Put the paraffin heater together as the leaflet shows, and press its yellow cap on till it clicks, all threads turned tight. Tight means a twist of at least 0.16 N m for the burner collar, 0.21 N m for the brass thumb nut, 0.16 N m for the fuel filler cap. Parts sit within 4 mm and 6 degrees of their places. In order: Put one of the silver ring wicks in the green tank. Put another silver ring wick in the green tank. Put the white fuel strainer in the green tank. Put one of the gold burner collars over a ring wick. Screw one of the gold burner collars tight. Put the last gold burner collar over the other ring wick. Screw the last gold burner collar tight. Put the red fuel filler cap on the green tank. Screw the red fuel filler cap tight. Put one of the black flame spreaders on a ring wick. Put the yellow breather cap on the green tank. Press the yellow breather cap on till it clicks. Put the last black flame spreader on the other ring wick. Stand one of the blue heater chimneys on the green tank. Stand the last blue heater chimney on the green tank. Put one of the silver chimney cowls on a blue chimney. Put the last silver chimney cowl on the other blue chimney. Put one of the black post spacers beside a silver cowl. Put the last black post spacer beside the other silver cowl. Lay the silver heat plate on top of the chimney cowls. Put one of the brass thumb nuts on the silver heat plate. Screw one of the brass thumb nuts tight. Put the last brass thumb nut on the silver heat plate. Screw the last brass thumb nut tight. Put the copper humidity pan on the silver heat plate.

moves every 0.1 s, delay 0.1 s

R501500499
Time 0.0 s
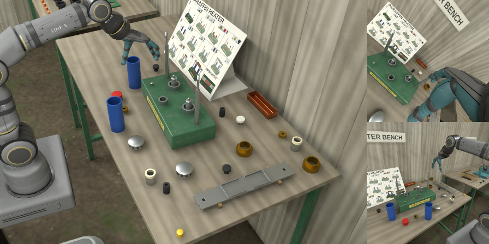C542 R469668503500600500593500536081t513490603i518589604m503590605e381642452

R502500494500499500500t500506501i500494501m500494500
R503501485500497500500t500511501i500489501m500488500
R505503474500494500500t500511501i500488501m500488500
R506507463500492500500t500512500i500489500m500488500
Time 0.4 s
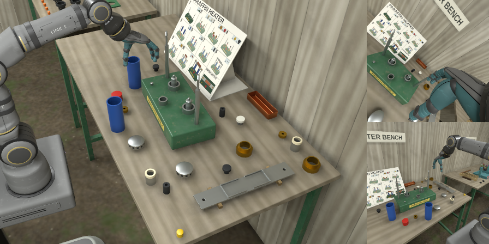C542 R469668502500600500593500537076t513495604i518583606m503584605e381642451

R508515455500490500500t500504500i500498500m500499500
R509527449500488500500t501516500i500491500m500495500
R509539451500486500500t500503500i500497500m500496500
R508549456500486500500t500509500i500495500m500496500
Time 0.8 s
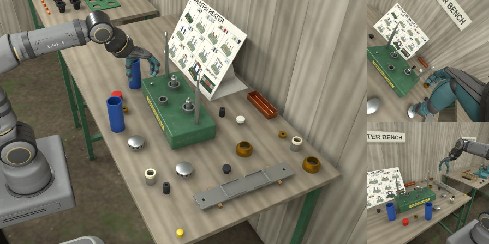C542 R472674486500600500588500548051t513509605i518571606m503574605e377642449

R506556463500485500500t501520496i500487498m500490499
R505561467500485500500t500497500i500501500m500499500
R505563470500485500500i500504500
R505563471499486500500t499487501
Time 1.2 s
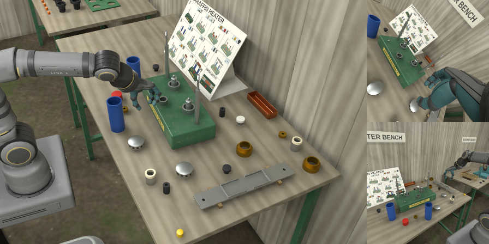C542 R474690475500600500579500561032t513521604i518563605m503567605e377642447

R505563471499486500500
R505563471499485500500
R505563473500485500500
R505563475500485500500
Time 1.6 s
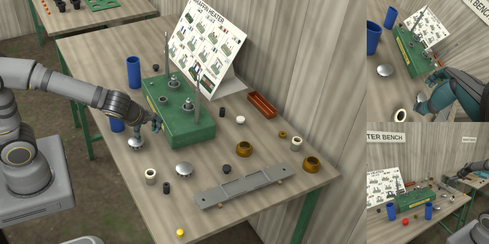C542 R475713465500600500567500575050t513508605i518571605m503571605e385642448

R504559479500487499500
R503553484499488499500
R502542490499491499500
R501532495
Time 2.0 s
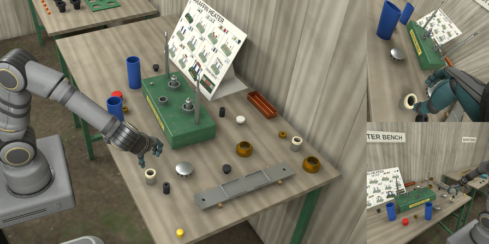C542 R476730459500600500556500583050t513508605i518571605m503571605e399644452

R500521498
hold
hold
R501501501
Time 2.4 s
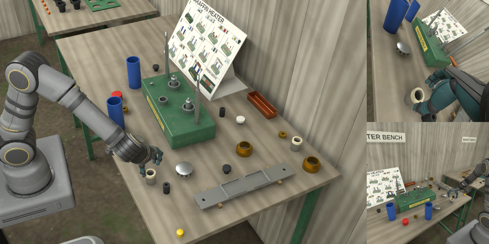C542 R476739457500600500552500585050t513508605i518571605m503571605e405646454

hold
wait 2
R500500500
R500503500
R500507500
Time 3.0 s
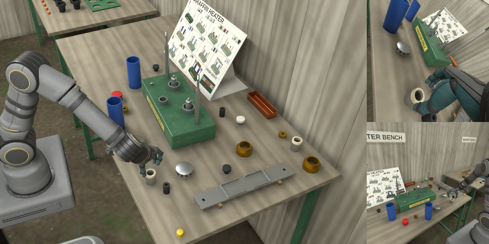C542 R477739457500600500552500585050t513508605i518571605m503571605e406646454

R500513500
R500517500t500503500i500497500m500497500
R500516500i500499500m500499500
R500511500t500507500i500496500m500498500
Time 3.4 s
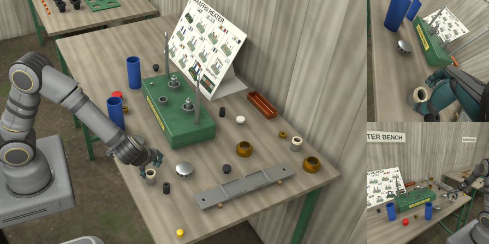C542 R476743458500600500552500585049t513508605i518570605m503570605e408647454

R500506500t500500499i500499500
Rt500504500i500497500m500498500
Rt500499500i500499500m500498500
Rt500503500i500498500
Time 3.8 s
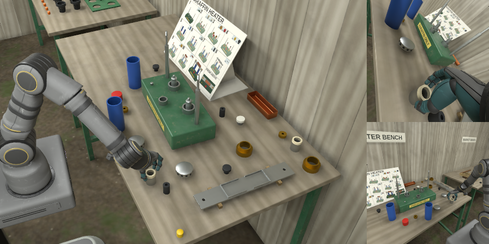C542 R476746458500600500552500585043t513512604i518568605m503568605e409648454

Rt500501500i500498500m500498500
Rt500504500i500495500m500495500
Rt500504500i500495500m500495500
Rt500504500i500495500m500495500
Rt500504500i500494500m500495500
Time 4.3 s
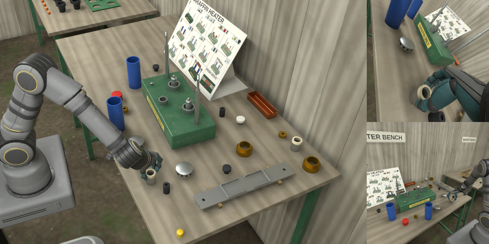C542 R476746458500600500552500585035t513516604i518563606m504563605e409648455

Rt500504500i500494500m500495500
Rt500499500i500499500m500495500
Rt500503499i500497499m500499499
Rt500509498i500495498m500499499
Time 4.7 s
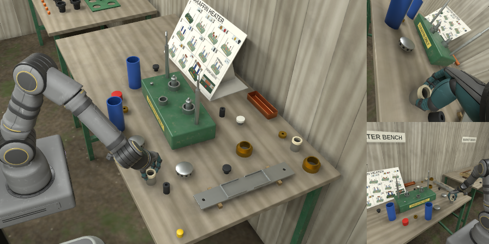C542 R476746458500600500552500585030t513516605i518559606m503559606e409648454

Rt501514497i500493498m500498499
Rt501512498
Rm500497499
R500498500m500496499
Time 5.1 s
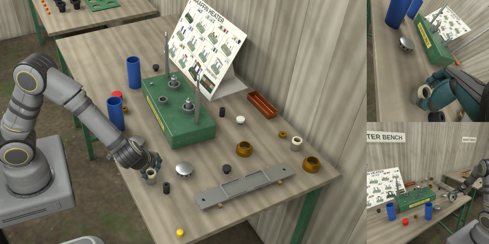C542 R476746458500600500552500585028t513518604i518558605m503560605e409648455

R500495500i499493499
R500491500
R500487499
R500485499
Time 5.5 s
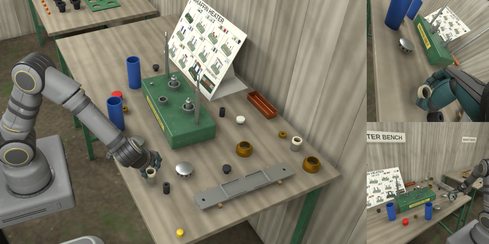C542 R476744458500600499552500585028t513518604i518559606m503559605e409648454

R500484499
R501488500
hold
hold
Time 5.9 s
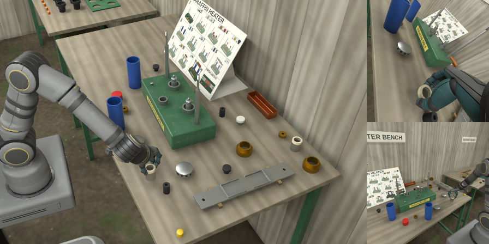C542 R476739457500600500552500585028t513518604i518559606m503559605e406646454

hold
hold
R501494506500501500500
R502487514500503500500
R503479523500505500500
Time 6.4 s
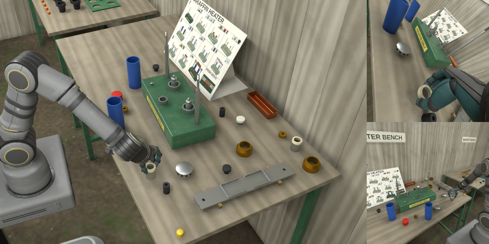C542 R476738458500600500553500585028t513518604i518559606m503559605e405646454

R504474529500507500500
R505468536500508500500
R506463541501509500500
R507458547501510500500
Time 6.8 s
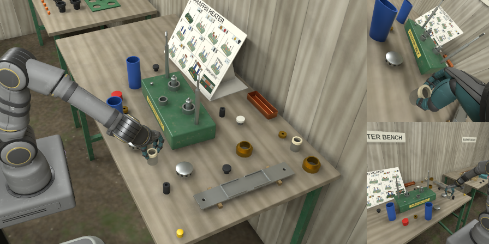C542 R478730468500600499559501581028t513518604i518559606m503559605e398644454

R508456550501511500500
R510457553500512500500
R513460555500512500500
R517467558501512500500
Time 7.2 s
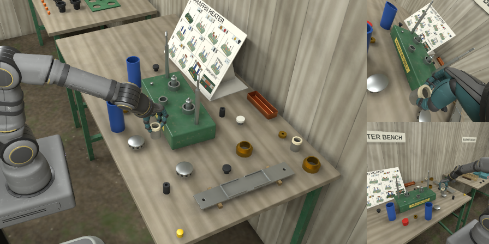C542 R480716484500600499569501573028t513518604i518559606m503559605e392643453

R521475560501512500500
R527484561501512500500
R531491561501512500500
R537495558501512500500
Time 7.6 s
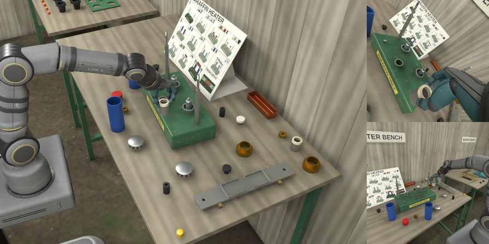C542 R486708502500600499577501564028t513518604i518559606m503559605e396644459

R540496554501512499500
R542497544500511499500
R541500534500509499500
R532509521500507500500
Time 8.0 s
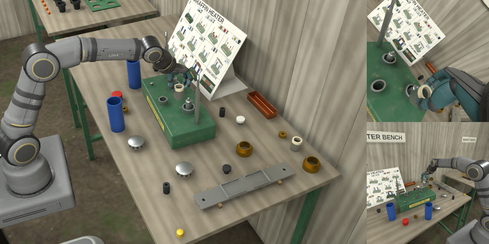C542 R500706521500600500585501553028t513518604i518559606m503559605e407650471

R521517512501505500500
R510520505
R504518501
hold
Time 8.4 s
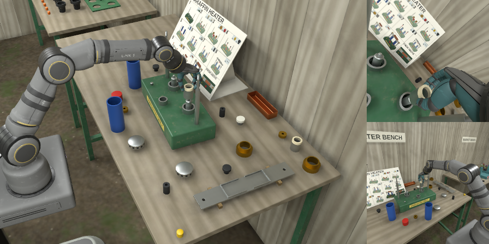C542 R507711526499600500588500548028t513518604i518559606m503559605e415657478

R501506499
hold
hold
hold
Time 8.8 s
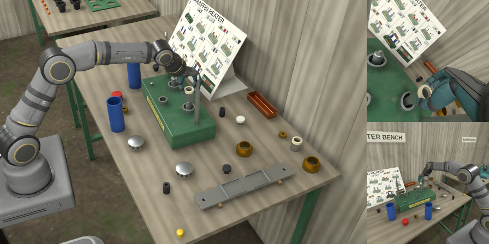C542 R507714526500600500588500548028t513518604i518559606m503559605e415658478

hold
hold
R500499499
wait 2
R500501498
R500503498500500499500
R500505498
R500507499
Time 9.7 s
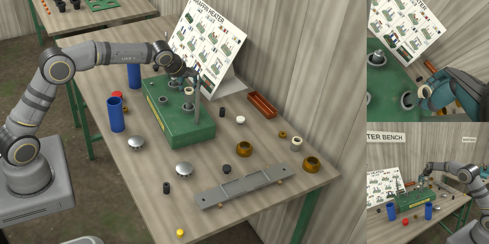C542 R507714526500600500588500548028t513518604i518559606m503559605e415657478

R500511499
R501515499
R501519499
R500522499
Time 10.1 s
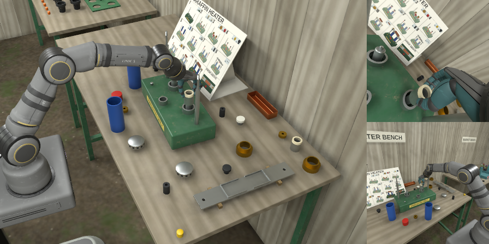C542 R507718526501600500588499548028t513518604i518559606m503559605e415658478

R500521500
R500519499e502504505
R500514499
R500510499
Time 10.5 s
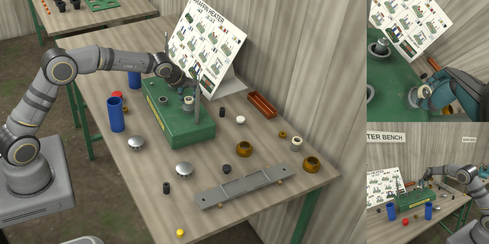C542 R507725526501600500588499548028t513518604i518559606m503559605e416659479

hold
hold
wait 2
R501500500t500505499i500496499m500498499
Rt500499500i500499500m500499500
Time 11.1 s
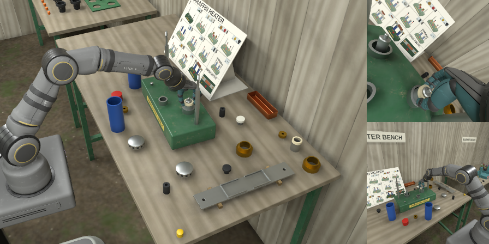C542 R507727526501600500588499548028t513518604i518559606m503559605e416659480

Ri500501500m500501500
Rt500499500i500502500m500502500
Rt500499500i500503500m500503500
Rt500498500i500503500m500503500
Rt500493500i500509500m500508500
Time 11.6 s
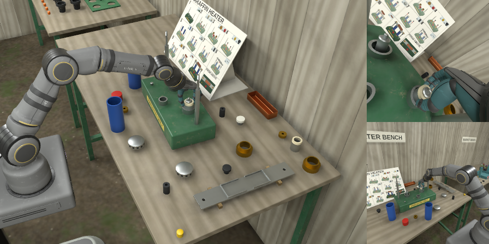C542 R507727526501600500588499548033t513516604i518561606m503562605e416659480

Rt500494500i500507500
Rt500496500
hold
hold
hold
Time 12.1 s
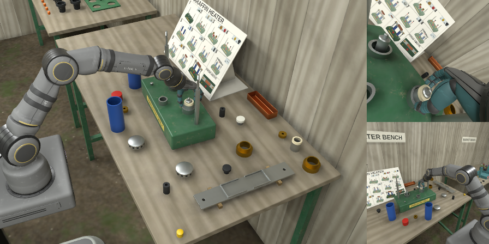C542 R507727526501600500588499548046t513510604i518568606m503569605e416659480

R500495499
R500486499
R497477495
R492470488
R485470476
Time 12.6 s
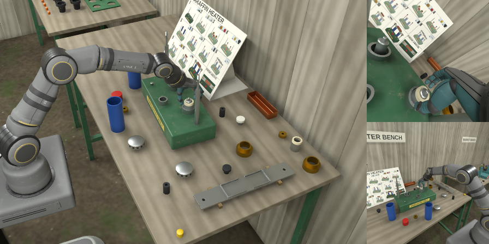C542 R507725526501600500588499548046t512510604i518569606m503569605e415659479

R476475462
R470483450500502500500
R468490443500504501500
R472495439500508501500
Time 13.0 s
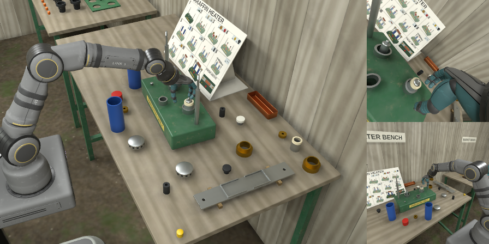C542 R501715515501600500588499547046t512510604i518569606m503569605e408651471

R478498436500511501500
R486499434500513501500
R494499433500515501500
R503500432500515501500
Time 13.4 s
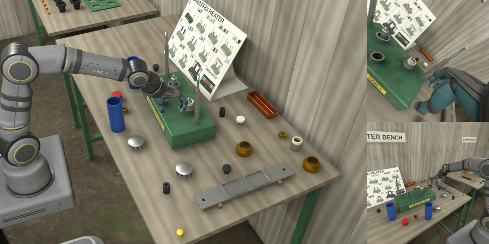C542 R492714495501600501593499538046t512510604i518569606m503569605e397644460

R511501433499515500500
R519503435499515500500
R527504438499515500500
R534505442500515500500
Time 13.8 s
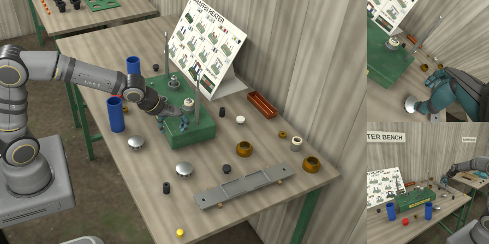C542 R495714473501600501598499522046t512510604i518569606m503569605e395644456

R540506447500515500500
R540506453500514500500
R538506460499512500500
R531505469499510500500
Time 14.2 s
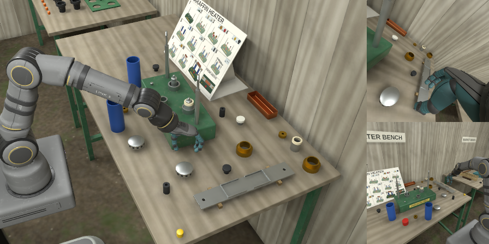C542 R507716455500600501600500505046t512510604i518569606m503569605e406647458

R524504477500508500500
R516503485
R509502491
hold
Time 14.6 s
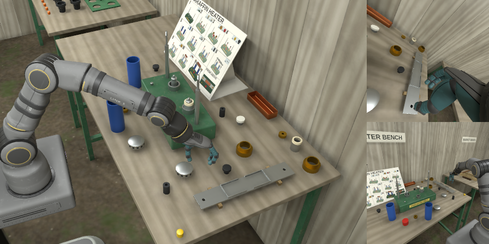C542 R515717446500600500600500495046t512510604i518569606m503569605e415651459

hold
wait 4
R500500501
hold
hold
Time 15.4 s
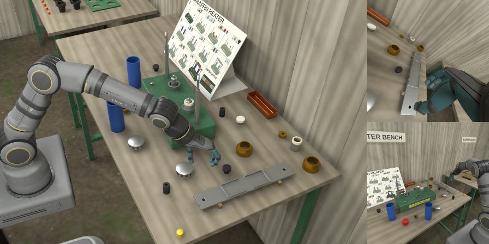C542 R516717445500600500600500494046t512510604i518569606m503569605e416652459

hold
R500499500
R500494500e500495504
R500486499e500487504
R500477499e500479503
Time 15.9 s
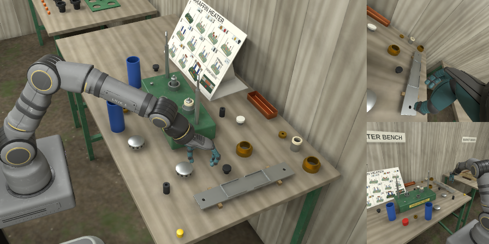C542 R516717446500600501600500494046t512510604i518569606m503569605e415652460

R500471500e499474501
R500469500e499472500
R500472500e500472500
R501479500e501476500
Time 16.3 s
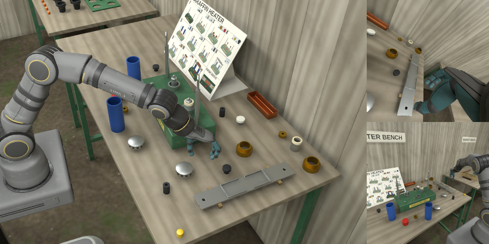C542 R516709445500600500600500494046t512510604i518569606m503569605e415644460

hold
hold
hold
hold
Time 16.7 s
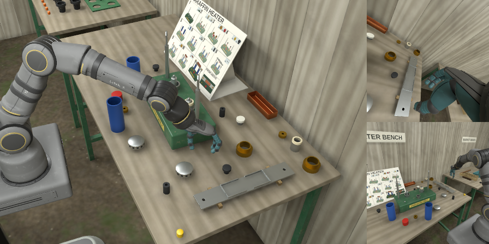C542 R516704445500600501600500494046t512510604i518569606m503569605e416638460

B501499502
R500500499 B505497509
B511493520
B517488533
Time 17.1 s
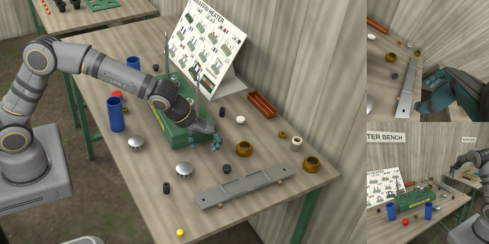C542 R517703448500600500600500496046t512510604i518569606m503569605e416638461

B523484544
B529480554
B533478563
B537476570
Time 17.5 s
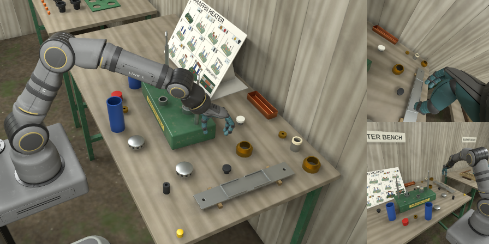C542 R528703466500600501600500510046t512510604i518569606m503569605e425638464

B540474575
B542473578
B542473579
B541474578
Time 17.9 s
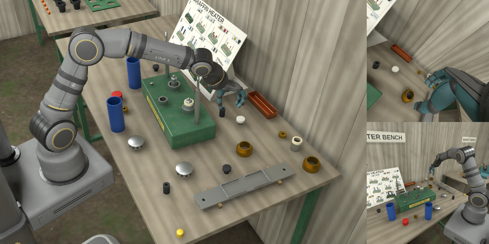C542 R540704498500600501595500532046t512510604i518569606m503569605e440638473

B540475574
B537477569
B533479562
R499499500 B528481553
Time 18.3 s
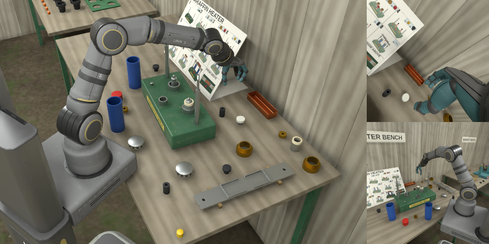C542 R545704531500600500586500552046t512510604i518569606m503569605e452638485

B522484543
B516489532
B510493520
hold
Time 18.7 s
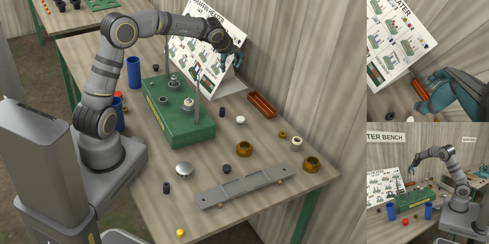C542 R544704549500600500579500561046t512510604i518569606m503569605e458638493

hold
hold
hold
hold
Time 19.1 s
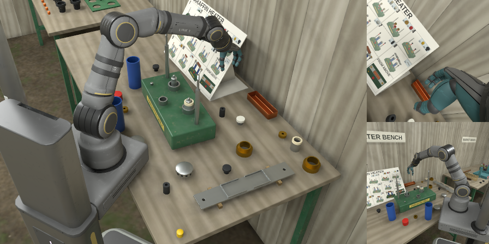C542 R543703549500600500579500562046t512510604i518569606m503569605e458638494

R507500494500502500500t500498500i500502500m500502500
R515500487500503500500
R525500478500506500500
R533500471500507500500
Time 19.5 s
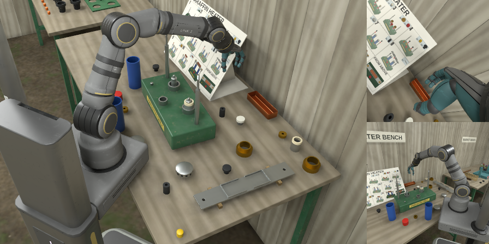C542 R546703547500600500580500560049t512509604i518570606m503571605e459638494

R541501464500510500500
R547503458500511500500
R550508455500512500500
R551512454500512500500
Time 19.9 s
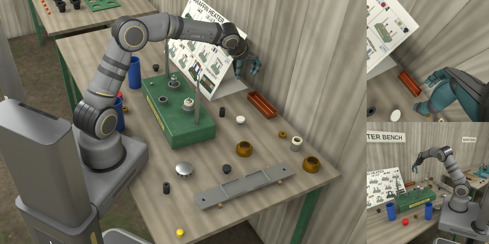C542 R559704535500600500586500551050t512508604i518570606m503571605e465641494

R551518454500513500500
R550523455500513500500
R549528457500513499500
R547531458500512499500
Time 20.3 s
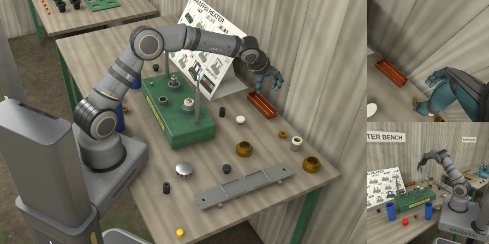C542 R576710520499600500592501538050t512508604i518570606m503571605e476648493

R546532458500512499500
R546533458500512500500
R544536460500513500500
R541538463500512500500
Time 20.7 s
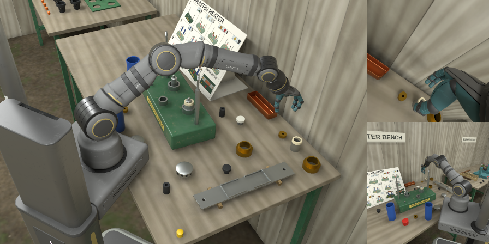C542 R592721506499600501597501525050t512508604i518570606m503571605e489659490

R532540471500511499500
R523539480500509499500
R513534489500506499500
R506526495
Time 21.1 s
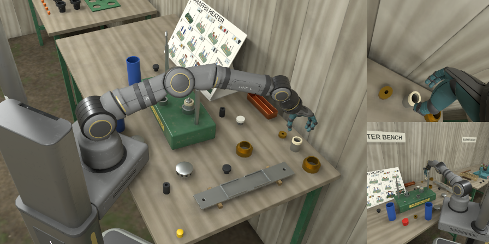C542 R601732498499600501599501514050t512508604i518570606m503571605e499675485

R502516498
hold
R500502500
hold
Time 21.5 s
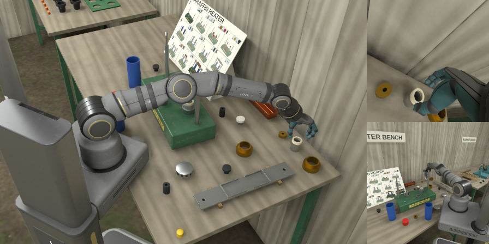C542 R603739496500600501599500511050t512508604i518570606m503571605e500680484

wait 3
R499503501
R499507501
R499513501
R499517501t500503500i500498500m500497500
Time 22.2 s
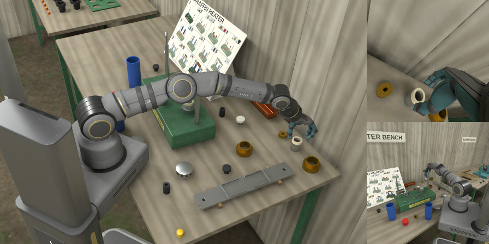C542 R603740496500600501599500511050t512508604i518570606m503571605e500680484

R499516501i500499500m500499500
R499512500t501507500i500496500m500498500
Rt500501500i500501500
R500502500t500504500i500497500m500497500
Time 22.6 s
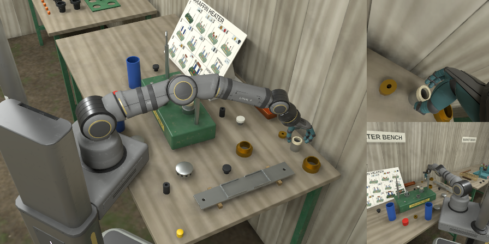C542 R603745497500600501599500511045t513511605i518569606m503569605e500682485

Rt500499500i500499500
Rt500503500i500497500m500499500
Rt500501500i500498500m500498500
Rt500504500i500495500m500495500
Rt500504500i500494500
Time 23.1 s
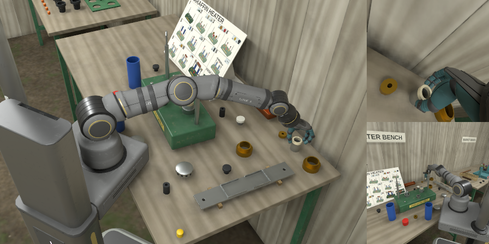C542 R603746496500600501599500511039t513514605i518566606m503566605e501683485

Rt500504500i500494500m500495500
Rt500504500i500493500m500494500
Rt500504500i500498500m500494500
Rt500499500m500497500
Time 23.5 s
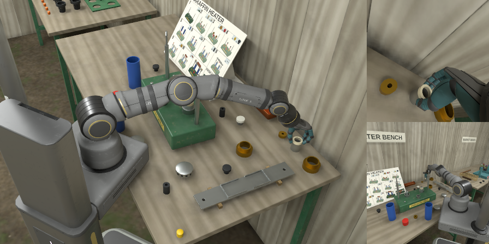C542 R603746496500600501599500511031t513517605i518560606m503561606e501683485

Rt500505499i500496499m500499499
Rt500510498i500492498m500499499
Rt501513497i500491498m500498499
R500497500m500497499
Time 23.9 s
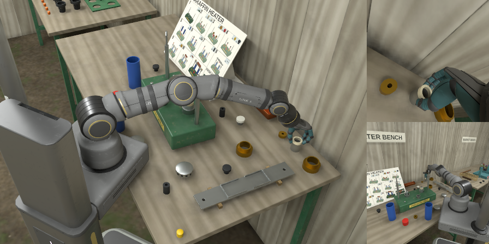C542 R603746496500600501599500511029t513517605i518558606m503559605e501683485

R500494500t501512498m501496499
R500490500i499491498
R500487500
R499485501
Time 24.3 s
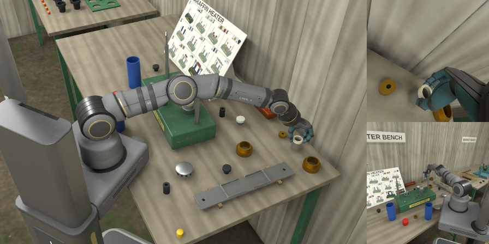C542 R603744496500600501599500511028t513518604i518558606m504559605e500682484

R499484501
R499488500
R500493500
hold
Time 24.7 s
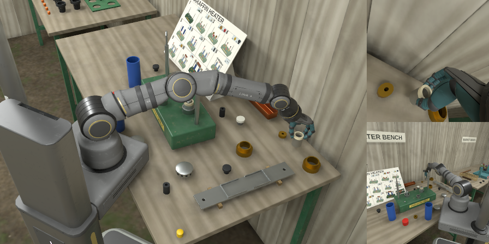C542 R603739497500600501599500511028t513518605i518558606m504559605e500679485

hold
hold
R492496505
R484492510e487477518
R474486516e479465525
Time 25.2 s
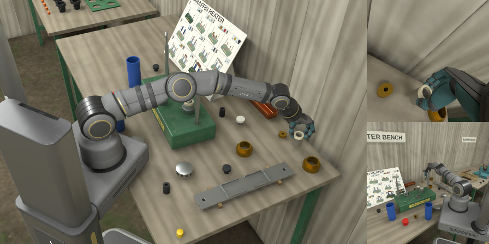C542 R602739497500600501599500511028t513518605i518558606m504559605e500679485

R466483520e472459526
R458479524e465454525
R451476528e459453523
R446474532t502512497m500496499
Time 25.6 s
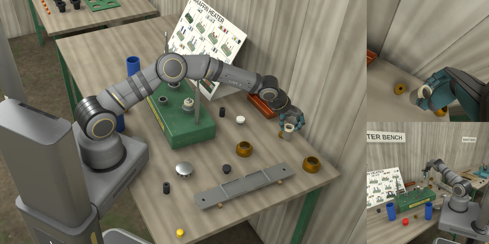C542 R593734503500600501599500511028t513518605i518558606m504559605e491666493

R443472534
R441471534
R440471535
R440471535
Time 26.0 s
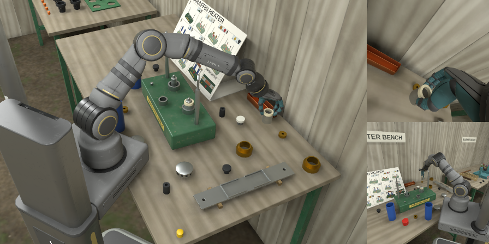C542 R577727512500600501599499511028t513518604i518558606m504559605e475651500

R440471535
R441472535
R441473535
R440475536
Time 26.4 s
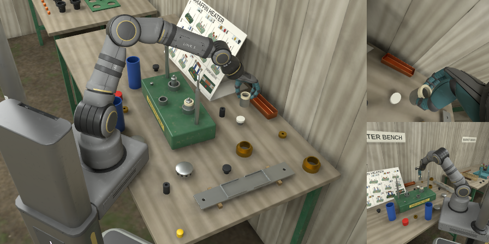C542 R555716525500600501599500511028t514518604i518558606m504559605e457643502

R439478537e446494502
R438482537
R437486538
R437490538
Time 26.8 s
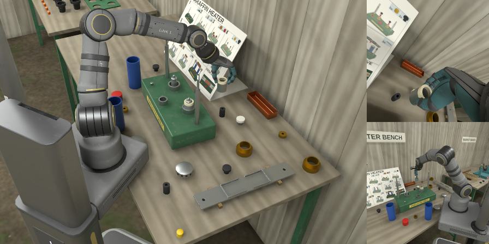C542 R535709537500600501599500511028t514518604i518558606m504559605e439639502

R437492538
R437494538
R439496537
R444499534
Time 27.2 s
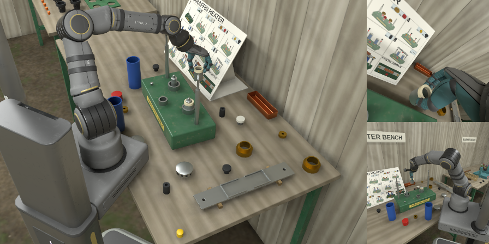C542 R513706549500600501599500511028t514518604i518558606m504559605e424641502

R451502529
R464510522
R477518514
R489521507
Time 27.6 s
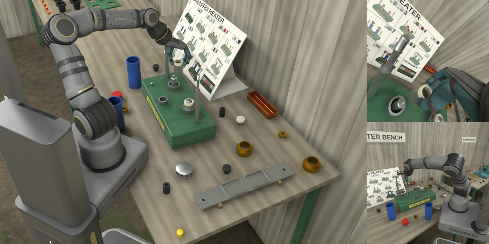C542 R496707559500600501599500511028t514518604i518558606m504559605e413645501

R496519503
R499512501
hold
R501502499
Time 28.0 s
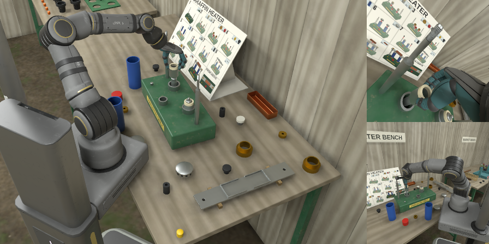C542 R493713561500600501599500511028t514518604i518558606m504559605e412648503

hold
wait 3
R501501500
R501503499
R501506499
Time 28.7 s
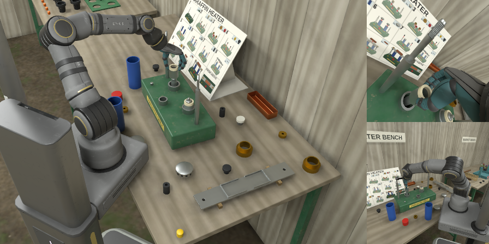C542 R493714561500600501599500511028t514518604i518558606m504559605e412648503

R501508499
R501511500
R501515500
R502520500t500512498i500492498
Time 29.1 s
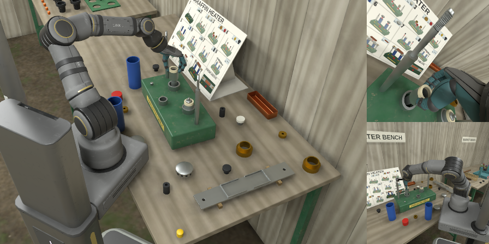C542 R493716561500600500599500511028t514518604i518558606m504559605e412648504

R501523500
R501522500
R501519500
R501514500
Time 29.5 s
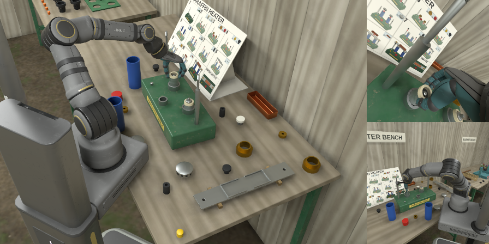C542 R493723561500600500599500511028t513518605i518558606m504559605e412650506

R501510500
hold
R501503499
hold
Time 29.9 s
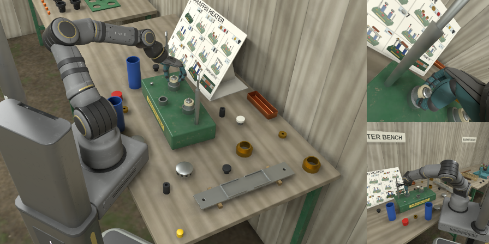C542 R493727561500600500599500511028t513518605i518558606m504559605e412651508

hold
hold
Rt501509498i499494499m500497499
Rt500503500i500498500m500499500
Rt500499500i500501500m500501500
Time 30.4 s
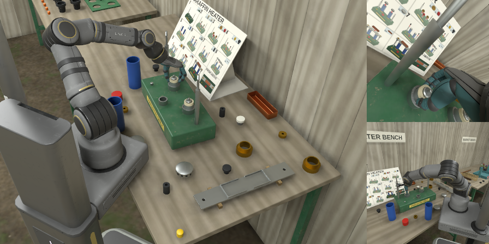C542 R493727561500600501599500511028t513518605i518558606m504559605e412651508

Rt500499500i500501500
Rt500498500i500502500m500502500
Rt500498500i500502500m500503500
Rt500495500i500507500m500506500
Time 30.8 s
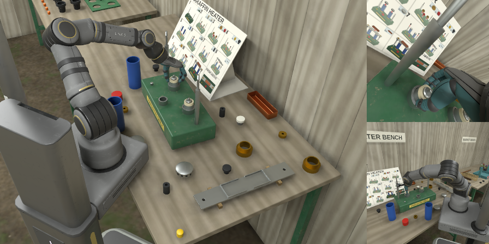C542 R493727561500600501599500511032t513515605i518560606m504561606e412651508

Rt500494500i500509500m500508500
Rm500506500
Rt500498500
hold
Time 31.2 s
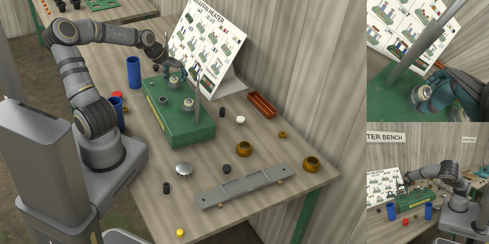C542 R493727561500600501599500511046t513510605i518569606m503569606e412652508

hold
R501498500i499500500
R501491500
R502482500500499500500
R507475497500494500500
R515474493500489500500
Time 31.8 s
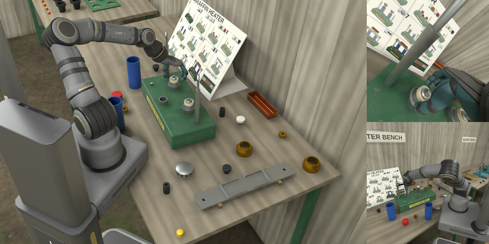C542 R493725561500600500599500512046t513510605i518569606m503569606e412651507

R527481486500483500500
R538490481499479500500
R545498477500477500500
R548502476500476500500
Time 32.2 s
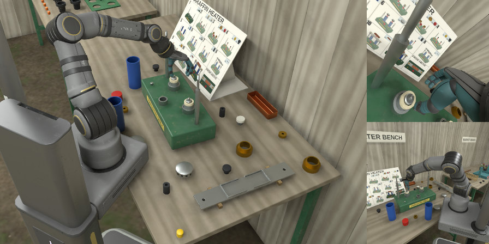C542 R500718557500600500596500527046t513510605i517569606m503569606e420642501

R549503476500476500500
R549501476500476500500e561485473
R548499477501476499500e556492475
R548498476501476499500
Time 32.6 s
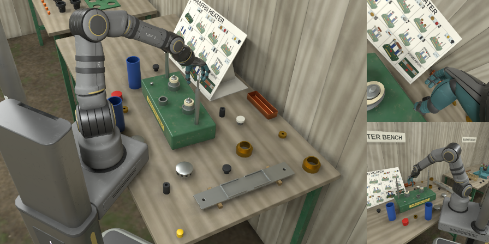C542 R516720550499600499585501552046t513510605i517569606m503569606e440634493

R549500476501476499500
R549504475500476500500
R548510476501475500500
R547515476501475500500
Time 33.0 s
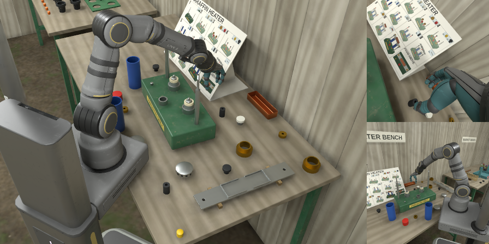C542 R531720542499600499568501573046t513510605i517569606m503569606e456635488

R545521477501475499500
R543526478501475499500
R539531480501476500500
R534535482500476500500
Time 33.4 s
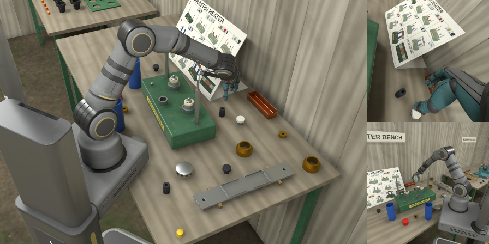C542 R546726535500600500545501589046t513510605i517569606m503569606e472642488

R526535487500479500500
R517534491500482499500
R509530495500488500500
R504525498500493500500
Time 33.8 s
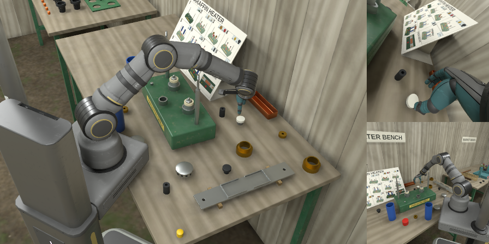C542 R556737530499600500521501598046t513510605i517569606m503569606e486654487

R501516500
hold
hold
hold
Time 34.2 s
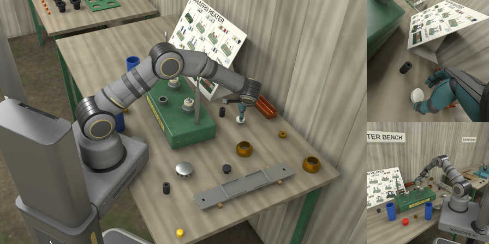C542 R557744529499600500515501599046t513510605i517569606m503569606e490659487

R499503500
R499506500
R498511500
R498514500t500503500i500498500m500497500
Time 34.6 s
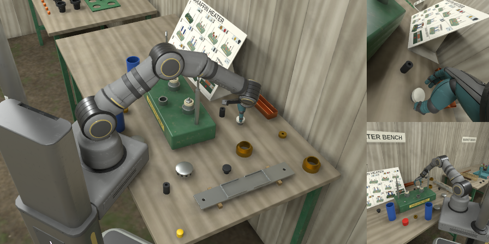C542 R557745529499600500515501599046t513510605i517569606m503569606e490659487

R499514500t500502500i500500499m500499500
R500510501t500507499i500497499m500497499e502506504
R500505501t500500499i500499500m500499500
Rt500504499i500497500m500497499
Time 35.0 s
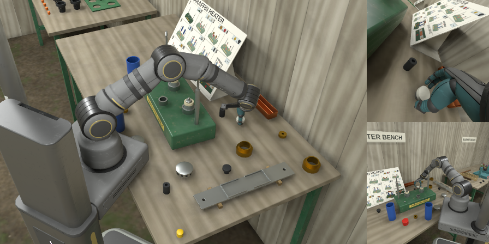C542 R556749529499600500515501599040t513514604i517567605m504567605e491661487

Rt500499500i500498500m500499500
Rt500503500i500498500m500499500
Rt500501500i500498500m500498500
Rt500504500i500495500m500495500
hold
Rt500503500i500495500m500495500
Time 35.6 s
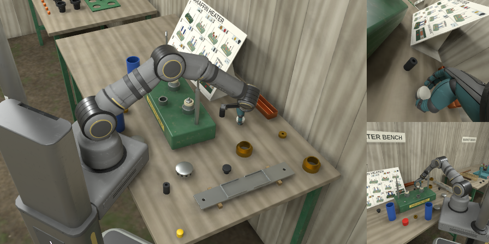C542 R556750530499600500515501599035t513516604i517563605m504563605e491661488

Rt500503500i500495500m500495500
Rt500500501
Ri501500500m500501500
Rt500505499i500498499m500500499
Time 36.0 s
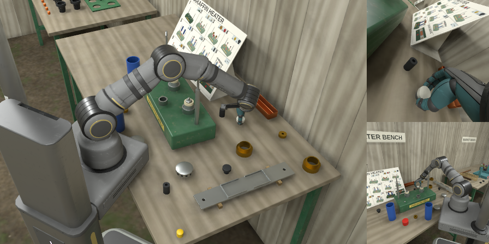C542 R556749530499600500515501599028t513517604i517558605m504558605e491661488

Rt501510498i500496499m500499499
Rt501511497i499494498m500497499
R500498500t501509498i500494499
R500495500t501510498i500493499m500495499
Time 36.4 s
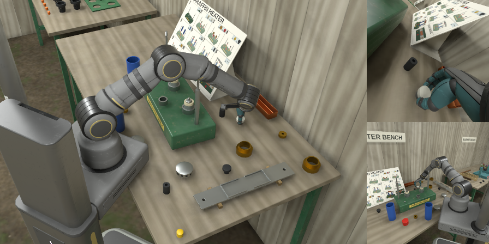C542 R556750529499600500515501599027t513519604i518558605m503559605e491661488

R500492500
R500489500
R500487500
R500486500
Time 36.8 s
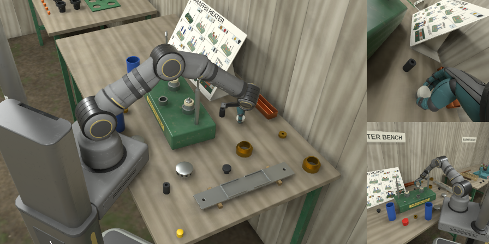C542 R556748529499600500515501599026t513519604i518558605m503558605e490660488

R500490500
hold
hold
hold
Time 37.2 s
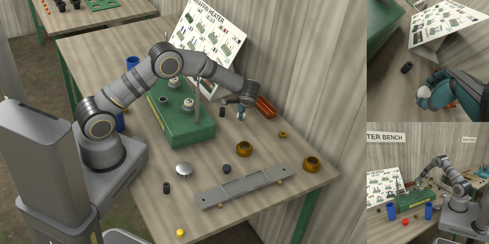C542 R556744529499600499515501599026t513519604i518558605m503558605e489658488

hold
R494495505500498500500
R486491509500495500500
R477485516500492500500
R469481520500489500500
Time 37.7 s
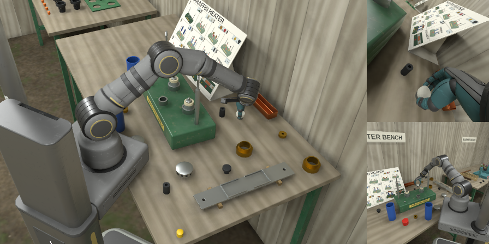C542 R555743530499600500513500599026t513519604i518558605m503558605e488657488

R462475525500487500500
R456471529500484500500
R452469531500483500500
R450468531500482500500
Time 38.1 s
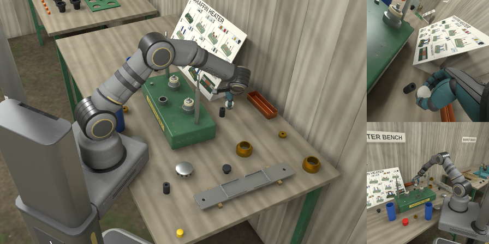C542 R543736538500600500500500600026t513519604i518558605m503558605e482651489

R447470526500483500500
R443472520500483501500
R440477510500483501500
R438481500500482501500
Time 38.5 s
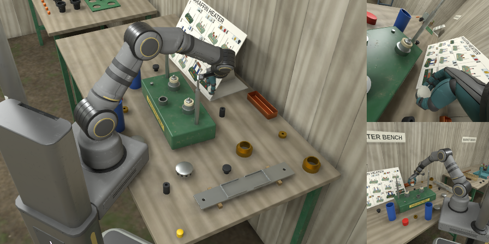C542 R526726547500600500480500598026t513519604i518558605m503558605e473643489

R437486490500482501500
R438490482500482500500
R439494477500483500500
R441497475500483501500
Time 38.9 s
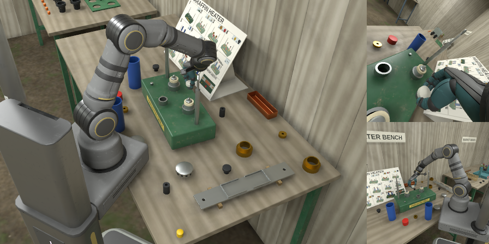C542 R508721546500600500463500593026t513519604i518558605m503558605e463635484

R448501477499485501500
R456504481499487501500
R470509487499491501500
R482511492500494501500
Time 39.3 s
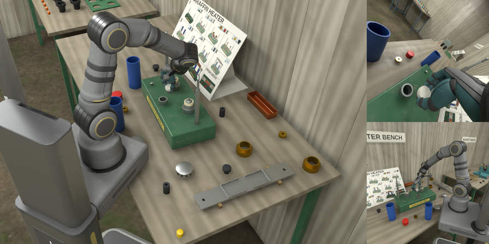C542 R489720538500600500447500585026t513519604i518558605m503558605e453631477

R492510496
hold
hold
hold
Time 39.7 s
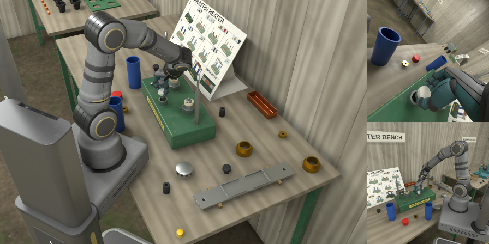C542 R483723536500600500441500581026t513519604i518558605m503558605e452630476

hold
R502501501499500501500
R502502502498500501500
R502504502
R502506501499500501500
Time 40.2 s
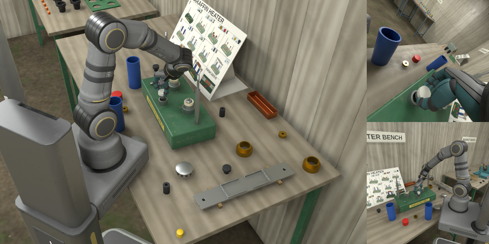C542 R483723536499600499441500581026t513519604i518558605m503558605e453631477

R501509500
R501511500
R500512500
R500512500
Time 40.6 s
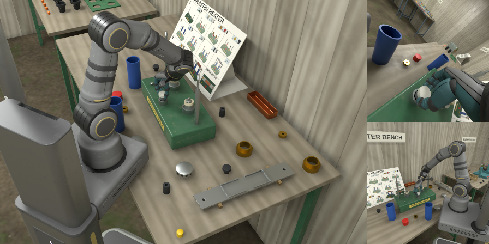C542 R483726536498600498441500581026t513519604i518558605m503558605e455631478

R500510500
R501508500
hold
hold
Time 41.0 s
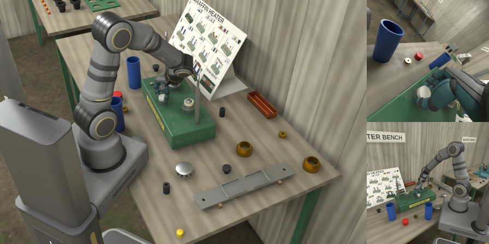C542 R483730536498600498441500581026t513519604i518558605m503558605e456632480

hold
Rt500508499i499495499m501498500
Rt500503500i500498500m500499500
Rt500499500i500501500m500501500
Rt500499500i500501500
Rt500498500i500502500m500502500
Rt500498500i500503500m500503500
Rt500494500i500507500m500506500
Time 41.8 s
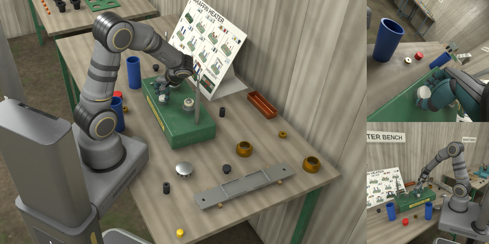C542 R483730536498600498441500581031t513517605i518560606m503560605e457632480

Ri500507500m500506500
Rt500496500
hold
Rm500501500
hold
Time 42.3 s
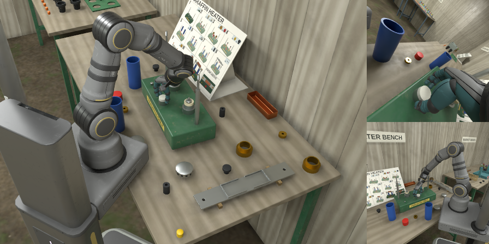C542 R483730536498600498441500581042t513512605i518567606m503566605e457632480

R500498500
R500491500
R501481499500501500500t500498500i500502500m500503500
R504472491500506500500t500492500i500508500m500508500
R508468480501512500500t500487500i500513500m500513500
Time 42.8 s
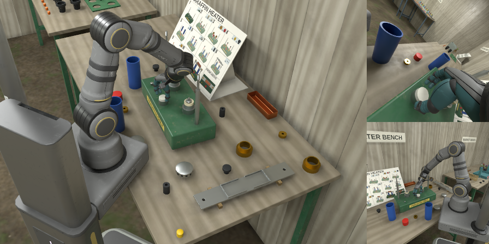C542 R483727536498600498441500581045t513511605i518568606m503568605e455632479

R513471464501518500500t500488500i500512500m500512500
R518477450501522501500
R521484441501524501500
R522489437501525501500
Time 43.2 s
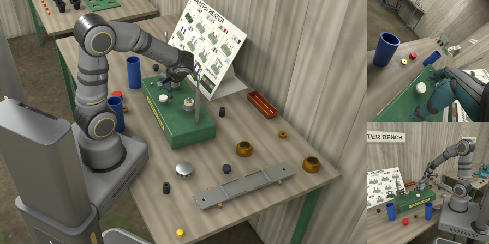C542 R488718524498600500459499591071t513498605i518581606m503581605e447629470

R523492437501525500500
R525494437501525500500
R530497440501524500500
R537500444501525500500
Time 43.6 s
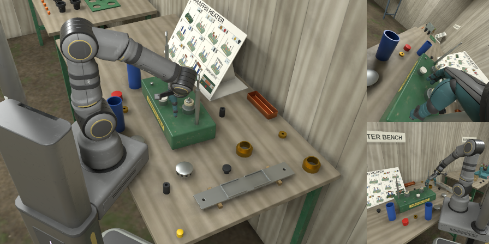C542 R495715503498600503486497599072t513497605i518582606m503582605e439628462

R547504454501525500500
R555508463500525500500
R561512474500525499500
R565515483500525499500
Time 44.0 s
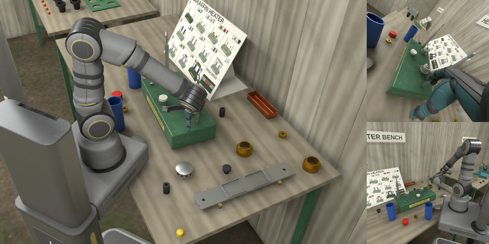C542 R510716488498600505515495599072t513497605i518582606m503582605e443628463

R566516489501525499500
R567517492501525499500
R567517493501525498500
R567518493501525498500
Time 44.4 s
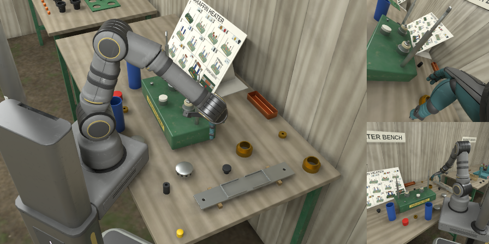C542 R529721484500600506539495592072t513497605i518582606m503582605e459631468

R567518493501525498500
R567518493501525498500
R567517494501525498500
R566517494501525498500
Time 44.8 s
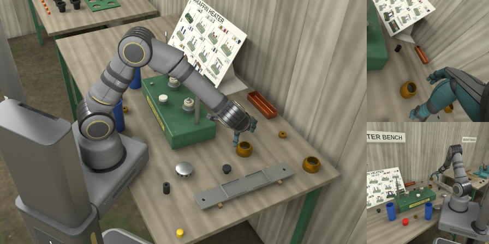C542 R551726481503600506563493578072t513497605i518582606m503582605e473638471

R566517495500525498500
R566517495500526497500e535535513
R567517495500526497500e534540514
R567517495500525497500e533545514
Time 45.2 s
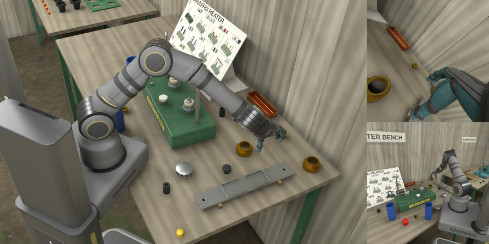C542 R576733478506600505584492554072t513497605i518582606m503582605e485648474

R566517495501525497500
R564516495501524497500
R558514496500522497500
R550512498500519498500
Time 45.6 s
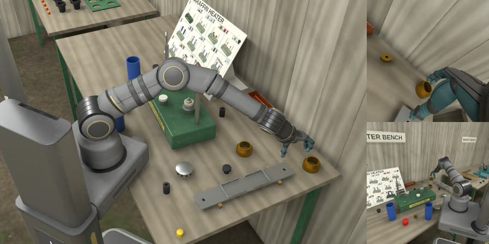C542 R597738475509600503595490528072t513497605i518582606m503582605e496664478

R538510500500514498500
R528508502500510498500
R516505503
R508503502500503499500
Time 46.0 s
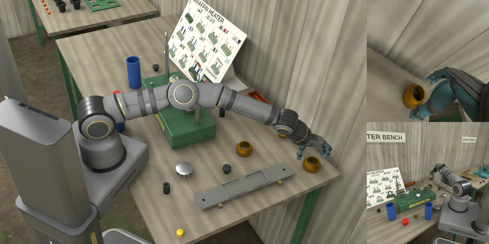C542 R609741474511599502598489514072t513497605i518582606m503582605e502681477

hold
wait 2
R500499501
R500501501
R500504502
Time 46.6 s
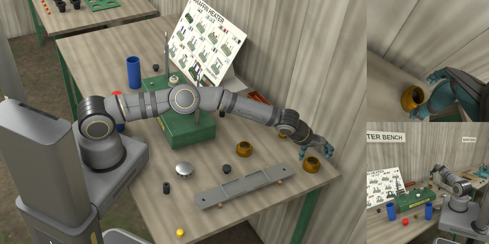C542 R611742474512599501599488511072t513497605i518582606m503582605e503685476

R500510502
R501516502
R501520502
R501522501
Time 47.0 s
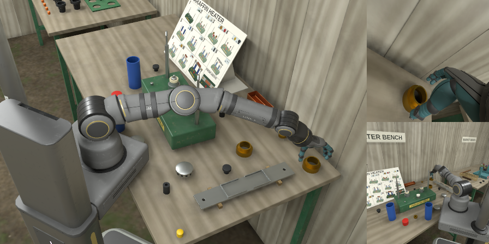C542 R611744475512599501599488511072t513497605i518582606m503582605e503686476

R502519501t500504500i500496500m500496500
R501514500
R501508501t500501500i500501500m500499500
Rt500505500i500498500m500498500
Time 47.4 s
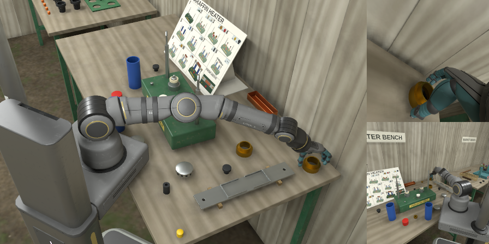C542 R611751475511599501599488511066t513500605i518578606m503579605e504692474

Rt500501500i500499500m500499500
Rt500504500m500498500
R500500500t500509500i500495500m500496500
Rt500515500i499492501m500494500
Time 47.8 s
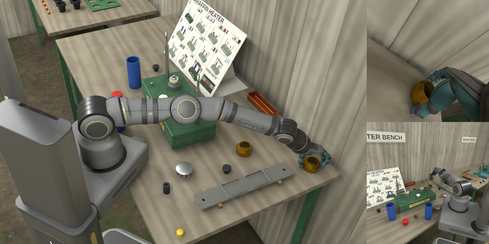C542 R612752475512599501599488511063t513502605i518578606m503578605e504693474

Rt500517499i499490500m500493499
Rt501515498i500490499m500493499
R500498500i500490499m500493499
R500496500m500493499
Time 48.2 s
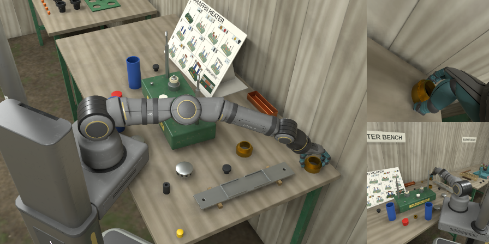C542 R612752475512599501599488511052t513509605i518574606m503574605e504693473

R500492500
R499489501
R499485501
R499480501
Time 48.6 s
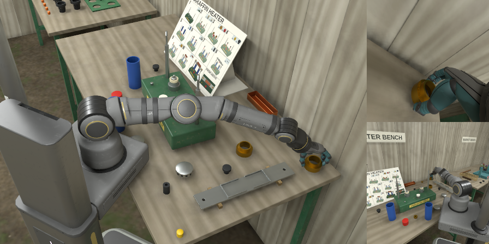C542 R612750475512599501599488511052t513508604i518573605m503573605e504692474

R500478501
R500479501
R500484501
R500490500
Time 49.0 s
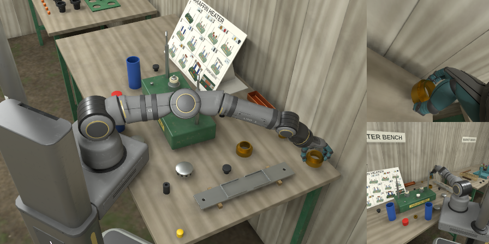C542 R612744475512599501599488511052t513508604i518573605m503573605e503688475

hold
hold
hold
hold
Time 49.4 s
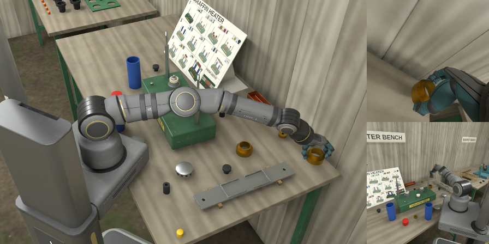C542 R612742475512599501599488511052t513508604i518573605m503573605e503686475

B499501497
Rt500515499m501494500 B497506489
B495513477
B492519465
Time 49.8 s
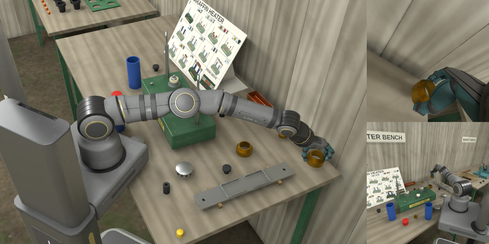C542 R611742471511599501599489509052t513508605i518573605m503573605e503686474

B489525454
B487530444
B486535436
B485539429
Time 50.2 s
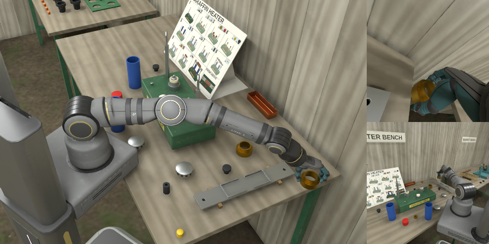C542 R599742446512599500599488494052t513508605i518573605m504573605e494686466

B484542425
B484543422
B484543421
B484542423
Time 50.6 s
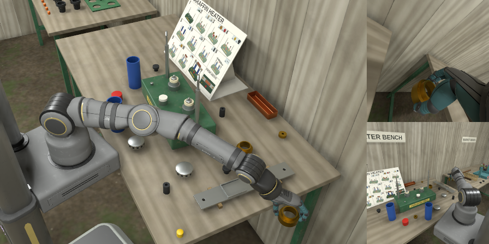C542 R575742412511599497595488472052t513508605i518573605m504573605e477686455

B484540427
B485537432
B487533439
B489528448
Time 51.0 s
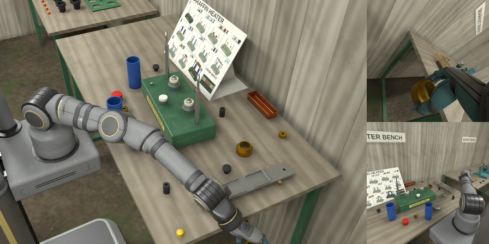C542 R549742388511599495588488455052t513508605i518573605m504573605e458686447

B491522458
B493516469
R501500500 B496510482
hold
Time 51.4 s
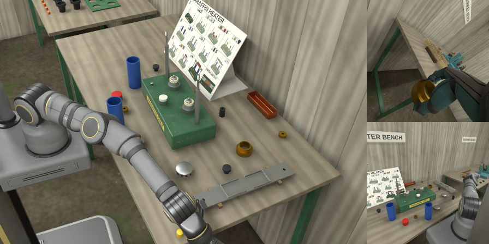C542 R527742374510599493581488443052t513508605i518573605m504573605e447686445

hold
hold
hold
hold
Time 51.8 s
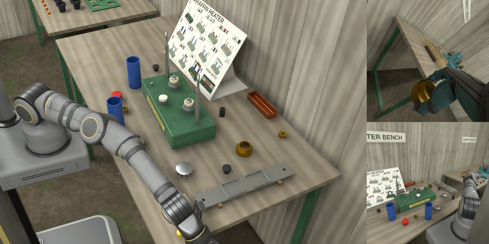C542 R527742373510599493581488443052t513508605i518573605m504573605e446686445

R500500501
R500506500e500506500
R500514501e500514500
R500524500e499523499
R500529501e500528499
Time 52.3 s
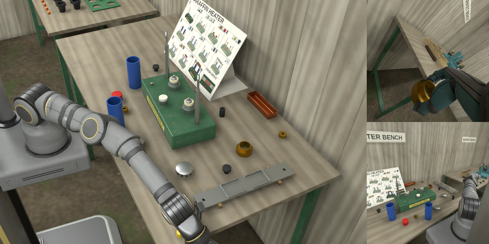C542 R527744373510599493581488443052t513508605i518573605m504573605e446688445

R500529500e500529500
R500526501e500527500
R500518501e501521501
hold
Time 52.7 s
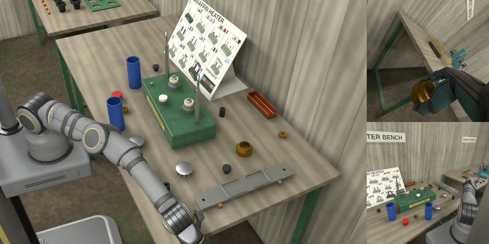C542 R527752373510599493581488443052t513508605i518573605m504573605e446697445

hold
R500500500
hold
hold
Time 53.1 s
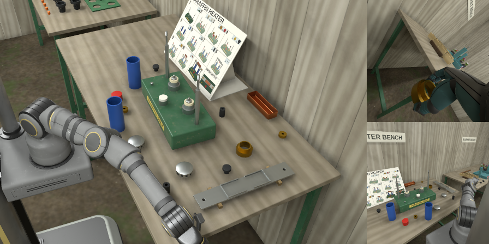C542 R527756374510599493581488443052t513508605i518573605m504573605e446700445

hold
R498495508500498500500
R495490517500495500500
R492485528500492500500
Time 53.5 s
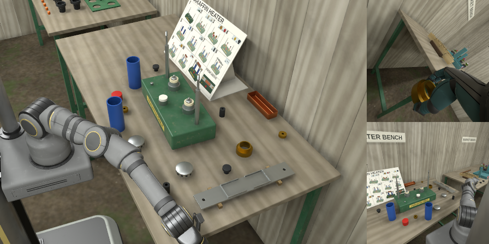C542 R527755374510599493582488444052t513508605i518573605m504573605e446700446

R490482537500490500500
R487478545500488500500
R485475552500486500500
R483473558500484501500
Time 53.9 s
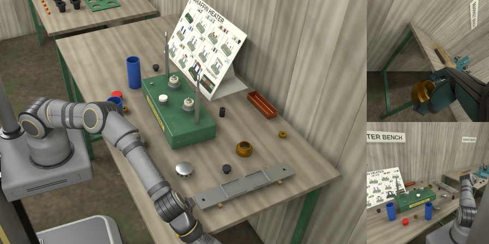C542 R524750384511599494587488452052t513508605i518573605m504573605e446684454

R482471562500482501500
R482470564501481501500
R481469564501481501500
R481469564501482501500e468462526
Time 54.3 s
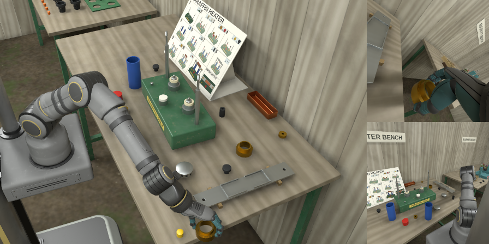C542 R518741403512599496594488469052t513508605i518573605m504573605e438665462

R481468563500482500500e466466526
R482468563501482500500
R482468562501482500500
R481469562501482501500
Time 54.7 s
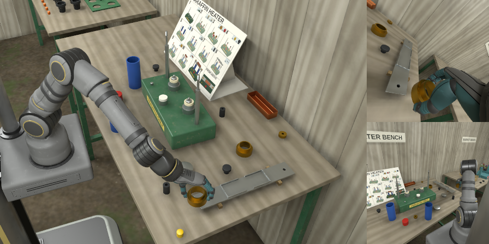C542 R512730427512599499599488492052t513508605i518573605m504573605e427653471

R481469562500482501500
R482469562500482501500
R482470563500482501500
R483472563501482501500
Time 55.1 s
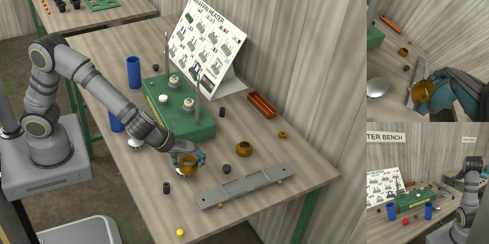C542 R505720448512599501599488512052t513508605i518573605m504573605e413646476

R484475565501482501500
R485480567501482500500
R487485568500482500500
R488491569500482500500
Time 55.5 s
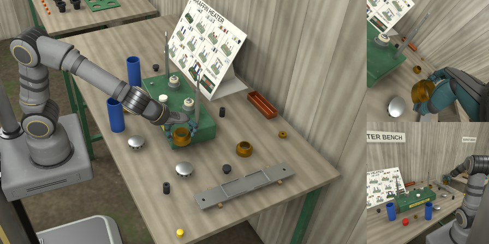C542 R500712470511599504594488532052t513508605i518573605m504573605e401643478

R490495570500482501500
R490498571501482501500
R491499571501482500500
R493499571501482500500
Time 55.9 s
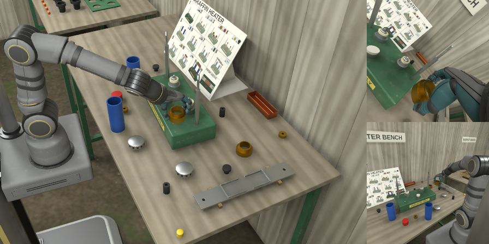C542 R496710493510599506586489550052t513508605i518573605m504573605e397642479

R498498570500482500500
R510497566500483500500
R523496558500483500500
R532504543501484500500
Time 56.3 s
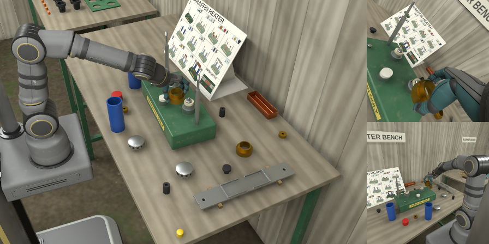C542 R496710516509599507574489567052t513508605i518573605m504573605e400643482

R533515528501486500500
R524525514501490500500
R514529505
R505526501
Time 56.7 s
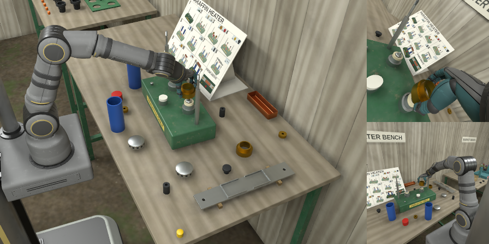C542 R506715525507599509563489577052t513508605i518573605m504573605e414646487

R502521500t502515498m499494499
R500513500
hold
R500502499
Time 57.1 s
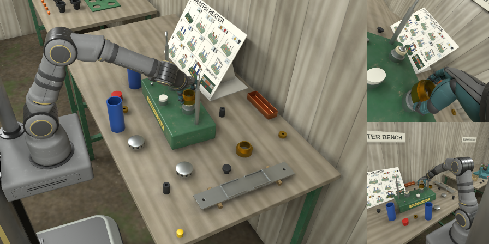C542 R506721526507599509562488577052t514508605i518573605m503573605e418648487

hold
hold
Rt499515499
R501500499499500499500
R502501499497500499500
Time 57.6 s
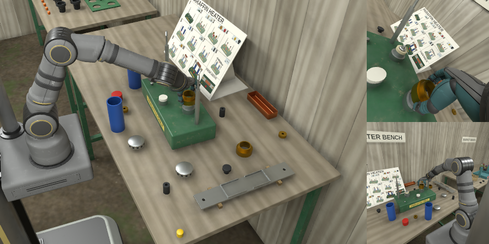C542 R506722525507599509562488577052t514508605i518573605m502573605e418648487

R502502499497500498500
R501504500
R500506500
R500509500
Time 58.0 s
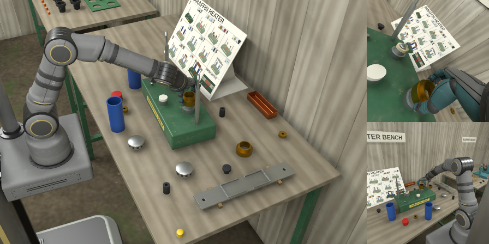C542 R507723525509599506562489578052t513508605i518573605m502573605e418648488

R500511499
R500511499
R500509499
R501507500
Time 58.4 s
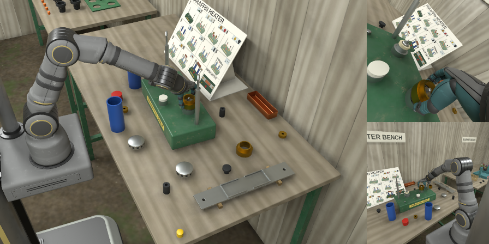C542 R507726525509599506562489578052t513508605i518573605m502573605e419648488

hold
hold
hold
hold
R499500500499500501500
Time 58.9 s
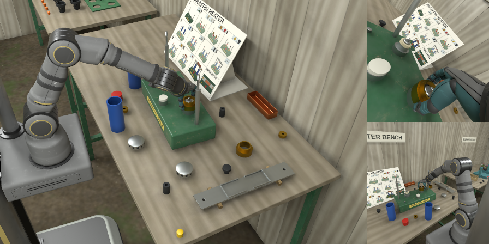C542 R507728525509599506562489578052t513508605i518573605m502573605e420649488

R499501500
R499502500t499515498m501494500
R500504500
R500506500500500501500
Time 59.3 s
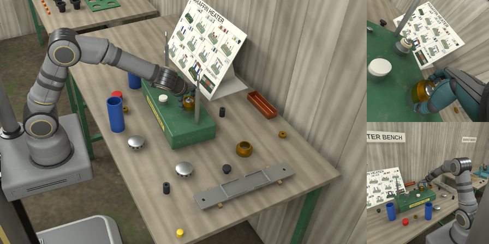C542 R506728525508600505562491578052t512508605i518573605m503573605e420649488

R500507500
R500506500
R500505499
hold
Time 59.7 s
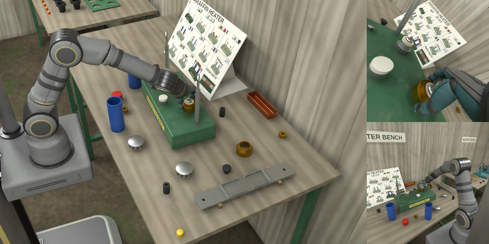C542 R506730525507600505562491578052t512508605i518573605m503573605e421649488

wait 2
Rt501511499i500493500m500495499
Rt500504500i500498500m500498500
Rt500499500i500501500m500501500
Rt500499500i500501500m500501500
Rt500498500i500502500m500502500
Rt500498500i500502500m500502500
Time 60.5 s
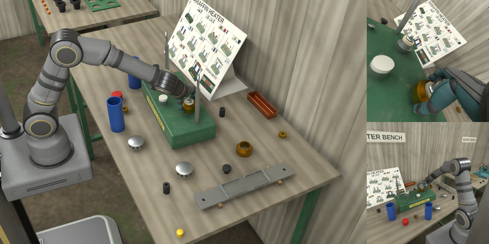C542 R506731525508600506562491578057t512507605i518576605m503576605e421650488

Rt500493500i500505500m500505500
Rt500492500i500506500m500506500
Ri500503500m500503500
hold
R501500500
R502499501498499502500t501499500
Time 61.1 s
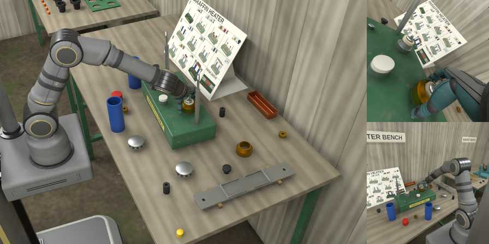C542 R506731525507600505562491578069t512499605i518580605m503581605e421650488

R503499502496500505500
R504498502495500506500
R503498502496500506500
R502498500497500504500
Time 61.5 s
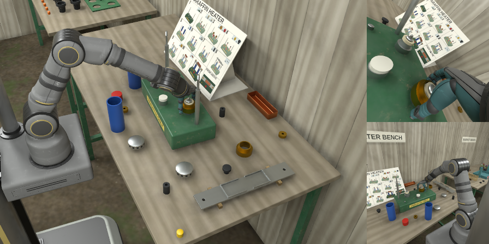C542 R507731526504600503562495578070t513498605i518580605m503581605e422650490

R501499500
hold
Rt500503500i499498500m500497500
Rt500505500i499495500m500495500
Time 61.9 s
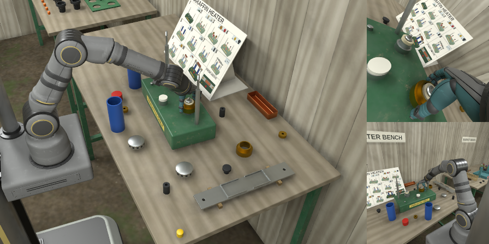C542 R507730526500600500562500578070t513498605i518580605m503581605e423651491

hold
Rt500504500i500496500m500495500
Rt500504500i500496500m500495500
Rt500504500i500496500m500495500
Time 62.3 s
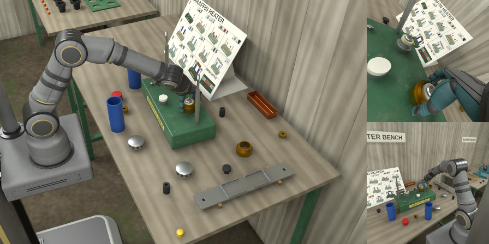C542 R507730526500600500562500578060t513503605i517575605m503575605e423651491

Rt500501500i500495500m500495500
Rt500499500i500495500m500495500
Ri500499500m500499500
Rt500508500i500497500m500499500
Rt500516499i500493499m500497499
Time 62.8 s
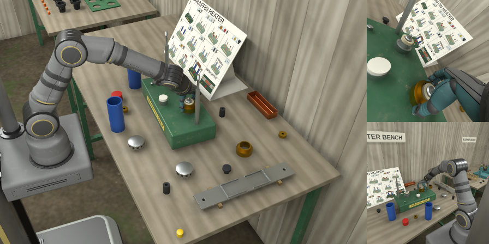C542 R507730526500600500562500578053t513505605i517571605m503570606e423651491

Rt501521498i500489499m500494499
R500500500500504501500t501519499
R501500500500520501500t501519498i500488499m501492499
R501500500500539501500
R501501500500552500500t502519498
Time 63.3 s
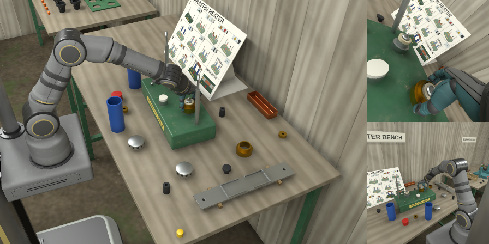C542 R507730526499600500567501574051t512506605i518570605m503570605e422651491

R501501500500558500500m500492499
R501502500500560499500e472510558
R501501499499561499500
R501499499499562499500
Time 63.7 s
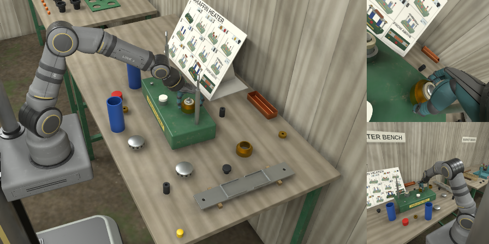C542 R507731526498600501599502514051t513506605i518570605m503570605e415650502

R501499499498563499500
R501499500498564499500
R501499500498563499500
R501499499499563499500
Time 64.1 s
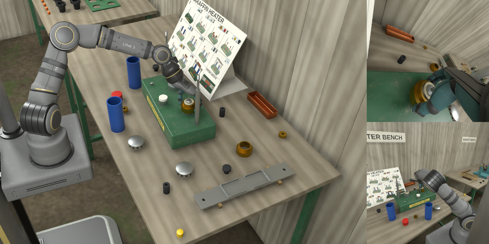C542 R508731525498600501589502454051t513506605i518570605m503570605e409662524

R501499499499563499500
R501500499499563500500
R500500499499561500500t503516499i499490499m500494499
R499500498499545501500t502506500i500496500m500497500
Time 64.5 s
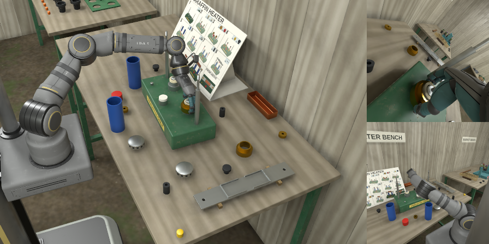C542 R508731525501600501537501407051t511506604i518570605m503570606e419678532

R499500499500524501500t501499500i500501500m501500500
R500500499500493501500t501498500m500501500
R501500500500467501500t501498500i500502500m500502500e467482513
R500499500500449500500t501498500i500502500m500502500
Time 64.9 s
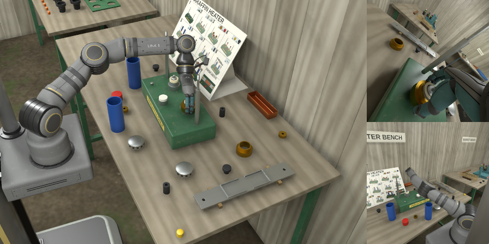C542 R508731525500600501507500400055t511504604i518572605m503572606e429685529

R500499500500441500500t500496500i500506500m500506500
R499500499500438500500t501496500i500506500m500507499
R499501500499437500500m500505499
R499501500499437500500t501499500
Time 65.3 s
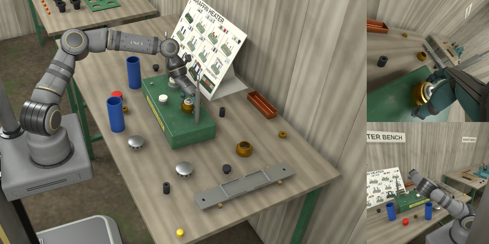C542 R508730525500600501566501425065t512501604i518577605m503578605e414673532

R499501501500437500500
R499501500500437500500
R500500500501437500500
R500498500501439499500
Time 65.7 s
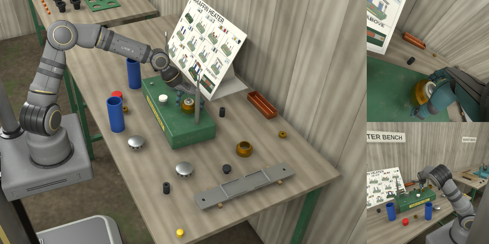C542 R507732526497600500599503487066t512500604i518578605m503579605e410657518

R501495500501441498500t500501500i500499500m500499500
R501493500501441498500t500505500i500495500m500495500
R501494500502440498500e527504464
R502495501502452499500t500505500i500495500m500495500
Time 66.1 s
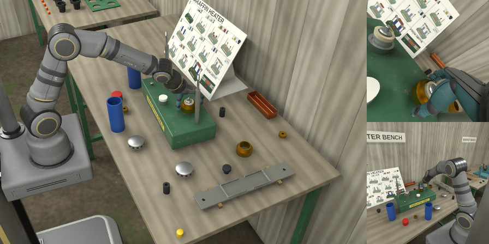C542 R507732526498600498589503545063t513501604i518577605m503578605e417649496

R502497501503470499500t500505500i500495500m500495500
Rt500505500i500495500m500495500
Rt500501500i500495500m500495500
Rt500502500i500499500m501500500
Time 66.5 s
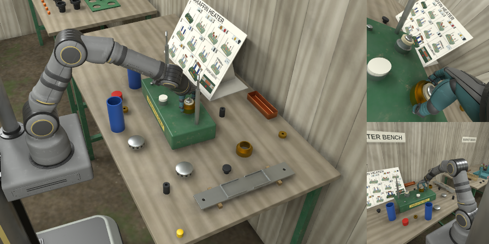C542 R507731526500600500563500578054t513505604i518571605m503571605e423651491

Rt500510500i500495500m500498500
R501500499500506500500t500518499i500491499m500497499
R501501499500524500500t500521498i500489499m500495499
R501501499499542501500t500519498
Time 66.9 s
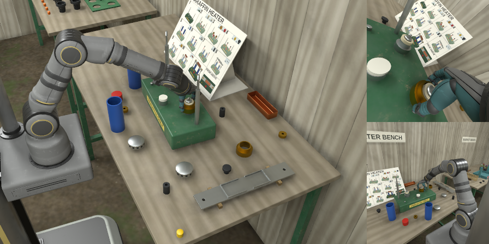C542 R507731526500600500565500576052t513506604i518570605m503571605e423651491

R501501499499554501500t501520498i499488499m500494499
R502502499500559500500m500493499
R502502499500561499500i499487499
R502501499500562499500e474524572
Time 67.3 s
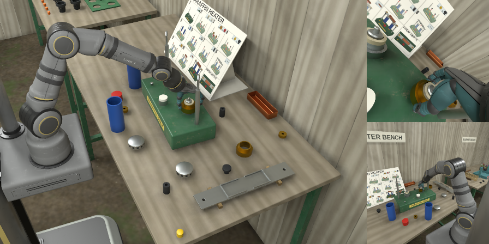C542 R507731526498600500596502527051t513507604i518571605m503571605e416649498

R502500499499562499500
R502499499498563498500
R502499499498563498500
R501499499498563499500
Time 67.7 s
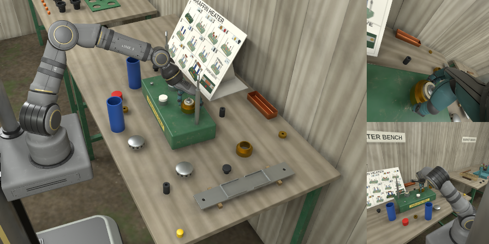C542 R508731526498600501591502459051t513506604i518570605m503570605e409659520

R501500498499563499500
R500500498499563500500
R500500498499564500500
R499500498499559501500t502514499i499492499m500496499
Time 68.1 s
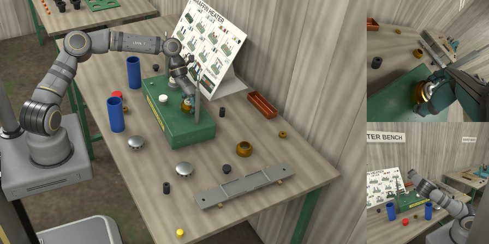C542 R508731525501600501542501409051t511506604i518570605m503570605e415675532

R499500498499542501500t501504500i500497500m500498500
R499500498500518501500t501499500i500501500m501500500
R500500499500487501500t501498500i500501500m500501500
R500500500500462501500t501498500i500502500m500502500
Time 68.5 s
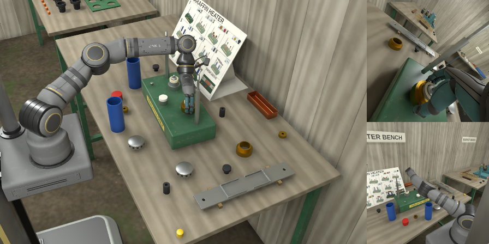C542 R508731525501600500501500400054t511505604i518571605m503572605e429685529

R500500500500446500500t500498500i500502500m500503500e450467512
R499500500500440500500t500495500i500507500m500506500
R499500499499438500500
R499500500499437500500t501497500
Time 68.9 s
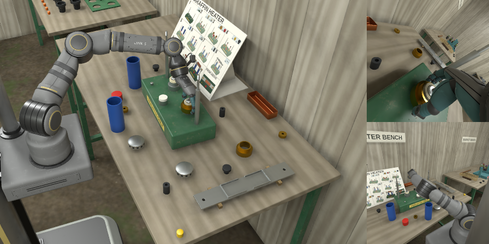C542 R508731525500600501555501417062t512501604i518576605m503576605e416676532

R499501500499437500500
R499501500500437500500t501500500
R500501500501437500500
R500500501501438499500
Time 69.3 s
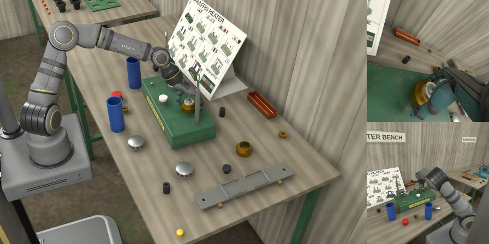C542 R507732525498600500596502474066t513500604i518579605m503578605e409660522

R500497501501439498500
R501494500501441498500t500503500i499497500m500498500
R501493500501441498500t500505500i499495500m500495500
R502494500501442499500t500505500i500495500
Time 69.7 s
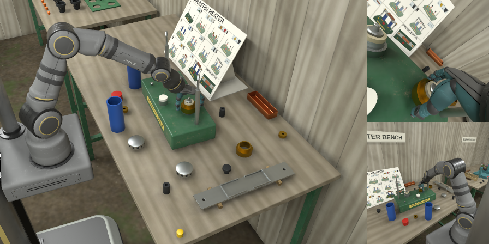C542 R507732526498600499591502541064t513501604i518577605m503578605e416650499

R502496501502456499500t500505500i500495500m500495500
R502498500503474499500t500505500i500495500m500495500
R501499500502489500500t500501500i500495500m500495500
Ri500499500m500495500
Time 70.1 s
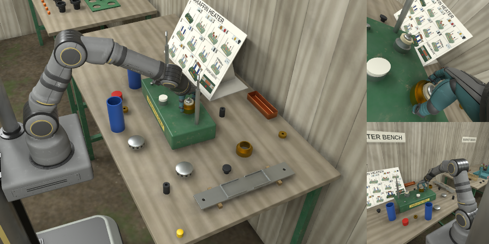C542 R507731526500600499564501577054t513505604i518572605m503571605e423651490

Rt499505500i500498500m501500500
Rt500513500i500494500m501498500
R500500499500509500500t500520498i500489499m500496499
R501500499500528500500t500520498i500488499m500494499
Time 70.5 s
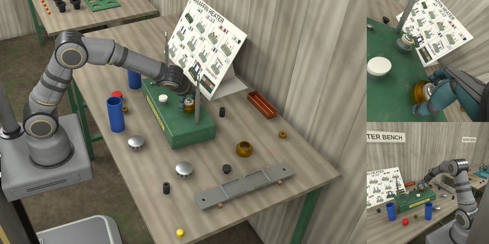C542 R507731526500600500563501578053t513506605i518571605m504571605e424651489

R501501499500545500500t501520498i499488499m500493499
R501501499500555500500e474495536
R501502500500559500500i499487499
R501501499500561500500
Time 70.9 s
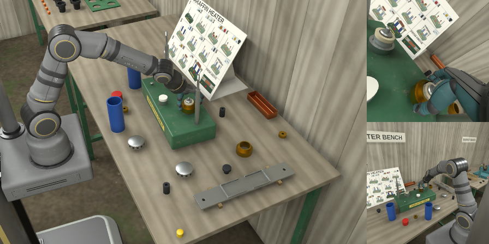C542 R507731526498600500592502540051t513507604i518571605m503571605e418649494

R502500499500562499500
R502499499499563498500
R502499499498563498500
R501499499498563499500
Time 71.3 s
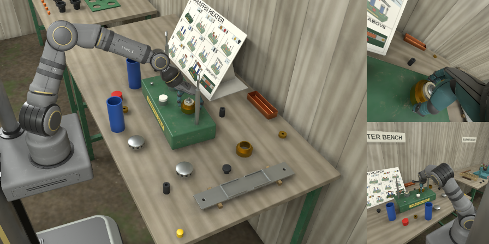C542 R508731526498600501596502472051t513507604i518570605m503570605e410655515

R501499499499563499500
R501500499499563500500
R500500498499564500500
R500500498499564500500
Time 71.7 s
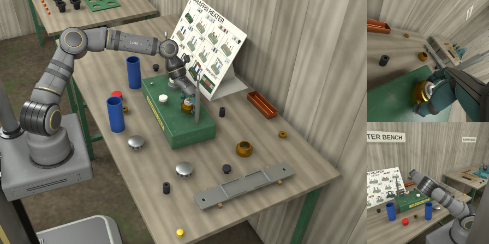C542 R508731525500600501554501416051t512506604i518570605m503570605e413671531

R499500498499556501500t502512499i500493499m500496499
R499500498500537501500t501502500i500499500m500499500
R499500499500512501500t501499500i500501500m500501500
R500500499500482501500t501498500i500501500m500501500
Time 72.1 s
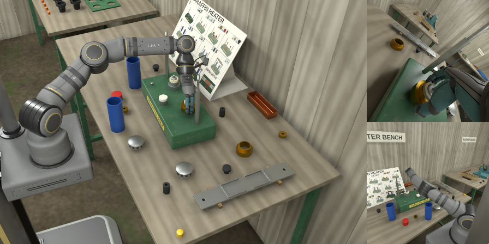C542 R508731525501600500501500400053t511505604i518571605m503571606e428684529

R500500500500458501500t501498500i500502500m500502500e460475513
R500500500500444501500t500498500i500502500m500502500
R499500500500439501500t500495500i500506500m500506500
R499500500500438500500t501496500
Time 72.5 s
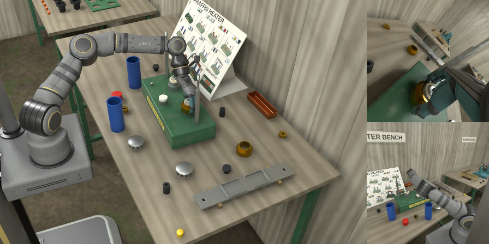C542 R508731525500600501535501406057t512503604i518573605m503573606e420678532

R499501500500437500500i500504500
R499501500500437499500
R499501500500437500500
R499501500500439500500
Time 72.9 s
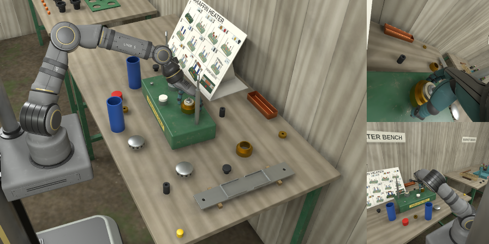C542 R508731525499600501592502460066t512500604i518578605m503578605e410662524

R500499501500440499500m501500500
R500497501501441498500
R501495500501442498500t500503500i500498500m500497500
R502494499501441498500t500506500i500495500m500495500
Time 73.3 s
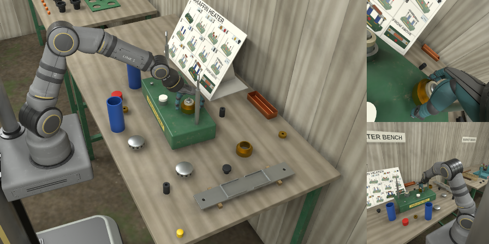C542 R507733526498600499596502527066t513500604i518578605m504578605e415650503

R502495500502442499500
R502496500502457499500t500506500i500495500m500495500
Rt500505500i500495500m500495500
R501498500502491500500t500501500i500495500m500495500
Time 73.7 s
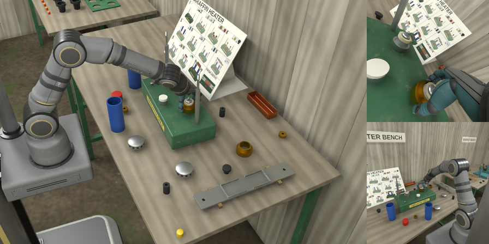C542 R507731526500600499566501575055t513505604i518573605m503573606e423651490

Rt500502500i500499500m500500499
Rt500509500i500496500m500499499
Rt500517499i500492499m500497499
R500500500500510500500t500521498i500489499m500494499
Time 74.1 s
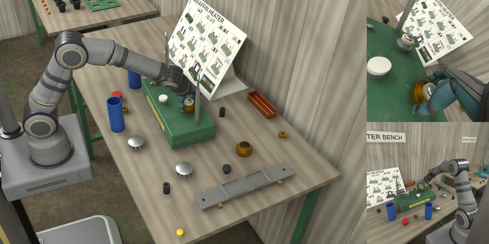C542 R507731526500600500563500578054t513505604i518571605m503571605e424651488

R501500500500529500500t500519498
R501501500499546501500t501520498i499488499m500493499
R501501499500555500500e474496537
R502501499500558500500
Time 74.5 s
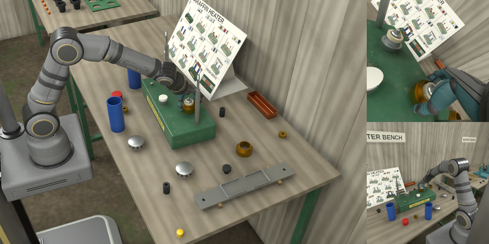C542 R507731526499600499580501560051t512507604i519571605m503571605e420650491

R502501499500560499500
R502500499500561499500
R502499499499562498500
R502499499498563498500
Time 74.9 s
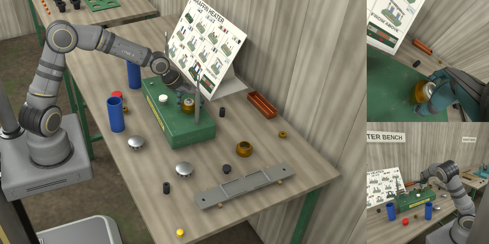C542 R508731526498600501599502489051t512507604i518571605m503571605e412652509

R501499498498564499500
R501499498499564499500
R501499498499563500500
R500500498499563500500
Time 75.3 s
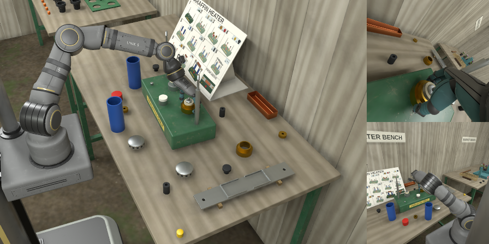C542 R508731526500600502568501427051t512507604i518570605m503570605e411667528

R500500498499563500500
R499500498499556501500t502512500i499493500m501496500
R499500498499538501500t501502500i500499500m500499500
R499500498500512501500t501499500i500501500m500501500
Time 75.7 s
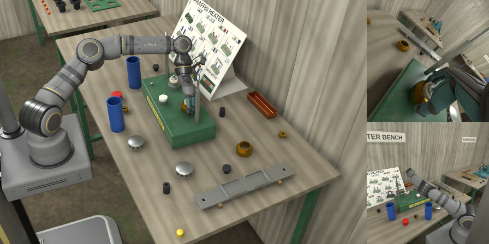C542 R508731525501600501514501401052t511507604i518571605m503571605e425681530

R500500499500482501500t501498500i500501500
R500500500500458501500t501498500i500502500m500502500e460474513
R500500500500444501500t500498500i500502500m500502500
R499500500500439500500t500495500i500506500m500506500
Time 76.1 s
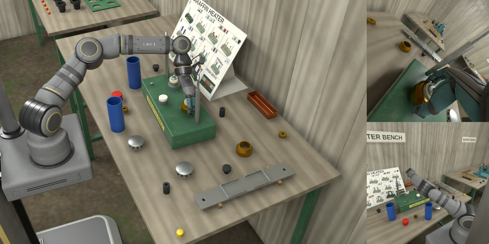C542 R508731525500600501527501404056t512504604i518573605m503573605e424681530

R499500499500438500500t501496500
R499500500499437500500m501504500
R499501500500437500500
R500501500500438500500
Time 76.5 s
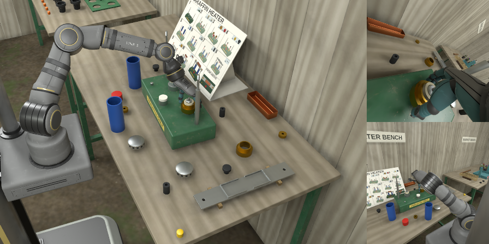C542 R508731525499600501583501444066t512500604i518578605m503578605e411666527

R500501500501439499500
R500499501501440499500
R500497501501442498500
R501495500500443498500t500502500i500498500m500498500
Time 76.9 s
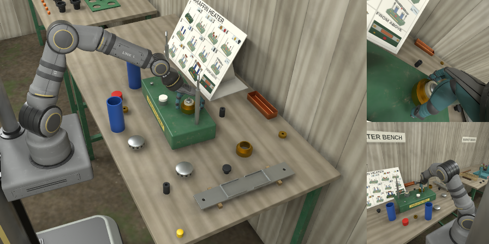C542 R507733526497600500599503510066t513500604i518578605m504578605e413652508

R501494500501442498500t500505500i500495500m500495500
R501495500501442499500t500505500
R502496500503456499500t500505500i500495500m500495500
Rt500505500i500495500m500495500
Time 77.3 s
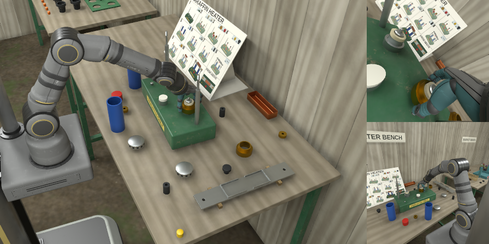C542 R507732526499600498573502568057t513504604i518574605m504574605e421650491

R501498500502490500500t500505500i500495500m500495500
Rt499500500i499500500m500495500
Rt500506500i500497500m500499500
Rt500514499i500492499m500497499
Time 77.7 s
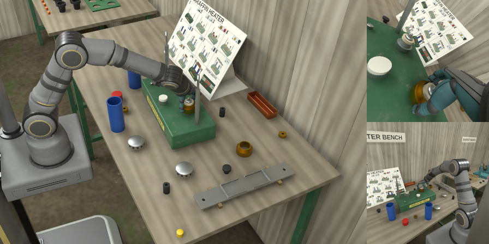C542 R507731526500600500562500578054t513504604i518571605m503571606e424651488

R501500499500509501500t500521498i500488499m500495499
R501500499500527501500t500519498m500494499
R501501499500545500500t501520498i499488499m500492499
R501501499500554500500e473495536
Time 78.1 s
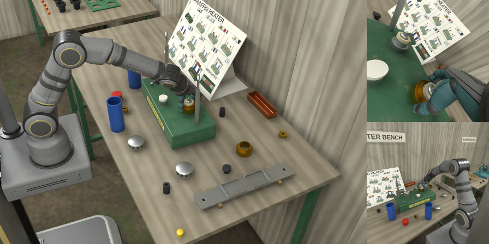C542 R507731526499600499574501567051t513507604i519570605m503571605e423651489

R501501499500557500500
R502501499500558500500
R502500499499559499500
R502499499499561498500
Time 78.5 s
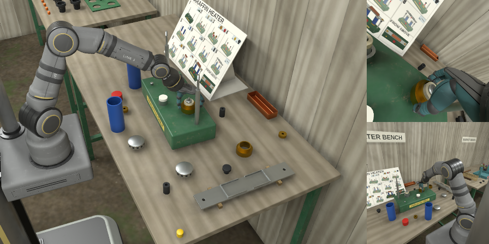C542 R507732526498600501598502518051t513507604i518570605m503571605e415650502

R502499498498562498500
R501499498498563499500
R501499498499564499500
R501499498499564500500
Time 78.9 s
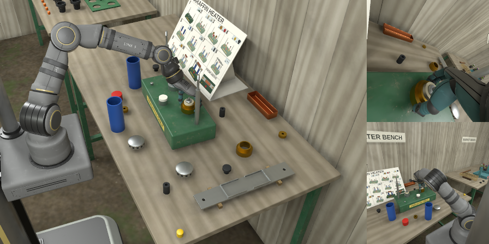C542 R508731526499600501582501443051t513506604i518570605m503570605e410661523

R500500498499563500500
R500500498499563500500
R499500498499559501500t501514499i499492499m501495499
R499500498500542501500t501504500i500498500m500498500
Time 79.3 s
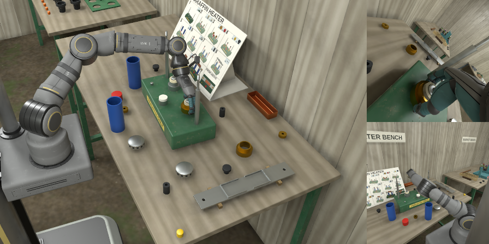C542 R508731525501600501525501403051t511506604i518570605m503571606e420677531

R499500499500518501500t501499500i500501500m500501500
R499500499500487501500t501498500i500501500
R500500500500462501500t501498500i500502500m500502500e463476512
R500500500500446501500t501498500i500502500m500502500
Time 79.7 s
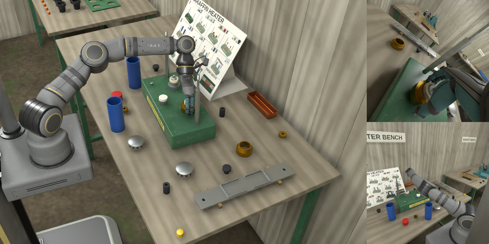C542 R508731525501600500509500400055t512504604i518571605m503572606e428683529

R499500500500440500500t500495500i500507500m500506500
R499500499500438500500t501495500
R499501500500437500500t501497500
R499501500500437500500m501502500
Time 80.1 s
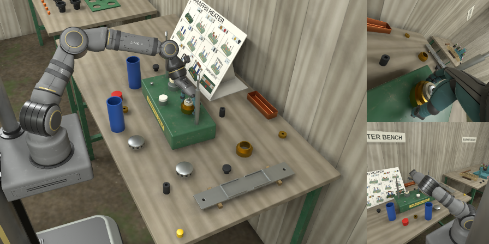C542 R508731525499600501569501428065t512500604i518578605m503578606e414670530

R499501501500437500500
R499501500500438500500
R500500501500439499500
R500497501501442498500
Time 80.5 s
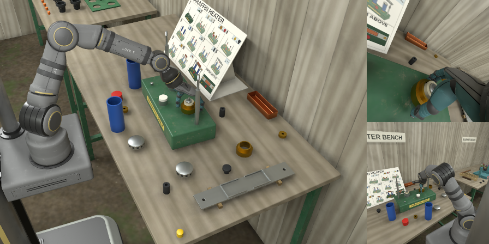C542 R507733526497600500600503491066t513500604i518578605m504579606e411655514

R501495500501444498500t500502500i500499500m500499499
R501494499501443498500t500505500i500495500m500496499
R501495500501441499500t500505500m500495500
R502496500502452499500t500505500i500495500m500495500
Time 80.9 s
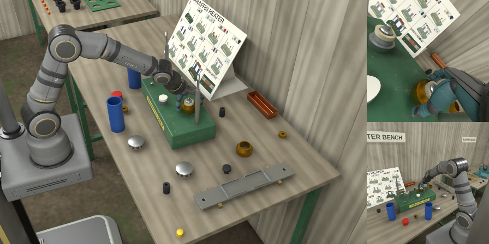C542 R507732526499600498585502553061t513502604i518576605m504576605e418649494

Rt500505500i500495500m500495500
R502498500502487500500t500505500i500495500m500495500
Rt499500500i500495500m500495500
Rt499504500i500497500m500499500
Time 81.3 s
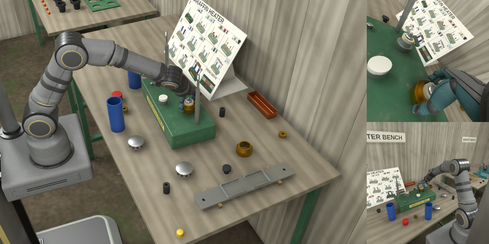C542 R507732526500600499563501578053t514505604i518571605m504571605e424651487

Rt500512500i499494500m500498500
R500500499501506500500t500520498i499490499m500496499
R501500499500524500500t500520498m500495499
R501501499500542501500t500520498i500488499m500494499
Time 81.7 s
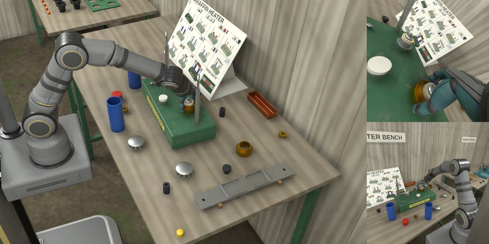C542 R507732526500600500565500576051t513506605i518570605m504571605e424651487

R501501500500554501500m500493499
R501501499500557500500e473499547
R501501499500558499500
R502500499499559499500
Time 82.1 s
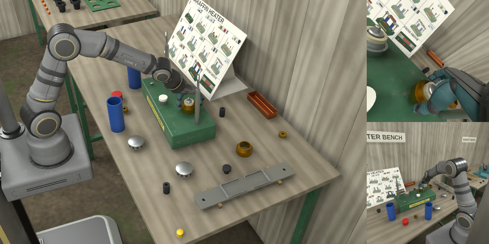C542 R507732526498600500593502536051t513507604i519570605m504571605e417649496

R502499499499561499500
R502499499499563499500
R502499498498564498500
R501499498498564499500
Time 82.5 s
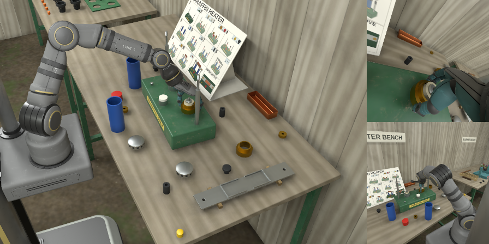C542 R508732526498600502592502461051t513507605i519570605m504571605e411657517

R501499498499563499500
R500500498499563500500
R500500498499563500500
R499500498499562501500t503516499i499491499m500495499
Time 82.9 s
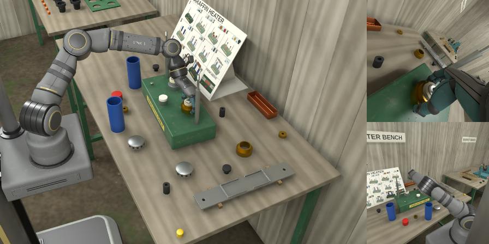C542 R508732525501600501544501410051t511506605i519569605m503571605e416672530

R499500498500546501500t501506500i500497500m500498500
R499500498500524501500t501499500i500501500m501500500
R499500499500493501500t501498500m500501500
R500500500500466501500t501498500i500502500m500502500
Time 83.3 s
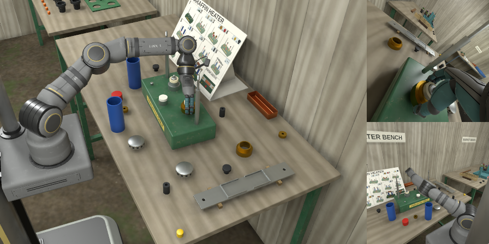C542 R508732525501600500499500400054t511505604i519571605m504572605e430684528

R500500500500448501500t501498500i500502500m500502500e452465511
R499500500500440501500t500496500i500506500m500505500
R499500500500438500500t500495500i500507500m500505500
R499500500500437500500t501497500
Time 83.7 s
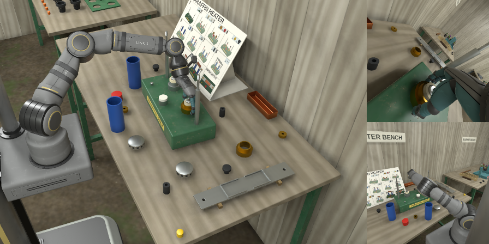C542 R508731525500600501544501410059t512503604i519574606m504574605e418675531

R499501500500437500500t501499500i499502500m500502500
R499501500500437500500
R499501500500438500500
R499500501500440499500
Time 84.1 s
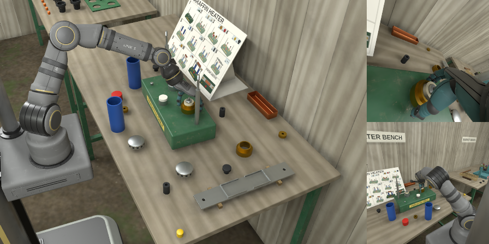C542 R508732526498600501595502469066t512500605i518579606m504578605e410659520

R500498501501442498500
R501496500501444498500
R501495499501444498500t500505500i500496500m500495500
R501495500501442499500
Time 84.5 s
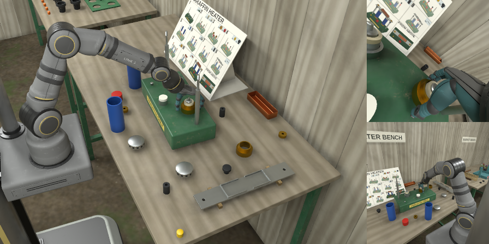C542 R507733526498600499594502534066t512500605i518578606m504578605e416650499

R501496500502448499500t500505500i500496500m500495500
R502496501503465499500t500505500i500496500m500495500
Rt500505500i500496500m500495500
R501499500t500499500i500496500m500495500
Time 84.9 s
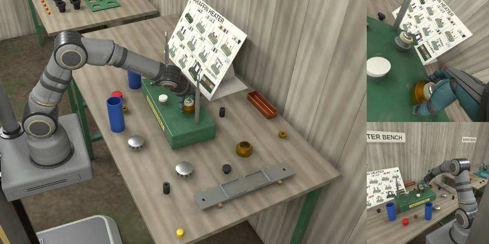C542 R507732526500600499565501576055t513505605i518573606m504572606e424651487

Ri500496500m500500499
R501500499500499501500t499500500i500496500m500501500
Rt500504500i500499500m500499500
Rt500512500i500496500m500495500
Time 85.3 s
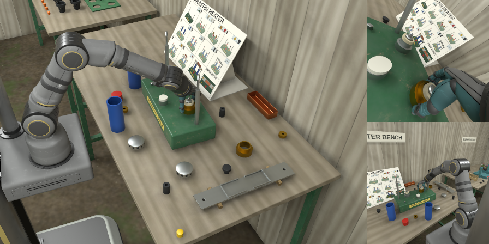C542 R507732526500600500562500578055t513504605i518570606m503572605e425651486

R500500499500500500500t500518499i500491499m500493499
R500500500500502500500t500519499i500489499m500493499
R501500500500518500500t500519498i500488499m500492499
R501501499499537500500
R501501499499550500500
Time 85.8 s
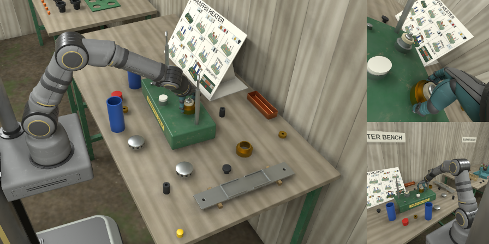C542 R507732526500600500563500577051t513506605i518570605m503570605e424651487

R501501499500555500500
R501501499501556500500e474505553
R501501499500557499500
R501500499499559499500
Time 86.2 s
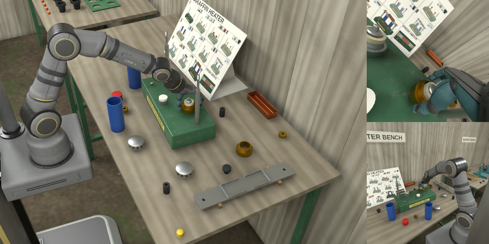C542 R507732526498600500596502527051t513507605i519570605m503570605e416649498

R502499499498561499500
R502499498498563499500
R501499498499564499500
R501499498499564499500
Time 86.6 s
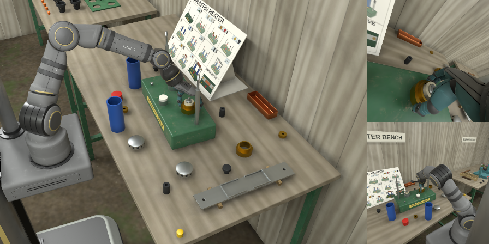C542 R508732526498600501592502461051t513506605i519569605m503570606e411659520

R500499499499563499500
R500500499499563500500
R499500498499562500500t503520498
R499500498499552501500t502510500i499495500m500496500
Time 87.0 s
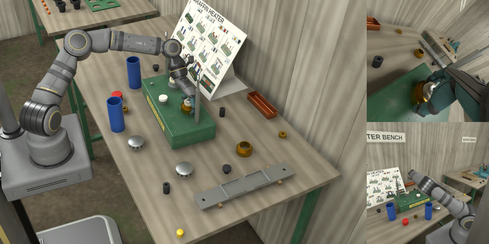C542 R508732525501600501543501410051t512506604i518569606m503570606e418674530

R499500499500533501500t501500500i500499500m500499500
R499500499500506501500t500499500i500501500m500501500
R500500500500476501500t500498500i500501500m500501500
R500499500500454501500t501498500i500502500m500502500
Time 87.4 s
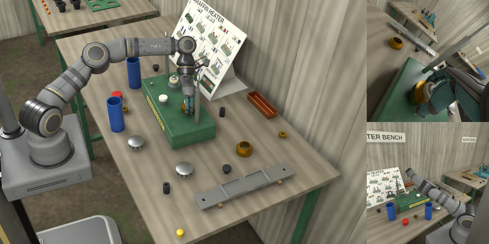C542 R508732525501600500501500400054t512504604i518570606m503571606e429683528

R500500500500443500500t500497500i500502500m500503500
R499500500500439500500t500495500i500508500m500508499
R499501500500437500500t500497500i500507500m500506499
R499501500500437500500
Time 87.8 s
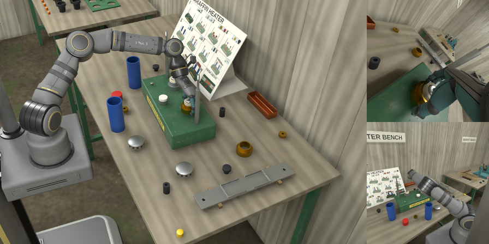C542 R508732525500600501546501411058t512502604i518573606m503574606e416671529

R499501501500437500500
R499501501500438500500
R500500501500440500500
R500498500501442499500
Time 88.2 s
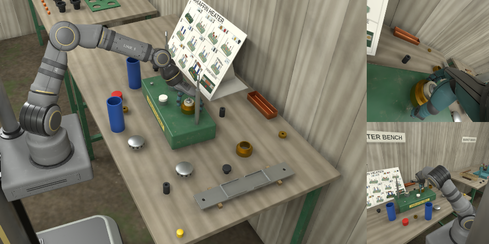C542 R508733526498600500596502472067t512500604i518579606m503579605e411656516

R501496500501444499500
R501495499501445498500t501503500i499499500m501497500
R501495500501443498500t501505500i499496500m501495500
R501496500502443499500m500495500
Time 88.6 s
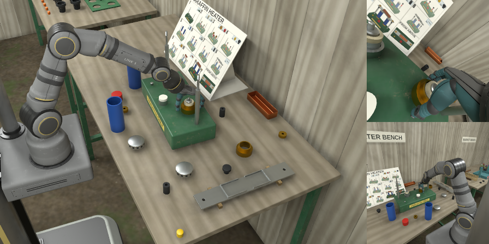C542 R507733526498600499593502536066t512500604i518579606m503578605e417650496

R502496500503458499500t500505500i500497500m500495500
R502497500503476500500t500505500i500497500m500495500
Rt500505500i500497500m500495500
Rt499500500i500497500m500498500
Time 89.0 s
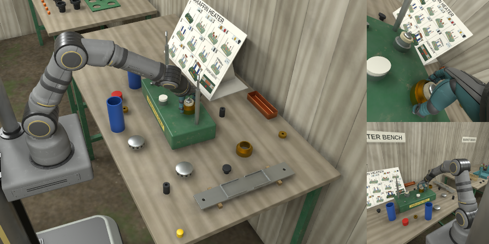C542 R507732526500600499564501577056t513505604i517575606m503572605e424651486

Ri500497500m500501500
Rt499500500i500497500m500501500
R501500500500511500500i500496500
R501501499499530500500t499502500i500501500m500499500
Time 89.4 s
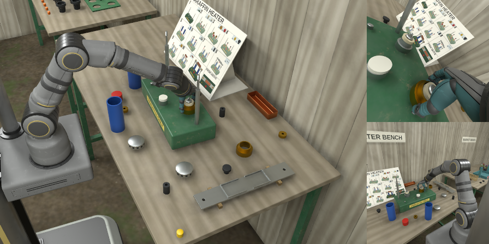C542 R507732526500600500562500578055t513504604i517571606m503572605e425652486

R501501499499546500500t500510500i500496500m500497500
R500501500500553500500t501518499i500491499m500494499
R501500500501555500500t502522498i500486499m500492499e474500549
R501500500501557499500t502520498
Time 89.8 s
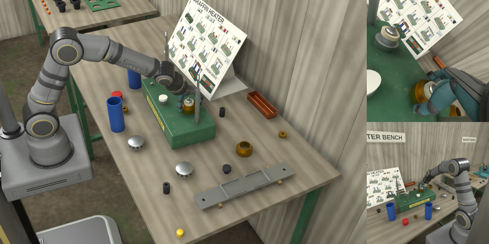C542 R507732526498600499588502547052t513507605i518572606m503572605e419649492

R502499499500559499500t502521497i499485498m500491498
R502498499499561498500m501491499
R502497499498562498500
R502497499498563498500t502522497
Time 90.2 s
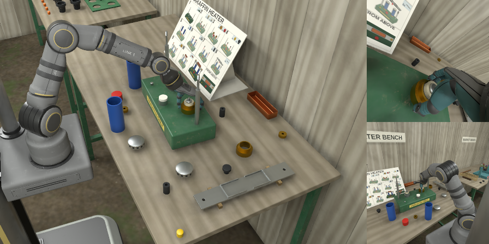C542 R508733526498600501599502484051t513507604i518570605m503570605e412654512

R501497499499563499500
R501498499499563499500
R501498499499563499500
R500498499499563500500t504523497
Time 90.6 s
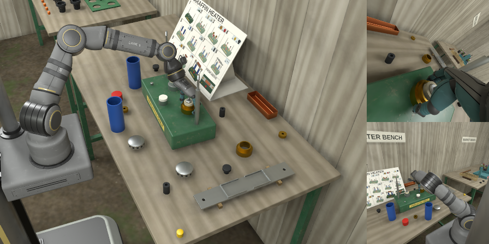C542 R508732525499600501564501423051t512506604i518570605m504570605e414668528

R499498498500558500500
R499499498500541501500t509522497
R498498498500523501500t511522497
Rt513522497i497487498m499491498
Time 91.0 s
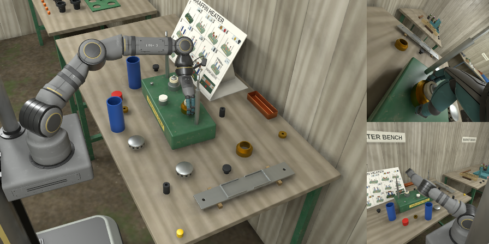C542 R508732525501600500506500400051t507507604i519570605m504571606e428682529

Rt515522497
hold
Rt513521498i498487499
Rt508510500i499494500m500496500
Rt499500500i501500500m501500500
Rt500499500i500501500m500501500
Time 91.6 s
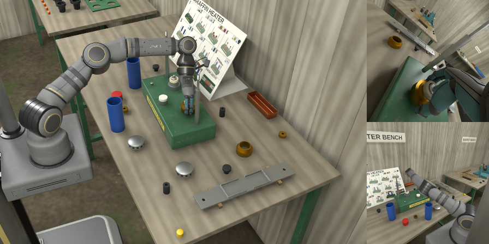C542 R508732525500600500499500400051t507507604i519570605m504571605e430684528

Rt500499500i500502500m500502500
Rt500499500i499502500m500502500
R500500499t500498500i500503500m500504500
Rt503492500i499508500m500508500
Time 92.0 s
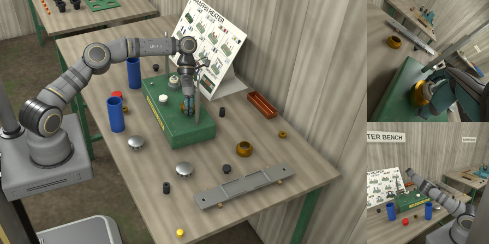C542 R508732525500600500498500400055t506504604i519572605m504573606e431684527

Rt506493500i499507500m500506500
Rt506496501
hold
R501494500
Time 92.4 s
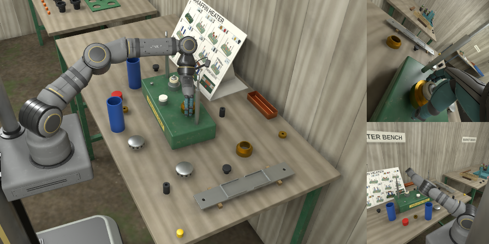C542 R508732525500600500497500400068t510498604i519579605m504579606e431684527

R501485500t501501500
R499472498500497500500m499500500
R497460495500493500500t500499500i499502500m499502500
R491450490500488500500t500498500
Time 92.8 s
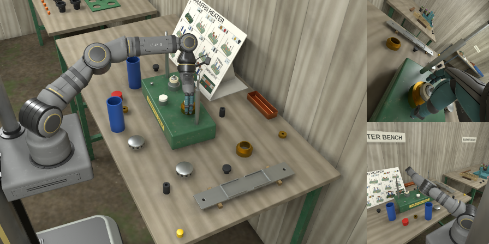C542 R508728525500600500498500400068t512499605i518580605m504579606e431683526

R485443483500482500500
R478441475500478500500
R473441470500476500500
R476444464500476500500e451452478
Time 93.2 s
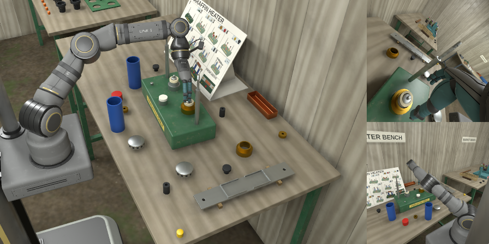C542 R504711521500600500516500401072t512497605i517582605m503581606e421670525

R484447459500476500500e461459471
R503455456500476501500
R525466455500475501500
R544480458499475500500
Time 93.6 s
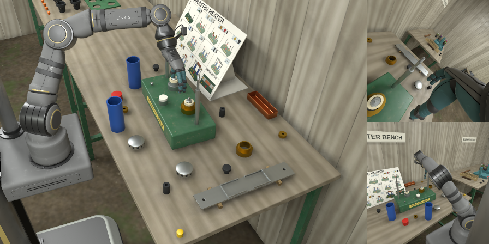C542 R498693509500600501542501409072t512497605i517582605m503581606e408656517

R557493462499475500500
R562505468500476499500
R564517474500476500500
R561530481500475499500
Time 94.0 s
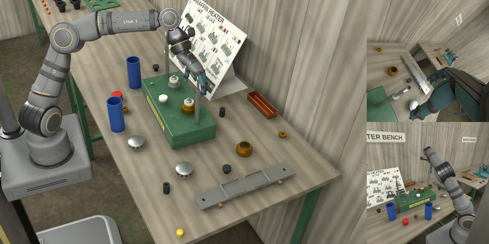C542 R511688497499600500563501423072t512497605i517582605m503581606e418655510

R558541488500475499500
R553550494501475499500
R549556498501475499500
R545559501501475499500
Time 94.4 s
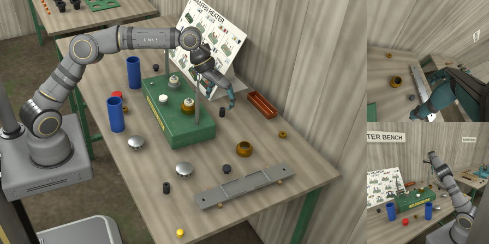C542 R533699491499600500584501446072t512497605i517582605m503581606e432662505

R543561502501476499500
R541562503501476500500
R539562503501476500500
R532559502501478500500
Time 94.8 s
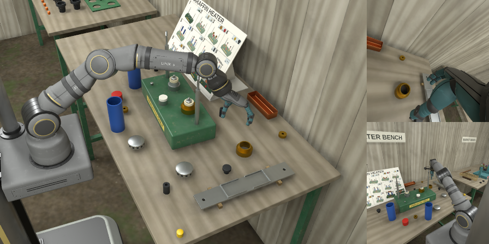C542 R547718491499600499596500472072t512497605i517582605m503581606e443672499

R524554502501481500500
R515546501502486499500
R508536501501491499500
R503523500
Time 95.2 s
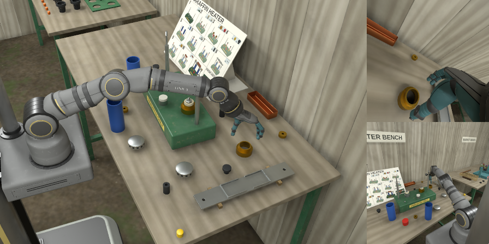C542 R556736492499600499600501494072t512497605i517582605m503581606e452685492

R500513500
R500505500
hold
hold
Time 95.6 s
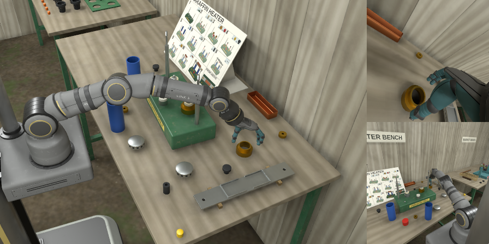C542 R557742492500600500600500498072t512497605i517582605m503581606e453687491

hold
R499505500
R499510501
R499519501
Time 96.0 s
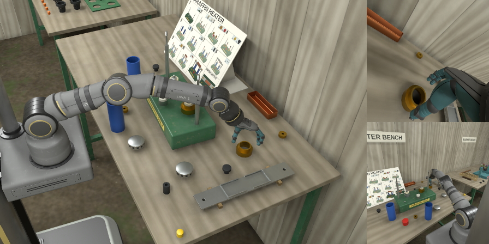C542 R557743492500600500600500498072t512497605i517582605m503581606e453687491

R499524501t500502500i500498500m500498500
R499523500t500504500i500496500m500497500
R500517500t500502500i500498500m500501500
Rt500504500i500498500m500499499
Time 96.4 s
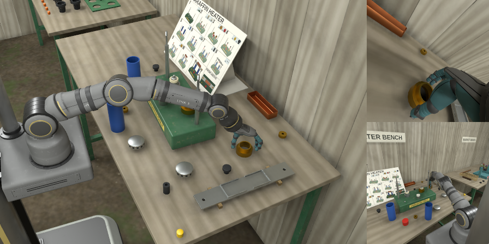C542 R557750492500600500600500498067t512499605i517579605m503579606e453689492

Rt500501500m500498500
R500501499t500503500i500497500m500498500
Rt500509500i500493500m500496500
Rt500503500i501496500m500495500
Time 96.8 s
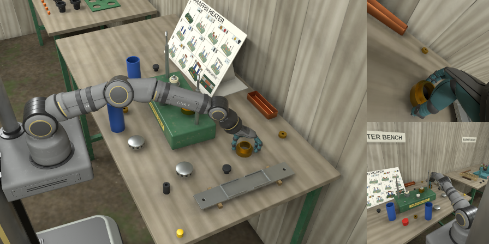C542 R557752492500600500600500498063t513502605i517577605m503578605e453690492

Rt500503500i501496500
Rt500496500i500501500m500495500
Rm500495500
Rm500495500
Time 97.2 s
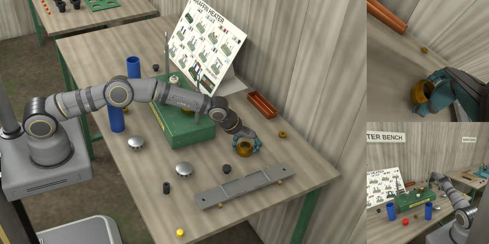C542 R557752492500600500600500498056t513505605i518573605m503573605e453690492

Rt500498500m500495500
Rt500498500m500498500
Rt500505500i500496500
Rt501512500i500492500m500497499
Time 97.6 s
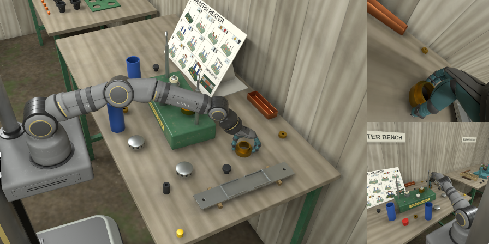C542 R557752492500600500600500498058t512501605i517574605m503569606e453690492

R500499500t501517500i500489500m500495499
R500497500m500494499
R500495500t500516499i500491499m501491498
R500491500
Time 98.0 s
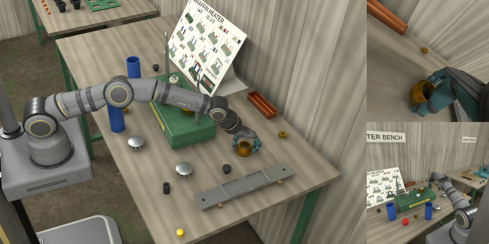C542 R557752492500600500600500498052t513505605i518570606m503569605e453690492

R500488500
R500483500
R500480500
R500480500
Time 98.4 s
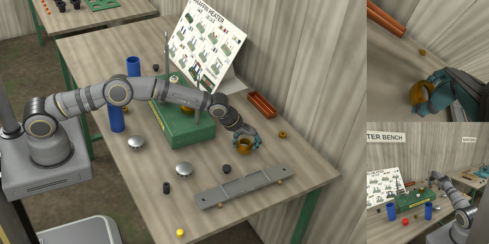C542 R557748492500600500600500498052t513504605i518569605m504568605e453689492

R499483499
R499489499
R500493499
hold
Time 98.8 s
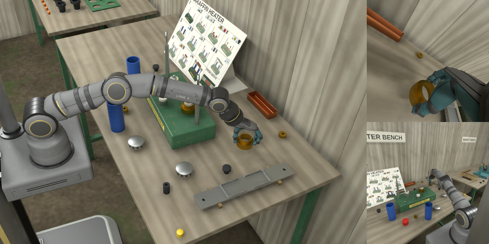C542 R557743492500600500600500498052t513504605i518569605m504568605e452687491

hold
hold
R498491502
R496481504
R494469506
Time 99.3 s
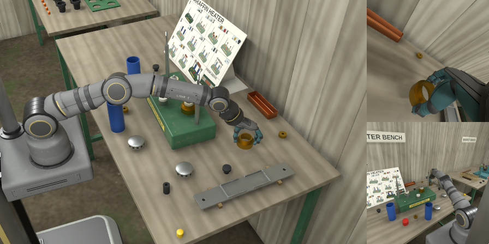C542 R557742492500600500600500498052t513504605i518569605m504568605e452686491

R492461507
R491452509
R490445511
R487440514500498501500
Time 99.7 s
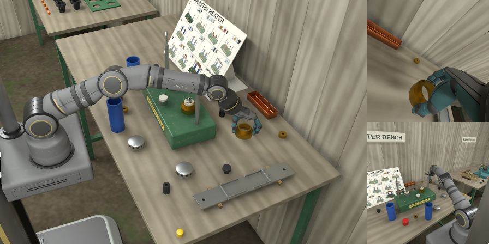C542 R555732494500600500600500498052t513504605i518569605m504568605e450681493

R485440516500495501500
R483448517500488500500
R481459519500482500500
R479469521500478500500e485478501
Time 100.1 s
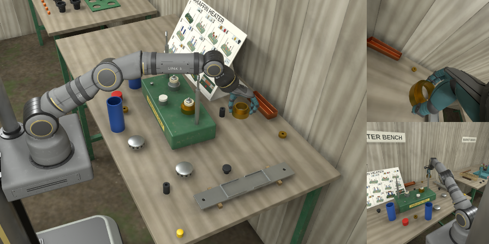C542 R550712500500600500600500503052t513504605i518569605m504568605e446674493

R477477524500476501500
R475483527501475501500
R474489528501475500500
R472493529501476500500
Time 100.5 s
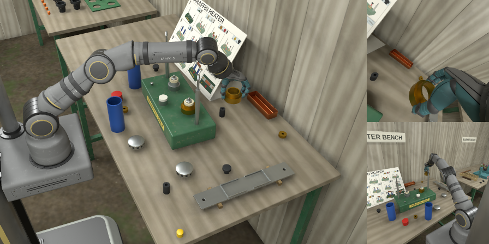C542 R543703507500600500596501529052t513504605i518569605m504568605e441667493

R472497530500476500500
R472498530500476500500
R472499530500475500500
R472499530500475501500
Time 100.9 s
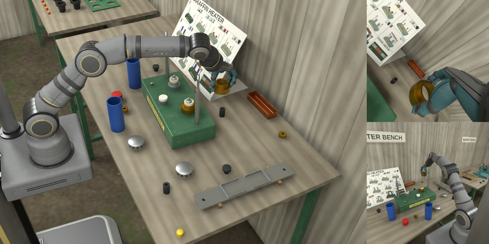C542 R534701517500600500584500554052t513504605i518569605m504568605e436661493

R471499529500475501500
R472500529500476501500
R472499529500476500500
R472499530500476500500
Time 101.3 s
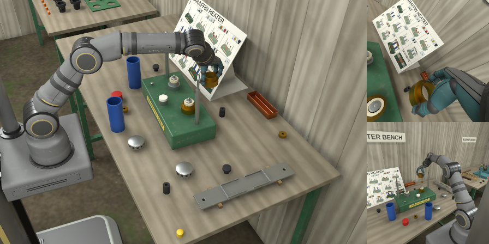C542 R524701527500600499566501575052t513504605i518569605m504568605e432658493

R472500530500476500500
R472500530501475500500
R472500530501475501500
R472500530500475501500
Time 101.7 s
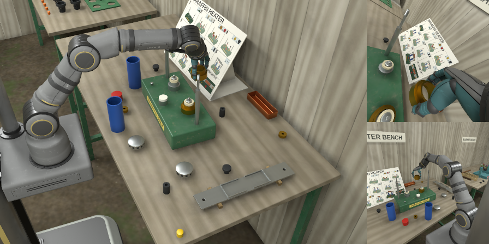C542 R515701537500600499543501590052t513504605i518569605m504568605e431657493

R472500530500476501500
R472501529500476500500
R473503529500476500500
R473505529500476500500
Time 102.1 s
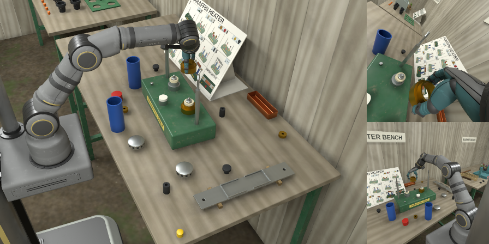C542 R506702547500600499516501599052t513504605i518569605m504568605e431657495

R474509528500476500500
R476515525501476500500
R480521521501476501500
R485526515500478501500
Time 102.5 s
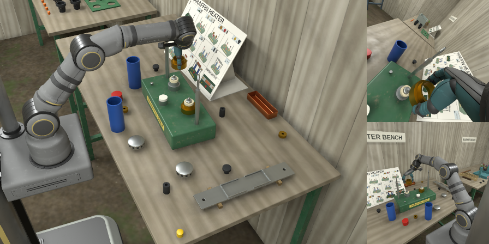C542 R497704557501600499488501599052t513504605i518569605m504568605e432659498

R491527509500481500500
R496529504500487500500
R498529501
R500526500
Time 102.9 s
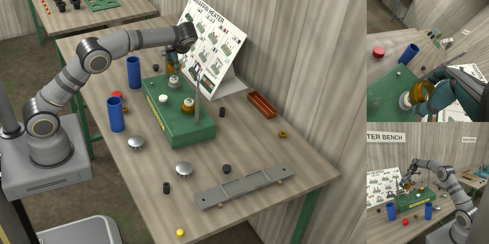C542 R493713561500600499466501594052t513504605i518569605m504568605e436664500

R500520499500499500500
R500512499
hold
hold
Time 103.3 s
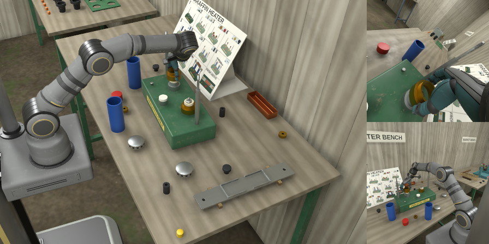C542 R493721561500600499464501593052t513504605i518569605m504568605e437665501

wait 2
Rm500493499
hold
R500499499
hold
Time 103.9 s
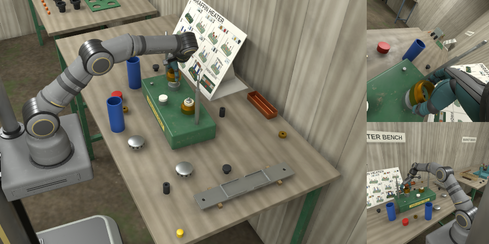C542 R493721561500600499464501593052t513505605i518569605m503568605e437665501

hold
R501500499
R501501498
R501503498
R500505499e498500503
R500508499
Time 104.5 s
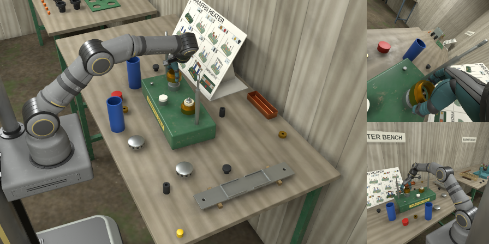C542 R493722560500600499464501593052t513505605i518569605m503569605e437665501

R500511500
R500512499
R500511499
R500507499
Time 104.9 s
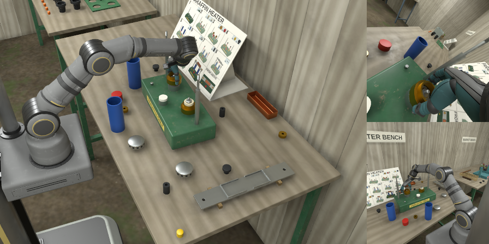C542 R493725560500600499463501593052t513505605i518569605m503569605e437666501

R500505499
hold
hold
hold
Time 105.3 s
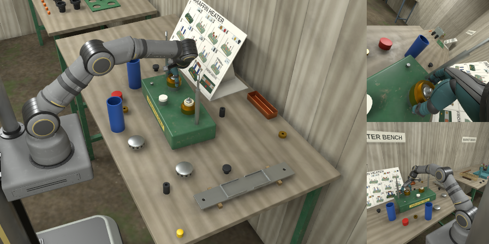C542 R493727560500600499464501593052t513505605i518569605m503568605e437666501

hold
R501499500
R501500501500500499500
R500502501
R500504500
R500505499
R500506499
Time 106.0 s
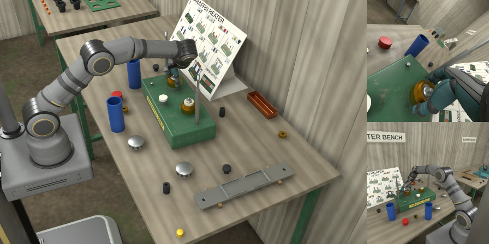C542 R493728561501600499464501593052t513505605i518569605m503569605e437666502

R500506499
R500505500
hold
hold
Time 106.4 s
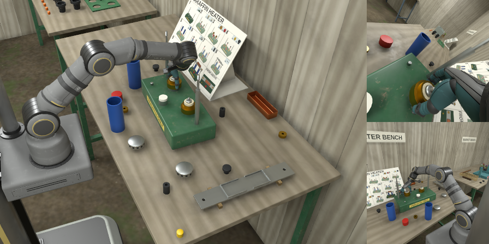C542 R493730561501600499463501593052t513505605i518569605m503569605e438666502

hold
R500500498
R500500497500503501500
R500500498500521501500
R500500498500541501500
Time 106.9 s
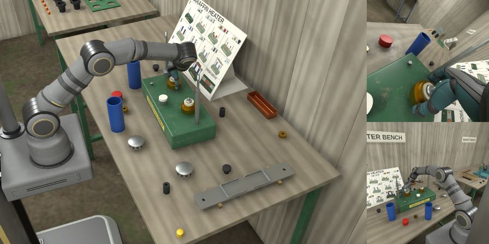C542 R493731561500600499465501594052t512505605i518569605m503569605e438666502

R500500499500556500500
R500500499500562500500t501517499i499491499m500492499
R501500498500564500500
R501501498500565500500
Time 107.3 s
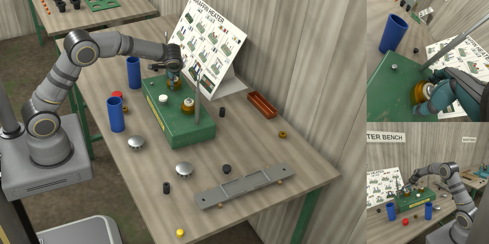C542 R493731561500600499516501599052t512505605i518569605m503569605e428656500

R501501498500565500500
R501501498500564500500
R501502499500563499500e453510553
R501501499500564499500
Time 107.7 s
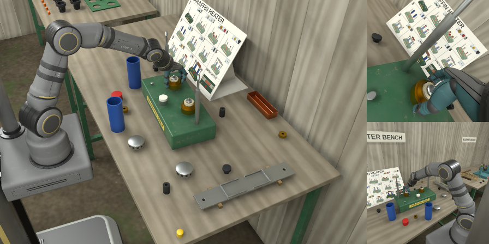C542 R493731560498600500583502556051t513506605i518570605m503570605e414651506

R501499499499565498500
R501499499499563498500t500512499i500491499m501492499
R500499500499547498500t500505500i500497500m500497500
R500499500499525498500t499500500i500501500m500501500
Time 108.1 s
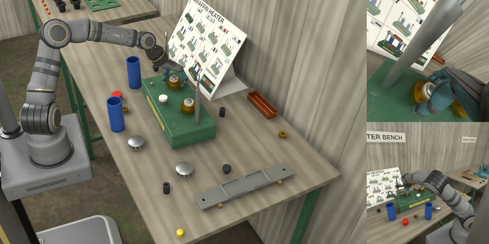C542 R494731560498600501599502488052t513505605i518569605m503569605e401660525

R500499500499493499500t500500501i500502500m500502500
R500499500499465500500t500499500i500503500m500503500
R499500500500447501500t501499500i500503500m500503500
R499500500500438500500t500496500i500506500m500506500
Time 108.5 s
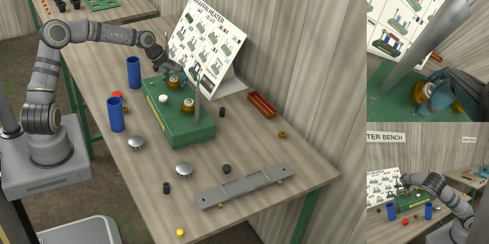C542 R494731560499600500600501497056t513503605i518572605m503571606e400662527

R499498500501436500500t500496500i500506500m500507500
R500495500501436499500t500498500
R500493500502436498500
R500494501502436498500e541506467
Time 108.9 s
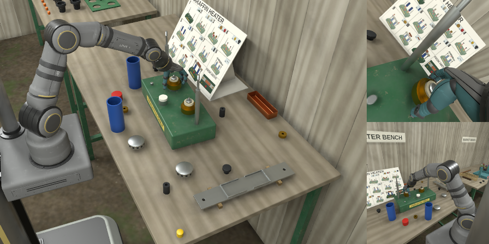C542 R493732560498600498578503563066t513500605i518578605m503578606e413652508

R500495501503435499500e541515480
R500497501503434500500i500497501m500499500
R501498500502434501500t500503500i500494501m500495500
R500499498502435501500i500494500
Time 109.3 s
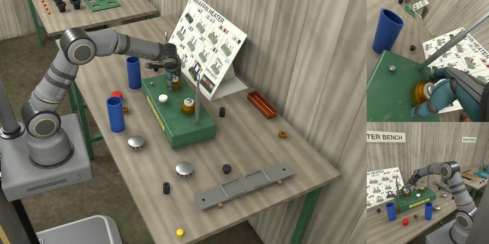C542 R493731561501600498516502599065t513500605i518577605m503578606e426655500

R500499497501451501500i500497500m500495500
R500500497501471501500t499503500i500497500m500495500
Ri500496500m500495500
Rt500503500m500495500
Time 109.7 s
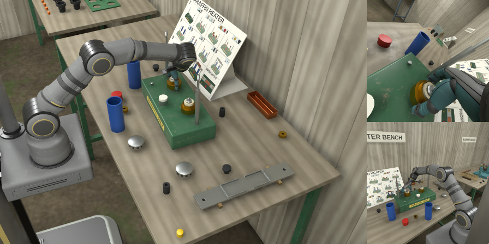C542 R493731560501600500465501594056t513504605i518572606m503572606e437665500

Rt500503500i500502500m500500499
Rt500501500i500499500m500499500
R501500499500508500500t500508500i500494500m501496499
R500500500500527500500t500514499i499489499m501493499
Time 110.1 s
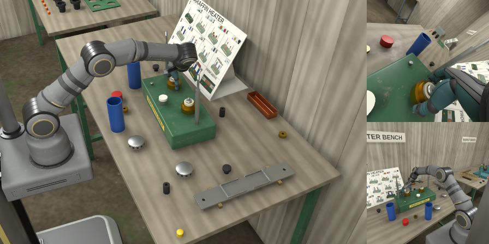C542 R493731560500600500463500593055t513505605i518572606m503572605e438666501

R501500500500546500500t501516499i499488499m500492499
R501500500500559500500t501517499i499488499m500492499
R501500499500563500500t501518498m500492499
R501500499500565500500
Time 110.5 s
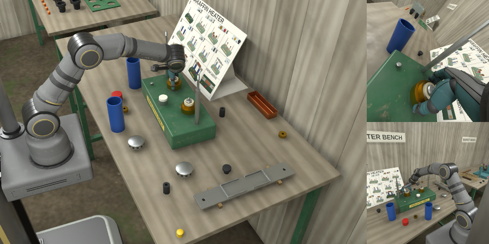C542 R493731561500600499513501599051t513506605i518570605m503570605e431658499

R501500498500564500500
R501501498500564500500
R501501499500563500500e455501544
R502501499500563499500
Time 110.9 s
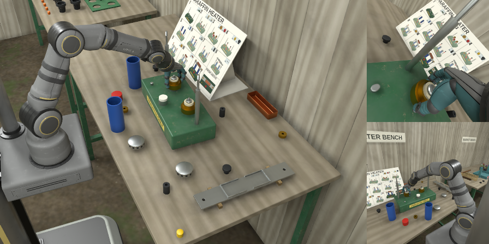C542 R493731560498600499576502565051t513507605i518571606m503571605e417651503

R502500499499564499500
R502499499499565498500
R501498499498560498500t500511499i499492499m500494499
R501498499498541498500t500503500i500498500m500499500
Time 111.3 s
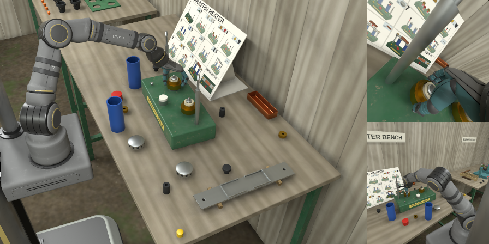C542 R494731560498600501600502499051t514506605i518570605m503570605e403657521

R500499499498516499500t499500500i500501500m500501500
R500499499499484499500t500499500i500502500m500502500
R500500499500459500500i500503500m500503500
R500501499500443501500t500499500i500503500m500503500
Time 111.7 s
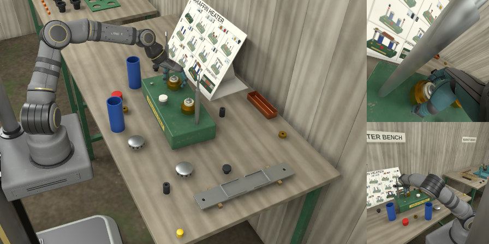C542 R494731560499600500599501485055t514504604i518572605m503572605e400664529

R499500500500437501500t499495500i500506500m500507500
R499498501501435499500t499496500
R499495501501435498500
R500493500502435498500e542499456
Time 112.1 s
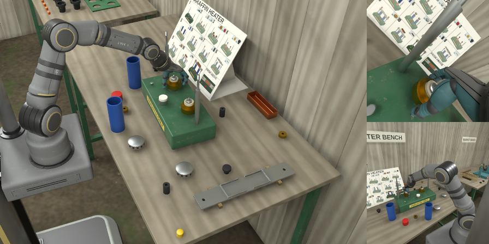C542 R493733560497600499590503544064t513501605i518577605m503578605e410653511

R501493501502435499500i499501500
R501495501503434500500
R501496501503433500500t500504500i500497500m501496500
R500497500503433501500t500505500i500495500m501495500
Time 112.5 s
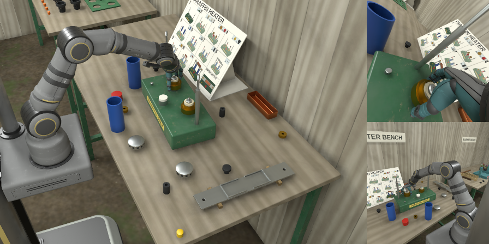C542 R493731560500600497529503596066t513500604i518579605m503579605e424654500

R500498498502438501500t500505500m500495500
R500500497501457501500t500505500i500495500m500495500
Rt499500500i500495500m500495500
Ri500495500m500495500
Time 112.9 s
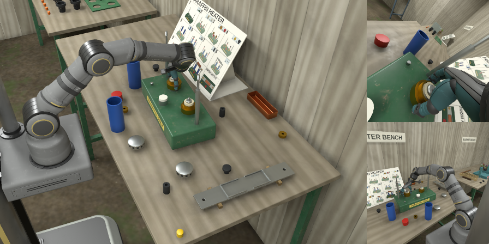C542 R493731560500600499467501594055t513505604i518573605m503573605e437665500

Rt499502500i500499500m500499500
Rt500510500i500495500m500498500
Rt501517499i500491499m500496499
R500499500500513500500t501519498i500488499m500494499
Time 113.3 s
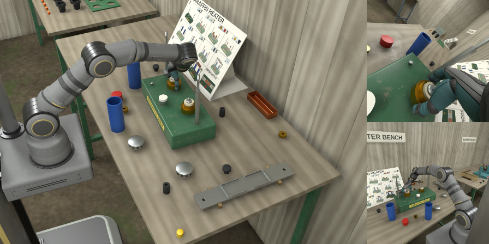C542 R493731560500600499464501593053t513506605i518572605m503572605e439667500

R500500501500532500500m500493499
R500499501500551500500t501519498i499487499m500492499
R501500500500560500500
R501500500500564500500
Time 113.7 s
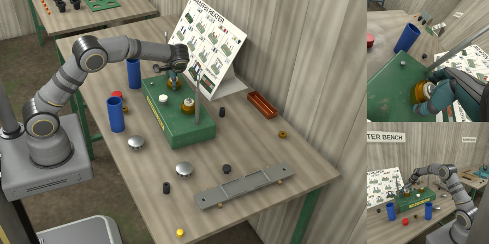C542 R493731560499600499500501600051t512506604i518570605m503570605e433661498

R501500499500565499500
R501500499500565499500
R501501499500564499500e455493535
R502501499501563499500
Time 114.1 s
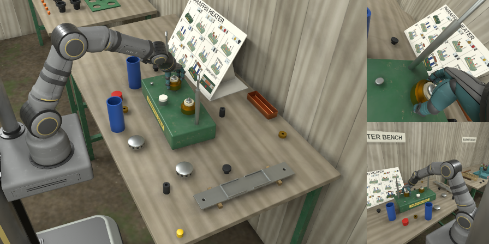C542 R493731560499600498560502580051t512507604i518571605m503571605e420652501

R502501499500563499500
R502500498500564499500
R502499498499566498500e464541564
R502498499498555498500t501510500i500494500m500497500
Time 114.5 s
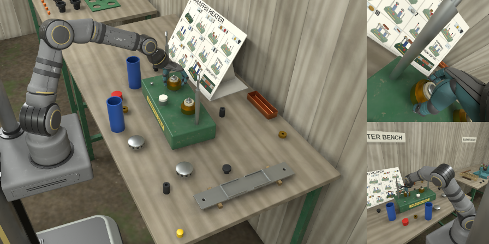C542 R493732560497600501599502512051t513507604i518571605m503570605e406655517

R501498499498536498500t499500500i500501500m500501500
R501499499499506499500t499500500
R500500499499475500500t499499500i500502500m500502500
R500501499500452500500t500499500i500502500m500503500
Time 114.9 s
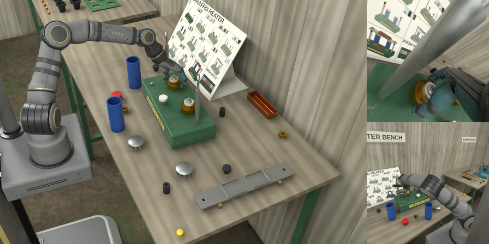C542 R494731560499600501598501478055t513504604i518572605m503571605e400664529

R499501500500440500500t500498500i500503500m500503500
R499499500500437500500t500495500i500506500m500506500
R499496501501438499500t500496500
R500494500501438499500
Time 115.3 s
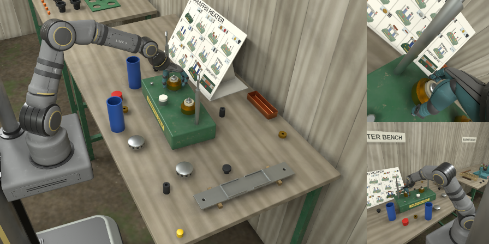C542 R493733560497600499591503541063t513501605i518577605m503576605e408654514

R501494500502437498500
R501495500502435499500
R500496501503434500500e543520484
R500497501503434501500t500504500i500495500m500495500
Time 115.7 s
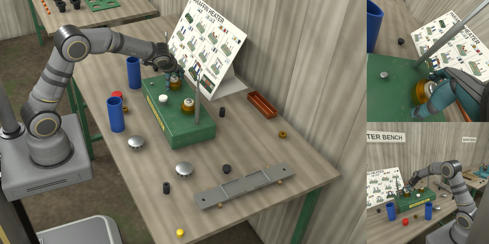C542 R493732560499600497551503586066t513499605i518578605m503578605e422653500

R500498500502434501500t500505500
R500499498502442501500t500505500i500495500m500495500
R500500497501461501500t500505500i500495500m500495500
R500500497t500499500i500495500m500495500
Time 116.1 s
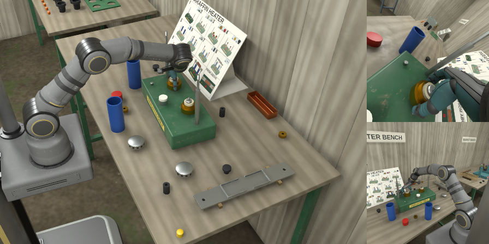C542 R493731560500600499474501596057t513504604i518573605m503573605e435663499

Ri500495500m500495500
Rt500503500i500499500m501500500
Rt500512500i500494500m501498500
R501500498500501500500t501519499i500490499m501495499
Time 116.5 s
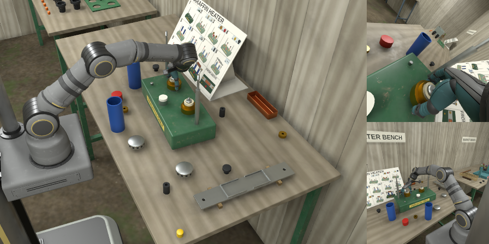C542 R493731560500600499464500593054t513504605i518571605m503571605e439667500

R501499499500517500500t501518498i499488499m500493499
R501500500500537500500t501518498i499487499m500492499
R501499500500554500500i499487499
R501500500500562500500
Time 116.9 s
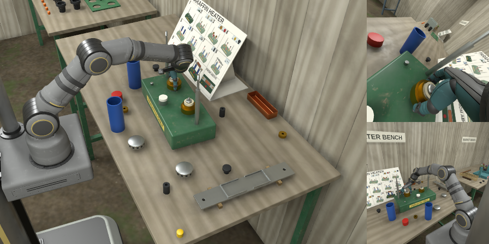C542 R493731560500600499486501599051t513507605i518570605m503571605e436663499

R501500500500564500500
R501500499500565499500
R501501499500564499500
R501501499500563499500
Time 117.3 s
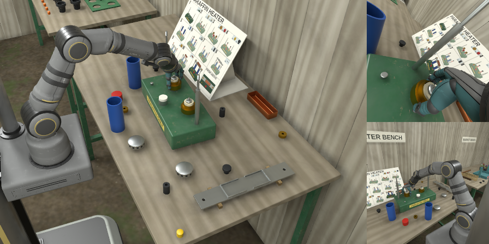C542 R493731560499600499548502588051t513507605i518570605m503571605e422653499

R502501499500563500500
R502500498500564500500e454518561
R502499498499565499500
R502498499498565498500t500516499i499488499m500493499
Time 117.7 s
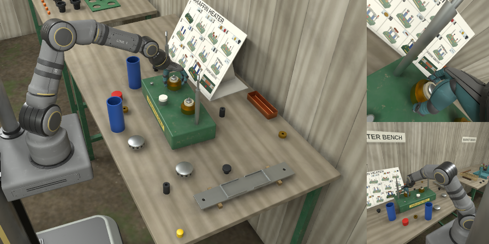C542 R493732560497600501597503526051t514507605i518570605m503571605e409653512

R501498499498551498500t499507500i500495500m500497500
Rt499500500i500501500m500501500
R500499499499499499500t499500500i500502500m500502500
R500500499499470500500t500499500i500502500m500502500
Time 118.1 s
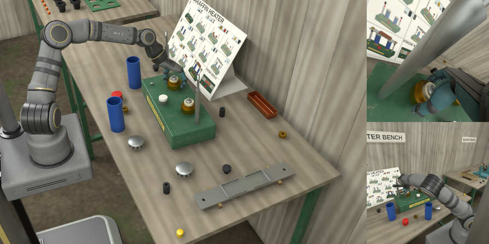C542 R494731560499600501597501475054t514505605i518571605m503571605e401664529

R500501499500449500500t500499500i500503500m500503500
R499501499500439500500t500497500i500504500m500504500
R499499501501436500500t499495500i500506500m500506500
R499496501501437499500t499496500
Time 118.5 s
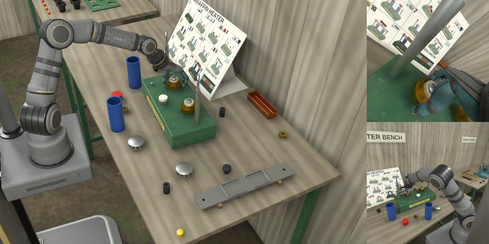C542 R493733560497600499596503527060t514503605i518575605m503575605e405655518

R500494501501438498500t499498500i499503500
R500493500502437498500
R501494501502435499500
R501496501503434500500
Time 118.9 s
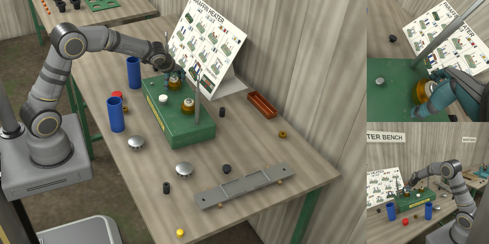C542 R493732560499600497556503583066t513500605i518579605m503578605e419652501

R501497500503433501500t500504500i500496500m500495500e545531494
R500498499502433501500
R500499498502445501500t500504500i500496500m500495500
R500499498501465501500t500504500i500496500m500495500
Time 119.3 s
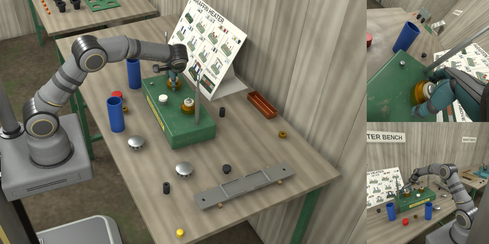C542 R493731560500600498484502599060t513503605i517575605m503574605e433660498

Rt500504500i500496500m500495500
Rt500504500i500496500m500495500
Rt500499500i500499500m500501500
Rt500506500i500496500m500498500
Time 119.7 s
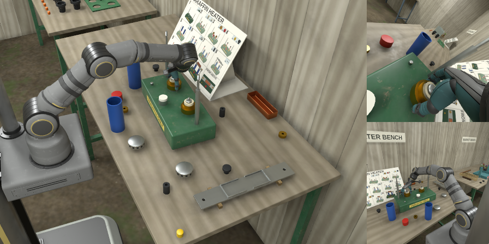C542 R493731560500600499464501593054t513505605i517572605m503571606e439667499

R500500499500503500500t500513499i500492500m501496499
R500500500500520500500t500519498i500489499m501493498
R500500500500540500500m501493499
R500500500500556500500t501519498i500488499m500492499
R501500500500563499500
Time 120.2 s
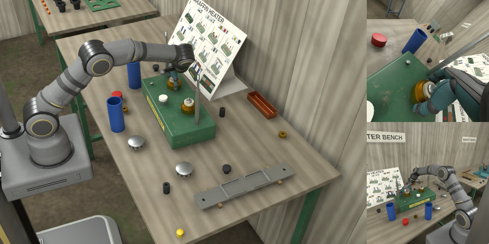C542 R493732560500600499481501598051t513507604i518571605m504571605e436663498

R501500500500565499500t502519498
R501500499500565499500i499489499
R501500499500564500500
R501501499501563500500
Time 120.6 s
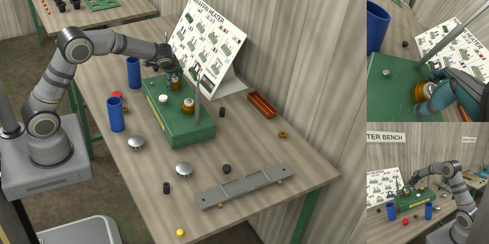C542 R493732560499600498550502586051t512507604i518571605m503571605e422653499

R502501499501563499500
R502500499500564499500e454521562
R502499499499565498500
R502498499498564498500t501515499i499490500m500494500
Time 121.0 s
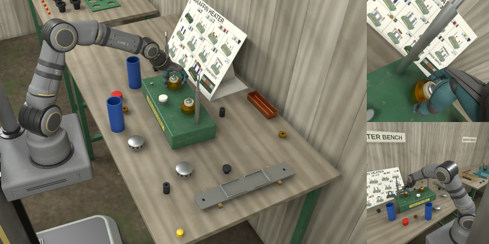C542 R493732560497600501595502532051t513507604i518571605m503571605e409653513

R501498500498548497500t500506500i500496500m500498500
R501499500499526498500t499500500i500501500m500501500
R501499499499493499500t499500500i500502500m500502500
R500500499500465500500t500499500i500503500m500503500
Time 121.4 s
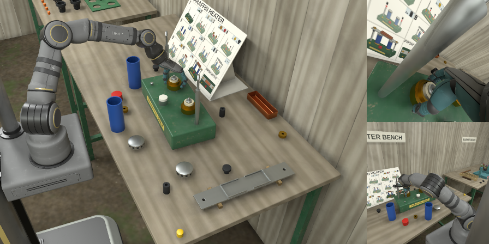C542 R494732560499600501597501475053t513505604i518571605m503571605e401664529

R500501499500446501500t500499500i500503500m500503500
R499501499500438500500t500496500i500505500m500505500
R499498500500436499500t500495500i500505500m500505500
R499495501501437498500t500496500
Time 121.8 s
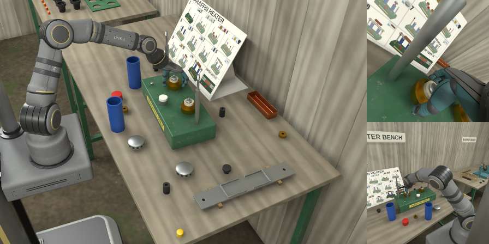C542 R493733560497600500598503522059t513503604i518575605m503574605e406655517

R500493501501437498500
R501494501502436499500
R501495501502435499500
R501496500503434500500t500501500i500499500m500499500
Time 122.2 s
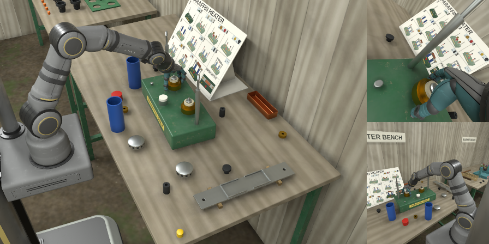C542 R493733560499600498567503574066t513499604i518578605m503578605e420652500

R500497499503433500500t500505500i500495500m500495500
R500497499502434501500
R501499498502448501500t500505500i500495500m500495500
Rt500505500i500495500m500495500
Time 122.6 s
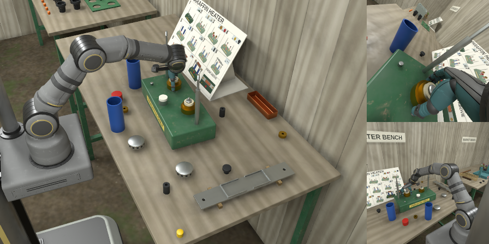C542 R493732561500600498499502600061t513502604i518576605m503575605e435661497

R500500498t499500500i500495500m500495500
R500499498500496500500i500495500m500495500
Rt499506500i500497500m500499500
Rt500513500i499493500m501497500
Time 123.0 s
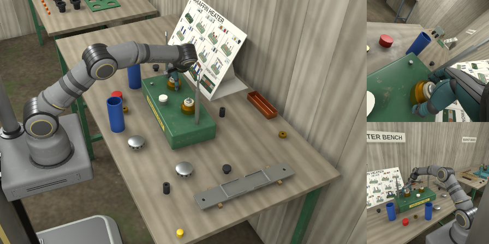C542 R493732560500600500464500593054t513504604i518571605m503571606e440667498

Rt501520499i499489499m501494499
R500499499500507500500i499488499
R500500500500525500500i500487499m500492498e482479498
R500500501500544500500t501517498
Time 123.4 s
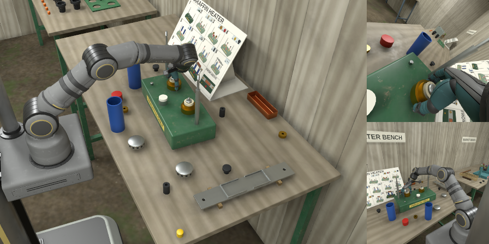C542 R493732560500600499465501594051t513507605i518571605m503571606e440667498

R501500500500557500500
R501500500500563500500t501518498
R501500499500565500500
R501500499500565499500
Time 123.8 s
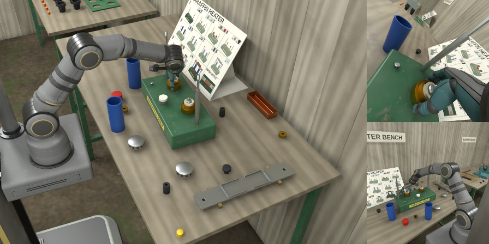C542 R493732560499600499510501599051t513506605i518570606m503570605e429656497

R501500499500563499500
R501501499500561499500
R502501499500561500500
R502500498500562499500
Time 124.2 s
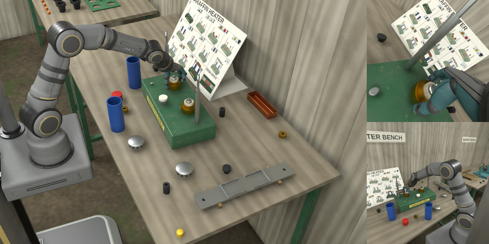C542 R493732560498600499574502567051t513507605i519570605m503571605e415651505

R502499498499564498500e461532563
R502498499498562498500t500513499i499491499m500494500
R501498499498545498500t499505500i500497500m500498500
R501499499499522498500t499500500i500501500m500501500
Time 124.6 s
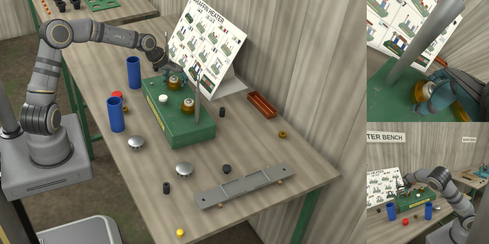C542 R494732560498600501600502494051t514506605i519570605m503570605e403659523

R500499499499490499500t499500500i500502500m500502500
R500500499499463500500t500499500i500503500m500503500
R500501499500445501500t500499500i500503500m500503500
R499501500500437500500t499495500i500506500m500506500
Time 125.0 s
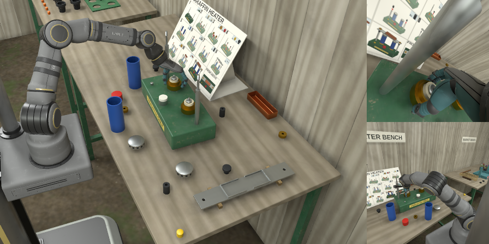C542 R494732560499600500599501490055t514504605i519572605m503572605e402660525

R499498501501437499500
R499495501501438498500t500497500i499504500m500504500
R500493501501438498500
R501494500502436499500
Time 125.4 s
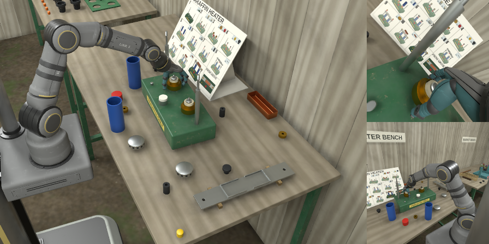C542 R493733560498600499583503556066t513500605i519578605m503578605e414652506

R501495501502434500500e543517475
R501496501503433500500t500502500i500499500m500498500
R500496500503433500500t500505500i500495500m500495500
R500498499503435501500
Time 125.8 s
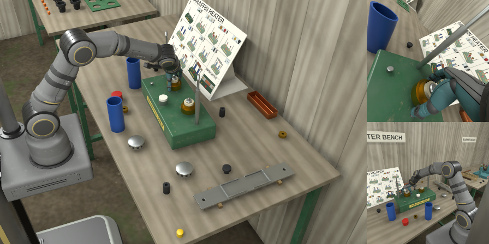C542 R493732560499600497525503597066t513500605i518578605m503578605e428656497

R500499497502451501500t500505500i500496500m500495500
R501500497501472501500t499505500i500495500m500495500
Rt499499500m500495500
R500499499i500495500m501500500
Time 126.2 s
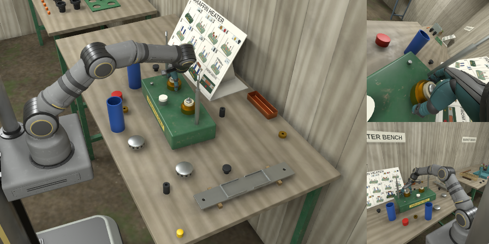C542 R493732560500600499466500594055t513505605i518573605m503572605e439666497

R500499499500499500500t500506500i500497500m500499500
R500499499t500514500i500493500m500496500
R500499499500507500500t501520498i500489499m500494499
R500499500500526500500i500488499m500493499
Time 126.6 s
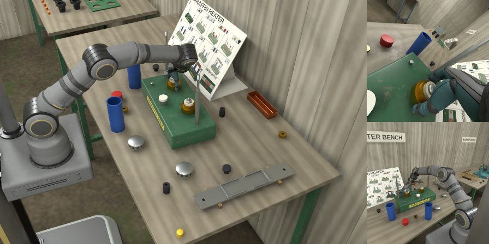C542 R493732560500600499464500593053t513506605i518572605m503572605e440667498

R500499501500546500500t501518498i499487499m501492499
R500499501500559500500
R501499500500563500500i499488499m500493499
R501500499500564499500t502519498m500494499
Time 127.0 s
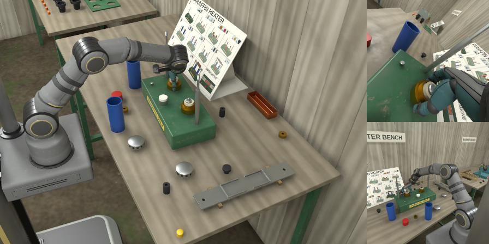C542 R493732560499600499503501600051t512506605i518570605m504570605e433659496

R501500499500564499500
R501500499500562499500
R501500499500561500500
R502501499500562500500e455509554
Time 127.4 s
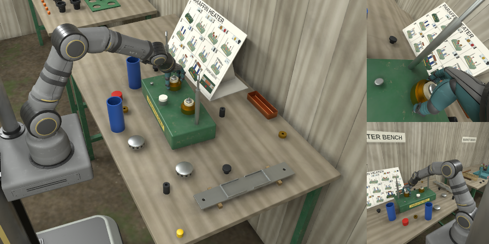C542 R493732560499600499562502578051t512507604i518571605m503571605e419651501

R502500499500563499500
R502499499499564498500
R502498499498560498500t500513499i499491499m500495499
R501498499498543498500t500504500i500498500m500499500
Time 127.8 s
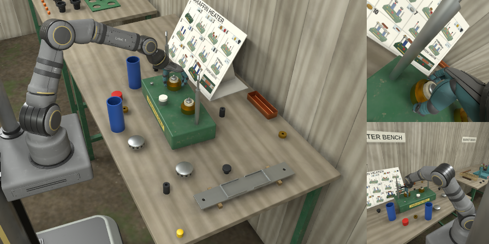C542 R493732560497600501599502511051t513507605i518571605m503571605e405656518

R501498499499520498500t499500500i500501500m500501500
R501499499499487499500t500499500i500502500m500502500
R500500499499461500500t500499500i500503500m500503500
R500501500500444501500t500499500i500503500m500503500
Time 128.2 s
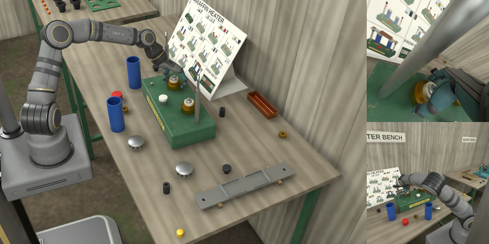C542 R494732560500600501597501477054t513505604i518572605m503571605e402662526

R499500500500438500500t500495500i500506500m500506500
R499498500501437499500
R499495500501438498500t500497500
R500494500502438499500
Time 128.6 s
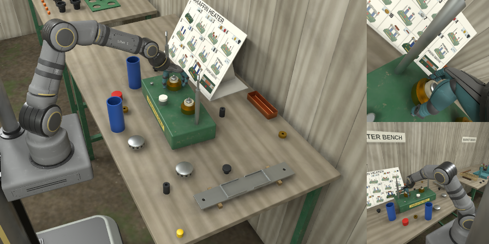C542 R493733560497600499594503535062t513502604i518576605m503576605e411652510

R501494501502436499500
R501495501502434500500e543518476
R501496501503434500500t500503500i500497500m500497500e544526487
R500497500503434500500t500505500i500495500m500495500
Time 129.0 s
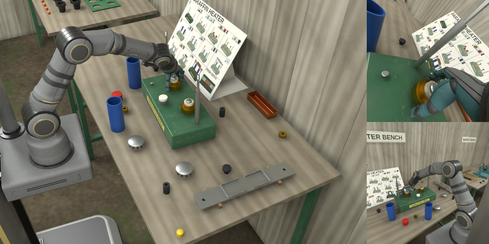C542 R493733560499600497541503591066t513500604i518578605m503578605e425654497

R500498499502436501500t500505500i500495500m500495500
R500499497502453501500t499505500i500495500m500495500
R500500497501473501500t499500500i500495500m500495500
R500500498i500495500m500495500
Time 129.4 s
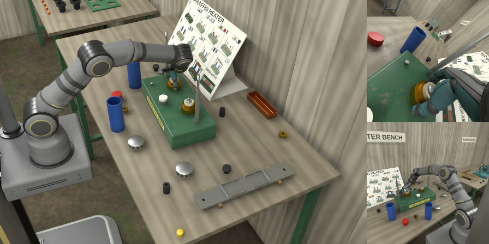C542 R493732560500600499472501596056t513504604i518573605m503573605e439665497

Rt500503500i500498500m500499500
Rt500511500i500494500m500498500
Rt501518499i499490500m500496500
R500499499500510500500t501519498i499488499m501494499
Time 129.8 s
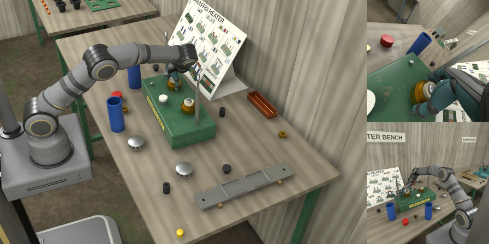C542 R493732560500600500463500593053t513505605i518571605m503571605e441667497

R500499500500529500500i499487499m501492499
R501499501500548500500t501518498
R501500501500559500500
R501500500500563500500
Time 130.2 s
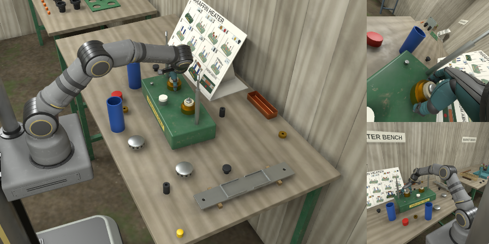C542 R493732560500600499488501599051t513507604i518570605m503571605e436662496

R501500499499565500500
R501500499499564499500
R501501499500562499500
R501501499501561499500
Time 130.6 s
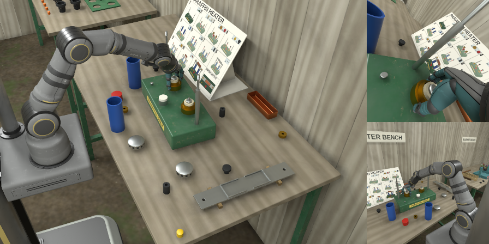C542 R493732561499600498557502582051t513507604i518570605m503571605e422652499

R502501499500562500500
R502500498499563499500e457522562
R502499498498565499500
R501498499498559498500t500512499i500492499m500495499
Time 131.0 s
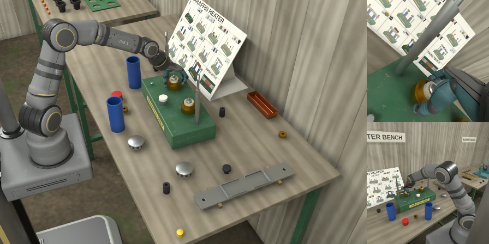C542 R493732560497600501594502535051t513507604i518570605m504571605e409653514

R501499499499541498500t499503500i500498500m500499500
R501499499499516498500t499500500i500501500m500501500
R500499499499484499500t500499500i500502500m500502500
R500500499499459500500t500499500i500503500m500503500
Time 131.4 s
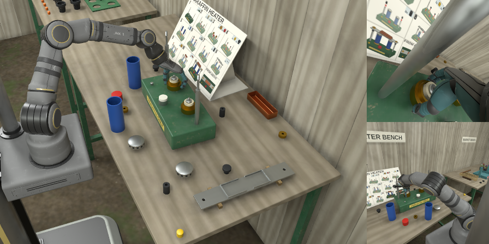C542 R494732560500600501597501476053t513505604i518571605m504571605e402662527

R499501499500443501500t499499500i500503500m500503500
R499500500500437501500t499495500i500506500m500506500
R499497501501437499500
R500495501501438498500t500497500i499504500
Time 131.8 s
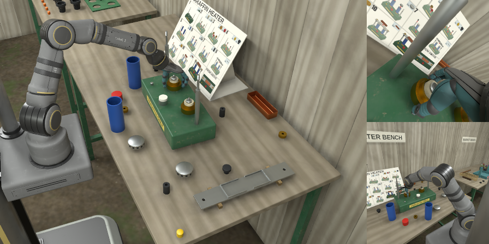C542 R493734560497600500596503527060t513503604i518575605m503575605e408654514

R501494500501437498500
R501494500502436499500
R501495500503434500500
R501496500503434500500t500503500i500497500m500497500e545527486
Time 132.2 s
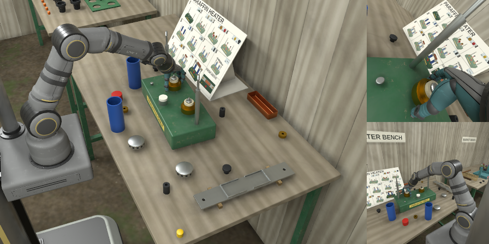C542 R493733560499600497556503583066t513500604i518579605m503578605e422652498

R501497500503433500500t500505500i500495500m500495500
R500498499502437501500t500505500m500495500
R500499498501455501500t500505500i500495500m500495500
R500500497501475501500t500502500i500495500m500495500
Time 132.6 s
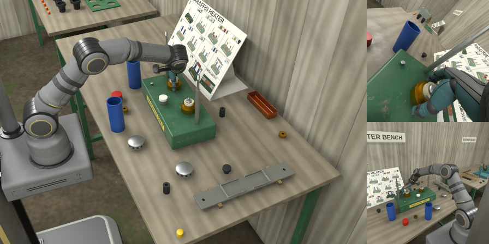C542 R493732561500600499484501599058t513503604i517575605m504574605e437662495

Rt499500500i500495500m500495500
Rt499502500i500499500m500500501
R500499499500500500500t500509500i500496500m500499500
Rt501517499i500492499m500496499
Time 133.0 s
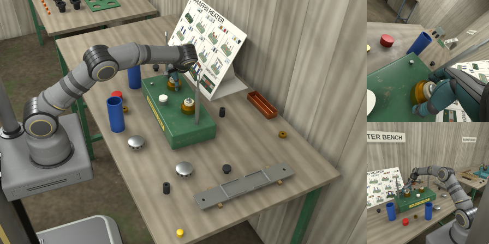C542 R493732560500600500463500593055t513505604i517572605m503572606e441668497

R500499500500511500500t501522498i500487499m500493499
R500499501500531500500i500487499m500492499
R501499501500550500500t502522497i500486499m500491499
R501500500500561500500
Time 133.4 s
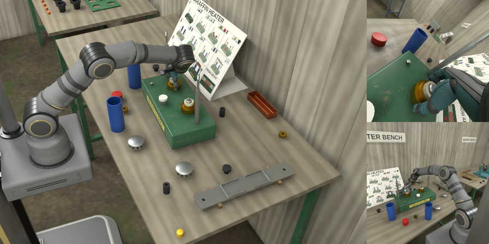C542 R493732560500600499481501598051t512507605i518570605m503570605e439665496

R501500500500564500500t502523497
R501500499500565499500
R501500499500565499500
R501501499500563499500
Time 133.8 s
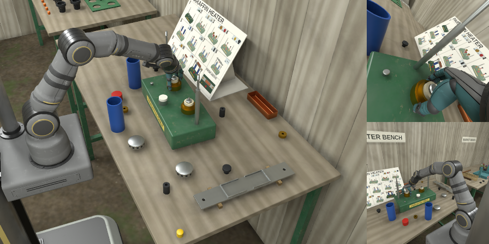C542 R493732560499600499551502586051t513507605i518570605m503570605e425654496

R501501499500562500500
R502501499500562500500
R502500499500564499500t505522497i498486498e458523562
R503498498499566498500
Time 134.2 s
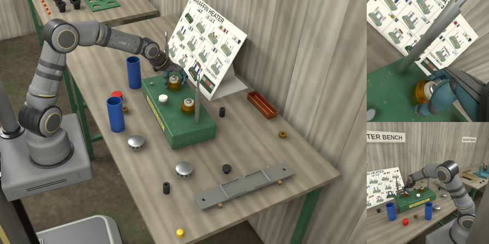C542 R493733561497600501594503533051t509508604i519570605m503571605e412652509

R502498498498560497500t509522497
R501497498498541497500
Rt514522498
Rt517523498i497486499m500495499
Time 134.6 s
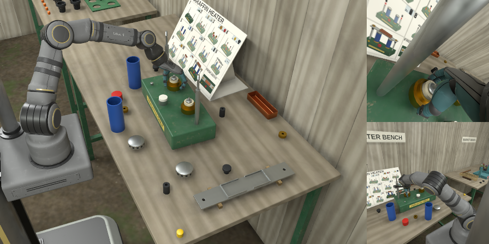C542 R493733559499600501597501475048t504508604i519570605m503568605e403662526

Rt519522498
hold
Rt515520498i498488499m500496499
Rt507508501i499495500m500498500
Rt500499500i501500500m500501500
Rt500499500i501501500m500501500
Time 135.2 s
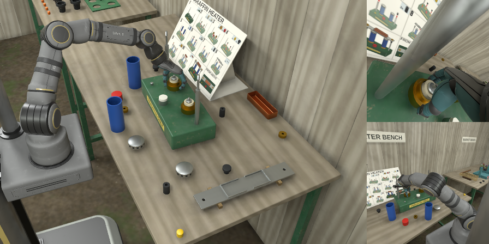C542 R493732559500600501596500471048t504508604i517570606m503568605e402663527

Rt501499500i500502500m500502500
Rt502499500i500502500m500502500
Rt502496500i500504500m500505500
Rt507491501i500508500m501511500
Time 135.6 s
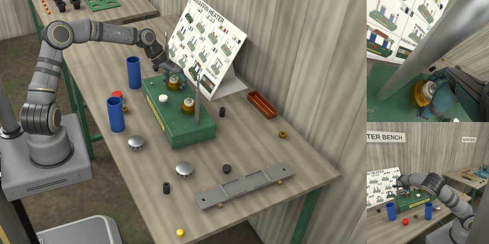C542 R494732560500600501596500471053t502506604i518572606m503570605e402663528

Rt509492501i500506500m501509500
Rt507496501m500505500
R501499499t504500500
R501492499t502502500
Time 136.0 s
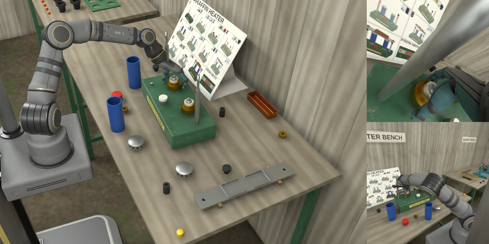C542 R494732560500600500596500471069t510497604i518579606m504580606e402663528

R501482499
R500474499500497500500
R498470499500492501500t500501500m500499500
R494470500500485500500t500504500i500496500m500496500
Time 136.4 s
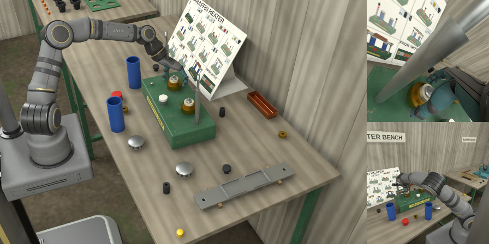C542 R494729560500600500596500471068t512499605i518579606m503580606e402662527

R489472500500480500500
R483475500500477500500t500501500i500501500m501500500
R479477500500475500500t500507500i500497500m500498499
R475480501500474501500t500501500i500500499m500499500
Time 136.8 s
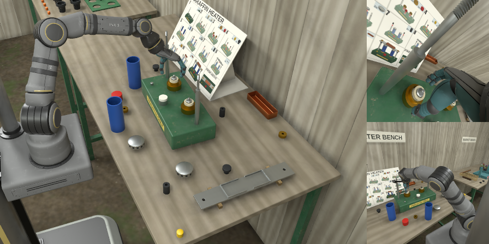C542 R490719561500600500600500490062t513502605i518576606m503577606e400655519

R473483501500474501500t500509500i500494500m500497500
R472485501500474501500t500499500i500501500m500499500
R472487502500474500500t500498500i500501500
R471489501500474500500
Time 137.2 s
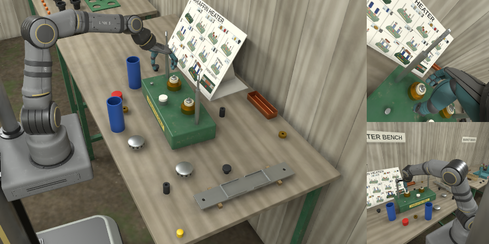C542 R482713561499600500598501520054t513508605i518574605m503575605e397647506

R470491501500475500500
R469494502500475500500
R469497501500475501500
R469501502500474501500
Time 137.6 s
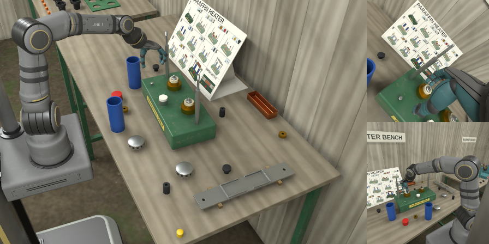C542 R472709562500600500588500547059t512504605i518576605m503575605e397643493

R470504501500474501500
R470508502500474500500
R471511501500474500500
R473515501500474500500
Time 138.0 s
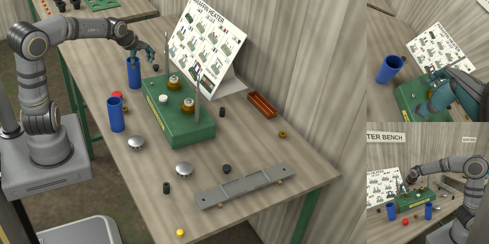C542 R462710562500600500570500571059t512504605i518576605m503575605e397642484

R474517501500474501500
R476519501500474501500
R476519501500474501500e507501496
R477520501500474500500
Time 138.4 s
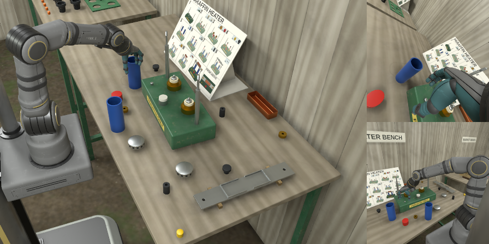C542 R453716563500600499546501589059t512504605i518576605m503575605e398642480

R477522501500474500500
R478523501500474500500
R478523501500474500500
R480522501500474500500e480501538
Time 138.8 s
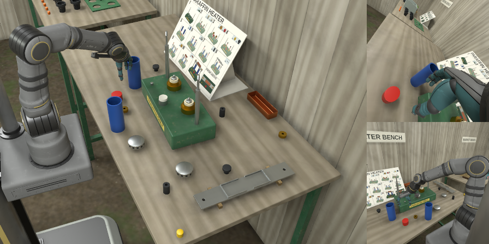C542 R445723563500600499519501598059t512504605i518576605m503575605e400642481

R481523502501474500500
R484525502501475500500
R486526502501475500500
R489525501501477500500
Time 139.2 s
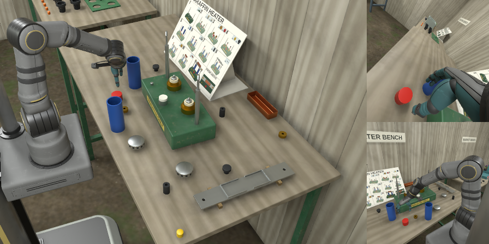C542 R438731564500600499489501599059t512504605i518576605m503575605e393643495

R493523500501480501500
R496521499501486501500
R499519499500492500500
R500514499500496500500
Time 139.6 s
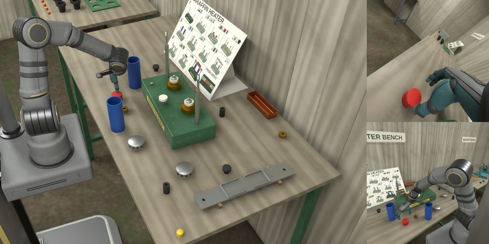C542 R435738564500600499468501595059t512504605i518576605m503575605e393647506

hold
hold
hold
hold
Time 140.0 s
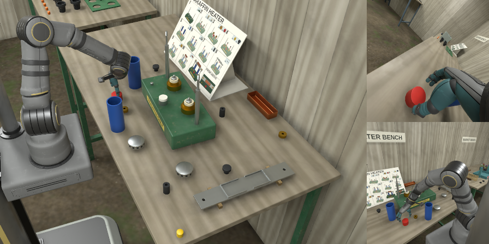C542 R435743564500600499463500593059t512504605i518576605m503575605e393649510

R500504500
R500508500
R500515500
R501519500t500502500i500497500m500497500e500510517
R501518500i500498500m500499500
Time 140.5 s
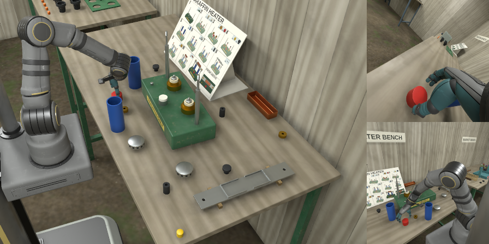C542 R434745564500600499463501593059t512504605i518576605m503575605e393650511

R501513500t500507500i500495500m500498500
R501507499t500503500i500497500m500497500
Rt500504500i500496500
Rt500499500i500499500m500498500
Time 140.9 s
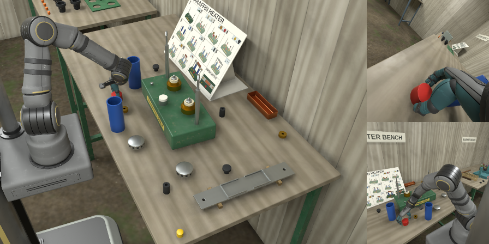C542 R435750565500600499463501593051t513509605i518571605m503573605e393652516

Rt500501500i500497500m500498500
Rt500504500i500495500m500495500
Ri500495500
Rt500504500i500495500m500495500
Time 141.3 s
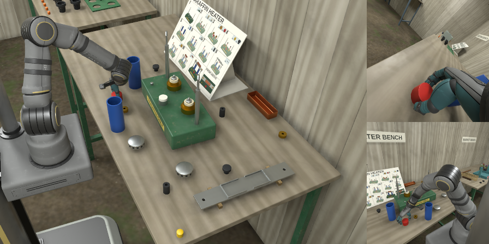C542 R435750564500600499463501593044t513511605i518567605m503568605e393652516

Rt500504500i500495500m500495500
Rt500499500i499500500m500495500
Ri500501500m500495500
Rt500504500i500498500m500500499
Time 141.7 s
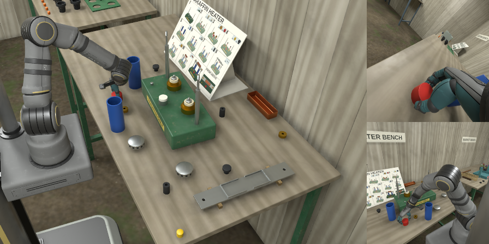C542 R435750564500600499463501593040t513512605i518564605m503564605e393652516

Rt501511498i500494499m500499499
Rt501517497i500490498m500498499
R500499500t501512498i500493499
R500497500t500512498i500491499m500495499
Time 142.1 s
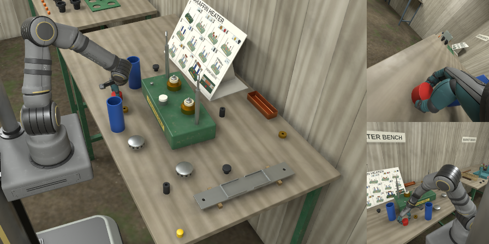C542 R435750564500600499463501593037t513514604i518564605m503564605e393652516

R500494500
R501489499
R501485499
R501482499t501513498
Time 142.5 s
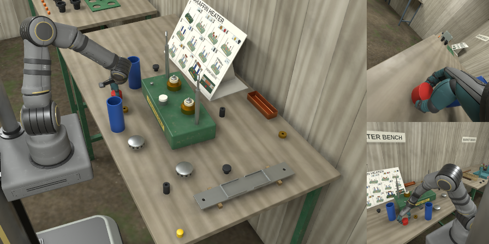C542 R434748565500600499463501593037t513514604i518563605m503564605e393652515

R501482499i499491498
R501487500t501514498
hold
hold
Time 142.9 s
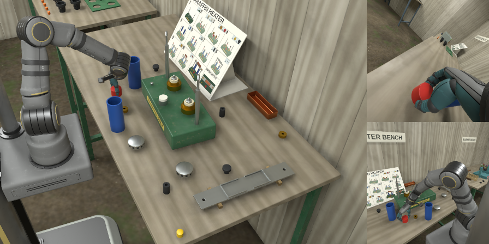C542 R435743565500600500463500593037t513514604i518563605m503564605e393649511

hold
R500499499
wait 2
R507495496500498500500
R514489492500496500500
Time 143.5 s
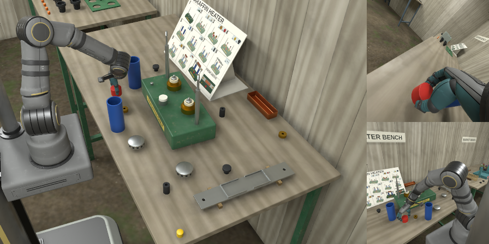C542 R434743565500600499463501593037t513514604i518563605m503564605e393649510

R523482486500493500500
R530477482500491500500
R537471477500488500500e514504506
R542467474500486500500e518507510
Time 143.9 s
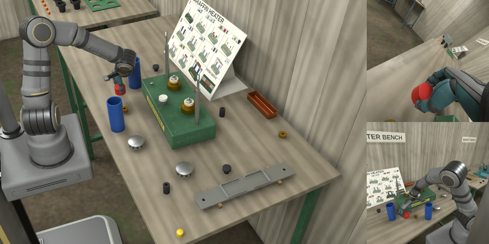C542 R440738561500600500457500590037t513514604i518563605m503564605e395649510

R546465472500485500500
R548465471500485500500
R550467469500485500500
R552471468500485500500
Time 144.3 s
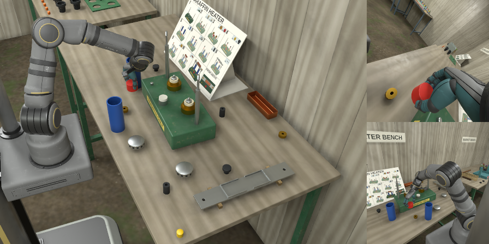C542 R455727553500600500443500582037t513514604i518563605m503564605e402652513

R553478467499484500500
R552485468499485501500
R547493471500486501500
R540500475500489500500e542522492
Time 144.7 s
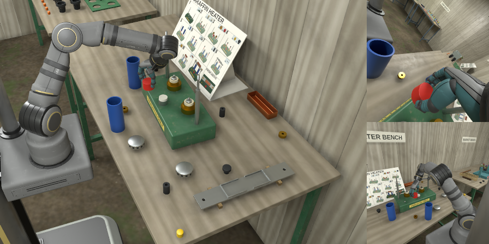C542 R472719543500600499430501571037t513514604i518563605m503564605e416658516

R528507482500492500500e531515490
R517511489e519508491
R508509495500498500500
hold
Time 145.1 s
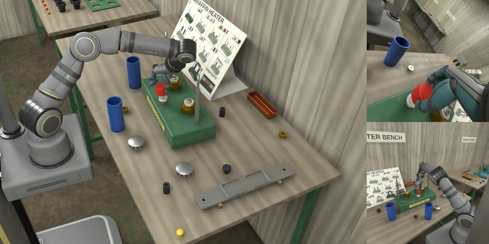C542 R482720536500600499422500563037t513514604i518563605m503564605e428664513

hold
hold
hold
R500501499500500499500
R500503499
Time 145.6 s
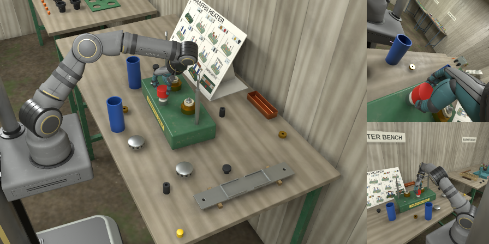C542 R483721536500600499422500563037t513514604i518563605m503564605e429665513

R500505499
R500506500
R500509500
R500512500
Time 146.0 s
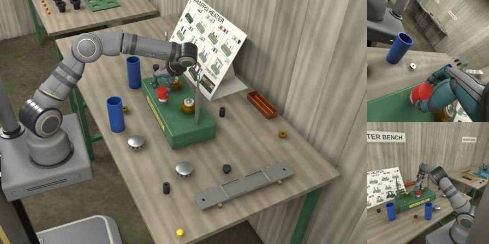C542 R483723536501600499422501563037t513514604i518563605m503564605e429664513

R500514499
R500514499
R500511499
R500508499
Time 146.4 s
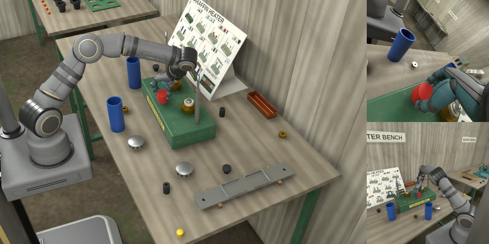C542 R483727536501600499422501563037t513514604i518563605m503564605e429665514

hold
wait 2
Rt501516497i500489498m501494499
R500500500500503500500t501520496i500487498m501493499
R500500501500522500500t501521495i500487497
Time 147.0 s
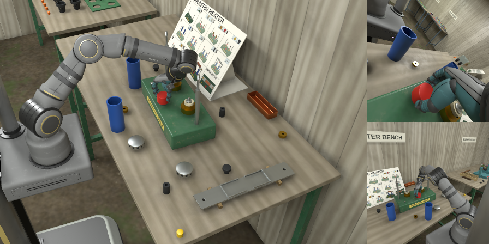C542 R483729536501600499422501563037t512514604i518563605m503563605e429666514

R500500501500544500500t501522495i499486497m500492498e477479496
R501500501501560500500
R501500501501568500500
R502500501501570500500e453468486
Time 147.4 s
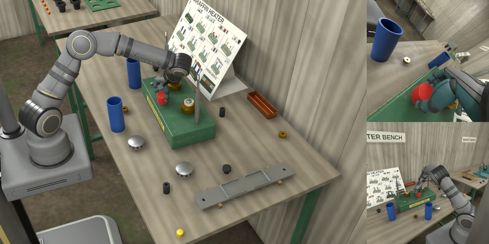C542 R483729536501600499443501582036t512514604i518562605m504563605e424660513

R502500501500571500500
R502500500500570500500e450474482
R502500500500570500500
R502502499500570500500e452491499
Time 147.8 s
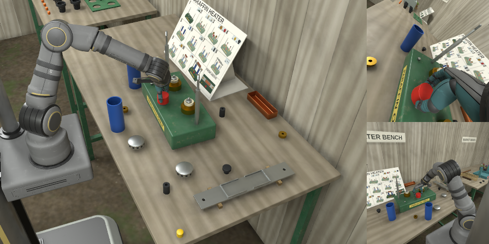C542 R483729537500600499528501596036t512513605i518562605m503563605e408650508

R502502498500571500500
R502501498500571499500e443536564
R502499499500571498500
R502499499500570498500
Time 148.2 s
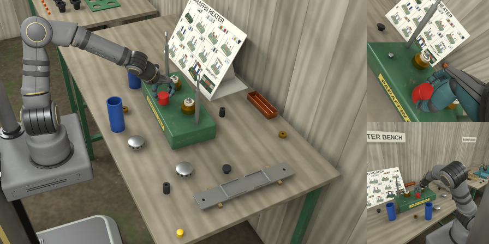C542 R483729536497600500589502546036t512515604i518563605m503564605e392651513

R502499499499571498500
R502500498499571499500
R501500498499572499500e519578539
R501500497499572499500t503521495
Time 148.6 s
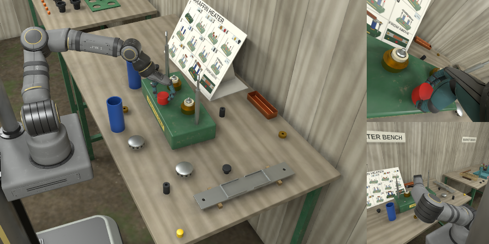C542 R484729537499600501595501470036t512514604i518563605m503564605e380678538

R500501497499572500500
R500500497499571500500e558526505
R499500497500568500500t502516497i499489498m501494499
R499500497500549500500t500505500i500496500m500498500
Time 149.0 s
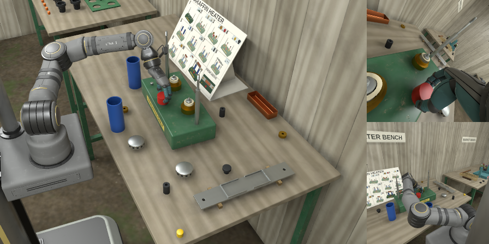C542 R484729536500600501552501415036t512514604i518563605m503564605e394694545

R499500498500524500500t499500500i500501500m500501500
R500500499500489500500t499499500i500501500m500501500
R500499500501460500500t500499500i500502500m500502500e461495504
R500499500500440501500t500498500i500503500m500503500
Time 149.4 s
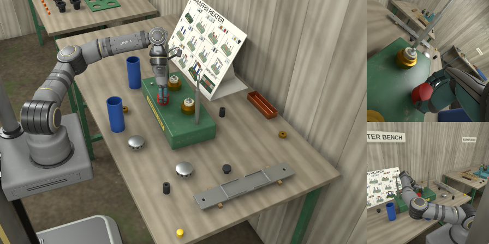C542 R484729536501600500505500400039t512512605i518564606m503564605e404696544

R500498500500432500500t500495500i500506500m500506500e442481497
R500499500499429500500t500494500i500508500m500507500
R500499500500429499500t500496500i500505500m500504500
R500500499500429499500m500502500e473435468
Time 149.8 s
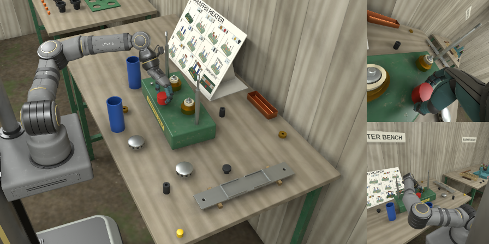C542 R484729536499600501571502430049t512508605i518570606m503570605e387690544

R499500499500430499500
R499501498499430498500
R499502498499430499500
R500502498500429499500e553429411
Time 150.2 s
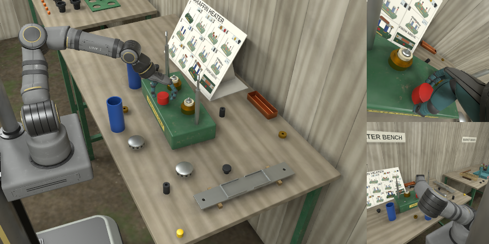C542 R484729537498600501600502503053t512506605i518572606m503572605e382666530

R500499500501429499500
R501495500502429498500e552482457
R501493501502428498500e547502488
R501495500502428498500e548516510
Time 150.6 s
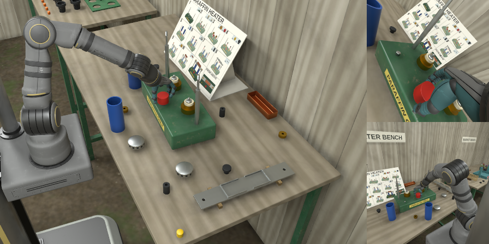C542 R483730536498600499568502573053t512506605i518572606m503572605e399648506

R500498499501428500500e551525518
R500500498501429501500
R499501497500429501500t501502500i500498500m500497500
R500501496500429501500t501505500i500496500m500495500e547536513
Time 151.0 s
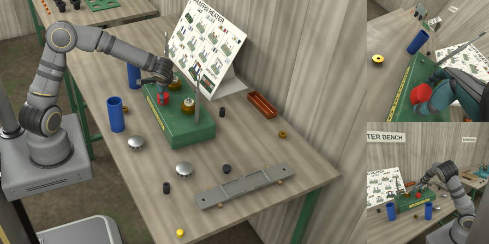C542 R483729537501600499494501600053t512506605i518572606m503572605e415654510

R500501496500433502500i500496500m500495500e541537512
R500501497500452502500t500504500i500495500m500495500
Rt500504500i500495500m500495500
R499500499501490501500t500504500i500495500m500495500
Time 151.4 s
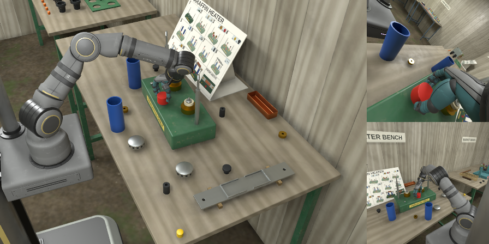C542 R483729536501600499428501569044t513511605i518568606m503567605e428665513

Rt500504500i500495500m500495500
Rt500499500i500494500m500500499
Rt500505499i500497499m500498499
R501500500500512500500t500514498i500493499m500496499
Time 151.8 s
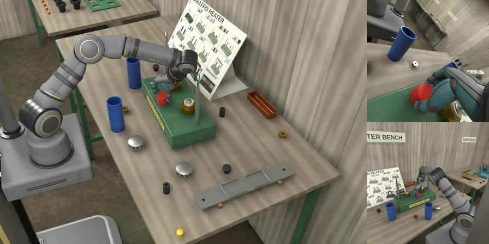C542 R483729536500600500422500562039t513511605i518563606m503563606e430666514

R501500500499534499500t501522496i500489498m500493499
R501499500500554499500t501519497i499490498m500494499e470472493
R500499500500565500500t501519496i499488497m501493498
R501499501500569500500t502520496i499487497
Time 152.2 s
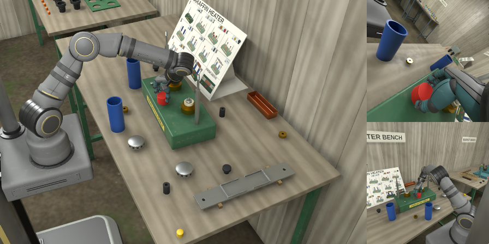C542 R483729536501600499443501582037t513513605i518563606m503563605e425661512

R501499500500570500500t502522495i499486497m501492498e451468484
R501499500500571500500m500492498
R501500500501571500500i499487497
R501500499501571500500e453484486
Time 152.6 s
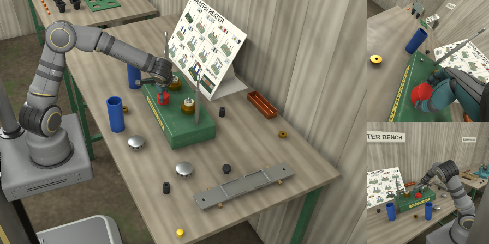C542 R483729536500600499518501598037t513513605i518562605m504562605e410651508

R501501499500570500500
R501501499500570500500e446520547
R502499499500570499500
R502498500499570498500
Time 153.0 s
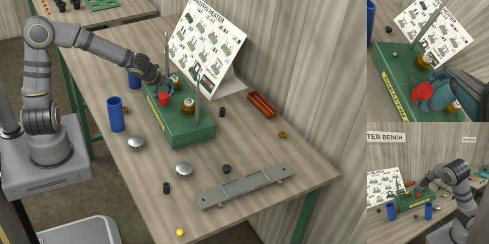C542 R483729536498600500578502563036t512514604i518563605m503563605e395648509

R502498500499570498500
R501499500499571499500
R501499499499571499500
R501500498498572499500e526570533
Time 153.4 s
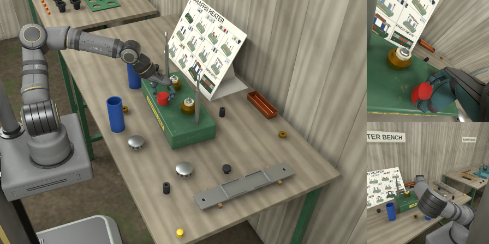C542 R484729536498600501598502479036t512514604i518563605m503563605e381674536

R501500498498572500500
R500500498498572500500
R500500498499572501500e562522501
R500499498499560501500t502510499i500492499m500495499
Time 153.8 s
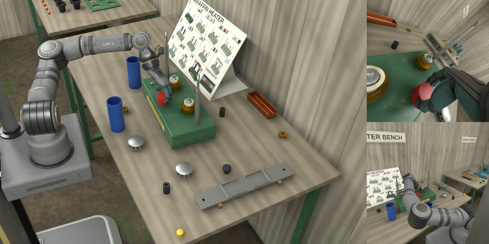C542 R484729536500600501552501415036t512514604i518563605m503563605e391693545

R500499498499538501500t499500500i500499500m500499500
R500499498500506500500t500499500i500501500m500501500
R500499499500473500500t500499500i500502500m500502500
R500499500500448500500t500499500i500503500m500503500e451491504
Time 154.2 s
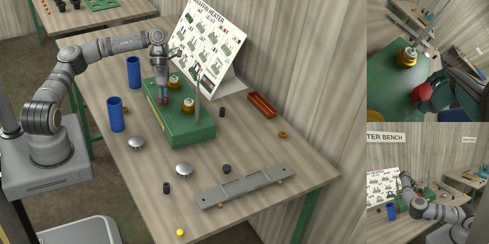C542 R484729536500600500504500400039t512512605i518564606m503564606e404696544

R500499500500435500500t500498500i500503500m500503500
R500499500500431500500t500494500i500507500m500507500e445477494
R500500500499429500500i500505500
R500500499499429499500t501497500
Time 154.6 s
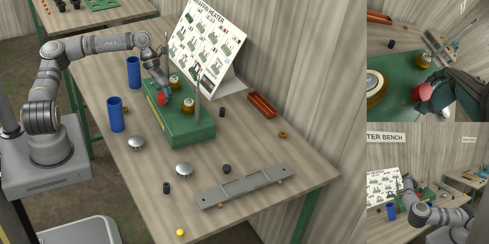C542 R484729536499600502564502423046t512510605i518568606m503568606e388691544

R500500499499429499500m501501500
R500500499499430499500
R500501499499430499500
R500502499500430499500e549420408
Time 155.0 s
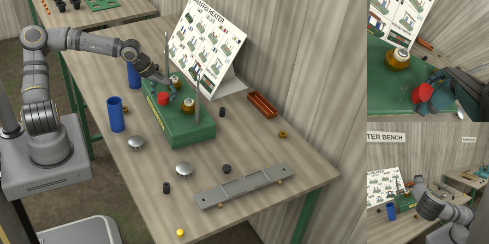C542 R484729537498600501600502493052t513507605i518571606m504572606e381669533

R500501499501429499500
R500497500501429498500e553472441
R501493500502429498500
R501493500502428498500
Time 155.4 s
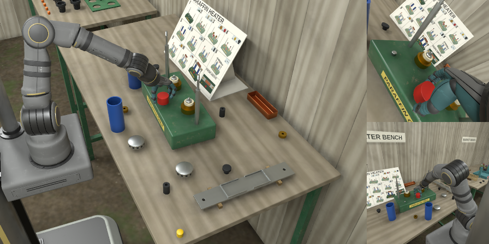C542 R483731536497600498575503566052t513507605i518571606m504572606e398647506

R501496499502428500500e549522517
R500499498501428501500e551529521
R499501498501429501500
R499501497500429501500t500505500i500496500m500495500
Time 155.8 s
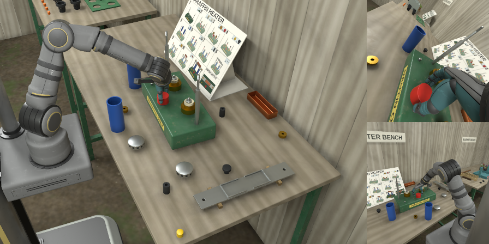C542 R483729537501600499504501600052t513507605i518571606m504572606e413652508

R500501497500429501500e545538513
R500501497500441502500t500505500i500495500m500495500
R500501498501463502500t500504500i500495500m500495500
Rt500504500i500495500m500494500
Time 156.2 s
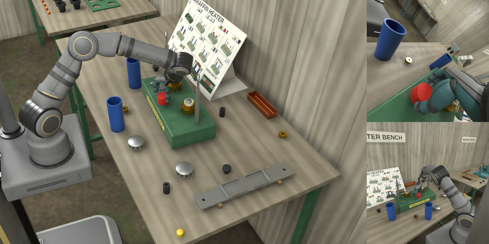C542 R483729536501600499432501573044t513511605i518568606m504567606e427663513

Rt500499500i500495500m500494500
R500499499500499500500i500494500m500494500
Rt499501500i500499500m500499500
R501500499500504500500t500511499i499495499m500498499
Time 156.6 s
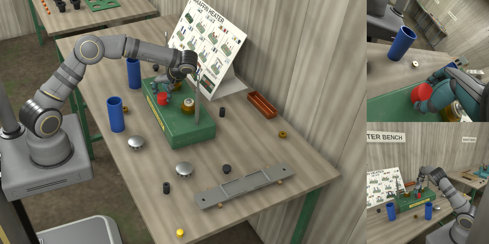C542 R483729536500600500422500562040t513510605i518563606m504562606e430666513

R501500499500523500500t501519497i499491498m500495498
R501500500500544500500t501522495i499487497m500492497e476477495
R500500501500560500500
R501499501500568500500t501521495i499485496m500490497
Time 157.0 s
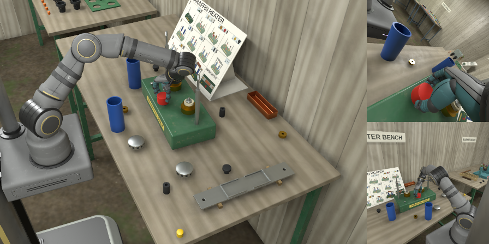C542 R483729536500600500430500572037t513513605i518562606m504563606e427663512

R501499501500570500500e452467485
R501499500500571500500m500491498
R501499500500570500500
R502500499500570500500e453479480
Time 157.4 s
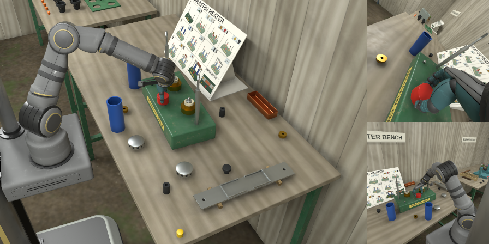C542 R483729537500600499498501600036t513513604i518561605m503562605e412652508

R502501499500570500500e455489495
R502501498500571500500
R502500498500570499500e444530561
R501499498500568498500
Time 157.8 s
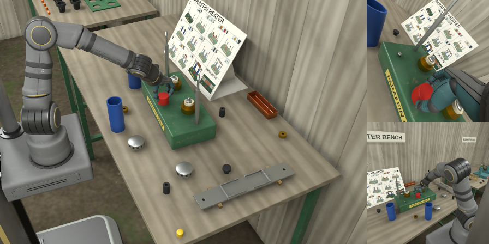C542 R483730537498600499578502563036t513514604i518562605m503562606e397647506

R501498499499568498500
R501498499499569499500
R501499499499570499500
R501499498498571499500e514581544
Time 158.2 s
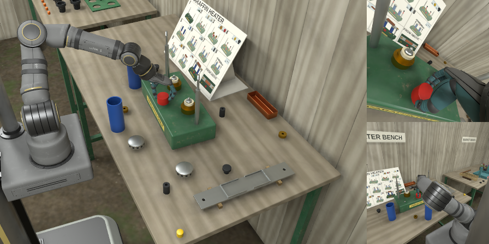C542 R484730536498600501600502501036t513514604i518562605m503563606e381668532

R500500498498572500500
R500500497498572500500
R499500497499572500500e557529507
R499499498499569500500t501517497i500488498m500492498
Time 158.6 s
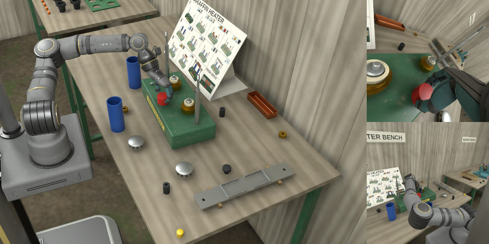C542 R484730536500600501563501422036t512514604i518562605m503563606e388691544

R499499498499552500500t500506499i500495499m500497499
R499499498500527500500t500499500i500501500m500501500
R499499499500492500500t500499500m500501500e492501502
R500499500501462501500t500499500i499502500m500502500
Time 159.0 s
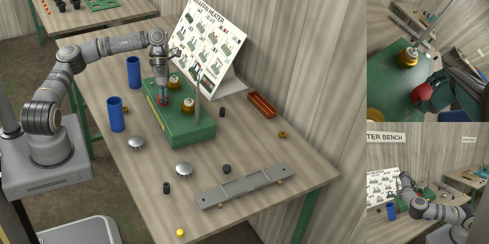C542 R484730536501600500507500400037t512513604i518563605m503563606e404695544

R500499500500442501500t500498500i500502500m500502500
R500499500500433500500t499495500i500504500m500506500e443480497
R500500500500429499500t500494500i500508500m500509499
R500500500500429499500t500496500i500506500m500507499
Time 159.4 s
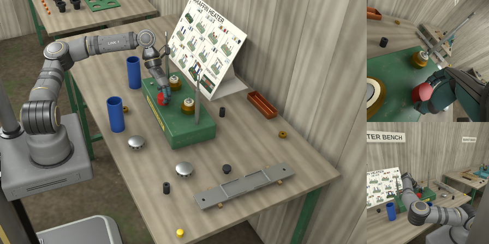C542 R484729536499600501554502416044t513510604i518567605m503567606e391692544

R500500499499429499500m500502499e473435468
R500500499499430499500
R500501499499430499500
R500502498500430499500
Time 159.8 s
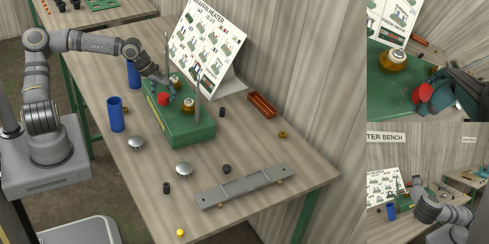C542 R484729537498600501598502481054t513506604i518572605m503573605e381673535

R499502498500429499500i500499500e555430405
R500498499501429499500
R500494500502429498500t500501500e549485456
R501492501502429498500e545504489
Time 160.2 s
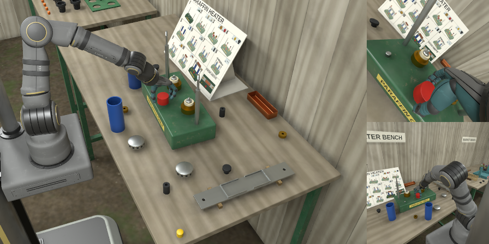C542 R483731536497600498582503557053t513506604i518572605m503572605e396648508

R501495500502428498500e546516512
R501498499502428500500e550525520
R500500498501428501500
R499501497501429501500t500503500i500498500m500498500
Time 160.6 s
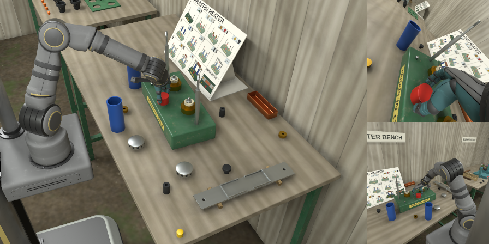C542 R483729537501600498526502596053t513507604i518572605m503572605e410651507

R499501497500429501500t500505500i500495500m500495500e547536515
R500501497500432502500t500505500
R500501498500450502500t500505500i500495500m500495500
R500501498500472501500t500499500i500495500m500495500
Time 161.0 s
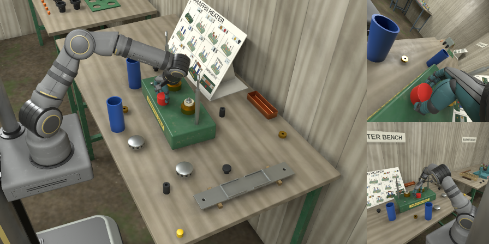C542 R483729536501600499440502580045t513510604i518568605m503568605e426662512

Rt500499500i500495500m500495500
R499500499500497500500i500495500m500495500
Ri500500499m500496500
Rt500504500i500498500m501500500
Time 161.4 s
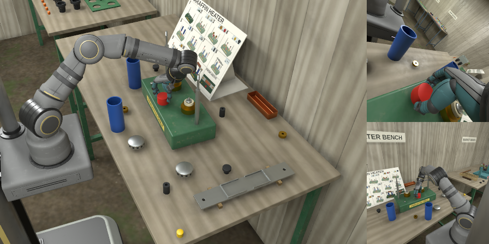C542 R483730536501600499422501563041t513510604i518563606m503563605e430665513

R501499499500510500500t500512499i500493499m500498499
R501499500500531500500t501519497i500488498m500495499
R501499500500551500500t501520496i500486497m500493498e472474493
R500499501501564500500t502521496i499485496m500491498
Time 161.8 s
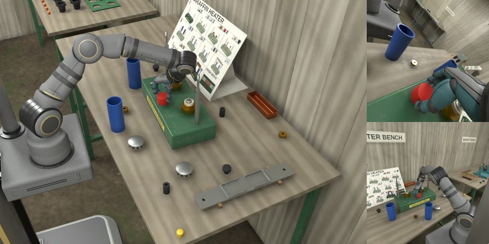C542 R483730536500600499425501567038t512512604i518563605m503563605e428664512

R501499501501569500500i499485496
R501499500501570500500e451468484
R501499500500570500500i499486497m501493498
R501500499500570500500
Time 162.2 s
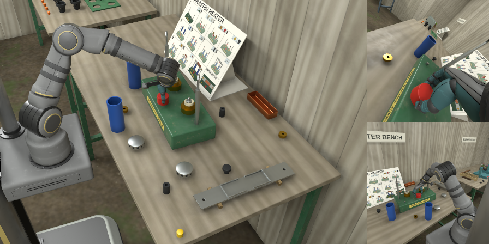C542 R483730537500600499486501599036t512512604i518562605m503561605e415653508

R501500499500571500500e455481481
R501501499500571500500e455493502
R501501499500570500500
R501500499500568499500e443539572
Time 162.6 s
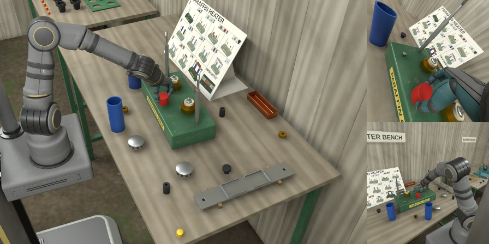C542 R483730537498600499569502572036t511513604i518562605m503562605e400647503

R501499499500567498500t504520496i499484496
R501498500499568498500
R501499500499569498500
R501499499498571499500
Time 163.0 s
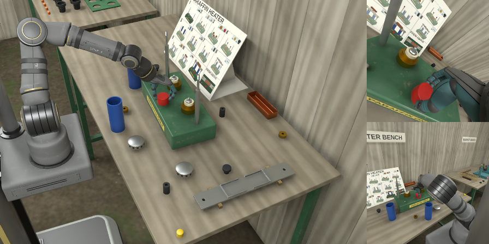C542 R484730536498600501600502503036t513513604i518562605m504562605e383663528

R500500499498571500500
R500500499498572500500e538557525
R500500498498571500500
R500500498498571501500e562531506
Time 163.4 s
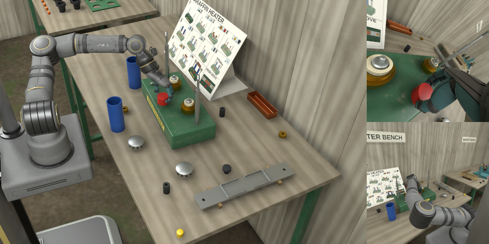C542 R484730536500600502572502431037t512513604i518562605m504563605e386688543

R499500498498563501500t503512498i500490498m500495499
R499500499498543501500t501502500i500498500m500499500
R500500499499514501500t500499500i500501500m500501500
R500500500499480501500t500499500i500501500m500501500
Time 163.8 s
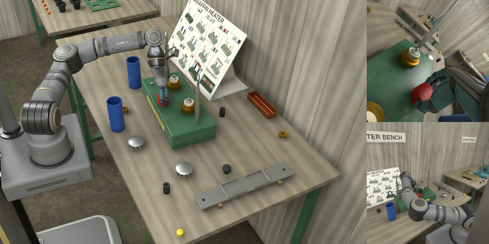C542 R484730536501600501515501401037t512513604i518563605m503563605e403695544

R500500500500453501500t500498500i500502500m500502500
R500500500499437501500t500498500i500502500m500502500e445484500
R500500500499431500500t500494500i500507500m500508500
R500500500499429500500t501495500i499507500
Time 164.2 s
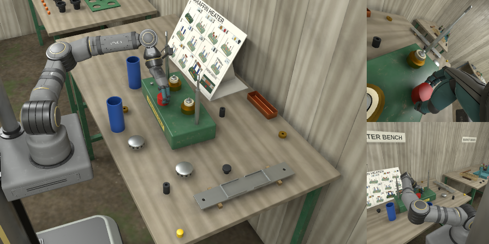C542 R484730536500600502544502410043t511511605i518566606m503566606e393692544

R500500499499429499500t501497500i500505500m500505500e466445474
R500500499499430499500
R500500499499431499500
R500501499499431499500
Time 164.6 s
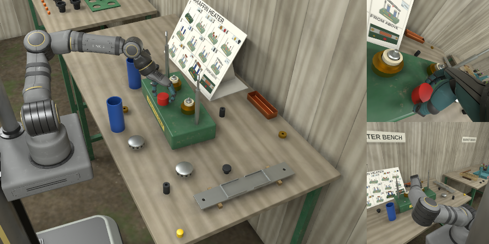C542 R484730537498600502595502470053t512507605i518572606m503572605e381676537

R500502498499432499500
R500501499500431499500e556442409
R500497500501430498500
R501493501502429498500e546493470
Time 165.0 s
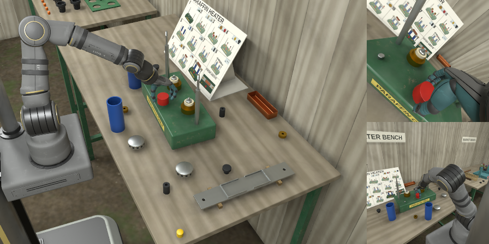C542 R483731536497600499589503545053t512507605i518572606m503572605e393649511

R501493500502429498500e543509501
R501496500502429499500e546520518
R500499499502429500500e550527522
R500500498501428501500
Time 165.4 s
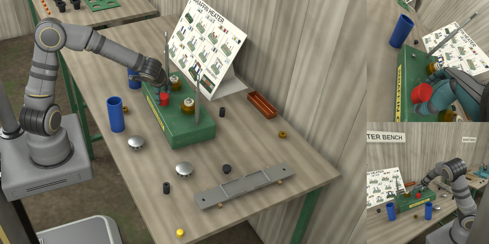C542 R483730537500600498539502592053t512507605i518572606m503572605e408649505

R499501497501428502500t500504500i500498500m500496500
R499501497500429502500t500505500i500497500m500495500
R500501497500437502500t500505500i500496500m500495500e538535512
R500500498500457501500t500505500i500496500m500495500
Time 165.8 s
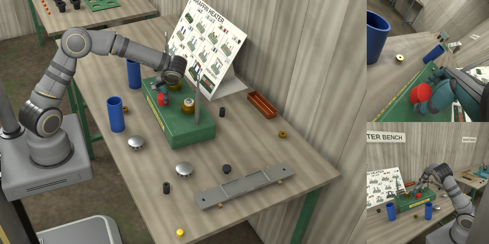C542 R483730536501600499451501587048t512509605i518571606m503569606e424659511

Rt500499500i500496500m500494500
Ri500495500m500494500
R500500499i500495500m500494500
Ri500494500m500500499
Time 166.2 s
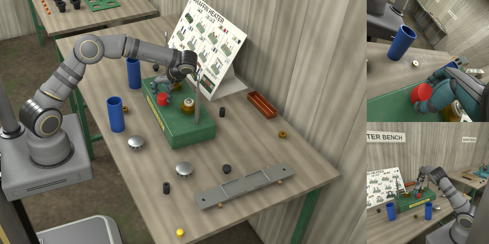C542 R483730536500600499422501563042t513510605i518566606m503564606e430665513

Ri500494500
R501500499500516500500t500505500i499496499m500497499
R501500500500537500500t501513499i499492498m500493499
R501500500500557500500t501521496i499487496m501491498e469471491
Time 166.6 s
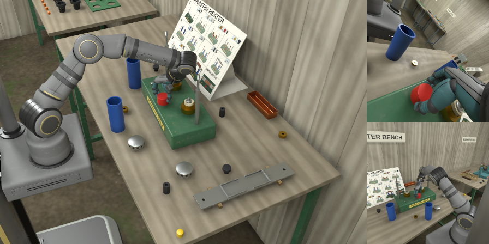C542 R483730536500600499427501569039t512511605i518563606m503563605e429665513

R501500500500567500500t502520496i499486496
R501500500501570500500t501517497i499488497
R501500500501571500500t502519496i499487497m500492498e451468481
R501500499501571500500t502520496
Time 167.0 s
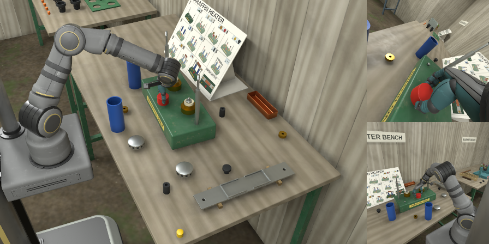C542 R483730537500600499492501600037t512512604i518561605m504561605e418655509

R501500499500571500500
R501500498500570500500e456484485
R501502498500570500500
R501501498500569500500e448519549
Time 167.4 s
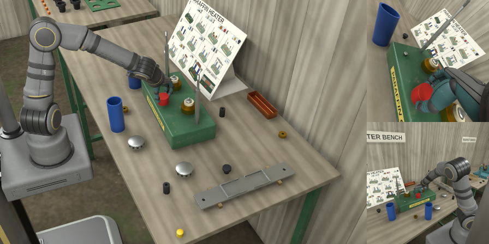C542 R484730537499600499567502575037t512513604i518562605m503562605e403647502

R501500499500568499500
R501498500499568498500
R501498500499569498500
R500499500499570499500
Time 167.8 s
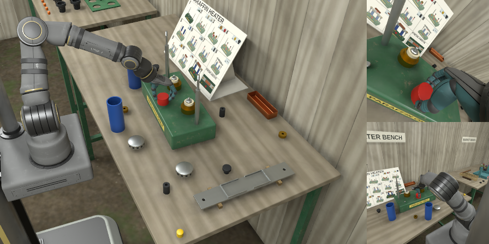C542 R484730536498600501600502506036t513513604i518563605m503562605e386657522

R500499499499571499500
R500500499499571500500
R500500498498572500500e542553522
R500500498498572500500
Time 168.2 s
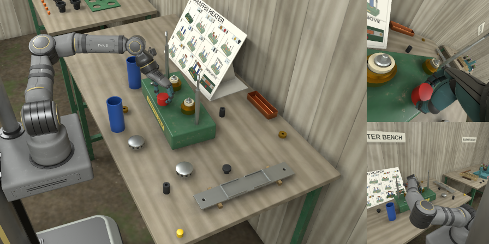C542 R484730536499600502581502441036t510513604i518563605m503563605e383685541

R499500498499572501500t507517497i499486497m500489497
R498499497499558500500
R498499498499536500500t514517498
Rt519518498
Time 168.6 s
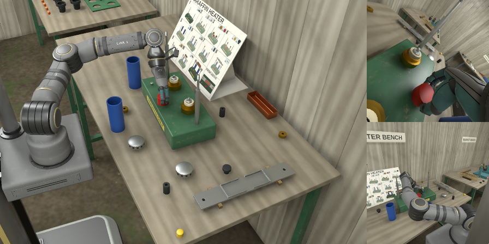C542 R484730536501600501517501401035t501514603i520561605m503563606e401694544

Rt521518498m500491497
R502499500501503501500
Rt520519496i497486496
hold
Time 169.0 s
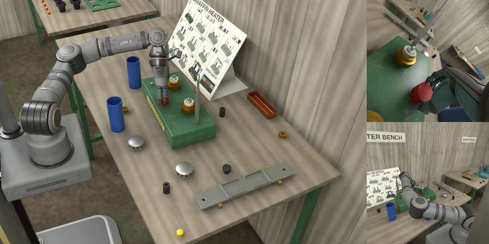C542 R483730536500600500503500400035t507514604i519561605m503561605e404695544

hold
Rt511514498i499490498m500495498
Rt503504500i500497500m500498500
Rt499500500i500501500m500501500
Rt500499500i500501500m500501500
R501500500t500498500i500502500m500502500
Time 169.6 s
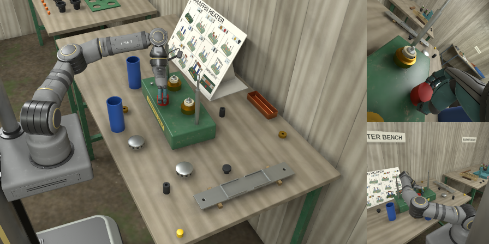C542 R484730536500600500502500400037t507513604i519562606m503562606e405694543

Rt501498500i500502500m500502500
Rt502494500i500506500m500507500
Rt504494500i499509499m501510499
Ri499507500m501508500
Rt503498501
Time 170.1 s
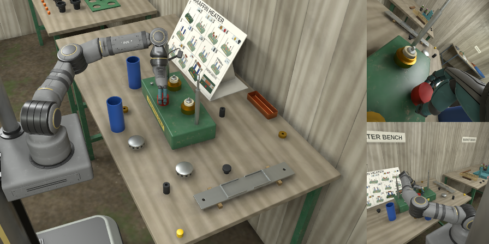C542 R484730536500600500502500400049t509507604i519569605m503569606e405694543

Rt502500500m500501500
hold
R500498499
R501490499t501500500
R501481497500498500500t501504500i500497500m500497500e501495499
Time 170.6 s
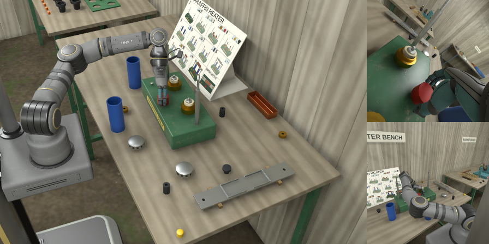C542 R484730536500600500502500400054t512506604i518573606m503573605e405694543

R505475490500493500500i500496500m500495500
R509475480500488500500i500496500
R514481466500482500500t500506500i500497500m500498500
R519487456500479500500t500501500m500499500
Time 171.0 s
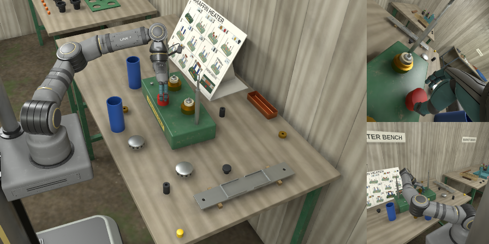C542 R485724533500600500508500400048t513509604i518570606m503569605e405692543

R522495449500476500500t500507500i500496500m500497500
R523499446500476500500t500499500i499500500m500499500e498488496
R523502445500476499500i500501500e502487495
R524502445500476499500m500501500e506485493
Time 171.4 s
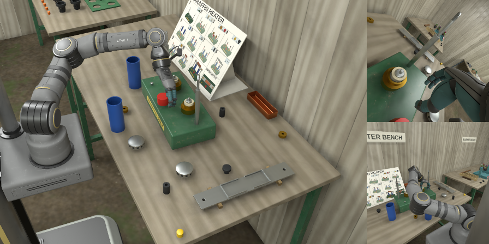C542 R492721519499600501533501405040t513514604i518567606m503567605e403687542

R526502446499475499500
R527502447499475499500
R529502448499475500500
R532502450500476500500
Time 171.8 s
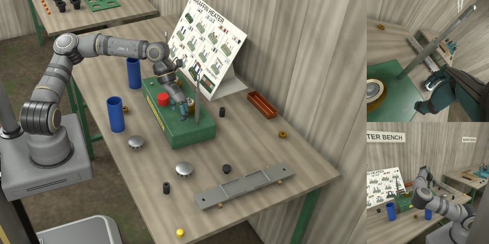C542 R500721501500600501558501418044t512511604i518568606m503568605e407681539

R534501451500476499500
R537501453500476499500
R539501455500476499500e536474457
R542503458500476499500e540481454
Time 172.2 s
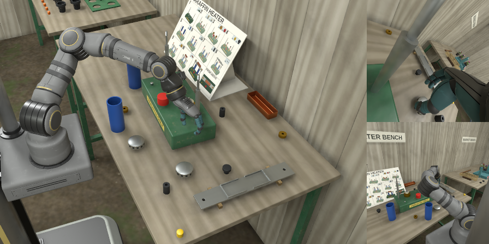C542 R509722487499600500575501434045t512511604i518568606m503568605e416670528

R547508461500480499500
R550514466500485499500
R552525475
R549535484501496499500
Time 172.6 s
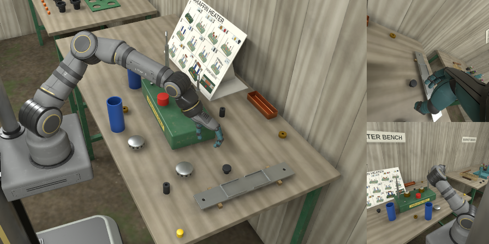C542 R523724474499600500589501455045t512511604i518568606m503568605e430667514

R538542492
R525542496
R513536499
R506527500
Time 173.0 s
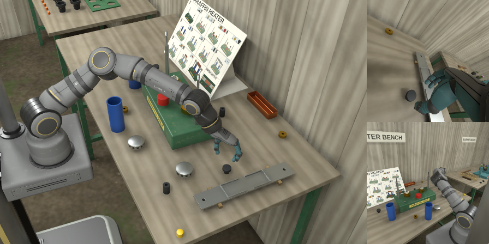C542 R538736468499600500592501460045t512511604i518568606m503568605e443676507

R502517500
R501508500
hold
hold
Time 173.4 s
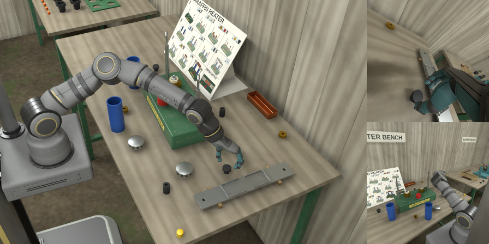C542 R539743468499600500592501460045t512511604i518568606m503568605e445679506

hold
R500503500
R500507500
R500513500e502507503
R500516500t500503500i500497500m500497500
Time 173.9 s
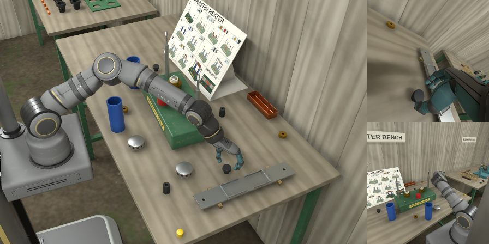C542 R540745468500600500592501460045t512511604i518568606m503568605e445679506

R500515500i500498500m500499500
R500511500t501507500i500496500m500498500
R500506499t500501500i500499500
Rt500504500i500496500m500498500
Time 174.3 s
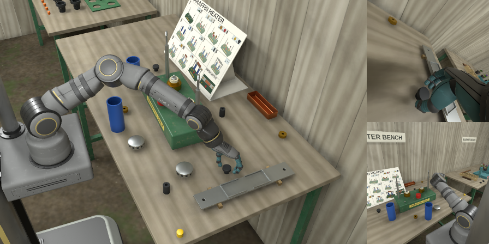C542 R540750468499600500592501460038t513515604i518565606m503566605e446682507

Rt500499500i500499500
Rt500501500i500497500m500497500
Rt500504500i500494500m500495500
Rm500495500
Ri500494500m500495500
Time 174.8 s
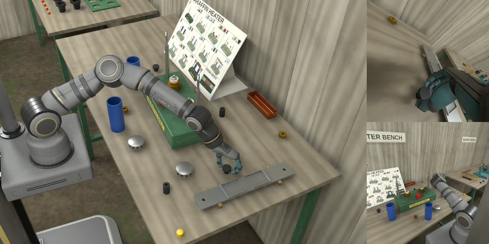C542 R540750468499600500592501460033t513516604i518562606m504563605e446682507

Rt500504500i500494500m500495500
Rt500499500i500499500m500495500
Rm500495500
Rt500503500i500496499m500500499
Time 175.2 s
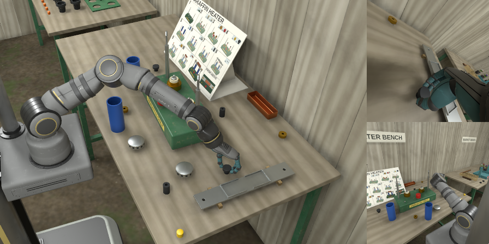C542 R540750468500600500592501460026t513518605i518557606m504557606e446682507

Rt500509498i500493498m500500499
Rt500509499
R500499500m500498500
R500497500t501508499i499494499
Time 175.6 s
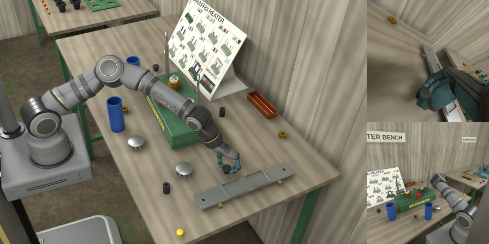C542 R540750468500600500592501460024t512519604i518555605m503557605e446682507

R500495500m500498499
R500491500
R500488500t502509498m500498499
R500485500
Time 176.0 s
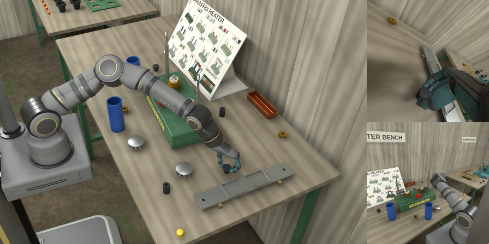C542 R539749468499600500592501460024t512519605i518555606m503556605e446681507

R500485500
R500489500t501509498i500493498
hold
hold
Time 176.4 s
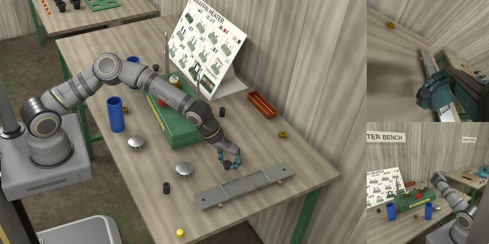C542 R539745468500600500592501460024t513520605i518556606m503557605e445680507

hold
Rt501510498i499493498
Ri499492498
R500495502500499500500
R502487507500497500500
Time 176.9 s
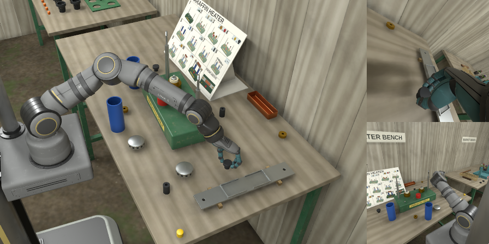C542 R540744468500600500592501460024t513520605i518555606m503557605e445680507

R504476513500495500500t501511497m500497499
R506466520500492500500
R508457525500489500500
R509447531500487500500
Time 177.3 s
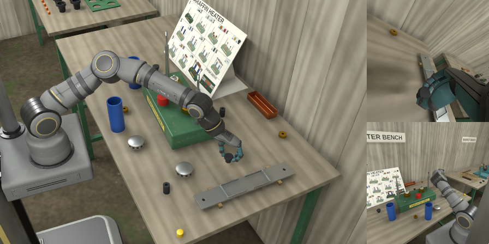C542 R541738472499600500594501465023t513520604i518555606m503556605e443677507

R510441534500486500500e496490494
R510438536500485500500e499493491
R508439539500485500500e502496490
R505441543500484500500
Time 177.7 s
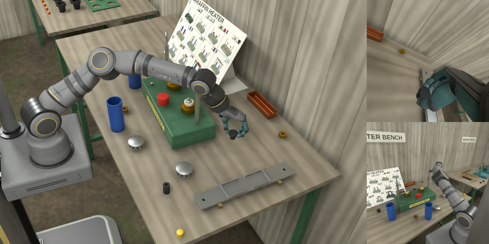C542 R544719482500600500598500479023t513520604i518555606m503556605e442674505

R498449549500484500500
R489460555501484500500
R479473559501485500500
R468486560501485500500
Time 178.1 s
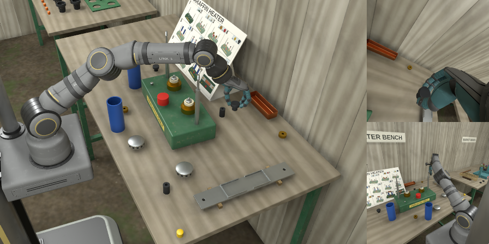C542 R544704495500600500600500495023t513520604i518555606m503556605e442672503

R457496555500485500500
R447503547500484500500e445468526
R440509537500484500500
R436514528500485501500
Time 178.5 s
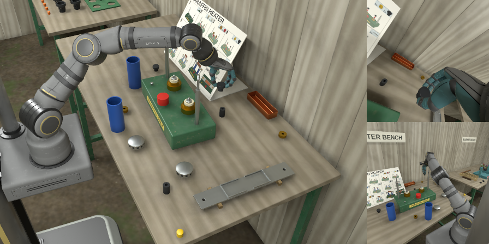C542 R531699517500600500599500514023t513520604i518555606m503556605e428663511

R441521520500486501500
R452528514500487501500
R467530509500490501500
R482528505500493501500
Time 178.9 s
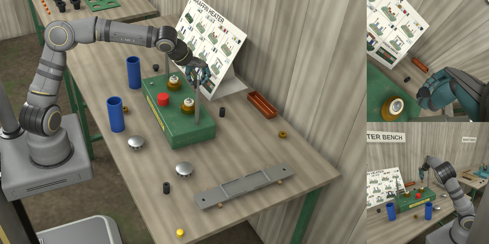C542 R512705525501600500595499531023t513520604i518555606m503556605e410653511

R492521502
hold
hold
hold
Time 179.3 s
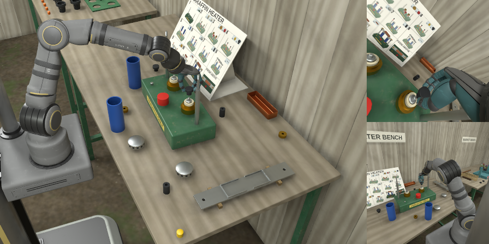C542 R507712526500600500593500536023t513520604i518555606m503556605e407651509

hold
R501501499501500500500
R501501499502500500500
R501502498503500500500t500510498i499491497
R500502498504500500500
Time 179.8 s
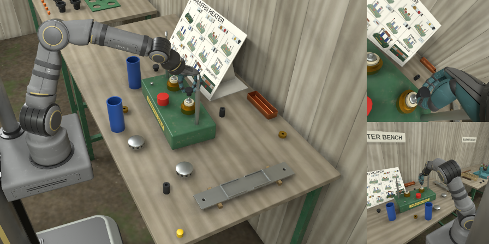C542 R507713526500600501593500536023t513520604i518555606m503556605e408651509

R500504498
R500506499
R501511499
R501514500
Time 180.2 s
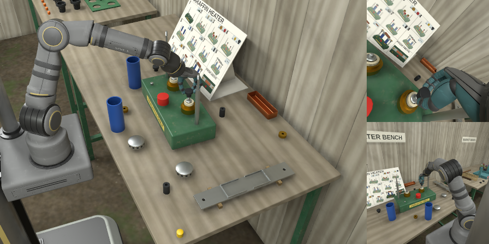C542 R507714526500600504593499536023t512519604i517555605m503556605e408650507

R501513499
R500510500
hold
hold
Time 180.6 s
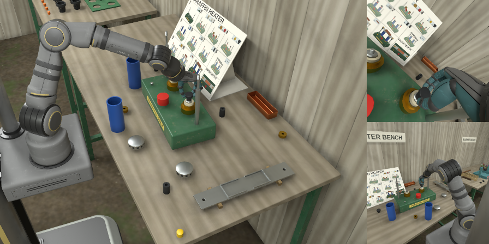C542 R507718526500600504593498536023t512519604i517555605m503556605e409651508

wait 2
Rt502511498m501498500
Rt501506499i500496499m500499500
Rt499500500i500499500m499500500
Rt500499500i500501500m500501500
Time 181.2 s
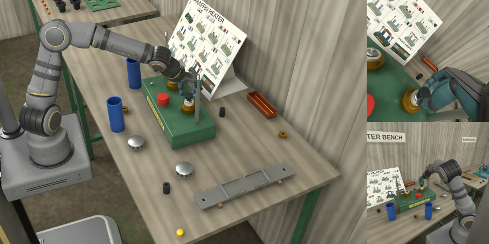C542 R507719526500600504593498536024t512519604i518555605m503557605e409651508

Rt500498500i500501500m500502500
Rt500498500i500502500m500503500
Rt500497500i500503500m500503500
R501500499t501494500i500509500m500507500
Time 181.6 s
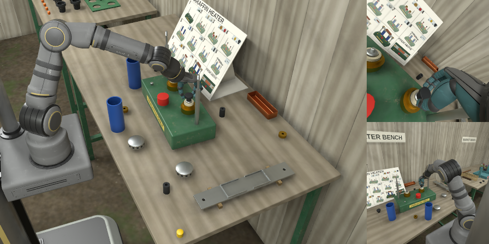C542 R507719526500600504593499536028t512517604i518557606m503558605e409651508

Rt501496500
hold
hold
Rm500501500
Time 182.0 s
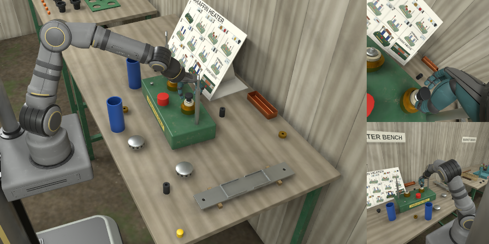C542 R507719526500600504593498536040t512513604i518566606m503565605e409651508

hold
R500495500e498501504
R500486500
R500473500500501500500t500502500i500498500m501499500
R500461499500502500500t501507499i500495499m501498499
R500449499500504500500t500502500i500499500m500499500
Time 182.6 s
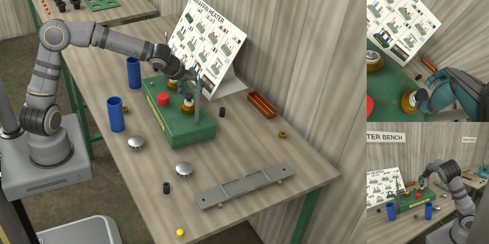C542 R507715526500600504593498536040t512513604i518566606m503566605e408651508

R500439499499505501500t500505500i500497500m500498500
R500432495499506501500t500499500i500501500
R500430488499507500500t500499500e499499499
R499438473500507500500i500501500e500497494
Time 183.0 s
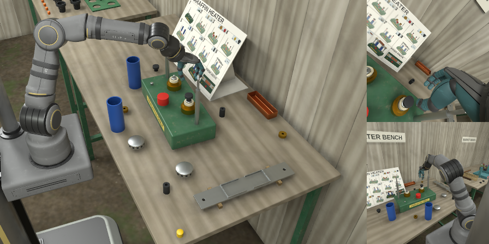C542 R507697526500600504595499532033t513517604i518562605m504564605e406649507

R498451457500506500500
R497467443500506500500
R497481433499506500500
R496493429499506500500
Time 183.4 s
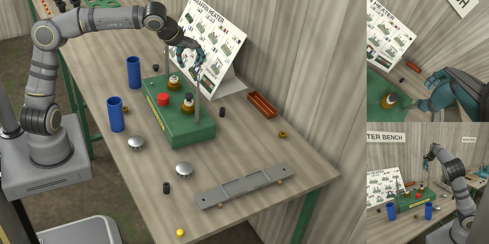C542 R507679514500600504597499525035t513516604i518563605m504563605e405648504

R496500427499506501500
R496507427499507501500e500495479
R497513428499507501500e502497482
R497521431499507500500e503498484
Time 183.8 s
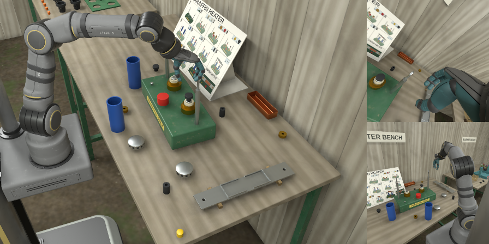C542 R505678491500600503598499518035t513516604i518563605m504563605e404645495

R497529434499506500500e505498486
R497536437499506500500e508500489
R497541440499506500500e513502492
R497544442499507500500
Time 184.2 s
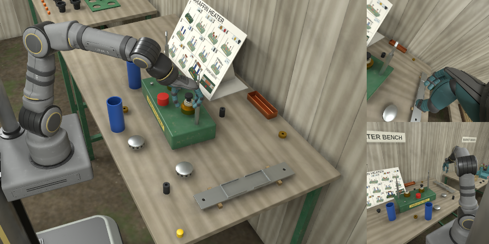C542 R504685471500600502599500511035t513516604i518563605m504563605e406644490

R497546443499507500500
R497547443499507500500
R498547443500506500500
R497547442500506500500
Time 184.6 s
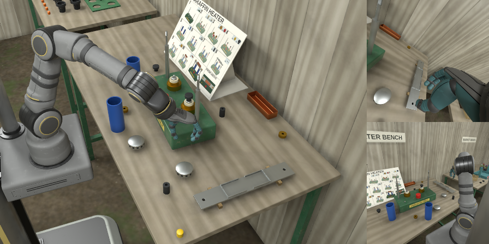C542 R503701450500600502600500503035t513515604i518563605m504563605e413646488

R497546442499507500500
R497547442499507500500
R497547443499507500500e538523479
R497548445499506500500
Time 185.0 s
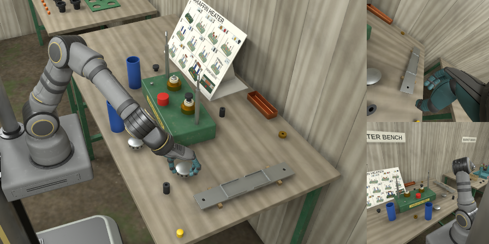C542 R502716431500600501600500496035t513515604i518563605m504563605e424651484

R497549448499506500500
R497549456499506500500
R498547466500506500500
R499541479
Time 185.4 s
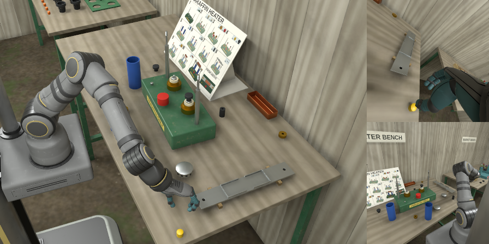C542 R502733413500600501599500489035t513515604i518563605m504563605e436660475

R499533489
R500522496499501500500
R500512499
hold
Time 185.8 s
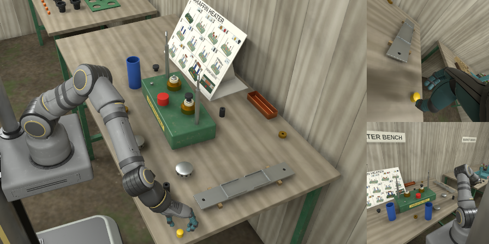C542 R501745408500600501599500486035t513515604i518563605m504563605e440665470

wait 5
R500500501
hold
hold
hold
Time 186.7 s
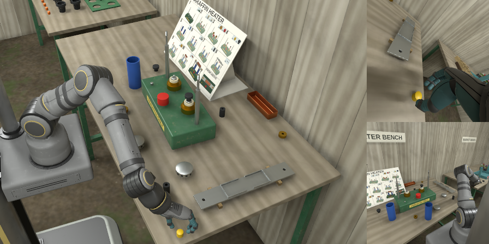C542 R501746408500600500599500485035t513515604i518563605m504563605e440665470

R501503501
R501506501
R501512500
R500515500t500502500i500497500m500498500e506508499
R500514500i500498500m500499500
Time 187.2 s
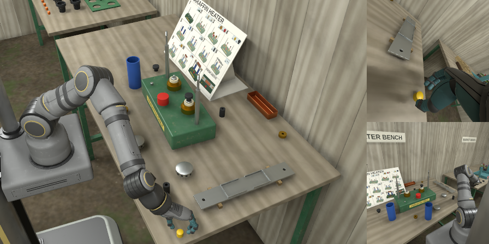C542 R501748408500600500599500485035t513515604i518563605m504563605e441666470

R500510500t500506499i500496499m500498499
R500505500t500503500i500498500m500497500
Ri500498500m500499500
R500501500m500499501
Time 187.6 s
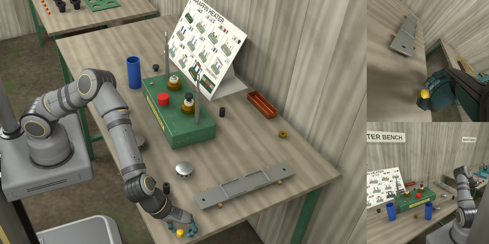C542 R501751408500600500599500485029t513519604i518560605m504561605e442668470

Rt500501500i500499500
Rt500506499i500496499m500498499
Rt500503500i500496500m500495500
Rt500503500i500496500m500495500
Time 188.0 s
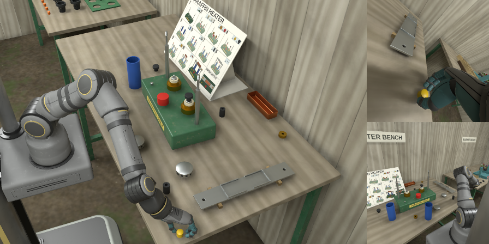C542 R501752408500600500599500485023t513522604i518557605m504559605e442668470

Rt500502501i500497501
Ri500496500m500495500
Rt500503500i500495500m500495500
Rt500504500i500494500m500495500
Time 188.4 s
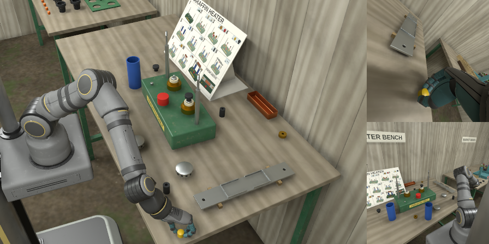C542 R501752408500600500599500485017t513524605i518553605m504553605e442668470

Rt500502500i500499500m500500499
Rt500506498i500498499m500499499
Rt501510497i500496498
R500498500t501508498i500496499
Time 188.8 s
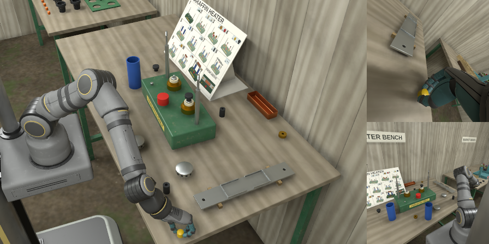C542 R501752408500600500599500485015t513525605i518552606m504553605e442668470

R500495500t500506499m500497499
R500491500t500505499i499496499
R500488501
R501486501
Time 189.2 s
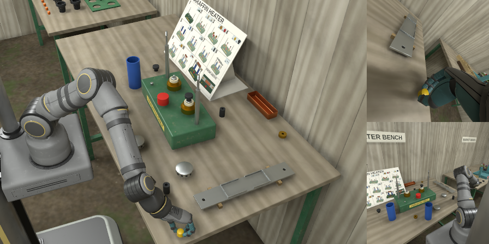C542 R501750408499600500599501485014t513525605i518552606m503552605e442667470

R500486501
R500490500
R500494500
hold
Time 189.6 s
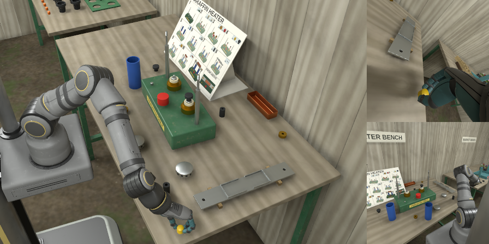C542 R501746408500600500599500485014t513525605i517552606m503552605e441666471

hold
hold
R499497509500499500500
R497494519500498500500
R494490532500496500500
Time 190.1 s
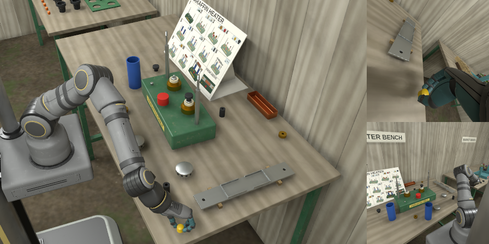C542 R501746408500600500599500485014t513525605i517552606m503552605e440665471

R492487542500495500500
R490483553501494500500
R489481561501493500500e464470528
R488479566501492500500t500507498i500495498e458470527
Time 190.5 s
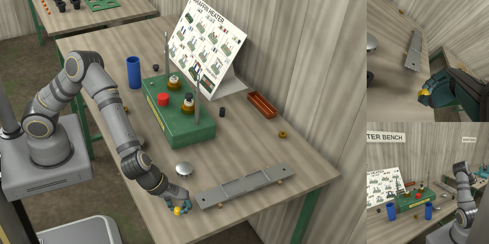C542 R498741423500600500600500491014t513525605i517552606m503552605e434658477

R487479568500492501500t500508498
R487479569500491501500i500495498m500497499
R487480569500491501500
R487480567501492501500
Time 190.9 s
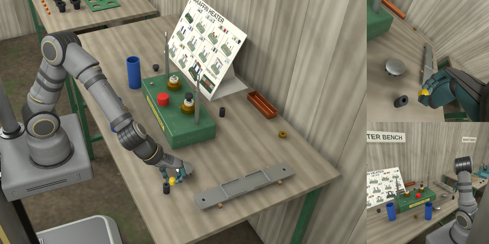C542 R494734446500600500600500501014t512525604i518551605m503552605e418648485

R487481566501492501500
R488481567501492501500
R488481568501491500500
R489481568500491499500
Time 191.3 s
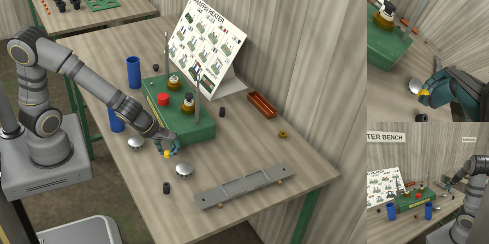C542 R489728468498600500600501510014t512525604i518551605m503552605e399642478

R488482568500492499500
R487485569500492500500
R487489570500492500500
R487492571500492500500
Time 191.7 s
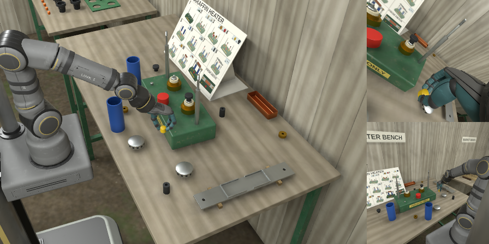C542 R485722491499600500598500519014t512525604i518551605m503552605e391642472

R487495572500492500500
R487497571500492500500
R486498571501492500500
R486498571501492500500
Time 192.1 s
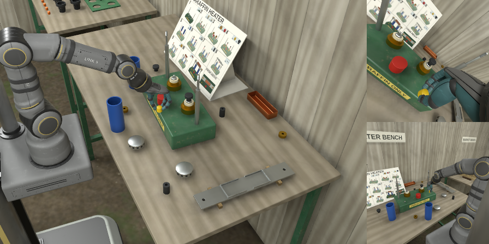C542 R481721514500600499596500528014t512525604i518551605m503552605e390642476

R487498572501491500500
R487498572501491501500
R487498571501491501500
R487499570501492500500
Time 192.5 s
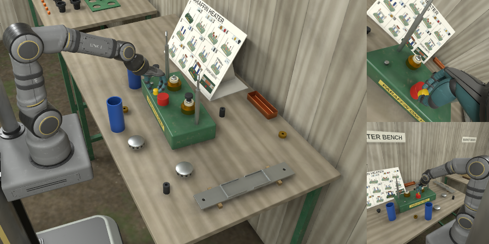C542 R476720538499600500593501537014t512525604i518551605m503552605e395642482

R487502568500492500500
R488508560500493500500
R491514548501494500500
R494519531501495500500
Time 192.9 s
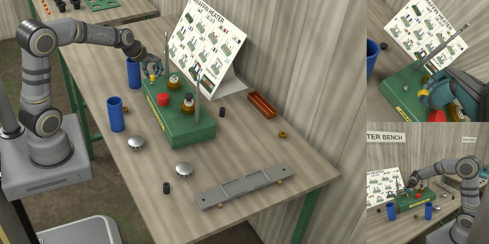C542 R472721559499600499589501545014t512525604i518551605m503552605e401643491

R497520517t501506498i500497499
R499515507
hold
Rm500498499
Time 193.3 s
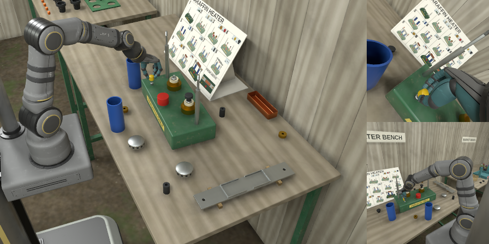C542 R471727566499600500588501548014t513525604i518551605m503552605e404645496

hold
hold
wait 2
R501500498
hold
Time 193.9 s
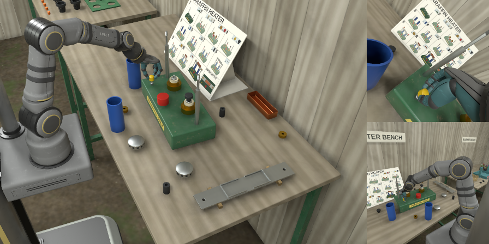C542 R471727566499600500588501548014t513525604i518551605m503552605e404645497

R502500498
hold
hold
hold
R500500499499500499500
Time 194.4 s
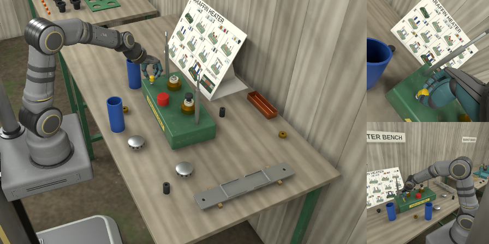C542 R471727565499600500588501548014t513525604i518551605m503552605e404645497

R499502499498500499500
R499504500
R500507500
R500510500
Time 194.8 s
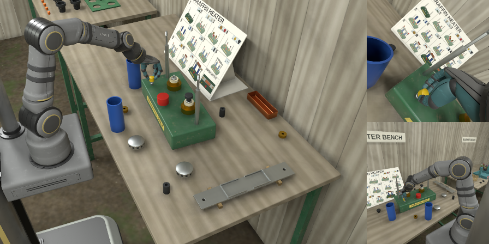C542 R471728565500600498588500548014t513525604i518551605m503552605e404645497

R500512499
R500511499
R500509500
R501505499
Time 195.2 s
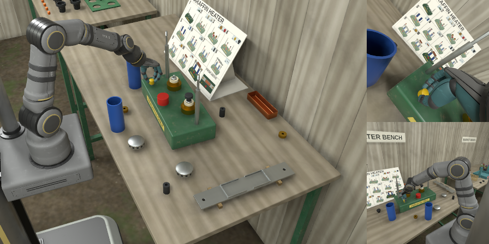C542 R471732565500600498588501548014t513525604i518551605m503552605e405646498

hold
hold
hold
Rt500503500i500498500m500499500
Rt500499500i500499500m500500501
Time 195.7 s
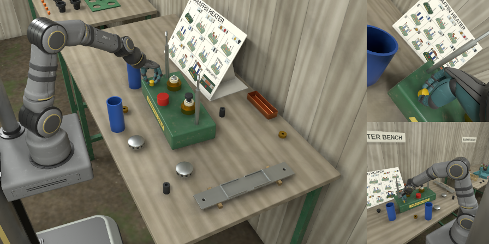C542 R471733565500600498588501548014t513525604i518552605m503552605e405646499

Ri500501500m500501500
Rt500498500i500502500m500502500
Rt500498500i500503500m500503500
Rt500497500i500503500m500503500
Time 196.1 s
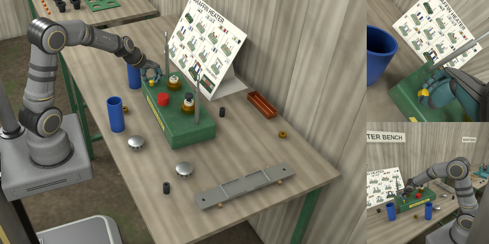C542 R471733565500600498588501548018t513523604i518553605m503554605e405646499

Rt500497500i500505500m500504500
Rm500504500
hold
Rt500499500
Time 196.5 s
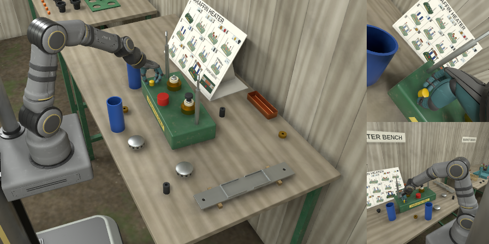C542 R471733565500600498588501548025t513521604i518558605m503558606e405646499

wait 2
R501498500
R501496500
R501493499
R501491498501500501500
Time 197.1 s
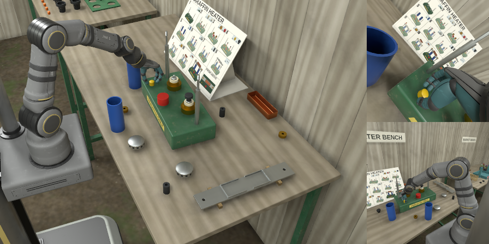C542 R471732565500600498588501548026t513520604i518559605m503559606e405646499

R501490498t500505500i499495500m501494500
R501490499502500501500
R501492499i500495500m500494500
Rt500504500i500494500m500494500
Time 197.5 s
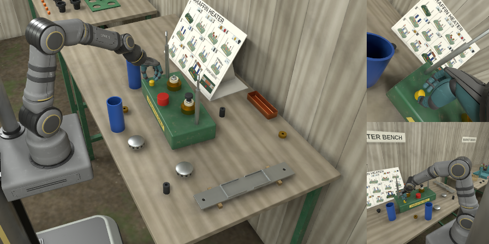C542 R471729565499600500588501548018t513524604i518555605m504554606e405646497

Rt500503500i500495500m500494500
Rt500504500i500494500m500494500
R500499500t500504500i500494499m500494499
Rt500504500i500494499m500494499
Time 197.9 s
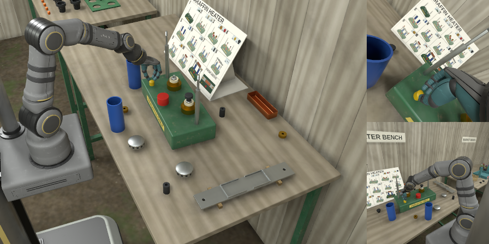C542 R471729565499600500588501548008t513528604i518548606m504548606e405645497

Rt500504500i500495500m500495500
Rt500504500i500496500m500497500
R501502499t500504500
R501505499t500504500
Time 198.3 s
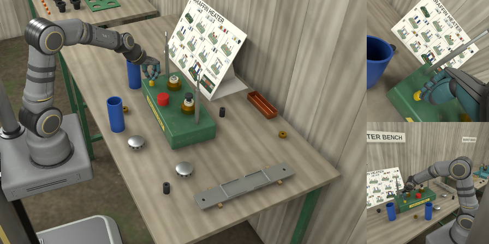C542 R471728565499600500588501548000t513532604i518543605m504542605e404645497

R501507499t500502500
R501508500t501509497i499494498m500497499
R500508499t502520491i498486494m500493497
R500509499t504527486i498481491m501491496
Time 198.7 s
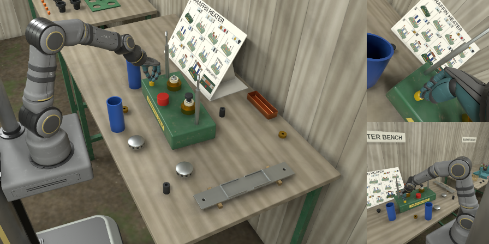C542 R471730565500600500588500548000t513534605i518542605m504540604e405646497

R501511499t503521490i498485493m501494497
R501513499t503515494i498490496m501498499
R502514498t503509496i499493497m501500500
R502515498t502504499i498497499m500501501
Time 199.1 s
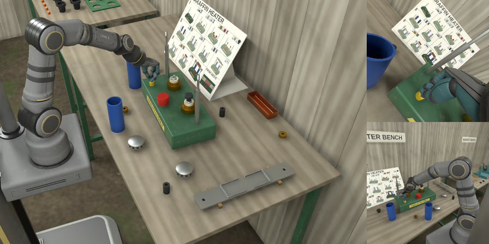C542 R470730565500600501587500548000t512536604i520539605m504538603e405646498

hold
hold
R503512497t502506498
R503509496
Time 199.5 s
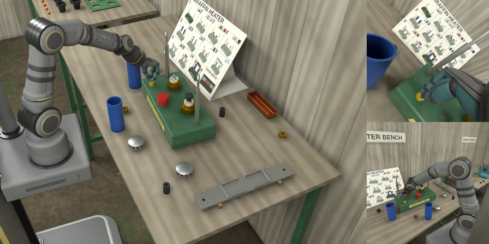C542 R470730566500600501587499549000t511534604i518540605m504537603e405646498

R503503496
R503498496
R503495496
R502493496t501507498m500502501
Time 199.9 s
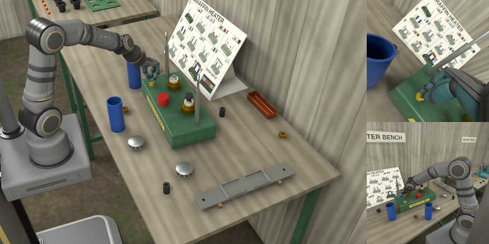C542 R471730566499600500587500549000t512534604i517540605m504537603e405646498

R501494498t501508497i500495498
Rt502509497i500494498m500500499
Rt502510497i500493497m500499499
Rt502510496m500498499
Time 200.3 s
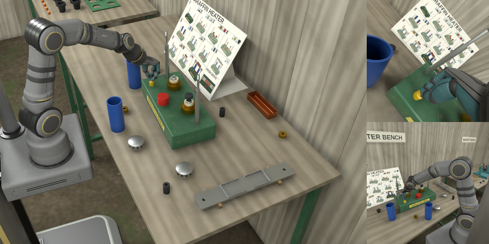C542 R471729565499600500588501548000t512536604i518541605m504540604e405645497

Rt502511496i498492497
Rt502512495i498491496
R500495500500499500500t502509497i498493497
R500486500500498500500t501501499i500498499m500501500
R495476502500496500500t501498500i500501500m499504501
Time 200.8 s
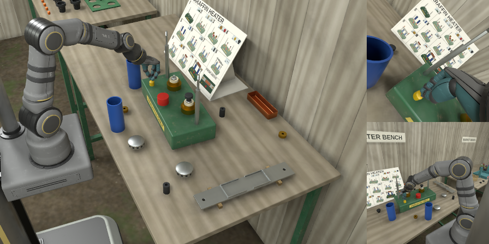C542 R471728565499600500587501549000t512536604i518542605m504540604e404645497

R487467505500494500500t500488501i501511502m499510501
R480467518500491500500t500478501i502521502m499524502
R478472536500489500500t500476501i500523501m500525501
R482482554500487500500t500483500i500517499m501518500
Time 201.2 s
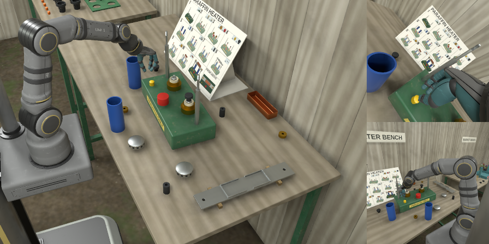C542 R467718568500600500584500555021t512522605i519556607m503555606e402644493

R490491565500486500500t500492499i499509498
R498499569500486500500i499503498
R504505570500486500500
R510515568501486500500
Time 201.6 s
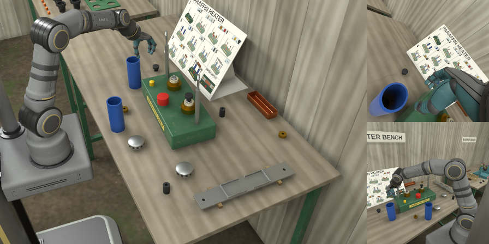C542 R463715589500600499574501567045t512510604i518568605m504568606e406647502

R514526563501486500500
R517538555501486500500
R519548545501487500500
R517552533501488500500
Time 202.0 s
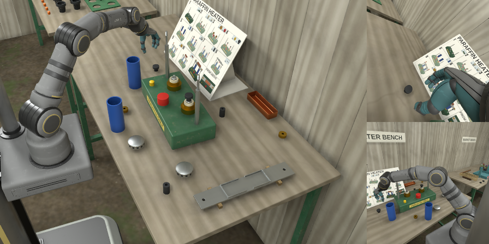C542 R467723610499600499562501578045t512510604i518568605m504568606e417660517

R514551522501489500500
R509544512501492500500
R506534505501495500500
R503523501
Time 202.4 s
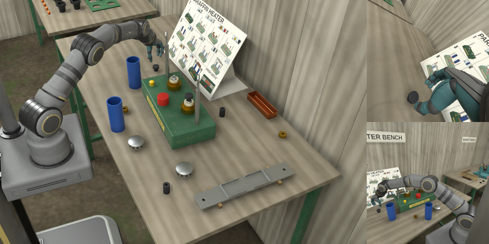C542 R471739617499600499553501585045t512510604i518568605m504568606e425673526

hold
R500505499
hold
hold
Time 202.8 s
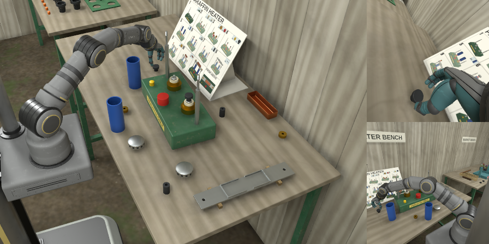C542 R472744618499600499552501586045t512510604i518568605m504568606e426676527

hold
R501502499
R501506499
R501512499
R500515499t501504500i500497500m500497499
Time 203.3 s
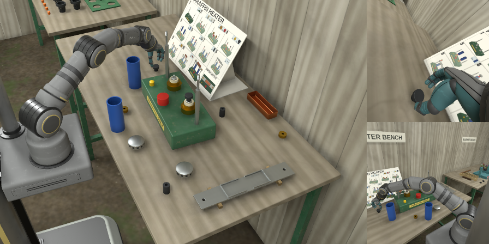C542 R472745618499600499552501585045t512510604i518568605m504568606e426676527

R500514499i500498500m500498499
R500510499t501508500i500495500m500497499
R500505499t500500501i500500501m500500501
Rt500504500i500497500m500498500
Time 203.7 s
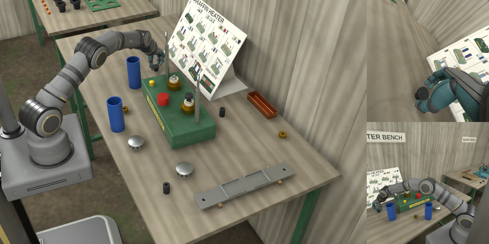C542 R472750618499600499552501585037t513515604i518564605m504565605e426678527

Rt500499500i501500500m500499500
Rt500502500i500497500m500497500
Rt500504500i500495500m500496500
Rm500496500
Rt500504500i500494500m500495500
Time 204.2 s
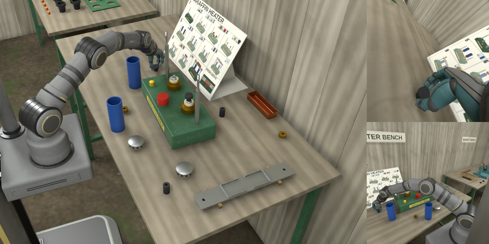C542 R472750618499600499552501585031t513518604i518561605m504562605e426678528

Rt500504500i500495500m500495500
Rt500501500i500497500
Rt500499500i500501500m500495500
Rt500502500i500498500m499500500
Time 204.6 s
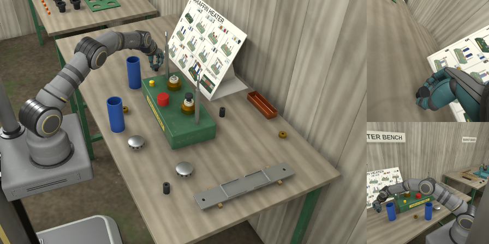C542 R472750618499600499552501585026t513519605i518557606m504557605e426678528

Rt500507499i500495499m500500499
Rt500512497i500492498m500499499
hold
R500497499t501510498m500497499
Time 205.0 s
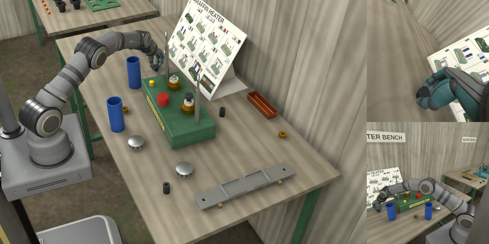C542 R472750618499600499552501585024t513520605i518556606m503557605e426678528

R500495499m500496499
R500491499i499492498
R501488499
R501485499
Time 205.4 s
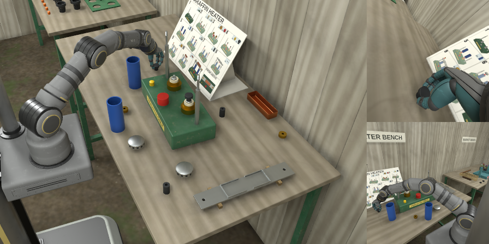C542 R471748618499600499552501586024t513520604i518556605m503557605e426678527

R501485499
R500489499
hold
hold
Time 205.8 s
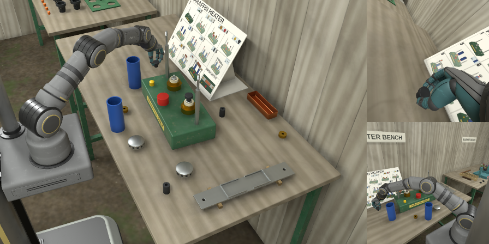C542 R471744618499600499552501586024t513520605i518556605m503556605e426676527

R501498499
hold
hold
R499494492500501500500
R498487484500502500500
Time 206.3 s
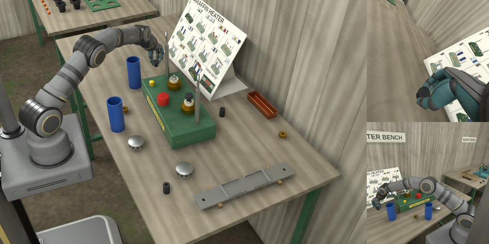C542 R472744618499600499552501586024t513520605i518556605m503556605e426676527

R497479473500504500500
R496472465500505500500
R495465456500507500500
R493460450500507500500t502511497
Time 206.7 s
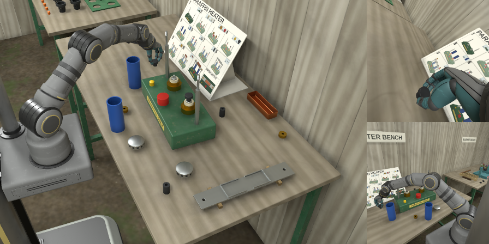C542 R471738611500600500555501584024t513520605i518556605m503556605e424668521

R493457445500508500500t502512497
R493456443500509500500
R494457442499509501500
R496460440499509501500
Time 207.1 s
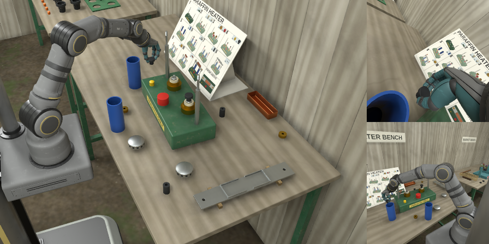C542 R469727597500600500561500579023t513520604i518556605m503557605e416653508

R502466437499509501500
R508473435499509500500
R517482435499509500500
R527489439500509500500
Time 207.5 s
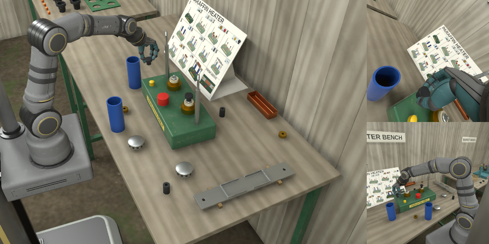C542 R468713574500600500570500572023t513520604i518556605m503557605e405645494

R541492456500508501500
R552494476500508501500
R554497495499507500500
R548501505499507500500
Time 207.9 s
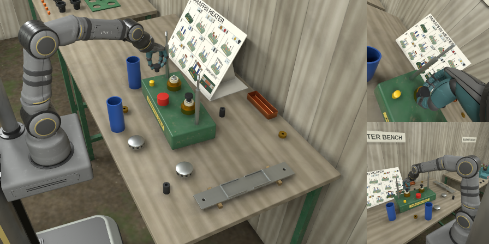C542 R480710558499600500576500565023t513520604i518556605m503557605e404644490

R534506507
R520510506500503500500
R510509503
R504506501
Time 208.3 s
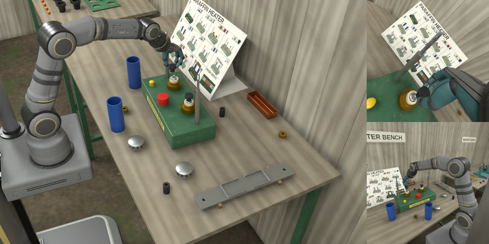C542 R492711560499600499580501560023t513520604i518556605m503557605e413647495

hold
hold
Rt500511498
hold
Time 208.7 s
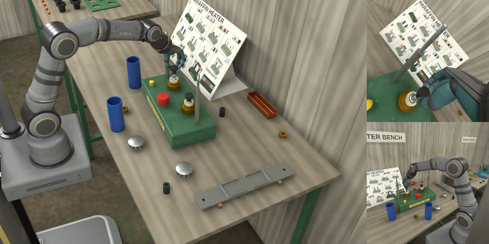C542 R493713561499600499580501560023t513520604i518556605m503557605e414648496

R500500499501500499500
R500501499
R500503499502500499500
R500505500
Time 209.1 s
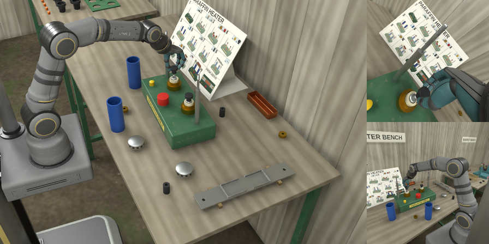C542 R493713561500600500580500560023t513520605i518556605m503557605e414648495

R500508500
R500511499
R501512499
R501511499
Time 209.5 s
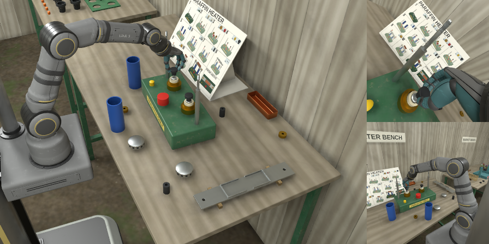C542 R493716561500600501580499560023t513520605i518556605m503557605e414648495

R501508499
hold
hold
hold
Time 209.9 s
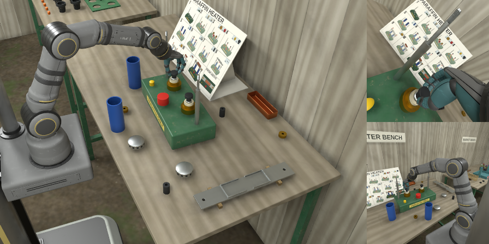C542 R493719561500600501580499560023t513520605i518556605m503557605e415648496

hold
Rt501509498i500494498m500498499
Rt500503500i500498500m500499500
Rt500499500i500501500m500501500
Rt500499500i500501500m500501500
Rt500498500i500502500m500502500
Rt500498500i500502500m500503500
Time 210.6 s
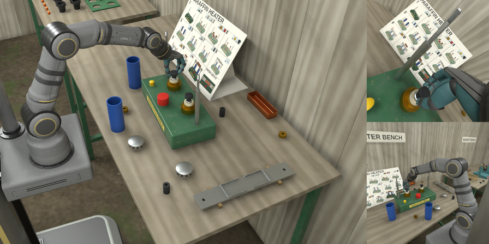C542 R493719561500600501580499560027t513519605i518558606m503558605e415648496

Rt500494500i500506500m500506500
Rt500494500i500508500m500507500
Ri500506500
hold
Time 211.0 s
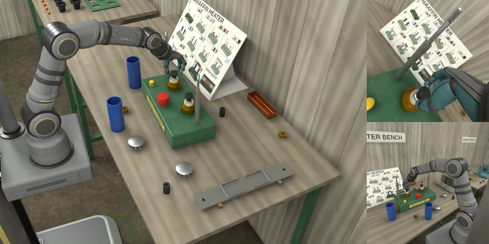C542 R493719561500600501580499560038t512514605i518565606m503564605e415648496

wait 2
R500498500
R500491500
R499482499
R493473499500498500500
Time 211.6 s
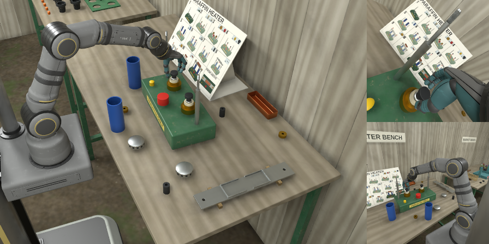C542 R493718561500600501580499560041t512512605i518566606m503566605e415648496

R483469498500495500500t500499500i500502500m500502500
R467473497499492500500t500493500i500507500m500507500
R451481497499490500500t500488500i500513500m500513500
R441490499499490501500t500486500i500513500m500513500
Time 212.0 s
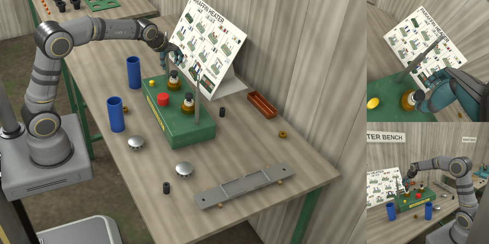C542 R488709560501600501578499563045t512511605i518568606m503568605e410646493

R437496505500489501500
R439499515500489501500
R443500525500489501500
R452500538499489501500
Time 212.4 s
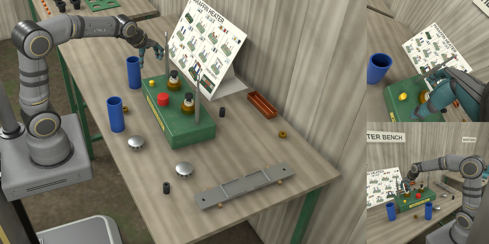C542 R468707562500600501570499572071t512497605i518581606m503581605e398643487

R462501547499489501500
R473504555499489500500
R481508556500490500500
R488516546500491500500
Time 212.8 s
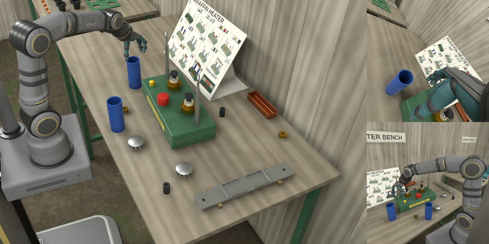C542 R454707576500600499560500580072t512497605i518581606m503581605e399643490

R493524533501492500500
R497526518
R499523508
R500515502
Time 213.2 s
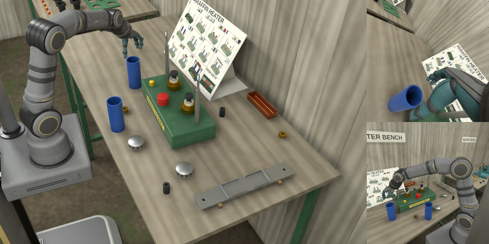C542 R451714589500600499552500585072t512497605i518581606m503581605e406646497

hold
R501502499
hold
hold
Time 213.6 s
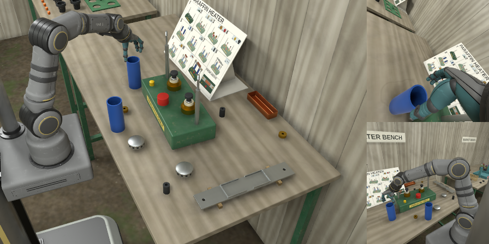C542 R451718589500600500552500586072t512497605i518581606m503581605e407646498

R501503499
R501508499
R501514498
R501518499t500501500i500499500m500497500
R501516499t500504500i500497500m500496500
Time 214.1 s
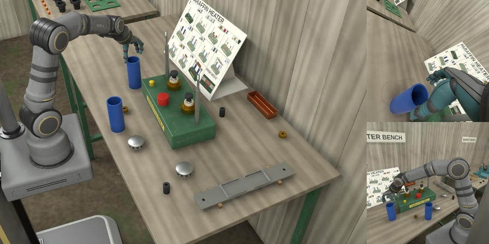C542 R451720589500600500552500586072t512497605i518581606m503581605e407647499

R501513499
Ri500497499
Rt500499500i500501500
Rt500506500i500497500m500496500
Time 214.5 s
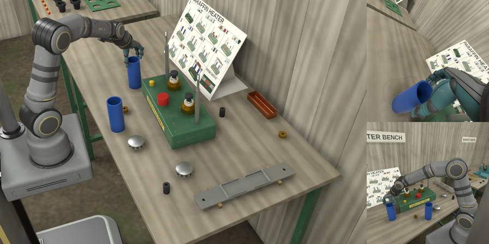C542 R451725589500600500552500586064t512500605i518578606m503577605e408647500

Rt500503500i500496500
Ri500496500m500495500
Rt500502500i500496500m500495500
Ri500496500m500495500
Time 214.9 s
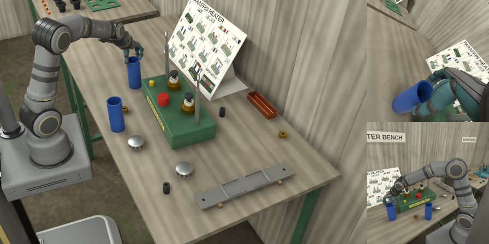C542 R451725589500600500552500586058t512504605i518574605m503574605e408647500

Rt500503500i500496500m500495500
Ri500496500m500495500
Rt500498500i500495500m501500500
Rm500501500
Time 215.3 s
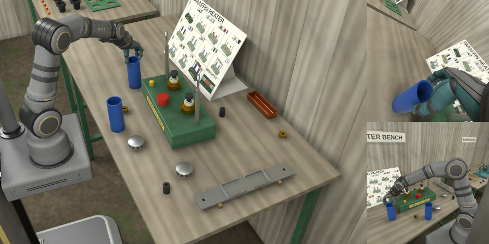C542 R451725589500600500552500586052t513505605i518570606m503569605e408647500

Rt500502500i500499500m500499500
Rt501511499i500496499m500496499
Rt501519499i499492499m500493499
Rt501520499i499489499m500493499
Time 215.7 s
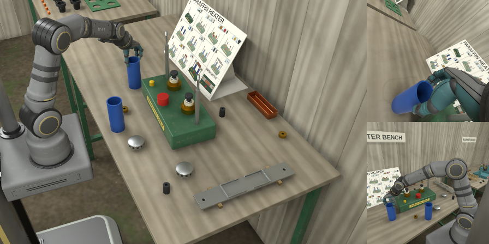C542 R451725589500600500552500586050t513506605i518568605m503568605e408647500

Rt501520498i499487498m500491499
R500497499
R500494499i500487498
R500489499
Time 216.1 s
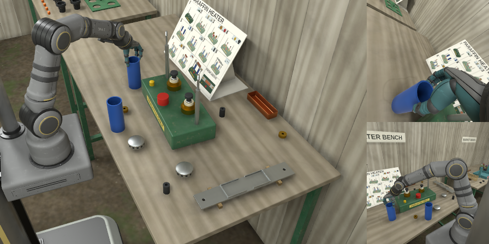C542 R451724589500600500552500586048t513506605i518567605m503567606e408647500

R501485499
R501483499
R501482500500500501500
R500486499
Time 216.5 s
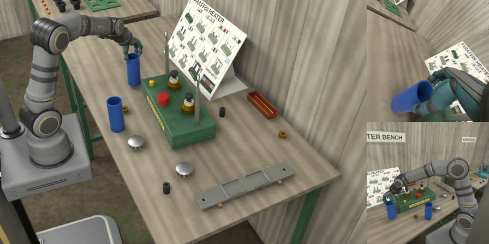C542 R451720589500600500552500586048t513506605i518567605m503567606e407647499

hold
hold
hold
hold
R502492496500501500500
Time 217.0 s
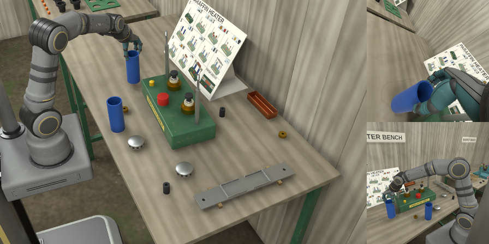C542 R451717589499600500552500586048t513506605i518567605m503567606e407646498

R503484491500502500500t499520497m501492498
R504472485500504500500
R504464480500505500500
R505454475500507500500
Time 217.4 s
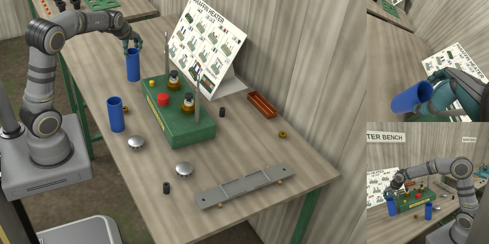C542 R452712586499600500554500584048t512506604i518567605m504567606e405645496

R506448471500508500500
R508444469500509500500t502520498
R509443467500509500500
R515445465499509500500
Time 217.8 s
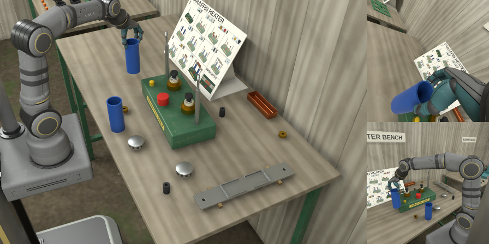C542 R453695577500600500561500579048t512506604i518567605m504567605e398643490

R521451463499508500500
R533463463500508500500
R544476465500509500500
R555487472500509500500
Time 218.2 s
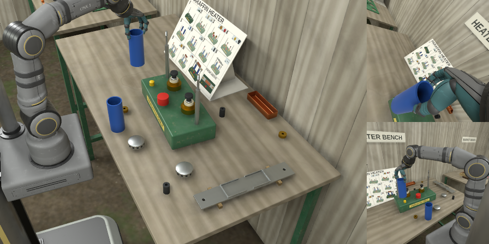C542 R459681567500600500568500574048t512506604i518567605m504567605e394642485

R561493480500509500500
R564495490500508500500
R562498496500508500500
R554506500500508500500
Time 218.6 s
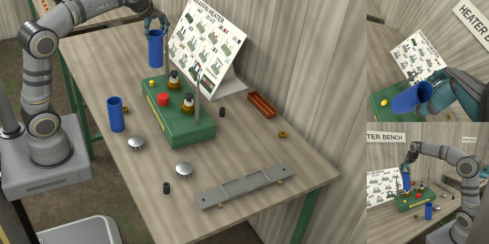C542 R480677559499600500576501566048t512506604i518567605m504567605e402643489

R542514501500507500500
R527518501
R514518501500503499500
R505513499
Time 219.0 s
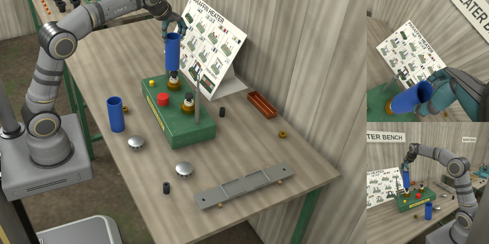C542 R494682560499600500580501560048t512506604i518567605m504567605e413647494

Rt503520498
hold
hold
hold
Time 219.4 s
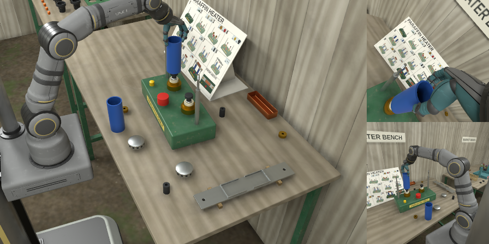C542 R494684560500600500581500559048t514506604i518567605m504567605e414647495

R500501502500500499500
R499502503499500498500
R498504503
R499506501t500521498
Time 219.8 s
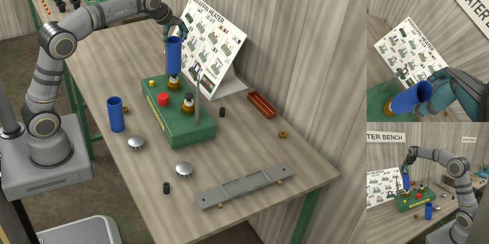C542 R494685561501600499581500559048t514506604i518567605m504567605e413647495

R500510500
R500513499
R500517499
R500520499
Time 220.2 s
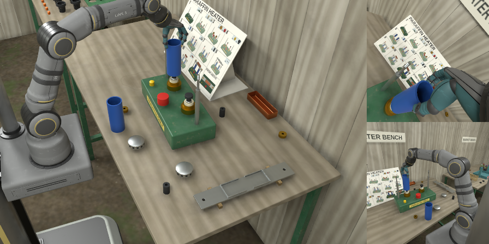C542 R494689561501600499581500559048t513506605i518567605m504567605e413647495

R501522499
R501521499
R501519499
R500516499
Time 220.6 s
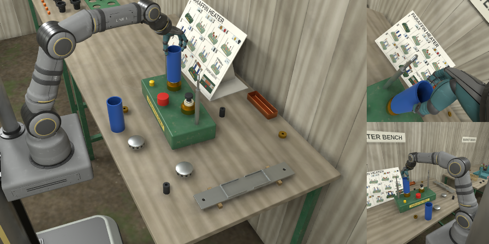C542 R494696561501600499581500559048t513506605i518567605m504567605e413647494

R500512499
R500508500
hold
hold
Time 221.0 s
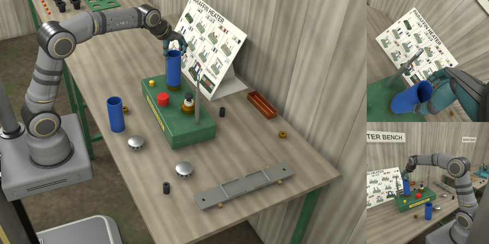C542 R494700561501600499581499559048t513506605i518567605m504567605e413647494

hold
R501500499t500516499i499491499m500494499
Rt500505500i500497500m500498500
Rt500499500i500501500m500501500
Rt500499500i500501500m500501500
Rt500499500i500502500m500502500
Rt500498500i500502500m500503500
Rt500495500i500507500m500507500
Rt500493500i500509500m500510500
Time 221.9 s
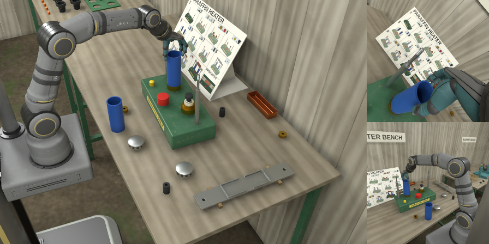C542 R494700561501600499581499559054t513503604i518570605m503570605e413647495

Rt500497500
Rt500501500
R500498499
R500491499i499501500
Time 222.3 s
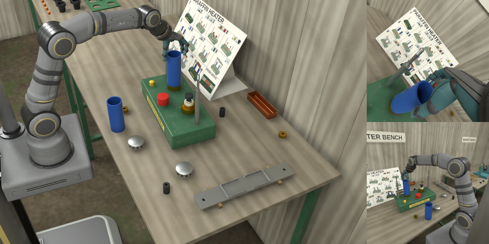C542 R494700561501600499581500559067t513499605i518578605m503579605e413647495

R499481499500498500500t499497500i499504500m500503500
R496473496500494500500
R490469492500488500500i500502500
R478475484500482500500
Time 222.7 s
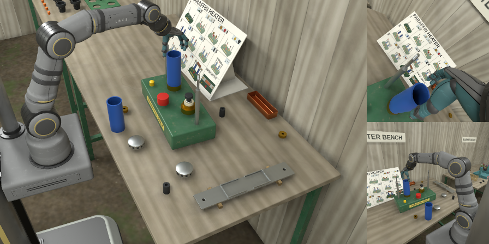C542 R493694560502600499578500562072t513497605i517582605m503581606e412647494

R467482477501478500500
R459494471501477501500
R456503469500476501500
R456510468500476501500
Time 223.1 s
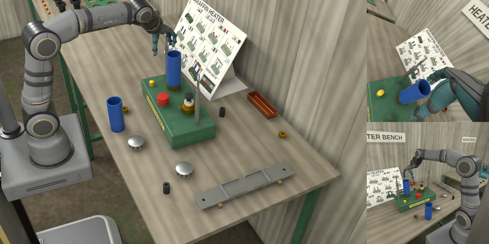C542 R482689553502600500562499579072t513497605i518582605m503582605e404644488

R456514467500475501500
R457517467500475501500
R457519467500475501500
R458520468500475501500
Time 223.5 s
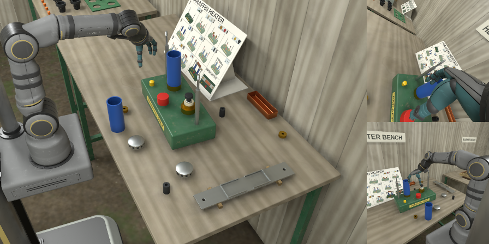C542 R468693542502600500537499593072t513497605i518582605m503582605e392642482

R458521468499475502500
R459522468499475502500
R459523468499476502500
R461526470500476501500
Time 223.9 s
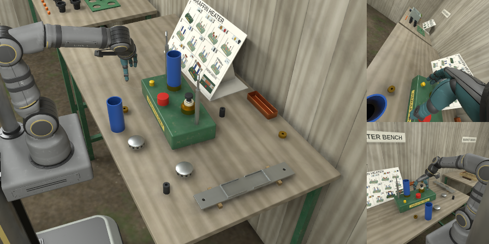C542 R454700532501600500510500600072t513497605i518582605m503582605e383643478

R464529472499476501500
R472531478499478501500
R480531485499482501500
R489529491499488501500
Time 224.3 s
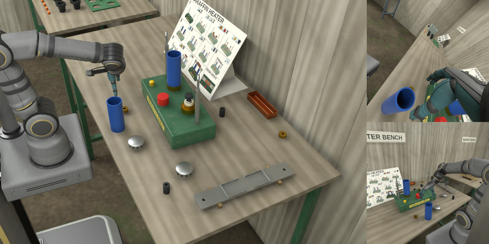C542 R444708524501600500487500599072t513497605i518582605m503582605e378644475

R495524496
R499516498
hold
hold
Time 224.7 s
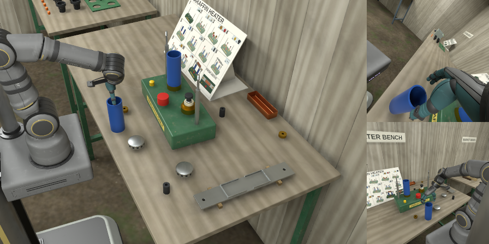C542 R440717522500600499476501597072t513497605i518582605m503582605e380643476

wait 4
R501500501
hold
hold
hold
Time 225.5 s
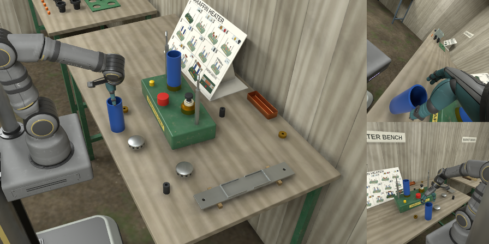C542 R441718522500600499476501597072t513497605i518582605m503582605e380643476

R501503499
R501507499
R501514499
R501518499t500503500i500498500m500498500
R501517500t500505500i500495500m500496500
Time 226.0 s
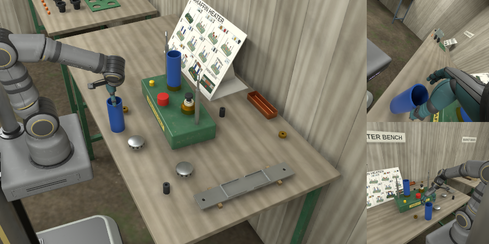C542 R441720522500600499476501597072t513497605i518582605m503582605e381643476

R501512500m500496500
R501507500i500498500m500499500
Rt500509501i500494501m500496500
Rt500503500i500498500m500499500
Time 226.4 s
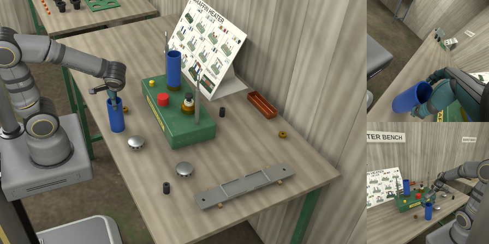C542 R441724522500600499476501597064t513501605i518577605m503578605e383643477

Rt500508500i500495500m500497500
Rt500496499i500499499m500496499
Ri500497500m500495500
Ri500496500m500495500
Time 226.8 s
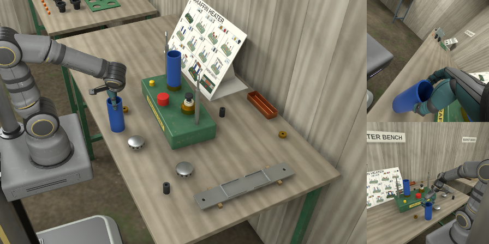C542 R441725522500600499476501597054t513507605i518572606m503575605e384642477

Ri500495500m500495500
Ri500495500m500495500
Ri500495500m500495500
Ri500495500m500495500
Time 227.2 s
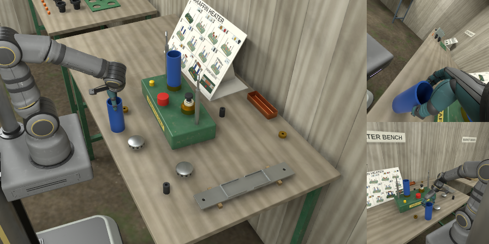C542 R441725522500600499476501597054t513502604i518568605m503569605e383642477

Ri500501500m500495500
Rm500495500
Rt500508501i500496500m500499500
Rt501516500i500490499m500498499
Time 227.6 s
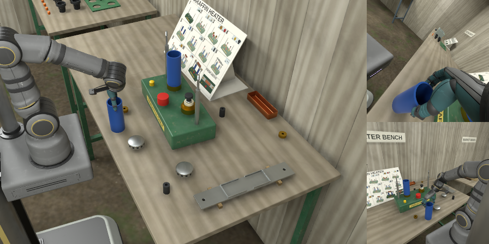C542 R441725522500600499476501597052t513501604i518567605m503564605e383642477

Rt501523499i500486498m500495498
Rm500493498
Rt501521498i499486497m500492498
R501497499
R501494499
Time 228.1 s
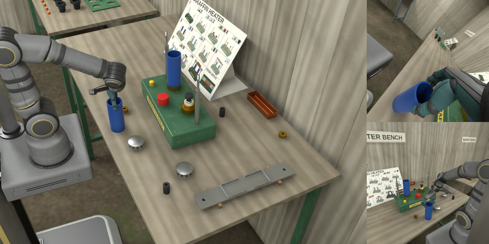C542 R441725522500600499476501597048t513504604i518565606m503565605e383642477

R501490499
R500486500
R500484500
R501482500
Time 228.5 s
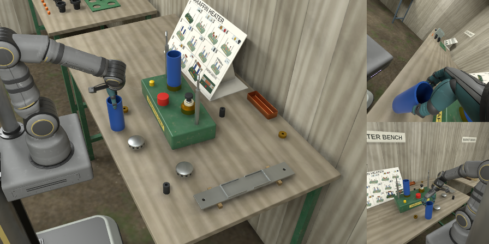C542 R441722522500600499476501597048t513504604i518565605m503565605e382643476

R501487500
hold
hold
hold
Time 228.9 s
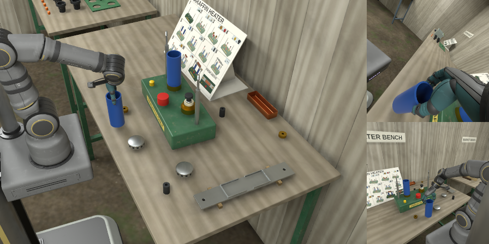C542 R441718522500600499476501597048t513504604i518565605m503564605e380643476

hold
R508494501500502500500
R516488502500505500500
R527480504500509500500
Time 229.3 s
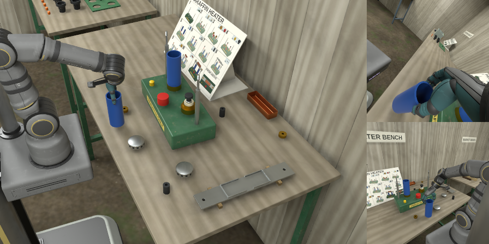C542 R441717522500600499477501597048t513504604i518565605m503564605e381643476

R535474506500512500500
R543467508501515500500
R550463509501518500500t500521498
R554460509500519500500
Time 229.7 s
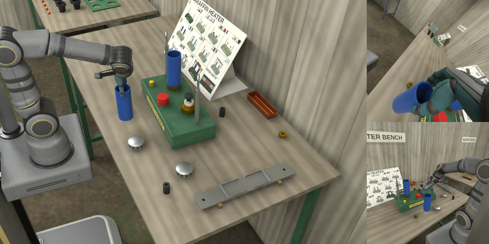C542 R451710524500600499488501599048t513504604i518565605m503564605e385642478

R556458510500520500500
R556458510500520500500
R556459509501520499500
R558461507501520499500
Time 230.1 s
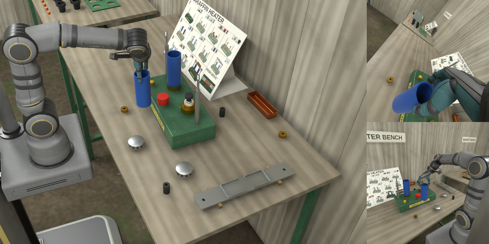C542 R469696527499600499511501599048t512504604i518565605m503565605e395642481

R560464504500520499500
R562471499500520499500
R562478494500520499500
R557487491501518499500
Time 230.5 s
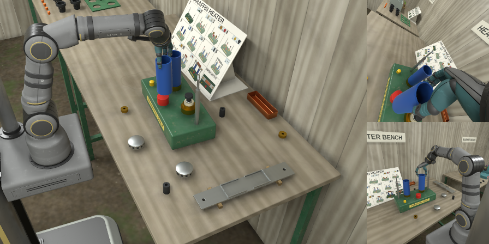C542 R488684529499600499533501594048t512504604i518565605m503565605e407644485

R548496490501515499500
R534505491500510499500
R520510494500506500500
R510509497
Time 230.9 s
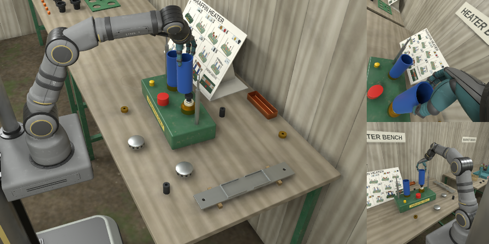C542 R505682526499600500549501587048t512504604i518565605m503565605e419649488

hold
R501502499500501499500
hold
hold
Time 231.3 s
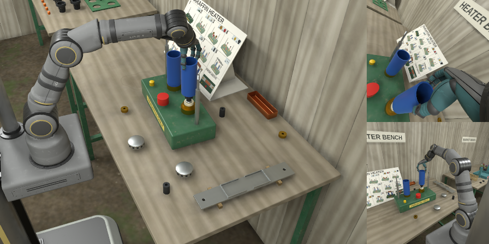C542 R507684526499600500551501586048t512504604i518565605m503565605e421649488

hold
hold
R501501502499500501500
R502503504497500502500
R502505504
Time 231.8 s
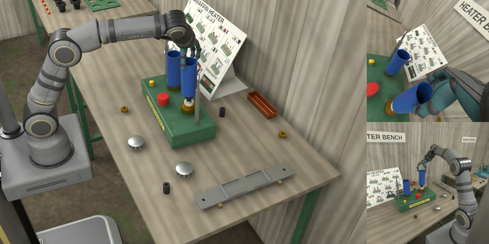C542 R507685526500600500552500585048t512504604i518565605m503565605e420649488

R502506502
R501509500
R500512499
R500516500
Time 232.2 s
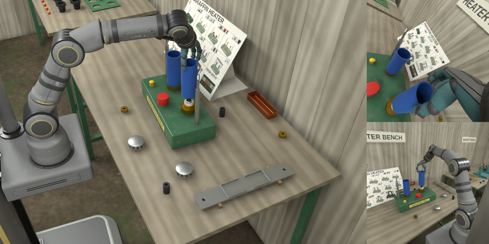C542 R508687527498600497552503585048t512504604i518565605m503565605e422650489

R500519500
R500522500
R500522499
R500519499
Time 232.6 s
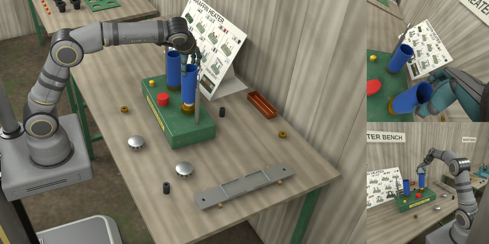C542 R508693527498600497552503585048t512504604i518565605m503565605e421650489

R500516499
R500511500
R500508500
hold
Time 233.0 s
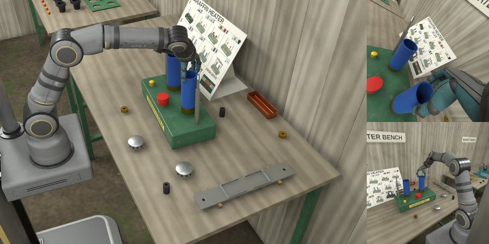C542 R508699527498600497552503585048t512504604i518565605m503565605e421650489

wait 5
R500500499
hold
hold
Rt500516499i499490498m501494499
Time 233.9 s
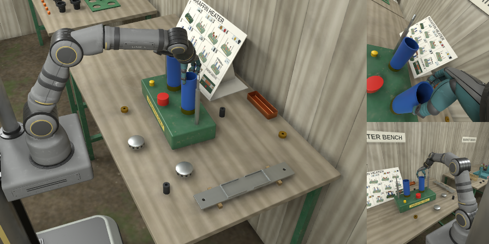C542 R508700527498600497552503585048t512504604i518565605m503565605e421650489

Rt500505500i500497500m500498500
Rt500499500i500501500m500501500
Rt500499500i500501500m500501500
Rt500499500i500502500m500502500
Rt500498500i500502500m500503500
Rt500495500i500507500m500507500
Rt501493500i500512500m500512500
Rt501497500i500510500
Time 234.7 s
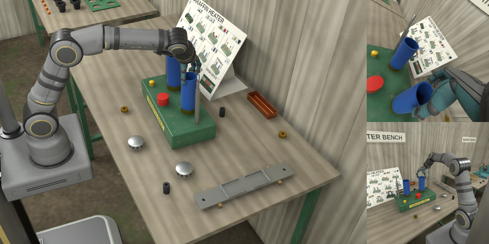C542 R508700527498600497552503585057t512499604i518569606m503569605e421650489

Rt501501501
R500498499t500504501m501502500
R500490499t500504500
R501481497t500499500i500504500m500504500
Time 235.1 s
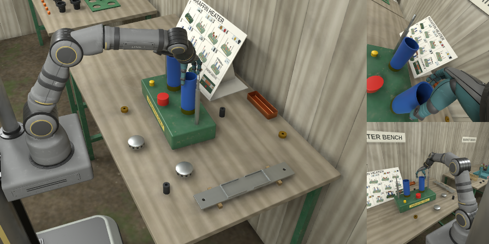C542 R508700527498600497552503585069t513497605i518578606m503578605e421650489

R506474487500504500500
R513474474500507500500m500503500
R520482457501511500500
R525494444501513500500
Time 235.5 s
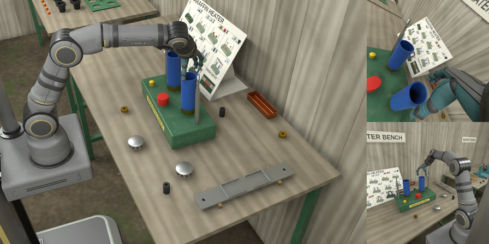C542 R509693523498600497555503584073t513496605i518582606m503582605e421650488

R523508436501515500500
R517519434500516500500
R506532437500516499500
R497542442500516499500
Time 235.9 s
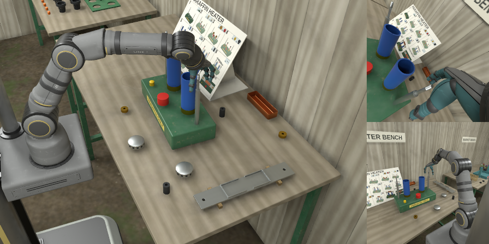C542 R516694504498600499567503574074t513496605i518583606m503582606e424651484

R487549448500515499500
R482553453500515500500
R478555456500515500500
R477557457500515500500
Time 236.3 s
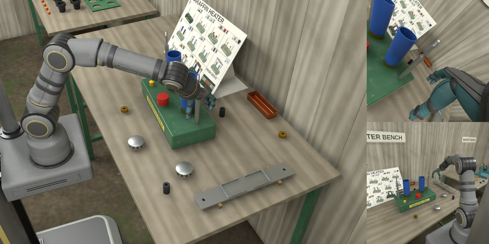C542 R514709486499600499579501561073t513496605i518583606m503582606e420648480

R478557459500515499500
R480557463500515499500
R485554471500514500500
R489549479500512500500
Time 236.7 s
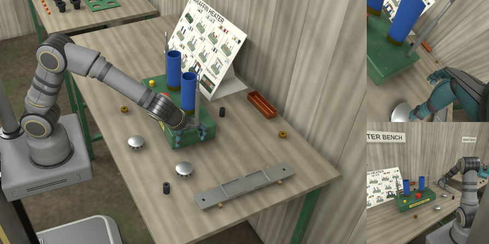C542 R507727473499600500588500547073t513496605i518583606m503582606e417647477

R494540488
R497530494499504500500
R499518498
hold
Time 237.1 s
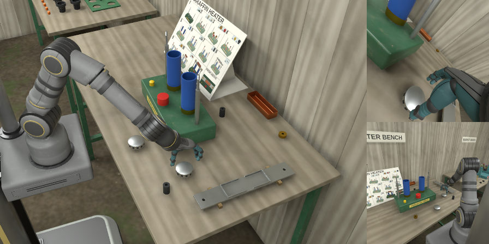C542 R504742467499600500593500537073t513496605i518583606m503582606e421649475

hold
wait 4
R501500501
hold
hold
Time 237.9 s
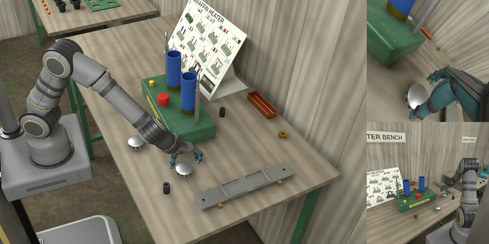C542 R504744467499600500593501537073t513496605i518583606m503582606e422650475

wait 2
R500503500
R500507500
R500514500
R500518500t500502500i500498500m500498500
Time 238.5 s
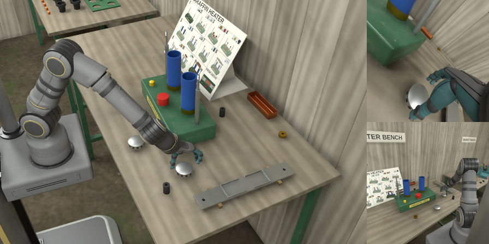C542 R504745467499600500593501537073t513496605i518583606m503582606e422650475

R500516500t500504500i500496500m500496500
R500512499
R500506500t500503500m500499500
Rt500501500m500499500
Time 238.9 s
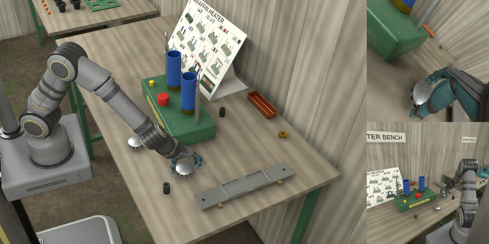C542 R504750467499600500593501537068t513499605i518579606m503580605e425652473

Rt500503500i500499500m500499500
Rt500508501i500495501m500497500
Rt500503500i500496500m500496500
Rt500502500m500495500
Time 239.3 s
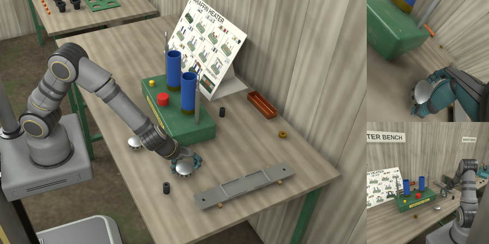C542 R504751467499600500593501537064t513502605i518578606m503578606e425652473

Rt500500499m500495500
Rt500501500i500497500m500495500
Rt500502500m500495500
Rt500499500i500497500m500500499
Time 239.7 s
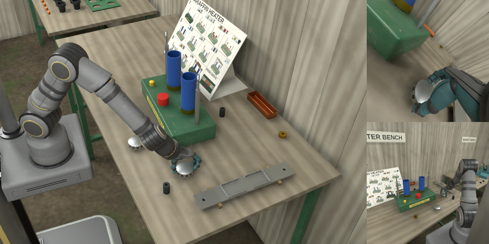C542 R504751467499600500593501537055t513505605i518573606m504572606e425652473

Rt499498500i500497500m500501500
hold
Rt500503500i500500499m500498500
Rt500509500i500497500m500496500
Rt501514499i500494499m500494499
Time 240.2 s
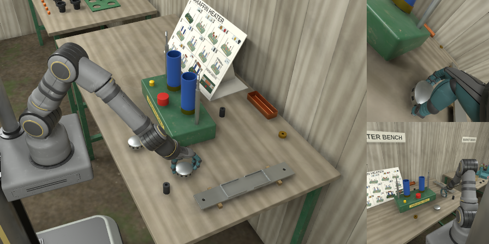C542 R504751467499600500593501537056t513503605i518571606m503572606e425652473

Rt500513499i500492500
R501497500t500513499i500490499m500493499
R501495500t500514499m500493499
R500490500
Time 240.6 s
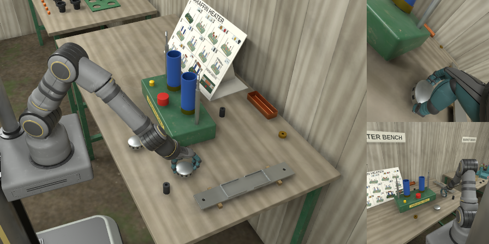C542 R504751467499600500593501537052t513506604i518570605m503571605e425652473

R500487500
R500484500
R500484500
R500488500
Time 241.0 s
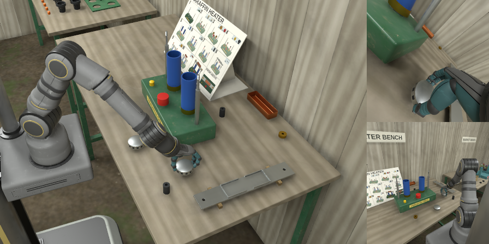C542 R504748467499600500593501537052t513506604i518570605m503570605e423651474

hold
hold
hold
hold
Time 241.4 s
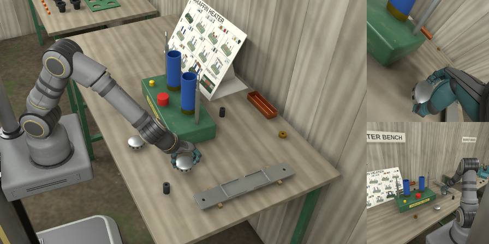C542 R504744467499600500593501537052t513506604i518570605m503570605e422650475

R499492504
R497484509
R494473516
R492465520
R490456526
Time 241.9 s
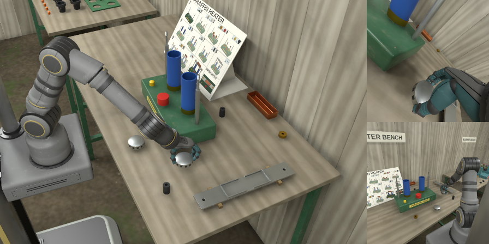C542 R503740470500600500593501537052t513506604i518570605m503570605e419648476

R489449529
R488445532
R488443533
R488443533
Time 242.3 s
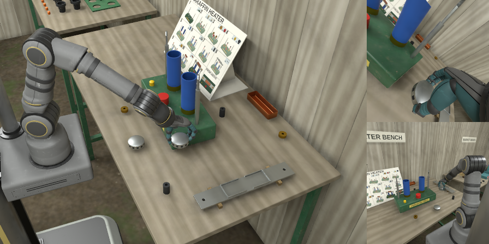C542 R499724479500600500593500537052t513506604i518570605m503570605e407644479

R488443533
R488444534
R488445536
R490449541
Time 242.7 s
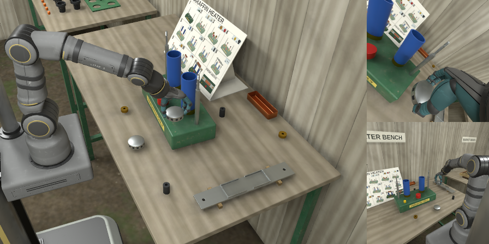C542 R496708489500600499593500537052t513506604i518570605m503570605e396642480

R493456547
R499468554
R505480559
R517489557
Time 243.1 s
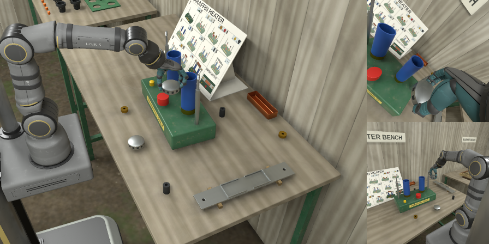C542 R492690505500600499593501537052t513506604i518570605m503570605e392642480

R529493552501500500500
R536497539
R537500527
R528506515
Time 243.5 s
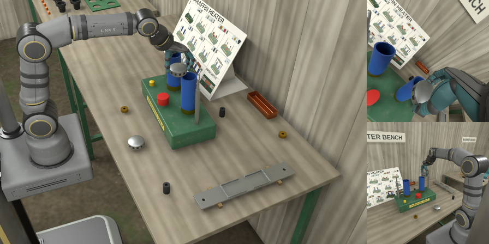C542 R500687522499600499593501537052t513506604i518570605m503570605e403643484

R518510507
R509510502
hold
hold
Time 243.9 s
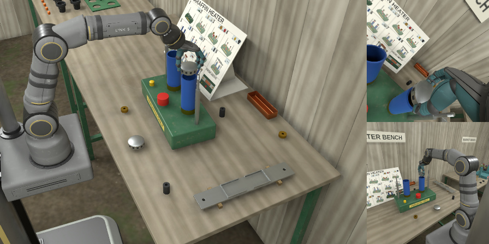C542 R507690526499600500593501537052t513506604i518570605m503570605e411645487

R500500500
hold
R500499500
R500500499
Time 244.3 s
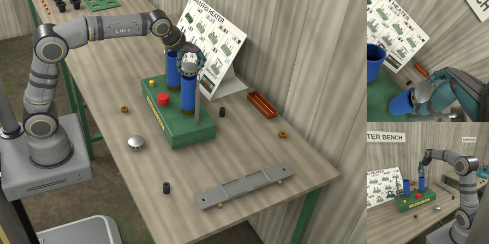C542 R507690526499600500593500537052t513506604i518570605m503570605e411645487

R500501499498500500500
R500503499
R500505500
R500508500
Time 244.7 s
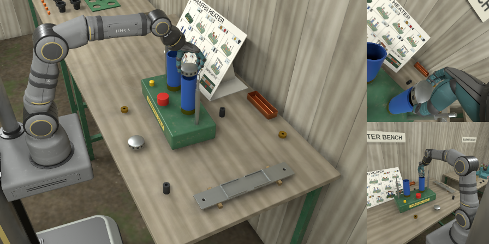C542 R507691526500600499593501537052t513506604i518570605m503570605e411645487

R500511499
R500512499
R501510499
R501507500
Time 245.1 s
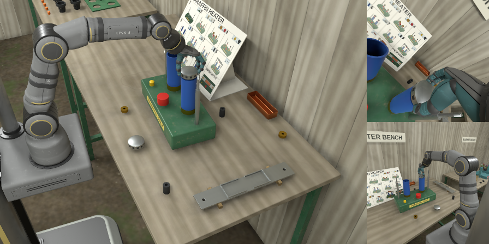C542 R507694526500600498593501537052t513506604i518570605m503570605e411645487

hold
hold
hold
R500500499t500511500i499493500m501495499
Rt500504500i500498500m500498500
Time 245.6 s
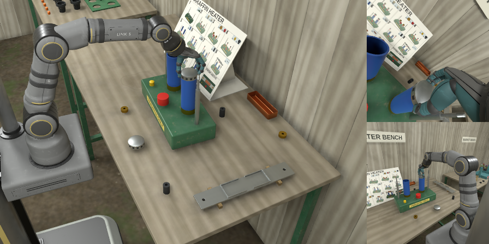C542 R507696526500600498593501537052t513505604i518570605m503570605e411645487

Rt500499500i500501500m500501500
Rt500499500i500501500m500502500
Rt500499500i500502500m500502500
Rt500498500i500503500m500503500
Rt500495500i500507500m500506500
Rt500494500i500508500m500507500
Rt500497500
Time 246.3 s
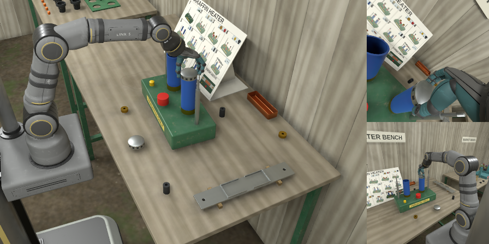C542 R507696526500600498593501537060t512502604i518574605m503574605e411645487

Rm500503500
R501498500
R500490500
R498482499500499500500t500498500i500502500m500502500
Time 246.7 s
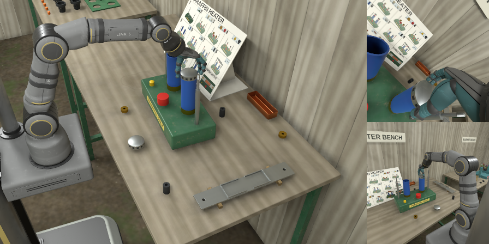C542 R507696526500600498593501537069t512498604i518580605m503580605e411645487

R490475493500494500500
R478474486500488500500m500502500
R463482478500482500500
R451493471501478500500
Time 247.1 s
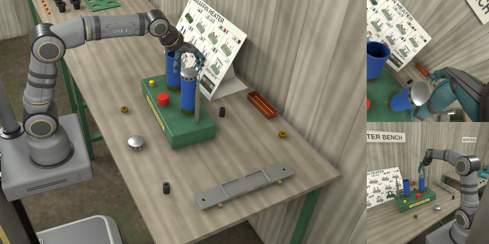C542 R505690525500600498592501540072t512497604i518582605m503581605e408644486

R445510468501476500500
R446524468501476501500
R451538471500476501500
R457548475500475501500
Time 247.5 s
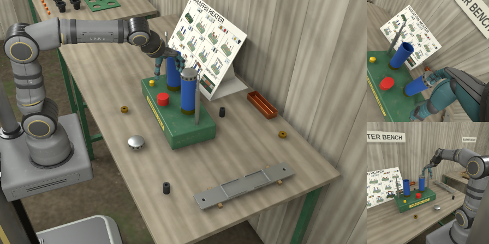C542 R488690515501600499577500563073t512496604i518582605m503582605e392642481

R462555478500475501500
R466559480500475501500
R468561481500475501500
R469562482500475501500
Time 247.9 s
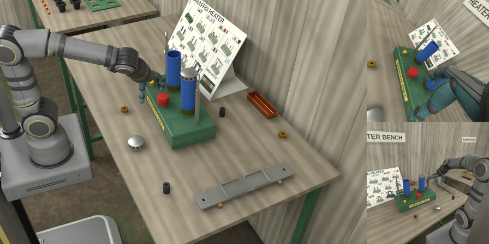C542 R474707507500600499557501582073t512496604i518582605m503582605e386642479

R471562483500475501500
R474562485500476501500
R481556488500479500500
R487549491500482500500
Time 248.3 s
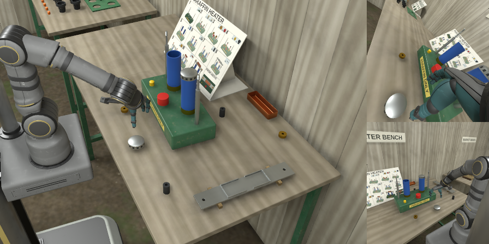C542 R464727501500600499532501595073t512496604i518582605m503582605e391642478

R493539495500488500500
R497529497500493500500
R499518499
hold
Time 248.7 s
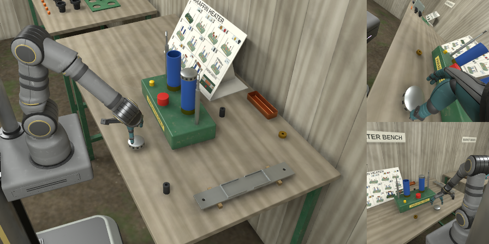C542 R461742499500600500516500599073t512496604i518582605m503582605e402643480

hold
hold
hold
R501503500
R501507499
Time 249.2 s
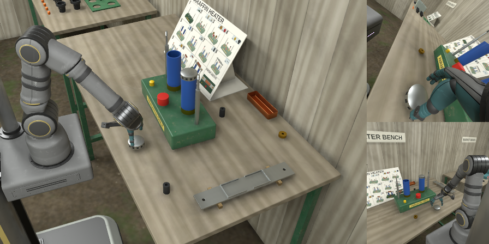C542 R461744499500600500515500599073t512496604i518582605m503582605e404643480

R501513499
R501517499t500503500i500497500m500498500
R501516500i499498501m500499500
R500512500t501508501i499495501m500498500
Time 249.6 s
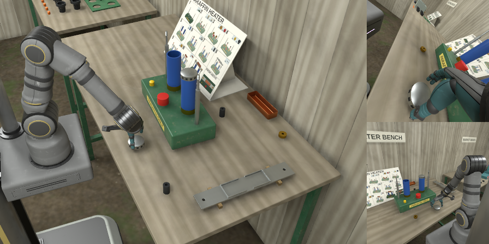C542 R461747499500600500515500599072t512497604i518581605m503582605e407644481

R500507500t500501500i499500500m501500500
Rt500504501i500497500m500498500
Rt500499500i500502499
Rt500501500m500499500
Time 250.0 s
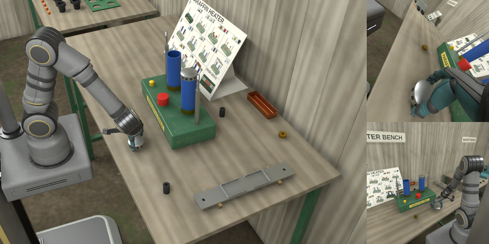C542 R461751499500600500515500599064t513502605i517578606m503580605e409645481

Rt500504500i500499500m500499500
Rt500502499i500496500m500495500
Rt500502499
Rt500502500i500496500m500495500
Rt500505500i500496500m500495500
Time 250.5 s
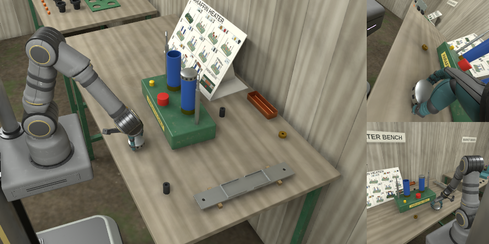C542 R461751499500600500515500599059t513504605i517576605m503576605e410645481

Rt500505500i500496500m500495500
Rt500499500i500496500m500499500
Rt500503500i500498500m500499500
Rt500509500i500496500m500498499
Rt501516499i500493500m500496499
hold
Ri500491500m500494500
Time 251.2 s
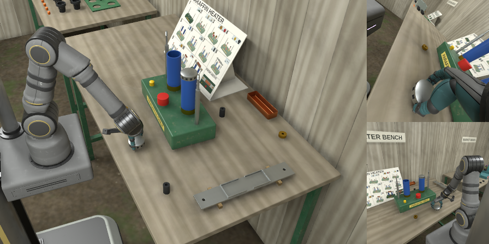C542 R461751499500600500515500599053t513507605i517573605m503573605e410645481

R501497500
R501494500t500514499
R500490500m500494499
R500487499
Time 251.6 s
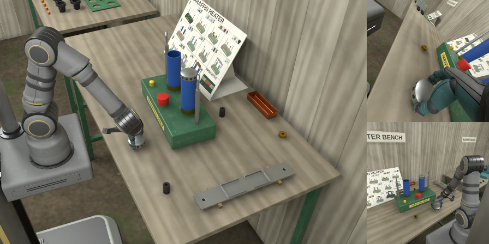C542 R461750499500600499515501599052t513508605i518572606m503572606e409644481

R500485499
R501484499
R501488500
hold
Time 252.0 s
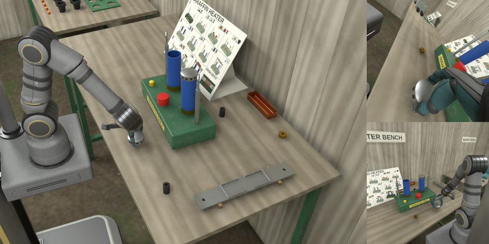C542 R461746499500600499515501599052t513507605i518572606m503572605e405643480

hold
hold
hold
R504492505500502500500
R508484510500504500500
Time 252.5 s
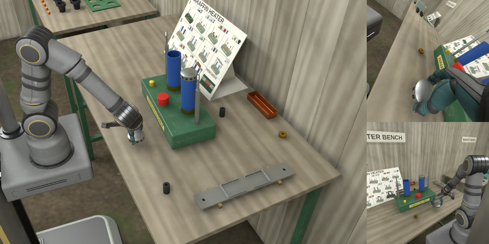C542 R461744499500600500515500599052t513507605i518572606m503572605e404643480

R514473518500508500500
R519466523500511500500
R523457530500513500500
R527450534501515500500
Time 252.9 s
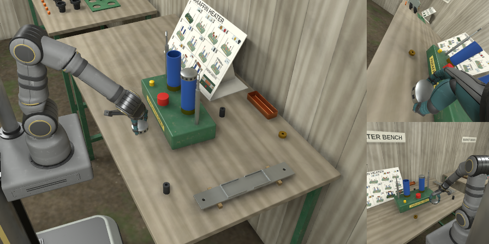C542 R465735505500600499524501597052t513507605i518572606m503572605e400642480

R529446537501517500500
R529444538501518500500
R530443539500518500500
R529444539500517500500
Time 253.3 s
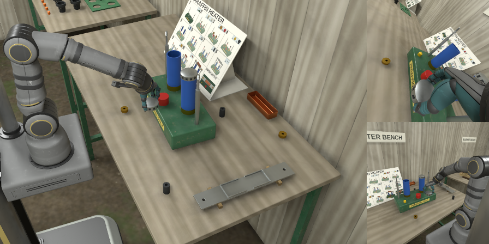C542 R474718517500600499542501591052t513507605i518572606m503572605e395642480

R530444539501518500500
R529445541501518500500
R528448545501518500500
R526454550501518500500
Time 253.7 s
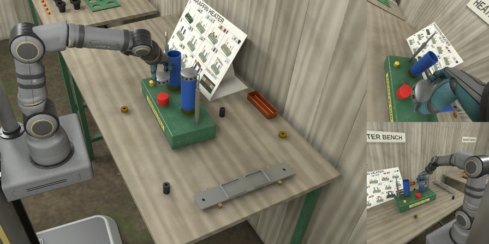C542 R484699530499600499559501581052t513507605i518572606m503572605e397642482

R522464556501518499500
R518474560501517499500
R513486558501515499500
R510496551501513499500
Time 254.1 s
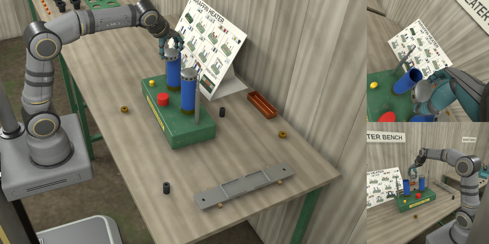C542 R491688548499600499573501568052t513507605i518572606m503572605e405644488

R506505536501509500500
R504510522500506500500
R502509510
hold
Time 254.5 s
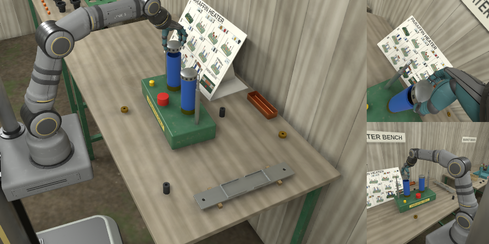C542 R493689560499600500580501560052t513507605i518572606m503572605e411647495

hold
hold
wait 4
R501500498
hold
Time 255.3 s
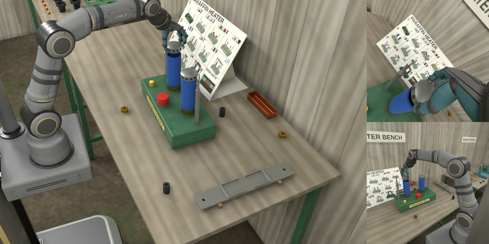C542 R493690561499600500580501560052t513507605i518572606m503572605e412647495

hold
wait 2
R500501499501500500500
R500502499
R500504499
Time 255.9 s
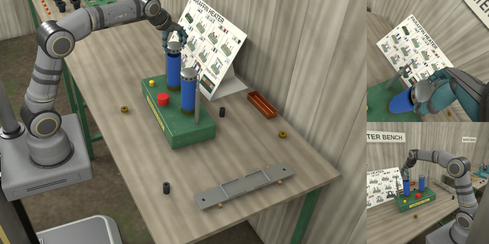C542 R493690560499600500580501560052t513507605i518572606m503572605e412647495

R500506500
R500509500
R500511500
R501511499
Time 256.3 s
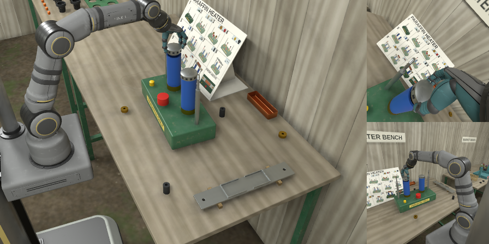C542 R493692560499600500580500560052t513507605i518572606m503572605e411647495

R501509499
hold
hold
hold
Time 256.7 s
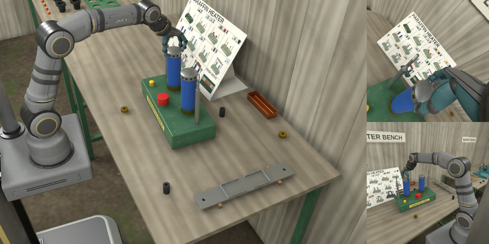C542 R493695560499600500580500560052t513507605i518572606m503572605e412647495

hold
Rt500507500i499496500m501497500
Rt500499500i500499500m500499500
Ri500501500m500501500
Rt500499500i500502500m500502500
Rt500499500i500503500m500503500
Rt500498500i500503500m500503500
Rt500493500i500506500m500506500
Rt500494500i500504500
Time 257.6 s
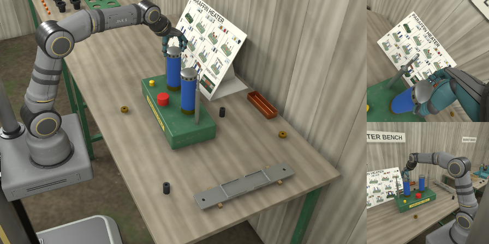C542 R493696560499600500580500560057t513505605i517575606m503575605e412647495

Ri500503500
hold
R500495499
R500486499
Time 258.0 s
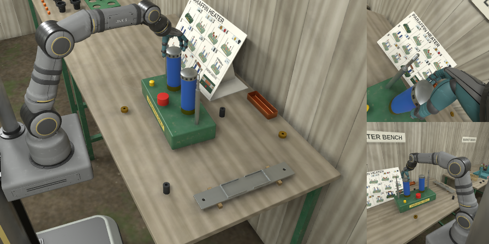C542 R493696560499600500580500560069t513499605i517580606m503580605e412647495

R500478492500501500500t500505500i500496500m500495500
R500473481500503500500t500511500i500490500m500489500
R500476464500504500500t500511500i500490500m500488500
R499483447500505500500t500511500i500490500m500489500
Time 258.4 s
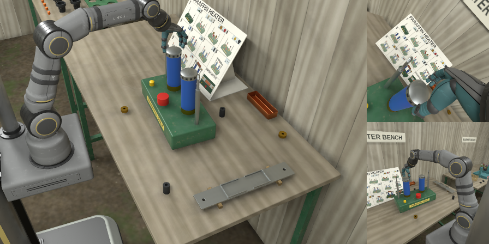C542 R493690558499600500581500559060t513503605i517576606m503575606e411646494

R498491435500505500500t500503500i500497500m500495500
R498498429500506500500t500503500i500496500m500496500
R498501428500506500500t500503500i500496500
R498503428500506501500t500500499i500499500
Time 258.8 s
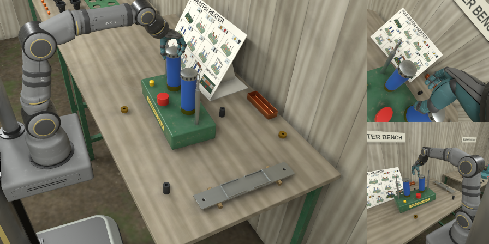C542 R492686537500600501585500553042t513511605i517567606m503565606e403643486

R499505429500506501500t500505499i500496499m500498499
R499509429499506501500t500502500i500499500m500500499
R499515430499506500500t500504500i500496500m500499500
R498521431499506500500t500500501i500501500m500501500
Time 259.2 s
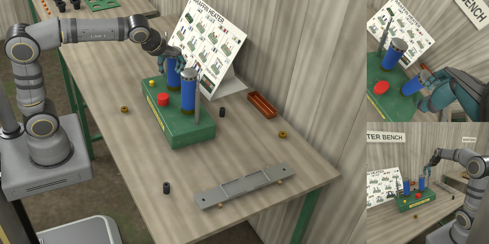C542 R492688513499600501588500547036t513515604i517564605m503563605e395642481

R498527434500506500500t500499500
R498533437500506500500
R499538440500506500500
R499542442499506500500
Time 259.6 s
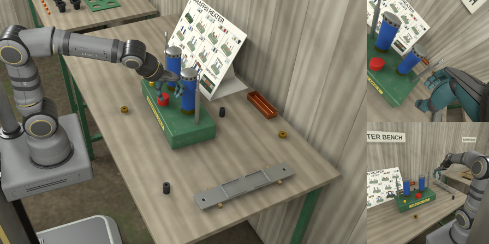C542 R491696494500600501591500542037t513515604i517564605m503564605e391642478

R499543443499506501500
R499543443499506501500
R499543443500507500500
R499544442500507500500
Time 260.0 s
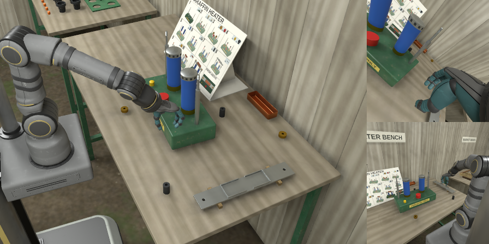C542 R491711473499600501594500535037t513514604i517564605m503564605e394642477

R499545444499506500500
R499547447499506500500
R499547455499506500500
R499545466499505500500
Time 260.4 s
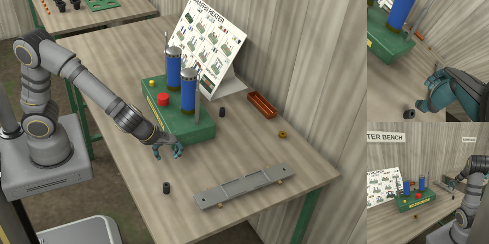C542 R490726455499600501596500528037t513514604i517564605m503564605e404643477

R499540478499504500500
R500532489
R500522496
R500512499e510504502
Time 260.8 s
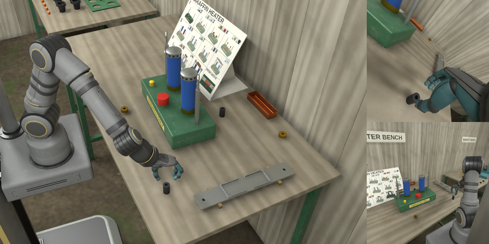C542 R490739447499600500597501524037t513514604i517564605m503564605e414646476

hold
hold
R501500500
hold
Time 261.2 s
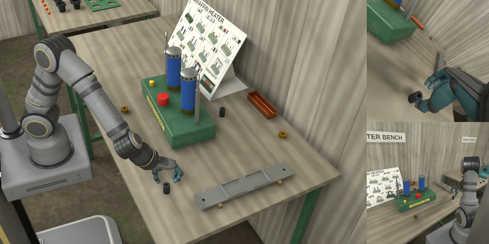C542 R490741447499600500597501524037t513514604i517564605m503564605e416647476

hold
R501503500
R501508500
R500515500
R500519500t500503500i500497500m500498500
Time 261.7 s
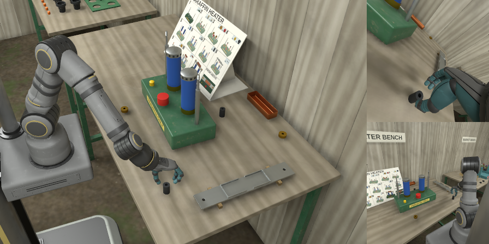C542 R490742447499600500597501524037t513514604i517564605m503564605e417647476

R500518500i500498500m500500501
R500513500t500507499i500496499m500498500
R500507500t500503500i500497500m500497500
Rt500503500m500498500
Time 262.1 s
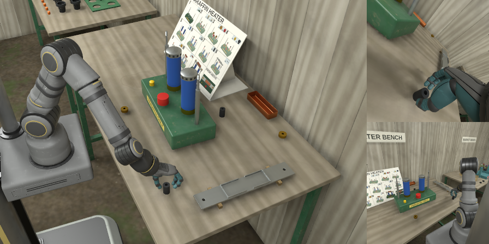C542 R490748447499600500597501524033t513517604i517562605m503563605e421649476

Rt500499500i500500501m500498500
Rt500502500i500499500
Rt500506499i500496499m500497499
Rt500503500i500495500m500495500
Rt500503500i500496500
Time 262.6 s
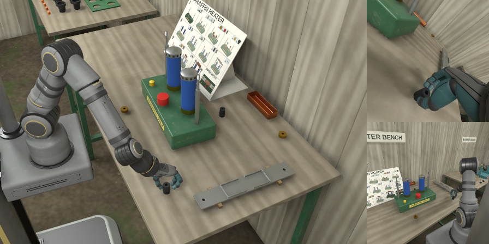C542 R490748447499600500597501524026t513521604i517559605m503560605e421649476

Rt500502501i500497501m500496501
Ri500495500m500495500
Rt500503500i500495500m500495500
Rt500499500i500498500m500494500
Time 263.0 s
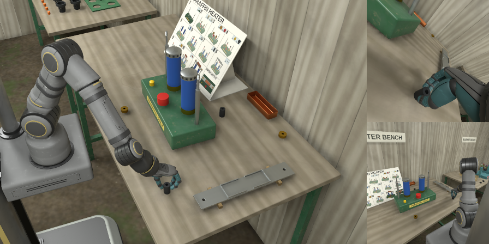C542 R490748447499600500597501524018t513524605i517554606m503554605e421649476

Rm500495500
Rt500504499i500496499m500500499
Rt500510498i500494498m500500499
hold
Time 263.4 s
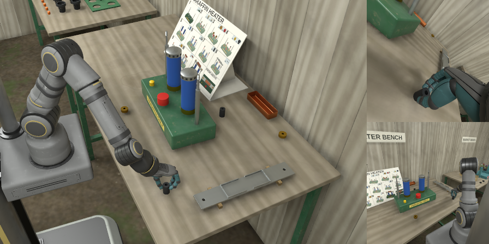C542 R490748447499600500597501524017t513523605i517552606m503551605e421649476

Rm500498499
R501497500t501509498i500494498
R501494500
R501490500
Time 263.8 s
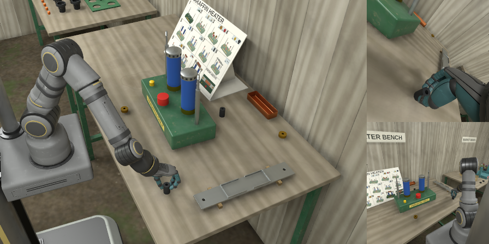C542 R490748447499600500597501524015t512524605i518552605m503552605e421649476

R500486500t502509498i499493498
R500483500
R500483500
R500487500t501510497
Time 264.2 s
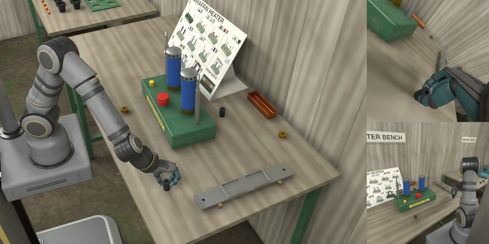C542 R490744447499600500597501524015t513524605i518552605m503551605e418648476

hold
Rm500497499
Ri500492498
hold
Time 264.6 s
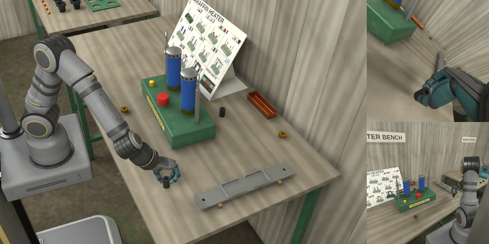C542 R490741447499600500597501524015t513525604i517553606m503551605e416647476

Rt501510497
hold
Rt501511497i499491497
R501500501
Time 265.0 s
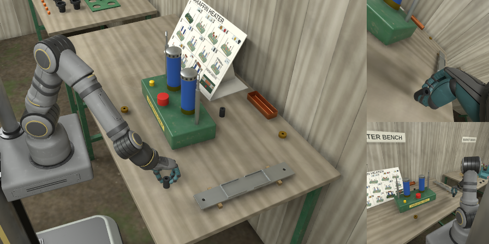C542 R490741447499600500597501524014t513525604i518553606m503551605e416647476

hold
Rm501497499
hold
hold
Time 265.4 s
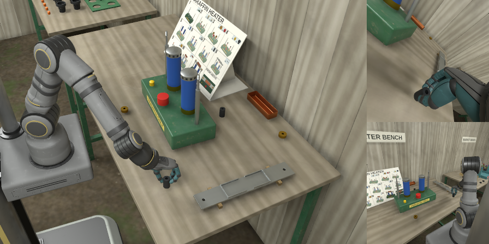C542 R490741447499600500597501524014t513525604i518552606m503551605e416647476

R502492504
R504483509
R507471515
R508462520
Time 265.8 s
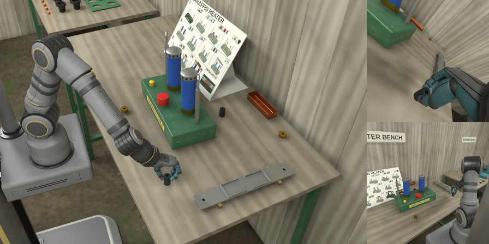C542 R490739448499600500597501524015t513525604i518552606m504551605e415646477

R511452525
R512445530
R513441532
R513439533
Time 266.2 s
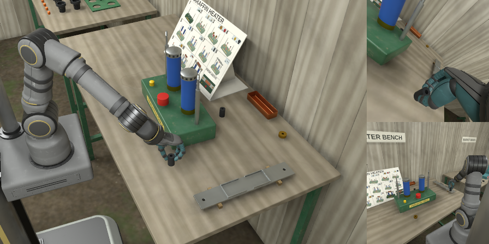C542 R494725456499600500597501524015t513525604i518552606m504551605e406644478

R514438533
R514438533
R514438532
R514439533
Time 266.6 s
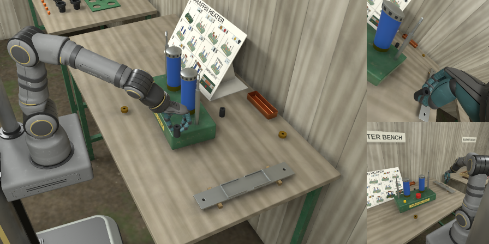C542 R498702468499600500597501524015t513525604i518552606m504551605e400642478

R514440534
R515442537
R517447543
R520455549
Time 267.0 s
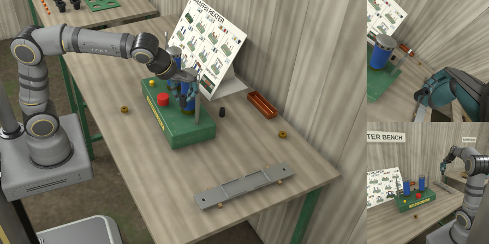C542 R503682480499600500597501524015t513525604i518552606m504551605e401643480

R523467555
R524479558
R522490554
R519499546
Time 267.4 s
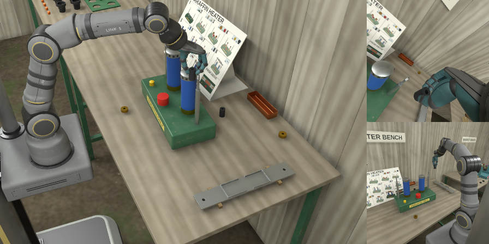C542 R509672495499600500597501524015t513525604i518552606m504551605e409645485

R514507533
R509512520
R504510509
hold
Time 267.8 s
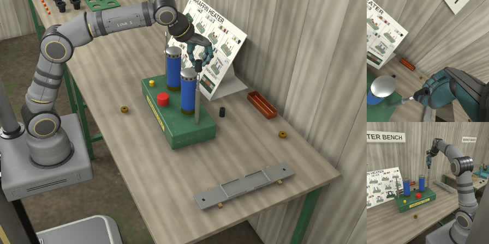C542 R514674508499600500597501524015t513525604i518552606m504551605e415647489

hold
hold
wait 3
R501500498
hold
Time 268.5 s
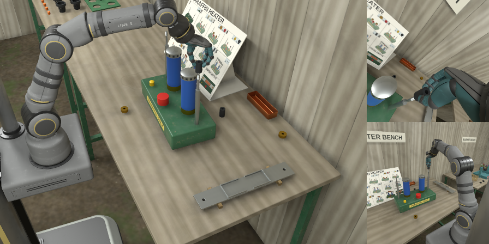C542 R515675509499600500597501524015t513525604i518552606m504551605e415647490

hold
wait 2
R500500499502500499500
R499501499503500498500
R499502498
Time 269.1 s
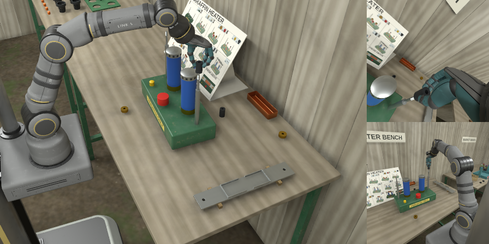C542 R515675508500600500597500524015t513525604i518552606m504551605e415647489

R499504499
R500506500
R500508500
R501508500
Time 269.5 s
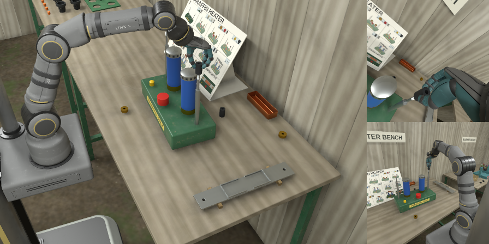C542 R514676508501600503597498524015t513525604i518552606m504551605e413646489

R501506499
hold
hold
hold
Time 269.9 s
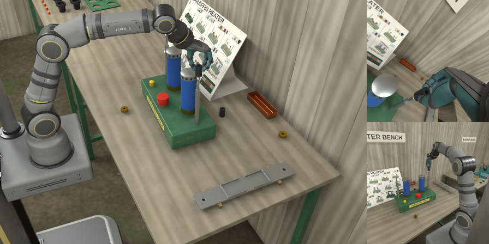C542 R514678508501600503597498524015t513525604i518552606m504551605e413646488

R500502500
R500504500
R500506500
R501508500
R501512500
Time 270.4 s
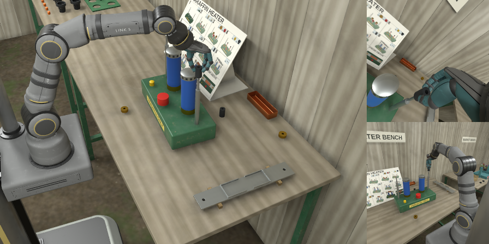C542 R514679508501600503597498524015t513525604i518552606m504551605e412646488

R500516500
R500520499
R500523499
R500522499
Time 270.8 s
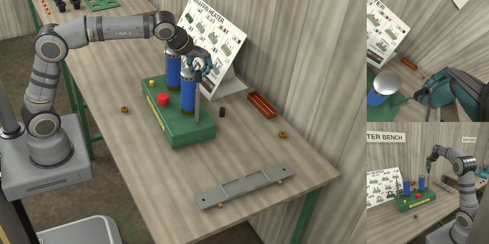C542 R514684508501600503597498524015t513525604i518552606m504551605e412646488

R500520500
R500515500
R501511500
R501506500t502511497
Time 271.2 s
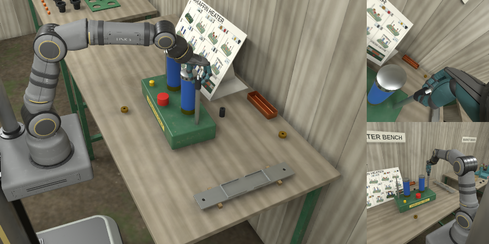C542 R514691508501600503597498524015t513525604i518552606m504551605e411646488

hold
hold
hold
Rt501505499i500495499m500499500
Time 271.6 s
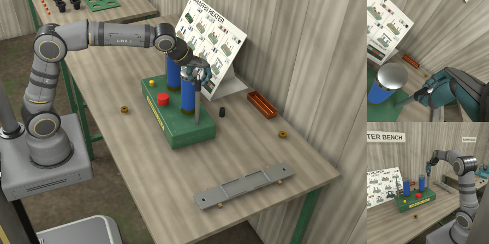C542 R514692508501600503597498524015t513525604i518552606m504551605e411646488

Rt499500500i500499500m500501500
Rt500499500i500501500
Rt500499500i500502500m500502500
Rt500498500i500502500m500502500
Rt500497500i500503500m500503500
Rt500492500i500508500m500509500
Rt500494500i500507499
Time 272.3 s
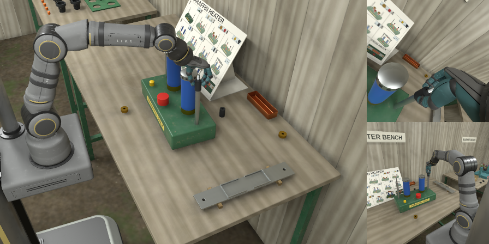C542 R514692508501600503597498524020t513522605i518555606m504554605e411646488

Rt500497500
hold
hold
hold
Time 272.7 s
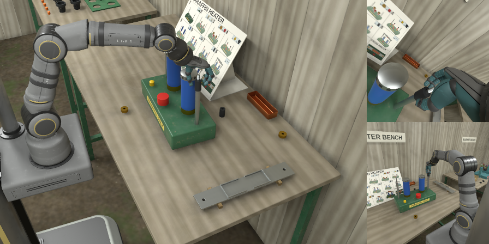C542 R514692508501600503597498524033t513517605i518562605m504562605e411646488

R500495499
R500487499
R500483499500503500500
R500486498500508500500
R499491497500514500500
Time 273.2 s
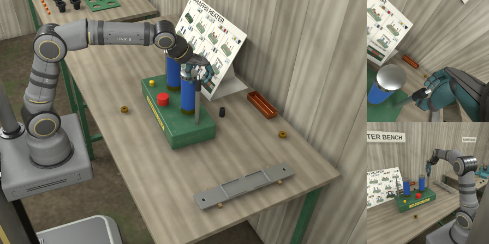C542 R514689508501600503597498523033t513517605i518562605m504562605e411646488

R498495495500519500500
R497496494500522500500
R497498493500523500500
R496499493500524500500
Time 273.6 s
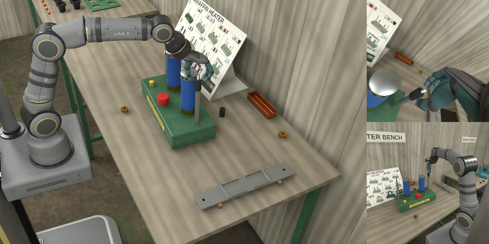C542 R514687507502600502600498505033t513517605i518562605m504562605e410645489

R496500492499524500500
R496500492499524501500
R497500492500524501500
R497501492500524500500
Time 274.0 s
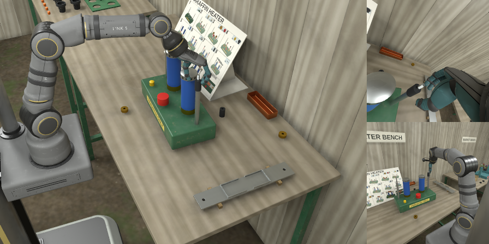C542 R512687504502600501598499478033t513517605i518562605m504562605e409645490

R496502492500523500500
R496502493500523500500
R496501493500523500500
R497501493500522501500
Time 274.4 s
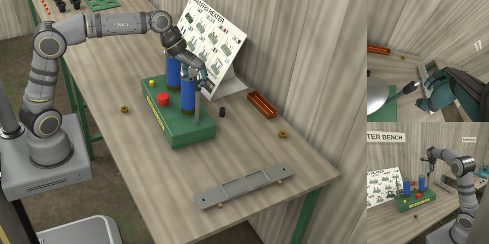C542 R511687502502600501588499453033t513517605i518562605m504562605e410646492

R497502494499519501500
R498501495499515501500
R498501496500512500500
R499500497500508500500
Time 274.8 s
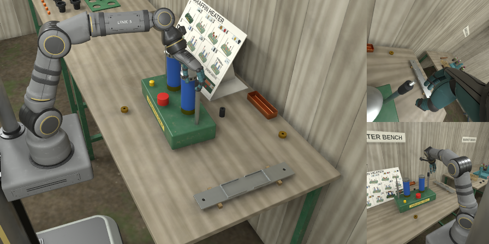C542 R510688500501600500575499434033t513517605i518562605m504562605e412647495

hold
hold
hold
hold
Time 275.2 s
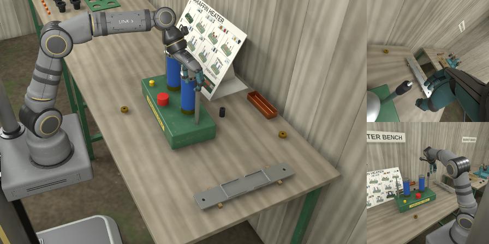C542 R509688499501600500571499429033t513517605i518562605m504562605e412647496

R501495500e499496504
R501487500e499487503
R501477500e499478503
R500471499e500473501
R500469499e500472500
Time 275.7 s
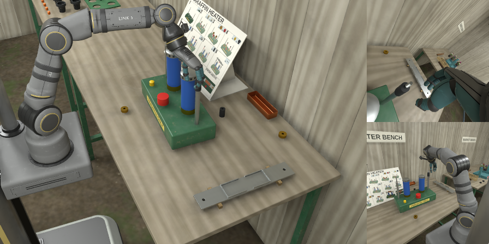C542 R509684500501600500571499429033t513517605i518562605m504562605e412644497

R500472499e500472500
R501479500e500476500
hold
hold
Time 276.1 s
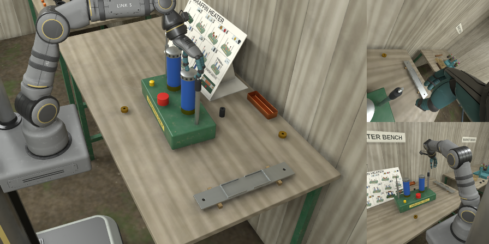C542 R509675499501600500570499429033t513517605i518562605m504562605e412635497

R500499499
R500499499
hold
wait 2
B505498506
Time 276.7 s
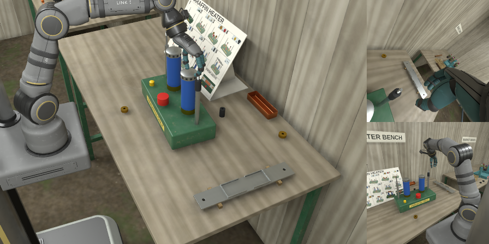C542 R509674499501600500570499429033t513517605i518562605m504562605e412634497

B516493518
B530487532
B541482544
B550478554
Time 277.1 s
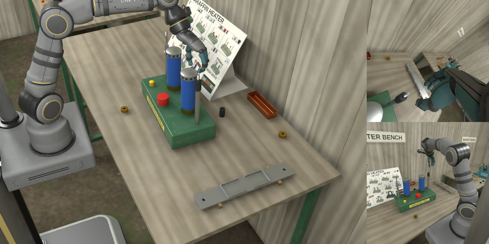C542 R514674506502600500574499433033t513517605i518562605m504562605e418634498

B555477560
B557477562
B554478559
B548480553
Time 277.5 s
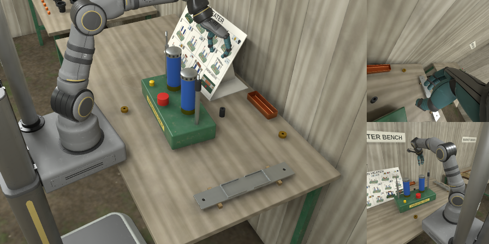C542 R530674525501600501583499444033t513517605i518562605m504562605e438634505

B538484543
B527488530
B513494515
hold
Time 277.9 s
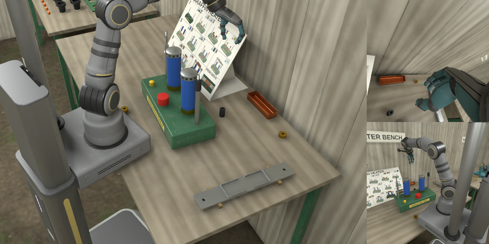C542 R542674547501600501590499457033t513517605i518562605m504562605e452634512

hold
hold
hold
hold
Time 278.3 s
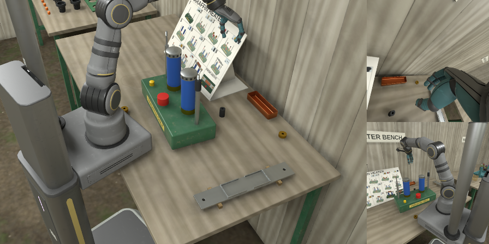C542 R542674549501600501591499458033t513517605i518562605m504562605e453634513

hold
R499504495500503500500t500499500i500501500m500501500
R499510491500506500500t500498500i500502500m500502500
R498519489500511500500
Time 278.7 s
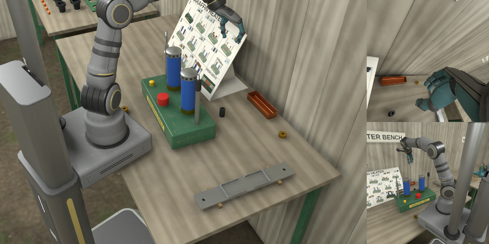C542 R543674549501600501591499458033t513517605i518562605m504562605e453633513

R498528489500514500500
R498538491500518500500
R499545492500520501500
R499549493500522501500
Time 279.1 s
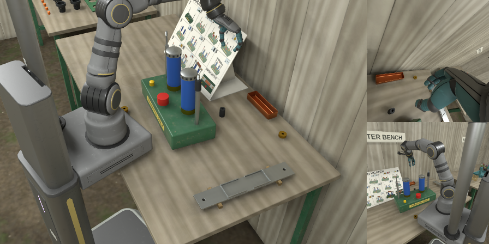C542 R542682545501600501584499445036t513515605i518564605m504564605e453634514

R500550494500523501500
R499551495500523500500
R500551495500523500500
R499551495500523500500
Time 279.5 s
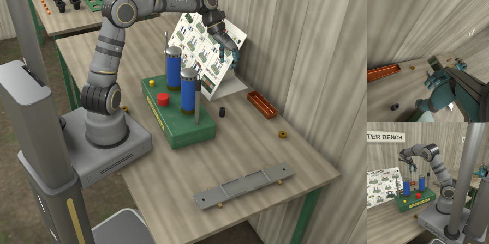C542 R541697544500600501569500428037t513515605i518564605m504564605e455638521

R500551495500523500500
R499551495500523500500
R499551495500523501500
R499550495500523501500
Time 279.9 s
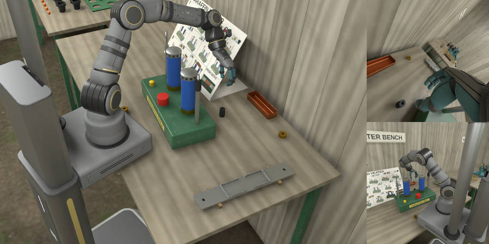C542 R541714542501600500548500412037t513515605i518564605m504564605e460645529

R500548495500522500500
R500543496500520500500
R500537497500517500500
R500530498501511500500
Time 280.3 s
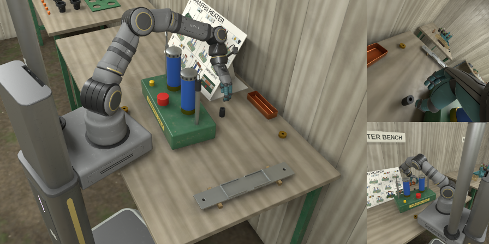C542 R541732541500600500521500402037t513515605i518564605m504564605e467655535

R500524498
R500515499
R500507499500501500500
hold
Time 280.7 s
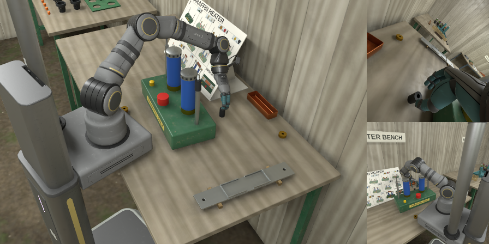C542 R541741540500600501512500401037t513515605i518564605m504564605e470660537

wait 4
R499500500
hold
hold
R500499500
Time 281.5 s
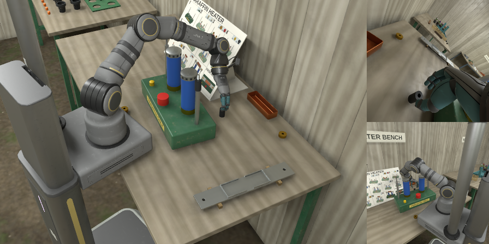C542 R540741540500600500511500401037t513515605i518564605m504564605e470661538

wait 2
R501503499
R501508499
R501515499
R501518499t500503500i500498500m500497500
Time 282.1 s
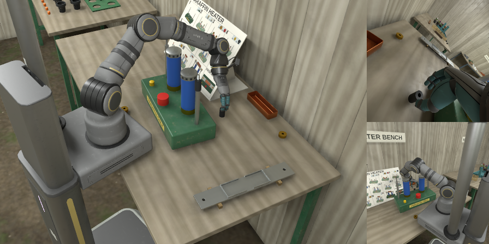C542 R540742540500600500511500401037t513515605i518564605m504564605e470661538

R501517499i500499500m500499500
R500512500t500507499i500497500m500498499
R500507500t500502500i500497500m500498500
Rt500503500i500498500m500498500
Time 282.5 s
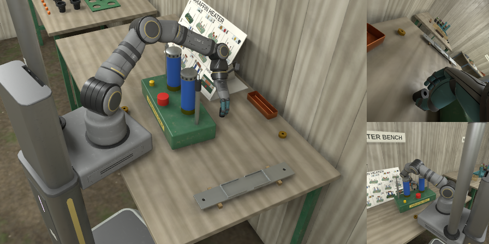C542 R541747540500600500511500401033t513517605i518563605m504563605e471664539

Rt500499500
Rt500502500i500499500
Rt500506499i500496500m500498500
Rt500504500m500495500
Rt500503500i500496500
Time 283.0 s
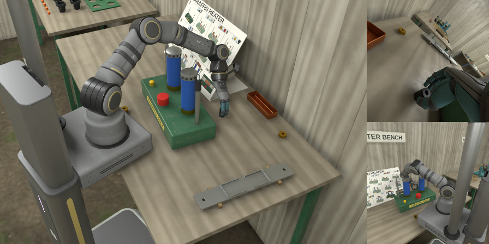C542 R541748540500600500511500401027t513520604i518560605m504560605e471664539

Rt500502500i500496500m500495500
Rt499503500i500496500m500495500
Ri500496500m500495500
Rt500498500i500496500m500499500
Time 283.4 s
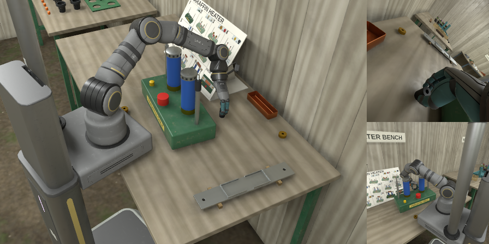C542 R541748540500600500511500401017t513525604i518555605m504555605e471664539

Rt500498500m500501500
Rt500505499i500499499m500498499
Rt501511498i500498499m500496499
Rt501509498i500499499m500497499
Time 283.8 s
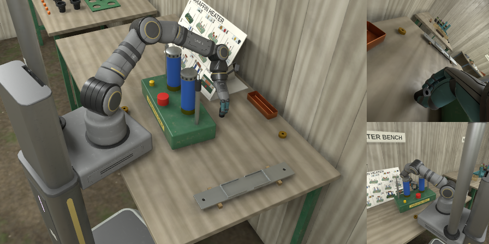C542 R541748540500600500511500401017t513523604i518552605m504554605e471664539

Ri500497499m500497499
R500497499
R500494499
R500490500
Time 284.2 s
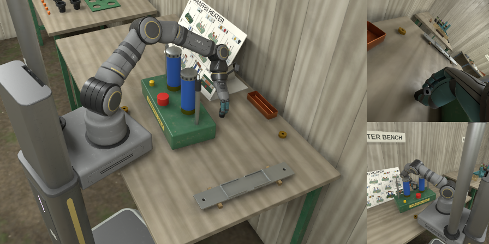C542 R541748540500600500511500401015t513526604i518553605m503553606e471664539

R501486500
R501484500
R501483499
R500487499
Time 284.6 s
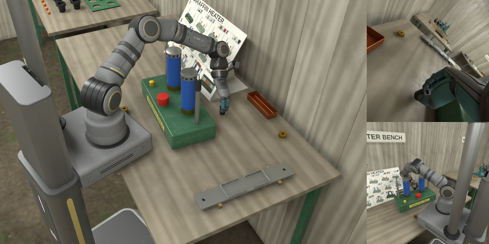C542 R541745540500600500511500401015t513526604i518553605m503553606e470662538

hold
hold
hold
hold
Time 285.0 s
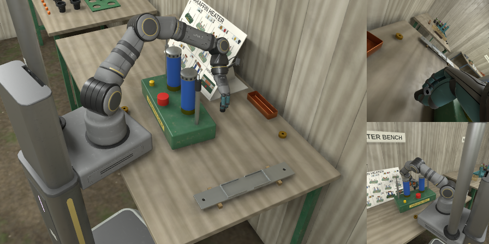C542 R541741540500600500511500401015t513526604i518553605m503553606e470661538

R497491500500497500500
R494481500500494500500
R489468500500489500500
R486458500500486500500
R482448500500483501500t499506498i499496499m500496498
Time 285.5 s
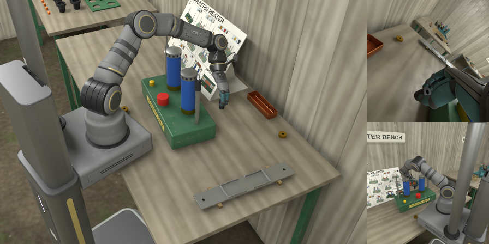C542 R539738540500600500515500401015t513526604i518553605m503553606e467656536

R479440499500481501500t499508498i499495499m500495498
R477435499500479500500t499509498
R476433499500478500500t500510497
R474434500499477500500
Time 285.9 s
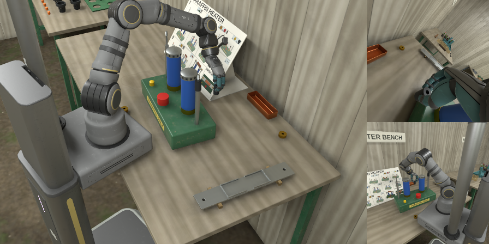C542 R533718540500600501537501407014t512526604i517552605m503553605e456643528

R472435500499478501500
R465441500499478501500
R457448499500478501500
R446464500500478500500
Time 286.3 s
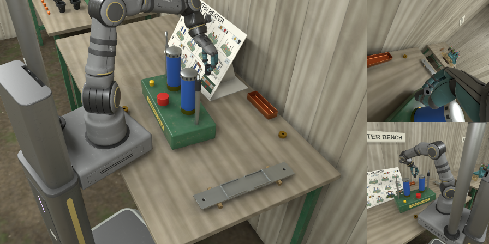C542 R524699541500600500557500418014t512526604i517552605m503553605e447632511

R438481500500478500500
R434500501500478500500
R435515501499478500500
R438528501499478501500
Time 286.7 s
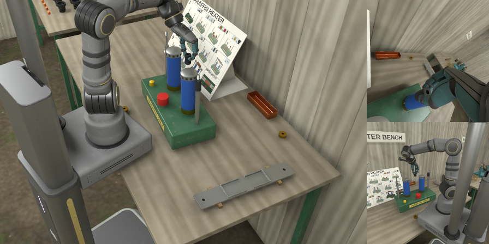C542 R504688541500600501578500437014t512526604i517552605m503553605e444628487

R444536500500479501500
R452538500500481501500
R461535500500484501500
R471528500500487501500
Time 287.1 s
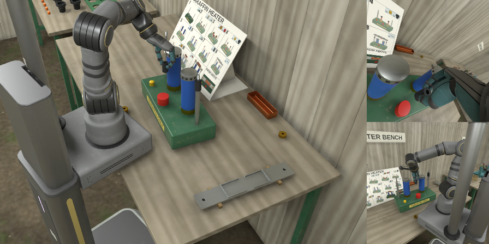C542 R486696541500600500590500456014t512526604i517552605m503553605e445630475

R480521501500490501500
R489513500
R495506500
hold
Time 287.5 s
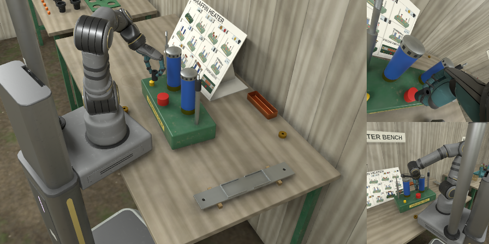C542 R476706541500600500595500470014t512526604i517552605m503553605e445630473

hold
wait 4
R502500501
hold
hold
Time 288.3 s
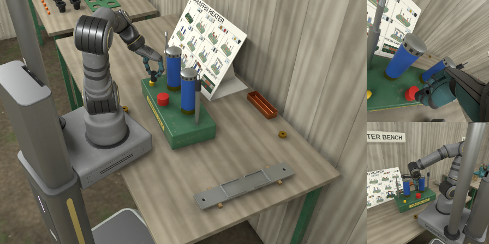C542 R476706541500600500596500471014t512526604i517552605m503553605e445630473

R501500500
hold
hold
B496500496
B486500485
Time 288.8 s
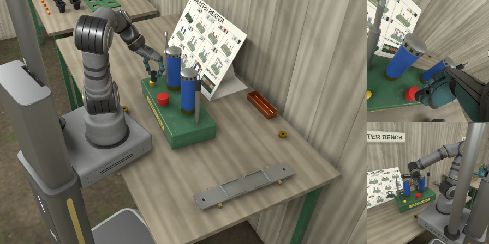C542 R476706541500600500596500471014t512526604i517552605m503553605e445630473

B472500470
B458500455
B447501444
B441501438
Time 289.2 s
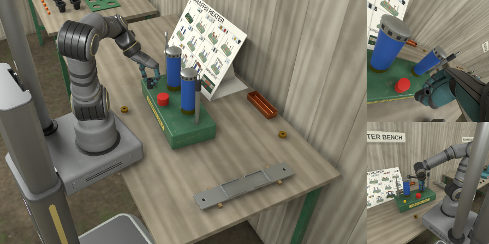C542 R472706527499600500592501461014t512526604i517552605m503553605e436630465

B440501436
B443501439
B450501446
B461501458
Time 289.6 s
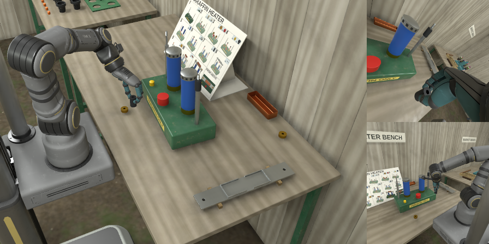C542 R459706502500600500583501445014t512526604i517552605m503553605e414630448

B475500472
Rt500508498i500495498m501494498 B489500488
hold
hold
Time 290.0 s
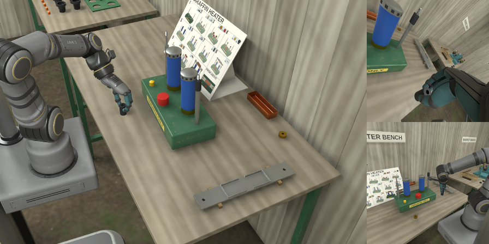C542 R454706494500600500579501439014t512526604i518552605m503553605e402630442

hold
hold
hold
hold
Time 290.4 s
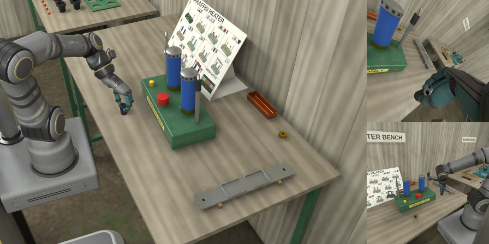C542 R454706495500600500579500439014t512525604i518552604m504553605e402630442

R504495506500497500500
R508491514500494500500
R513484524500489500500
R517480532500486500500
R521474540500482500500
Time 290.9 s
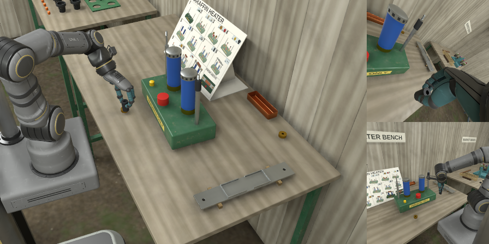C542 R456705497500600500582500442014t512525604i518552604m504553605e403630444

R524470547500480500500
R526467551500478500500
R527466552501477500500t501510497i500496499m500495498
R527466552501477500500
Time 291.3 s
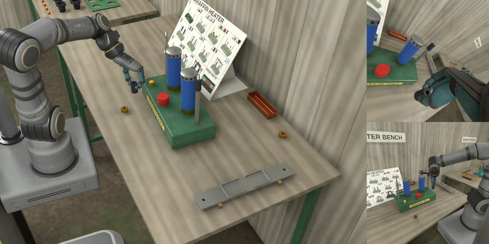C542 R462696510499600500592501460014t512525604i518552604m504553605e404628452

R527466552501477499500
R527467553501477499500
R527467554500477499500
R525470555500477500500
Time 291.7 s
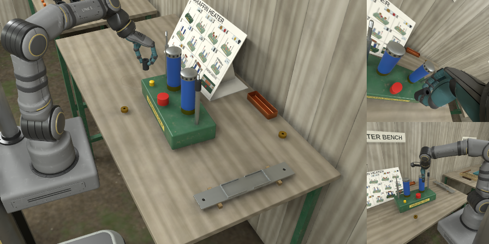C542 R471685528499600500599501485014t513526604i518552605m504553605e406628463

R524473557501477500500
R522478559501477500500
R520482562501477500500
R518487563501477500500
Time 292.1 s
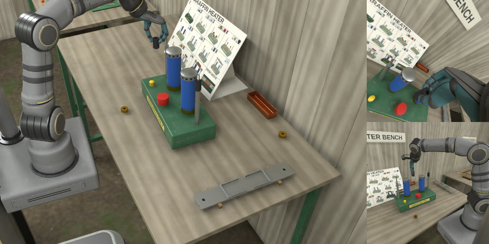C542 R479674549499600499599501514014t513526604i518552605m504553605e409631479

R516492562501478500500
R513498555501480500500
R510503546501483500500
R507509532501488500500
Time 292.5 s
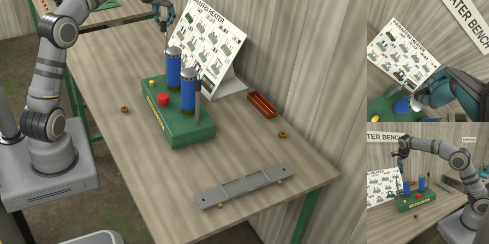C542 R485671569499600499593501538014t513526604i518552605m504553605e417640494

R505511519501492500500
R503509508
hold
hold
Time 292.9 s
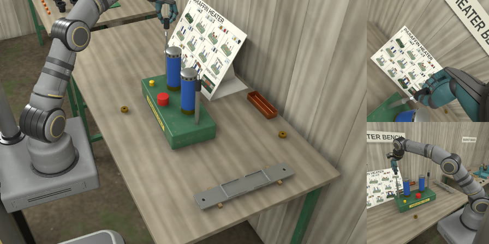C542 R486674578499600499588501548014t513526604i518552605m504553605e422646500

hold
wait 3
R500499498
hold
hold
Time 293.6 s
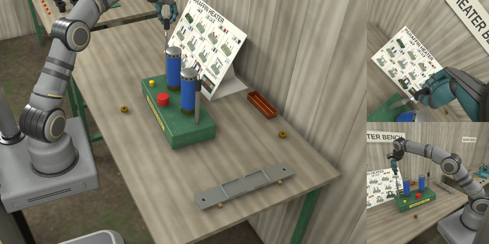C542 R486675578499600499587501548014t513526604i518552605m504553605e422646500

hold
R500500499500500499500
R499501499500500498500
R499502499
R500504499500500498500
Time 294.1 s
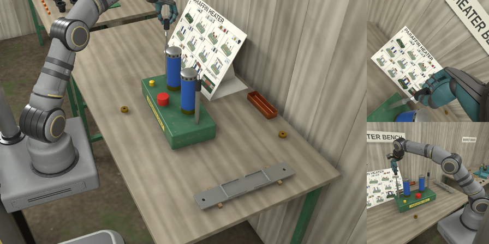C542 R486675578500600499587500548014t513526604i518552605m504553605e421645500

R500506499
R501508499
R501507499
R501506499
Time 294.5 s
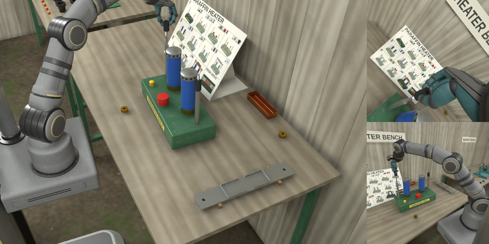C542 R486677578502600499587498549014t513526604i518552605m504553605e420644499

hold
hold
hold
hold
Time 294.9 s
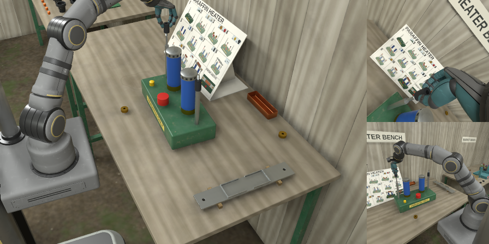C542 R486678578502600499587498548014t513526604i518552605m504553605e420644499

R501501498499500501500
R500503498
R500506498
R500508499
R501511499
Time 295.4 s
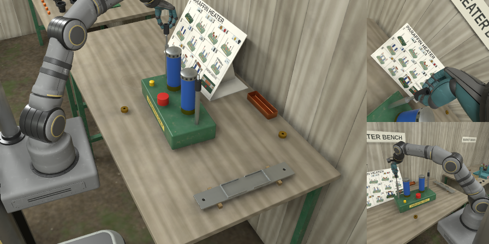C542 R486680578501600498587500549014t513526604i518552605m504553605e420644499

R501515499
R501520499
R500523499
R500522499
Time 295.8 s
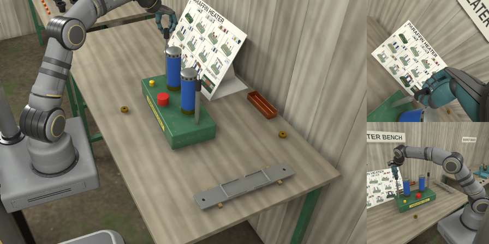C542 R486685578501600498587500548014t513526604i518552605m504553605e419644499

R501519499
R501515498
R501510498
R501505499
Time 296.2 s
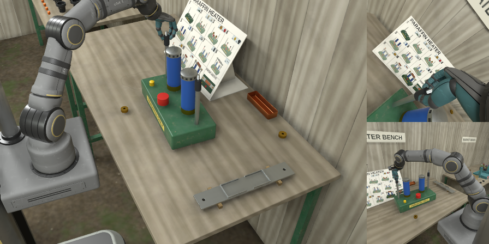C542 R486691578501600498587500548014t513526604i518552605m504553605e419644499

R501502499
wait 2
Rt500505499i500498500m500497499
Rt500500501i500499500m500499500
Rt500499500i500501500m500501500
Rt500499500i500502500m500502500
Rt500498499i500503500m500503500
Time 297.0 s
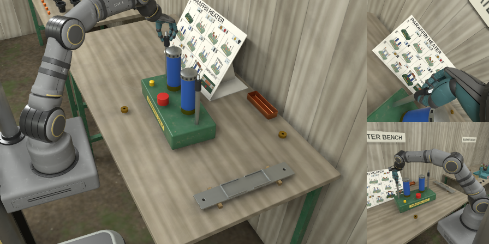C542 R486692578501600498587500548017t513524605i518553605m504554606e419644499

Rt500497500i500503500m500503500
Rt500493500i500507500m500507500
hold
Ri500505500
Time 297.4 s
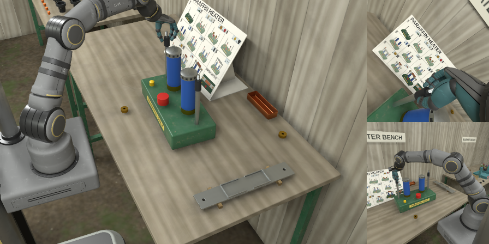C542 R486692578501600498587500548026t513520605i518558605m504559606e419644499

hold
hold
hold
R501495499
R501486498
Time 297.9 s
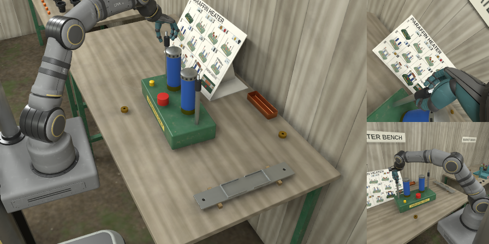C542 R486692578501600498587500548032t513517604i518561605m504562606e419644499

R507481491500503500500t500495500i499505500m500505500
R517481479500508500500t500489500i499511500m500511500
R529487465500514500500t500484500i500516500m500516500
R538493453500518500500t500484500i500516500m500516500
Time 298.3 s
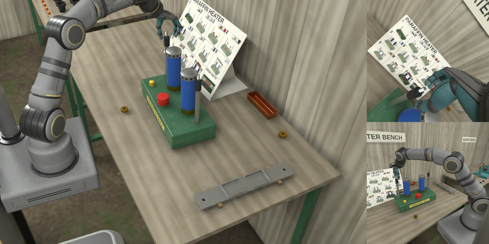C542 R489687574501600498590500544046t513510605i517569605m504569606e419643498

R544497446500520500500e505495491
R547500442501521500500e507497492
R548502442501521500500
R548502442500521500500
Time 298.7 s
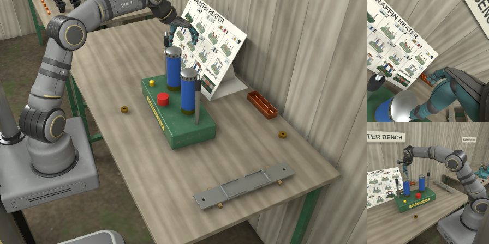C542 R503686557501600498597500523072t513497605i518582605m503582606e421642495

R548502441500521500500
R548502441500521500500
R547504441500521500500
R545506441500521500500
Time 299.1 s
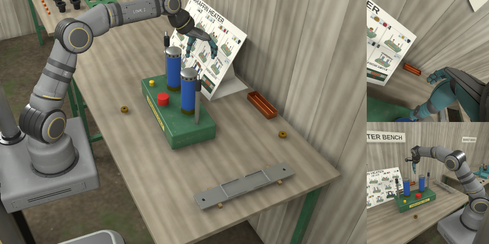C542 R519687538500600499600500499073t513497605i518582605m503582606e426643493

R542511439500521500500
R537517438500522500500
R532524437500522500500
R526530438500521500500
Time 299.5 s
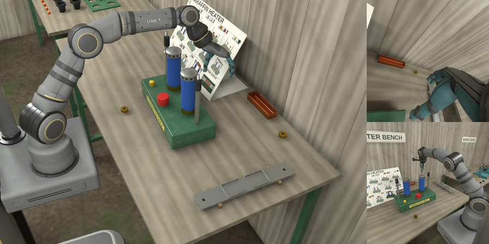C542 R532691519499600499597500475073t513497605i518582605m503582606e434646492

R522534438500521500500
R520537438500521499500
R518538438500521499500
R518539439500521500500
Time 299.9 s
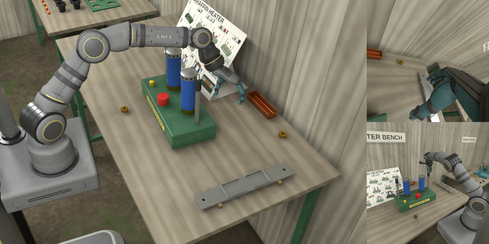C542 R540703498499600499588500452073t513497605i518582605m503582606e439649490

R517539439500521500500
R517539439500522500500
R517539439500522499500
R517539439500521499500
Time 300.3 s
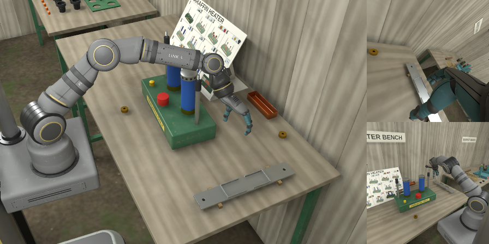C542 R546716479499600500574500432073t513497605i518582605m503582606e446655489

R517541440500521500500
R516543442500521500500
R514544451501519500500
R510543463500517499500
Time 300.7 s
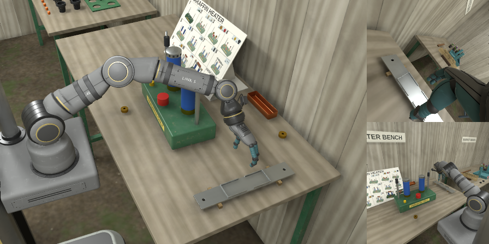C542 R551729459499600500555501417073t513497605i518582605m503582606e456666484

R506539476500513499500
R503532487
R501523494
R500513498500501500500
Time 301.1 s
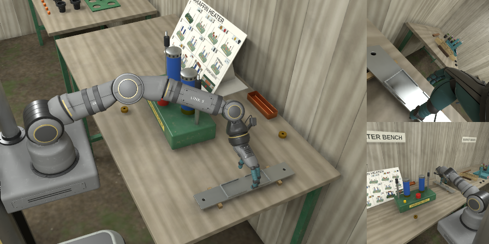C542 R553741451500600500544500410073t513497605i518582605m503582606e463677478

R500505500
hold
hold
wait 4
R500499501
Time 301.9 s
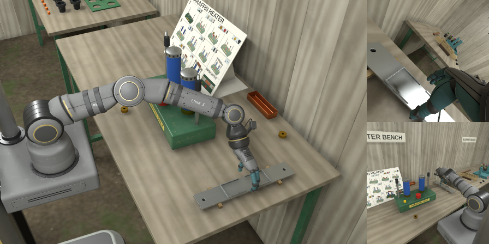C542 R553744451500600500543500410073t513497605i518582605m503582606e463680478

hold
hold
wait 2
R499504499
R499508499
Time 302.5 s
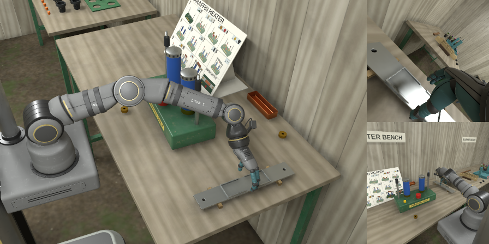C542 R553744452500600500543500410073t513497605i518582605m503582606e463679478

R499515499
R500518499t500503500i500497500m500498500
R500517499i500498500m500500499
R500512499t500511501i500493501m500497500
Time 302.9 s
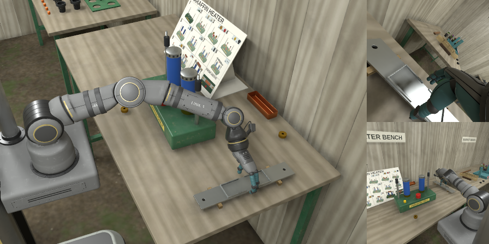C542 R553748451500600500543500410072t513497605i518581605m503582606e464681478

Rt500502500i500498500m500497500
R500503500t500508500i500494500
Rt501515500i500490500m500494500
Rt500498500i500499500m500498500
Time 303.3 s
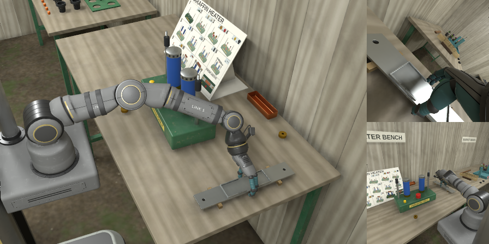C542 R553751451500600500543500410061t513503605i518576606m504579605e464683478

R500500499m500495500
Rm500495500
Rt500496500i500501500
Rm500498500
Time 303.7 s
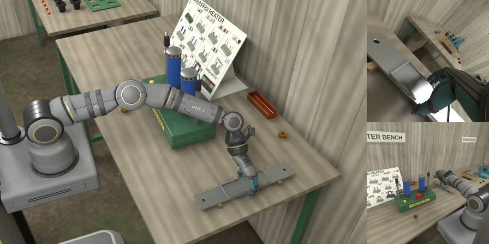C542 R553751451500600500543500410059t513502605i518575606m504573606e464683478

Rt500507500i500495500m500498499
Rt501519500i500489500m500494499
Rt501526498i500484499m500492499
Rt501522498m500492499
Rt501522497i499485498m500490498
Rt501522497
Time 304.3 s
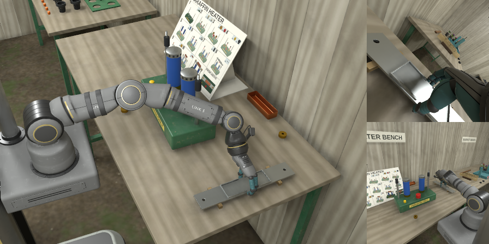C542 R553751451500600500543500410053t513506605i517571605m503571605e464683478

R500497500
R500494500t501523497m500491499
R500489500
R499484499
R499481499
R500480500
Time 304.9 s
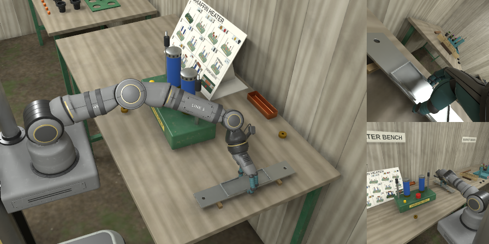C542 R553749451499600500543500410052t513506605i517571605m503571605e464682478

R500485500
hold
hold
hold
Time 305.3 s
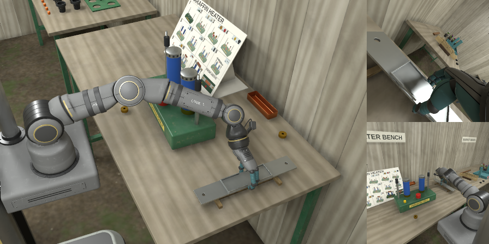C542 R553744451500600500543500410052t513506605i517571605m503571605e463679478

hold
R497491504500497500500
R494482510500494500500
R490471517500490500500
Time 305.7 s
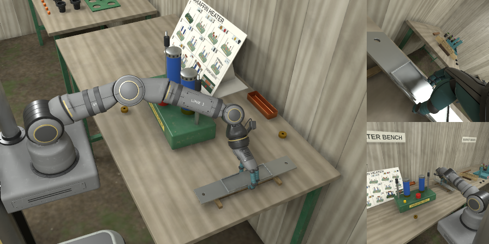C542 R553744451500600500543500410052t513506605i517571605m503571605e463679479

R486462523500486500500
R483454529500483500500
R480447534500480500500
R478443536500478501500
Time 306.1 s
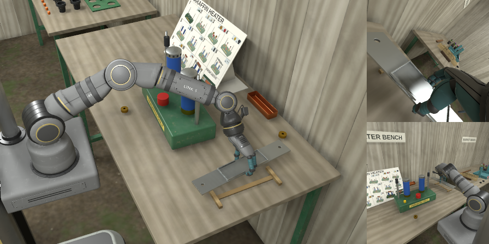C542 R549733458500600500555500417052t513506605i517571605m503571605e456666484

R478441537500478501500
R478440537500478501500
R478440537500478501500
R478440537500477501500
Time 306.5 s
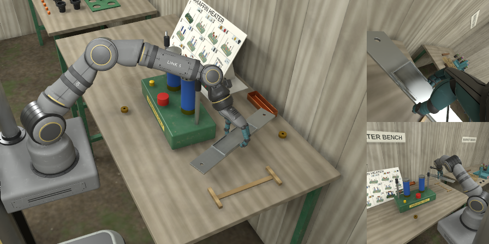C542 R542714470500600500574500433052t513506605i517571605m503571605e444651486

R478440537500477500500
R478441538500477500500
R478441538500478500500
R477444540500478501500
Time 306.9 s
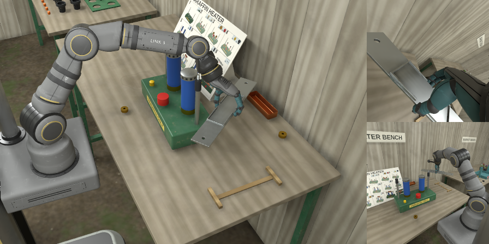C542 R535695483499600499589500455052t513506605i517571605m503571605e433640482

R475448543500478501500t500523497i501486499
R472456548500477501500
R469465553500477500500
R467475558500477500500
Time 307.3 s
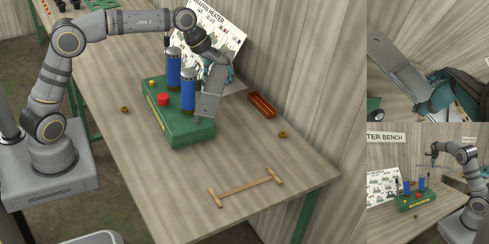C542 R528679495499600499597501475053t513506605i518571605m503571605e426635478

R465484561500478500500
R464490562500478500500
R464494562500478500500
R465497561500478500500
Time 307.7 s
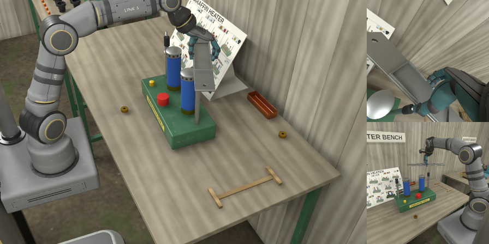C542 R517672514500600498600500501053t512506605i518571606m503571605e420633478

R466500559500478501500
R471507551500480501500
R477513541500483501500
R485517526501488500500
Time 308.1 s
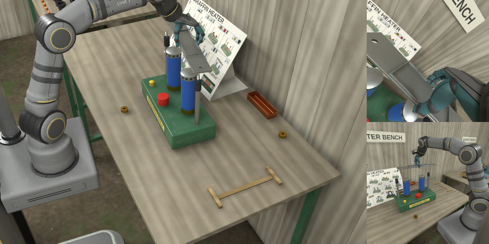C542 R504672536500600498596501529053t512506605i518571606m504571605e418633480

R492518514501493500500
R497513504
hold
R500501499t502523497i499486498
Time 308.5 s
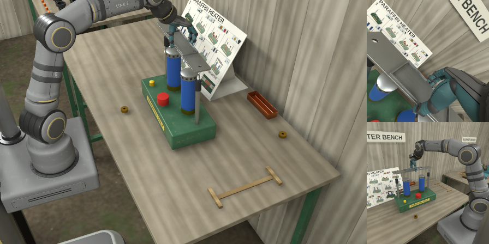C542 R500678543500600498592501539053t512506605i518571606m504571605e418633480

R500499499
hold
hold
hold
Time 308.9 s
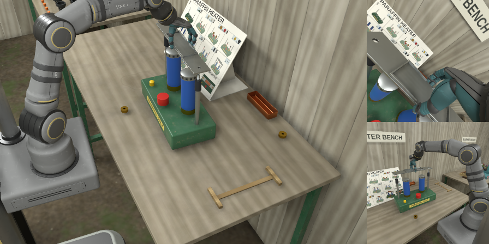C542 R500678543500600498592501539053t512506605i518571605m503571605e418633480

hold
R501499498
hold
hold
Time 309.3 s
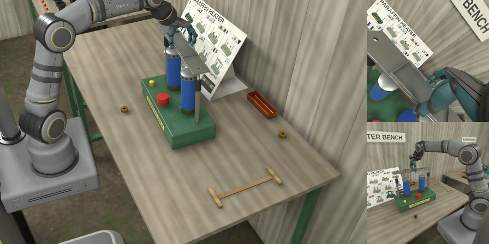C542 R500678543500600498592501539053t512506605i518571605m503571605e418633480

hold
hold
hold
R501500499499501499500
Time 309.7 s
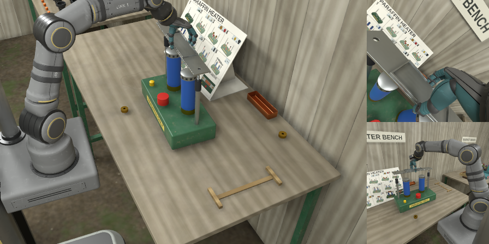C542 R500678543500600498592501539053t512506605i518571605m503571605e418633480

R501501499e497500504
R500503499
R500505499
R500506499
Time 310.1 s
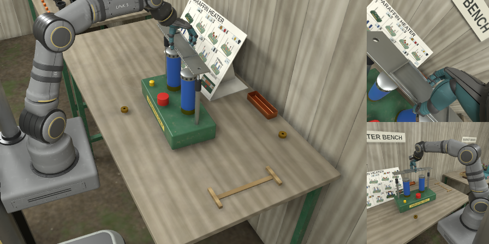C542 R501679543501600497592500538053t512506605i518571605m503571605e417633481

R501506499
R501504499
hold
hold
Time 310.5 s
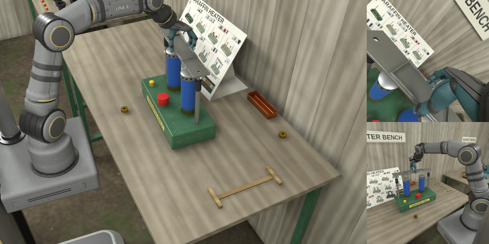C542 R501681543501600497592500538053t512506605i518571605m503571605e417633481

R500499499
Rt503523497i499486499
hold
hold
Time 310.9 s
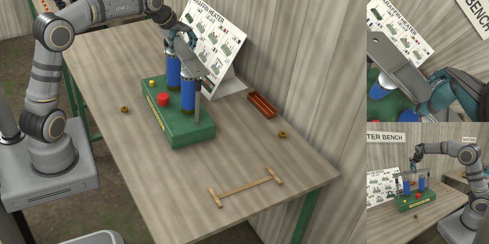C542 R501682543501600497592500538053t512506605i518571605m503571605e417633481

R500499498
R500500498500501500500
R500501498t499523497
R501503499
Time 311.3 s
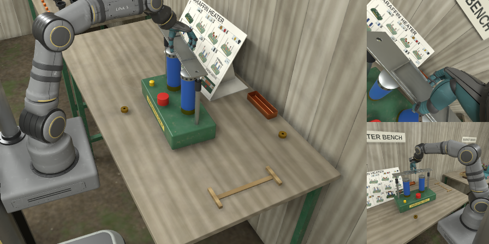C542 R500682543501600497592500538052t515506605i517571605m503571605e417633481

R501505499
R501506499
R500505499
hold
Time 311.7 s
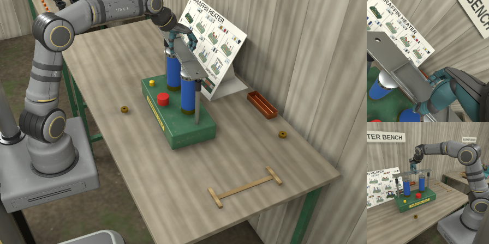C542 R501683543501600497593500537052t513506605i517571605m503571605e417633481

hold
R501503500500500501500
hold
hold
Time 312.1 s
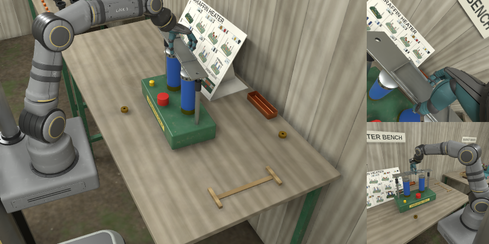C542 R500684543501600498593500537052t513506605i517571605m503571605e417633481

hold
R500501499500499500500
R500498499
R500496499500498500500
R500494499
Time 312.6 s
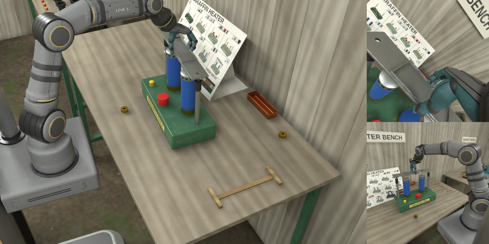C542 R500683543501600498592500538052t513506605i517571605m503571605e417633481

R501496499500498500500
R501498499
hold
Rt499523497m501490498
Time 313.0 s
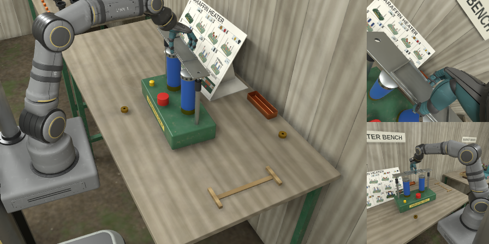C542 R500683543501600498592500540052t513506605i517571605m503571605e417633481

hold
hold
R500499500
R500499500500501500500
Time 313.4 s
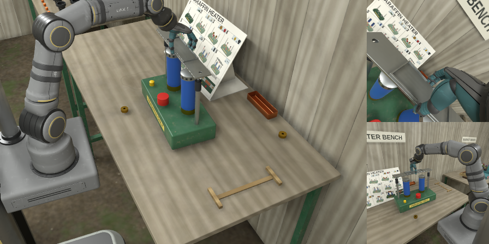C542 R501683543501600498592500540052t512506605i517571606m504571605e417633481

R500501500
R500503499
R500504499
Rt502523498
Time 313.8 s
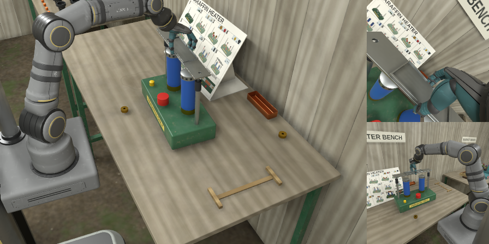C542 R500683543501600498592500539052t511506605i517571606m504571605e417633481

R500503499
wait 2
R501501499500501501500
R501498499
R501496499500502500500
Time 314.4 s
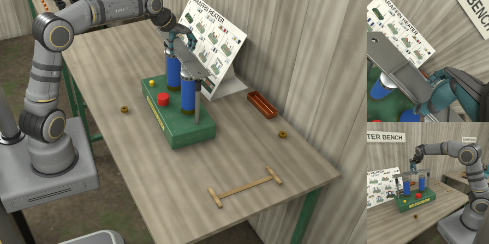C542 R500684543501600498592500539053t511505605i517570606m504571605e417633481

R501494499500502500500t503524497m500491498
R501495499500502500500
R501498499
hold
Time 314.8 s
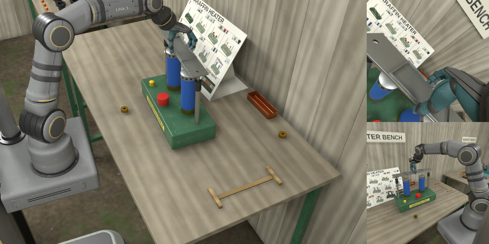C542 R500683543501600498593500537052t513505605i517570606m504571605e417633481

hold
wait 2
R501499499501499500500
R501499499501498500500
R501501499501497500500
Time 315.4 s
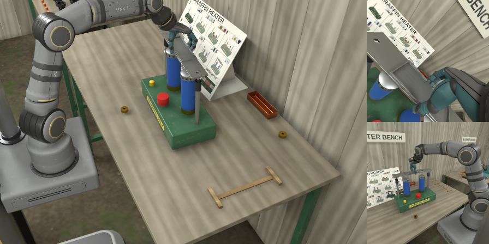C542 R500683543501600498593500537052t513506605i517570606m504571605e417633481

R501503499
R501504499
R500503499
R500501499
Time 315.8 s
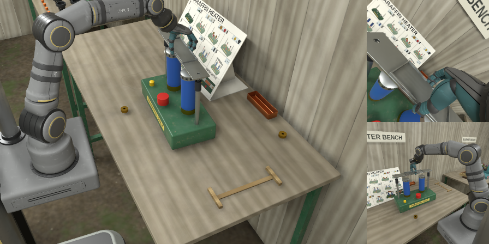C542 R501684543501600498592500539052t513506605i517570606m504571605e417633481

hold
hold
R501496499501501501500
R501493499
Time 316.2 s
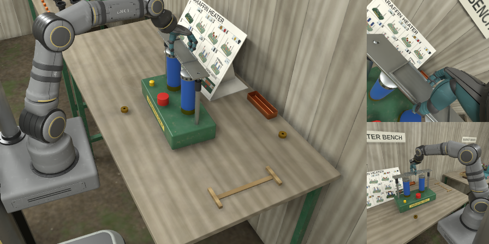C542 R501685543501600499592500539052t513506605i517570606m504571605e417633481

R501490499
R501490499
hold
R501497499500501500500
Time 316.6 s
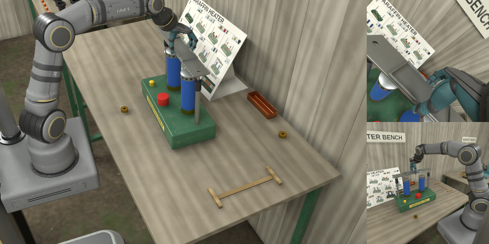C542 R501683543500600499592500539052t513506605i517570606m504571605e417633481

R501500499t500524497
R501500499
hold
hold
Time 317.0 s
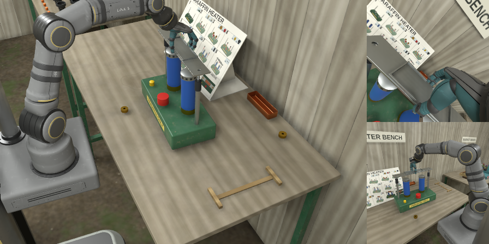C542 R501682543500600499593500538052t512506605i517570606m504571605e417633481

R500499499502500500500
R500499498503500501500
R500499498503500501500
R500499497503500502500
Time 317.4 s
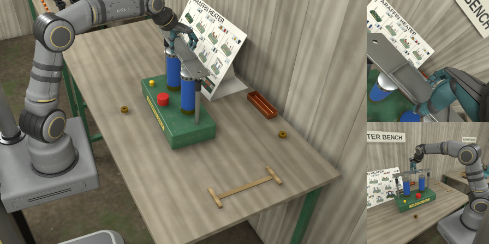C542 R501683543500600501593500538052t512506605i517570606m504571605e417633481

R500501498
R500504498
R500505499
R500504499
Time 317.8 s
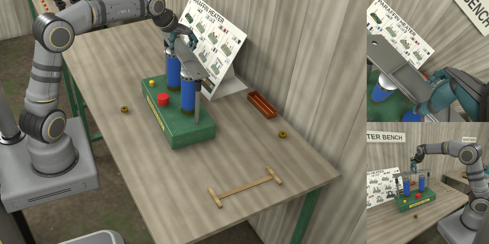C542 R501683543498600503593501538052t512506605i517570606m504571605e417633480

hold
hold
hold
hold
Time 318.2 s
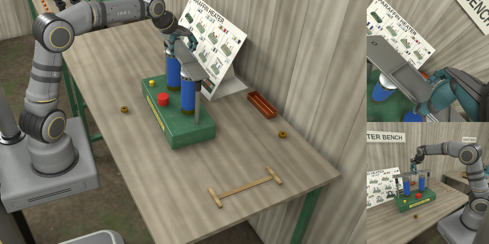C542 R501685543498600503593501538052t512506605i517570606m504571605e417633480

R500500500
R500501500
R500503500
R500504499
R500507499
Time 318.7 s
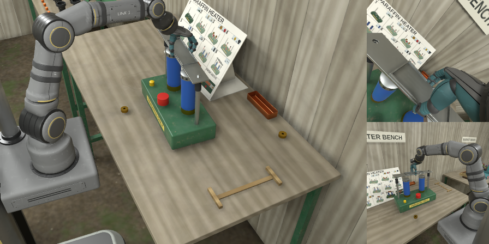C542 R501686543498600503593501538052t512506605i517570606m504571605e417633480

R500509499
R500509499
R500507499
hold
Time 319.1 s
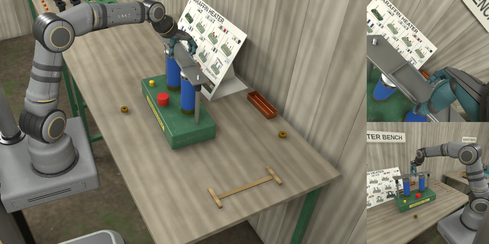C542 R500689543498600503593501538052t512506605i517570606m504571605e417633480

Rt502524497i500486498m499491498
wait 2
R501500499t501512500i500493500m500496500
Rt499500500i500500501m501500500
Rt500499500i500501500m501501500
Rt500499500i500501500m500502500
Rt500498500i500502500m500502500
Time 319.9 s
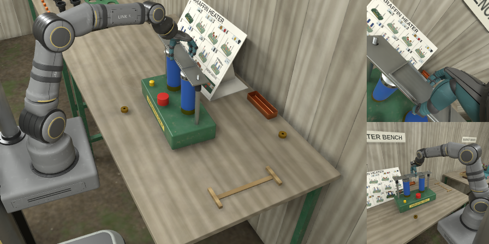C542 R501689543498600503593500538056t512503605i518572606m504573605e417633480

Rt500498500i500503500m500503500
Rt500494500i500507500m500507500
Rt500496500
hold
hold
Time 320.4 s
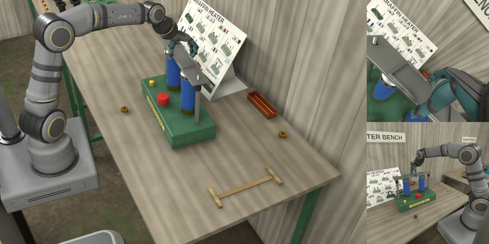C542 R501690543498600503593501538068t512498605i518579606m503579605e417633480

R500494499
R500486499
R495476500t500504500i500496500m500494501
R485468501500498499500t500509500i500491500m500488501
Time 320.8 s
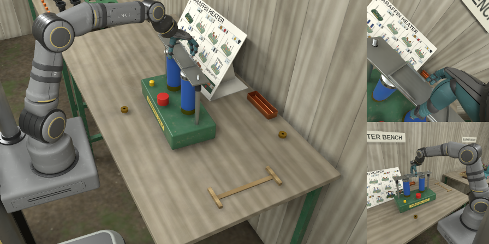C542 R500687543498600503593501538069t512498605i518580606m503580605e417633480

R469470502500497499500t500510499i500490499m500489500
R451478502500496500500t500509500i500492500m500495500
R439493502499495500500t500503500i500496500m500497500
R435509502499495500500i500499500m500499500
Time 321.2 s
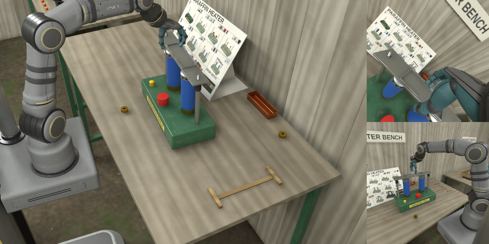C542 R489678544499600503591500541048t512509605i518569605m503569606e413631475

R439526503499495500500t501506499i500495499m500496499
R447541503499495500500t500501500i500499500m500499500
R455552502499495500500t500505500i500496500m500498500
R462559501499494501500t500499500i500502500m500501500
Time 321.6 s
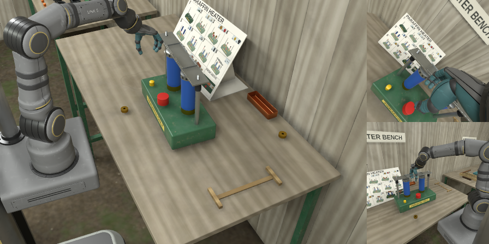C542 R470687545499600502589500546042t513512605i518566605m504567605e406628465

R466563501499494501500
R468565501499495501500
R469565501499495500500t500499500
R469565501500495500500
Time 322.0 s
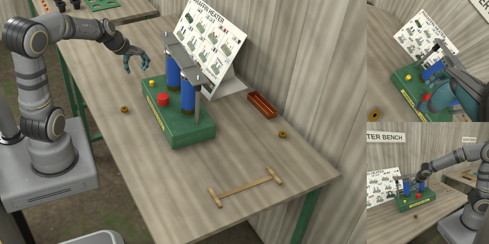C542 R458708545499600501586500551043t513511604i518567605m504567605e405628465

R471565501500495500500
R472565501500495500500
R477561501499495500500
R483555500500495501500e499512540
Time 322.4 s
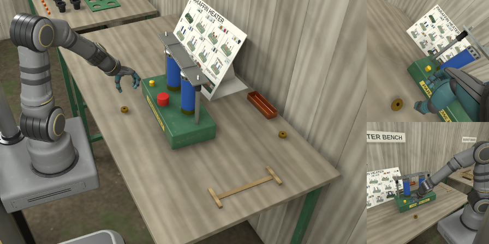C542 R449729546500600500583500556044t513511605i518568605m504567605e406629473

R490545500
R495535499500498501500
R498523499500499500500
R500512500
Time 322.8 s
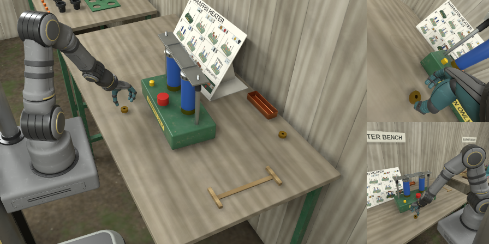C542 R445744546499600499581501559044t513511605i518568605m504567605e406633486

hold
hold
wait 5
R502499500
hold
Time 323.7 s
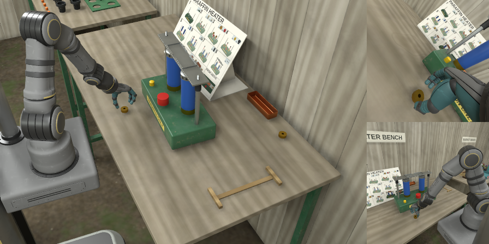C542 R445746546500600500580501559044t513511605i518568605m504567605e406635488

hold
R501500499
hold
hold
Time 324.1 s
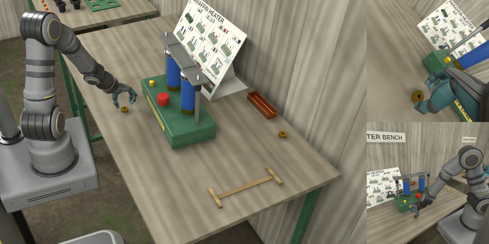C542 R445746546500600500580501559044t513511605i518568605m504567605e406635488

R500503499
R500506498
R500512498
R501515498t500503500i500497500m500497500
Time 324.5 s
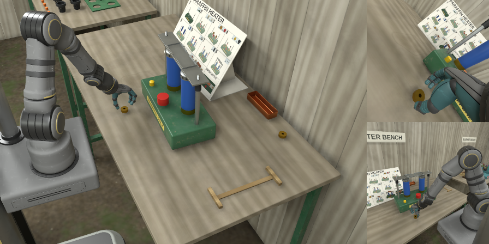C542 R445748546500600500580501559044t513511605i518568605m504567605e407635489

R501514499i500498500m500499500
R500510500t500507499i500496500m500498500
Rt500501500i500500501
R501502499t500504500i500497500m500498500
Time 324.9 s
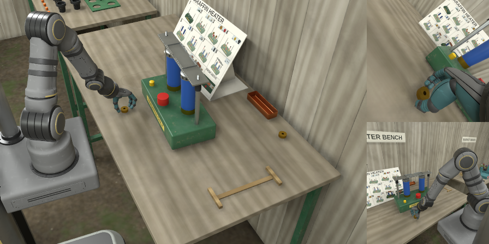C542 R445752546500600499580501559037t513515604i518565605m504566605e408637493

Rt500499500i500499500
R501500499t500502500i500497500m500498500
Rt500504500i500495500m500495500
hold
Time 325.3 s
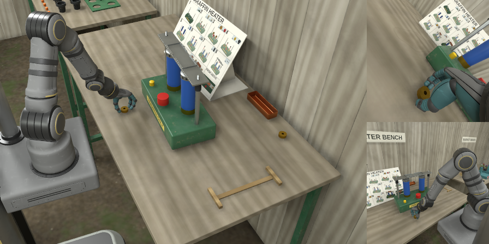C542 R445752546500600500580501559035t513516604i517563605m504564605e408637493

Rt500504500i500494500m500495500
Rt500504500i500495500m500495500
Rt500504500i500495500m500495500
Rt500499500i500500499m500495500
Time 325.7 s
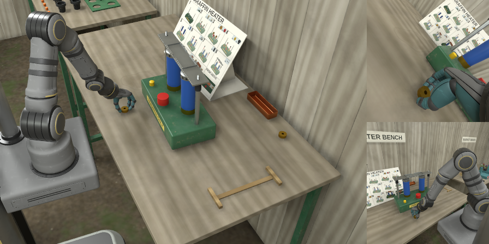C542 R445752546500600500580501559025t513520605i518557606m504557605e408637493

Rt500503499i500497499m500500499
Rt500508498i500495498m500500499
Rt501512498i500493499m500499499
Rt501510498
R501497499m500497499
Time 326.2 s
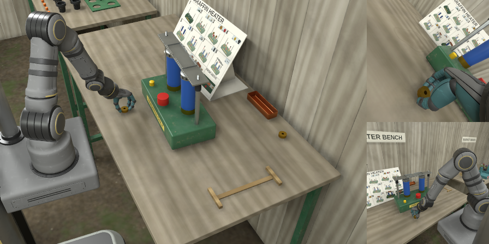C542 R445752546500600500580501559023t513521604i518556605m504557605e408637493

R501495499
R501491499t501509498i499492498
R500488499
R501486499t501510498
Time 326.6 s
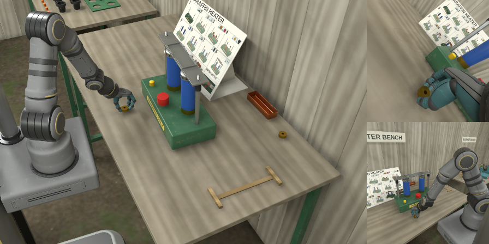C542 R445752546500600500580501559023t513521604i518556606m503557605e408637492

R501486500
R501489500
hold
hold
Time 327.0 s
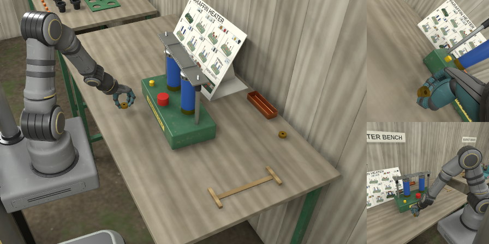C542 R445747546500600500580501560023t513521604i517556606m503556605e407635489

hold
hold
R505492497500498500500
R510484494500495500500
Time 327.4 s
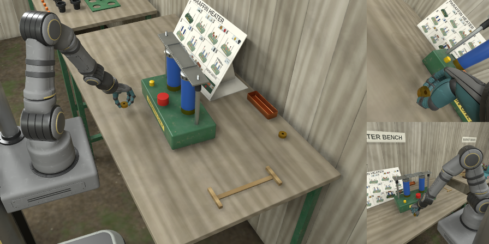C542 R445746546500600500580501560023t513521604i517556606m503556605e407635488

R517472490500491500500
R521466487500488500500
R521466488500488500500
R518470489500489500500
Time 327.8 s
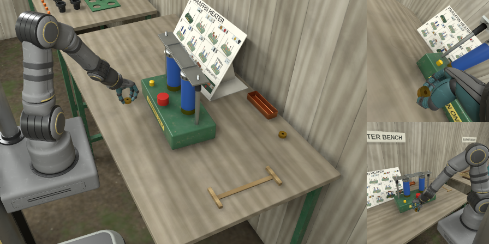C542 R450738543500600499574501567023t513521604i517556606m503556605e407632481

R516473491500490500500
R515475492500490500500
R516475492500491500500
R516474491500490500500
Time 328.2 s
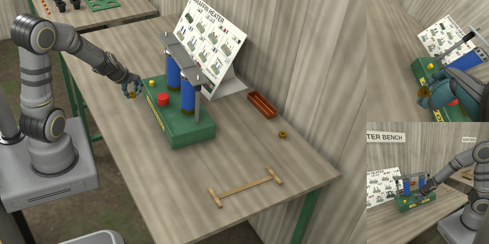C542 R454730540500600499567501574023t513521604i517556606m503556605e408629471

R516473491500490500500
R516471491500489500500
R517470491500488500500
R522461488501485500500
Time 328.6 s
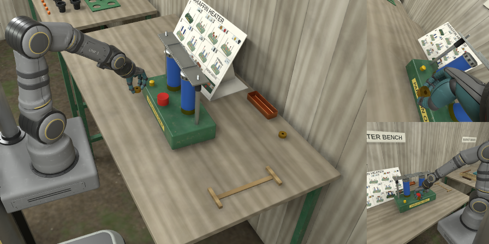C542 R460720537500600499558501582023t513521604i517556606m503556605e407628466

R528452485501482500500
R533445483501480500500
R535442481500479500500
R536442480500479500500
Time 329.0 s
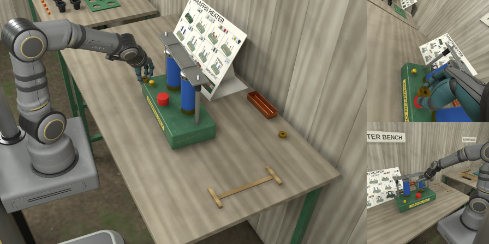C542 R469705532500600500541500591023t513521604i517556606m503556605e405628462

R536442479500479500500
R539446478500479500500
R543450476500479500500
R549459473500479500500e544511519
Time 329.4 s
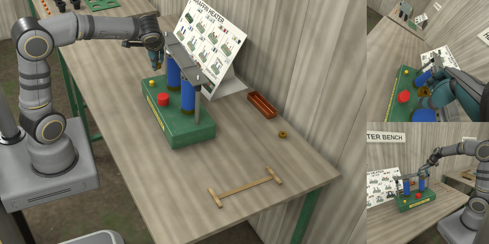C542 R482686526500600500518500598023t513521604i517556606m503556605e409628464

R553468470500479500500
R557478468500479500500
R558487467500480500500
R553495471500482500500
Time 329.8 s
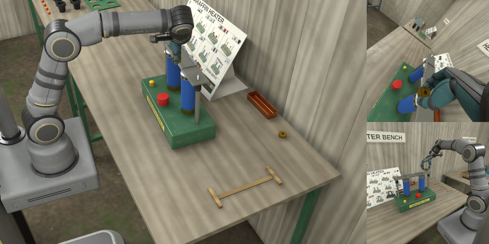C542 R499675516500600500494500600023t513521604i517556606m503556605e425633470

R544502475500485500500
R530509482500489500500
R518512489500493500500
R508510494
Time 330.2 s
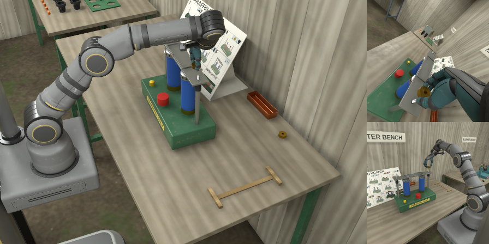C542 R513676509500600500478500598023t513521604i517556606m503556605e445646472

hold
hold
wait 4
R499499500
hold
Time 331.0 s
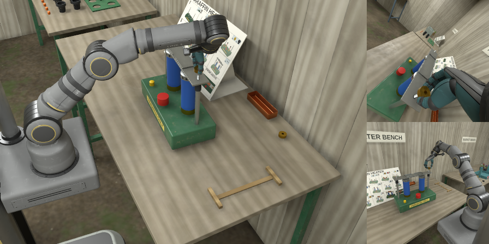C542 R514679508500600499476501597023t513521604i517556606m503556605e448648471

hold
R500500500
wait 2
R501500500500500501500
R501500499500500503500
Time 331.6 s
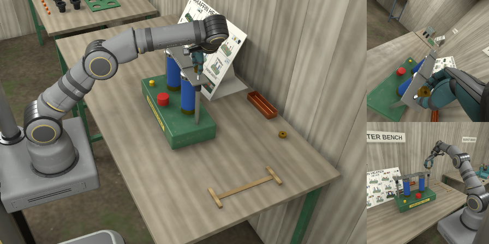C542 R514679508500600499476501597023t513521604i517556606m503556605e448648471

R501501499501500504500
R502501499501500504500
R501502500
R501503500
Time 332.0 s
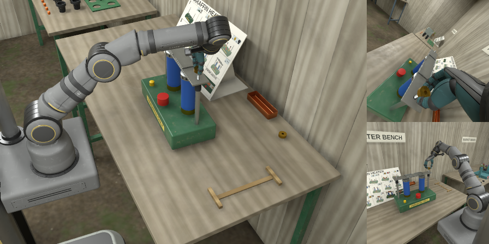C542 R514679508497600500476499597023t513521604i517556606m503556605e450650471

R500506500500500501500
R500508500
R500508500
R500506499
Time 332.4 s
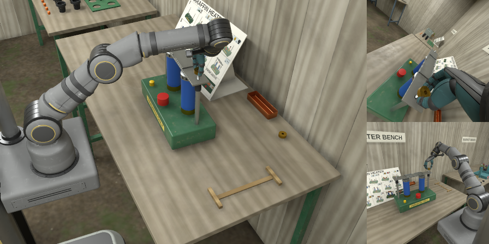C542 R514681508495600500476499597023t513521604i517556606m503556605e450651471

R500503499
hold
hold
hold
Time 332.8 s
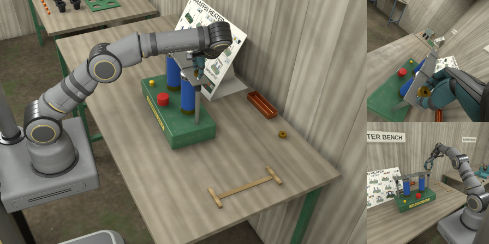C542 R514682508495600500476499597023t513521604i517556606m503556605e450651471

R500500500500500499500
R500500500500500498500
R500502500
R500504500
R500505499
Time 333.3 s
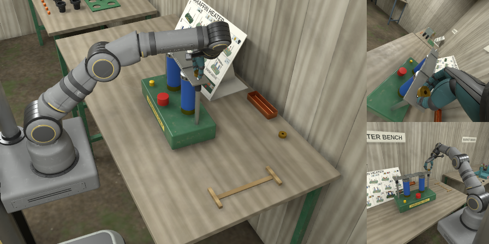C542 R514683508496600500476499597023t513521604i517556606m503556605e449650471

R500505499
R500504499
hold
hold
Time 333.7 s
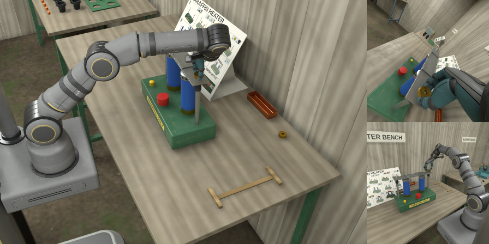C542 R514684508497600500476499597023t513521604i517556606m503556605e449649471

Rt501511497m500498500
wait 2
R500500500500500498500t502516495i500488496m500496499
R499500501499504497500t503522493i500484495m500494498
R499500501499522497500
R500500502499542498500t503523492i499484494m501494498
R500500501499558499500
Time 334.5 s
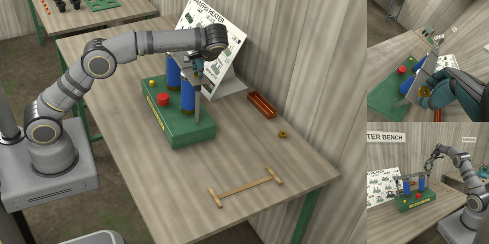C542 R514685508499600499482500598021t513521604i518555605m503555605e446646471

R500500501500565499500t503524492
R501500500500568499500
R501500500500569499500
R501500500501568499500
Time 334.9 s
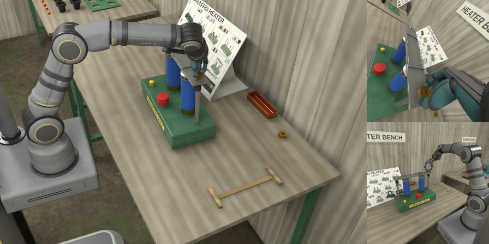C542 R514685508499600499540502592021t511521604i518555605m504555605e428634470

R501500500501566499500
R502500500501566499500t506523492i499484495
R502500500500567499500e493503524
R502500499499568498500
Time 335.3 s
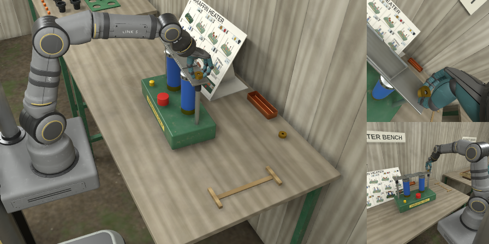C542 R514685508498600500595502530021t511522604i518556605m504556605e418631471

R502500499499569498500
R502500499499570498500
R502500499499570499500
R502500499499570499500
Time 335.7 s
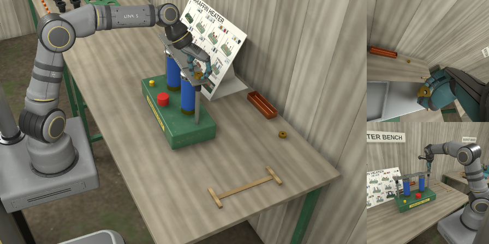C542 R514685508499600501590502455021t513522604i518556605m504555605e420635483

R502500499499567500500t504519494i499487496m500496499
R501501499499550500500t502508499i499495499m500498500
R501501499499526500500t501500500i500501500m500501500
R501500499499492500500t501499500i500502500
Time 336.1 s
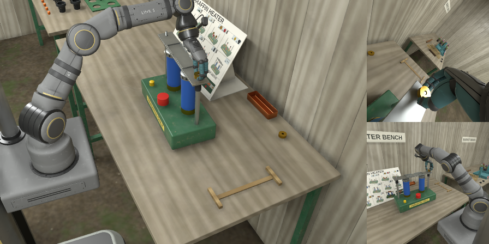C542 R515685508500600501536501407022t512521604i518555605m504555605e433649497

R501499500500464500500t501499500i500502500m500502500
R500499500500444500500t501499500i500503500m500503500
R499500500500435500500t501496500i500505500m500505500
R499501501500432500500t501494500i500507500m500507500
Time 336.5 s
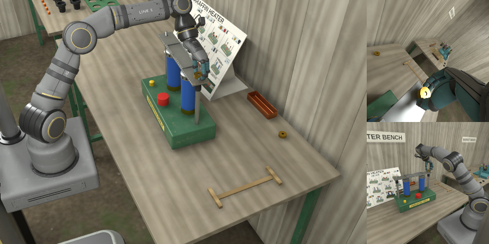C542 R515684508500600501558501418027t512518605i518558605m504558605e427643494

R499501501500431500500t501494500
R499500501500431500500t500498500
R499499501500432499500
R500498500501433499500
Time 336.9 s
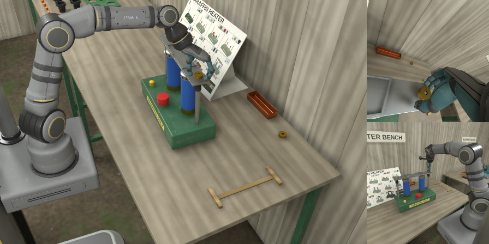C542 R514685508498600500598502483039t513513605i518564605m504564605e418632478

R501498499501434499500
R502498499501434499500
R501498500502433499500
R501498500502432500500
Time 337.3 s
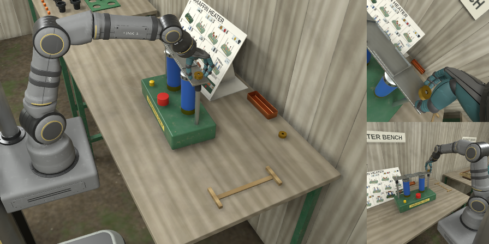C542 R514685508498600498584503555039t513513605i518565605m504565605e420631470

R501498500503431500500t500503500i500498500m500498500
R501499500502430500500t500506500i500495500m500495500
R501499499502432501500t500506500i500495500m500495500
R500500498502448501500t500505500i500495500m500495500
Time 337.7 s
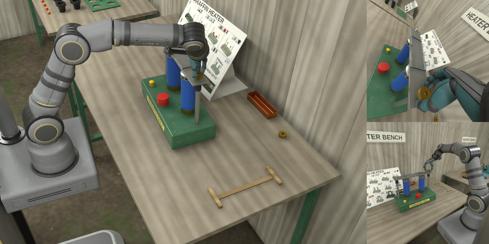C542 R514684509500600498522502598035t513516605i518563605m504563605e434637471

Rt499500500i500494500m500495500
R499501498501487501500t499500500i500494500m500495500
Ri500494500m500495500
Ri500494500m500495500
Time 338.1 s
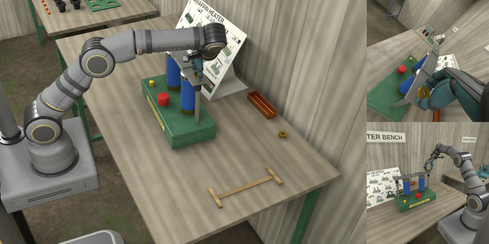C542 R514684508501600500477500597026t513517605i518556606m504557605e446646471

R501500499t500504499i499498499m500499499
Rt500513497i499493497m500497498
Rt501522494i499488495m500495497
Rt501524492i499485494m500493497
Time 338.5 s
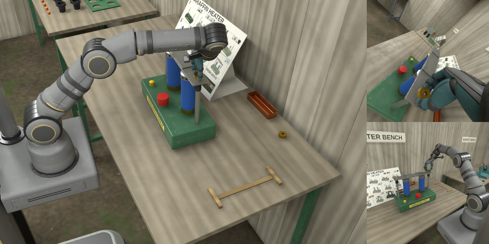C542 R514685508500600500476500597024t513518605i518554605m503555605e447647471

R501499500500508500500t500517495i499488496m500494498e491493503
R501499501500528500500t500518495i499487496
R502499501500548500500t500520494i500485495m501493497
R502499500500562500500t501522493
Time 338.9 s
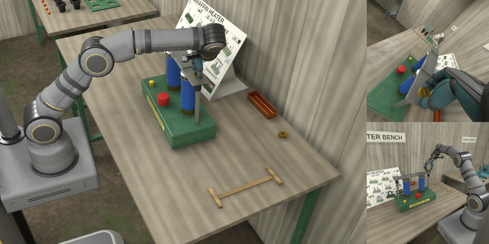C542 R514685508500600499485501599022t514520604i517554605m503554605e444645472

R502499500500567499500
R502499499500569499500t501517495i498490496m500495498
R502499499500568499500t501518495i498489496
R502499498501567499500t503520495i498488496m500493498
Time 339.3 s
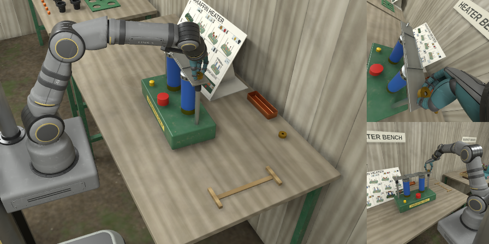C542 R514685509499600499546502589021t512520604i519553605m504554605e426633471

R502499498501566499500t503521494i499485495m500492498
R502499498500566499500m500491497
R502499498500567499500i499484494
R502499498499569499500e504513539
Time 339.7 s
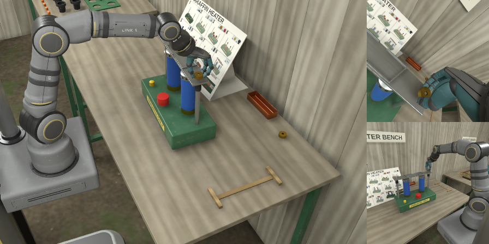C542 R514685509498600500594502533021t512521604i518554605m503556605e417631472

R502499497499570499500
R501499497498570499500
R500499497499569499500i499485495
R500499497499569499500t501514496i499489497m501494498
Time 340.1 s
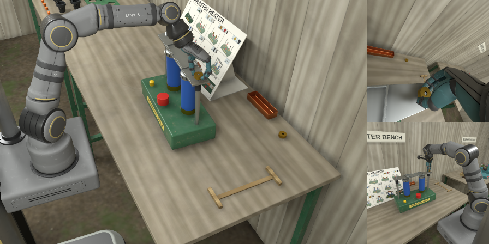C542 R515685508498600501591502458021t513521604i518553605m503555605e420636485

R499499498499562499500t501510498i499493498m500496499
R499500499499543500500t500503500i500499500m500499500
R499500499500516500500t501500500i500501500m500501500
R499499500500482500500t501499500i500502500
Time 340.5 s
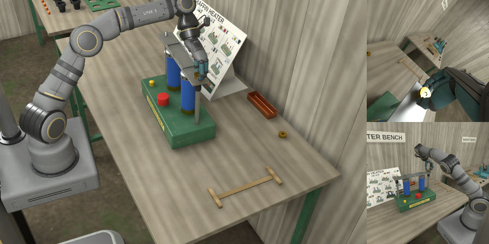C542 R515685508500600500533500406022t512519605i518553605m503555605e434651498

R499499500500456500500t501498499i500502499m500502499
R499500500500440501500t500498500i500503500m500502500
R499501500500433501500t499494500i500508500m500507500
R499501501500431500500i500509500m500508500
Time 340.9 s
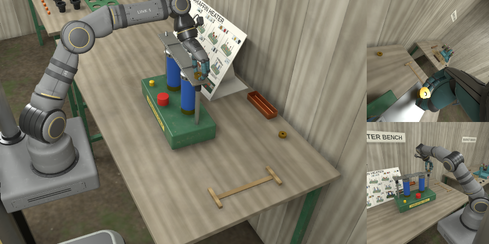C542 R515684508500600501562501421027t514517604i518556605m503557605e426643493

R499500501500431499500t499497500m500506500
R499500501500432499500
R499499501501432499500t500501500
R500498500501433499500
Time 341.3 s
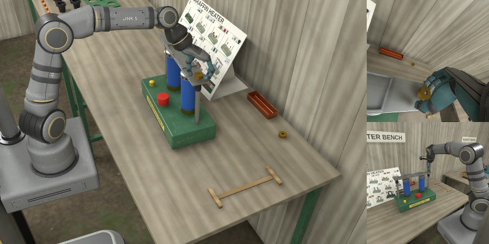C542 R515685508498600500598502479039t513513605i518565605m503564605e418632477

R500498499501434499500
R501498499501434499500
R501498500502432500500
R502498500502431500500
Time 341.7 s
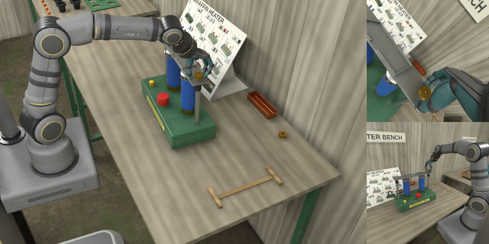C542 R514685508499600498586502551039t513514605i518565605m503565605e420631470

R501498500502430500500t500504500i499497500m500497500
R501499500502431500500t500505500i499495500m500495500
R500500499502436501500t500505500m500495500
R500501498502455501500t500505500i500495500m500495500
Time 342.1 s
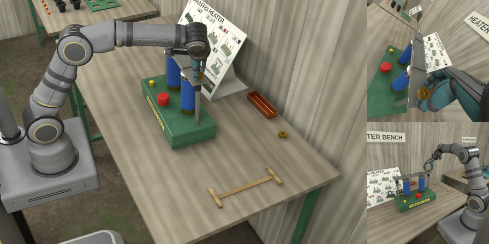C542 R514684509501600498516502599034t513516605i518563605m503562605e436638471

R499501497501475501500t500499500i500495500m500495500
R499500498i500495500m500495500
Ri500495500m500495500
Ri500495500m500495500
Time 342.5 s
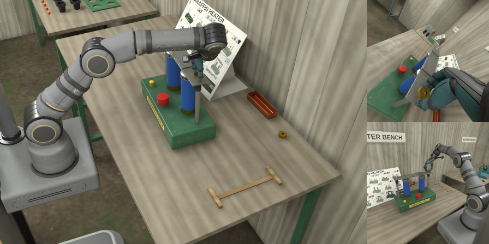C542 R514685508501600499476501597027t513517605i517557605m503556605e446647471

Rt500502500i500499500m500499500
Rt501511498i500494498m500497498
Rt501520495i500489496m500494497
R501500499500514500500t502523493i500486495m501492497
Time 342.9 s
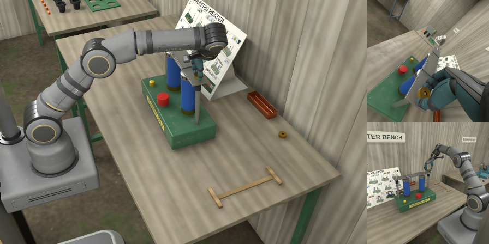C542 R514685508500600499476501597023t513519604i518554605m503555605e447647471

R501499500500535500500t501514496i499491497m501494498
R501499501500554500500e450464501
R501499500500564500500
R501500499501567500500
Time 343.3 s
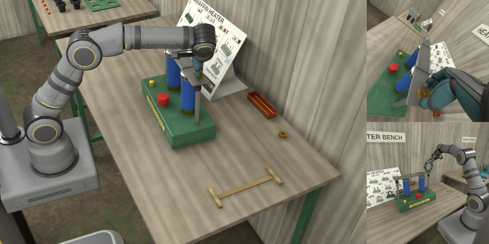C542 R514685509500600499515501599022t513520604i517554605m504554605e438640471

R501500499501568499500t501516496i500491497
R501500498500567499500t501518495i500490496m500494497
R501499499500566499500t502520494i500488496m500492497
R502499499500566499500i499487495m500491496
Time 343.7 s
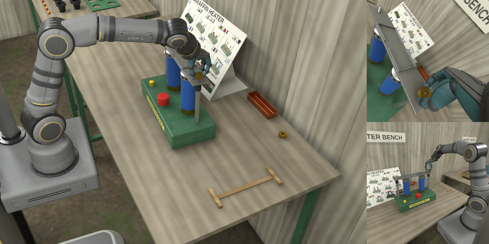C542 R514685509498600499580502560021t512521604i518554605m504555605e422632471

R502500499500567499500
R502499499500568499500
R502499498499569499500
R501499498498569499500
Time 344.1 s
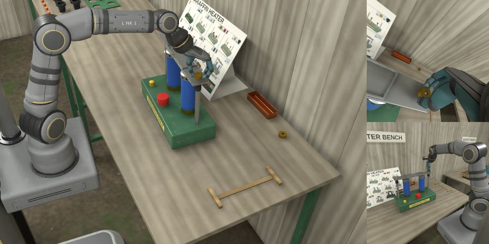C542 R515685509498600501599502490021t513521604i518554605m503555605e417632475

R501499498498570499500e523532555
R500499498498570499500t501516496i499489497m500492498
R500498498498569499500t501515496i499491497m500494498
R499499499499557499500t500508498i500495499m500497499
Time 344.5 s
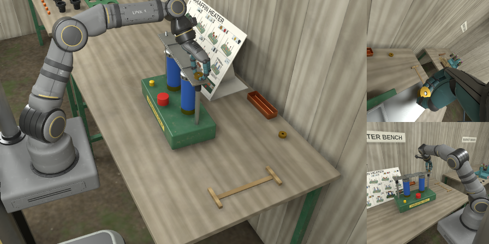C542 R515685508499600501570502428021t513521604i518554604m503554605e424640491

R499500499499536500500t500501500i501500500m500500499
R499500499500505500500t501499500i500501500m500501500
R500499499500473500500t501499500i500501500m500501500
R499499500500449500500t501498500i500502500m500502500
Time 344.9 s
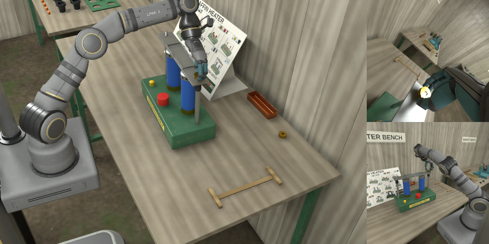C542 R515685508500600500532500405024t513519604i518555605m503556605e435652498

R499500500500437500500t500498500i500503500m500503500
R499501500500432500500t500494500i500507500m500507500
R499501501500431500500t499495500i500507500m500507500
R499501502500431500500t499497500
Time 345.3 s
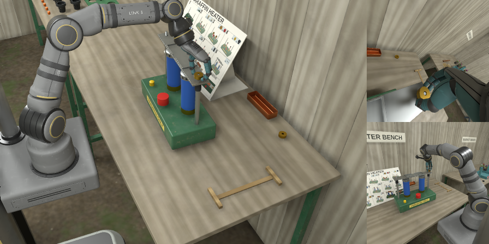C542 R515685508499600500585501447033t513515604i518560605m503561605e422638489

R499500501500431500500i500503500
R499499500501432499500
R500498499501433499500
R501497499501434499500t500501500
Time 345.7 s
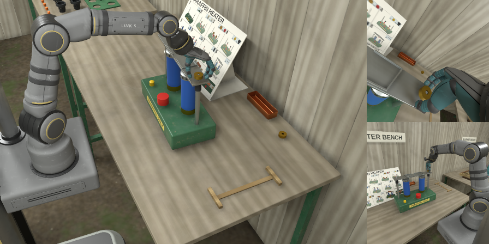C542 R514685509498600499598502522039t513513604i518564605m503565605e417631474

R501498500501433499500
R501498500502432499500
R501498500502431500500
R501498500502430501500t500505500i500496500m501495500
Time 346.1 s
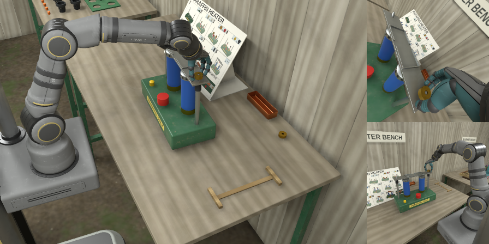C542 R514685508500600497556502583038t513514604i518564605m503565605e424633471

R500499500502430501500
R500500498502440501500t500505500i500496500m500495500
R499501497502461501500t500499500i500496500m500495500
Ri500496500m500495500
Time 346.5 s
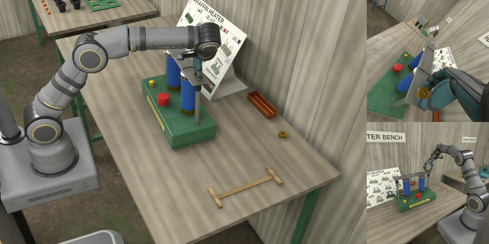C542 R514685509501600499486501599030t513518604i518560605m504560605e442643472

Ri500496500m500495500
Ri500496500m500495500
Ri500496500m500500499
Ri500496500m500501499
Rt500504499i499499499m500498499
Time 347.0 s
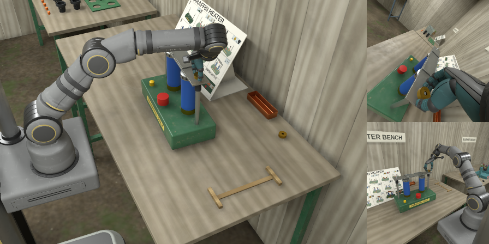C542 R514685508500600500476500597027t513516604i518556605m503555606e446647472

Rt501512498i499495498m500495499
Rt501519496i499490497m500492498
Rt502521494i499487496m500491497
R501499500500513500500t501516496i500489497
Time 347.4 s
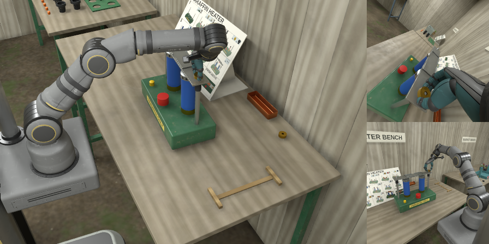C542 R514685508500600500476500597022t513520604i518555605m503555605e446647472

R502499501500534500500t501517495i500488496m501491497
R502499501500553500500t501518495i499487496m501491497
R501499500500564500500t500520494
R501499499500567500500t500521494m500491497
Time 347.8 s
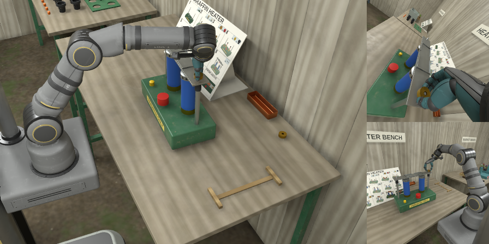C542 R514685509500600499515501599021t514520604i518553605m504554605e439640471

R501499499500568499500t500522493
R502500498500568499500t501521493
R502500498500567499500
R502500498500566499500e479496512
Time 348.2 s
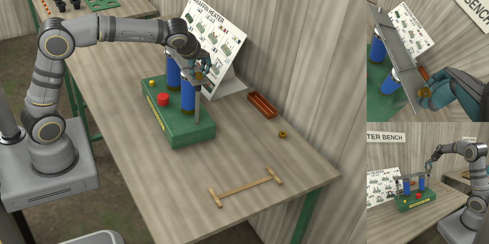C542 R514685509498600499580502560021t513521604i517554605m503555606e422632470

R502500498500567499500i500486495m501489496
R502499498500568499500
R501499498499569499500
R501499498498569499500
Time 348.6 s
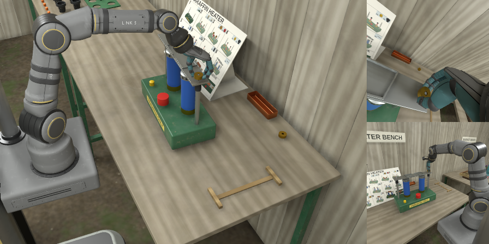C542 R515685509498600501599502490021t513521604i518554605m503555606e417631475

R501499498498570499500
R500499498498570499500
R500499498499569499500
R499499499499557499500t500511497i499494498m500495498
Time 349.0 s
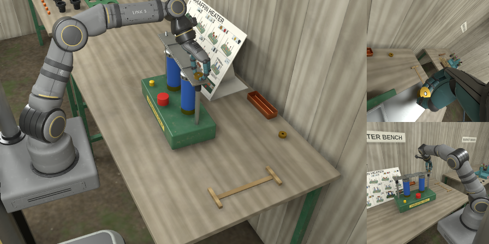C542 R515685508499600501562501422021t513520604i518553605m503554606e424640491

R499500499500536500500t500501500i500501500m500501500
R499499499500505500500t501499500
R499499500500473500500t501499500i500501500m500501500
R499499500500450500500t501498500i500502500m500502500
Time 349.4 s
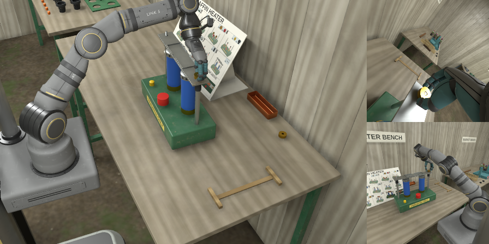C542 R515685508500600501532500405024t512519604i518555605m503556606e435652498

R499500500500437500500t500498500i500503500m500503500
R499501500500432500500t500493500i500509500m500509499
R499501501500430500500t499493500
R499501501500431500500t500496500
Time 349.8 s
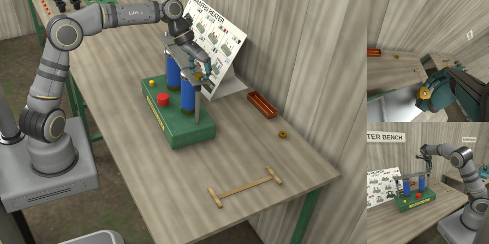C542 R515685508499600500585501447034t513514604i518561605m503562605e422638489

R499500501500431500500t499500500m500502500
R499499501500432499500t500502500
R500498500501433499500
R501498499501434499500
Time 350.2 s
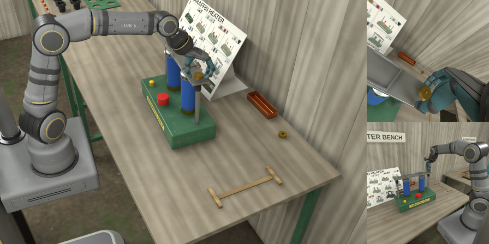C542 R514686509498600499599502513040t513513604i518565605m503565605e417631474

R501498499502433499500
R501498500502432499500
R501498500502431500500
R501498500502430500500t500505500i500495500m500495500
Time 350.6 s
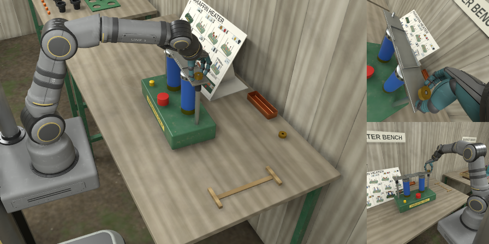C542 R514685508500600498556502583039t513514604i518565605m503565605e424632470

R500499499502430501500
R500500498502440501500m500495500
R499501498502461501500t500499500i500495500m500495500
R499501498501481501500m500495500
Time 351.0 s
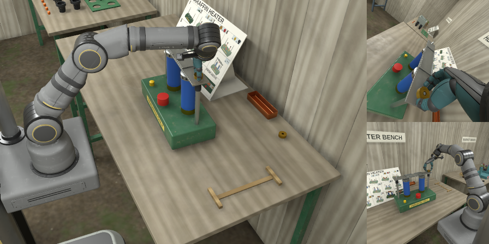C542 R514685508501600499486501599030t513517604i518560605m503560605e442643471

R499500499i500495500m500495500
Ri500495500m500495500
Ri500497500m500497500
Rt500506499i499497499m500499499
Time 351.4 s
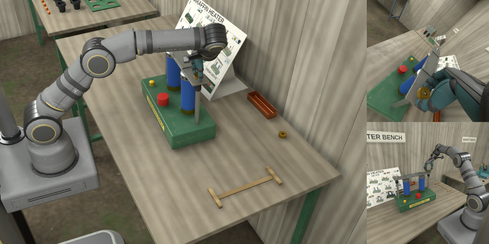C542 R514685508501600499476501597027t513516604i518556606m503555606e446647472

Rt501514497i499493497m500497498
Rt502521495i499488496m501494497
R501499499500502500500t502521494i499486495m501493497
R501499500500519500500i499485495m501491497e481485502
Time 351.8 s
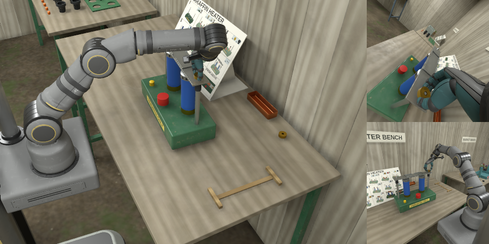C542 R514685508500600499476501597022t513520604i518555605m503555605e446647472

R501499500500541500500t502520494m500491497
R501499500500558500500t501520494
R501499499500566500500
R501500499500568500500
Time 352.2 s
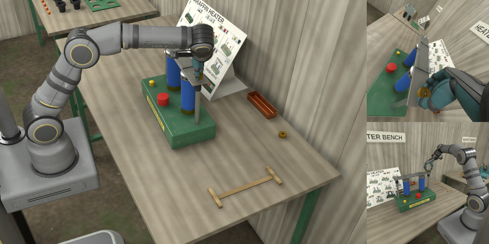C542 R514685509500600499520501598021t514520604i517554605m503554605e437639472

R502500498500568499500
R501500498500567499500
R501499498501566499500
R501500498501566499500
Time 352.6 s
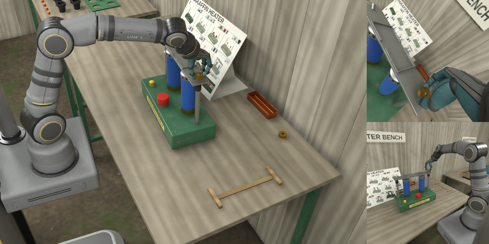C542 R514685509498600499583502556021t513521604i517554605m503555605e421632471

R501500498500567499500
R501500498499568499500e500509535
R501499498498569499500
R501499498498569499500
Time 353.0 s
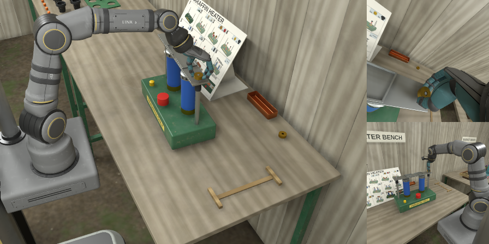C542 R515685509498600501600502494021t513521604i517554605m503555605e417632476

R500499498498569499500
R500499498498569499500
R500499498499568499500t500517495i500488496m501493497
R499500499499551499500t500507499i500495499m500497499
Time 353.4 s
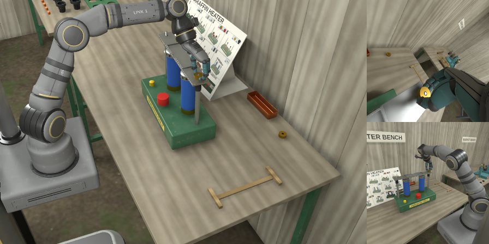C542 R515685508499600501559501419021t513520604i517554605m503555605e425641493

Rt501500500i500501500m500501500
R499499500500495500500t501499500i499502500
R500499500500466501500t501499500i499502500m500501500
R500499500500445501500t501498500i500502500m500502500
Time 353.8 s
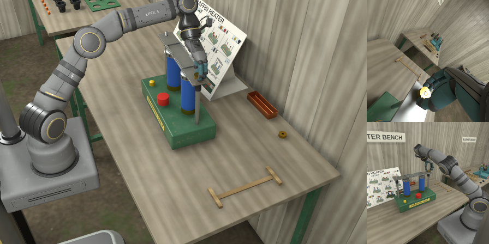C542 R515685508500600500535500406025t513519604i518556605m503557605e434651498

R499500500500435500500t500496500i500505500m500505500
R499501500500431500500t500493500i500507500m500508500
R499501501500430500500t499493500i500506500
R499501502500431500500t499498500i500504500
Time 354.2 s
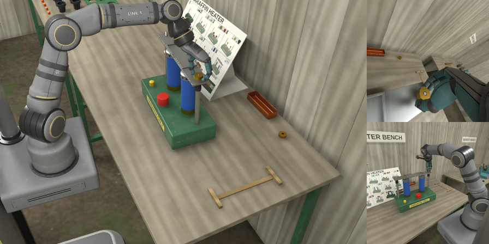C542 R515685508499600500583501444033t513515604i517561605m503561605e421637487

R499500501501432499500
R499499500501433499500t500502500
R500498499501434499500
R501498499501434499500
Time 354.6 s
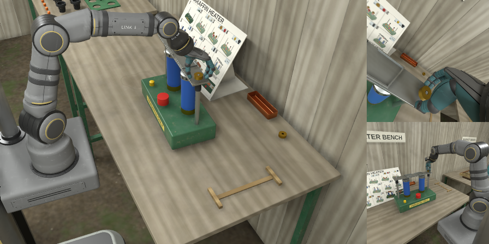C542 R514686509498600499596502528039t513513604i517564605m503565605e417631473

R501497500502433499500
R501498500502431499500
R501498500502430500500t500501500i500499500m500499500
R501499500502430500500t500505500i500495500m500495500
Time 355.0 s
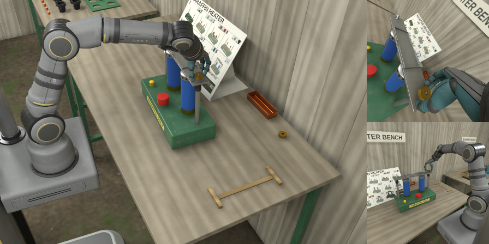C542 R514685508500600497551502586039t513513604i517564605m503565605e425633471

R500499499502431501500
R500500498502446501500i500495500m500495500
R500500497502468501500t500499500i500495500m500495500
R499500498501486501500i500495500m500495500
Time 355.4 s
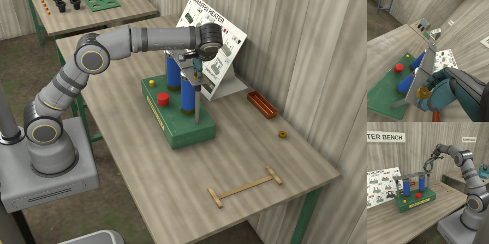C542 R514685509501600499483501599030t513517604i517559605m503559605e443644472

Ri500495500m500495500
Ri501500500m500494500
Rt500502500i500498500m500499500
Rt500509499i500494499m501498499
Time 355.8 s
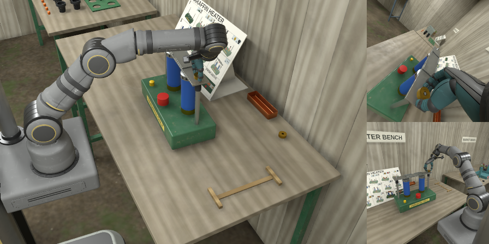C542 R514685509501600500476500597028t513515604i518556606m503555606e446647472

Rt501517497i499489497m501495498
Rt502522494i499485495m501492497
R501500499500507500500m500492496
R501500500500526500500t502522493i500483494m500490496e476480502
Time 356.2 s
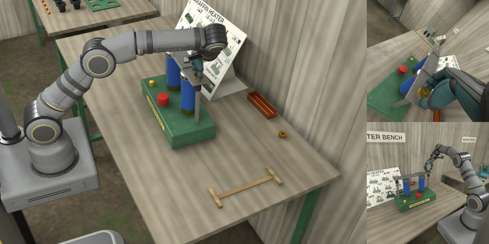C542 R514685508500600500476500597022t513520604i517555605m504555606e446647472

R501500500500546500500
R501500500500560500500
R501500499500566500500t502518495i498487496m500494498
R501500499500567500500i498488496
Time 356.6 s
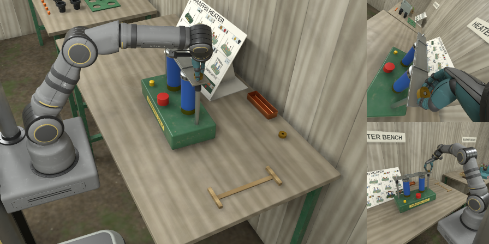C542 R514685509500600499525501597021t511520604i520553605m503553605e436639472

R501500499500567500500t505520494i498486495m501493498
R501500499500567499500t505522493i498484494m501492497
R501500499500566499500
R500500499500566498500
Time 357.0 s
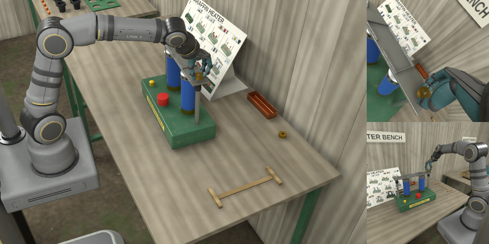C542 R515685508498600499585502552021t511520604i518554606m503554605e421632471

R501500499500567499500
R501500499500568499500e501511537
R501500499499569499500
R500499499498569499500
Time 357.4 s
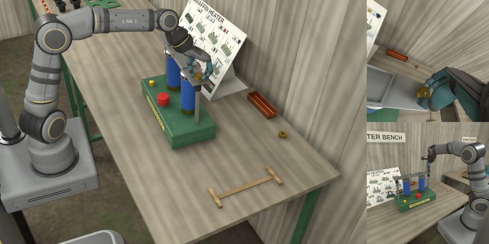C542 R515685508498600501598502480021t512520604i518554606m503554605e418632477

R500499499498569499500
R500499500498569499500
R500500500499563499500t503516496i499488496m500494498
R500500500499545500500t501505499i500497499m500498499
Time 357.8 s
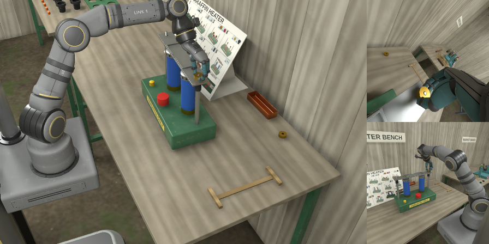C542 R515685508500600501555501417021t512520604i518554605m503554605e425642493

R500500500499519500500t501500500i500501500m500501500
R500500501500486501500t501499500i500502500
R500500501500459501500t501498500i500502500m500501500
R500500501500441501500t501498500i500502500m500502500
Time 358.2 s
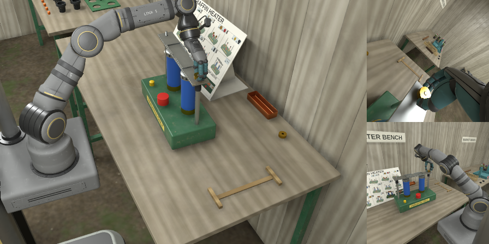C542 R515685508500600501541501409025t512518604i518557606m503556606e433650498

R500500501500434500500t501494500i500507500m501507500
R499501501500432500500t500494500i500508500m501510499
R499501501500432499500t500497500m501507499
R499500501500432499500
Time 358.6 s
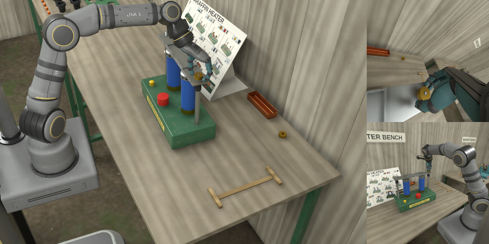C542 R515685508498600500591502459038t513513604i518564606m503563605e420636486

R499499501501432499500
R500498499501433499500
R501498499501434499500
R501498499501434499500
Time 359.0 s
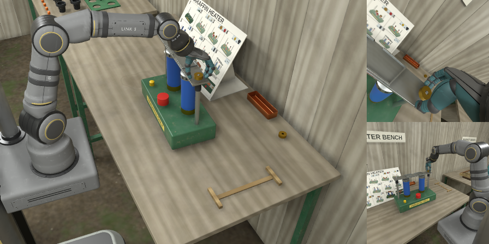C542 R514686509498600499594502534039t513513604i518565606m504565605e417631472

R502499500501433499500
R502499500502432500500
R501499500502431500500t500503500i500496499m500498500
R500499499502431501500t500505500i500494499m500496500
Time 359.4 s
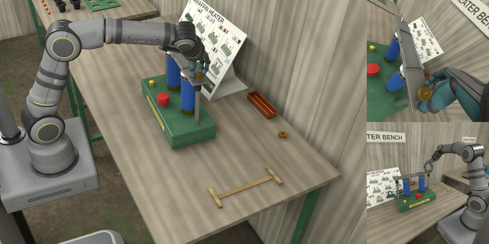C542 R514685509500600497545502589039t513513604i518565606m504565605e426634471

R500500499502434501500
R500501498502453501500t500505500i500496500m500496500
R500501497502474501500t500499500i500496500m500496500
R499500498501490501500m500496500
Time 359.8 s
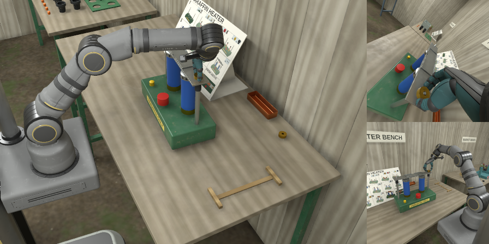C542 R514685509501600499485501599031t513517604i518560605m504561605e444645472

Ri500496500m500496500
Ri500497500m500496500
Ri500496500m500496500
Ri500501500m500496500
Rt500504500i500499500m499500500
Rt501512498i500494498m500498499
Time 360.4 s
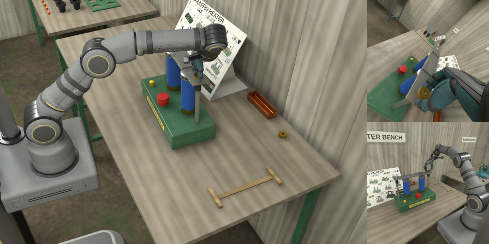C542 R514685508500600500476500597027t513516604i518556605m504555605e446647472

R501500499500512500500t501514498i500492498
R501500500500532500500t500510498i500494498
R501500501500552500500t500511498i499492498m500496499e452465501
R501500501500563500500t501514496i499491497m500495498
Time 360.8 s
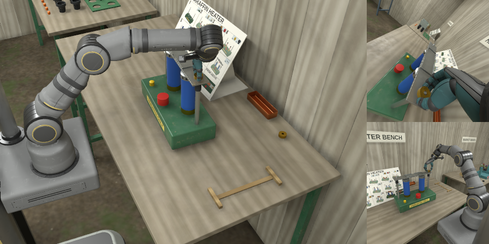C542 R514685508500600499495501600023t513519604i518554605m504555605e443644471

R501500500500568500500
R502500499500568500500t502517496i499491497
R502500499500568499500t502518495i499490497m500495498
R502500498500567499500t503520494i499488496m500493497
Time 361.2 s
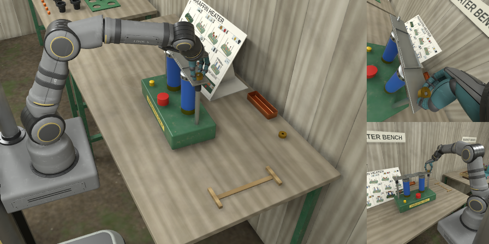C542 R514685509499600499558502582022t512520604i518554604m503555605e425633471

R502499499500566499500
R502500498500567499500
R502499498500568498500t502518494
R502499498499569498500
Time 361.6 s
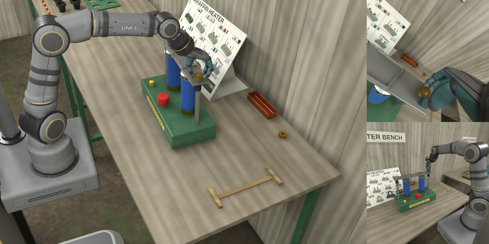C542 R514686509497600501599502510021t513521604i518554605m503556605e417631473

R502499497498570498500e513522552
R501499497498570499500
R501499497498570499500
R500499497499570499500t501516496i499489496m501494498
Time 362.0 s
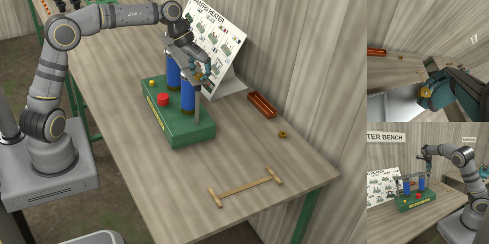C542 R515685508499600501578501437021t513521604i518554605m503555604e421637487

R499499498499559500500t501509498i500494498m500497499
R499500499500539500500t500501500i500499500m500499500
R499500499500509500500t501500500i500501500m500501500
R499499499500476500500t501499500i500502500m500502500
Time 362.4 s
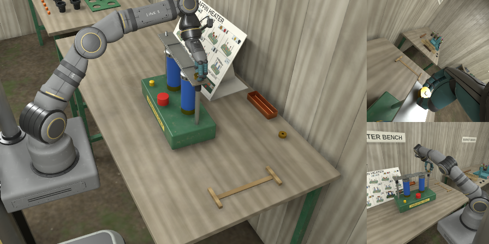C542 R515685508500600500527500404023t512519604i518554605m503556605e435652498

R499499500500451501500t501498500i500503500
R499500500500437501500t500498500i500503500m500503500
R499501500500432500500t499494500i500507500m500507500
R499501501500431500500t499495500i500507500
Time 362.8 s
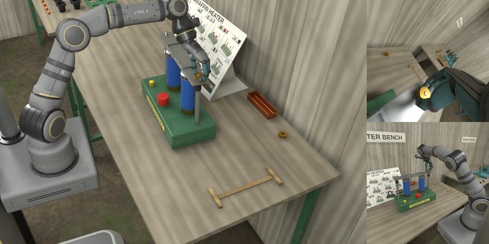C542 R515685508499600500571501429029t514517604i518558605m503558605e425642494

R499501502500431500500t499497500m500505500
R499500501500431500500
R499499501501431499500
R500498499501433499500i500501500
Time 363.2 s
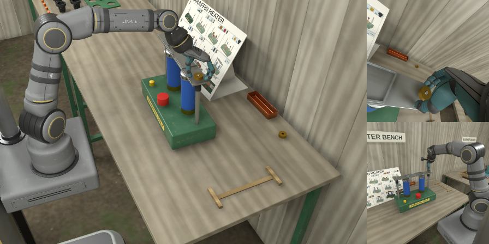C542 R514686509498600499600502500039t513513604i518564605m503564605e417632477

R501497499501434499500
R501498499501433499500
R501498500502431499500
R501498501503430500500
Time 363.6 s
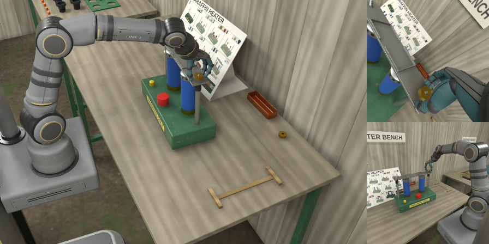C542 R514686508499600497573503569039t513513604i518565605m503565605e421631471

R501498500503430500500t500504500i500496500m500496500
R500499500502430501500t500505500m500495500
R500500498502438501500i500496500
R500501497501459501500t500504500i500496500m500495500
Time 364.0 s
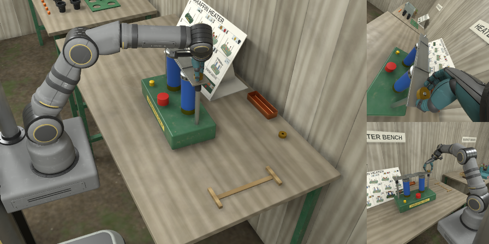C542 R514685509501600498503502600032t513516604i518562605m503561605e436639472

R500501497501479501500t500499500i500496500m500495500
Ri500496500m500495500
R499500500i500496500m500495500
Ri500496500m501500500
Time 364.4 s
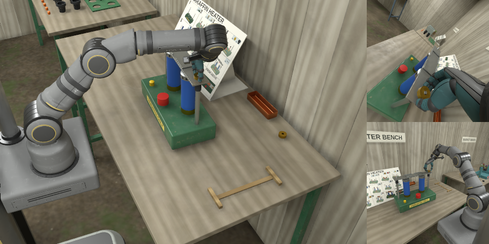C542 R514685508500600499476501597027t513516604i518557605m503556605e446647472

Ri500496500m500501500
Rt500501500i500500501m500499500
Rt500506499i500498499m500497499
Rt501514497i499493497m500494498
Rt502521494i499487495m500492497
R501499499500511500500t502521494i499487496
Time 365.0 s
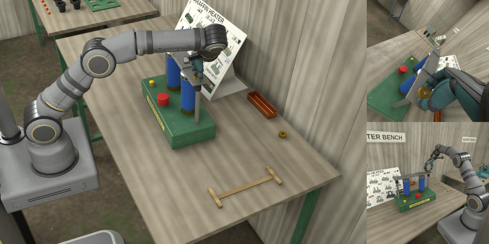C542 R514686508500600499476501597024t513518604i518555605m503555605e447647472

R501499500500530500500t501518496i500489497e471477502
R501498500500548500500t500515497i500490497m501493498
R501499500500559500500t500514497i500491497m501494498
R502499500500562500500
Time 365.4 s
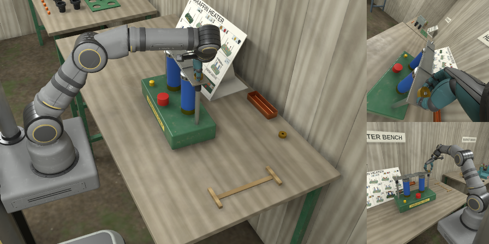C542 R514686509500600499501501600021t513520604i518553605m503554605e440641472

R501499499500563499500i499492498
R501499499500563499500t502516496
R501499498500563499500t502518495i499490497m500492497
R502500499501563499500t503519494i499488495
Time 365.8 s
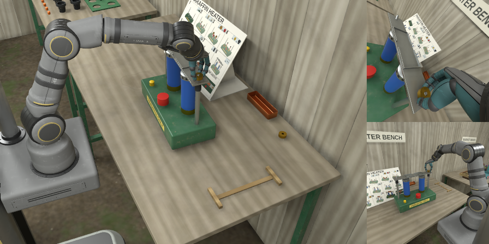C542 R514686509499600498567502575021t512520604i518554605m504555605e423633471

R502499499501563499500t503520494i499486495m500490496
R502499499500563499500
R502499498499564499500
R501499498499554498500t501510497i499493498m501495498
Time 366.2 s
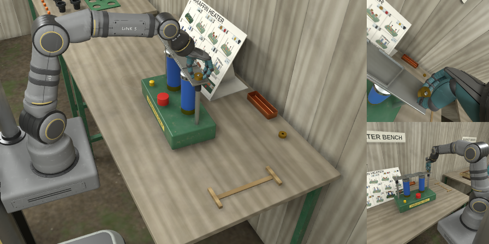C542 R514686509498600500598502522021t513521604i518554605m503555605e417631474

R500499498499535498500t500501500i500501500m500500501
R500499499499506499500t500499500m500501500
R500499499499476500500t500499500i500502500m500502500
R500500500499454500500t500498500i500502500m500502500
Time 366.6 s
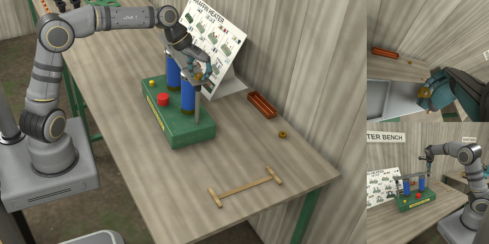C542 R515686508500600501595501468023t512520604i518555605m503556606e418633481

R499499500500442500500t500498500i500502500m500503500
R500499499500438500500t500493500i500508500m500509500
R500498499500437499500t500495500m500508499
R500498499501436499500t500497500i500506500
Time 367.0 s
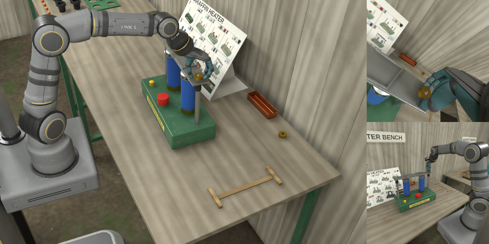C542 R514686509498600500599502516029t513517604i518559605m503559606e417631472

R501498500501436499500i500502500m500501500
R501498500502436499500
R501499501502435500500e547522506
R500499500502435500500t500505500i500495500m501495500
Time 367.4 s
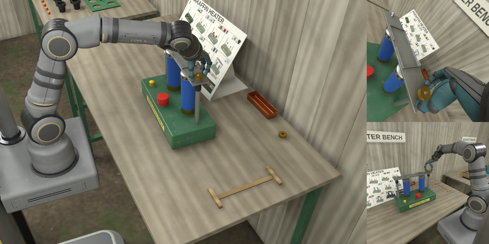C542 R514686508499600498557502582039t513513604i518565605m503565605e425633471

R500500499501435500500m501495500
R499501498501447500500t500505500i500495500m500495500
R499501498501466501500t500499500i500495500m500495500
Ri500495500m500495500
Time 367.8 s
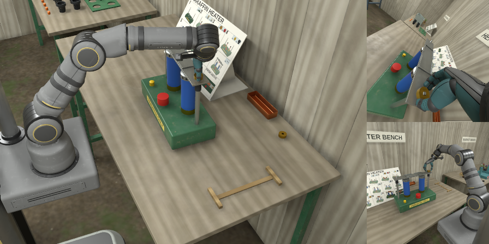C542 R514685509501600499497501600032t513517604i518561605m504561605e442643472

Ri500495500m500495500
R500500499i500495500m500495500
Ri500499500m500497500
Rt500506499i499497499m500498499
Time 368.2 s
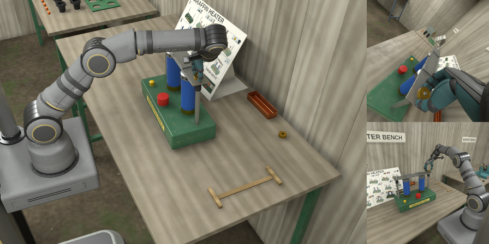C542 R514685509500600500476500597028t513515604i518556605m504556606e447647472

Rt501514497i499492497m500496497
Rt502522495i499487496m500493497
R501499499500504500500t502521494i499486495m500492497
R501499500500520500500t502521494i499485495m500491497
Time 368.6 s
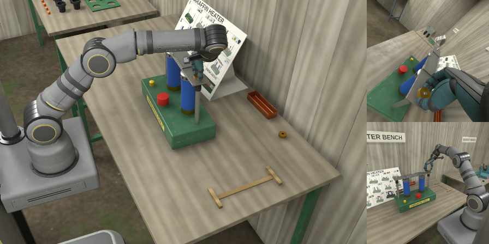C542 R514686508500600500476500597022t513520604i518554605m503555605e447647472

R501499500500539500500t501518495i499486495
R501499500500554500500t501520494i500484495
R501499499500561499500t500518496i500487496m501493498
R501500499500563499500t499514497i500490497m501495498
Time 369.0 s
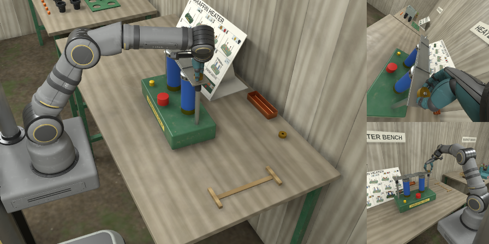C542 R514686509499600499518501598021t514520604i518553605m503554605e438640472

R501500499500563500500t500515496m501494498
R501500498500563500500t501518495i498488496m501492497
R501500498500562500500t502520494i498486495
R501500498500562499500t503520494m501490496
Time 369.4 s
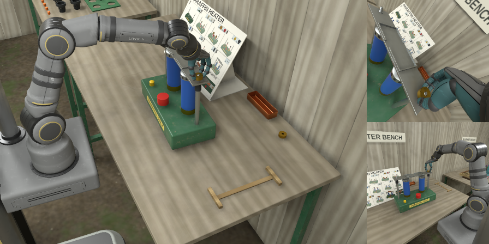C542 R514686509498600499579502562022t512520604i518554605m503555606e422632471

R501500498500563499500
R501500498500563499500i499485494m500490496e495506528
R501499498499560499500t502515496i499488496m500492497
R500499498498544498500t500505499i500496499m500498499
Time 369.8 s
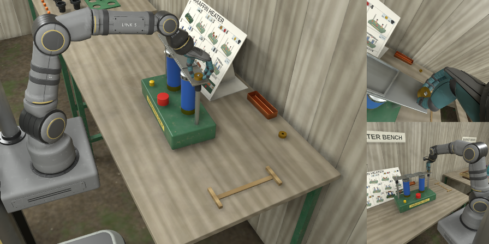C542 R515686509498600501600502505021t513521604i518554605m504555605e417631474

R500499499498522499500t499500500i500501500m500501500
R499500499499491499500t499499500i500501500m500502500
R499500499500465500500t500498500i500502500m500502500
R499500499500447500500t500498500i500502500m500502500
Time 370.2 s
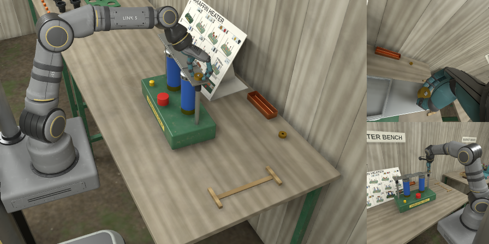C542 R515686509500600500596501472025t512519604i518556606m503557606e417633481

R499499499500440500500t500495500i500507500m500506500
R500498500500437499500t500494500i500509500m500507500
R501498500500437499500t501497500i500507500
R501498500501436499500i500503500
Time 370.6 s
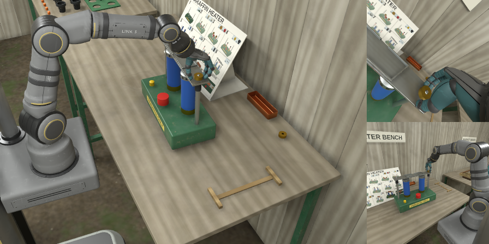C542 R514686508498600499591502542037t512514604i518564606m503563606e418631472

R501499500501436500500
R501499500502436500500i500499500
R501499500502436500500t500503501i500496500m500496500
R500499500502436500500t500505501i500494500m500494500
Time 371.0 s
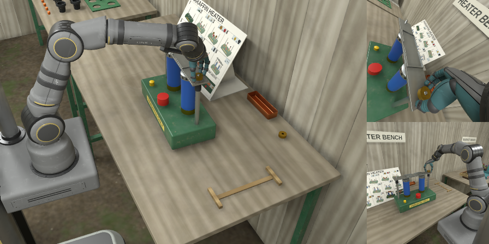C542 R514686508500600498541502591038t513514604i518565606m503565606e427634471

R499500499502439501500t500505500i500494500
R499500498501456501500t500506500i500494500m500494500
Rt499501500i500494500m500494500
Ri500494500m500494500
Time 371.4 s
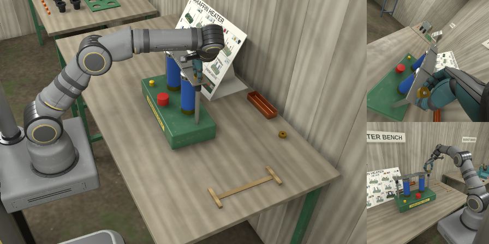C542 R514685508500600499480501598027t514518605i518558606m503558606e444645472

R500500500500497500500i500493500m500494500
Rt500507499i500496499m500498499
Rt501517496i499492497m500497498
Rt502525492i499487495m500495497
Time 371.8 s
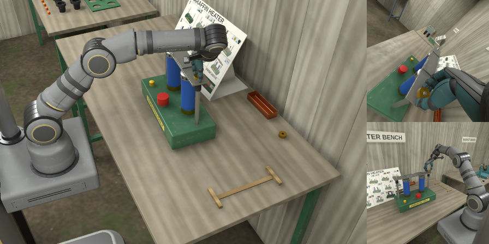C542 R514686509500600499476501597024t513518605i518554606m503554606e447647472

R500500499500511500500t502526491i499485494m500493496
R500499501500531500500i499484494m501491497
R500499501500549500500t503524492i499483494
R501499501500559500500i499484494
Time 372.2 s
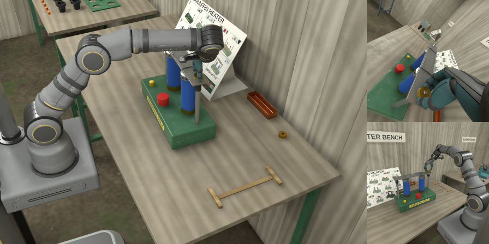C542 R514686508500600499487501599021t513520604i518554605m503554605e443644472

R501499500500562500500m500492497
R501500500500564500500
R501500499500564499500
R501499499500564499500
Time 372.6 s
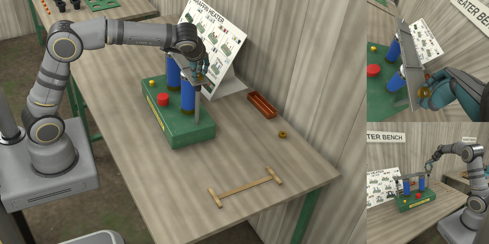C542 R514686509499600499560502580021t511520604i518554605m503554605e427634471

R501499499500564499500t507525492
R502499499501564499500e483498515
R503499498500554498500
R503499496500535498500i499486495m501488495
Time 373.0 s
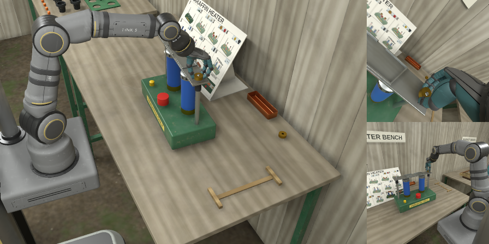C542 R514686509498600500598502522020t511522604i518552605m503556606e418631472

R502499496
Rt509523492
hold
hold
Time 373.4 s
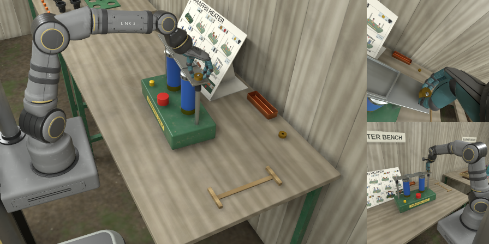C542 R514686509500600501600500501019t510522604i519551605m505556606e416631475

R501499496499520500500
R501499495499536500500t511523492i498488496m499487495
R501499496499535500500
hold
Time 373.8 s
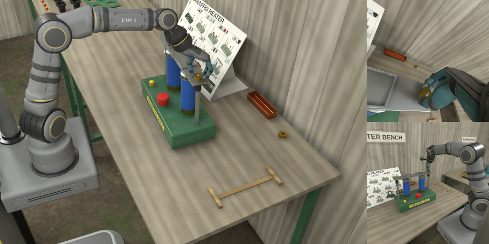C542 R515686510499600501598501479019t511522604i519551605m504557606e417632478

R500499495
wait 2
Rt510523492
Rt506512497i499494498m500493498
Rt499500500i500499500m500499500
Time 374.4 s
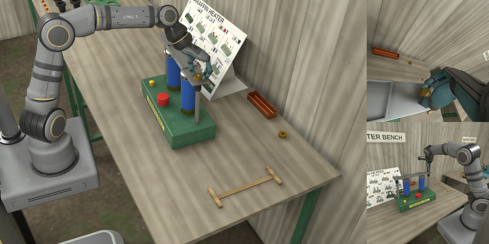C542 R515686509500600500595500468019t512522604i519551605m504557606e418634482

Rt500499500i500501500m500501500
R500499496500502500500t500499500i500502500m500501500
R500499496t501498500i500502500m500502500
Rt501498500i499502500m500502500
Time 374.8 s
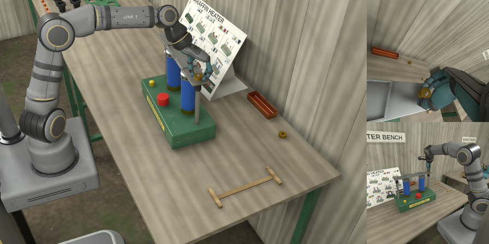C542 R515686509500600501594500467024t511519605i520554606m504559606e418634482

Rt501492499i500511499m500508499
Rt501493500i499514499m500507499
Rt501495500i498513499m500505499
Ri498504500
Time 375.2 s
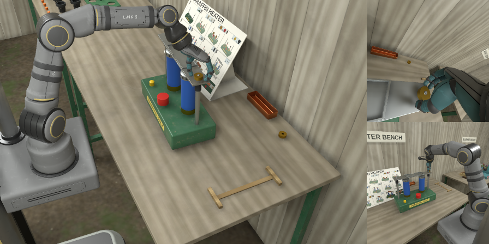C542 R515686508500600501594500466040t512513604i520565605m504566605e418634482

Ri499499500
hold
R501497499t500501500
R501492499
R500485499
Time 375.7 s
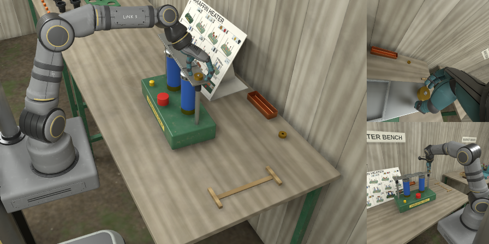C542 R515685508500600500594500466041t513512604i518566605m504566605e418634482

R500479500
R500477500
R501480500
R501486499
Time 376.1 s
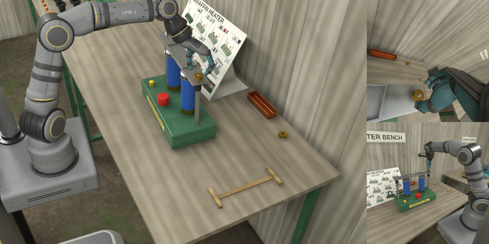C542 R515680508500600500594500466041t513513604i518566605m504566605e418634481

hold
hold
R500499499
hold
hold
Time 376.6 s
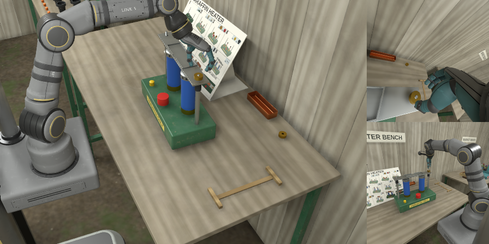C542 R515676508500600500594500466041t513513604i518566605m504566605e418634481

B503500501
B512498503
R502500500 B525496505
B538494508
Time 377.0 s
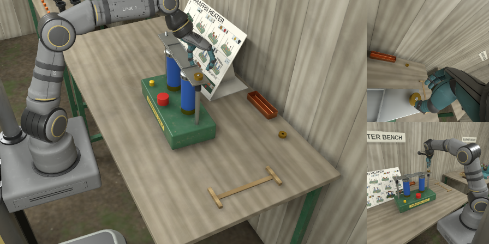C542 R517676510500600500594500467041t513513604i518566605m504566605e420633482

B548493511
B556492513
B561491514
B563490514
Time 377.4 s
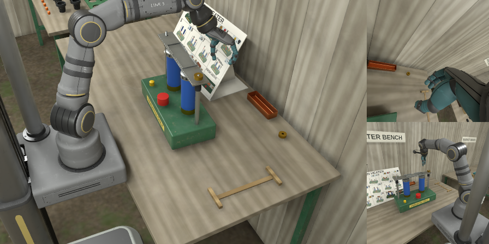C542 R536676519500600500595500470041t513513604i518566605m504566605e438634487

B563491514
B559491513
B553492512
B543493510
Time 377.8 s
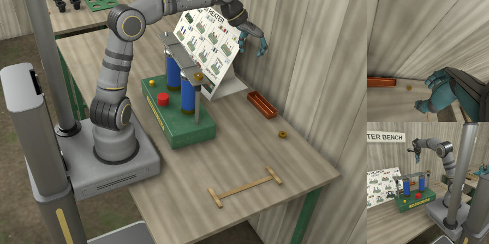C542 R557676530500600500596500474041t513513604i518566605m504566605e463634495

B532495508
B519497504
hold
hold
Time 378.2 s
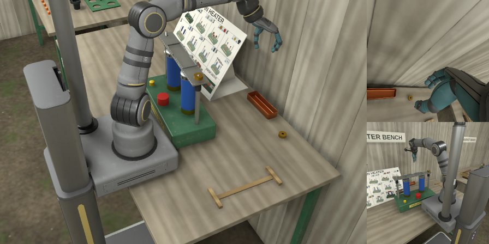C542 R571676537500600500597501476041t513513604i518566605m504566605e476634500

hold
hold
hold
hold
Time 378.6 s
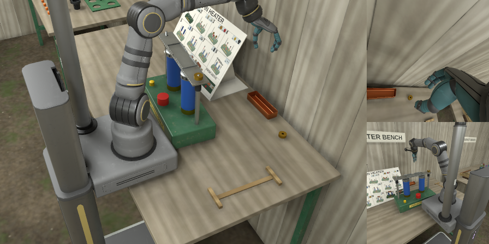C542 R570676537500600500597500476041t513513604i518566605m504566605e476634500

hold
R506501494500497500500t500498500i500501500m500501500
R512503487500493500500
R520508479500488500500
R525514474500484500500
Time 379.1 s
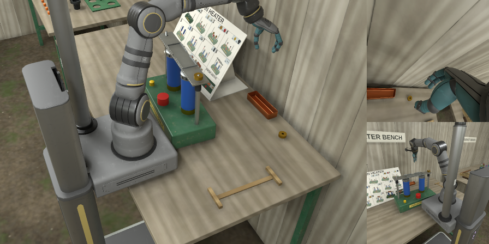C542 R571676535500600500598500479042t513512604i518567605m504567605e477633499

R527526472500480500500
R527537472500478500500
R523548475501476500500
R520554479501475500500
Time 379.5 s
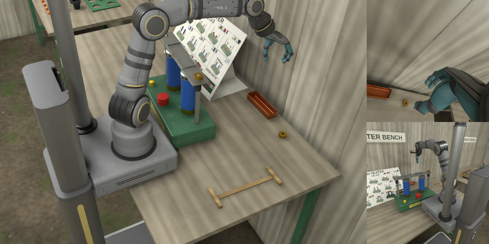C542 R579684527499600500600501499043t513511604i518567605m504567605e480633496

R517557482500474499500
R516558483500474499500
R515559484500475499500
R514559484500475500500
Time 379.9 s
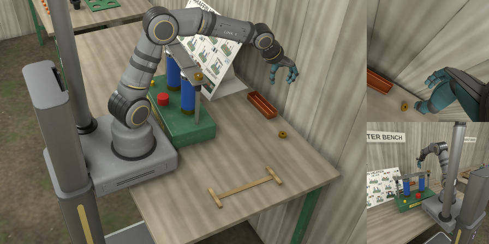C542 R585702521499600500596501528043t513511604i518567605m504567605e488635493

R514559485500474500500
R514559485501474500500
R513558486501474499500
R512557487501475499500
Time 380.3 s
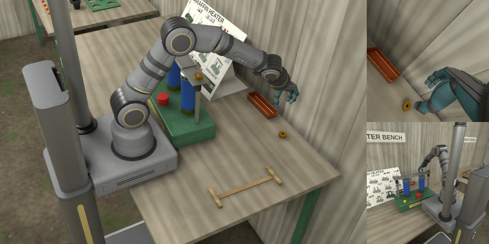C542 R590722516499600499584501554043t513511604i518567605m504567605e500641488

R509551490501478499500
R506545493500481500500
R503535496500487499500
R501527499
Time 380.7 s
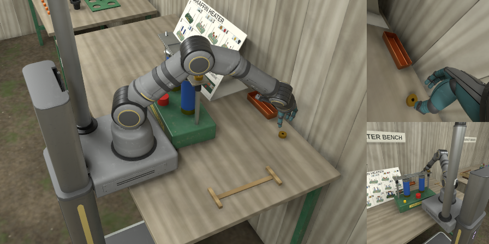C542 R593739512499600500567501574043t513511604i518567605m504567605e513651480

R500517499
R500508500500499500500
hold
hold
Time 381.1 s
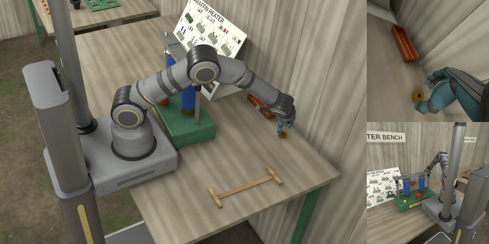C542 R594747512500600500563500578043t513511604i518567605m504567605e516656478

R500500500
hold
R500502499
R500504499
R500508499
R500513500
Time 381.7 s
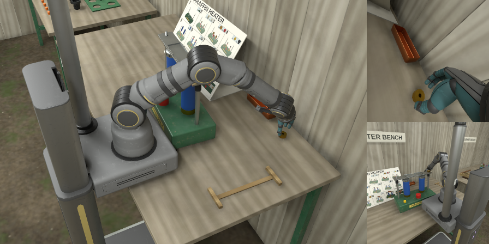C542 R594747512500600500562500578043t513511604i518567605m504567605e516656478

R500514500t500501500
R500511500t500505500i500497500m500498500
R500507500t500502500i500498500
Rt500502500m500499500
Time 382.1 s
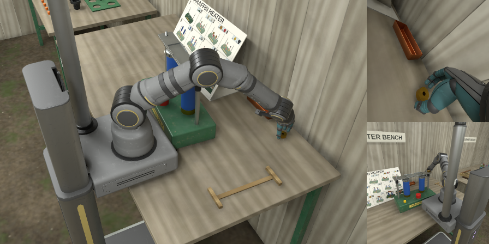C542 R593751512500600500562500578042t513512604i518567605m504567605e518658477

Rt500506499i500496500m500498500
Rt500501500i500499500m500499500
Rt500505500i500497500m500498500
Ri500497500m500496500
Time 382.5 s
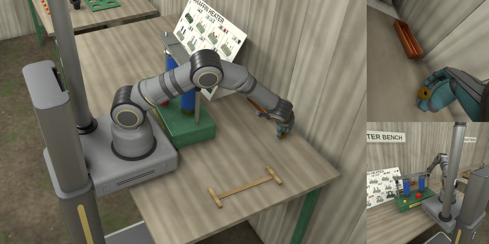C542 R594752512500600500562500578035t513516604i518563605m504565605e518659477

Ri500496500m500495500
Rt500504500i500496500m500495500
Ri500496500m500495500
Rt500504500i500496500m500495500
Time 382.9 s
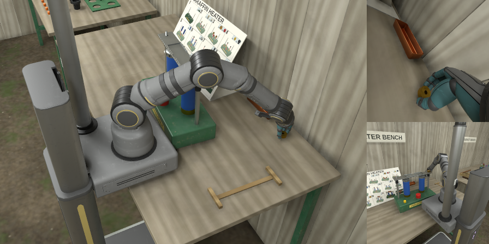C542 R594752512500600500562500578028t513519604i518560605m504560605e518659477

Rt500499500i500496500m500495500
Rt500503500i499500500m500500499
Rt500508498i499498499m500500499
Rt501513497i500496499m500499499
R500499500t501511497m500497499
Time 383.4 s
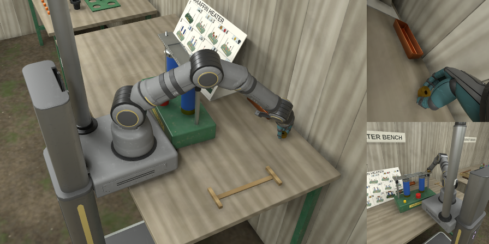C542 R594752512500600500562500578024t513522604i517558605m504558605e518659477

R500497500i500493499m500495499
R500494500
R500490499
R500487500
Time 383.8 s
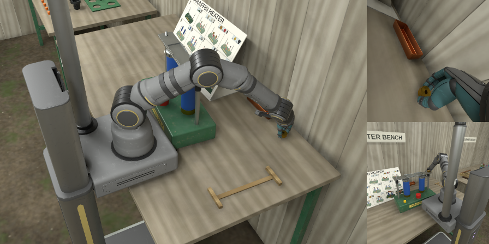C542 R594751512500600500562500578022t513523604i518557605m504558605e518658477

R500486500
R500488500
hold
hold
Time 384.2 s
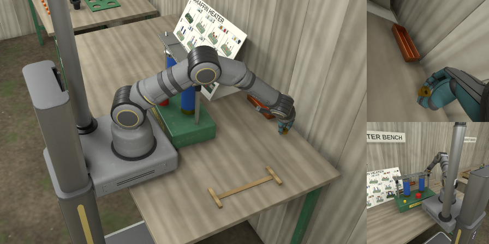C542 R594747512500600500562500578022t513522604i518557605m504558605e516656478

hold
hold
R495493503500497500500
R489487507500493500500
R481478512500489500500e488484504
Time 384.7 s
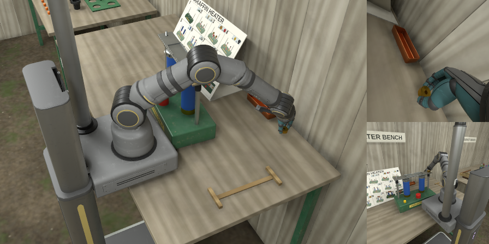C542 R593746512500600500561500579022t513522604i518557605m504558605e516656478

R474472516500485500500
R468465520500481500500
R463459522500478500500
R460456524500476501500
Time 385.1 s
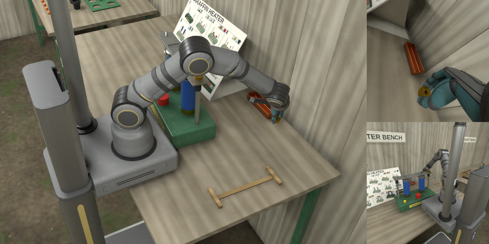C542 R586738517500600500549500587022t513522604i518557605m504558605e511649479

R458454524500475501500
R458454525500475501500
R458454525500475501500
R458454525500475501500
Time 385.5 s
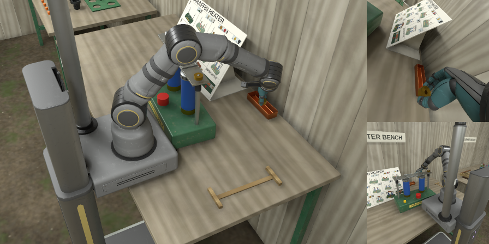C542 R571722526500600500520500598022t513522604i518557605m504558605e502641480

R458454525500475501500
R458454525500475501500
R459454525500475500500
R459454525500475500500
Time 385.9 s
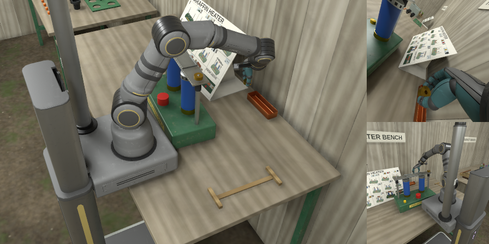C542 R557707534500600499492501600022t513522604i518557605m504558605e494636481

R459454525500475500500
R458455525500475501500
R458455525500475501500
R456458527500475501500
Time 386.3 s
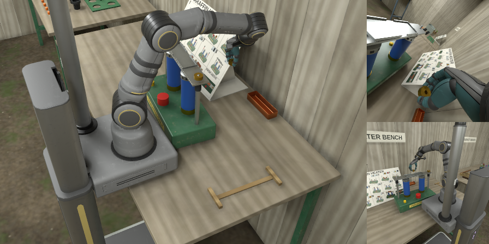C542 R543692542500600499464501593022t513522604i518557605m504558605e488633483

R454462528500475501500
R452469529500476501500
R449475531500476501500
R447482532500475500500
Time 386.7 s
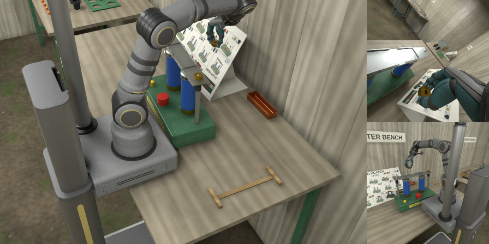C542 R528680552500600499440501580022t513522604i518557605m504558605e484632485

R445487533501475500500
R444492533500475500500
R444494534500476501500
R445496534500476501500
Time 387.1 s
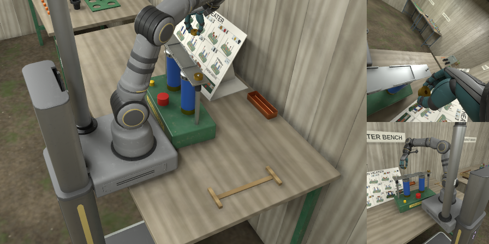C542 R509676563501600499420501559022t513522604i518557605m504558605e483632489

R447498533501477501500
R452501529501479501500
R460504523500482500500
R473508516500487500500
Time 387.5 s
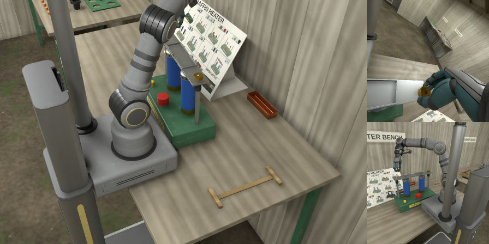C542 R492675574500600499407500537022t513522604i518557605m504558605e485635495

R484511509500492500500
R493509504
hold
Rt500509498i499493498
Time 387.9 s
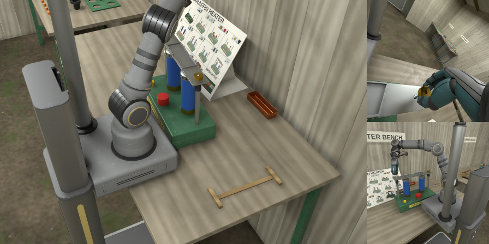C542 R486678577501600499404501528022t513522604i518557605m504558605e486636499

hold
hold
hold
hold
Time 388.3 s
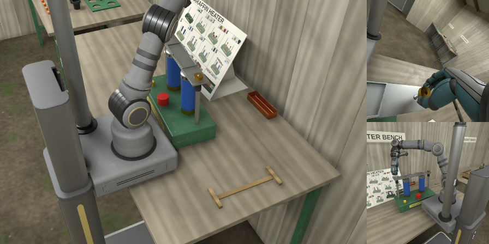C542 R486679577500600499404501528022t513522604i517556605m503557605e486636500

R502499498
hold
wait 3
R500500499501500501500
R500501499501500502500
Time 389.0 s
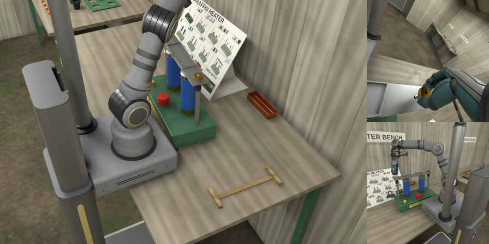C542 R486679577500600499404501528022t512522604i517556605m503557605e486636499

R500504499
R501506499
R501508500
R501508499
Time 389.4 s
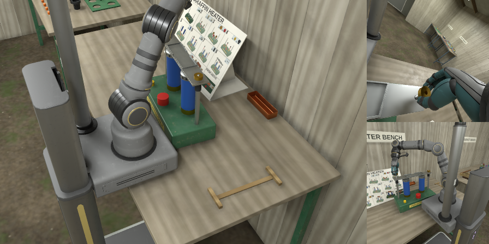C542 R486680577499600500404499528022t512522604i517556605m503557605e486636499

hold
R501502499
hold
hold
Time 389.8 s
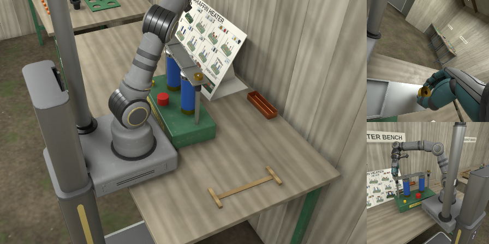C542 R486682577499600500404499528022t512522604i517556605m503557605e486636499

R501500499
R501500499500500499500
R501502499
R501504499
R501506499
R501505499
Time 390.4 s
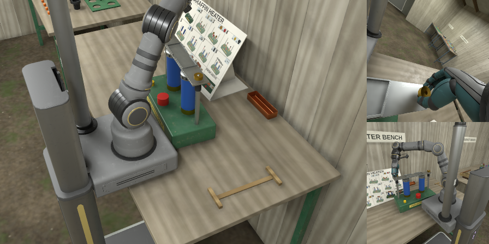C542 R486683577500600500404500528022t512522604i517556605m503557605e486636499

R501503499
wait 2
Rt501512497i500492498m500495498
Rt502519494i500488496m500493497e493499504
Rt502521493i500486495m500492497e488498506
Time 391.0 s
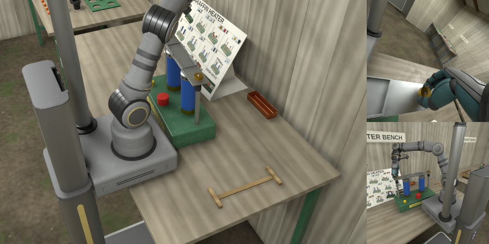C542 R486684577500600500404500528022t512522604i517556605m503557605e486636499

R501500500t502521493m501491497e483497508
Re483497508
Re483497508
Re484498508
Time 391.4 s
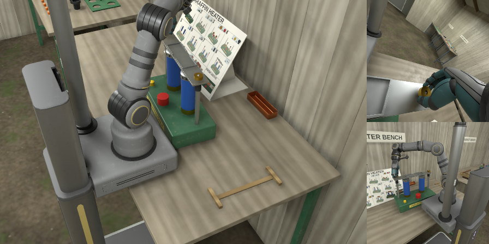C542 R486684577500600500404500528021t513523604i518555605m504557605e482635501

Re484499508
Re485500508
Re485501509
Re485501509
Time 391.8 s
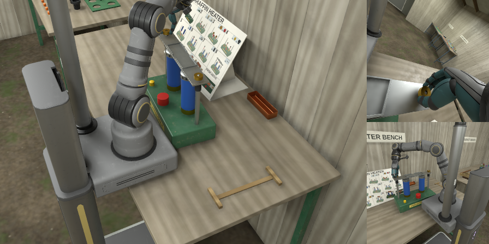C542 R486685577500600500404500528021t513523604i518555605m504557605e476635503

Re485502510
Re484502510
hold
R500500500
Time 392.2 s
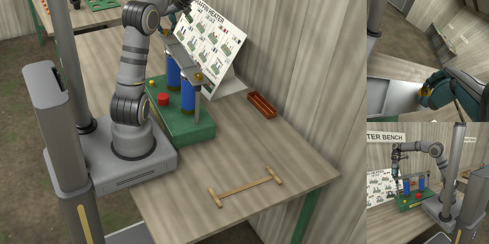C542 R486684577500600500404500528021t513523604i518555605m504557605e471635506

R499500501500510499500e492497496
R499500501500530499500
R499500502500549499500
R500500501500562500500
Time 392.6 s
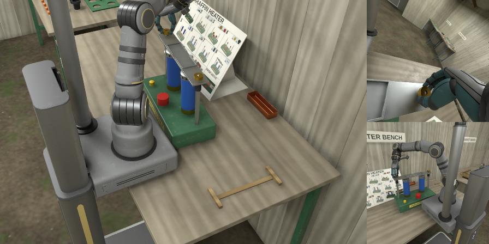C542 R486685577501600500408501538021t513522604i519555604m504556605e468634505

R501500502500567501500
R501500501500568501500
R502500501501567500500
R502500501501565500500
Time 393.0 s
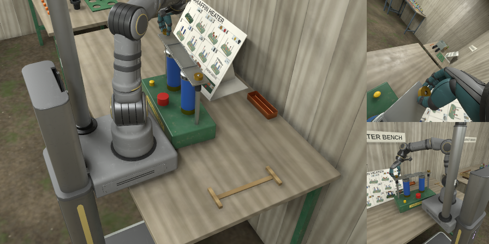C542 R486685577500600498456502590021t513522604i519555604m504556605e466629486

R502500501502563500500
R503500501502562500500
R503500501501562499500
R503500501501564499500
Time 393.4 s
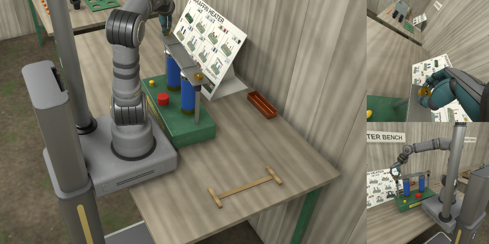C542 R486685578499600499526502596021t512523604i519555604m504557605e465628476

R504500500501567499500
R504500500501569499500
R504500499500569499500t503522492
R504500499500569499500e493511556
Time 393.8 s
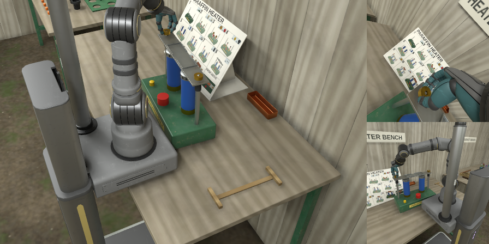C542 R486685578498600500584502554021t512523604i519555604m504557605e463628483

R504500498500569499500
R503500497499569499500
R503500497499566499500t503517495i499491497m500494498
R502500497499547499500t501506499i500497500m500498500
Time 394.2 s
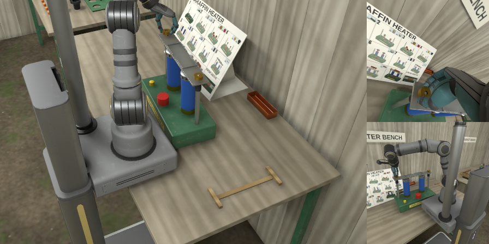C542 R486685578499600501598501480021t512522604i519554604m504556605e461633502

R502500497499523499500t500499500i500501500m500501500
R501500498500489500500i500501500m500502500
R501499499500461501500t500499500i500502500m500502500
R500499499500443501500t500499500i500503500m500503500
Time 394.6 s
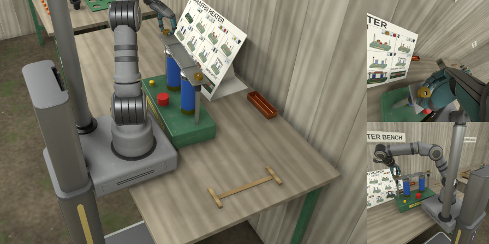C542 R487685578500600500585500447024t513519605i519556605m504557605e460637510

R500499499500434500500t499495500i500506500m500506500
R500499499500431500500t498494499i499507500m500506500
R500499500500431500500
R499499500500431500500t500498500
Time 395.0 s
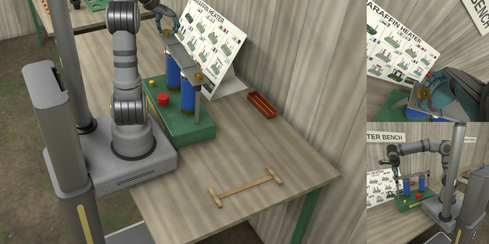C542 R487685578499600500599501512034t513515605i519561605m504563605e462630494

R499499500501432500500
R500499499501434500500i500501500
R501499499502436500500e510500477
R501498499502438500500i500501501
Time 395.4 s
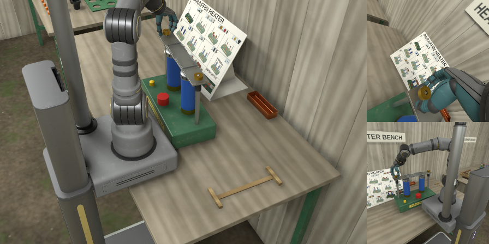C542 R486685578498600498570502572039t512513604i518564605m504565605e463628479

R501499499501438500500m499500500
R502499500501437500500
R501499500501434500500
R501497501502432500500
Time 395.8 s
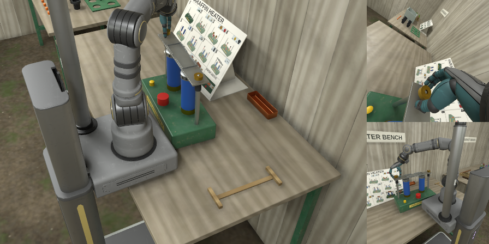C542 R486685577499600497498503600039t513513604i518565606m503565605e466628478

R500497501503431501500t500501500i500499500
R500498500503431501500t500505500i500494500m500495500
R500499499502431502500
R501500499501444502500t500505500i500494500m500495500
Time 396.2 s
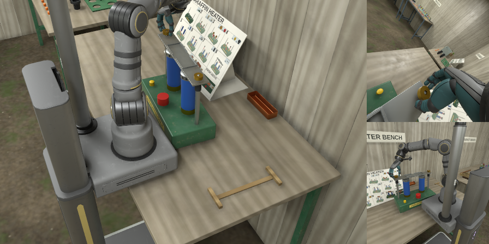C542 R486684577501600499429502570037t513514605i518563606m503564605e466631495

R501500498500465502500t500505500i500493500m500495500
R501500498i500494500m500495500
Rt500499500i500493500m500495500
Ri500498499m500495500
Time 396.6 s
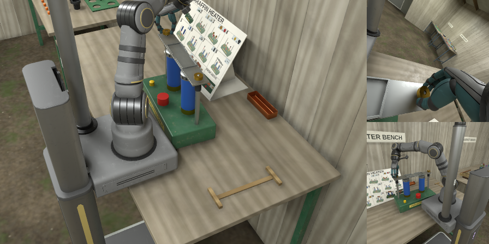C542 R486684577500600500404500529025t513519605i518556606m503557605e468636508

Rt500503500i500496499m501500500
R501500499500505500500t501513497i499491497m500499499
R501500499500524499500t502522494i499486496m500496498
R501500500500544499500t502522494i499485495m500494498
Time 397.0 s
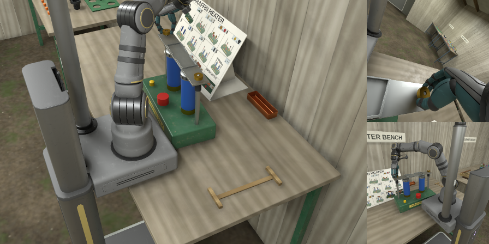C542 R486685577500600499404500529024t512519605i518555606m503555605e468636508

R501499500500559500500i499484495
R501499500500566500500
R501500500500568500500t503522494m501494498
R501500500500568500500t504523493i499483494
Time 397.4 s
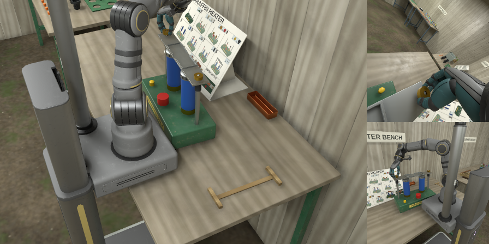C542 R486685578501600498435502576021t511520604i518554606m503554605e466630493

R502500500501565500500t505523492
R502500500502563499500i499482493m500493497
R501500500502562499500
R501500500502562499500
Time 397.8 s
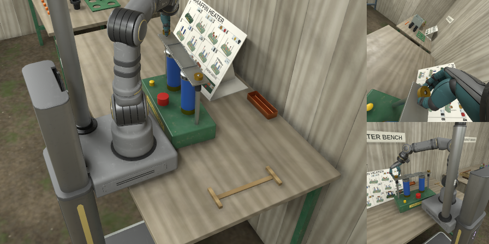C542 R486685578499600498504502600021t512521604i517555606m504555605e466628478

R502499500501563499500
R502499500500566499500
R502499500500568499500
R503499500500569498500
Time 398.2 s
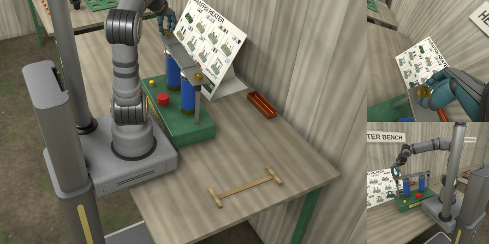C542 R486685578498600499568502573021t512521604i517555606m503555605e464628479

R503499499500569498500
R502499499500569499500e491515559
R502500499500569499500
R502500499499568499500t504521494i500484495m501494498
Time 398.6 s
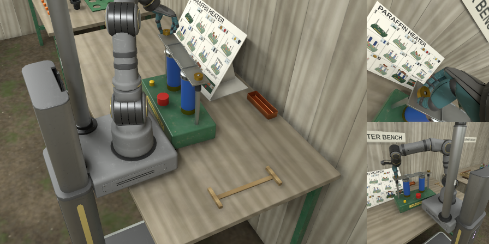C542 R486685578499600501600501505021t512521604i517555606m503554605e462630495

R501499499499554499500t502510498i500493498m500498499
Rt501500500i500501500m500501500
R501500499499499500500t501499500i499501500
R501500499499469500500t501498500i499501500m500501500
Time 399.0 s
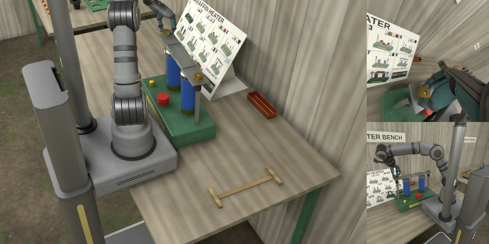C542 R487685578500600501583501445023t511520604i518556606m503556605e460637511

R501499499499447500500t501498500i500502500m500502500
R501499500499437500500t501496500i500504500m500504500
R500499500500433500500t501494500i500509499m500509500
R500500500500432500500t501496500i500507499m500507500
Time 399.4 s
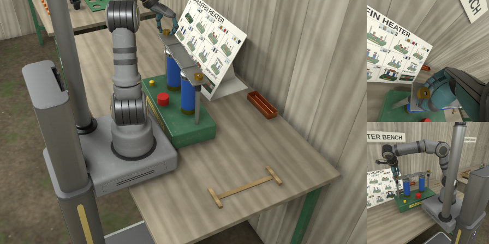C542 R487685578500600500599500487028t512517604i517558606m503558605e460632500

R499500499500432500500
R499499499500432500500i501501500
R500499499501433500500
R500498500501435500500
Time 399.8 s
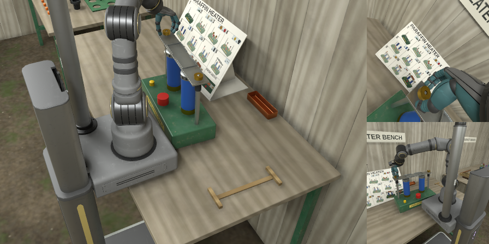C542 R486685578499600499585501552039t513513604i517565605m503565605e463628482

R501498500502437500500t500501500e511500487
R502499500501438500500
R502499500501438500500
R502499500501436500500
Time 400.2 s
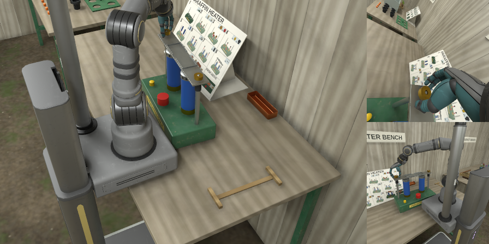C542 R486685577499600498520502598039t513514604i518565605m503565605e466628476

R500498500502433501500
R500497500502431501500
R500497501503430501500t500504500i500496500m501496500
R500498500502430501500t500505500i500495500m501495500
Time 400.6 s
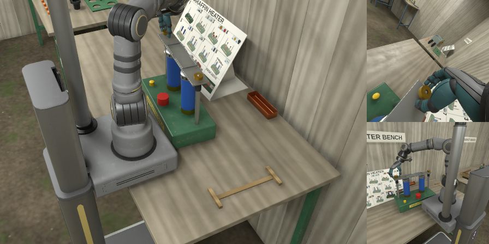C542 R486685577501600497449502586038t513514604i518565605m503565605e466629489

R501500499501439502500i500495500
R501501499500459502500t500504500i500495500m500495500
Rt500504500i500495500m500495500
Rt500504500i500495500m500495500
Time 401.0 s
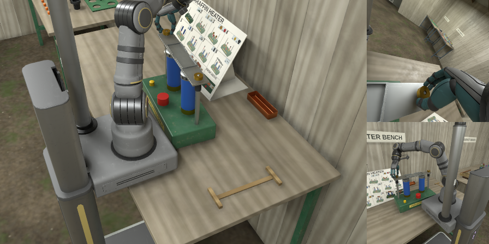C542 R486685578501600500406501534028t513518604i518559605m504560605e468635507

R500499498t500499500i499500500m500495500
Rt500503499i500498499m500500499
Rt501513497i500493498m500498499
Rt501519495i500489497m500496498
R501499499500508500500e495497495
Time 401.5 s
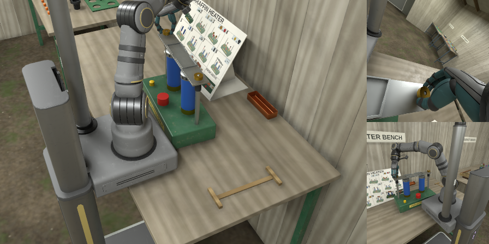C542 R486685577500600499404500528024t513520604i518556605m504556605e468636509

R500499499500528500500m500494498
R500499500500548499500i499489497
R500499500500561500500t503518495i499488497
R501499500501566500500t504520494
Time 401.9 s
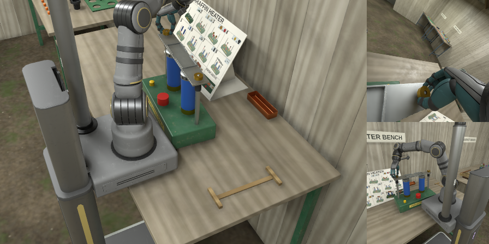C542 R486685577501600499414501550022t512521604i518556605m503555605e466633503

R501500500501567500500t504522493i499487496m500494498
R501500500501567500500t504523493
R501499500501565500500i499486495
R501499501502563499500t505522493i499485495m501493498
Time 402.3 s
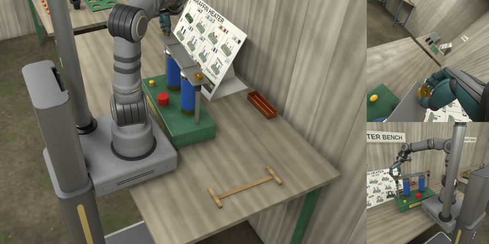C542 R486685578500600498463502593021t511522604i518556605m503555605e466628483

R501499501502562499500
R501499501501562499500
R502499501501564499500
R502499501501566499500
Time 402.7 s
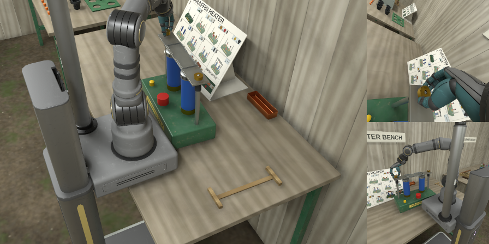C542 R486685578499600499541502591021t511522604i518556605m504556605e465628476

R503499500501568498500
R503499500500569498500
R503499500500569499500
R503499500500569499500t506522492m500493497
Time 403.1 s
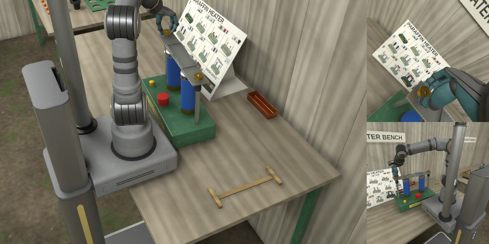C542 R486685578499600500592501539021t512522604i518556605m504555605e462628487

R503499499499569499500e490522561
R502499499499567499500t505518495i499488497m500494498
R502499499499550499500t502507499i499496499m500498500
R502499499499526499500t499500500i500501500m500501500
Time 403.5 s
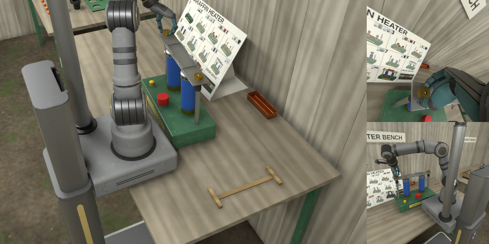C542 R486685578499600501593501463021t512521604i518556605m503555605e460634506

R502499499499492500500t500499500i500501500m501501500
R501499500499464500500t501499500i500502500m501502500
R501499500500444500500t501499500i500503500m500503500
R500500500500436500500t500496500i500505500m500505500
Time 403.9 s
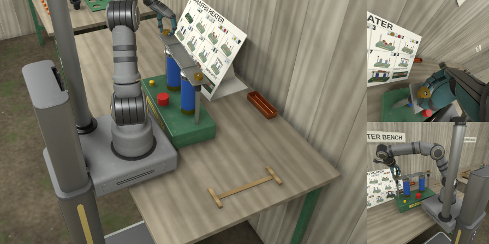C542 R487685578500600501590500457026t511519605i518557605m504557605e459635508

R500500499500433500500t500493500i500506500m500507500
R500500499500432500500t501494499i500505500
R499499499500431500500t501497500
R500499499500432500500t501500500
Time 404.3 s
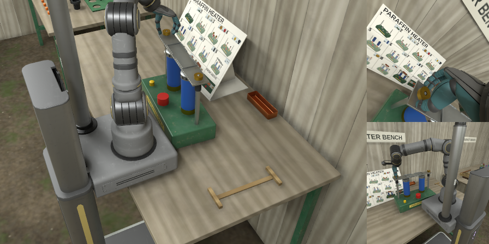C542 R486685578499600500596501529038t512513605i518563605m504564605e462629490

R500499499501434500500
R500499500501436500500
R501498500502437500500t500501500e512501489
R502498500501438500500
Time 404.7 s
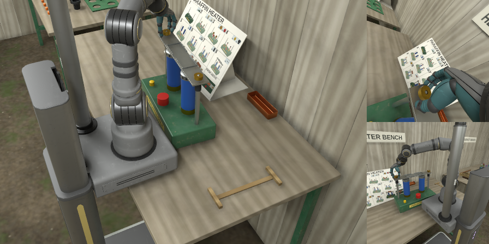C542 R486685578499600498549502587039t513513605i518565605m504565605e464628477

R502499499501437500500
R501499500501435500500
R500497500502432501500
R500497501503431501500
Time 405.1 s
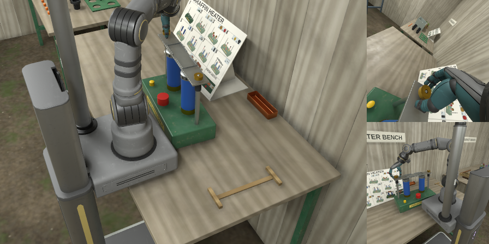C542 R486686577500600497481503598038t513514605i518565605m504565605e467628481

R500497501503431501500t500505500i499495500m500495500
R500499500502431501500
R501500499501442502500t500505500i500494500m500495500
R501501498500463502500t500505500i500494500m500495500
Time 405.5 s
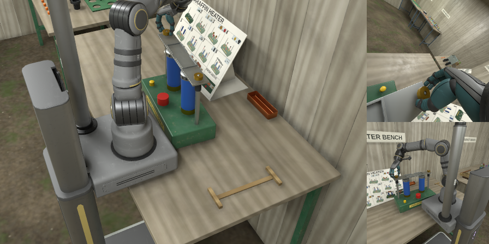C542 R486685577501600499418502557032t513517605i518561606m504561605e465632501

Rt500504500i500494500m500495500
Rt500499500i500494500m500495500
Ri500500499m500494500
Rt500506499i500496499m500499499
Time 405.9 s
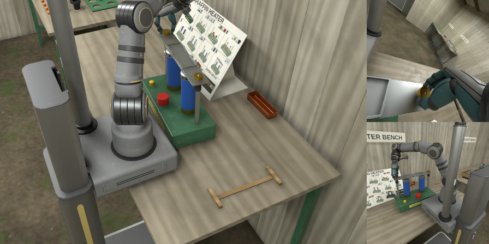C542 R486685577500600500404500528025t513519605i518556606m504556606e467636509

R502499499500504500500t501516496i500491497m500497498
R502499500500522500500t501520495i499489497m500496498
R501499500500542499500t501518495m500495498
R501499500500558499500t501518495i499488497m500494498
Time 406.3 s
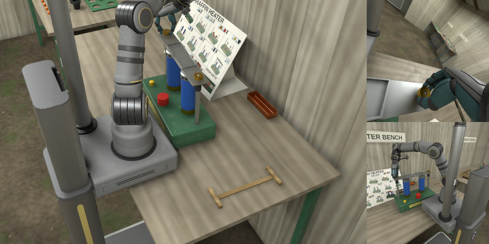C542 R486685577500600499406500534022t513521604i518555605m504556605e467635508

R501499500500566500500t502520494i499487496m500493498
R502500500500568500500i499486496
R502500500501568500500t502522493i499485495m500492497
R502500501501565500500
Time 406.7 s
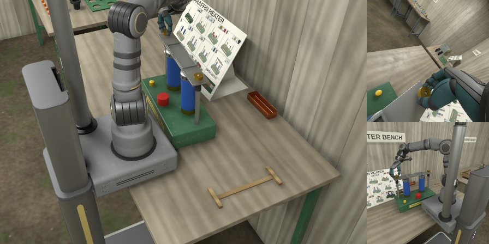C542 R486685577500600498449502586021t513522604i518555605m503556605e465629489

R502499501502562500500
R502499501502561499500
R502499500501561499500
R503499500501563499500
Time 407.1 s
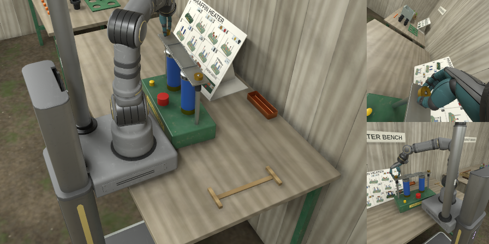C542 R486685578499600498519502598021t513522604i518555606m503556605e466628476

R503499500501565499500
R504499500501568499500
R504499499500569499500
R504499499500570499500
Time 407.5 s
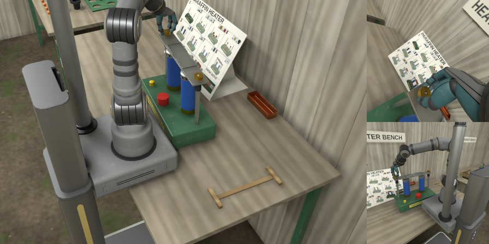C542 R486685578498600500579501562021t512522604i518555606m503556605e463628482

R503499498500569499500e489515558
R503499498500569499500
R502499497499569499500
R501499497499557499500t501512497i499492498m500496499
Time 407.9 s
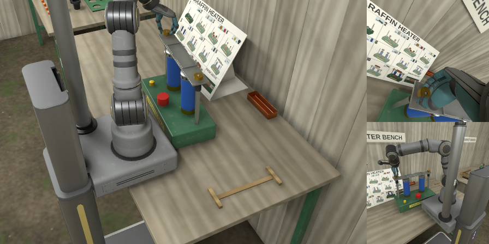C542 R487685578499600501599501488021t513521604i518554605m503555605e460632500

R501499498499536499500t500499500i500499500m500499500
R501499498500505500500i500501500m500501500
R501499499500474500500t500499500i500501500m500502500
R500499499500450500500t500499500i500502500m500503500
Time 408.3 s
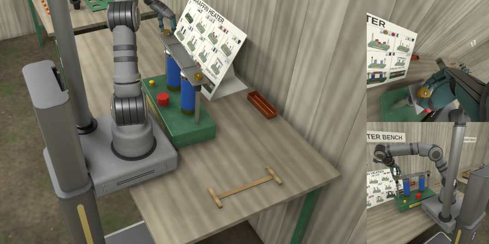C542 R487685578500600500582500443024t512519605i518555606m503556606e459638512

R500499500500437500500t500498500i500503500m500503500
R500500500500432500500t499493500i500509500m500508500
R500500500500431500500t499493499
R499500499500431500500t500497500
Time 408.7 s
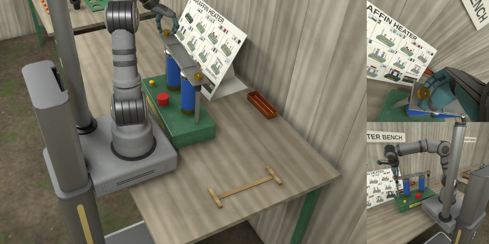C542 R487685578499600500600501501031t513516605i518559606m503560606e461631497

R499499499500432500500
R499499499501433500500t500502500m501500500
R500499499501435500500
R501498499502437500500e512500483
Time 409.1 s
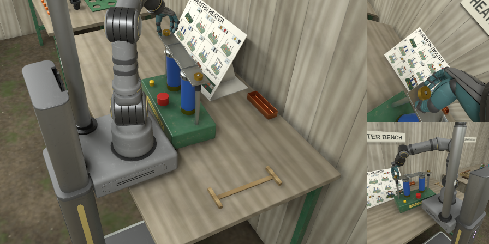C542 R486685578499600498570502571040t513513605i518565606m503565606e464628480

R501498499501439500500
R502499500501439500500
R502499500501437500500
R501499500502434500500
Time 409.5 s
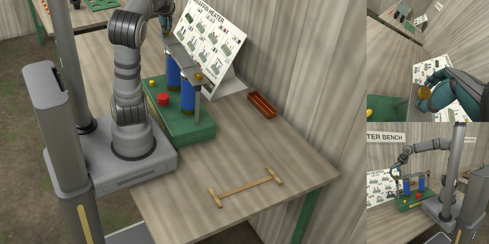C542 R486685577499600498516502599039t513514604i518565606m504565606e467628477

R500497500502431501500
R500497501503431501500t500503500i500495500m500497500
R500498501502430501500t500505500i500493500m500494500
R500499500501434502500t500505500
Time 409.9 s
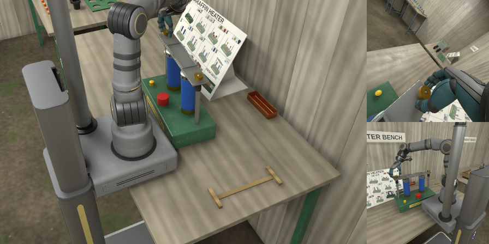C542 R486685577501600498438502578038t513514604i518564606m504564606e465630492

R500500499500452502500t500504500i500493500m500494500
R501501498t500504500i500493500m500494500
R501500498500490501500t500499500i500493500m500494500
Ri500498499m500494500
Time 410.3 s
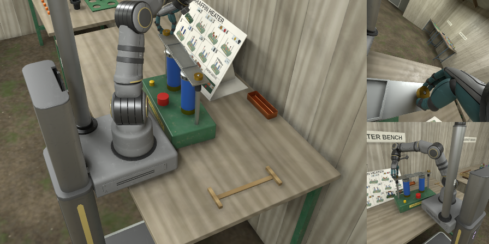C542 R486685578500600499405501530026t513518605i518556606m504557606e467636509

Rt500505499i500494498m500498499
Rt501515497i499489497m500497498
R501500498500512500500t502523494i499484495m500494497e494495491
R501500499500532500500t502525493i499482494m500493497
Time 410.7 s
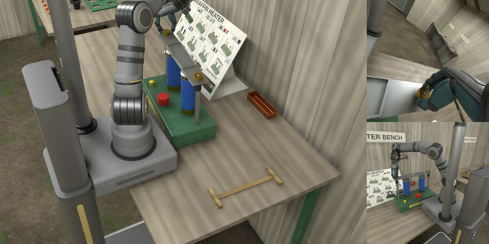C542 R486685577500600499404500528023t513518604i518554606m504554606e467637509

R501500500500551500500i499481493m500492496
R501500500500562500500t504524492i499482493m500492497
R501500500500567500500
R502501499500568500500
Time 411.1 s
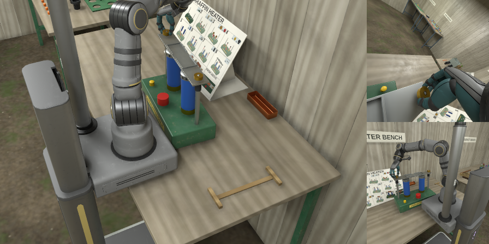C542 R486685578500600499426501568021t511520604i518554606m503554605e464631498

R501500499501567500500
R501500500501565499500
R501499500502563499500
R501499500502562499500t506522493i498481493
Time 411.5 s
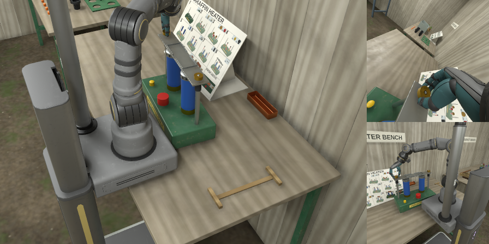C542 R486685578499600497485502599021t511521604i519555606m503554605e467628479

R501500500502562499500
R501500500501564499500
R502500500500566499500
R502500500500568498500
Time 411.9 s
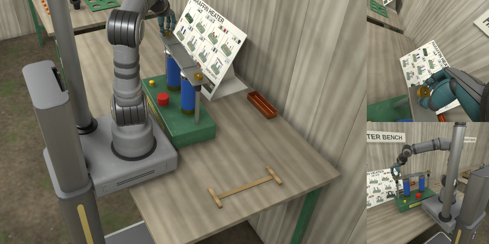C542 R486685578498600499552502585021t511521604i519554606m503554605e465628478

R502500500500569498500
R502500500500569498500
R502500500500569499500
R501500499499569499500e489523561
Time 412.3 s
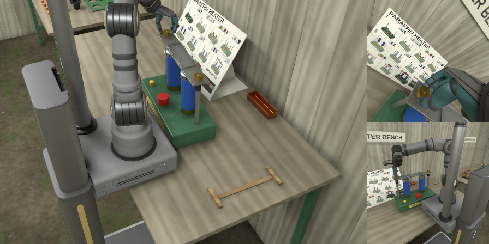C542 R487685578499600501599501516021t512520604i519554606m503553605e461630492

R501500499499564500500t504517495i498487495m501495498
R501500500499545499500t501505499i499496499m500499499
R501500500499520500500t500499500i500501500m500501500
R501500500499486500500t501499500i501501500m500501500
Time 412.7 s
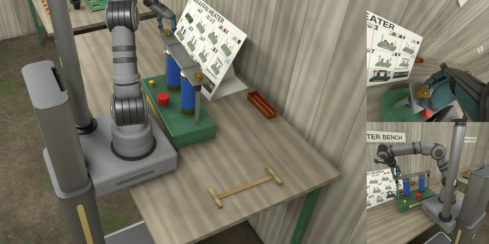C542 R487685578500600501588501453022t512519604i518554606m503553605e459637510

R501500500499459500500t501498500i501502500m500501500
R500499500500441500500t501498500i500502500m500502500
R500499500500434500500t501495500i500508500m500507500
R499499500500432500500t501494500i499510499m500511499
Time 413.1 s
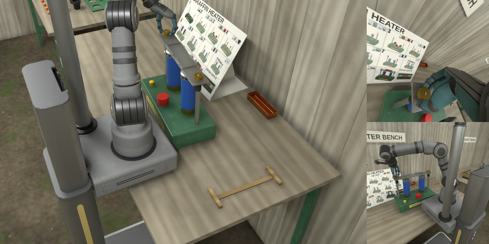C542 R487685578500600500594500467026t512517604i519556606m503556605e459633503

R499499500500432500500t501497500i499507499m500508500
R499499499500432500500m500504500
R500499499501433500500t500501500
R500499499501435500500
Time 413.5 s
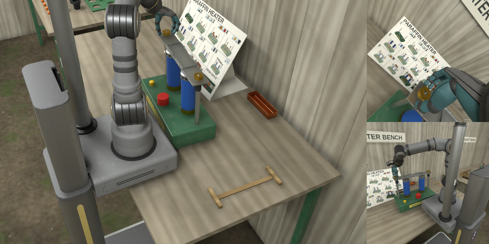C542 R486685578499600499586501551040t512512604i518565605m503566605e463628485

R500499500501437500500e512500479
R501498500501438500500
R502499500501439500500
R502499499501438500500
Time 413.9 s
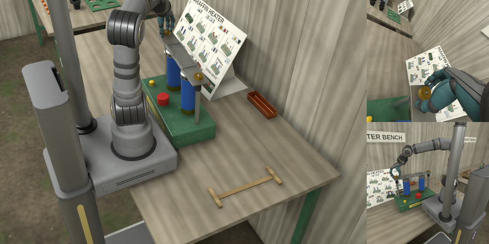C542 R485686578499600498530502595039t512513604i518565605m503566605e466628476

R501499500502436501500
R500497500502433501500
R500497501503431501500t500501500
R500497501503431501500t500505500i500495500m500495500
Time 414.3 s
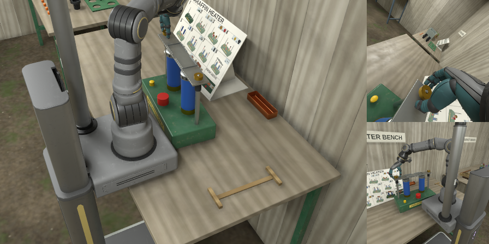C542 R486686577500600497461503592039t512513604i518565605m503566605e466628485

R501499500502431501500
R501500499501444502500t500505500m500495500
R501501498500465502500t500504500i500496500m500495500
Rt500504500i500496500m500495500
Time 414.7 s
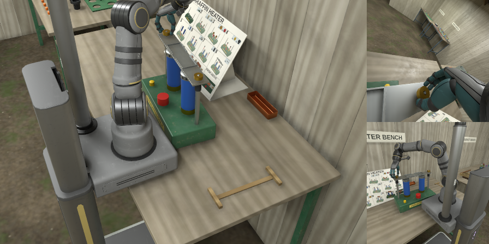C542 R486685578501600500409501541031t513518604i518561605m503561605e466635506

Rt500504500i500496500m500495500
Rt500499500i500496500m500495500
Rt500501500i499500500m500499500
R501499499500505500500t501511498i499495499m501498499
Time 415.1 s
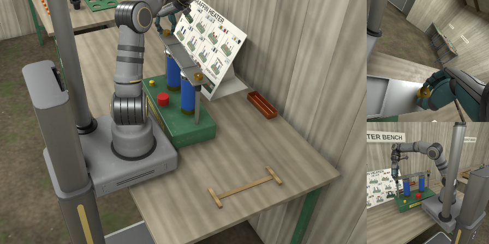C542 R486685577500600500404500528025t512519605i518557605m503556606e467637510

R501499500500524499500t502521495i499490497m501495498
R501499500500544499500t503524492i500486496m501493497
R500499500500559500500
R500499500500566500500t503524492i499485495m500491497
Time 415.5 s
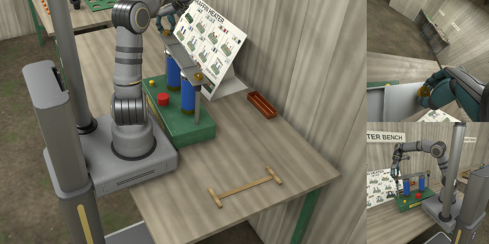C542 R486685577501600499416501555021t512522604i518556605m504555605e465634504

R500500500500568500500t503523492
R501500500501568500500
R501500500502566500500
R501499501502564500500
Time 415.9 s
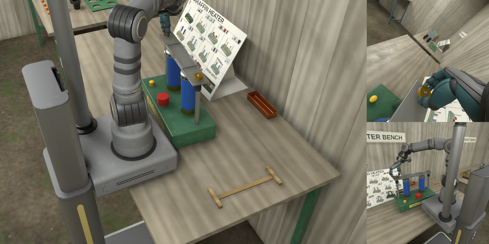C542 R486685577500600497468503595021t511522604i517556605m503555605e466628484

R501499501502562499500
R501499501502562499500
R502499501501563499500
R502499501501566499500
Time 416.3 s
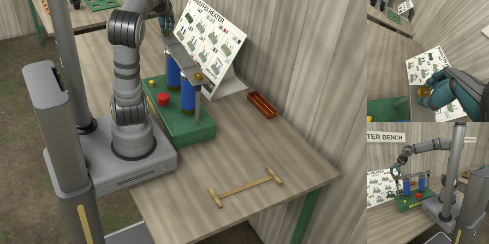C542 R486685578499600498538502592021t511522604i517556605m503555605e466628476

R503499500501568499500
R503499500501569498500
R503499500500569498500
R503499499500569499500e486516559
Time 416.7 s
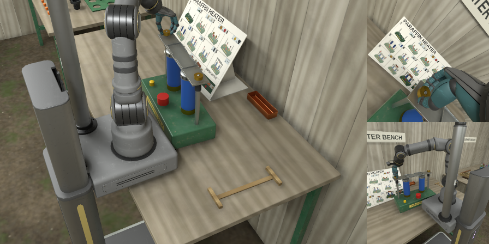C542 R486685578498600500594501533021t511522604i517556605m503555605e462628486

R503499499500569499500
R502499499499568499500t504522493i500487496m500493497
R502499499499554499500t502510498i500494499m500497499
Rt500499500i500501500m501500500
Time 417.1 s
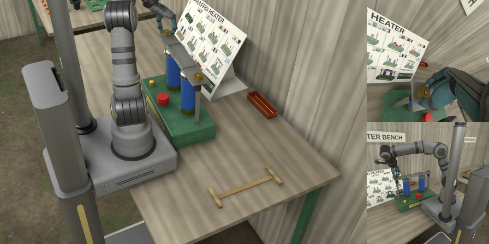C542 R486685578499600501594501467021t511521604i517555605m503555605e458634505

R502499499500499500500m500501500
R501500499500469500500t501499500i500502500m500501500
R501499500500447500500t501499500i500502500m500502500
R500499500500437500500t501497500i500504500m500504500
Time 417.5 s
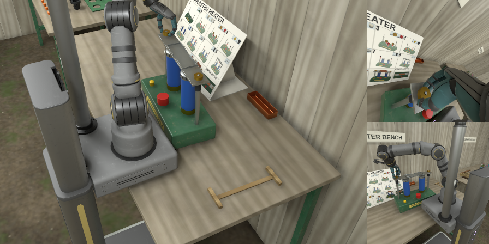C542 R487685578500600501589501454025t511519605i517557605m503557606e458636508

R500499500500433500500t501493500i500507500m500508500
R499500499500432500500
R499500499500432499500t501496500
R499499499500432500500t501500500
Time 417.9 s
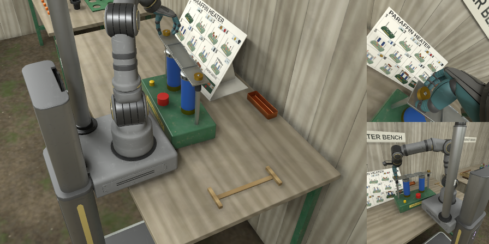C542 R486686578499600500594501534039t512513605i518564605m503564606e461629491

R500499499501433500500t500501500
R501498499501435500500
R501498500502437500500e513500486
R501498500501439500500
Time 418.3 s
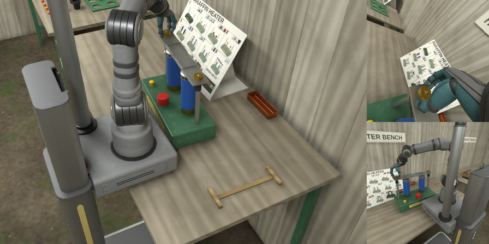C542 R486686577499600498545502589039t513513605i518565605m503565606e465628477

R502500500501439500500
R502500500501437500500
R501498500502434500500
R500496501503432501500
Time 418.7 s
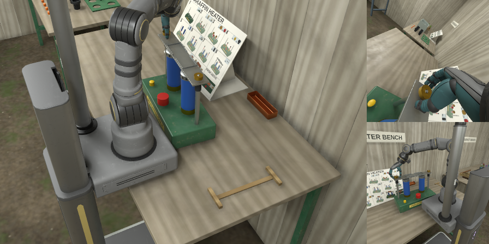C542 R486686577500600497477503597039t513513605i518565605m503565606e467628480

R499496501503431501500t500505500i500496500m501495500
R500498500502431501500t500506500i500495500m501494500
R501500499501437502500i500495500m500494500
R501501499500457502500t500505500i500495500m500494500
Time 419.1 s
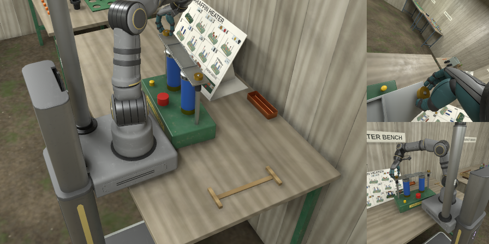C542 R486685577502600499416502554031t513517605i517561605m504560606e464632500

R501501498500477502500t500505500i500495500m500494500
Rt500505500i500495500m500494500
Rt500502499i500499499m500498499
Rt501511497i500494498m500496498
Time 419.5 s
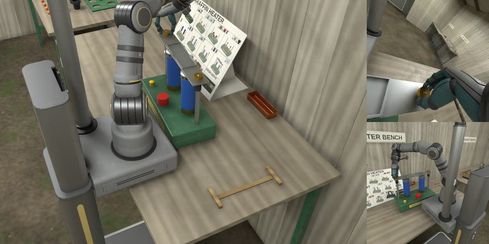C542 R486685577500600500404500528024t513520605i518557606m503556606e466637510

R501500499500501500500t502520494i500489497m500494497
R501499499500516500500t502523493i500486496m500492497e493493489
R500499500500537500500t501516496i499491498m501494498
R500499500500555500500
R500499500500564500500
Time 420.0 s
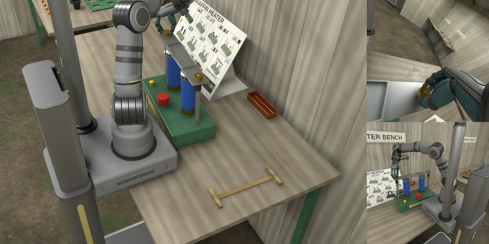C542 R486685577500600499409501542022t513521604i518556605m503556605e465635507

R501500500500566500500t501517495
R502500500500566500500t502519494i500489497m500493497
R502500500501565500500t503522493i500487496m500492497
R502499500502564499500m500491496
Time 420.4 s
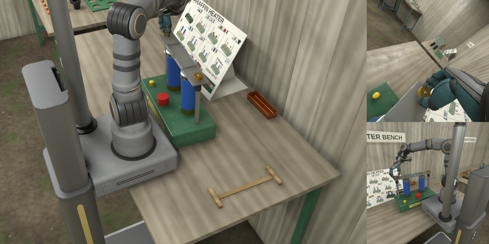C542 R486686577500600498461502592022t512522604i518556605m504556606e466628486

R501499501502563499500
R501499501502562499500i498486495m500490496
R502499501501562499500
R503499501501565499500
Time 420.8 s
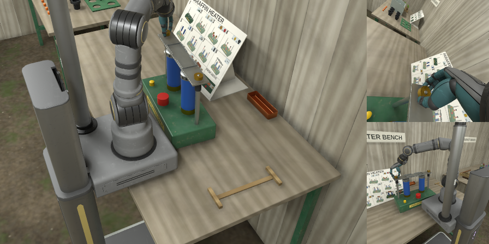C542 R486686578499600498531502595021t513522604i518556605m503556605e467628476

R503499500501567498500
R504499499500569498500
R503499499500569498500
R503499499500569499500
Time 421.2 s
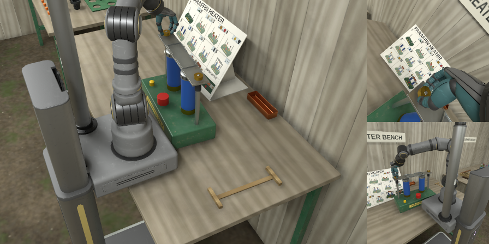C542 R486686578498600500581502558021t513522604i517556605m503556605e463628485

R503499498500569499500
R503499498500569499500e487525560
R502499498500562499500t501515496i500491498m501495499
R501499498500543499500t500504500i500498500m500499500
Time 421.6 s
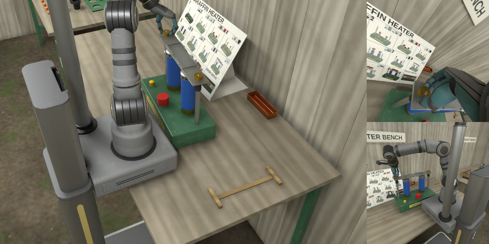C542 R487686578499600501596501474021t513522604i517555605m503555605e459633503

R501499498500516499500t500499500i500501500m500501500
R501499499500483500500t500499500i500501500m500501500
R501499500500456500500t501499499i500502499m500502499
R501500500500440500500t500498500i500503500m500503500
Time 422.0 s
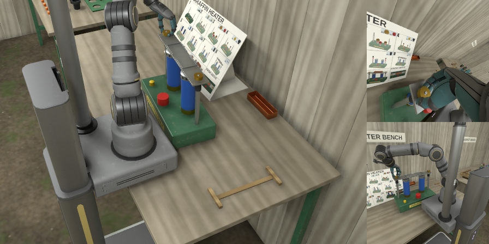C542 R487686578500600501583500444025t513519605i518557605m503557605e457637510

R500500500500433500500t500494500i500507500m500507500
R499500499500431500500t498494499m500507500
R499499499500431500500t499496499
R499499499500431500500t499499500i500502500m501502500
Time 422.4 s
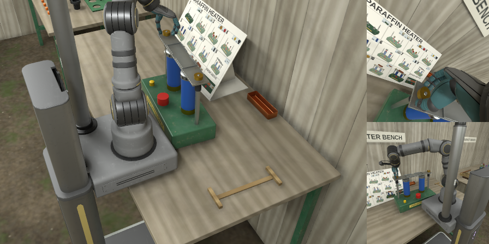C542 R487686578499600500599501514036t514514605i518563605m503563605e461630493

R499499500500432500500
R500499499501434500500
R501498499502436500500e513500478
R502498499502438500500
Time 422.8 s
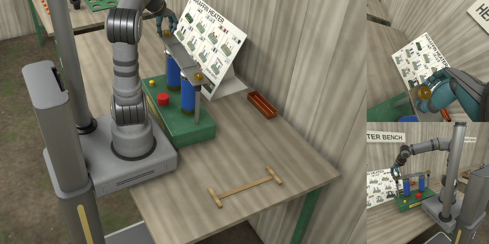C542 R486686578499600498561502580039t513513605i518564605m504565605e464628479

R502499500501439500500
R502500500501439500500
R501499500501437500500
R500497500502434500500
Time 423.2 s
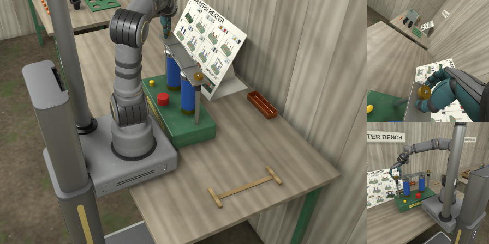C542 R486686577499600497496503600039t513513605i518564605m504565605e468628478

R499496501503432501500t500501500
R499497501503431501500t500506500i500496500m500495500e490520572
R500499500502431502500
R501500499501444502500t500505500i500496500m500495500
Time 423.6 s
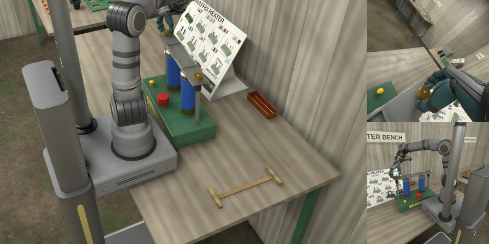C542 R486685577501600498429502571037t513515605i518564605m504564605e464631497

R501501498500465502500t500505500i500496500m500495500
Rt500499500i500496500m500495500
Rt499499500i500496500m500495500
Ri500496500m500495500
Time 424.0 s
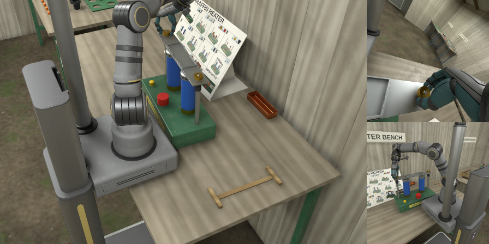C542 R486685577500600500404500529026t513519605i518558605m504557605e465637510

Ri500496500m500501500
R501499499500505500500i500496500m500501500
R501499500500524499500t500504499i500499500m500498499
R501499500500545499500t501513497i500495498m500495498
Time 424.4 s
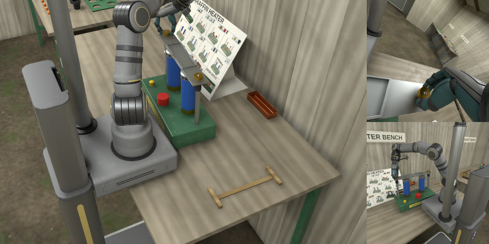C542 R486686577500600499404500528026t513517605i518555605m504556606e465637510

R501499500500561500500t502519496i499490497m500493498
R502500500500567500500t502517496i499490497
R502500499500568500500i499490497m500493498
R502501500501567500500t502518494i499487495m500491497
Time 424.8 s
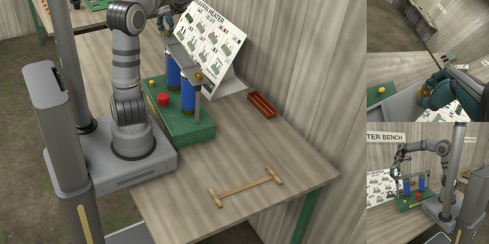C542 R486686577501600499429502570022t513520604i518555605m503555605e464630494

R502500500502565500500t502520494i499485495
R502499500502562500500t502521493m501490496
R502499501502561499500
R502499500501562499500
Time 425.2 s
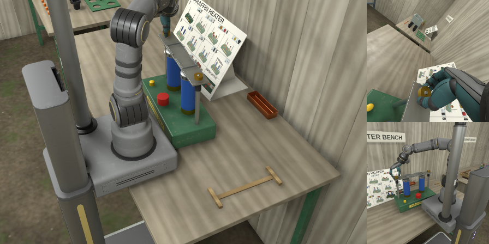C542 R486686578499600498505502600021t513522604i517555605m503555605e468628477

R503499500501564499500
R503499500501567499500
R503499499500569498500
R503499499500571498500
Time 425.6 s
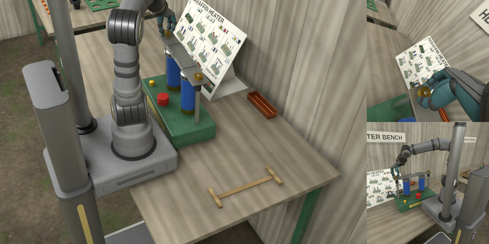C542 R486686578498600499569502573021t512521604i517555605m503555605e464628480

R503499498500571498500
R503499498500571499500t503514496i500490496m500492497e483516560
R502499497500559499500t505517495i500489496m500491497
R501499497500538499500t506520495i499488496
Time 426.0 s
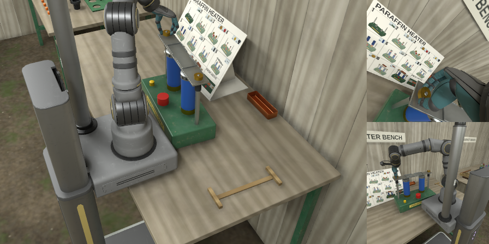C542 R487686578499600501600501502021t509520604i518553605m503555605e460631496

Rt508523493i499488496m500490496
Rm500489496
Rt510522493
hold
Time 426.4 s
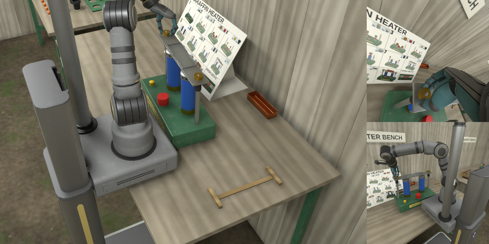C542 R487686578500600501595500470021t508521604i519552605m503555605e457634504

Rt508517496i499491497m500492497
Rt502506499i499497499m500497499
Rt500499500i500501500m500501500
Rt500499500m500501500
Rt500498500i500501500m500502500
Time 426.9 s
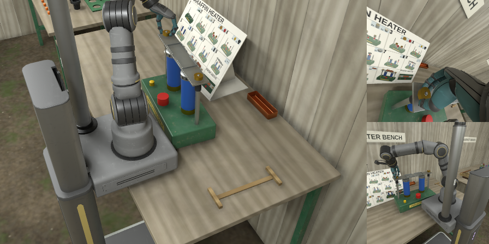C542 R487686578500600501595500469024t508519604i519554605m503557606e457634504

Rt500498500i499502500m500502500
Rt501495500i499506500m500506500
Rt503493500i499511500m500508500
Rt503495500i499511499
Rt503498500i499506500
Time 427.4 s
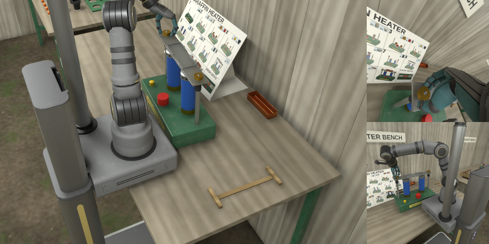C542 R487686578500600501595500469034t509515604i519561605m503563606e457634504

Ri499501500
Rt502500500
R501498499
R502490499
R504481499500499500500t500498500i500503500m500502499
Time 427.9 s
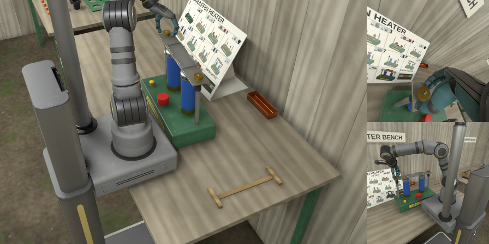C542 R487686578500600501595500469041t512512604i517566605m503566606e457634504

R515474496500497500500t500492500i500508500m500508499
R528473492499494499500t500490500i500510500m500510499
R546479487499491499500
R560488484499488499500
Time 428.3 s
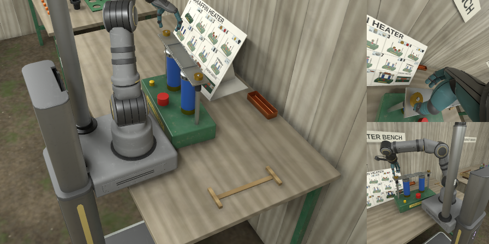C542 R490679577500600500596500472053t512507604i517573605m503572605e459633503

R569496481500487498500
R572502480500487498500
R572507480500487498500
R570513481500487498500
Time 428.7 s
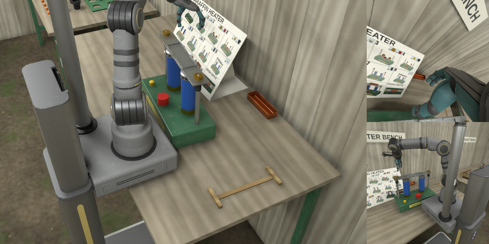C542 R511676572502600500599498486061t513502604i517576605m503576605e463631497

R567522482500487497500
R563531482500487497500
R557542484501487497500
R552550486501487498500
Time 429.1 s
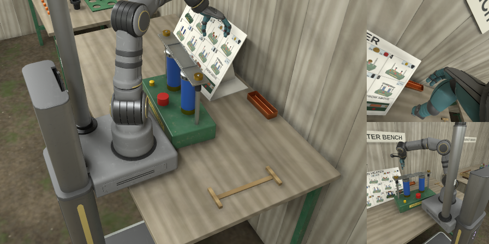C542 R533682566504600500600496500061t513502604i517576605m503576605e467630495

R547556487501487498500
R544558488501488498500
R543560488501488498500
R542560488501487498500
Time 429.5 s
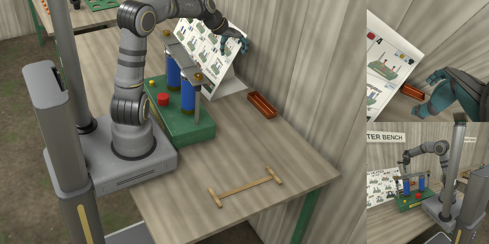C542 R549699562507600501599493515061t513502604i517576605m503576605e471632498

R543561488501487498500
R542561488501487498500
R542560488501487498500
R541558489501488498500
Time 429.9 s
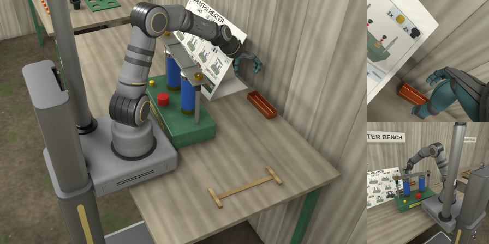C542 R563719558508600502595491529061t513502604i517576605m503576605e480637506

R537553490501489498500
R531546491502491499500
R523535493502493499500
R517526495502495499500
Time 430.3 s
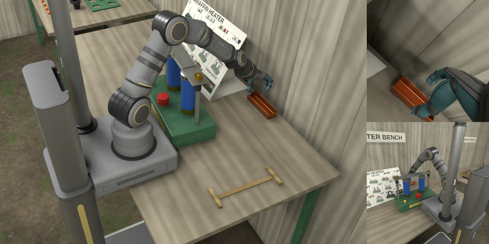C542 R575735555510599503591489540061t513502604i517576605m503576605e494645509

R510515498501496499500
R505508499500498500500
R502502499
hold
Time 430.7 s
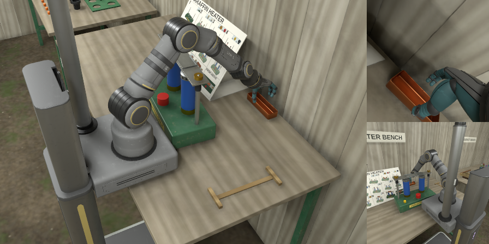C542 R580743554511599506588488546061t513502604i517576605m503576605e501650508

hold
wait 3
R499500500
hold
hold
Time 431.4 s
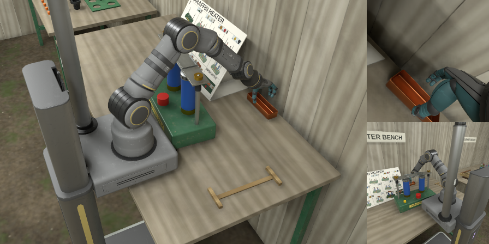C542 R580744554510599505588488546061t513502604i517576605m503576605e501650507

hold
R501503500
R501507500
R502513500
R502517500t500504500i500497500m501497500
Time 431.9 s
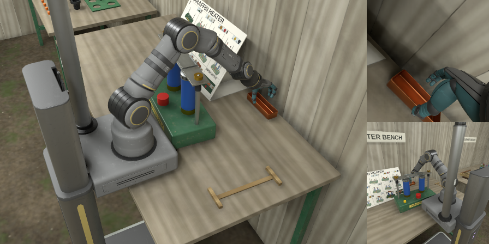C542 R580744554510599505588488546061t513502604i517576605m503576605e501650508

R502516500t500505500m501499500
R501511501t500511500i500494500m500497500
R500506500t500502500i500499500m500499500
Ri500499500m500498500
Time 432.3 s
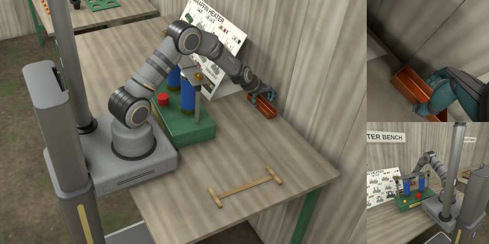C542 R581750554510599505588488546054t513507604i517573605m504575605e502653510

Rt500497500
Rt500503500i500497500m500497500
Rt500506500i500495500m500495500
Ri500495500
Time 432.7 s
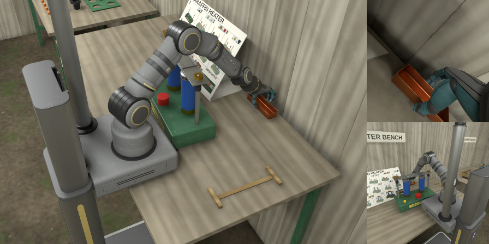C542 R580750554510599505588488546050t513509604i517571605m504572605e502654511

Rt500505500i500495500m500495500
Rt500499500i501500500m500495500
Rt500499500m500501500
Rt500507500i500496500m500499500
Rt501514498i499492499m500498499
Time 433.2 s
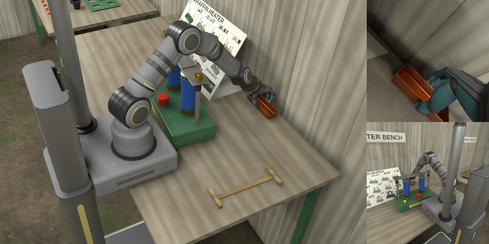C542 R580750554510599505588488546045t513510604i518568605m504568605e502654511

Rt501518497i499489498m500495499
R501497500
R501494500i500488498m500493499
R501490500
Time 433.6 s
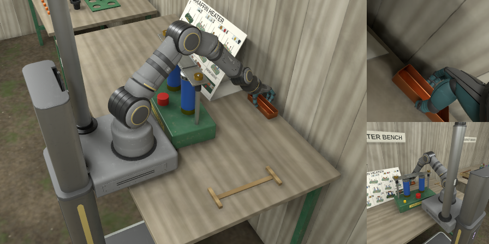C542 R580750554510599505588488546041t513513604i518567605m504568605e502654511

R500487499
R500484499m500494499
R500483499
R500487500
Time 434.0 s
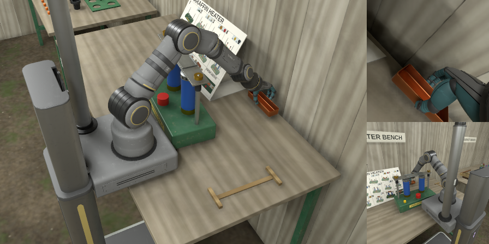C542 R581746554510599505588488546041t513513604i518566605m504567605e502652509

hold
hold
hold
hold
R495492499
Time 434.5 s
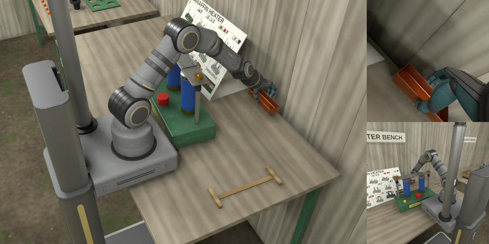C542 R581744554510599505588488546041t513513604i518566605m504567605e501650508

R489484498
R481473497500501500500
R475465496
R468457495500502500500
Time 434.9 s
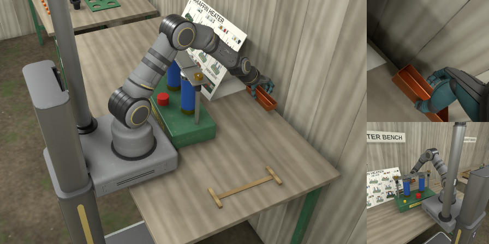C542 R577738554511599505588488545041t513513604i518566605m504567605e498647507

R464450494
R461446494499502500500
R459444494
R459444494
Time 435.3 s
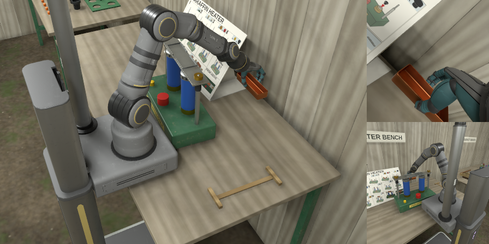C542 R565722552511599505589488544041t513513604i518566605m504567605e485637501

R459444494499501500500
R459444494499502500500
R459444494
R458445493
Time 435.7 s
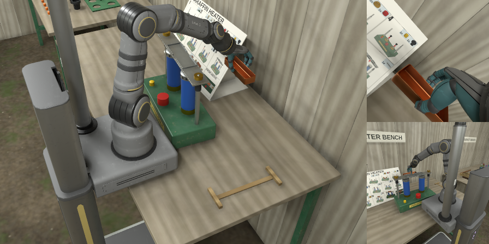C542 R551704550512599504590488543041t513513604i518566605m504567605e472629488

R458446493500502500500
R454449493
R450453493499502500500
R444461492
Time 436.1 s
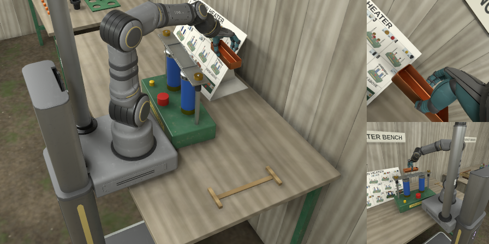C542 R537687548512599504590487541041t513513604i518566605m504567605e463628473

R439470491499502501500
R436480491499502501500
R437488491499502500500
R443496492
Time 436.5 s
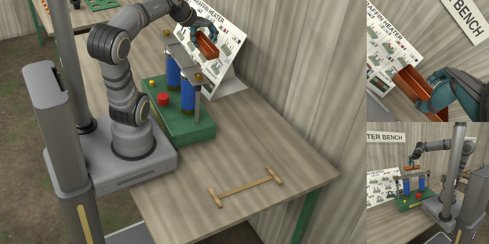C542 R517677546512599503591488539041t513513604i518566605m504567605e457630461

R452502493499501500500
R466507495
R480511497
R491509499
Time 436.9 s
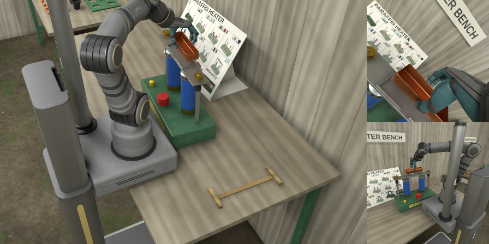C542 R501678543512599503592488538041t513513604i518566605m504567605e453633454

hold
hold
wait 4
R502500500
hold
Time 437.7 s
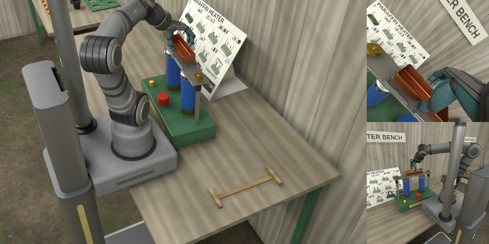C542 R500680543512599502592488538041t513513604i518566605m504567605e453633453

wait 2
R502500499500501500500
R502501499
R501503499
R501504500500501500500
R501506500
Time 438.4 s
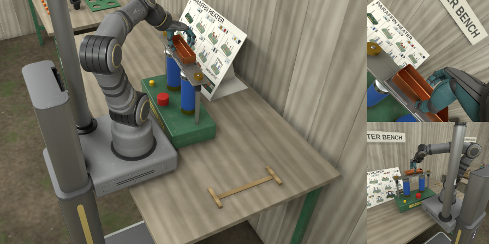C542 R500680543512599502592488538041t513513604i518566605m504567605e453633454

R501508500
R501508500
R501506500
R501503500t500517497i500489499
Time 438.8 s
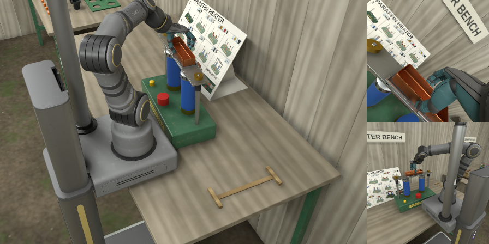C542 R500682543512599502592488537041t513513604i518566605m504567605e452633454

hold
hold
hold
hold
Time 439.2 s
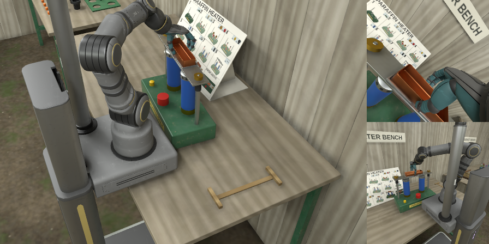C542 R500684543512599502592488537041t512513604i518566605m504567605e452633454

R501501499t500508499i500494500m500497500
Rt501500500i500499500m500499500
Rt500499500i500501500m500501500
Rt500498500i500501500m500502500
Rt500498500i500502500m500502500
Rt500497500i500503500m500503500
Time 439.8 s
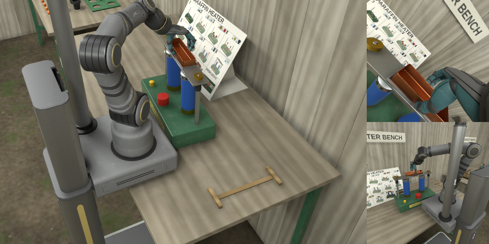C542 R500684543512599502592488537045t512511604i518568605m504569605e452633454

Rt500494500i500506500m500505500
Rm500504500
Ri499503500
hold
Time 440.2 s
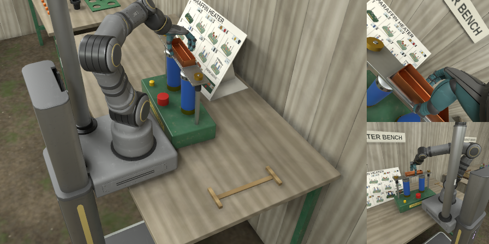C542 R500684543512599502592488537055t512506604i518573606m503573605e452633454

R502495500t500495500i500504500m500505500
R502487500t500495500i500505500
R501476500
R501464500m500502500
R501458500
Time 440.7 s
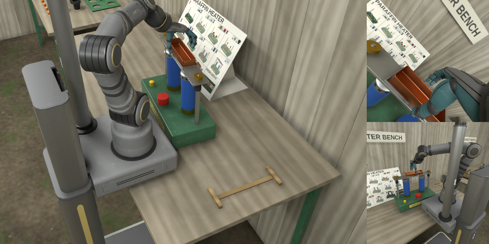C542 R500680543512599502592488537065t512501604i518579606m503578605e452633454

R501456500
R501461500e505499502
R501469500
R502479499
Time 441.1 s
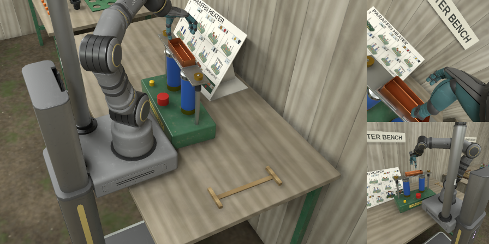C542 R500667543512599502592488537066t512500604i518579606m503579605e453633454

R502488499
hold
R501498500
hold
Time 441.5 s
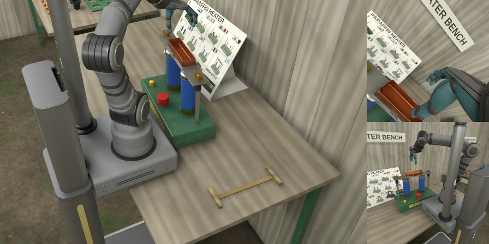C542 R500661543512599502592488537066t512500604i518579606m503579605e454632455

hold
hold
hold
hold
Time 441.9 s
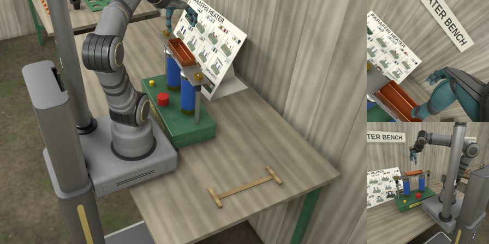C542 R500661543512599502592488537066t512500604i518579606m503579605e454632455

hold
hold
hold
hold
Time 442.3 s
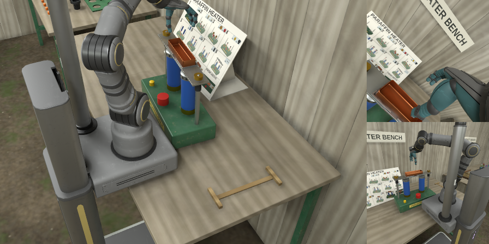C542 R500661543512599502592488537066t512500604i518579606m503579605e454632455

done
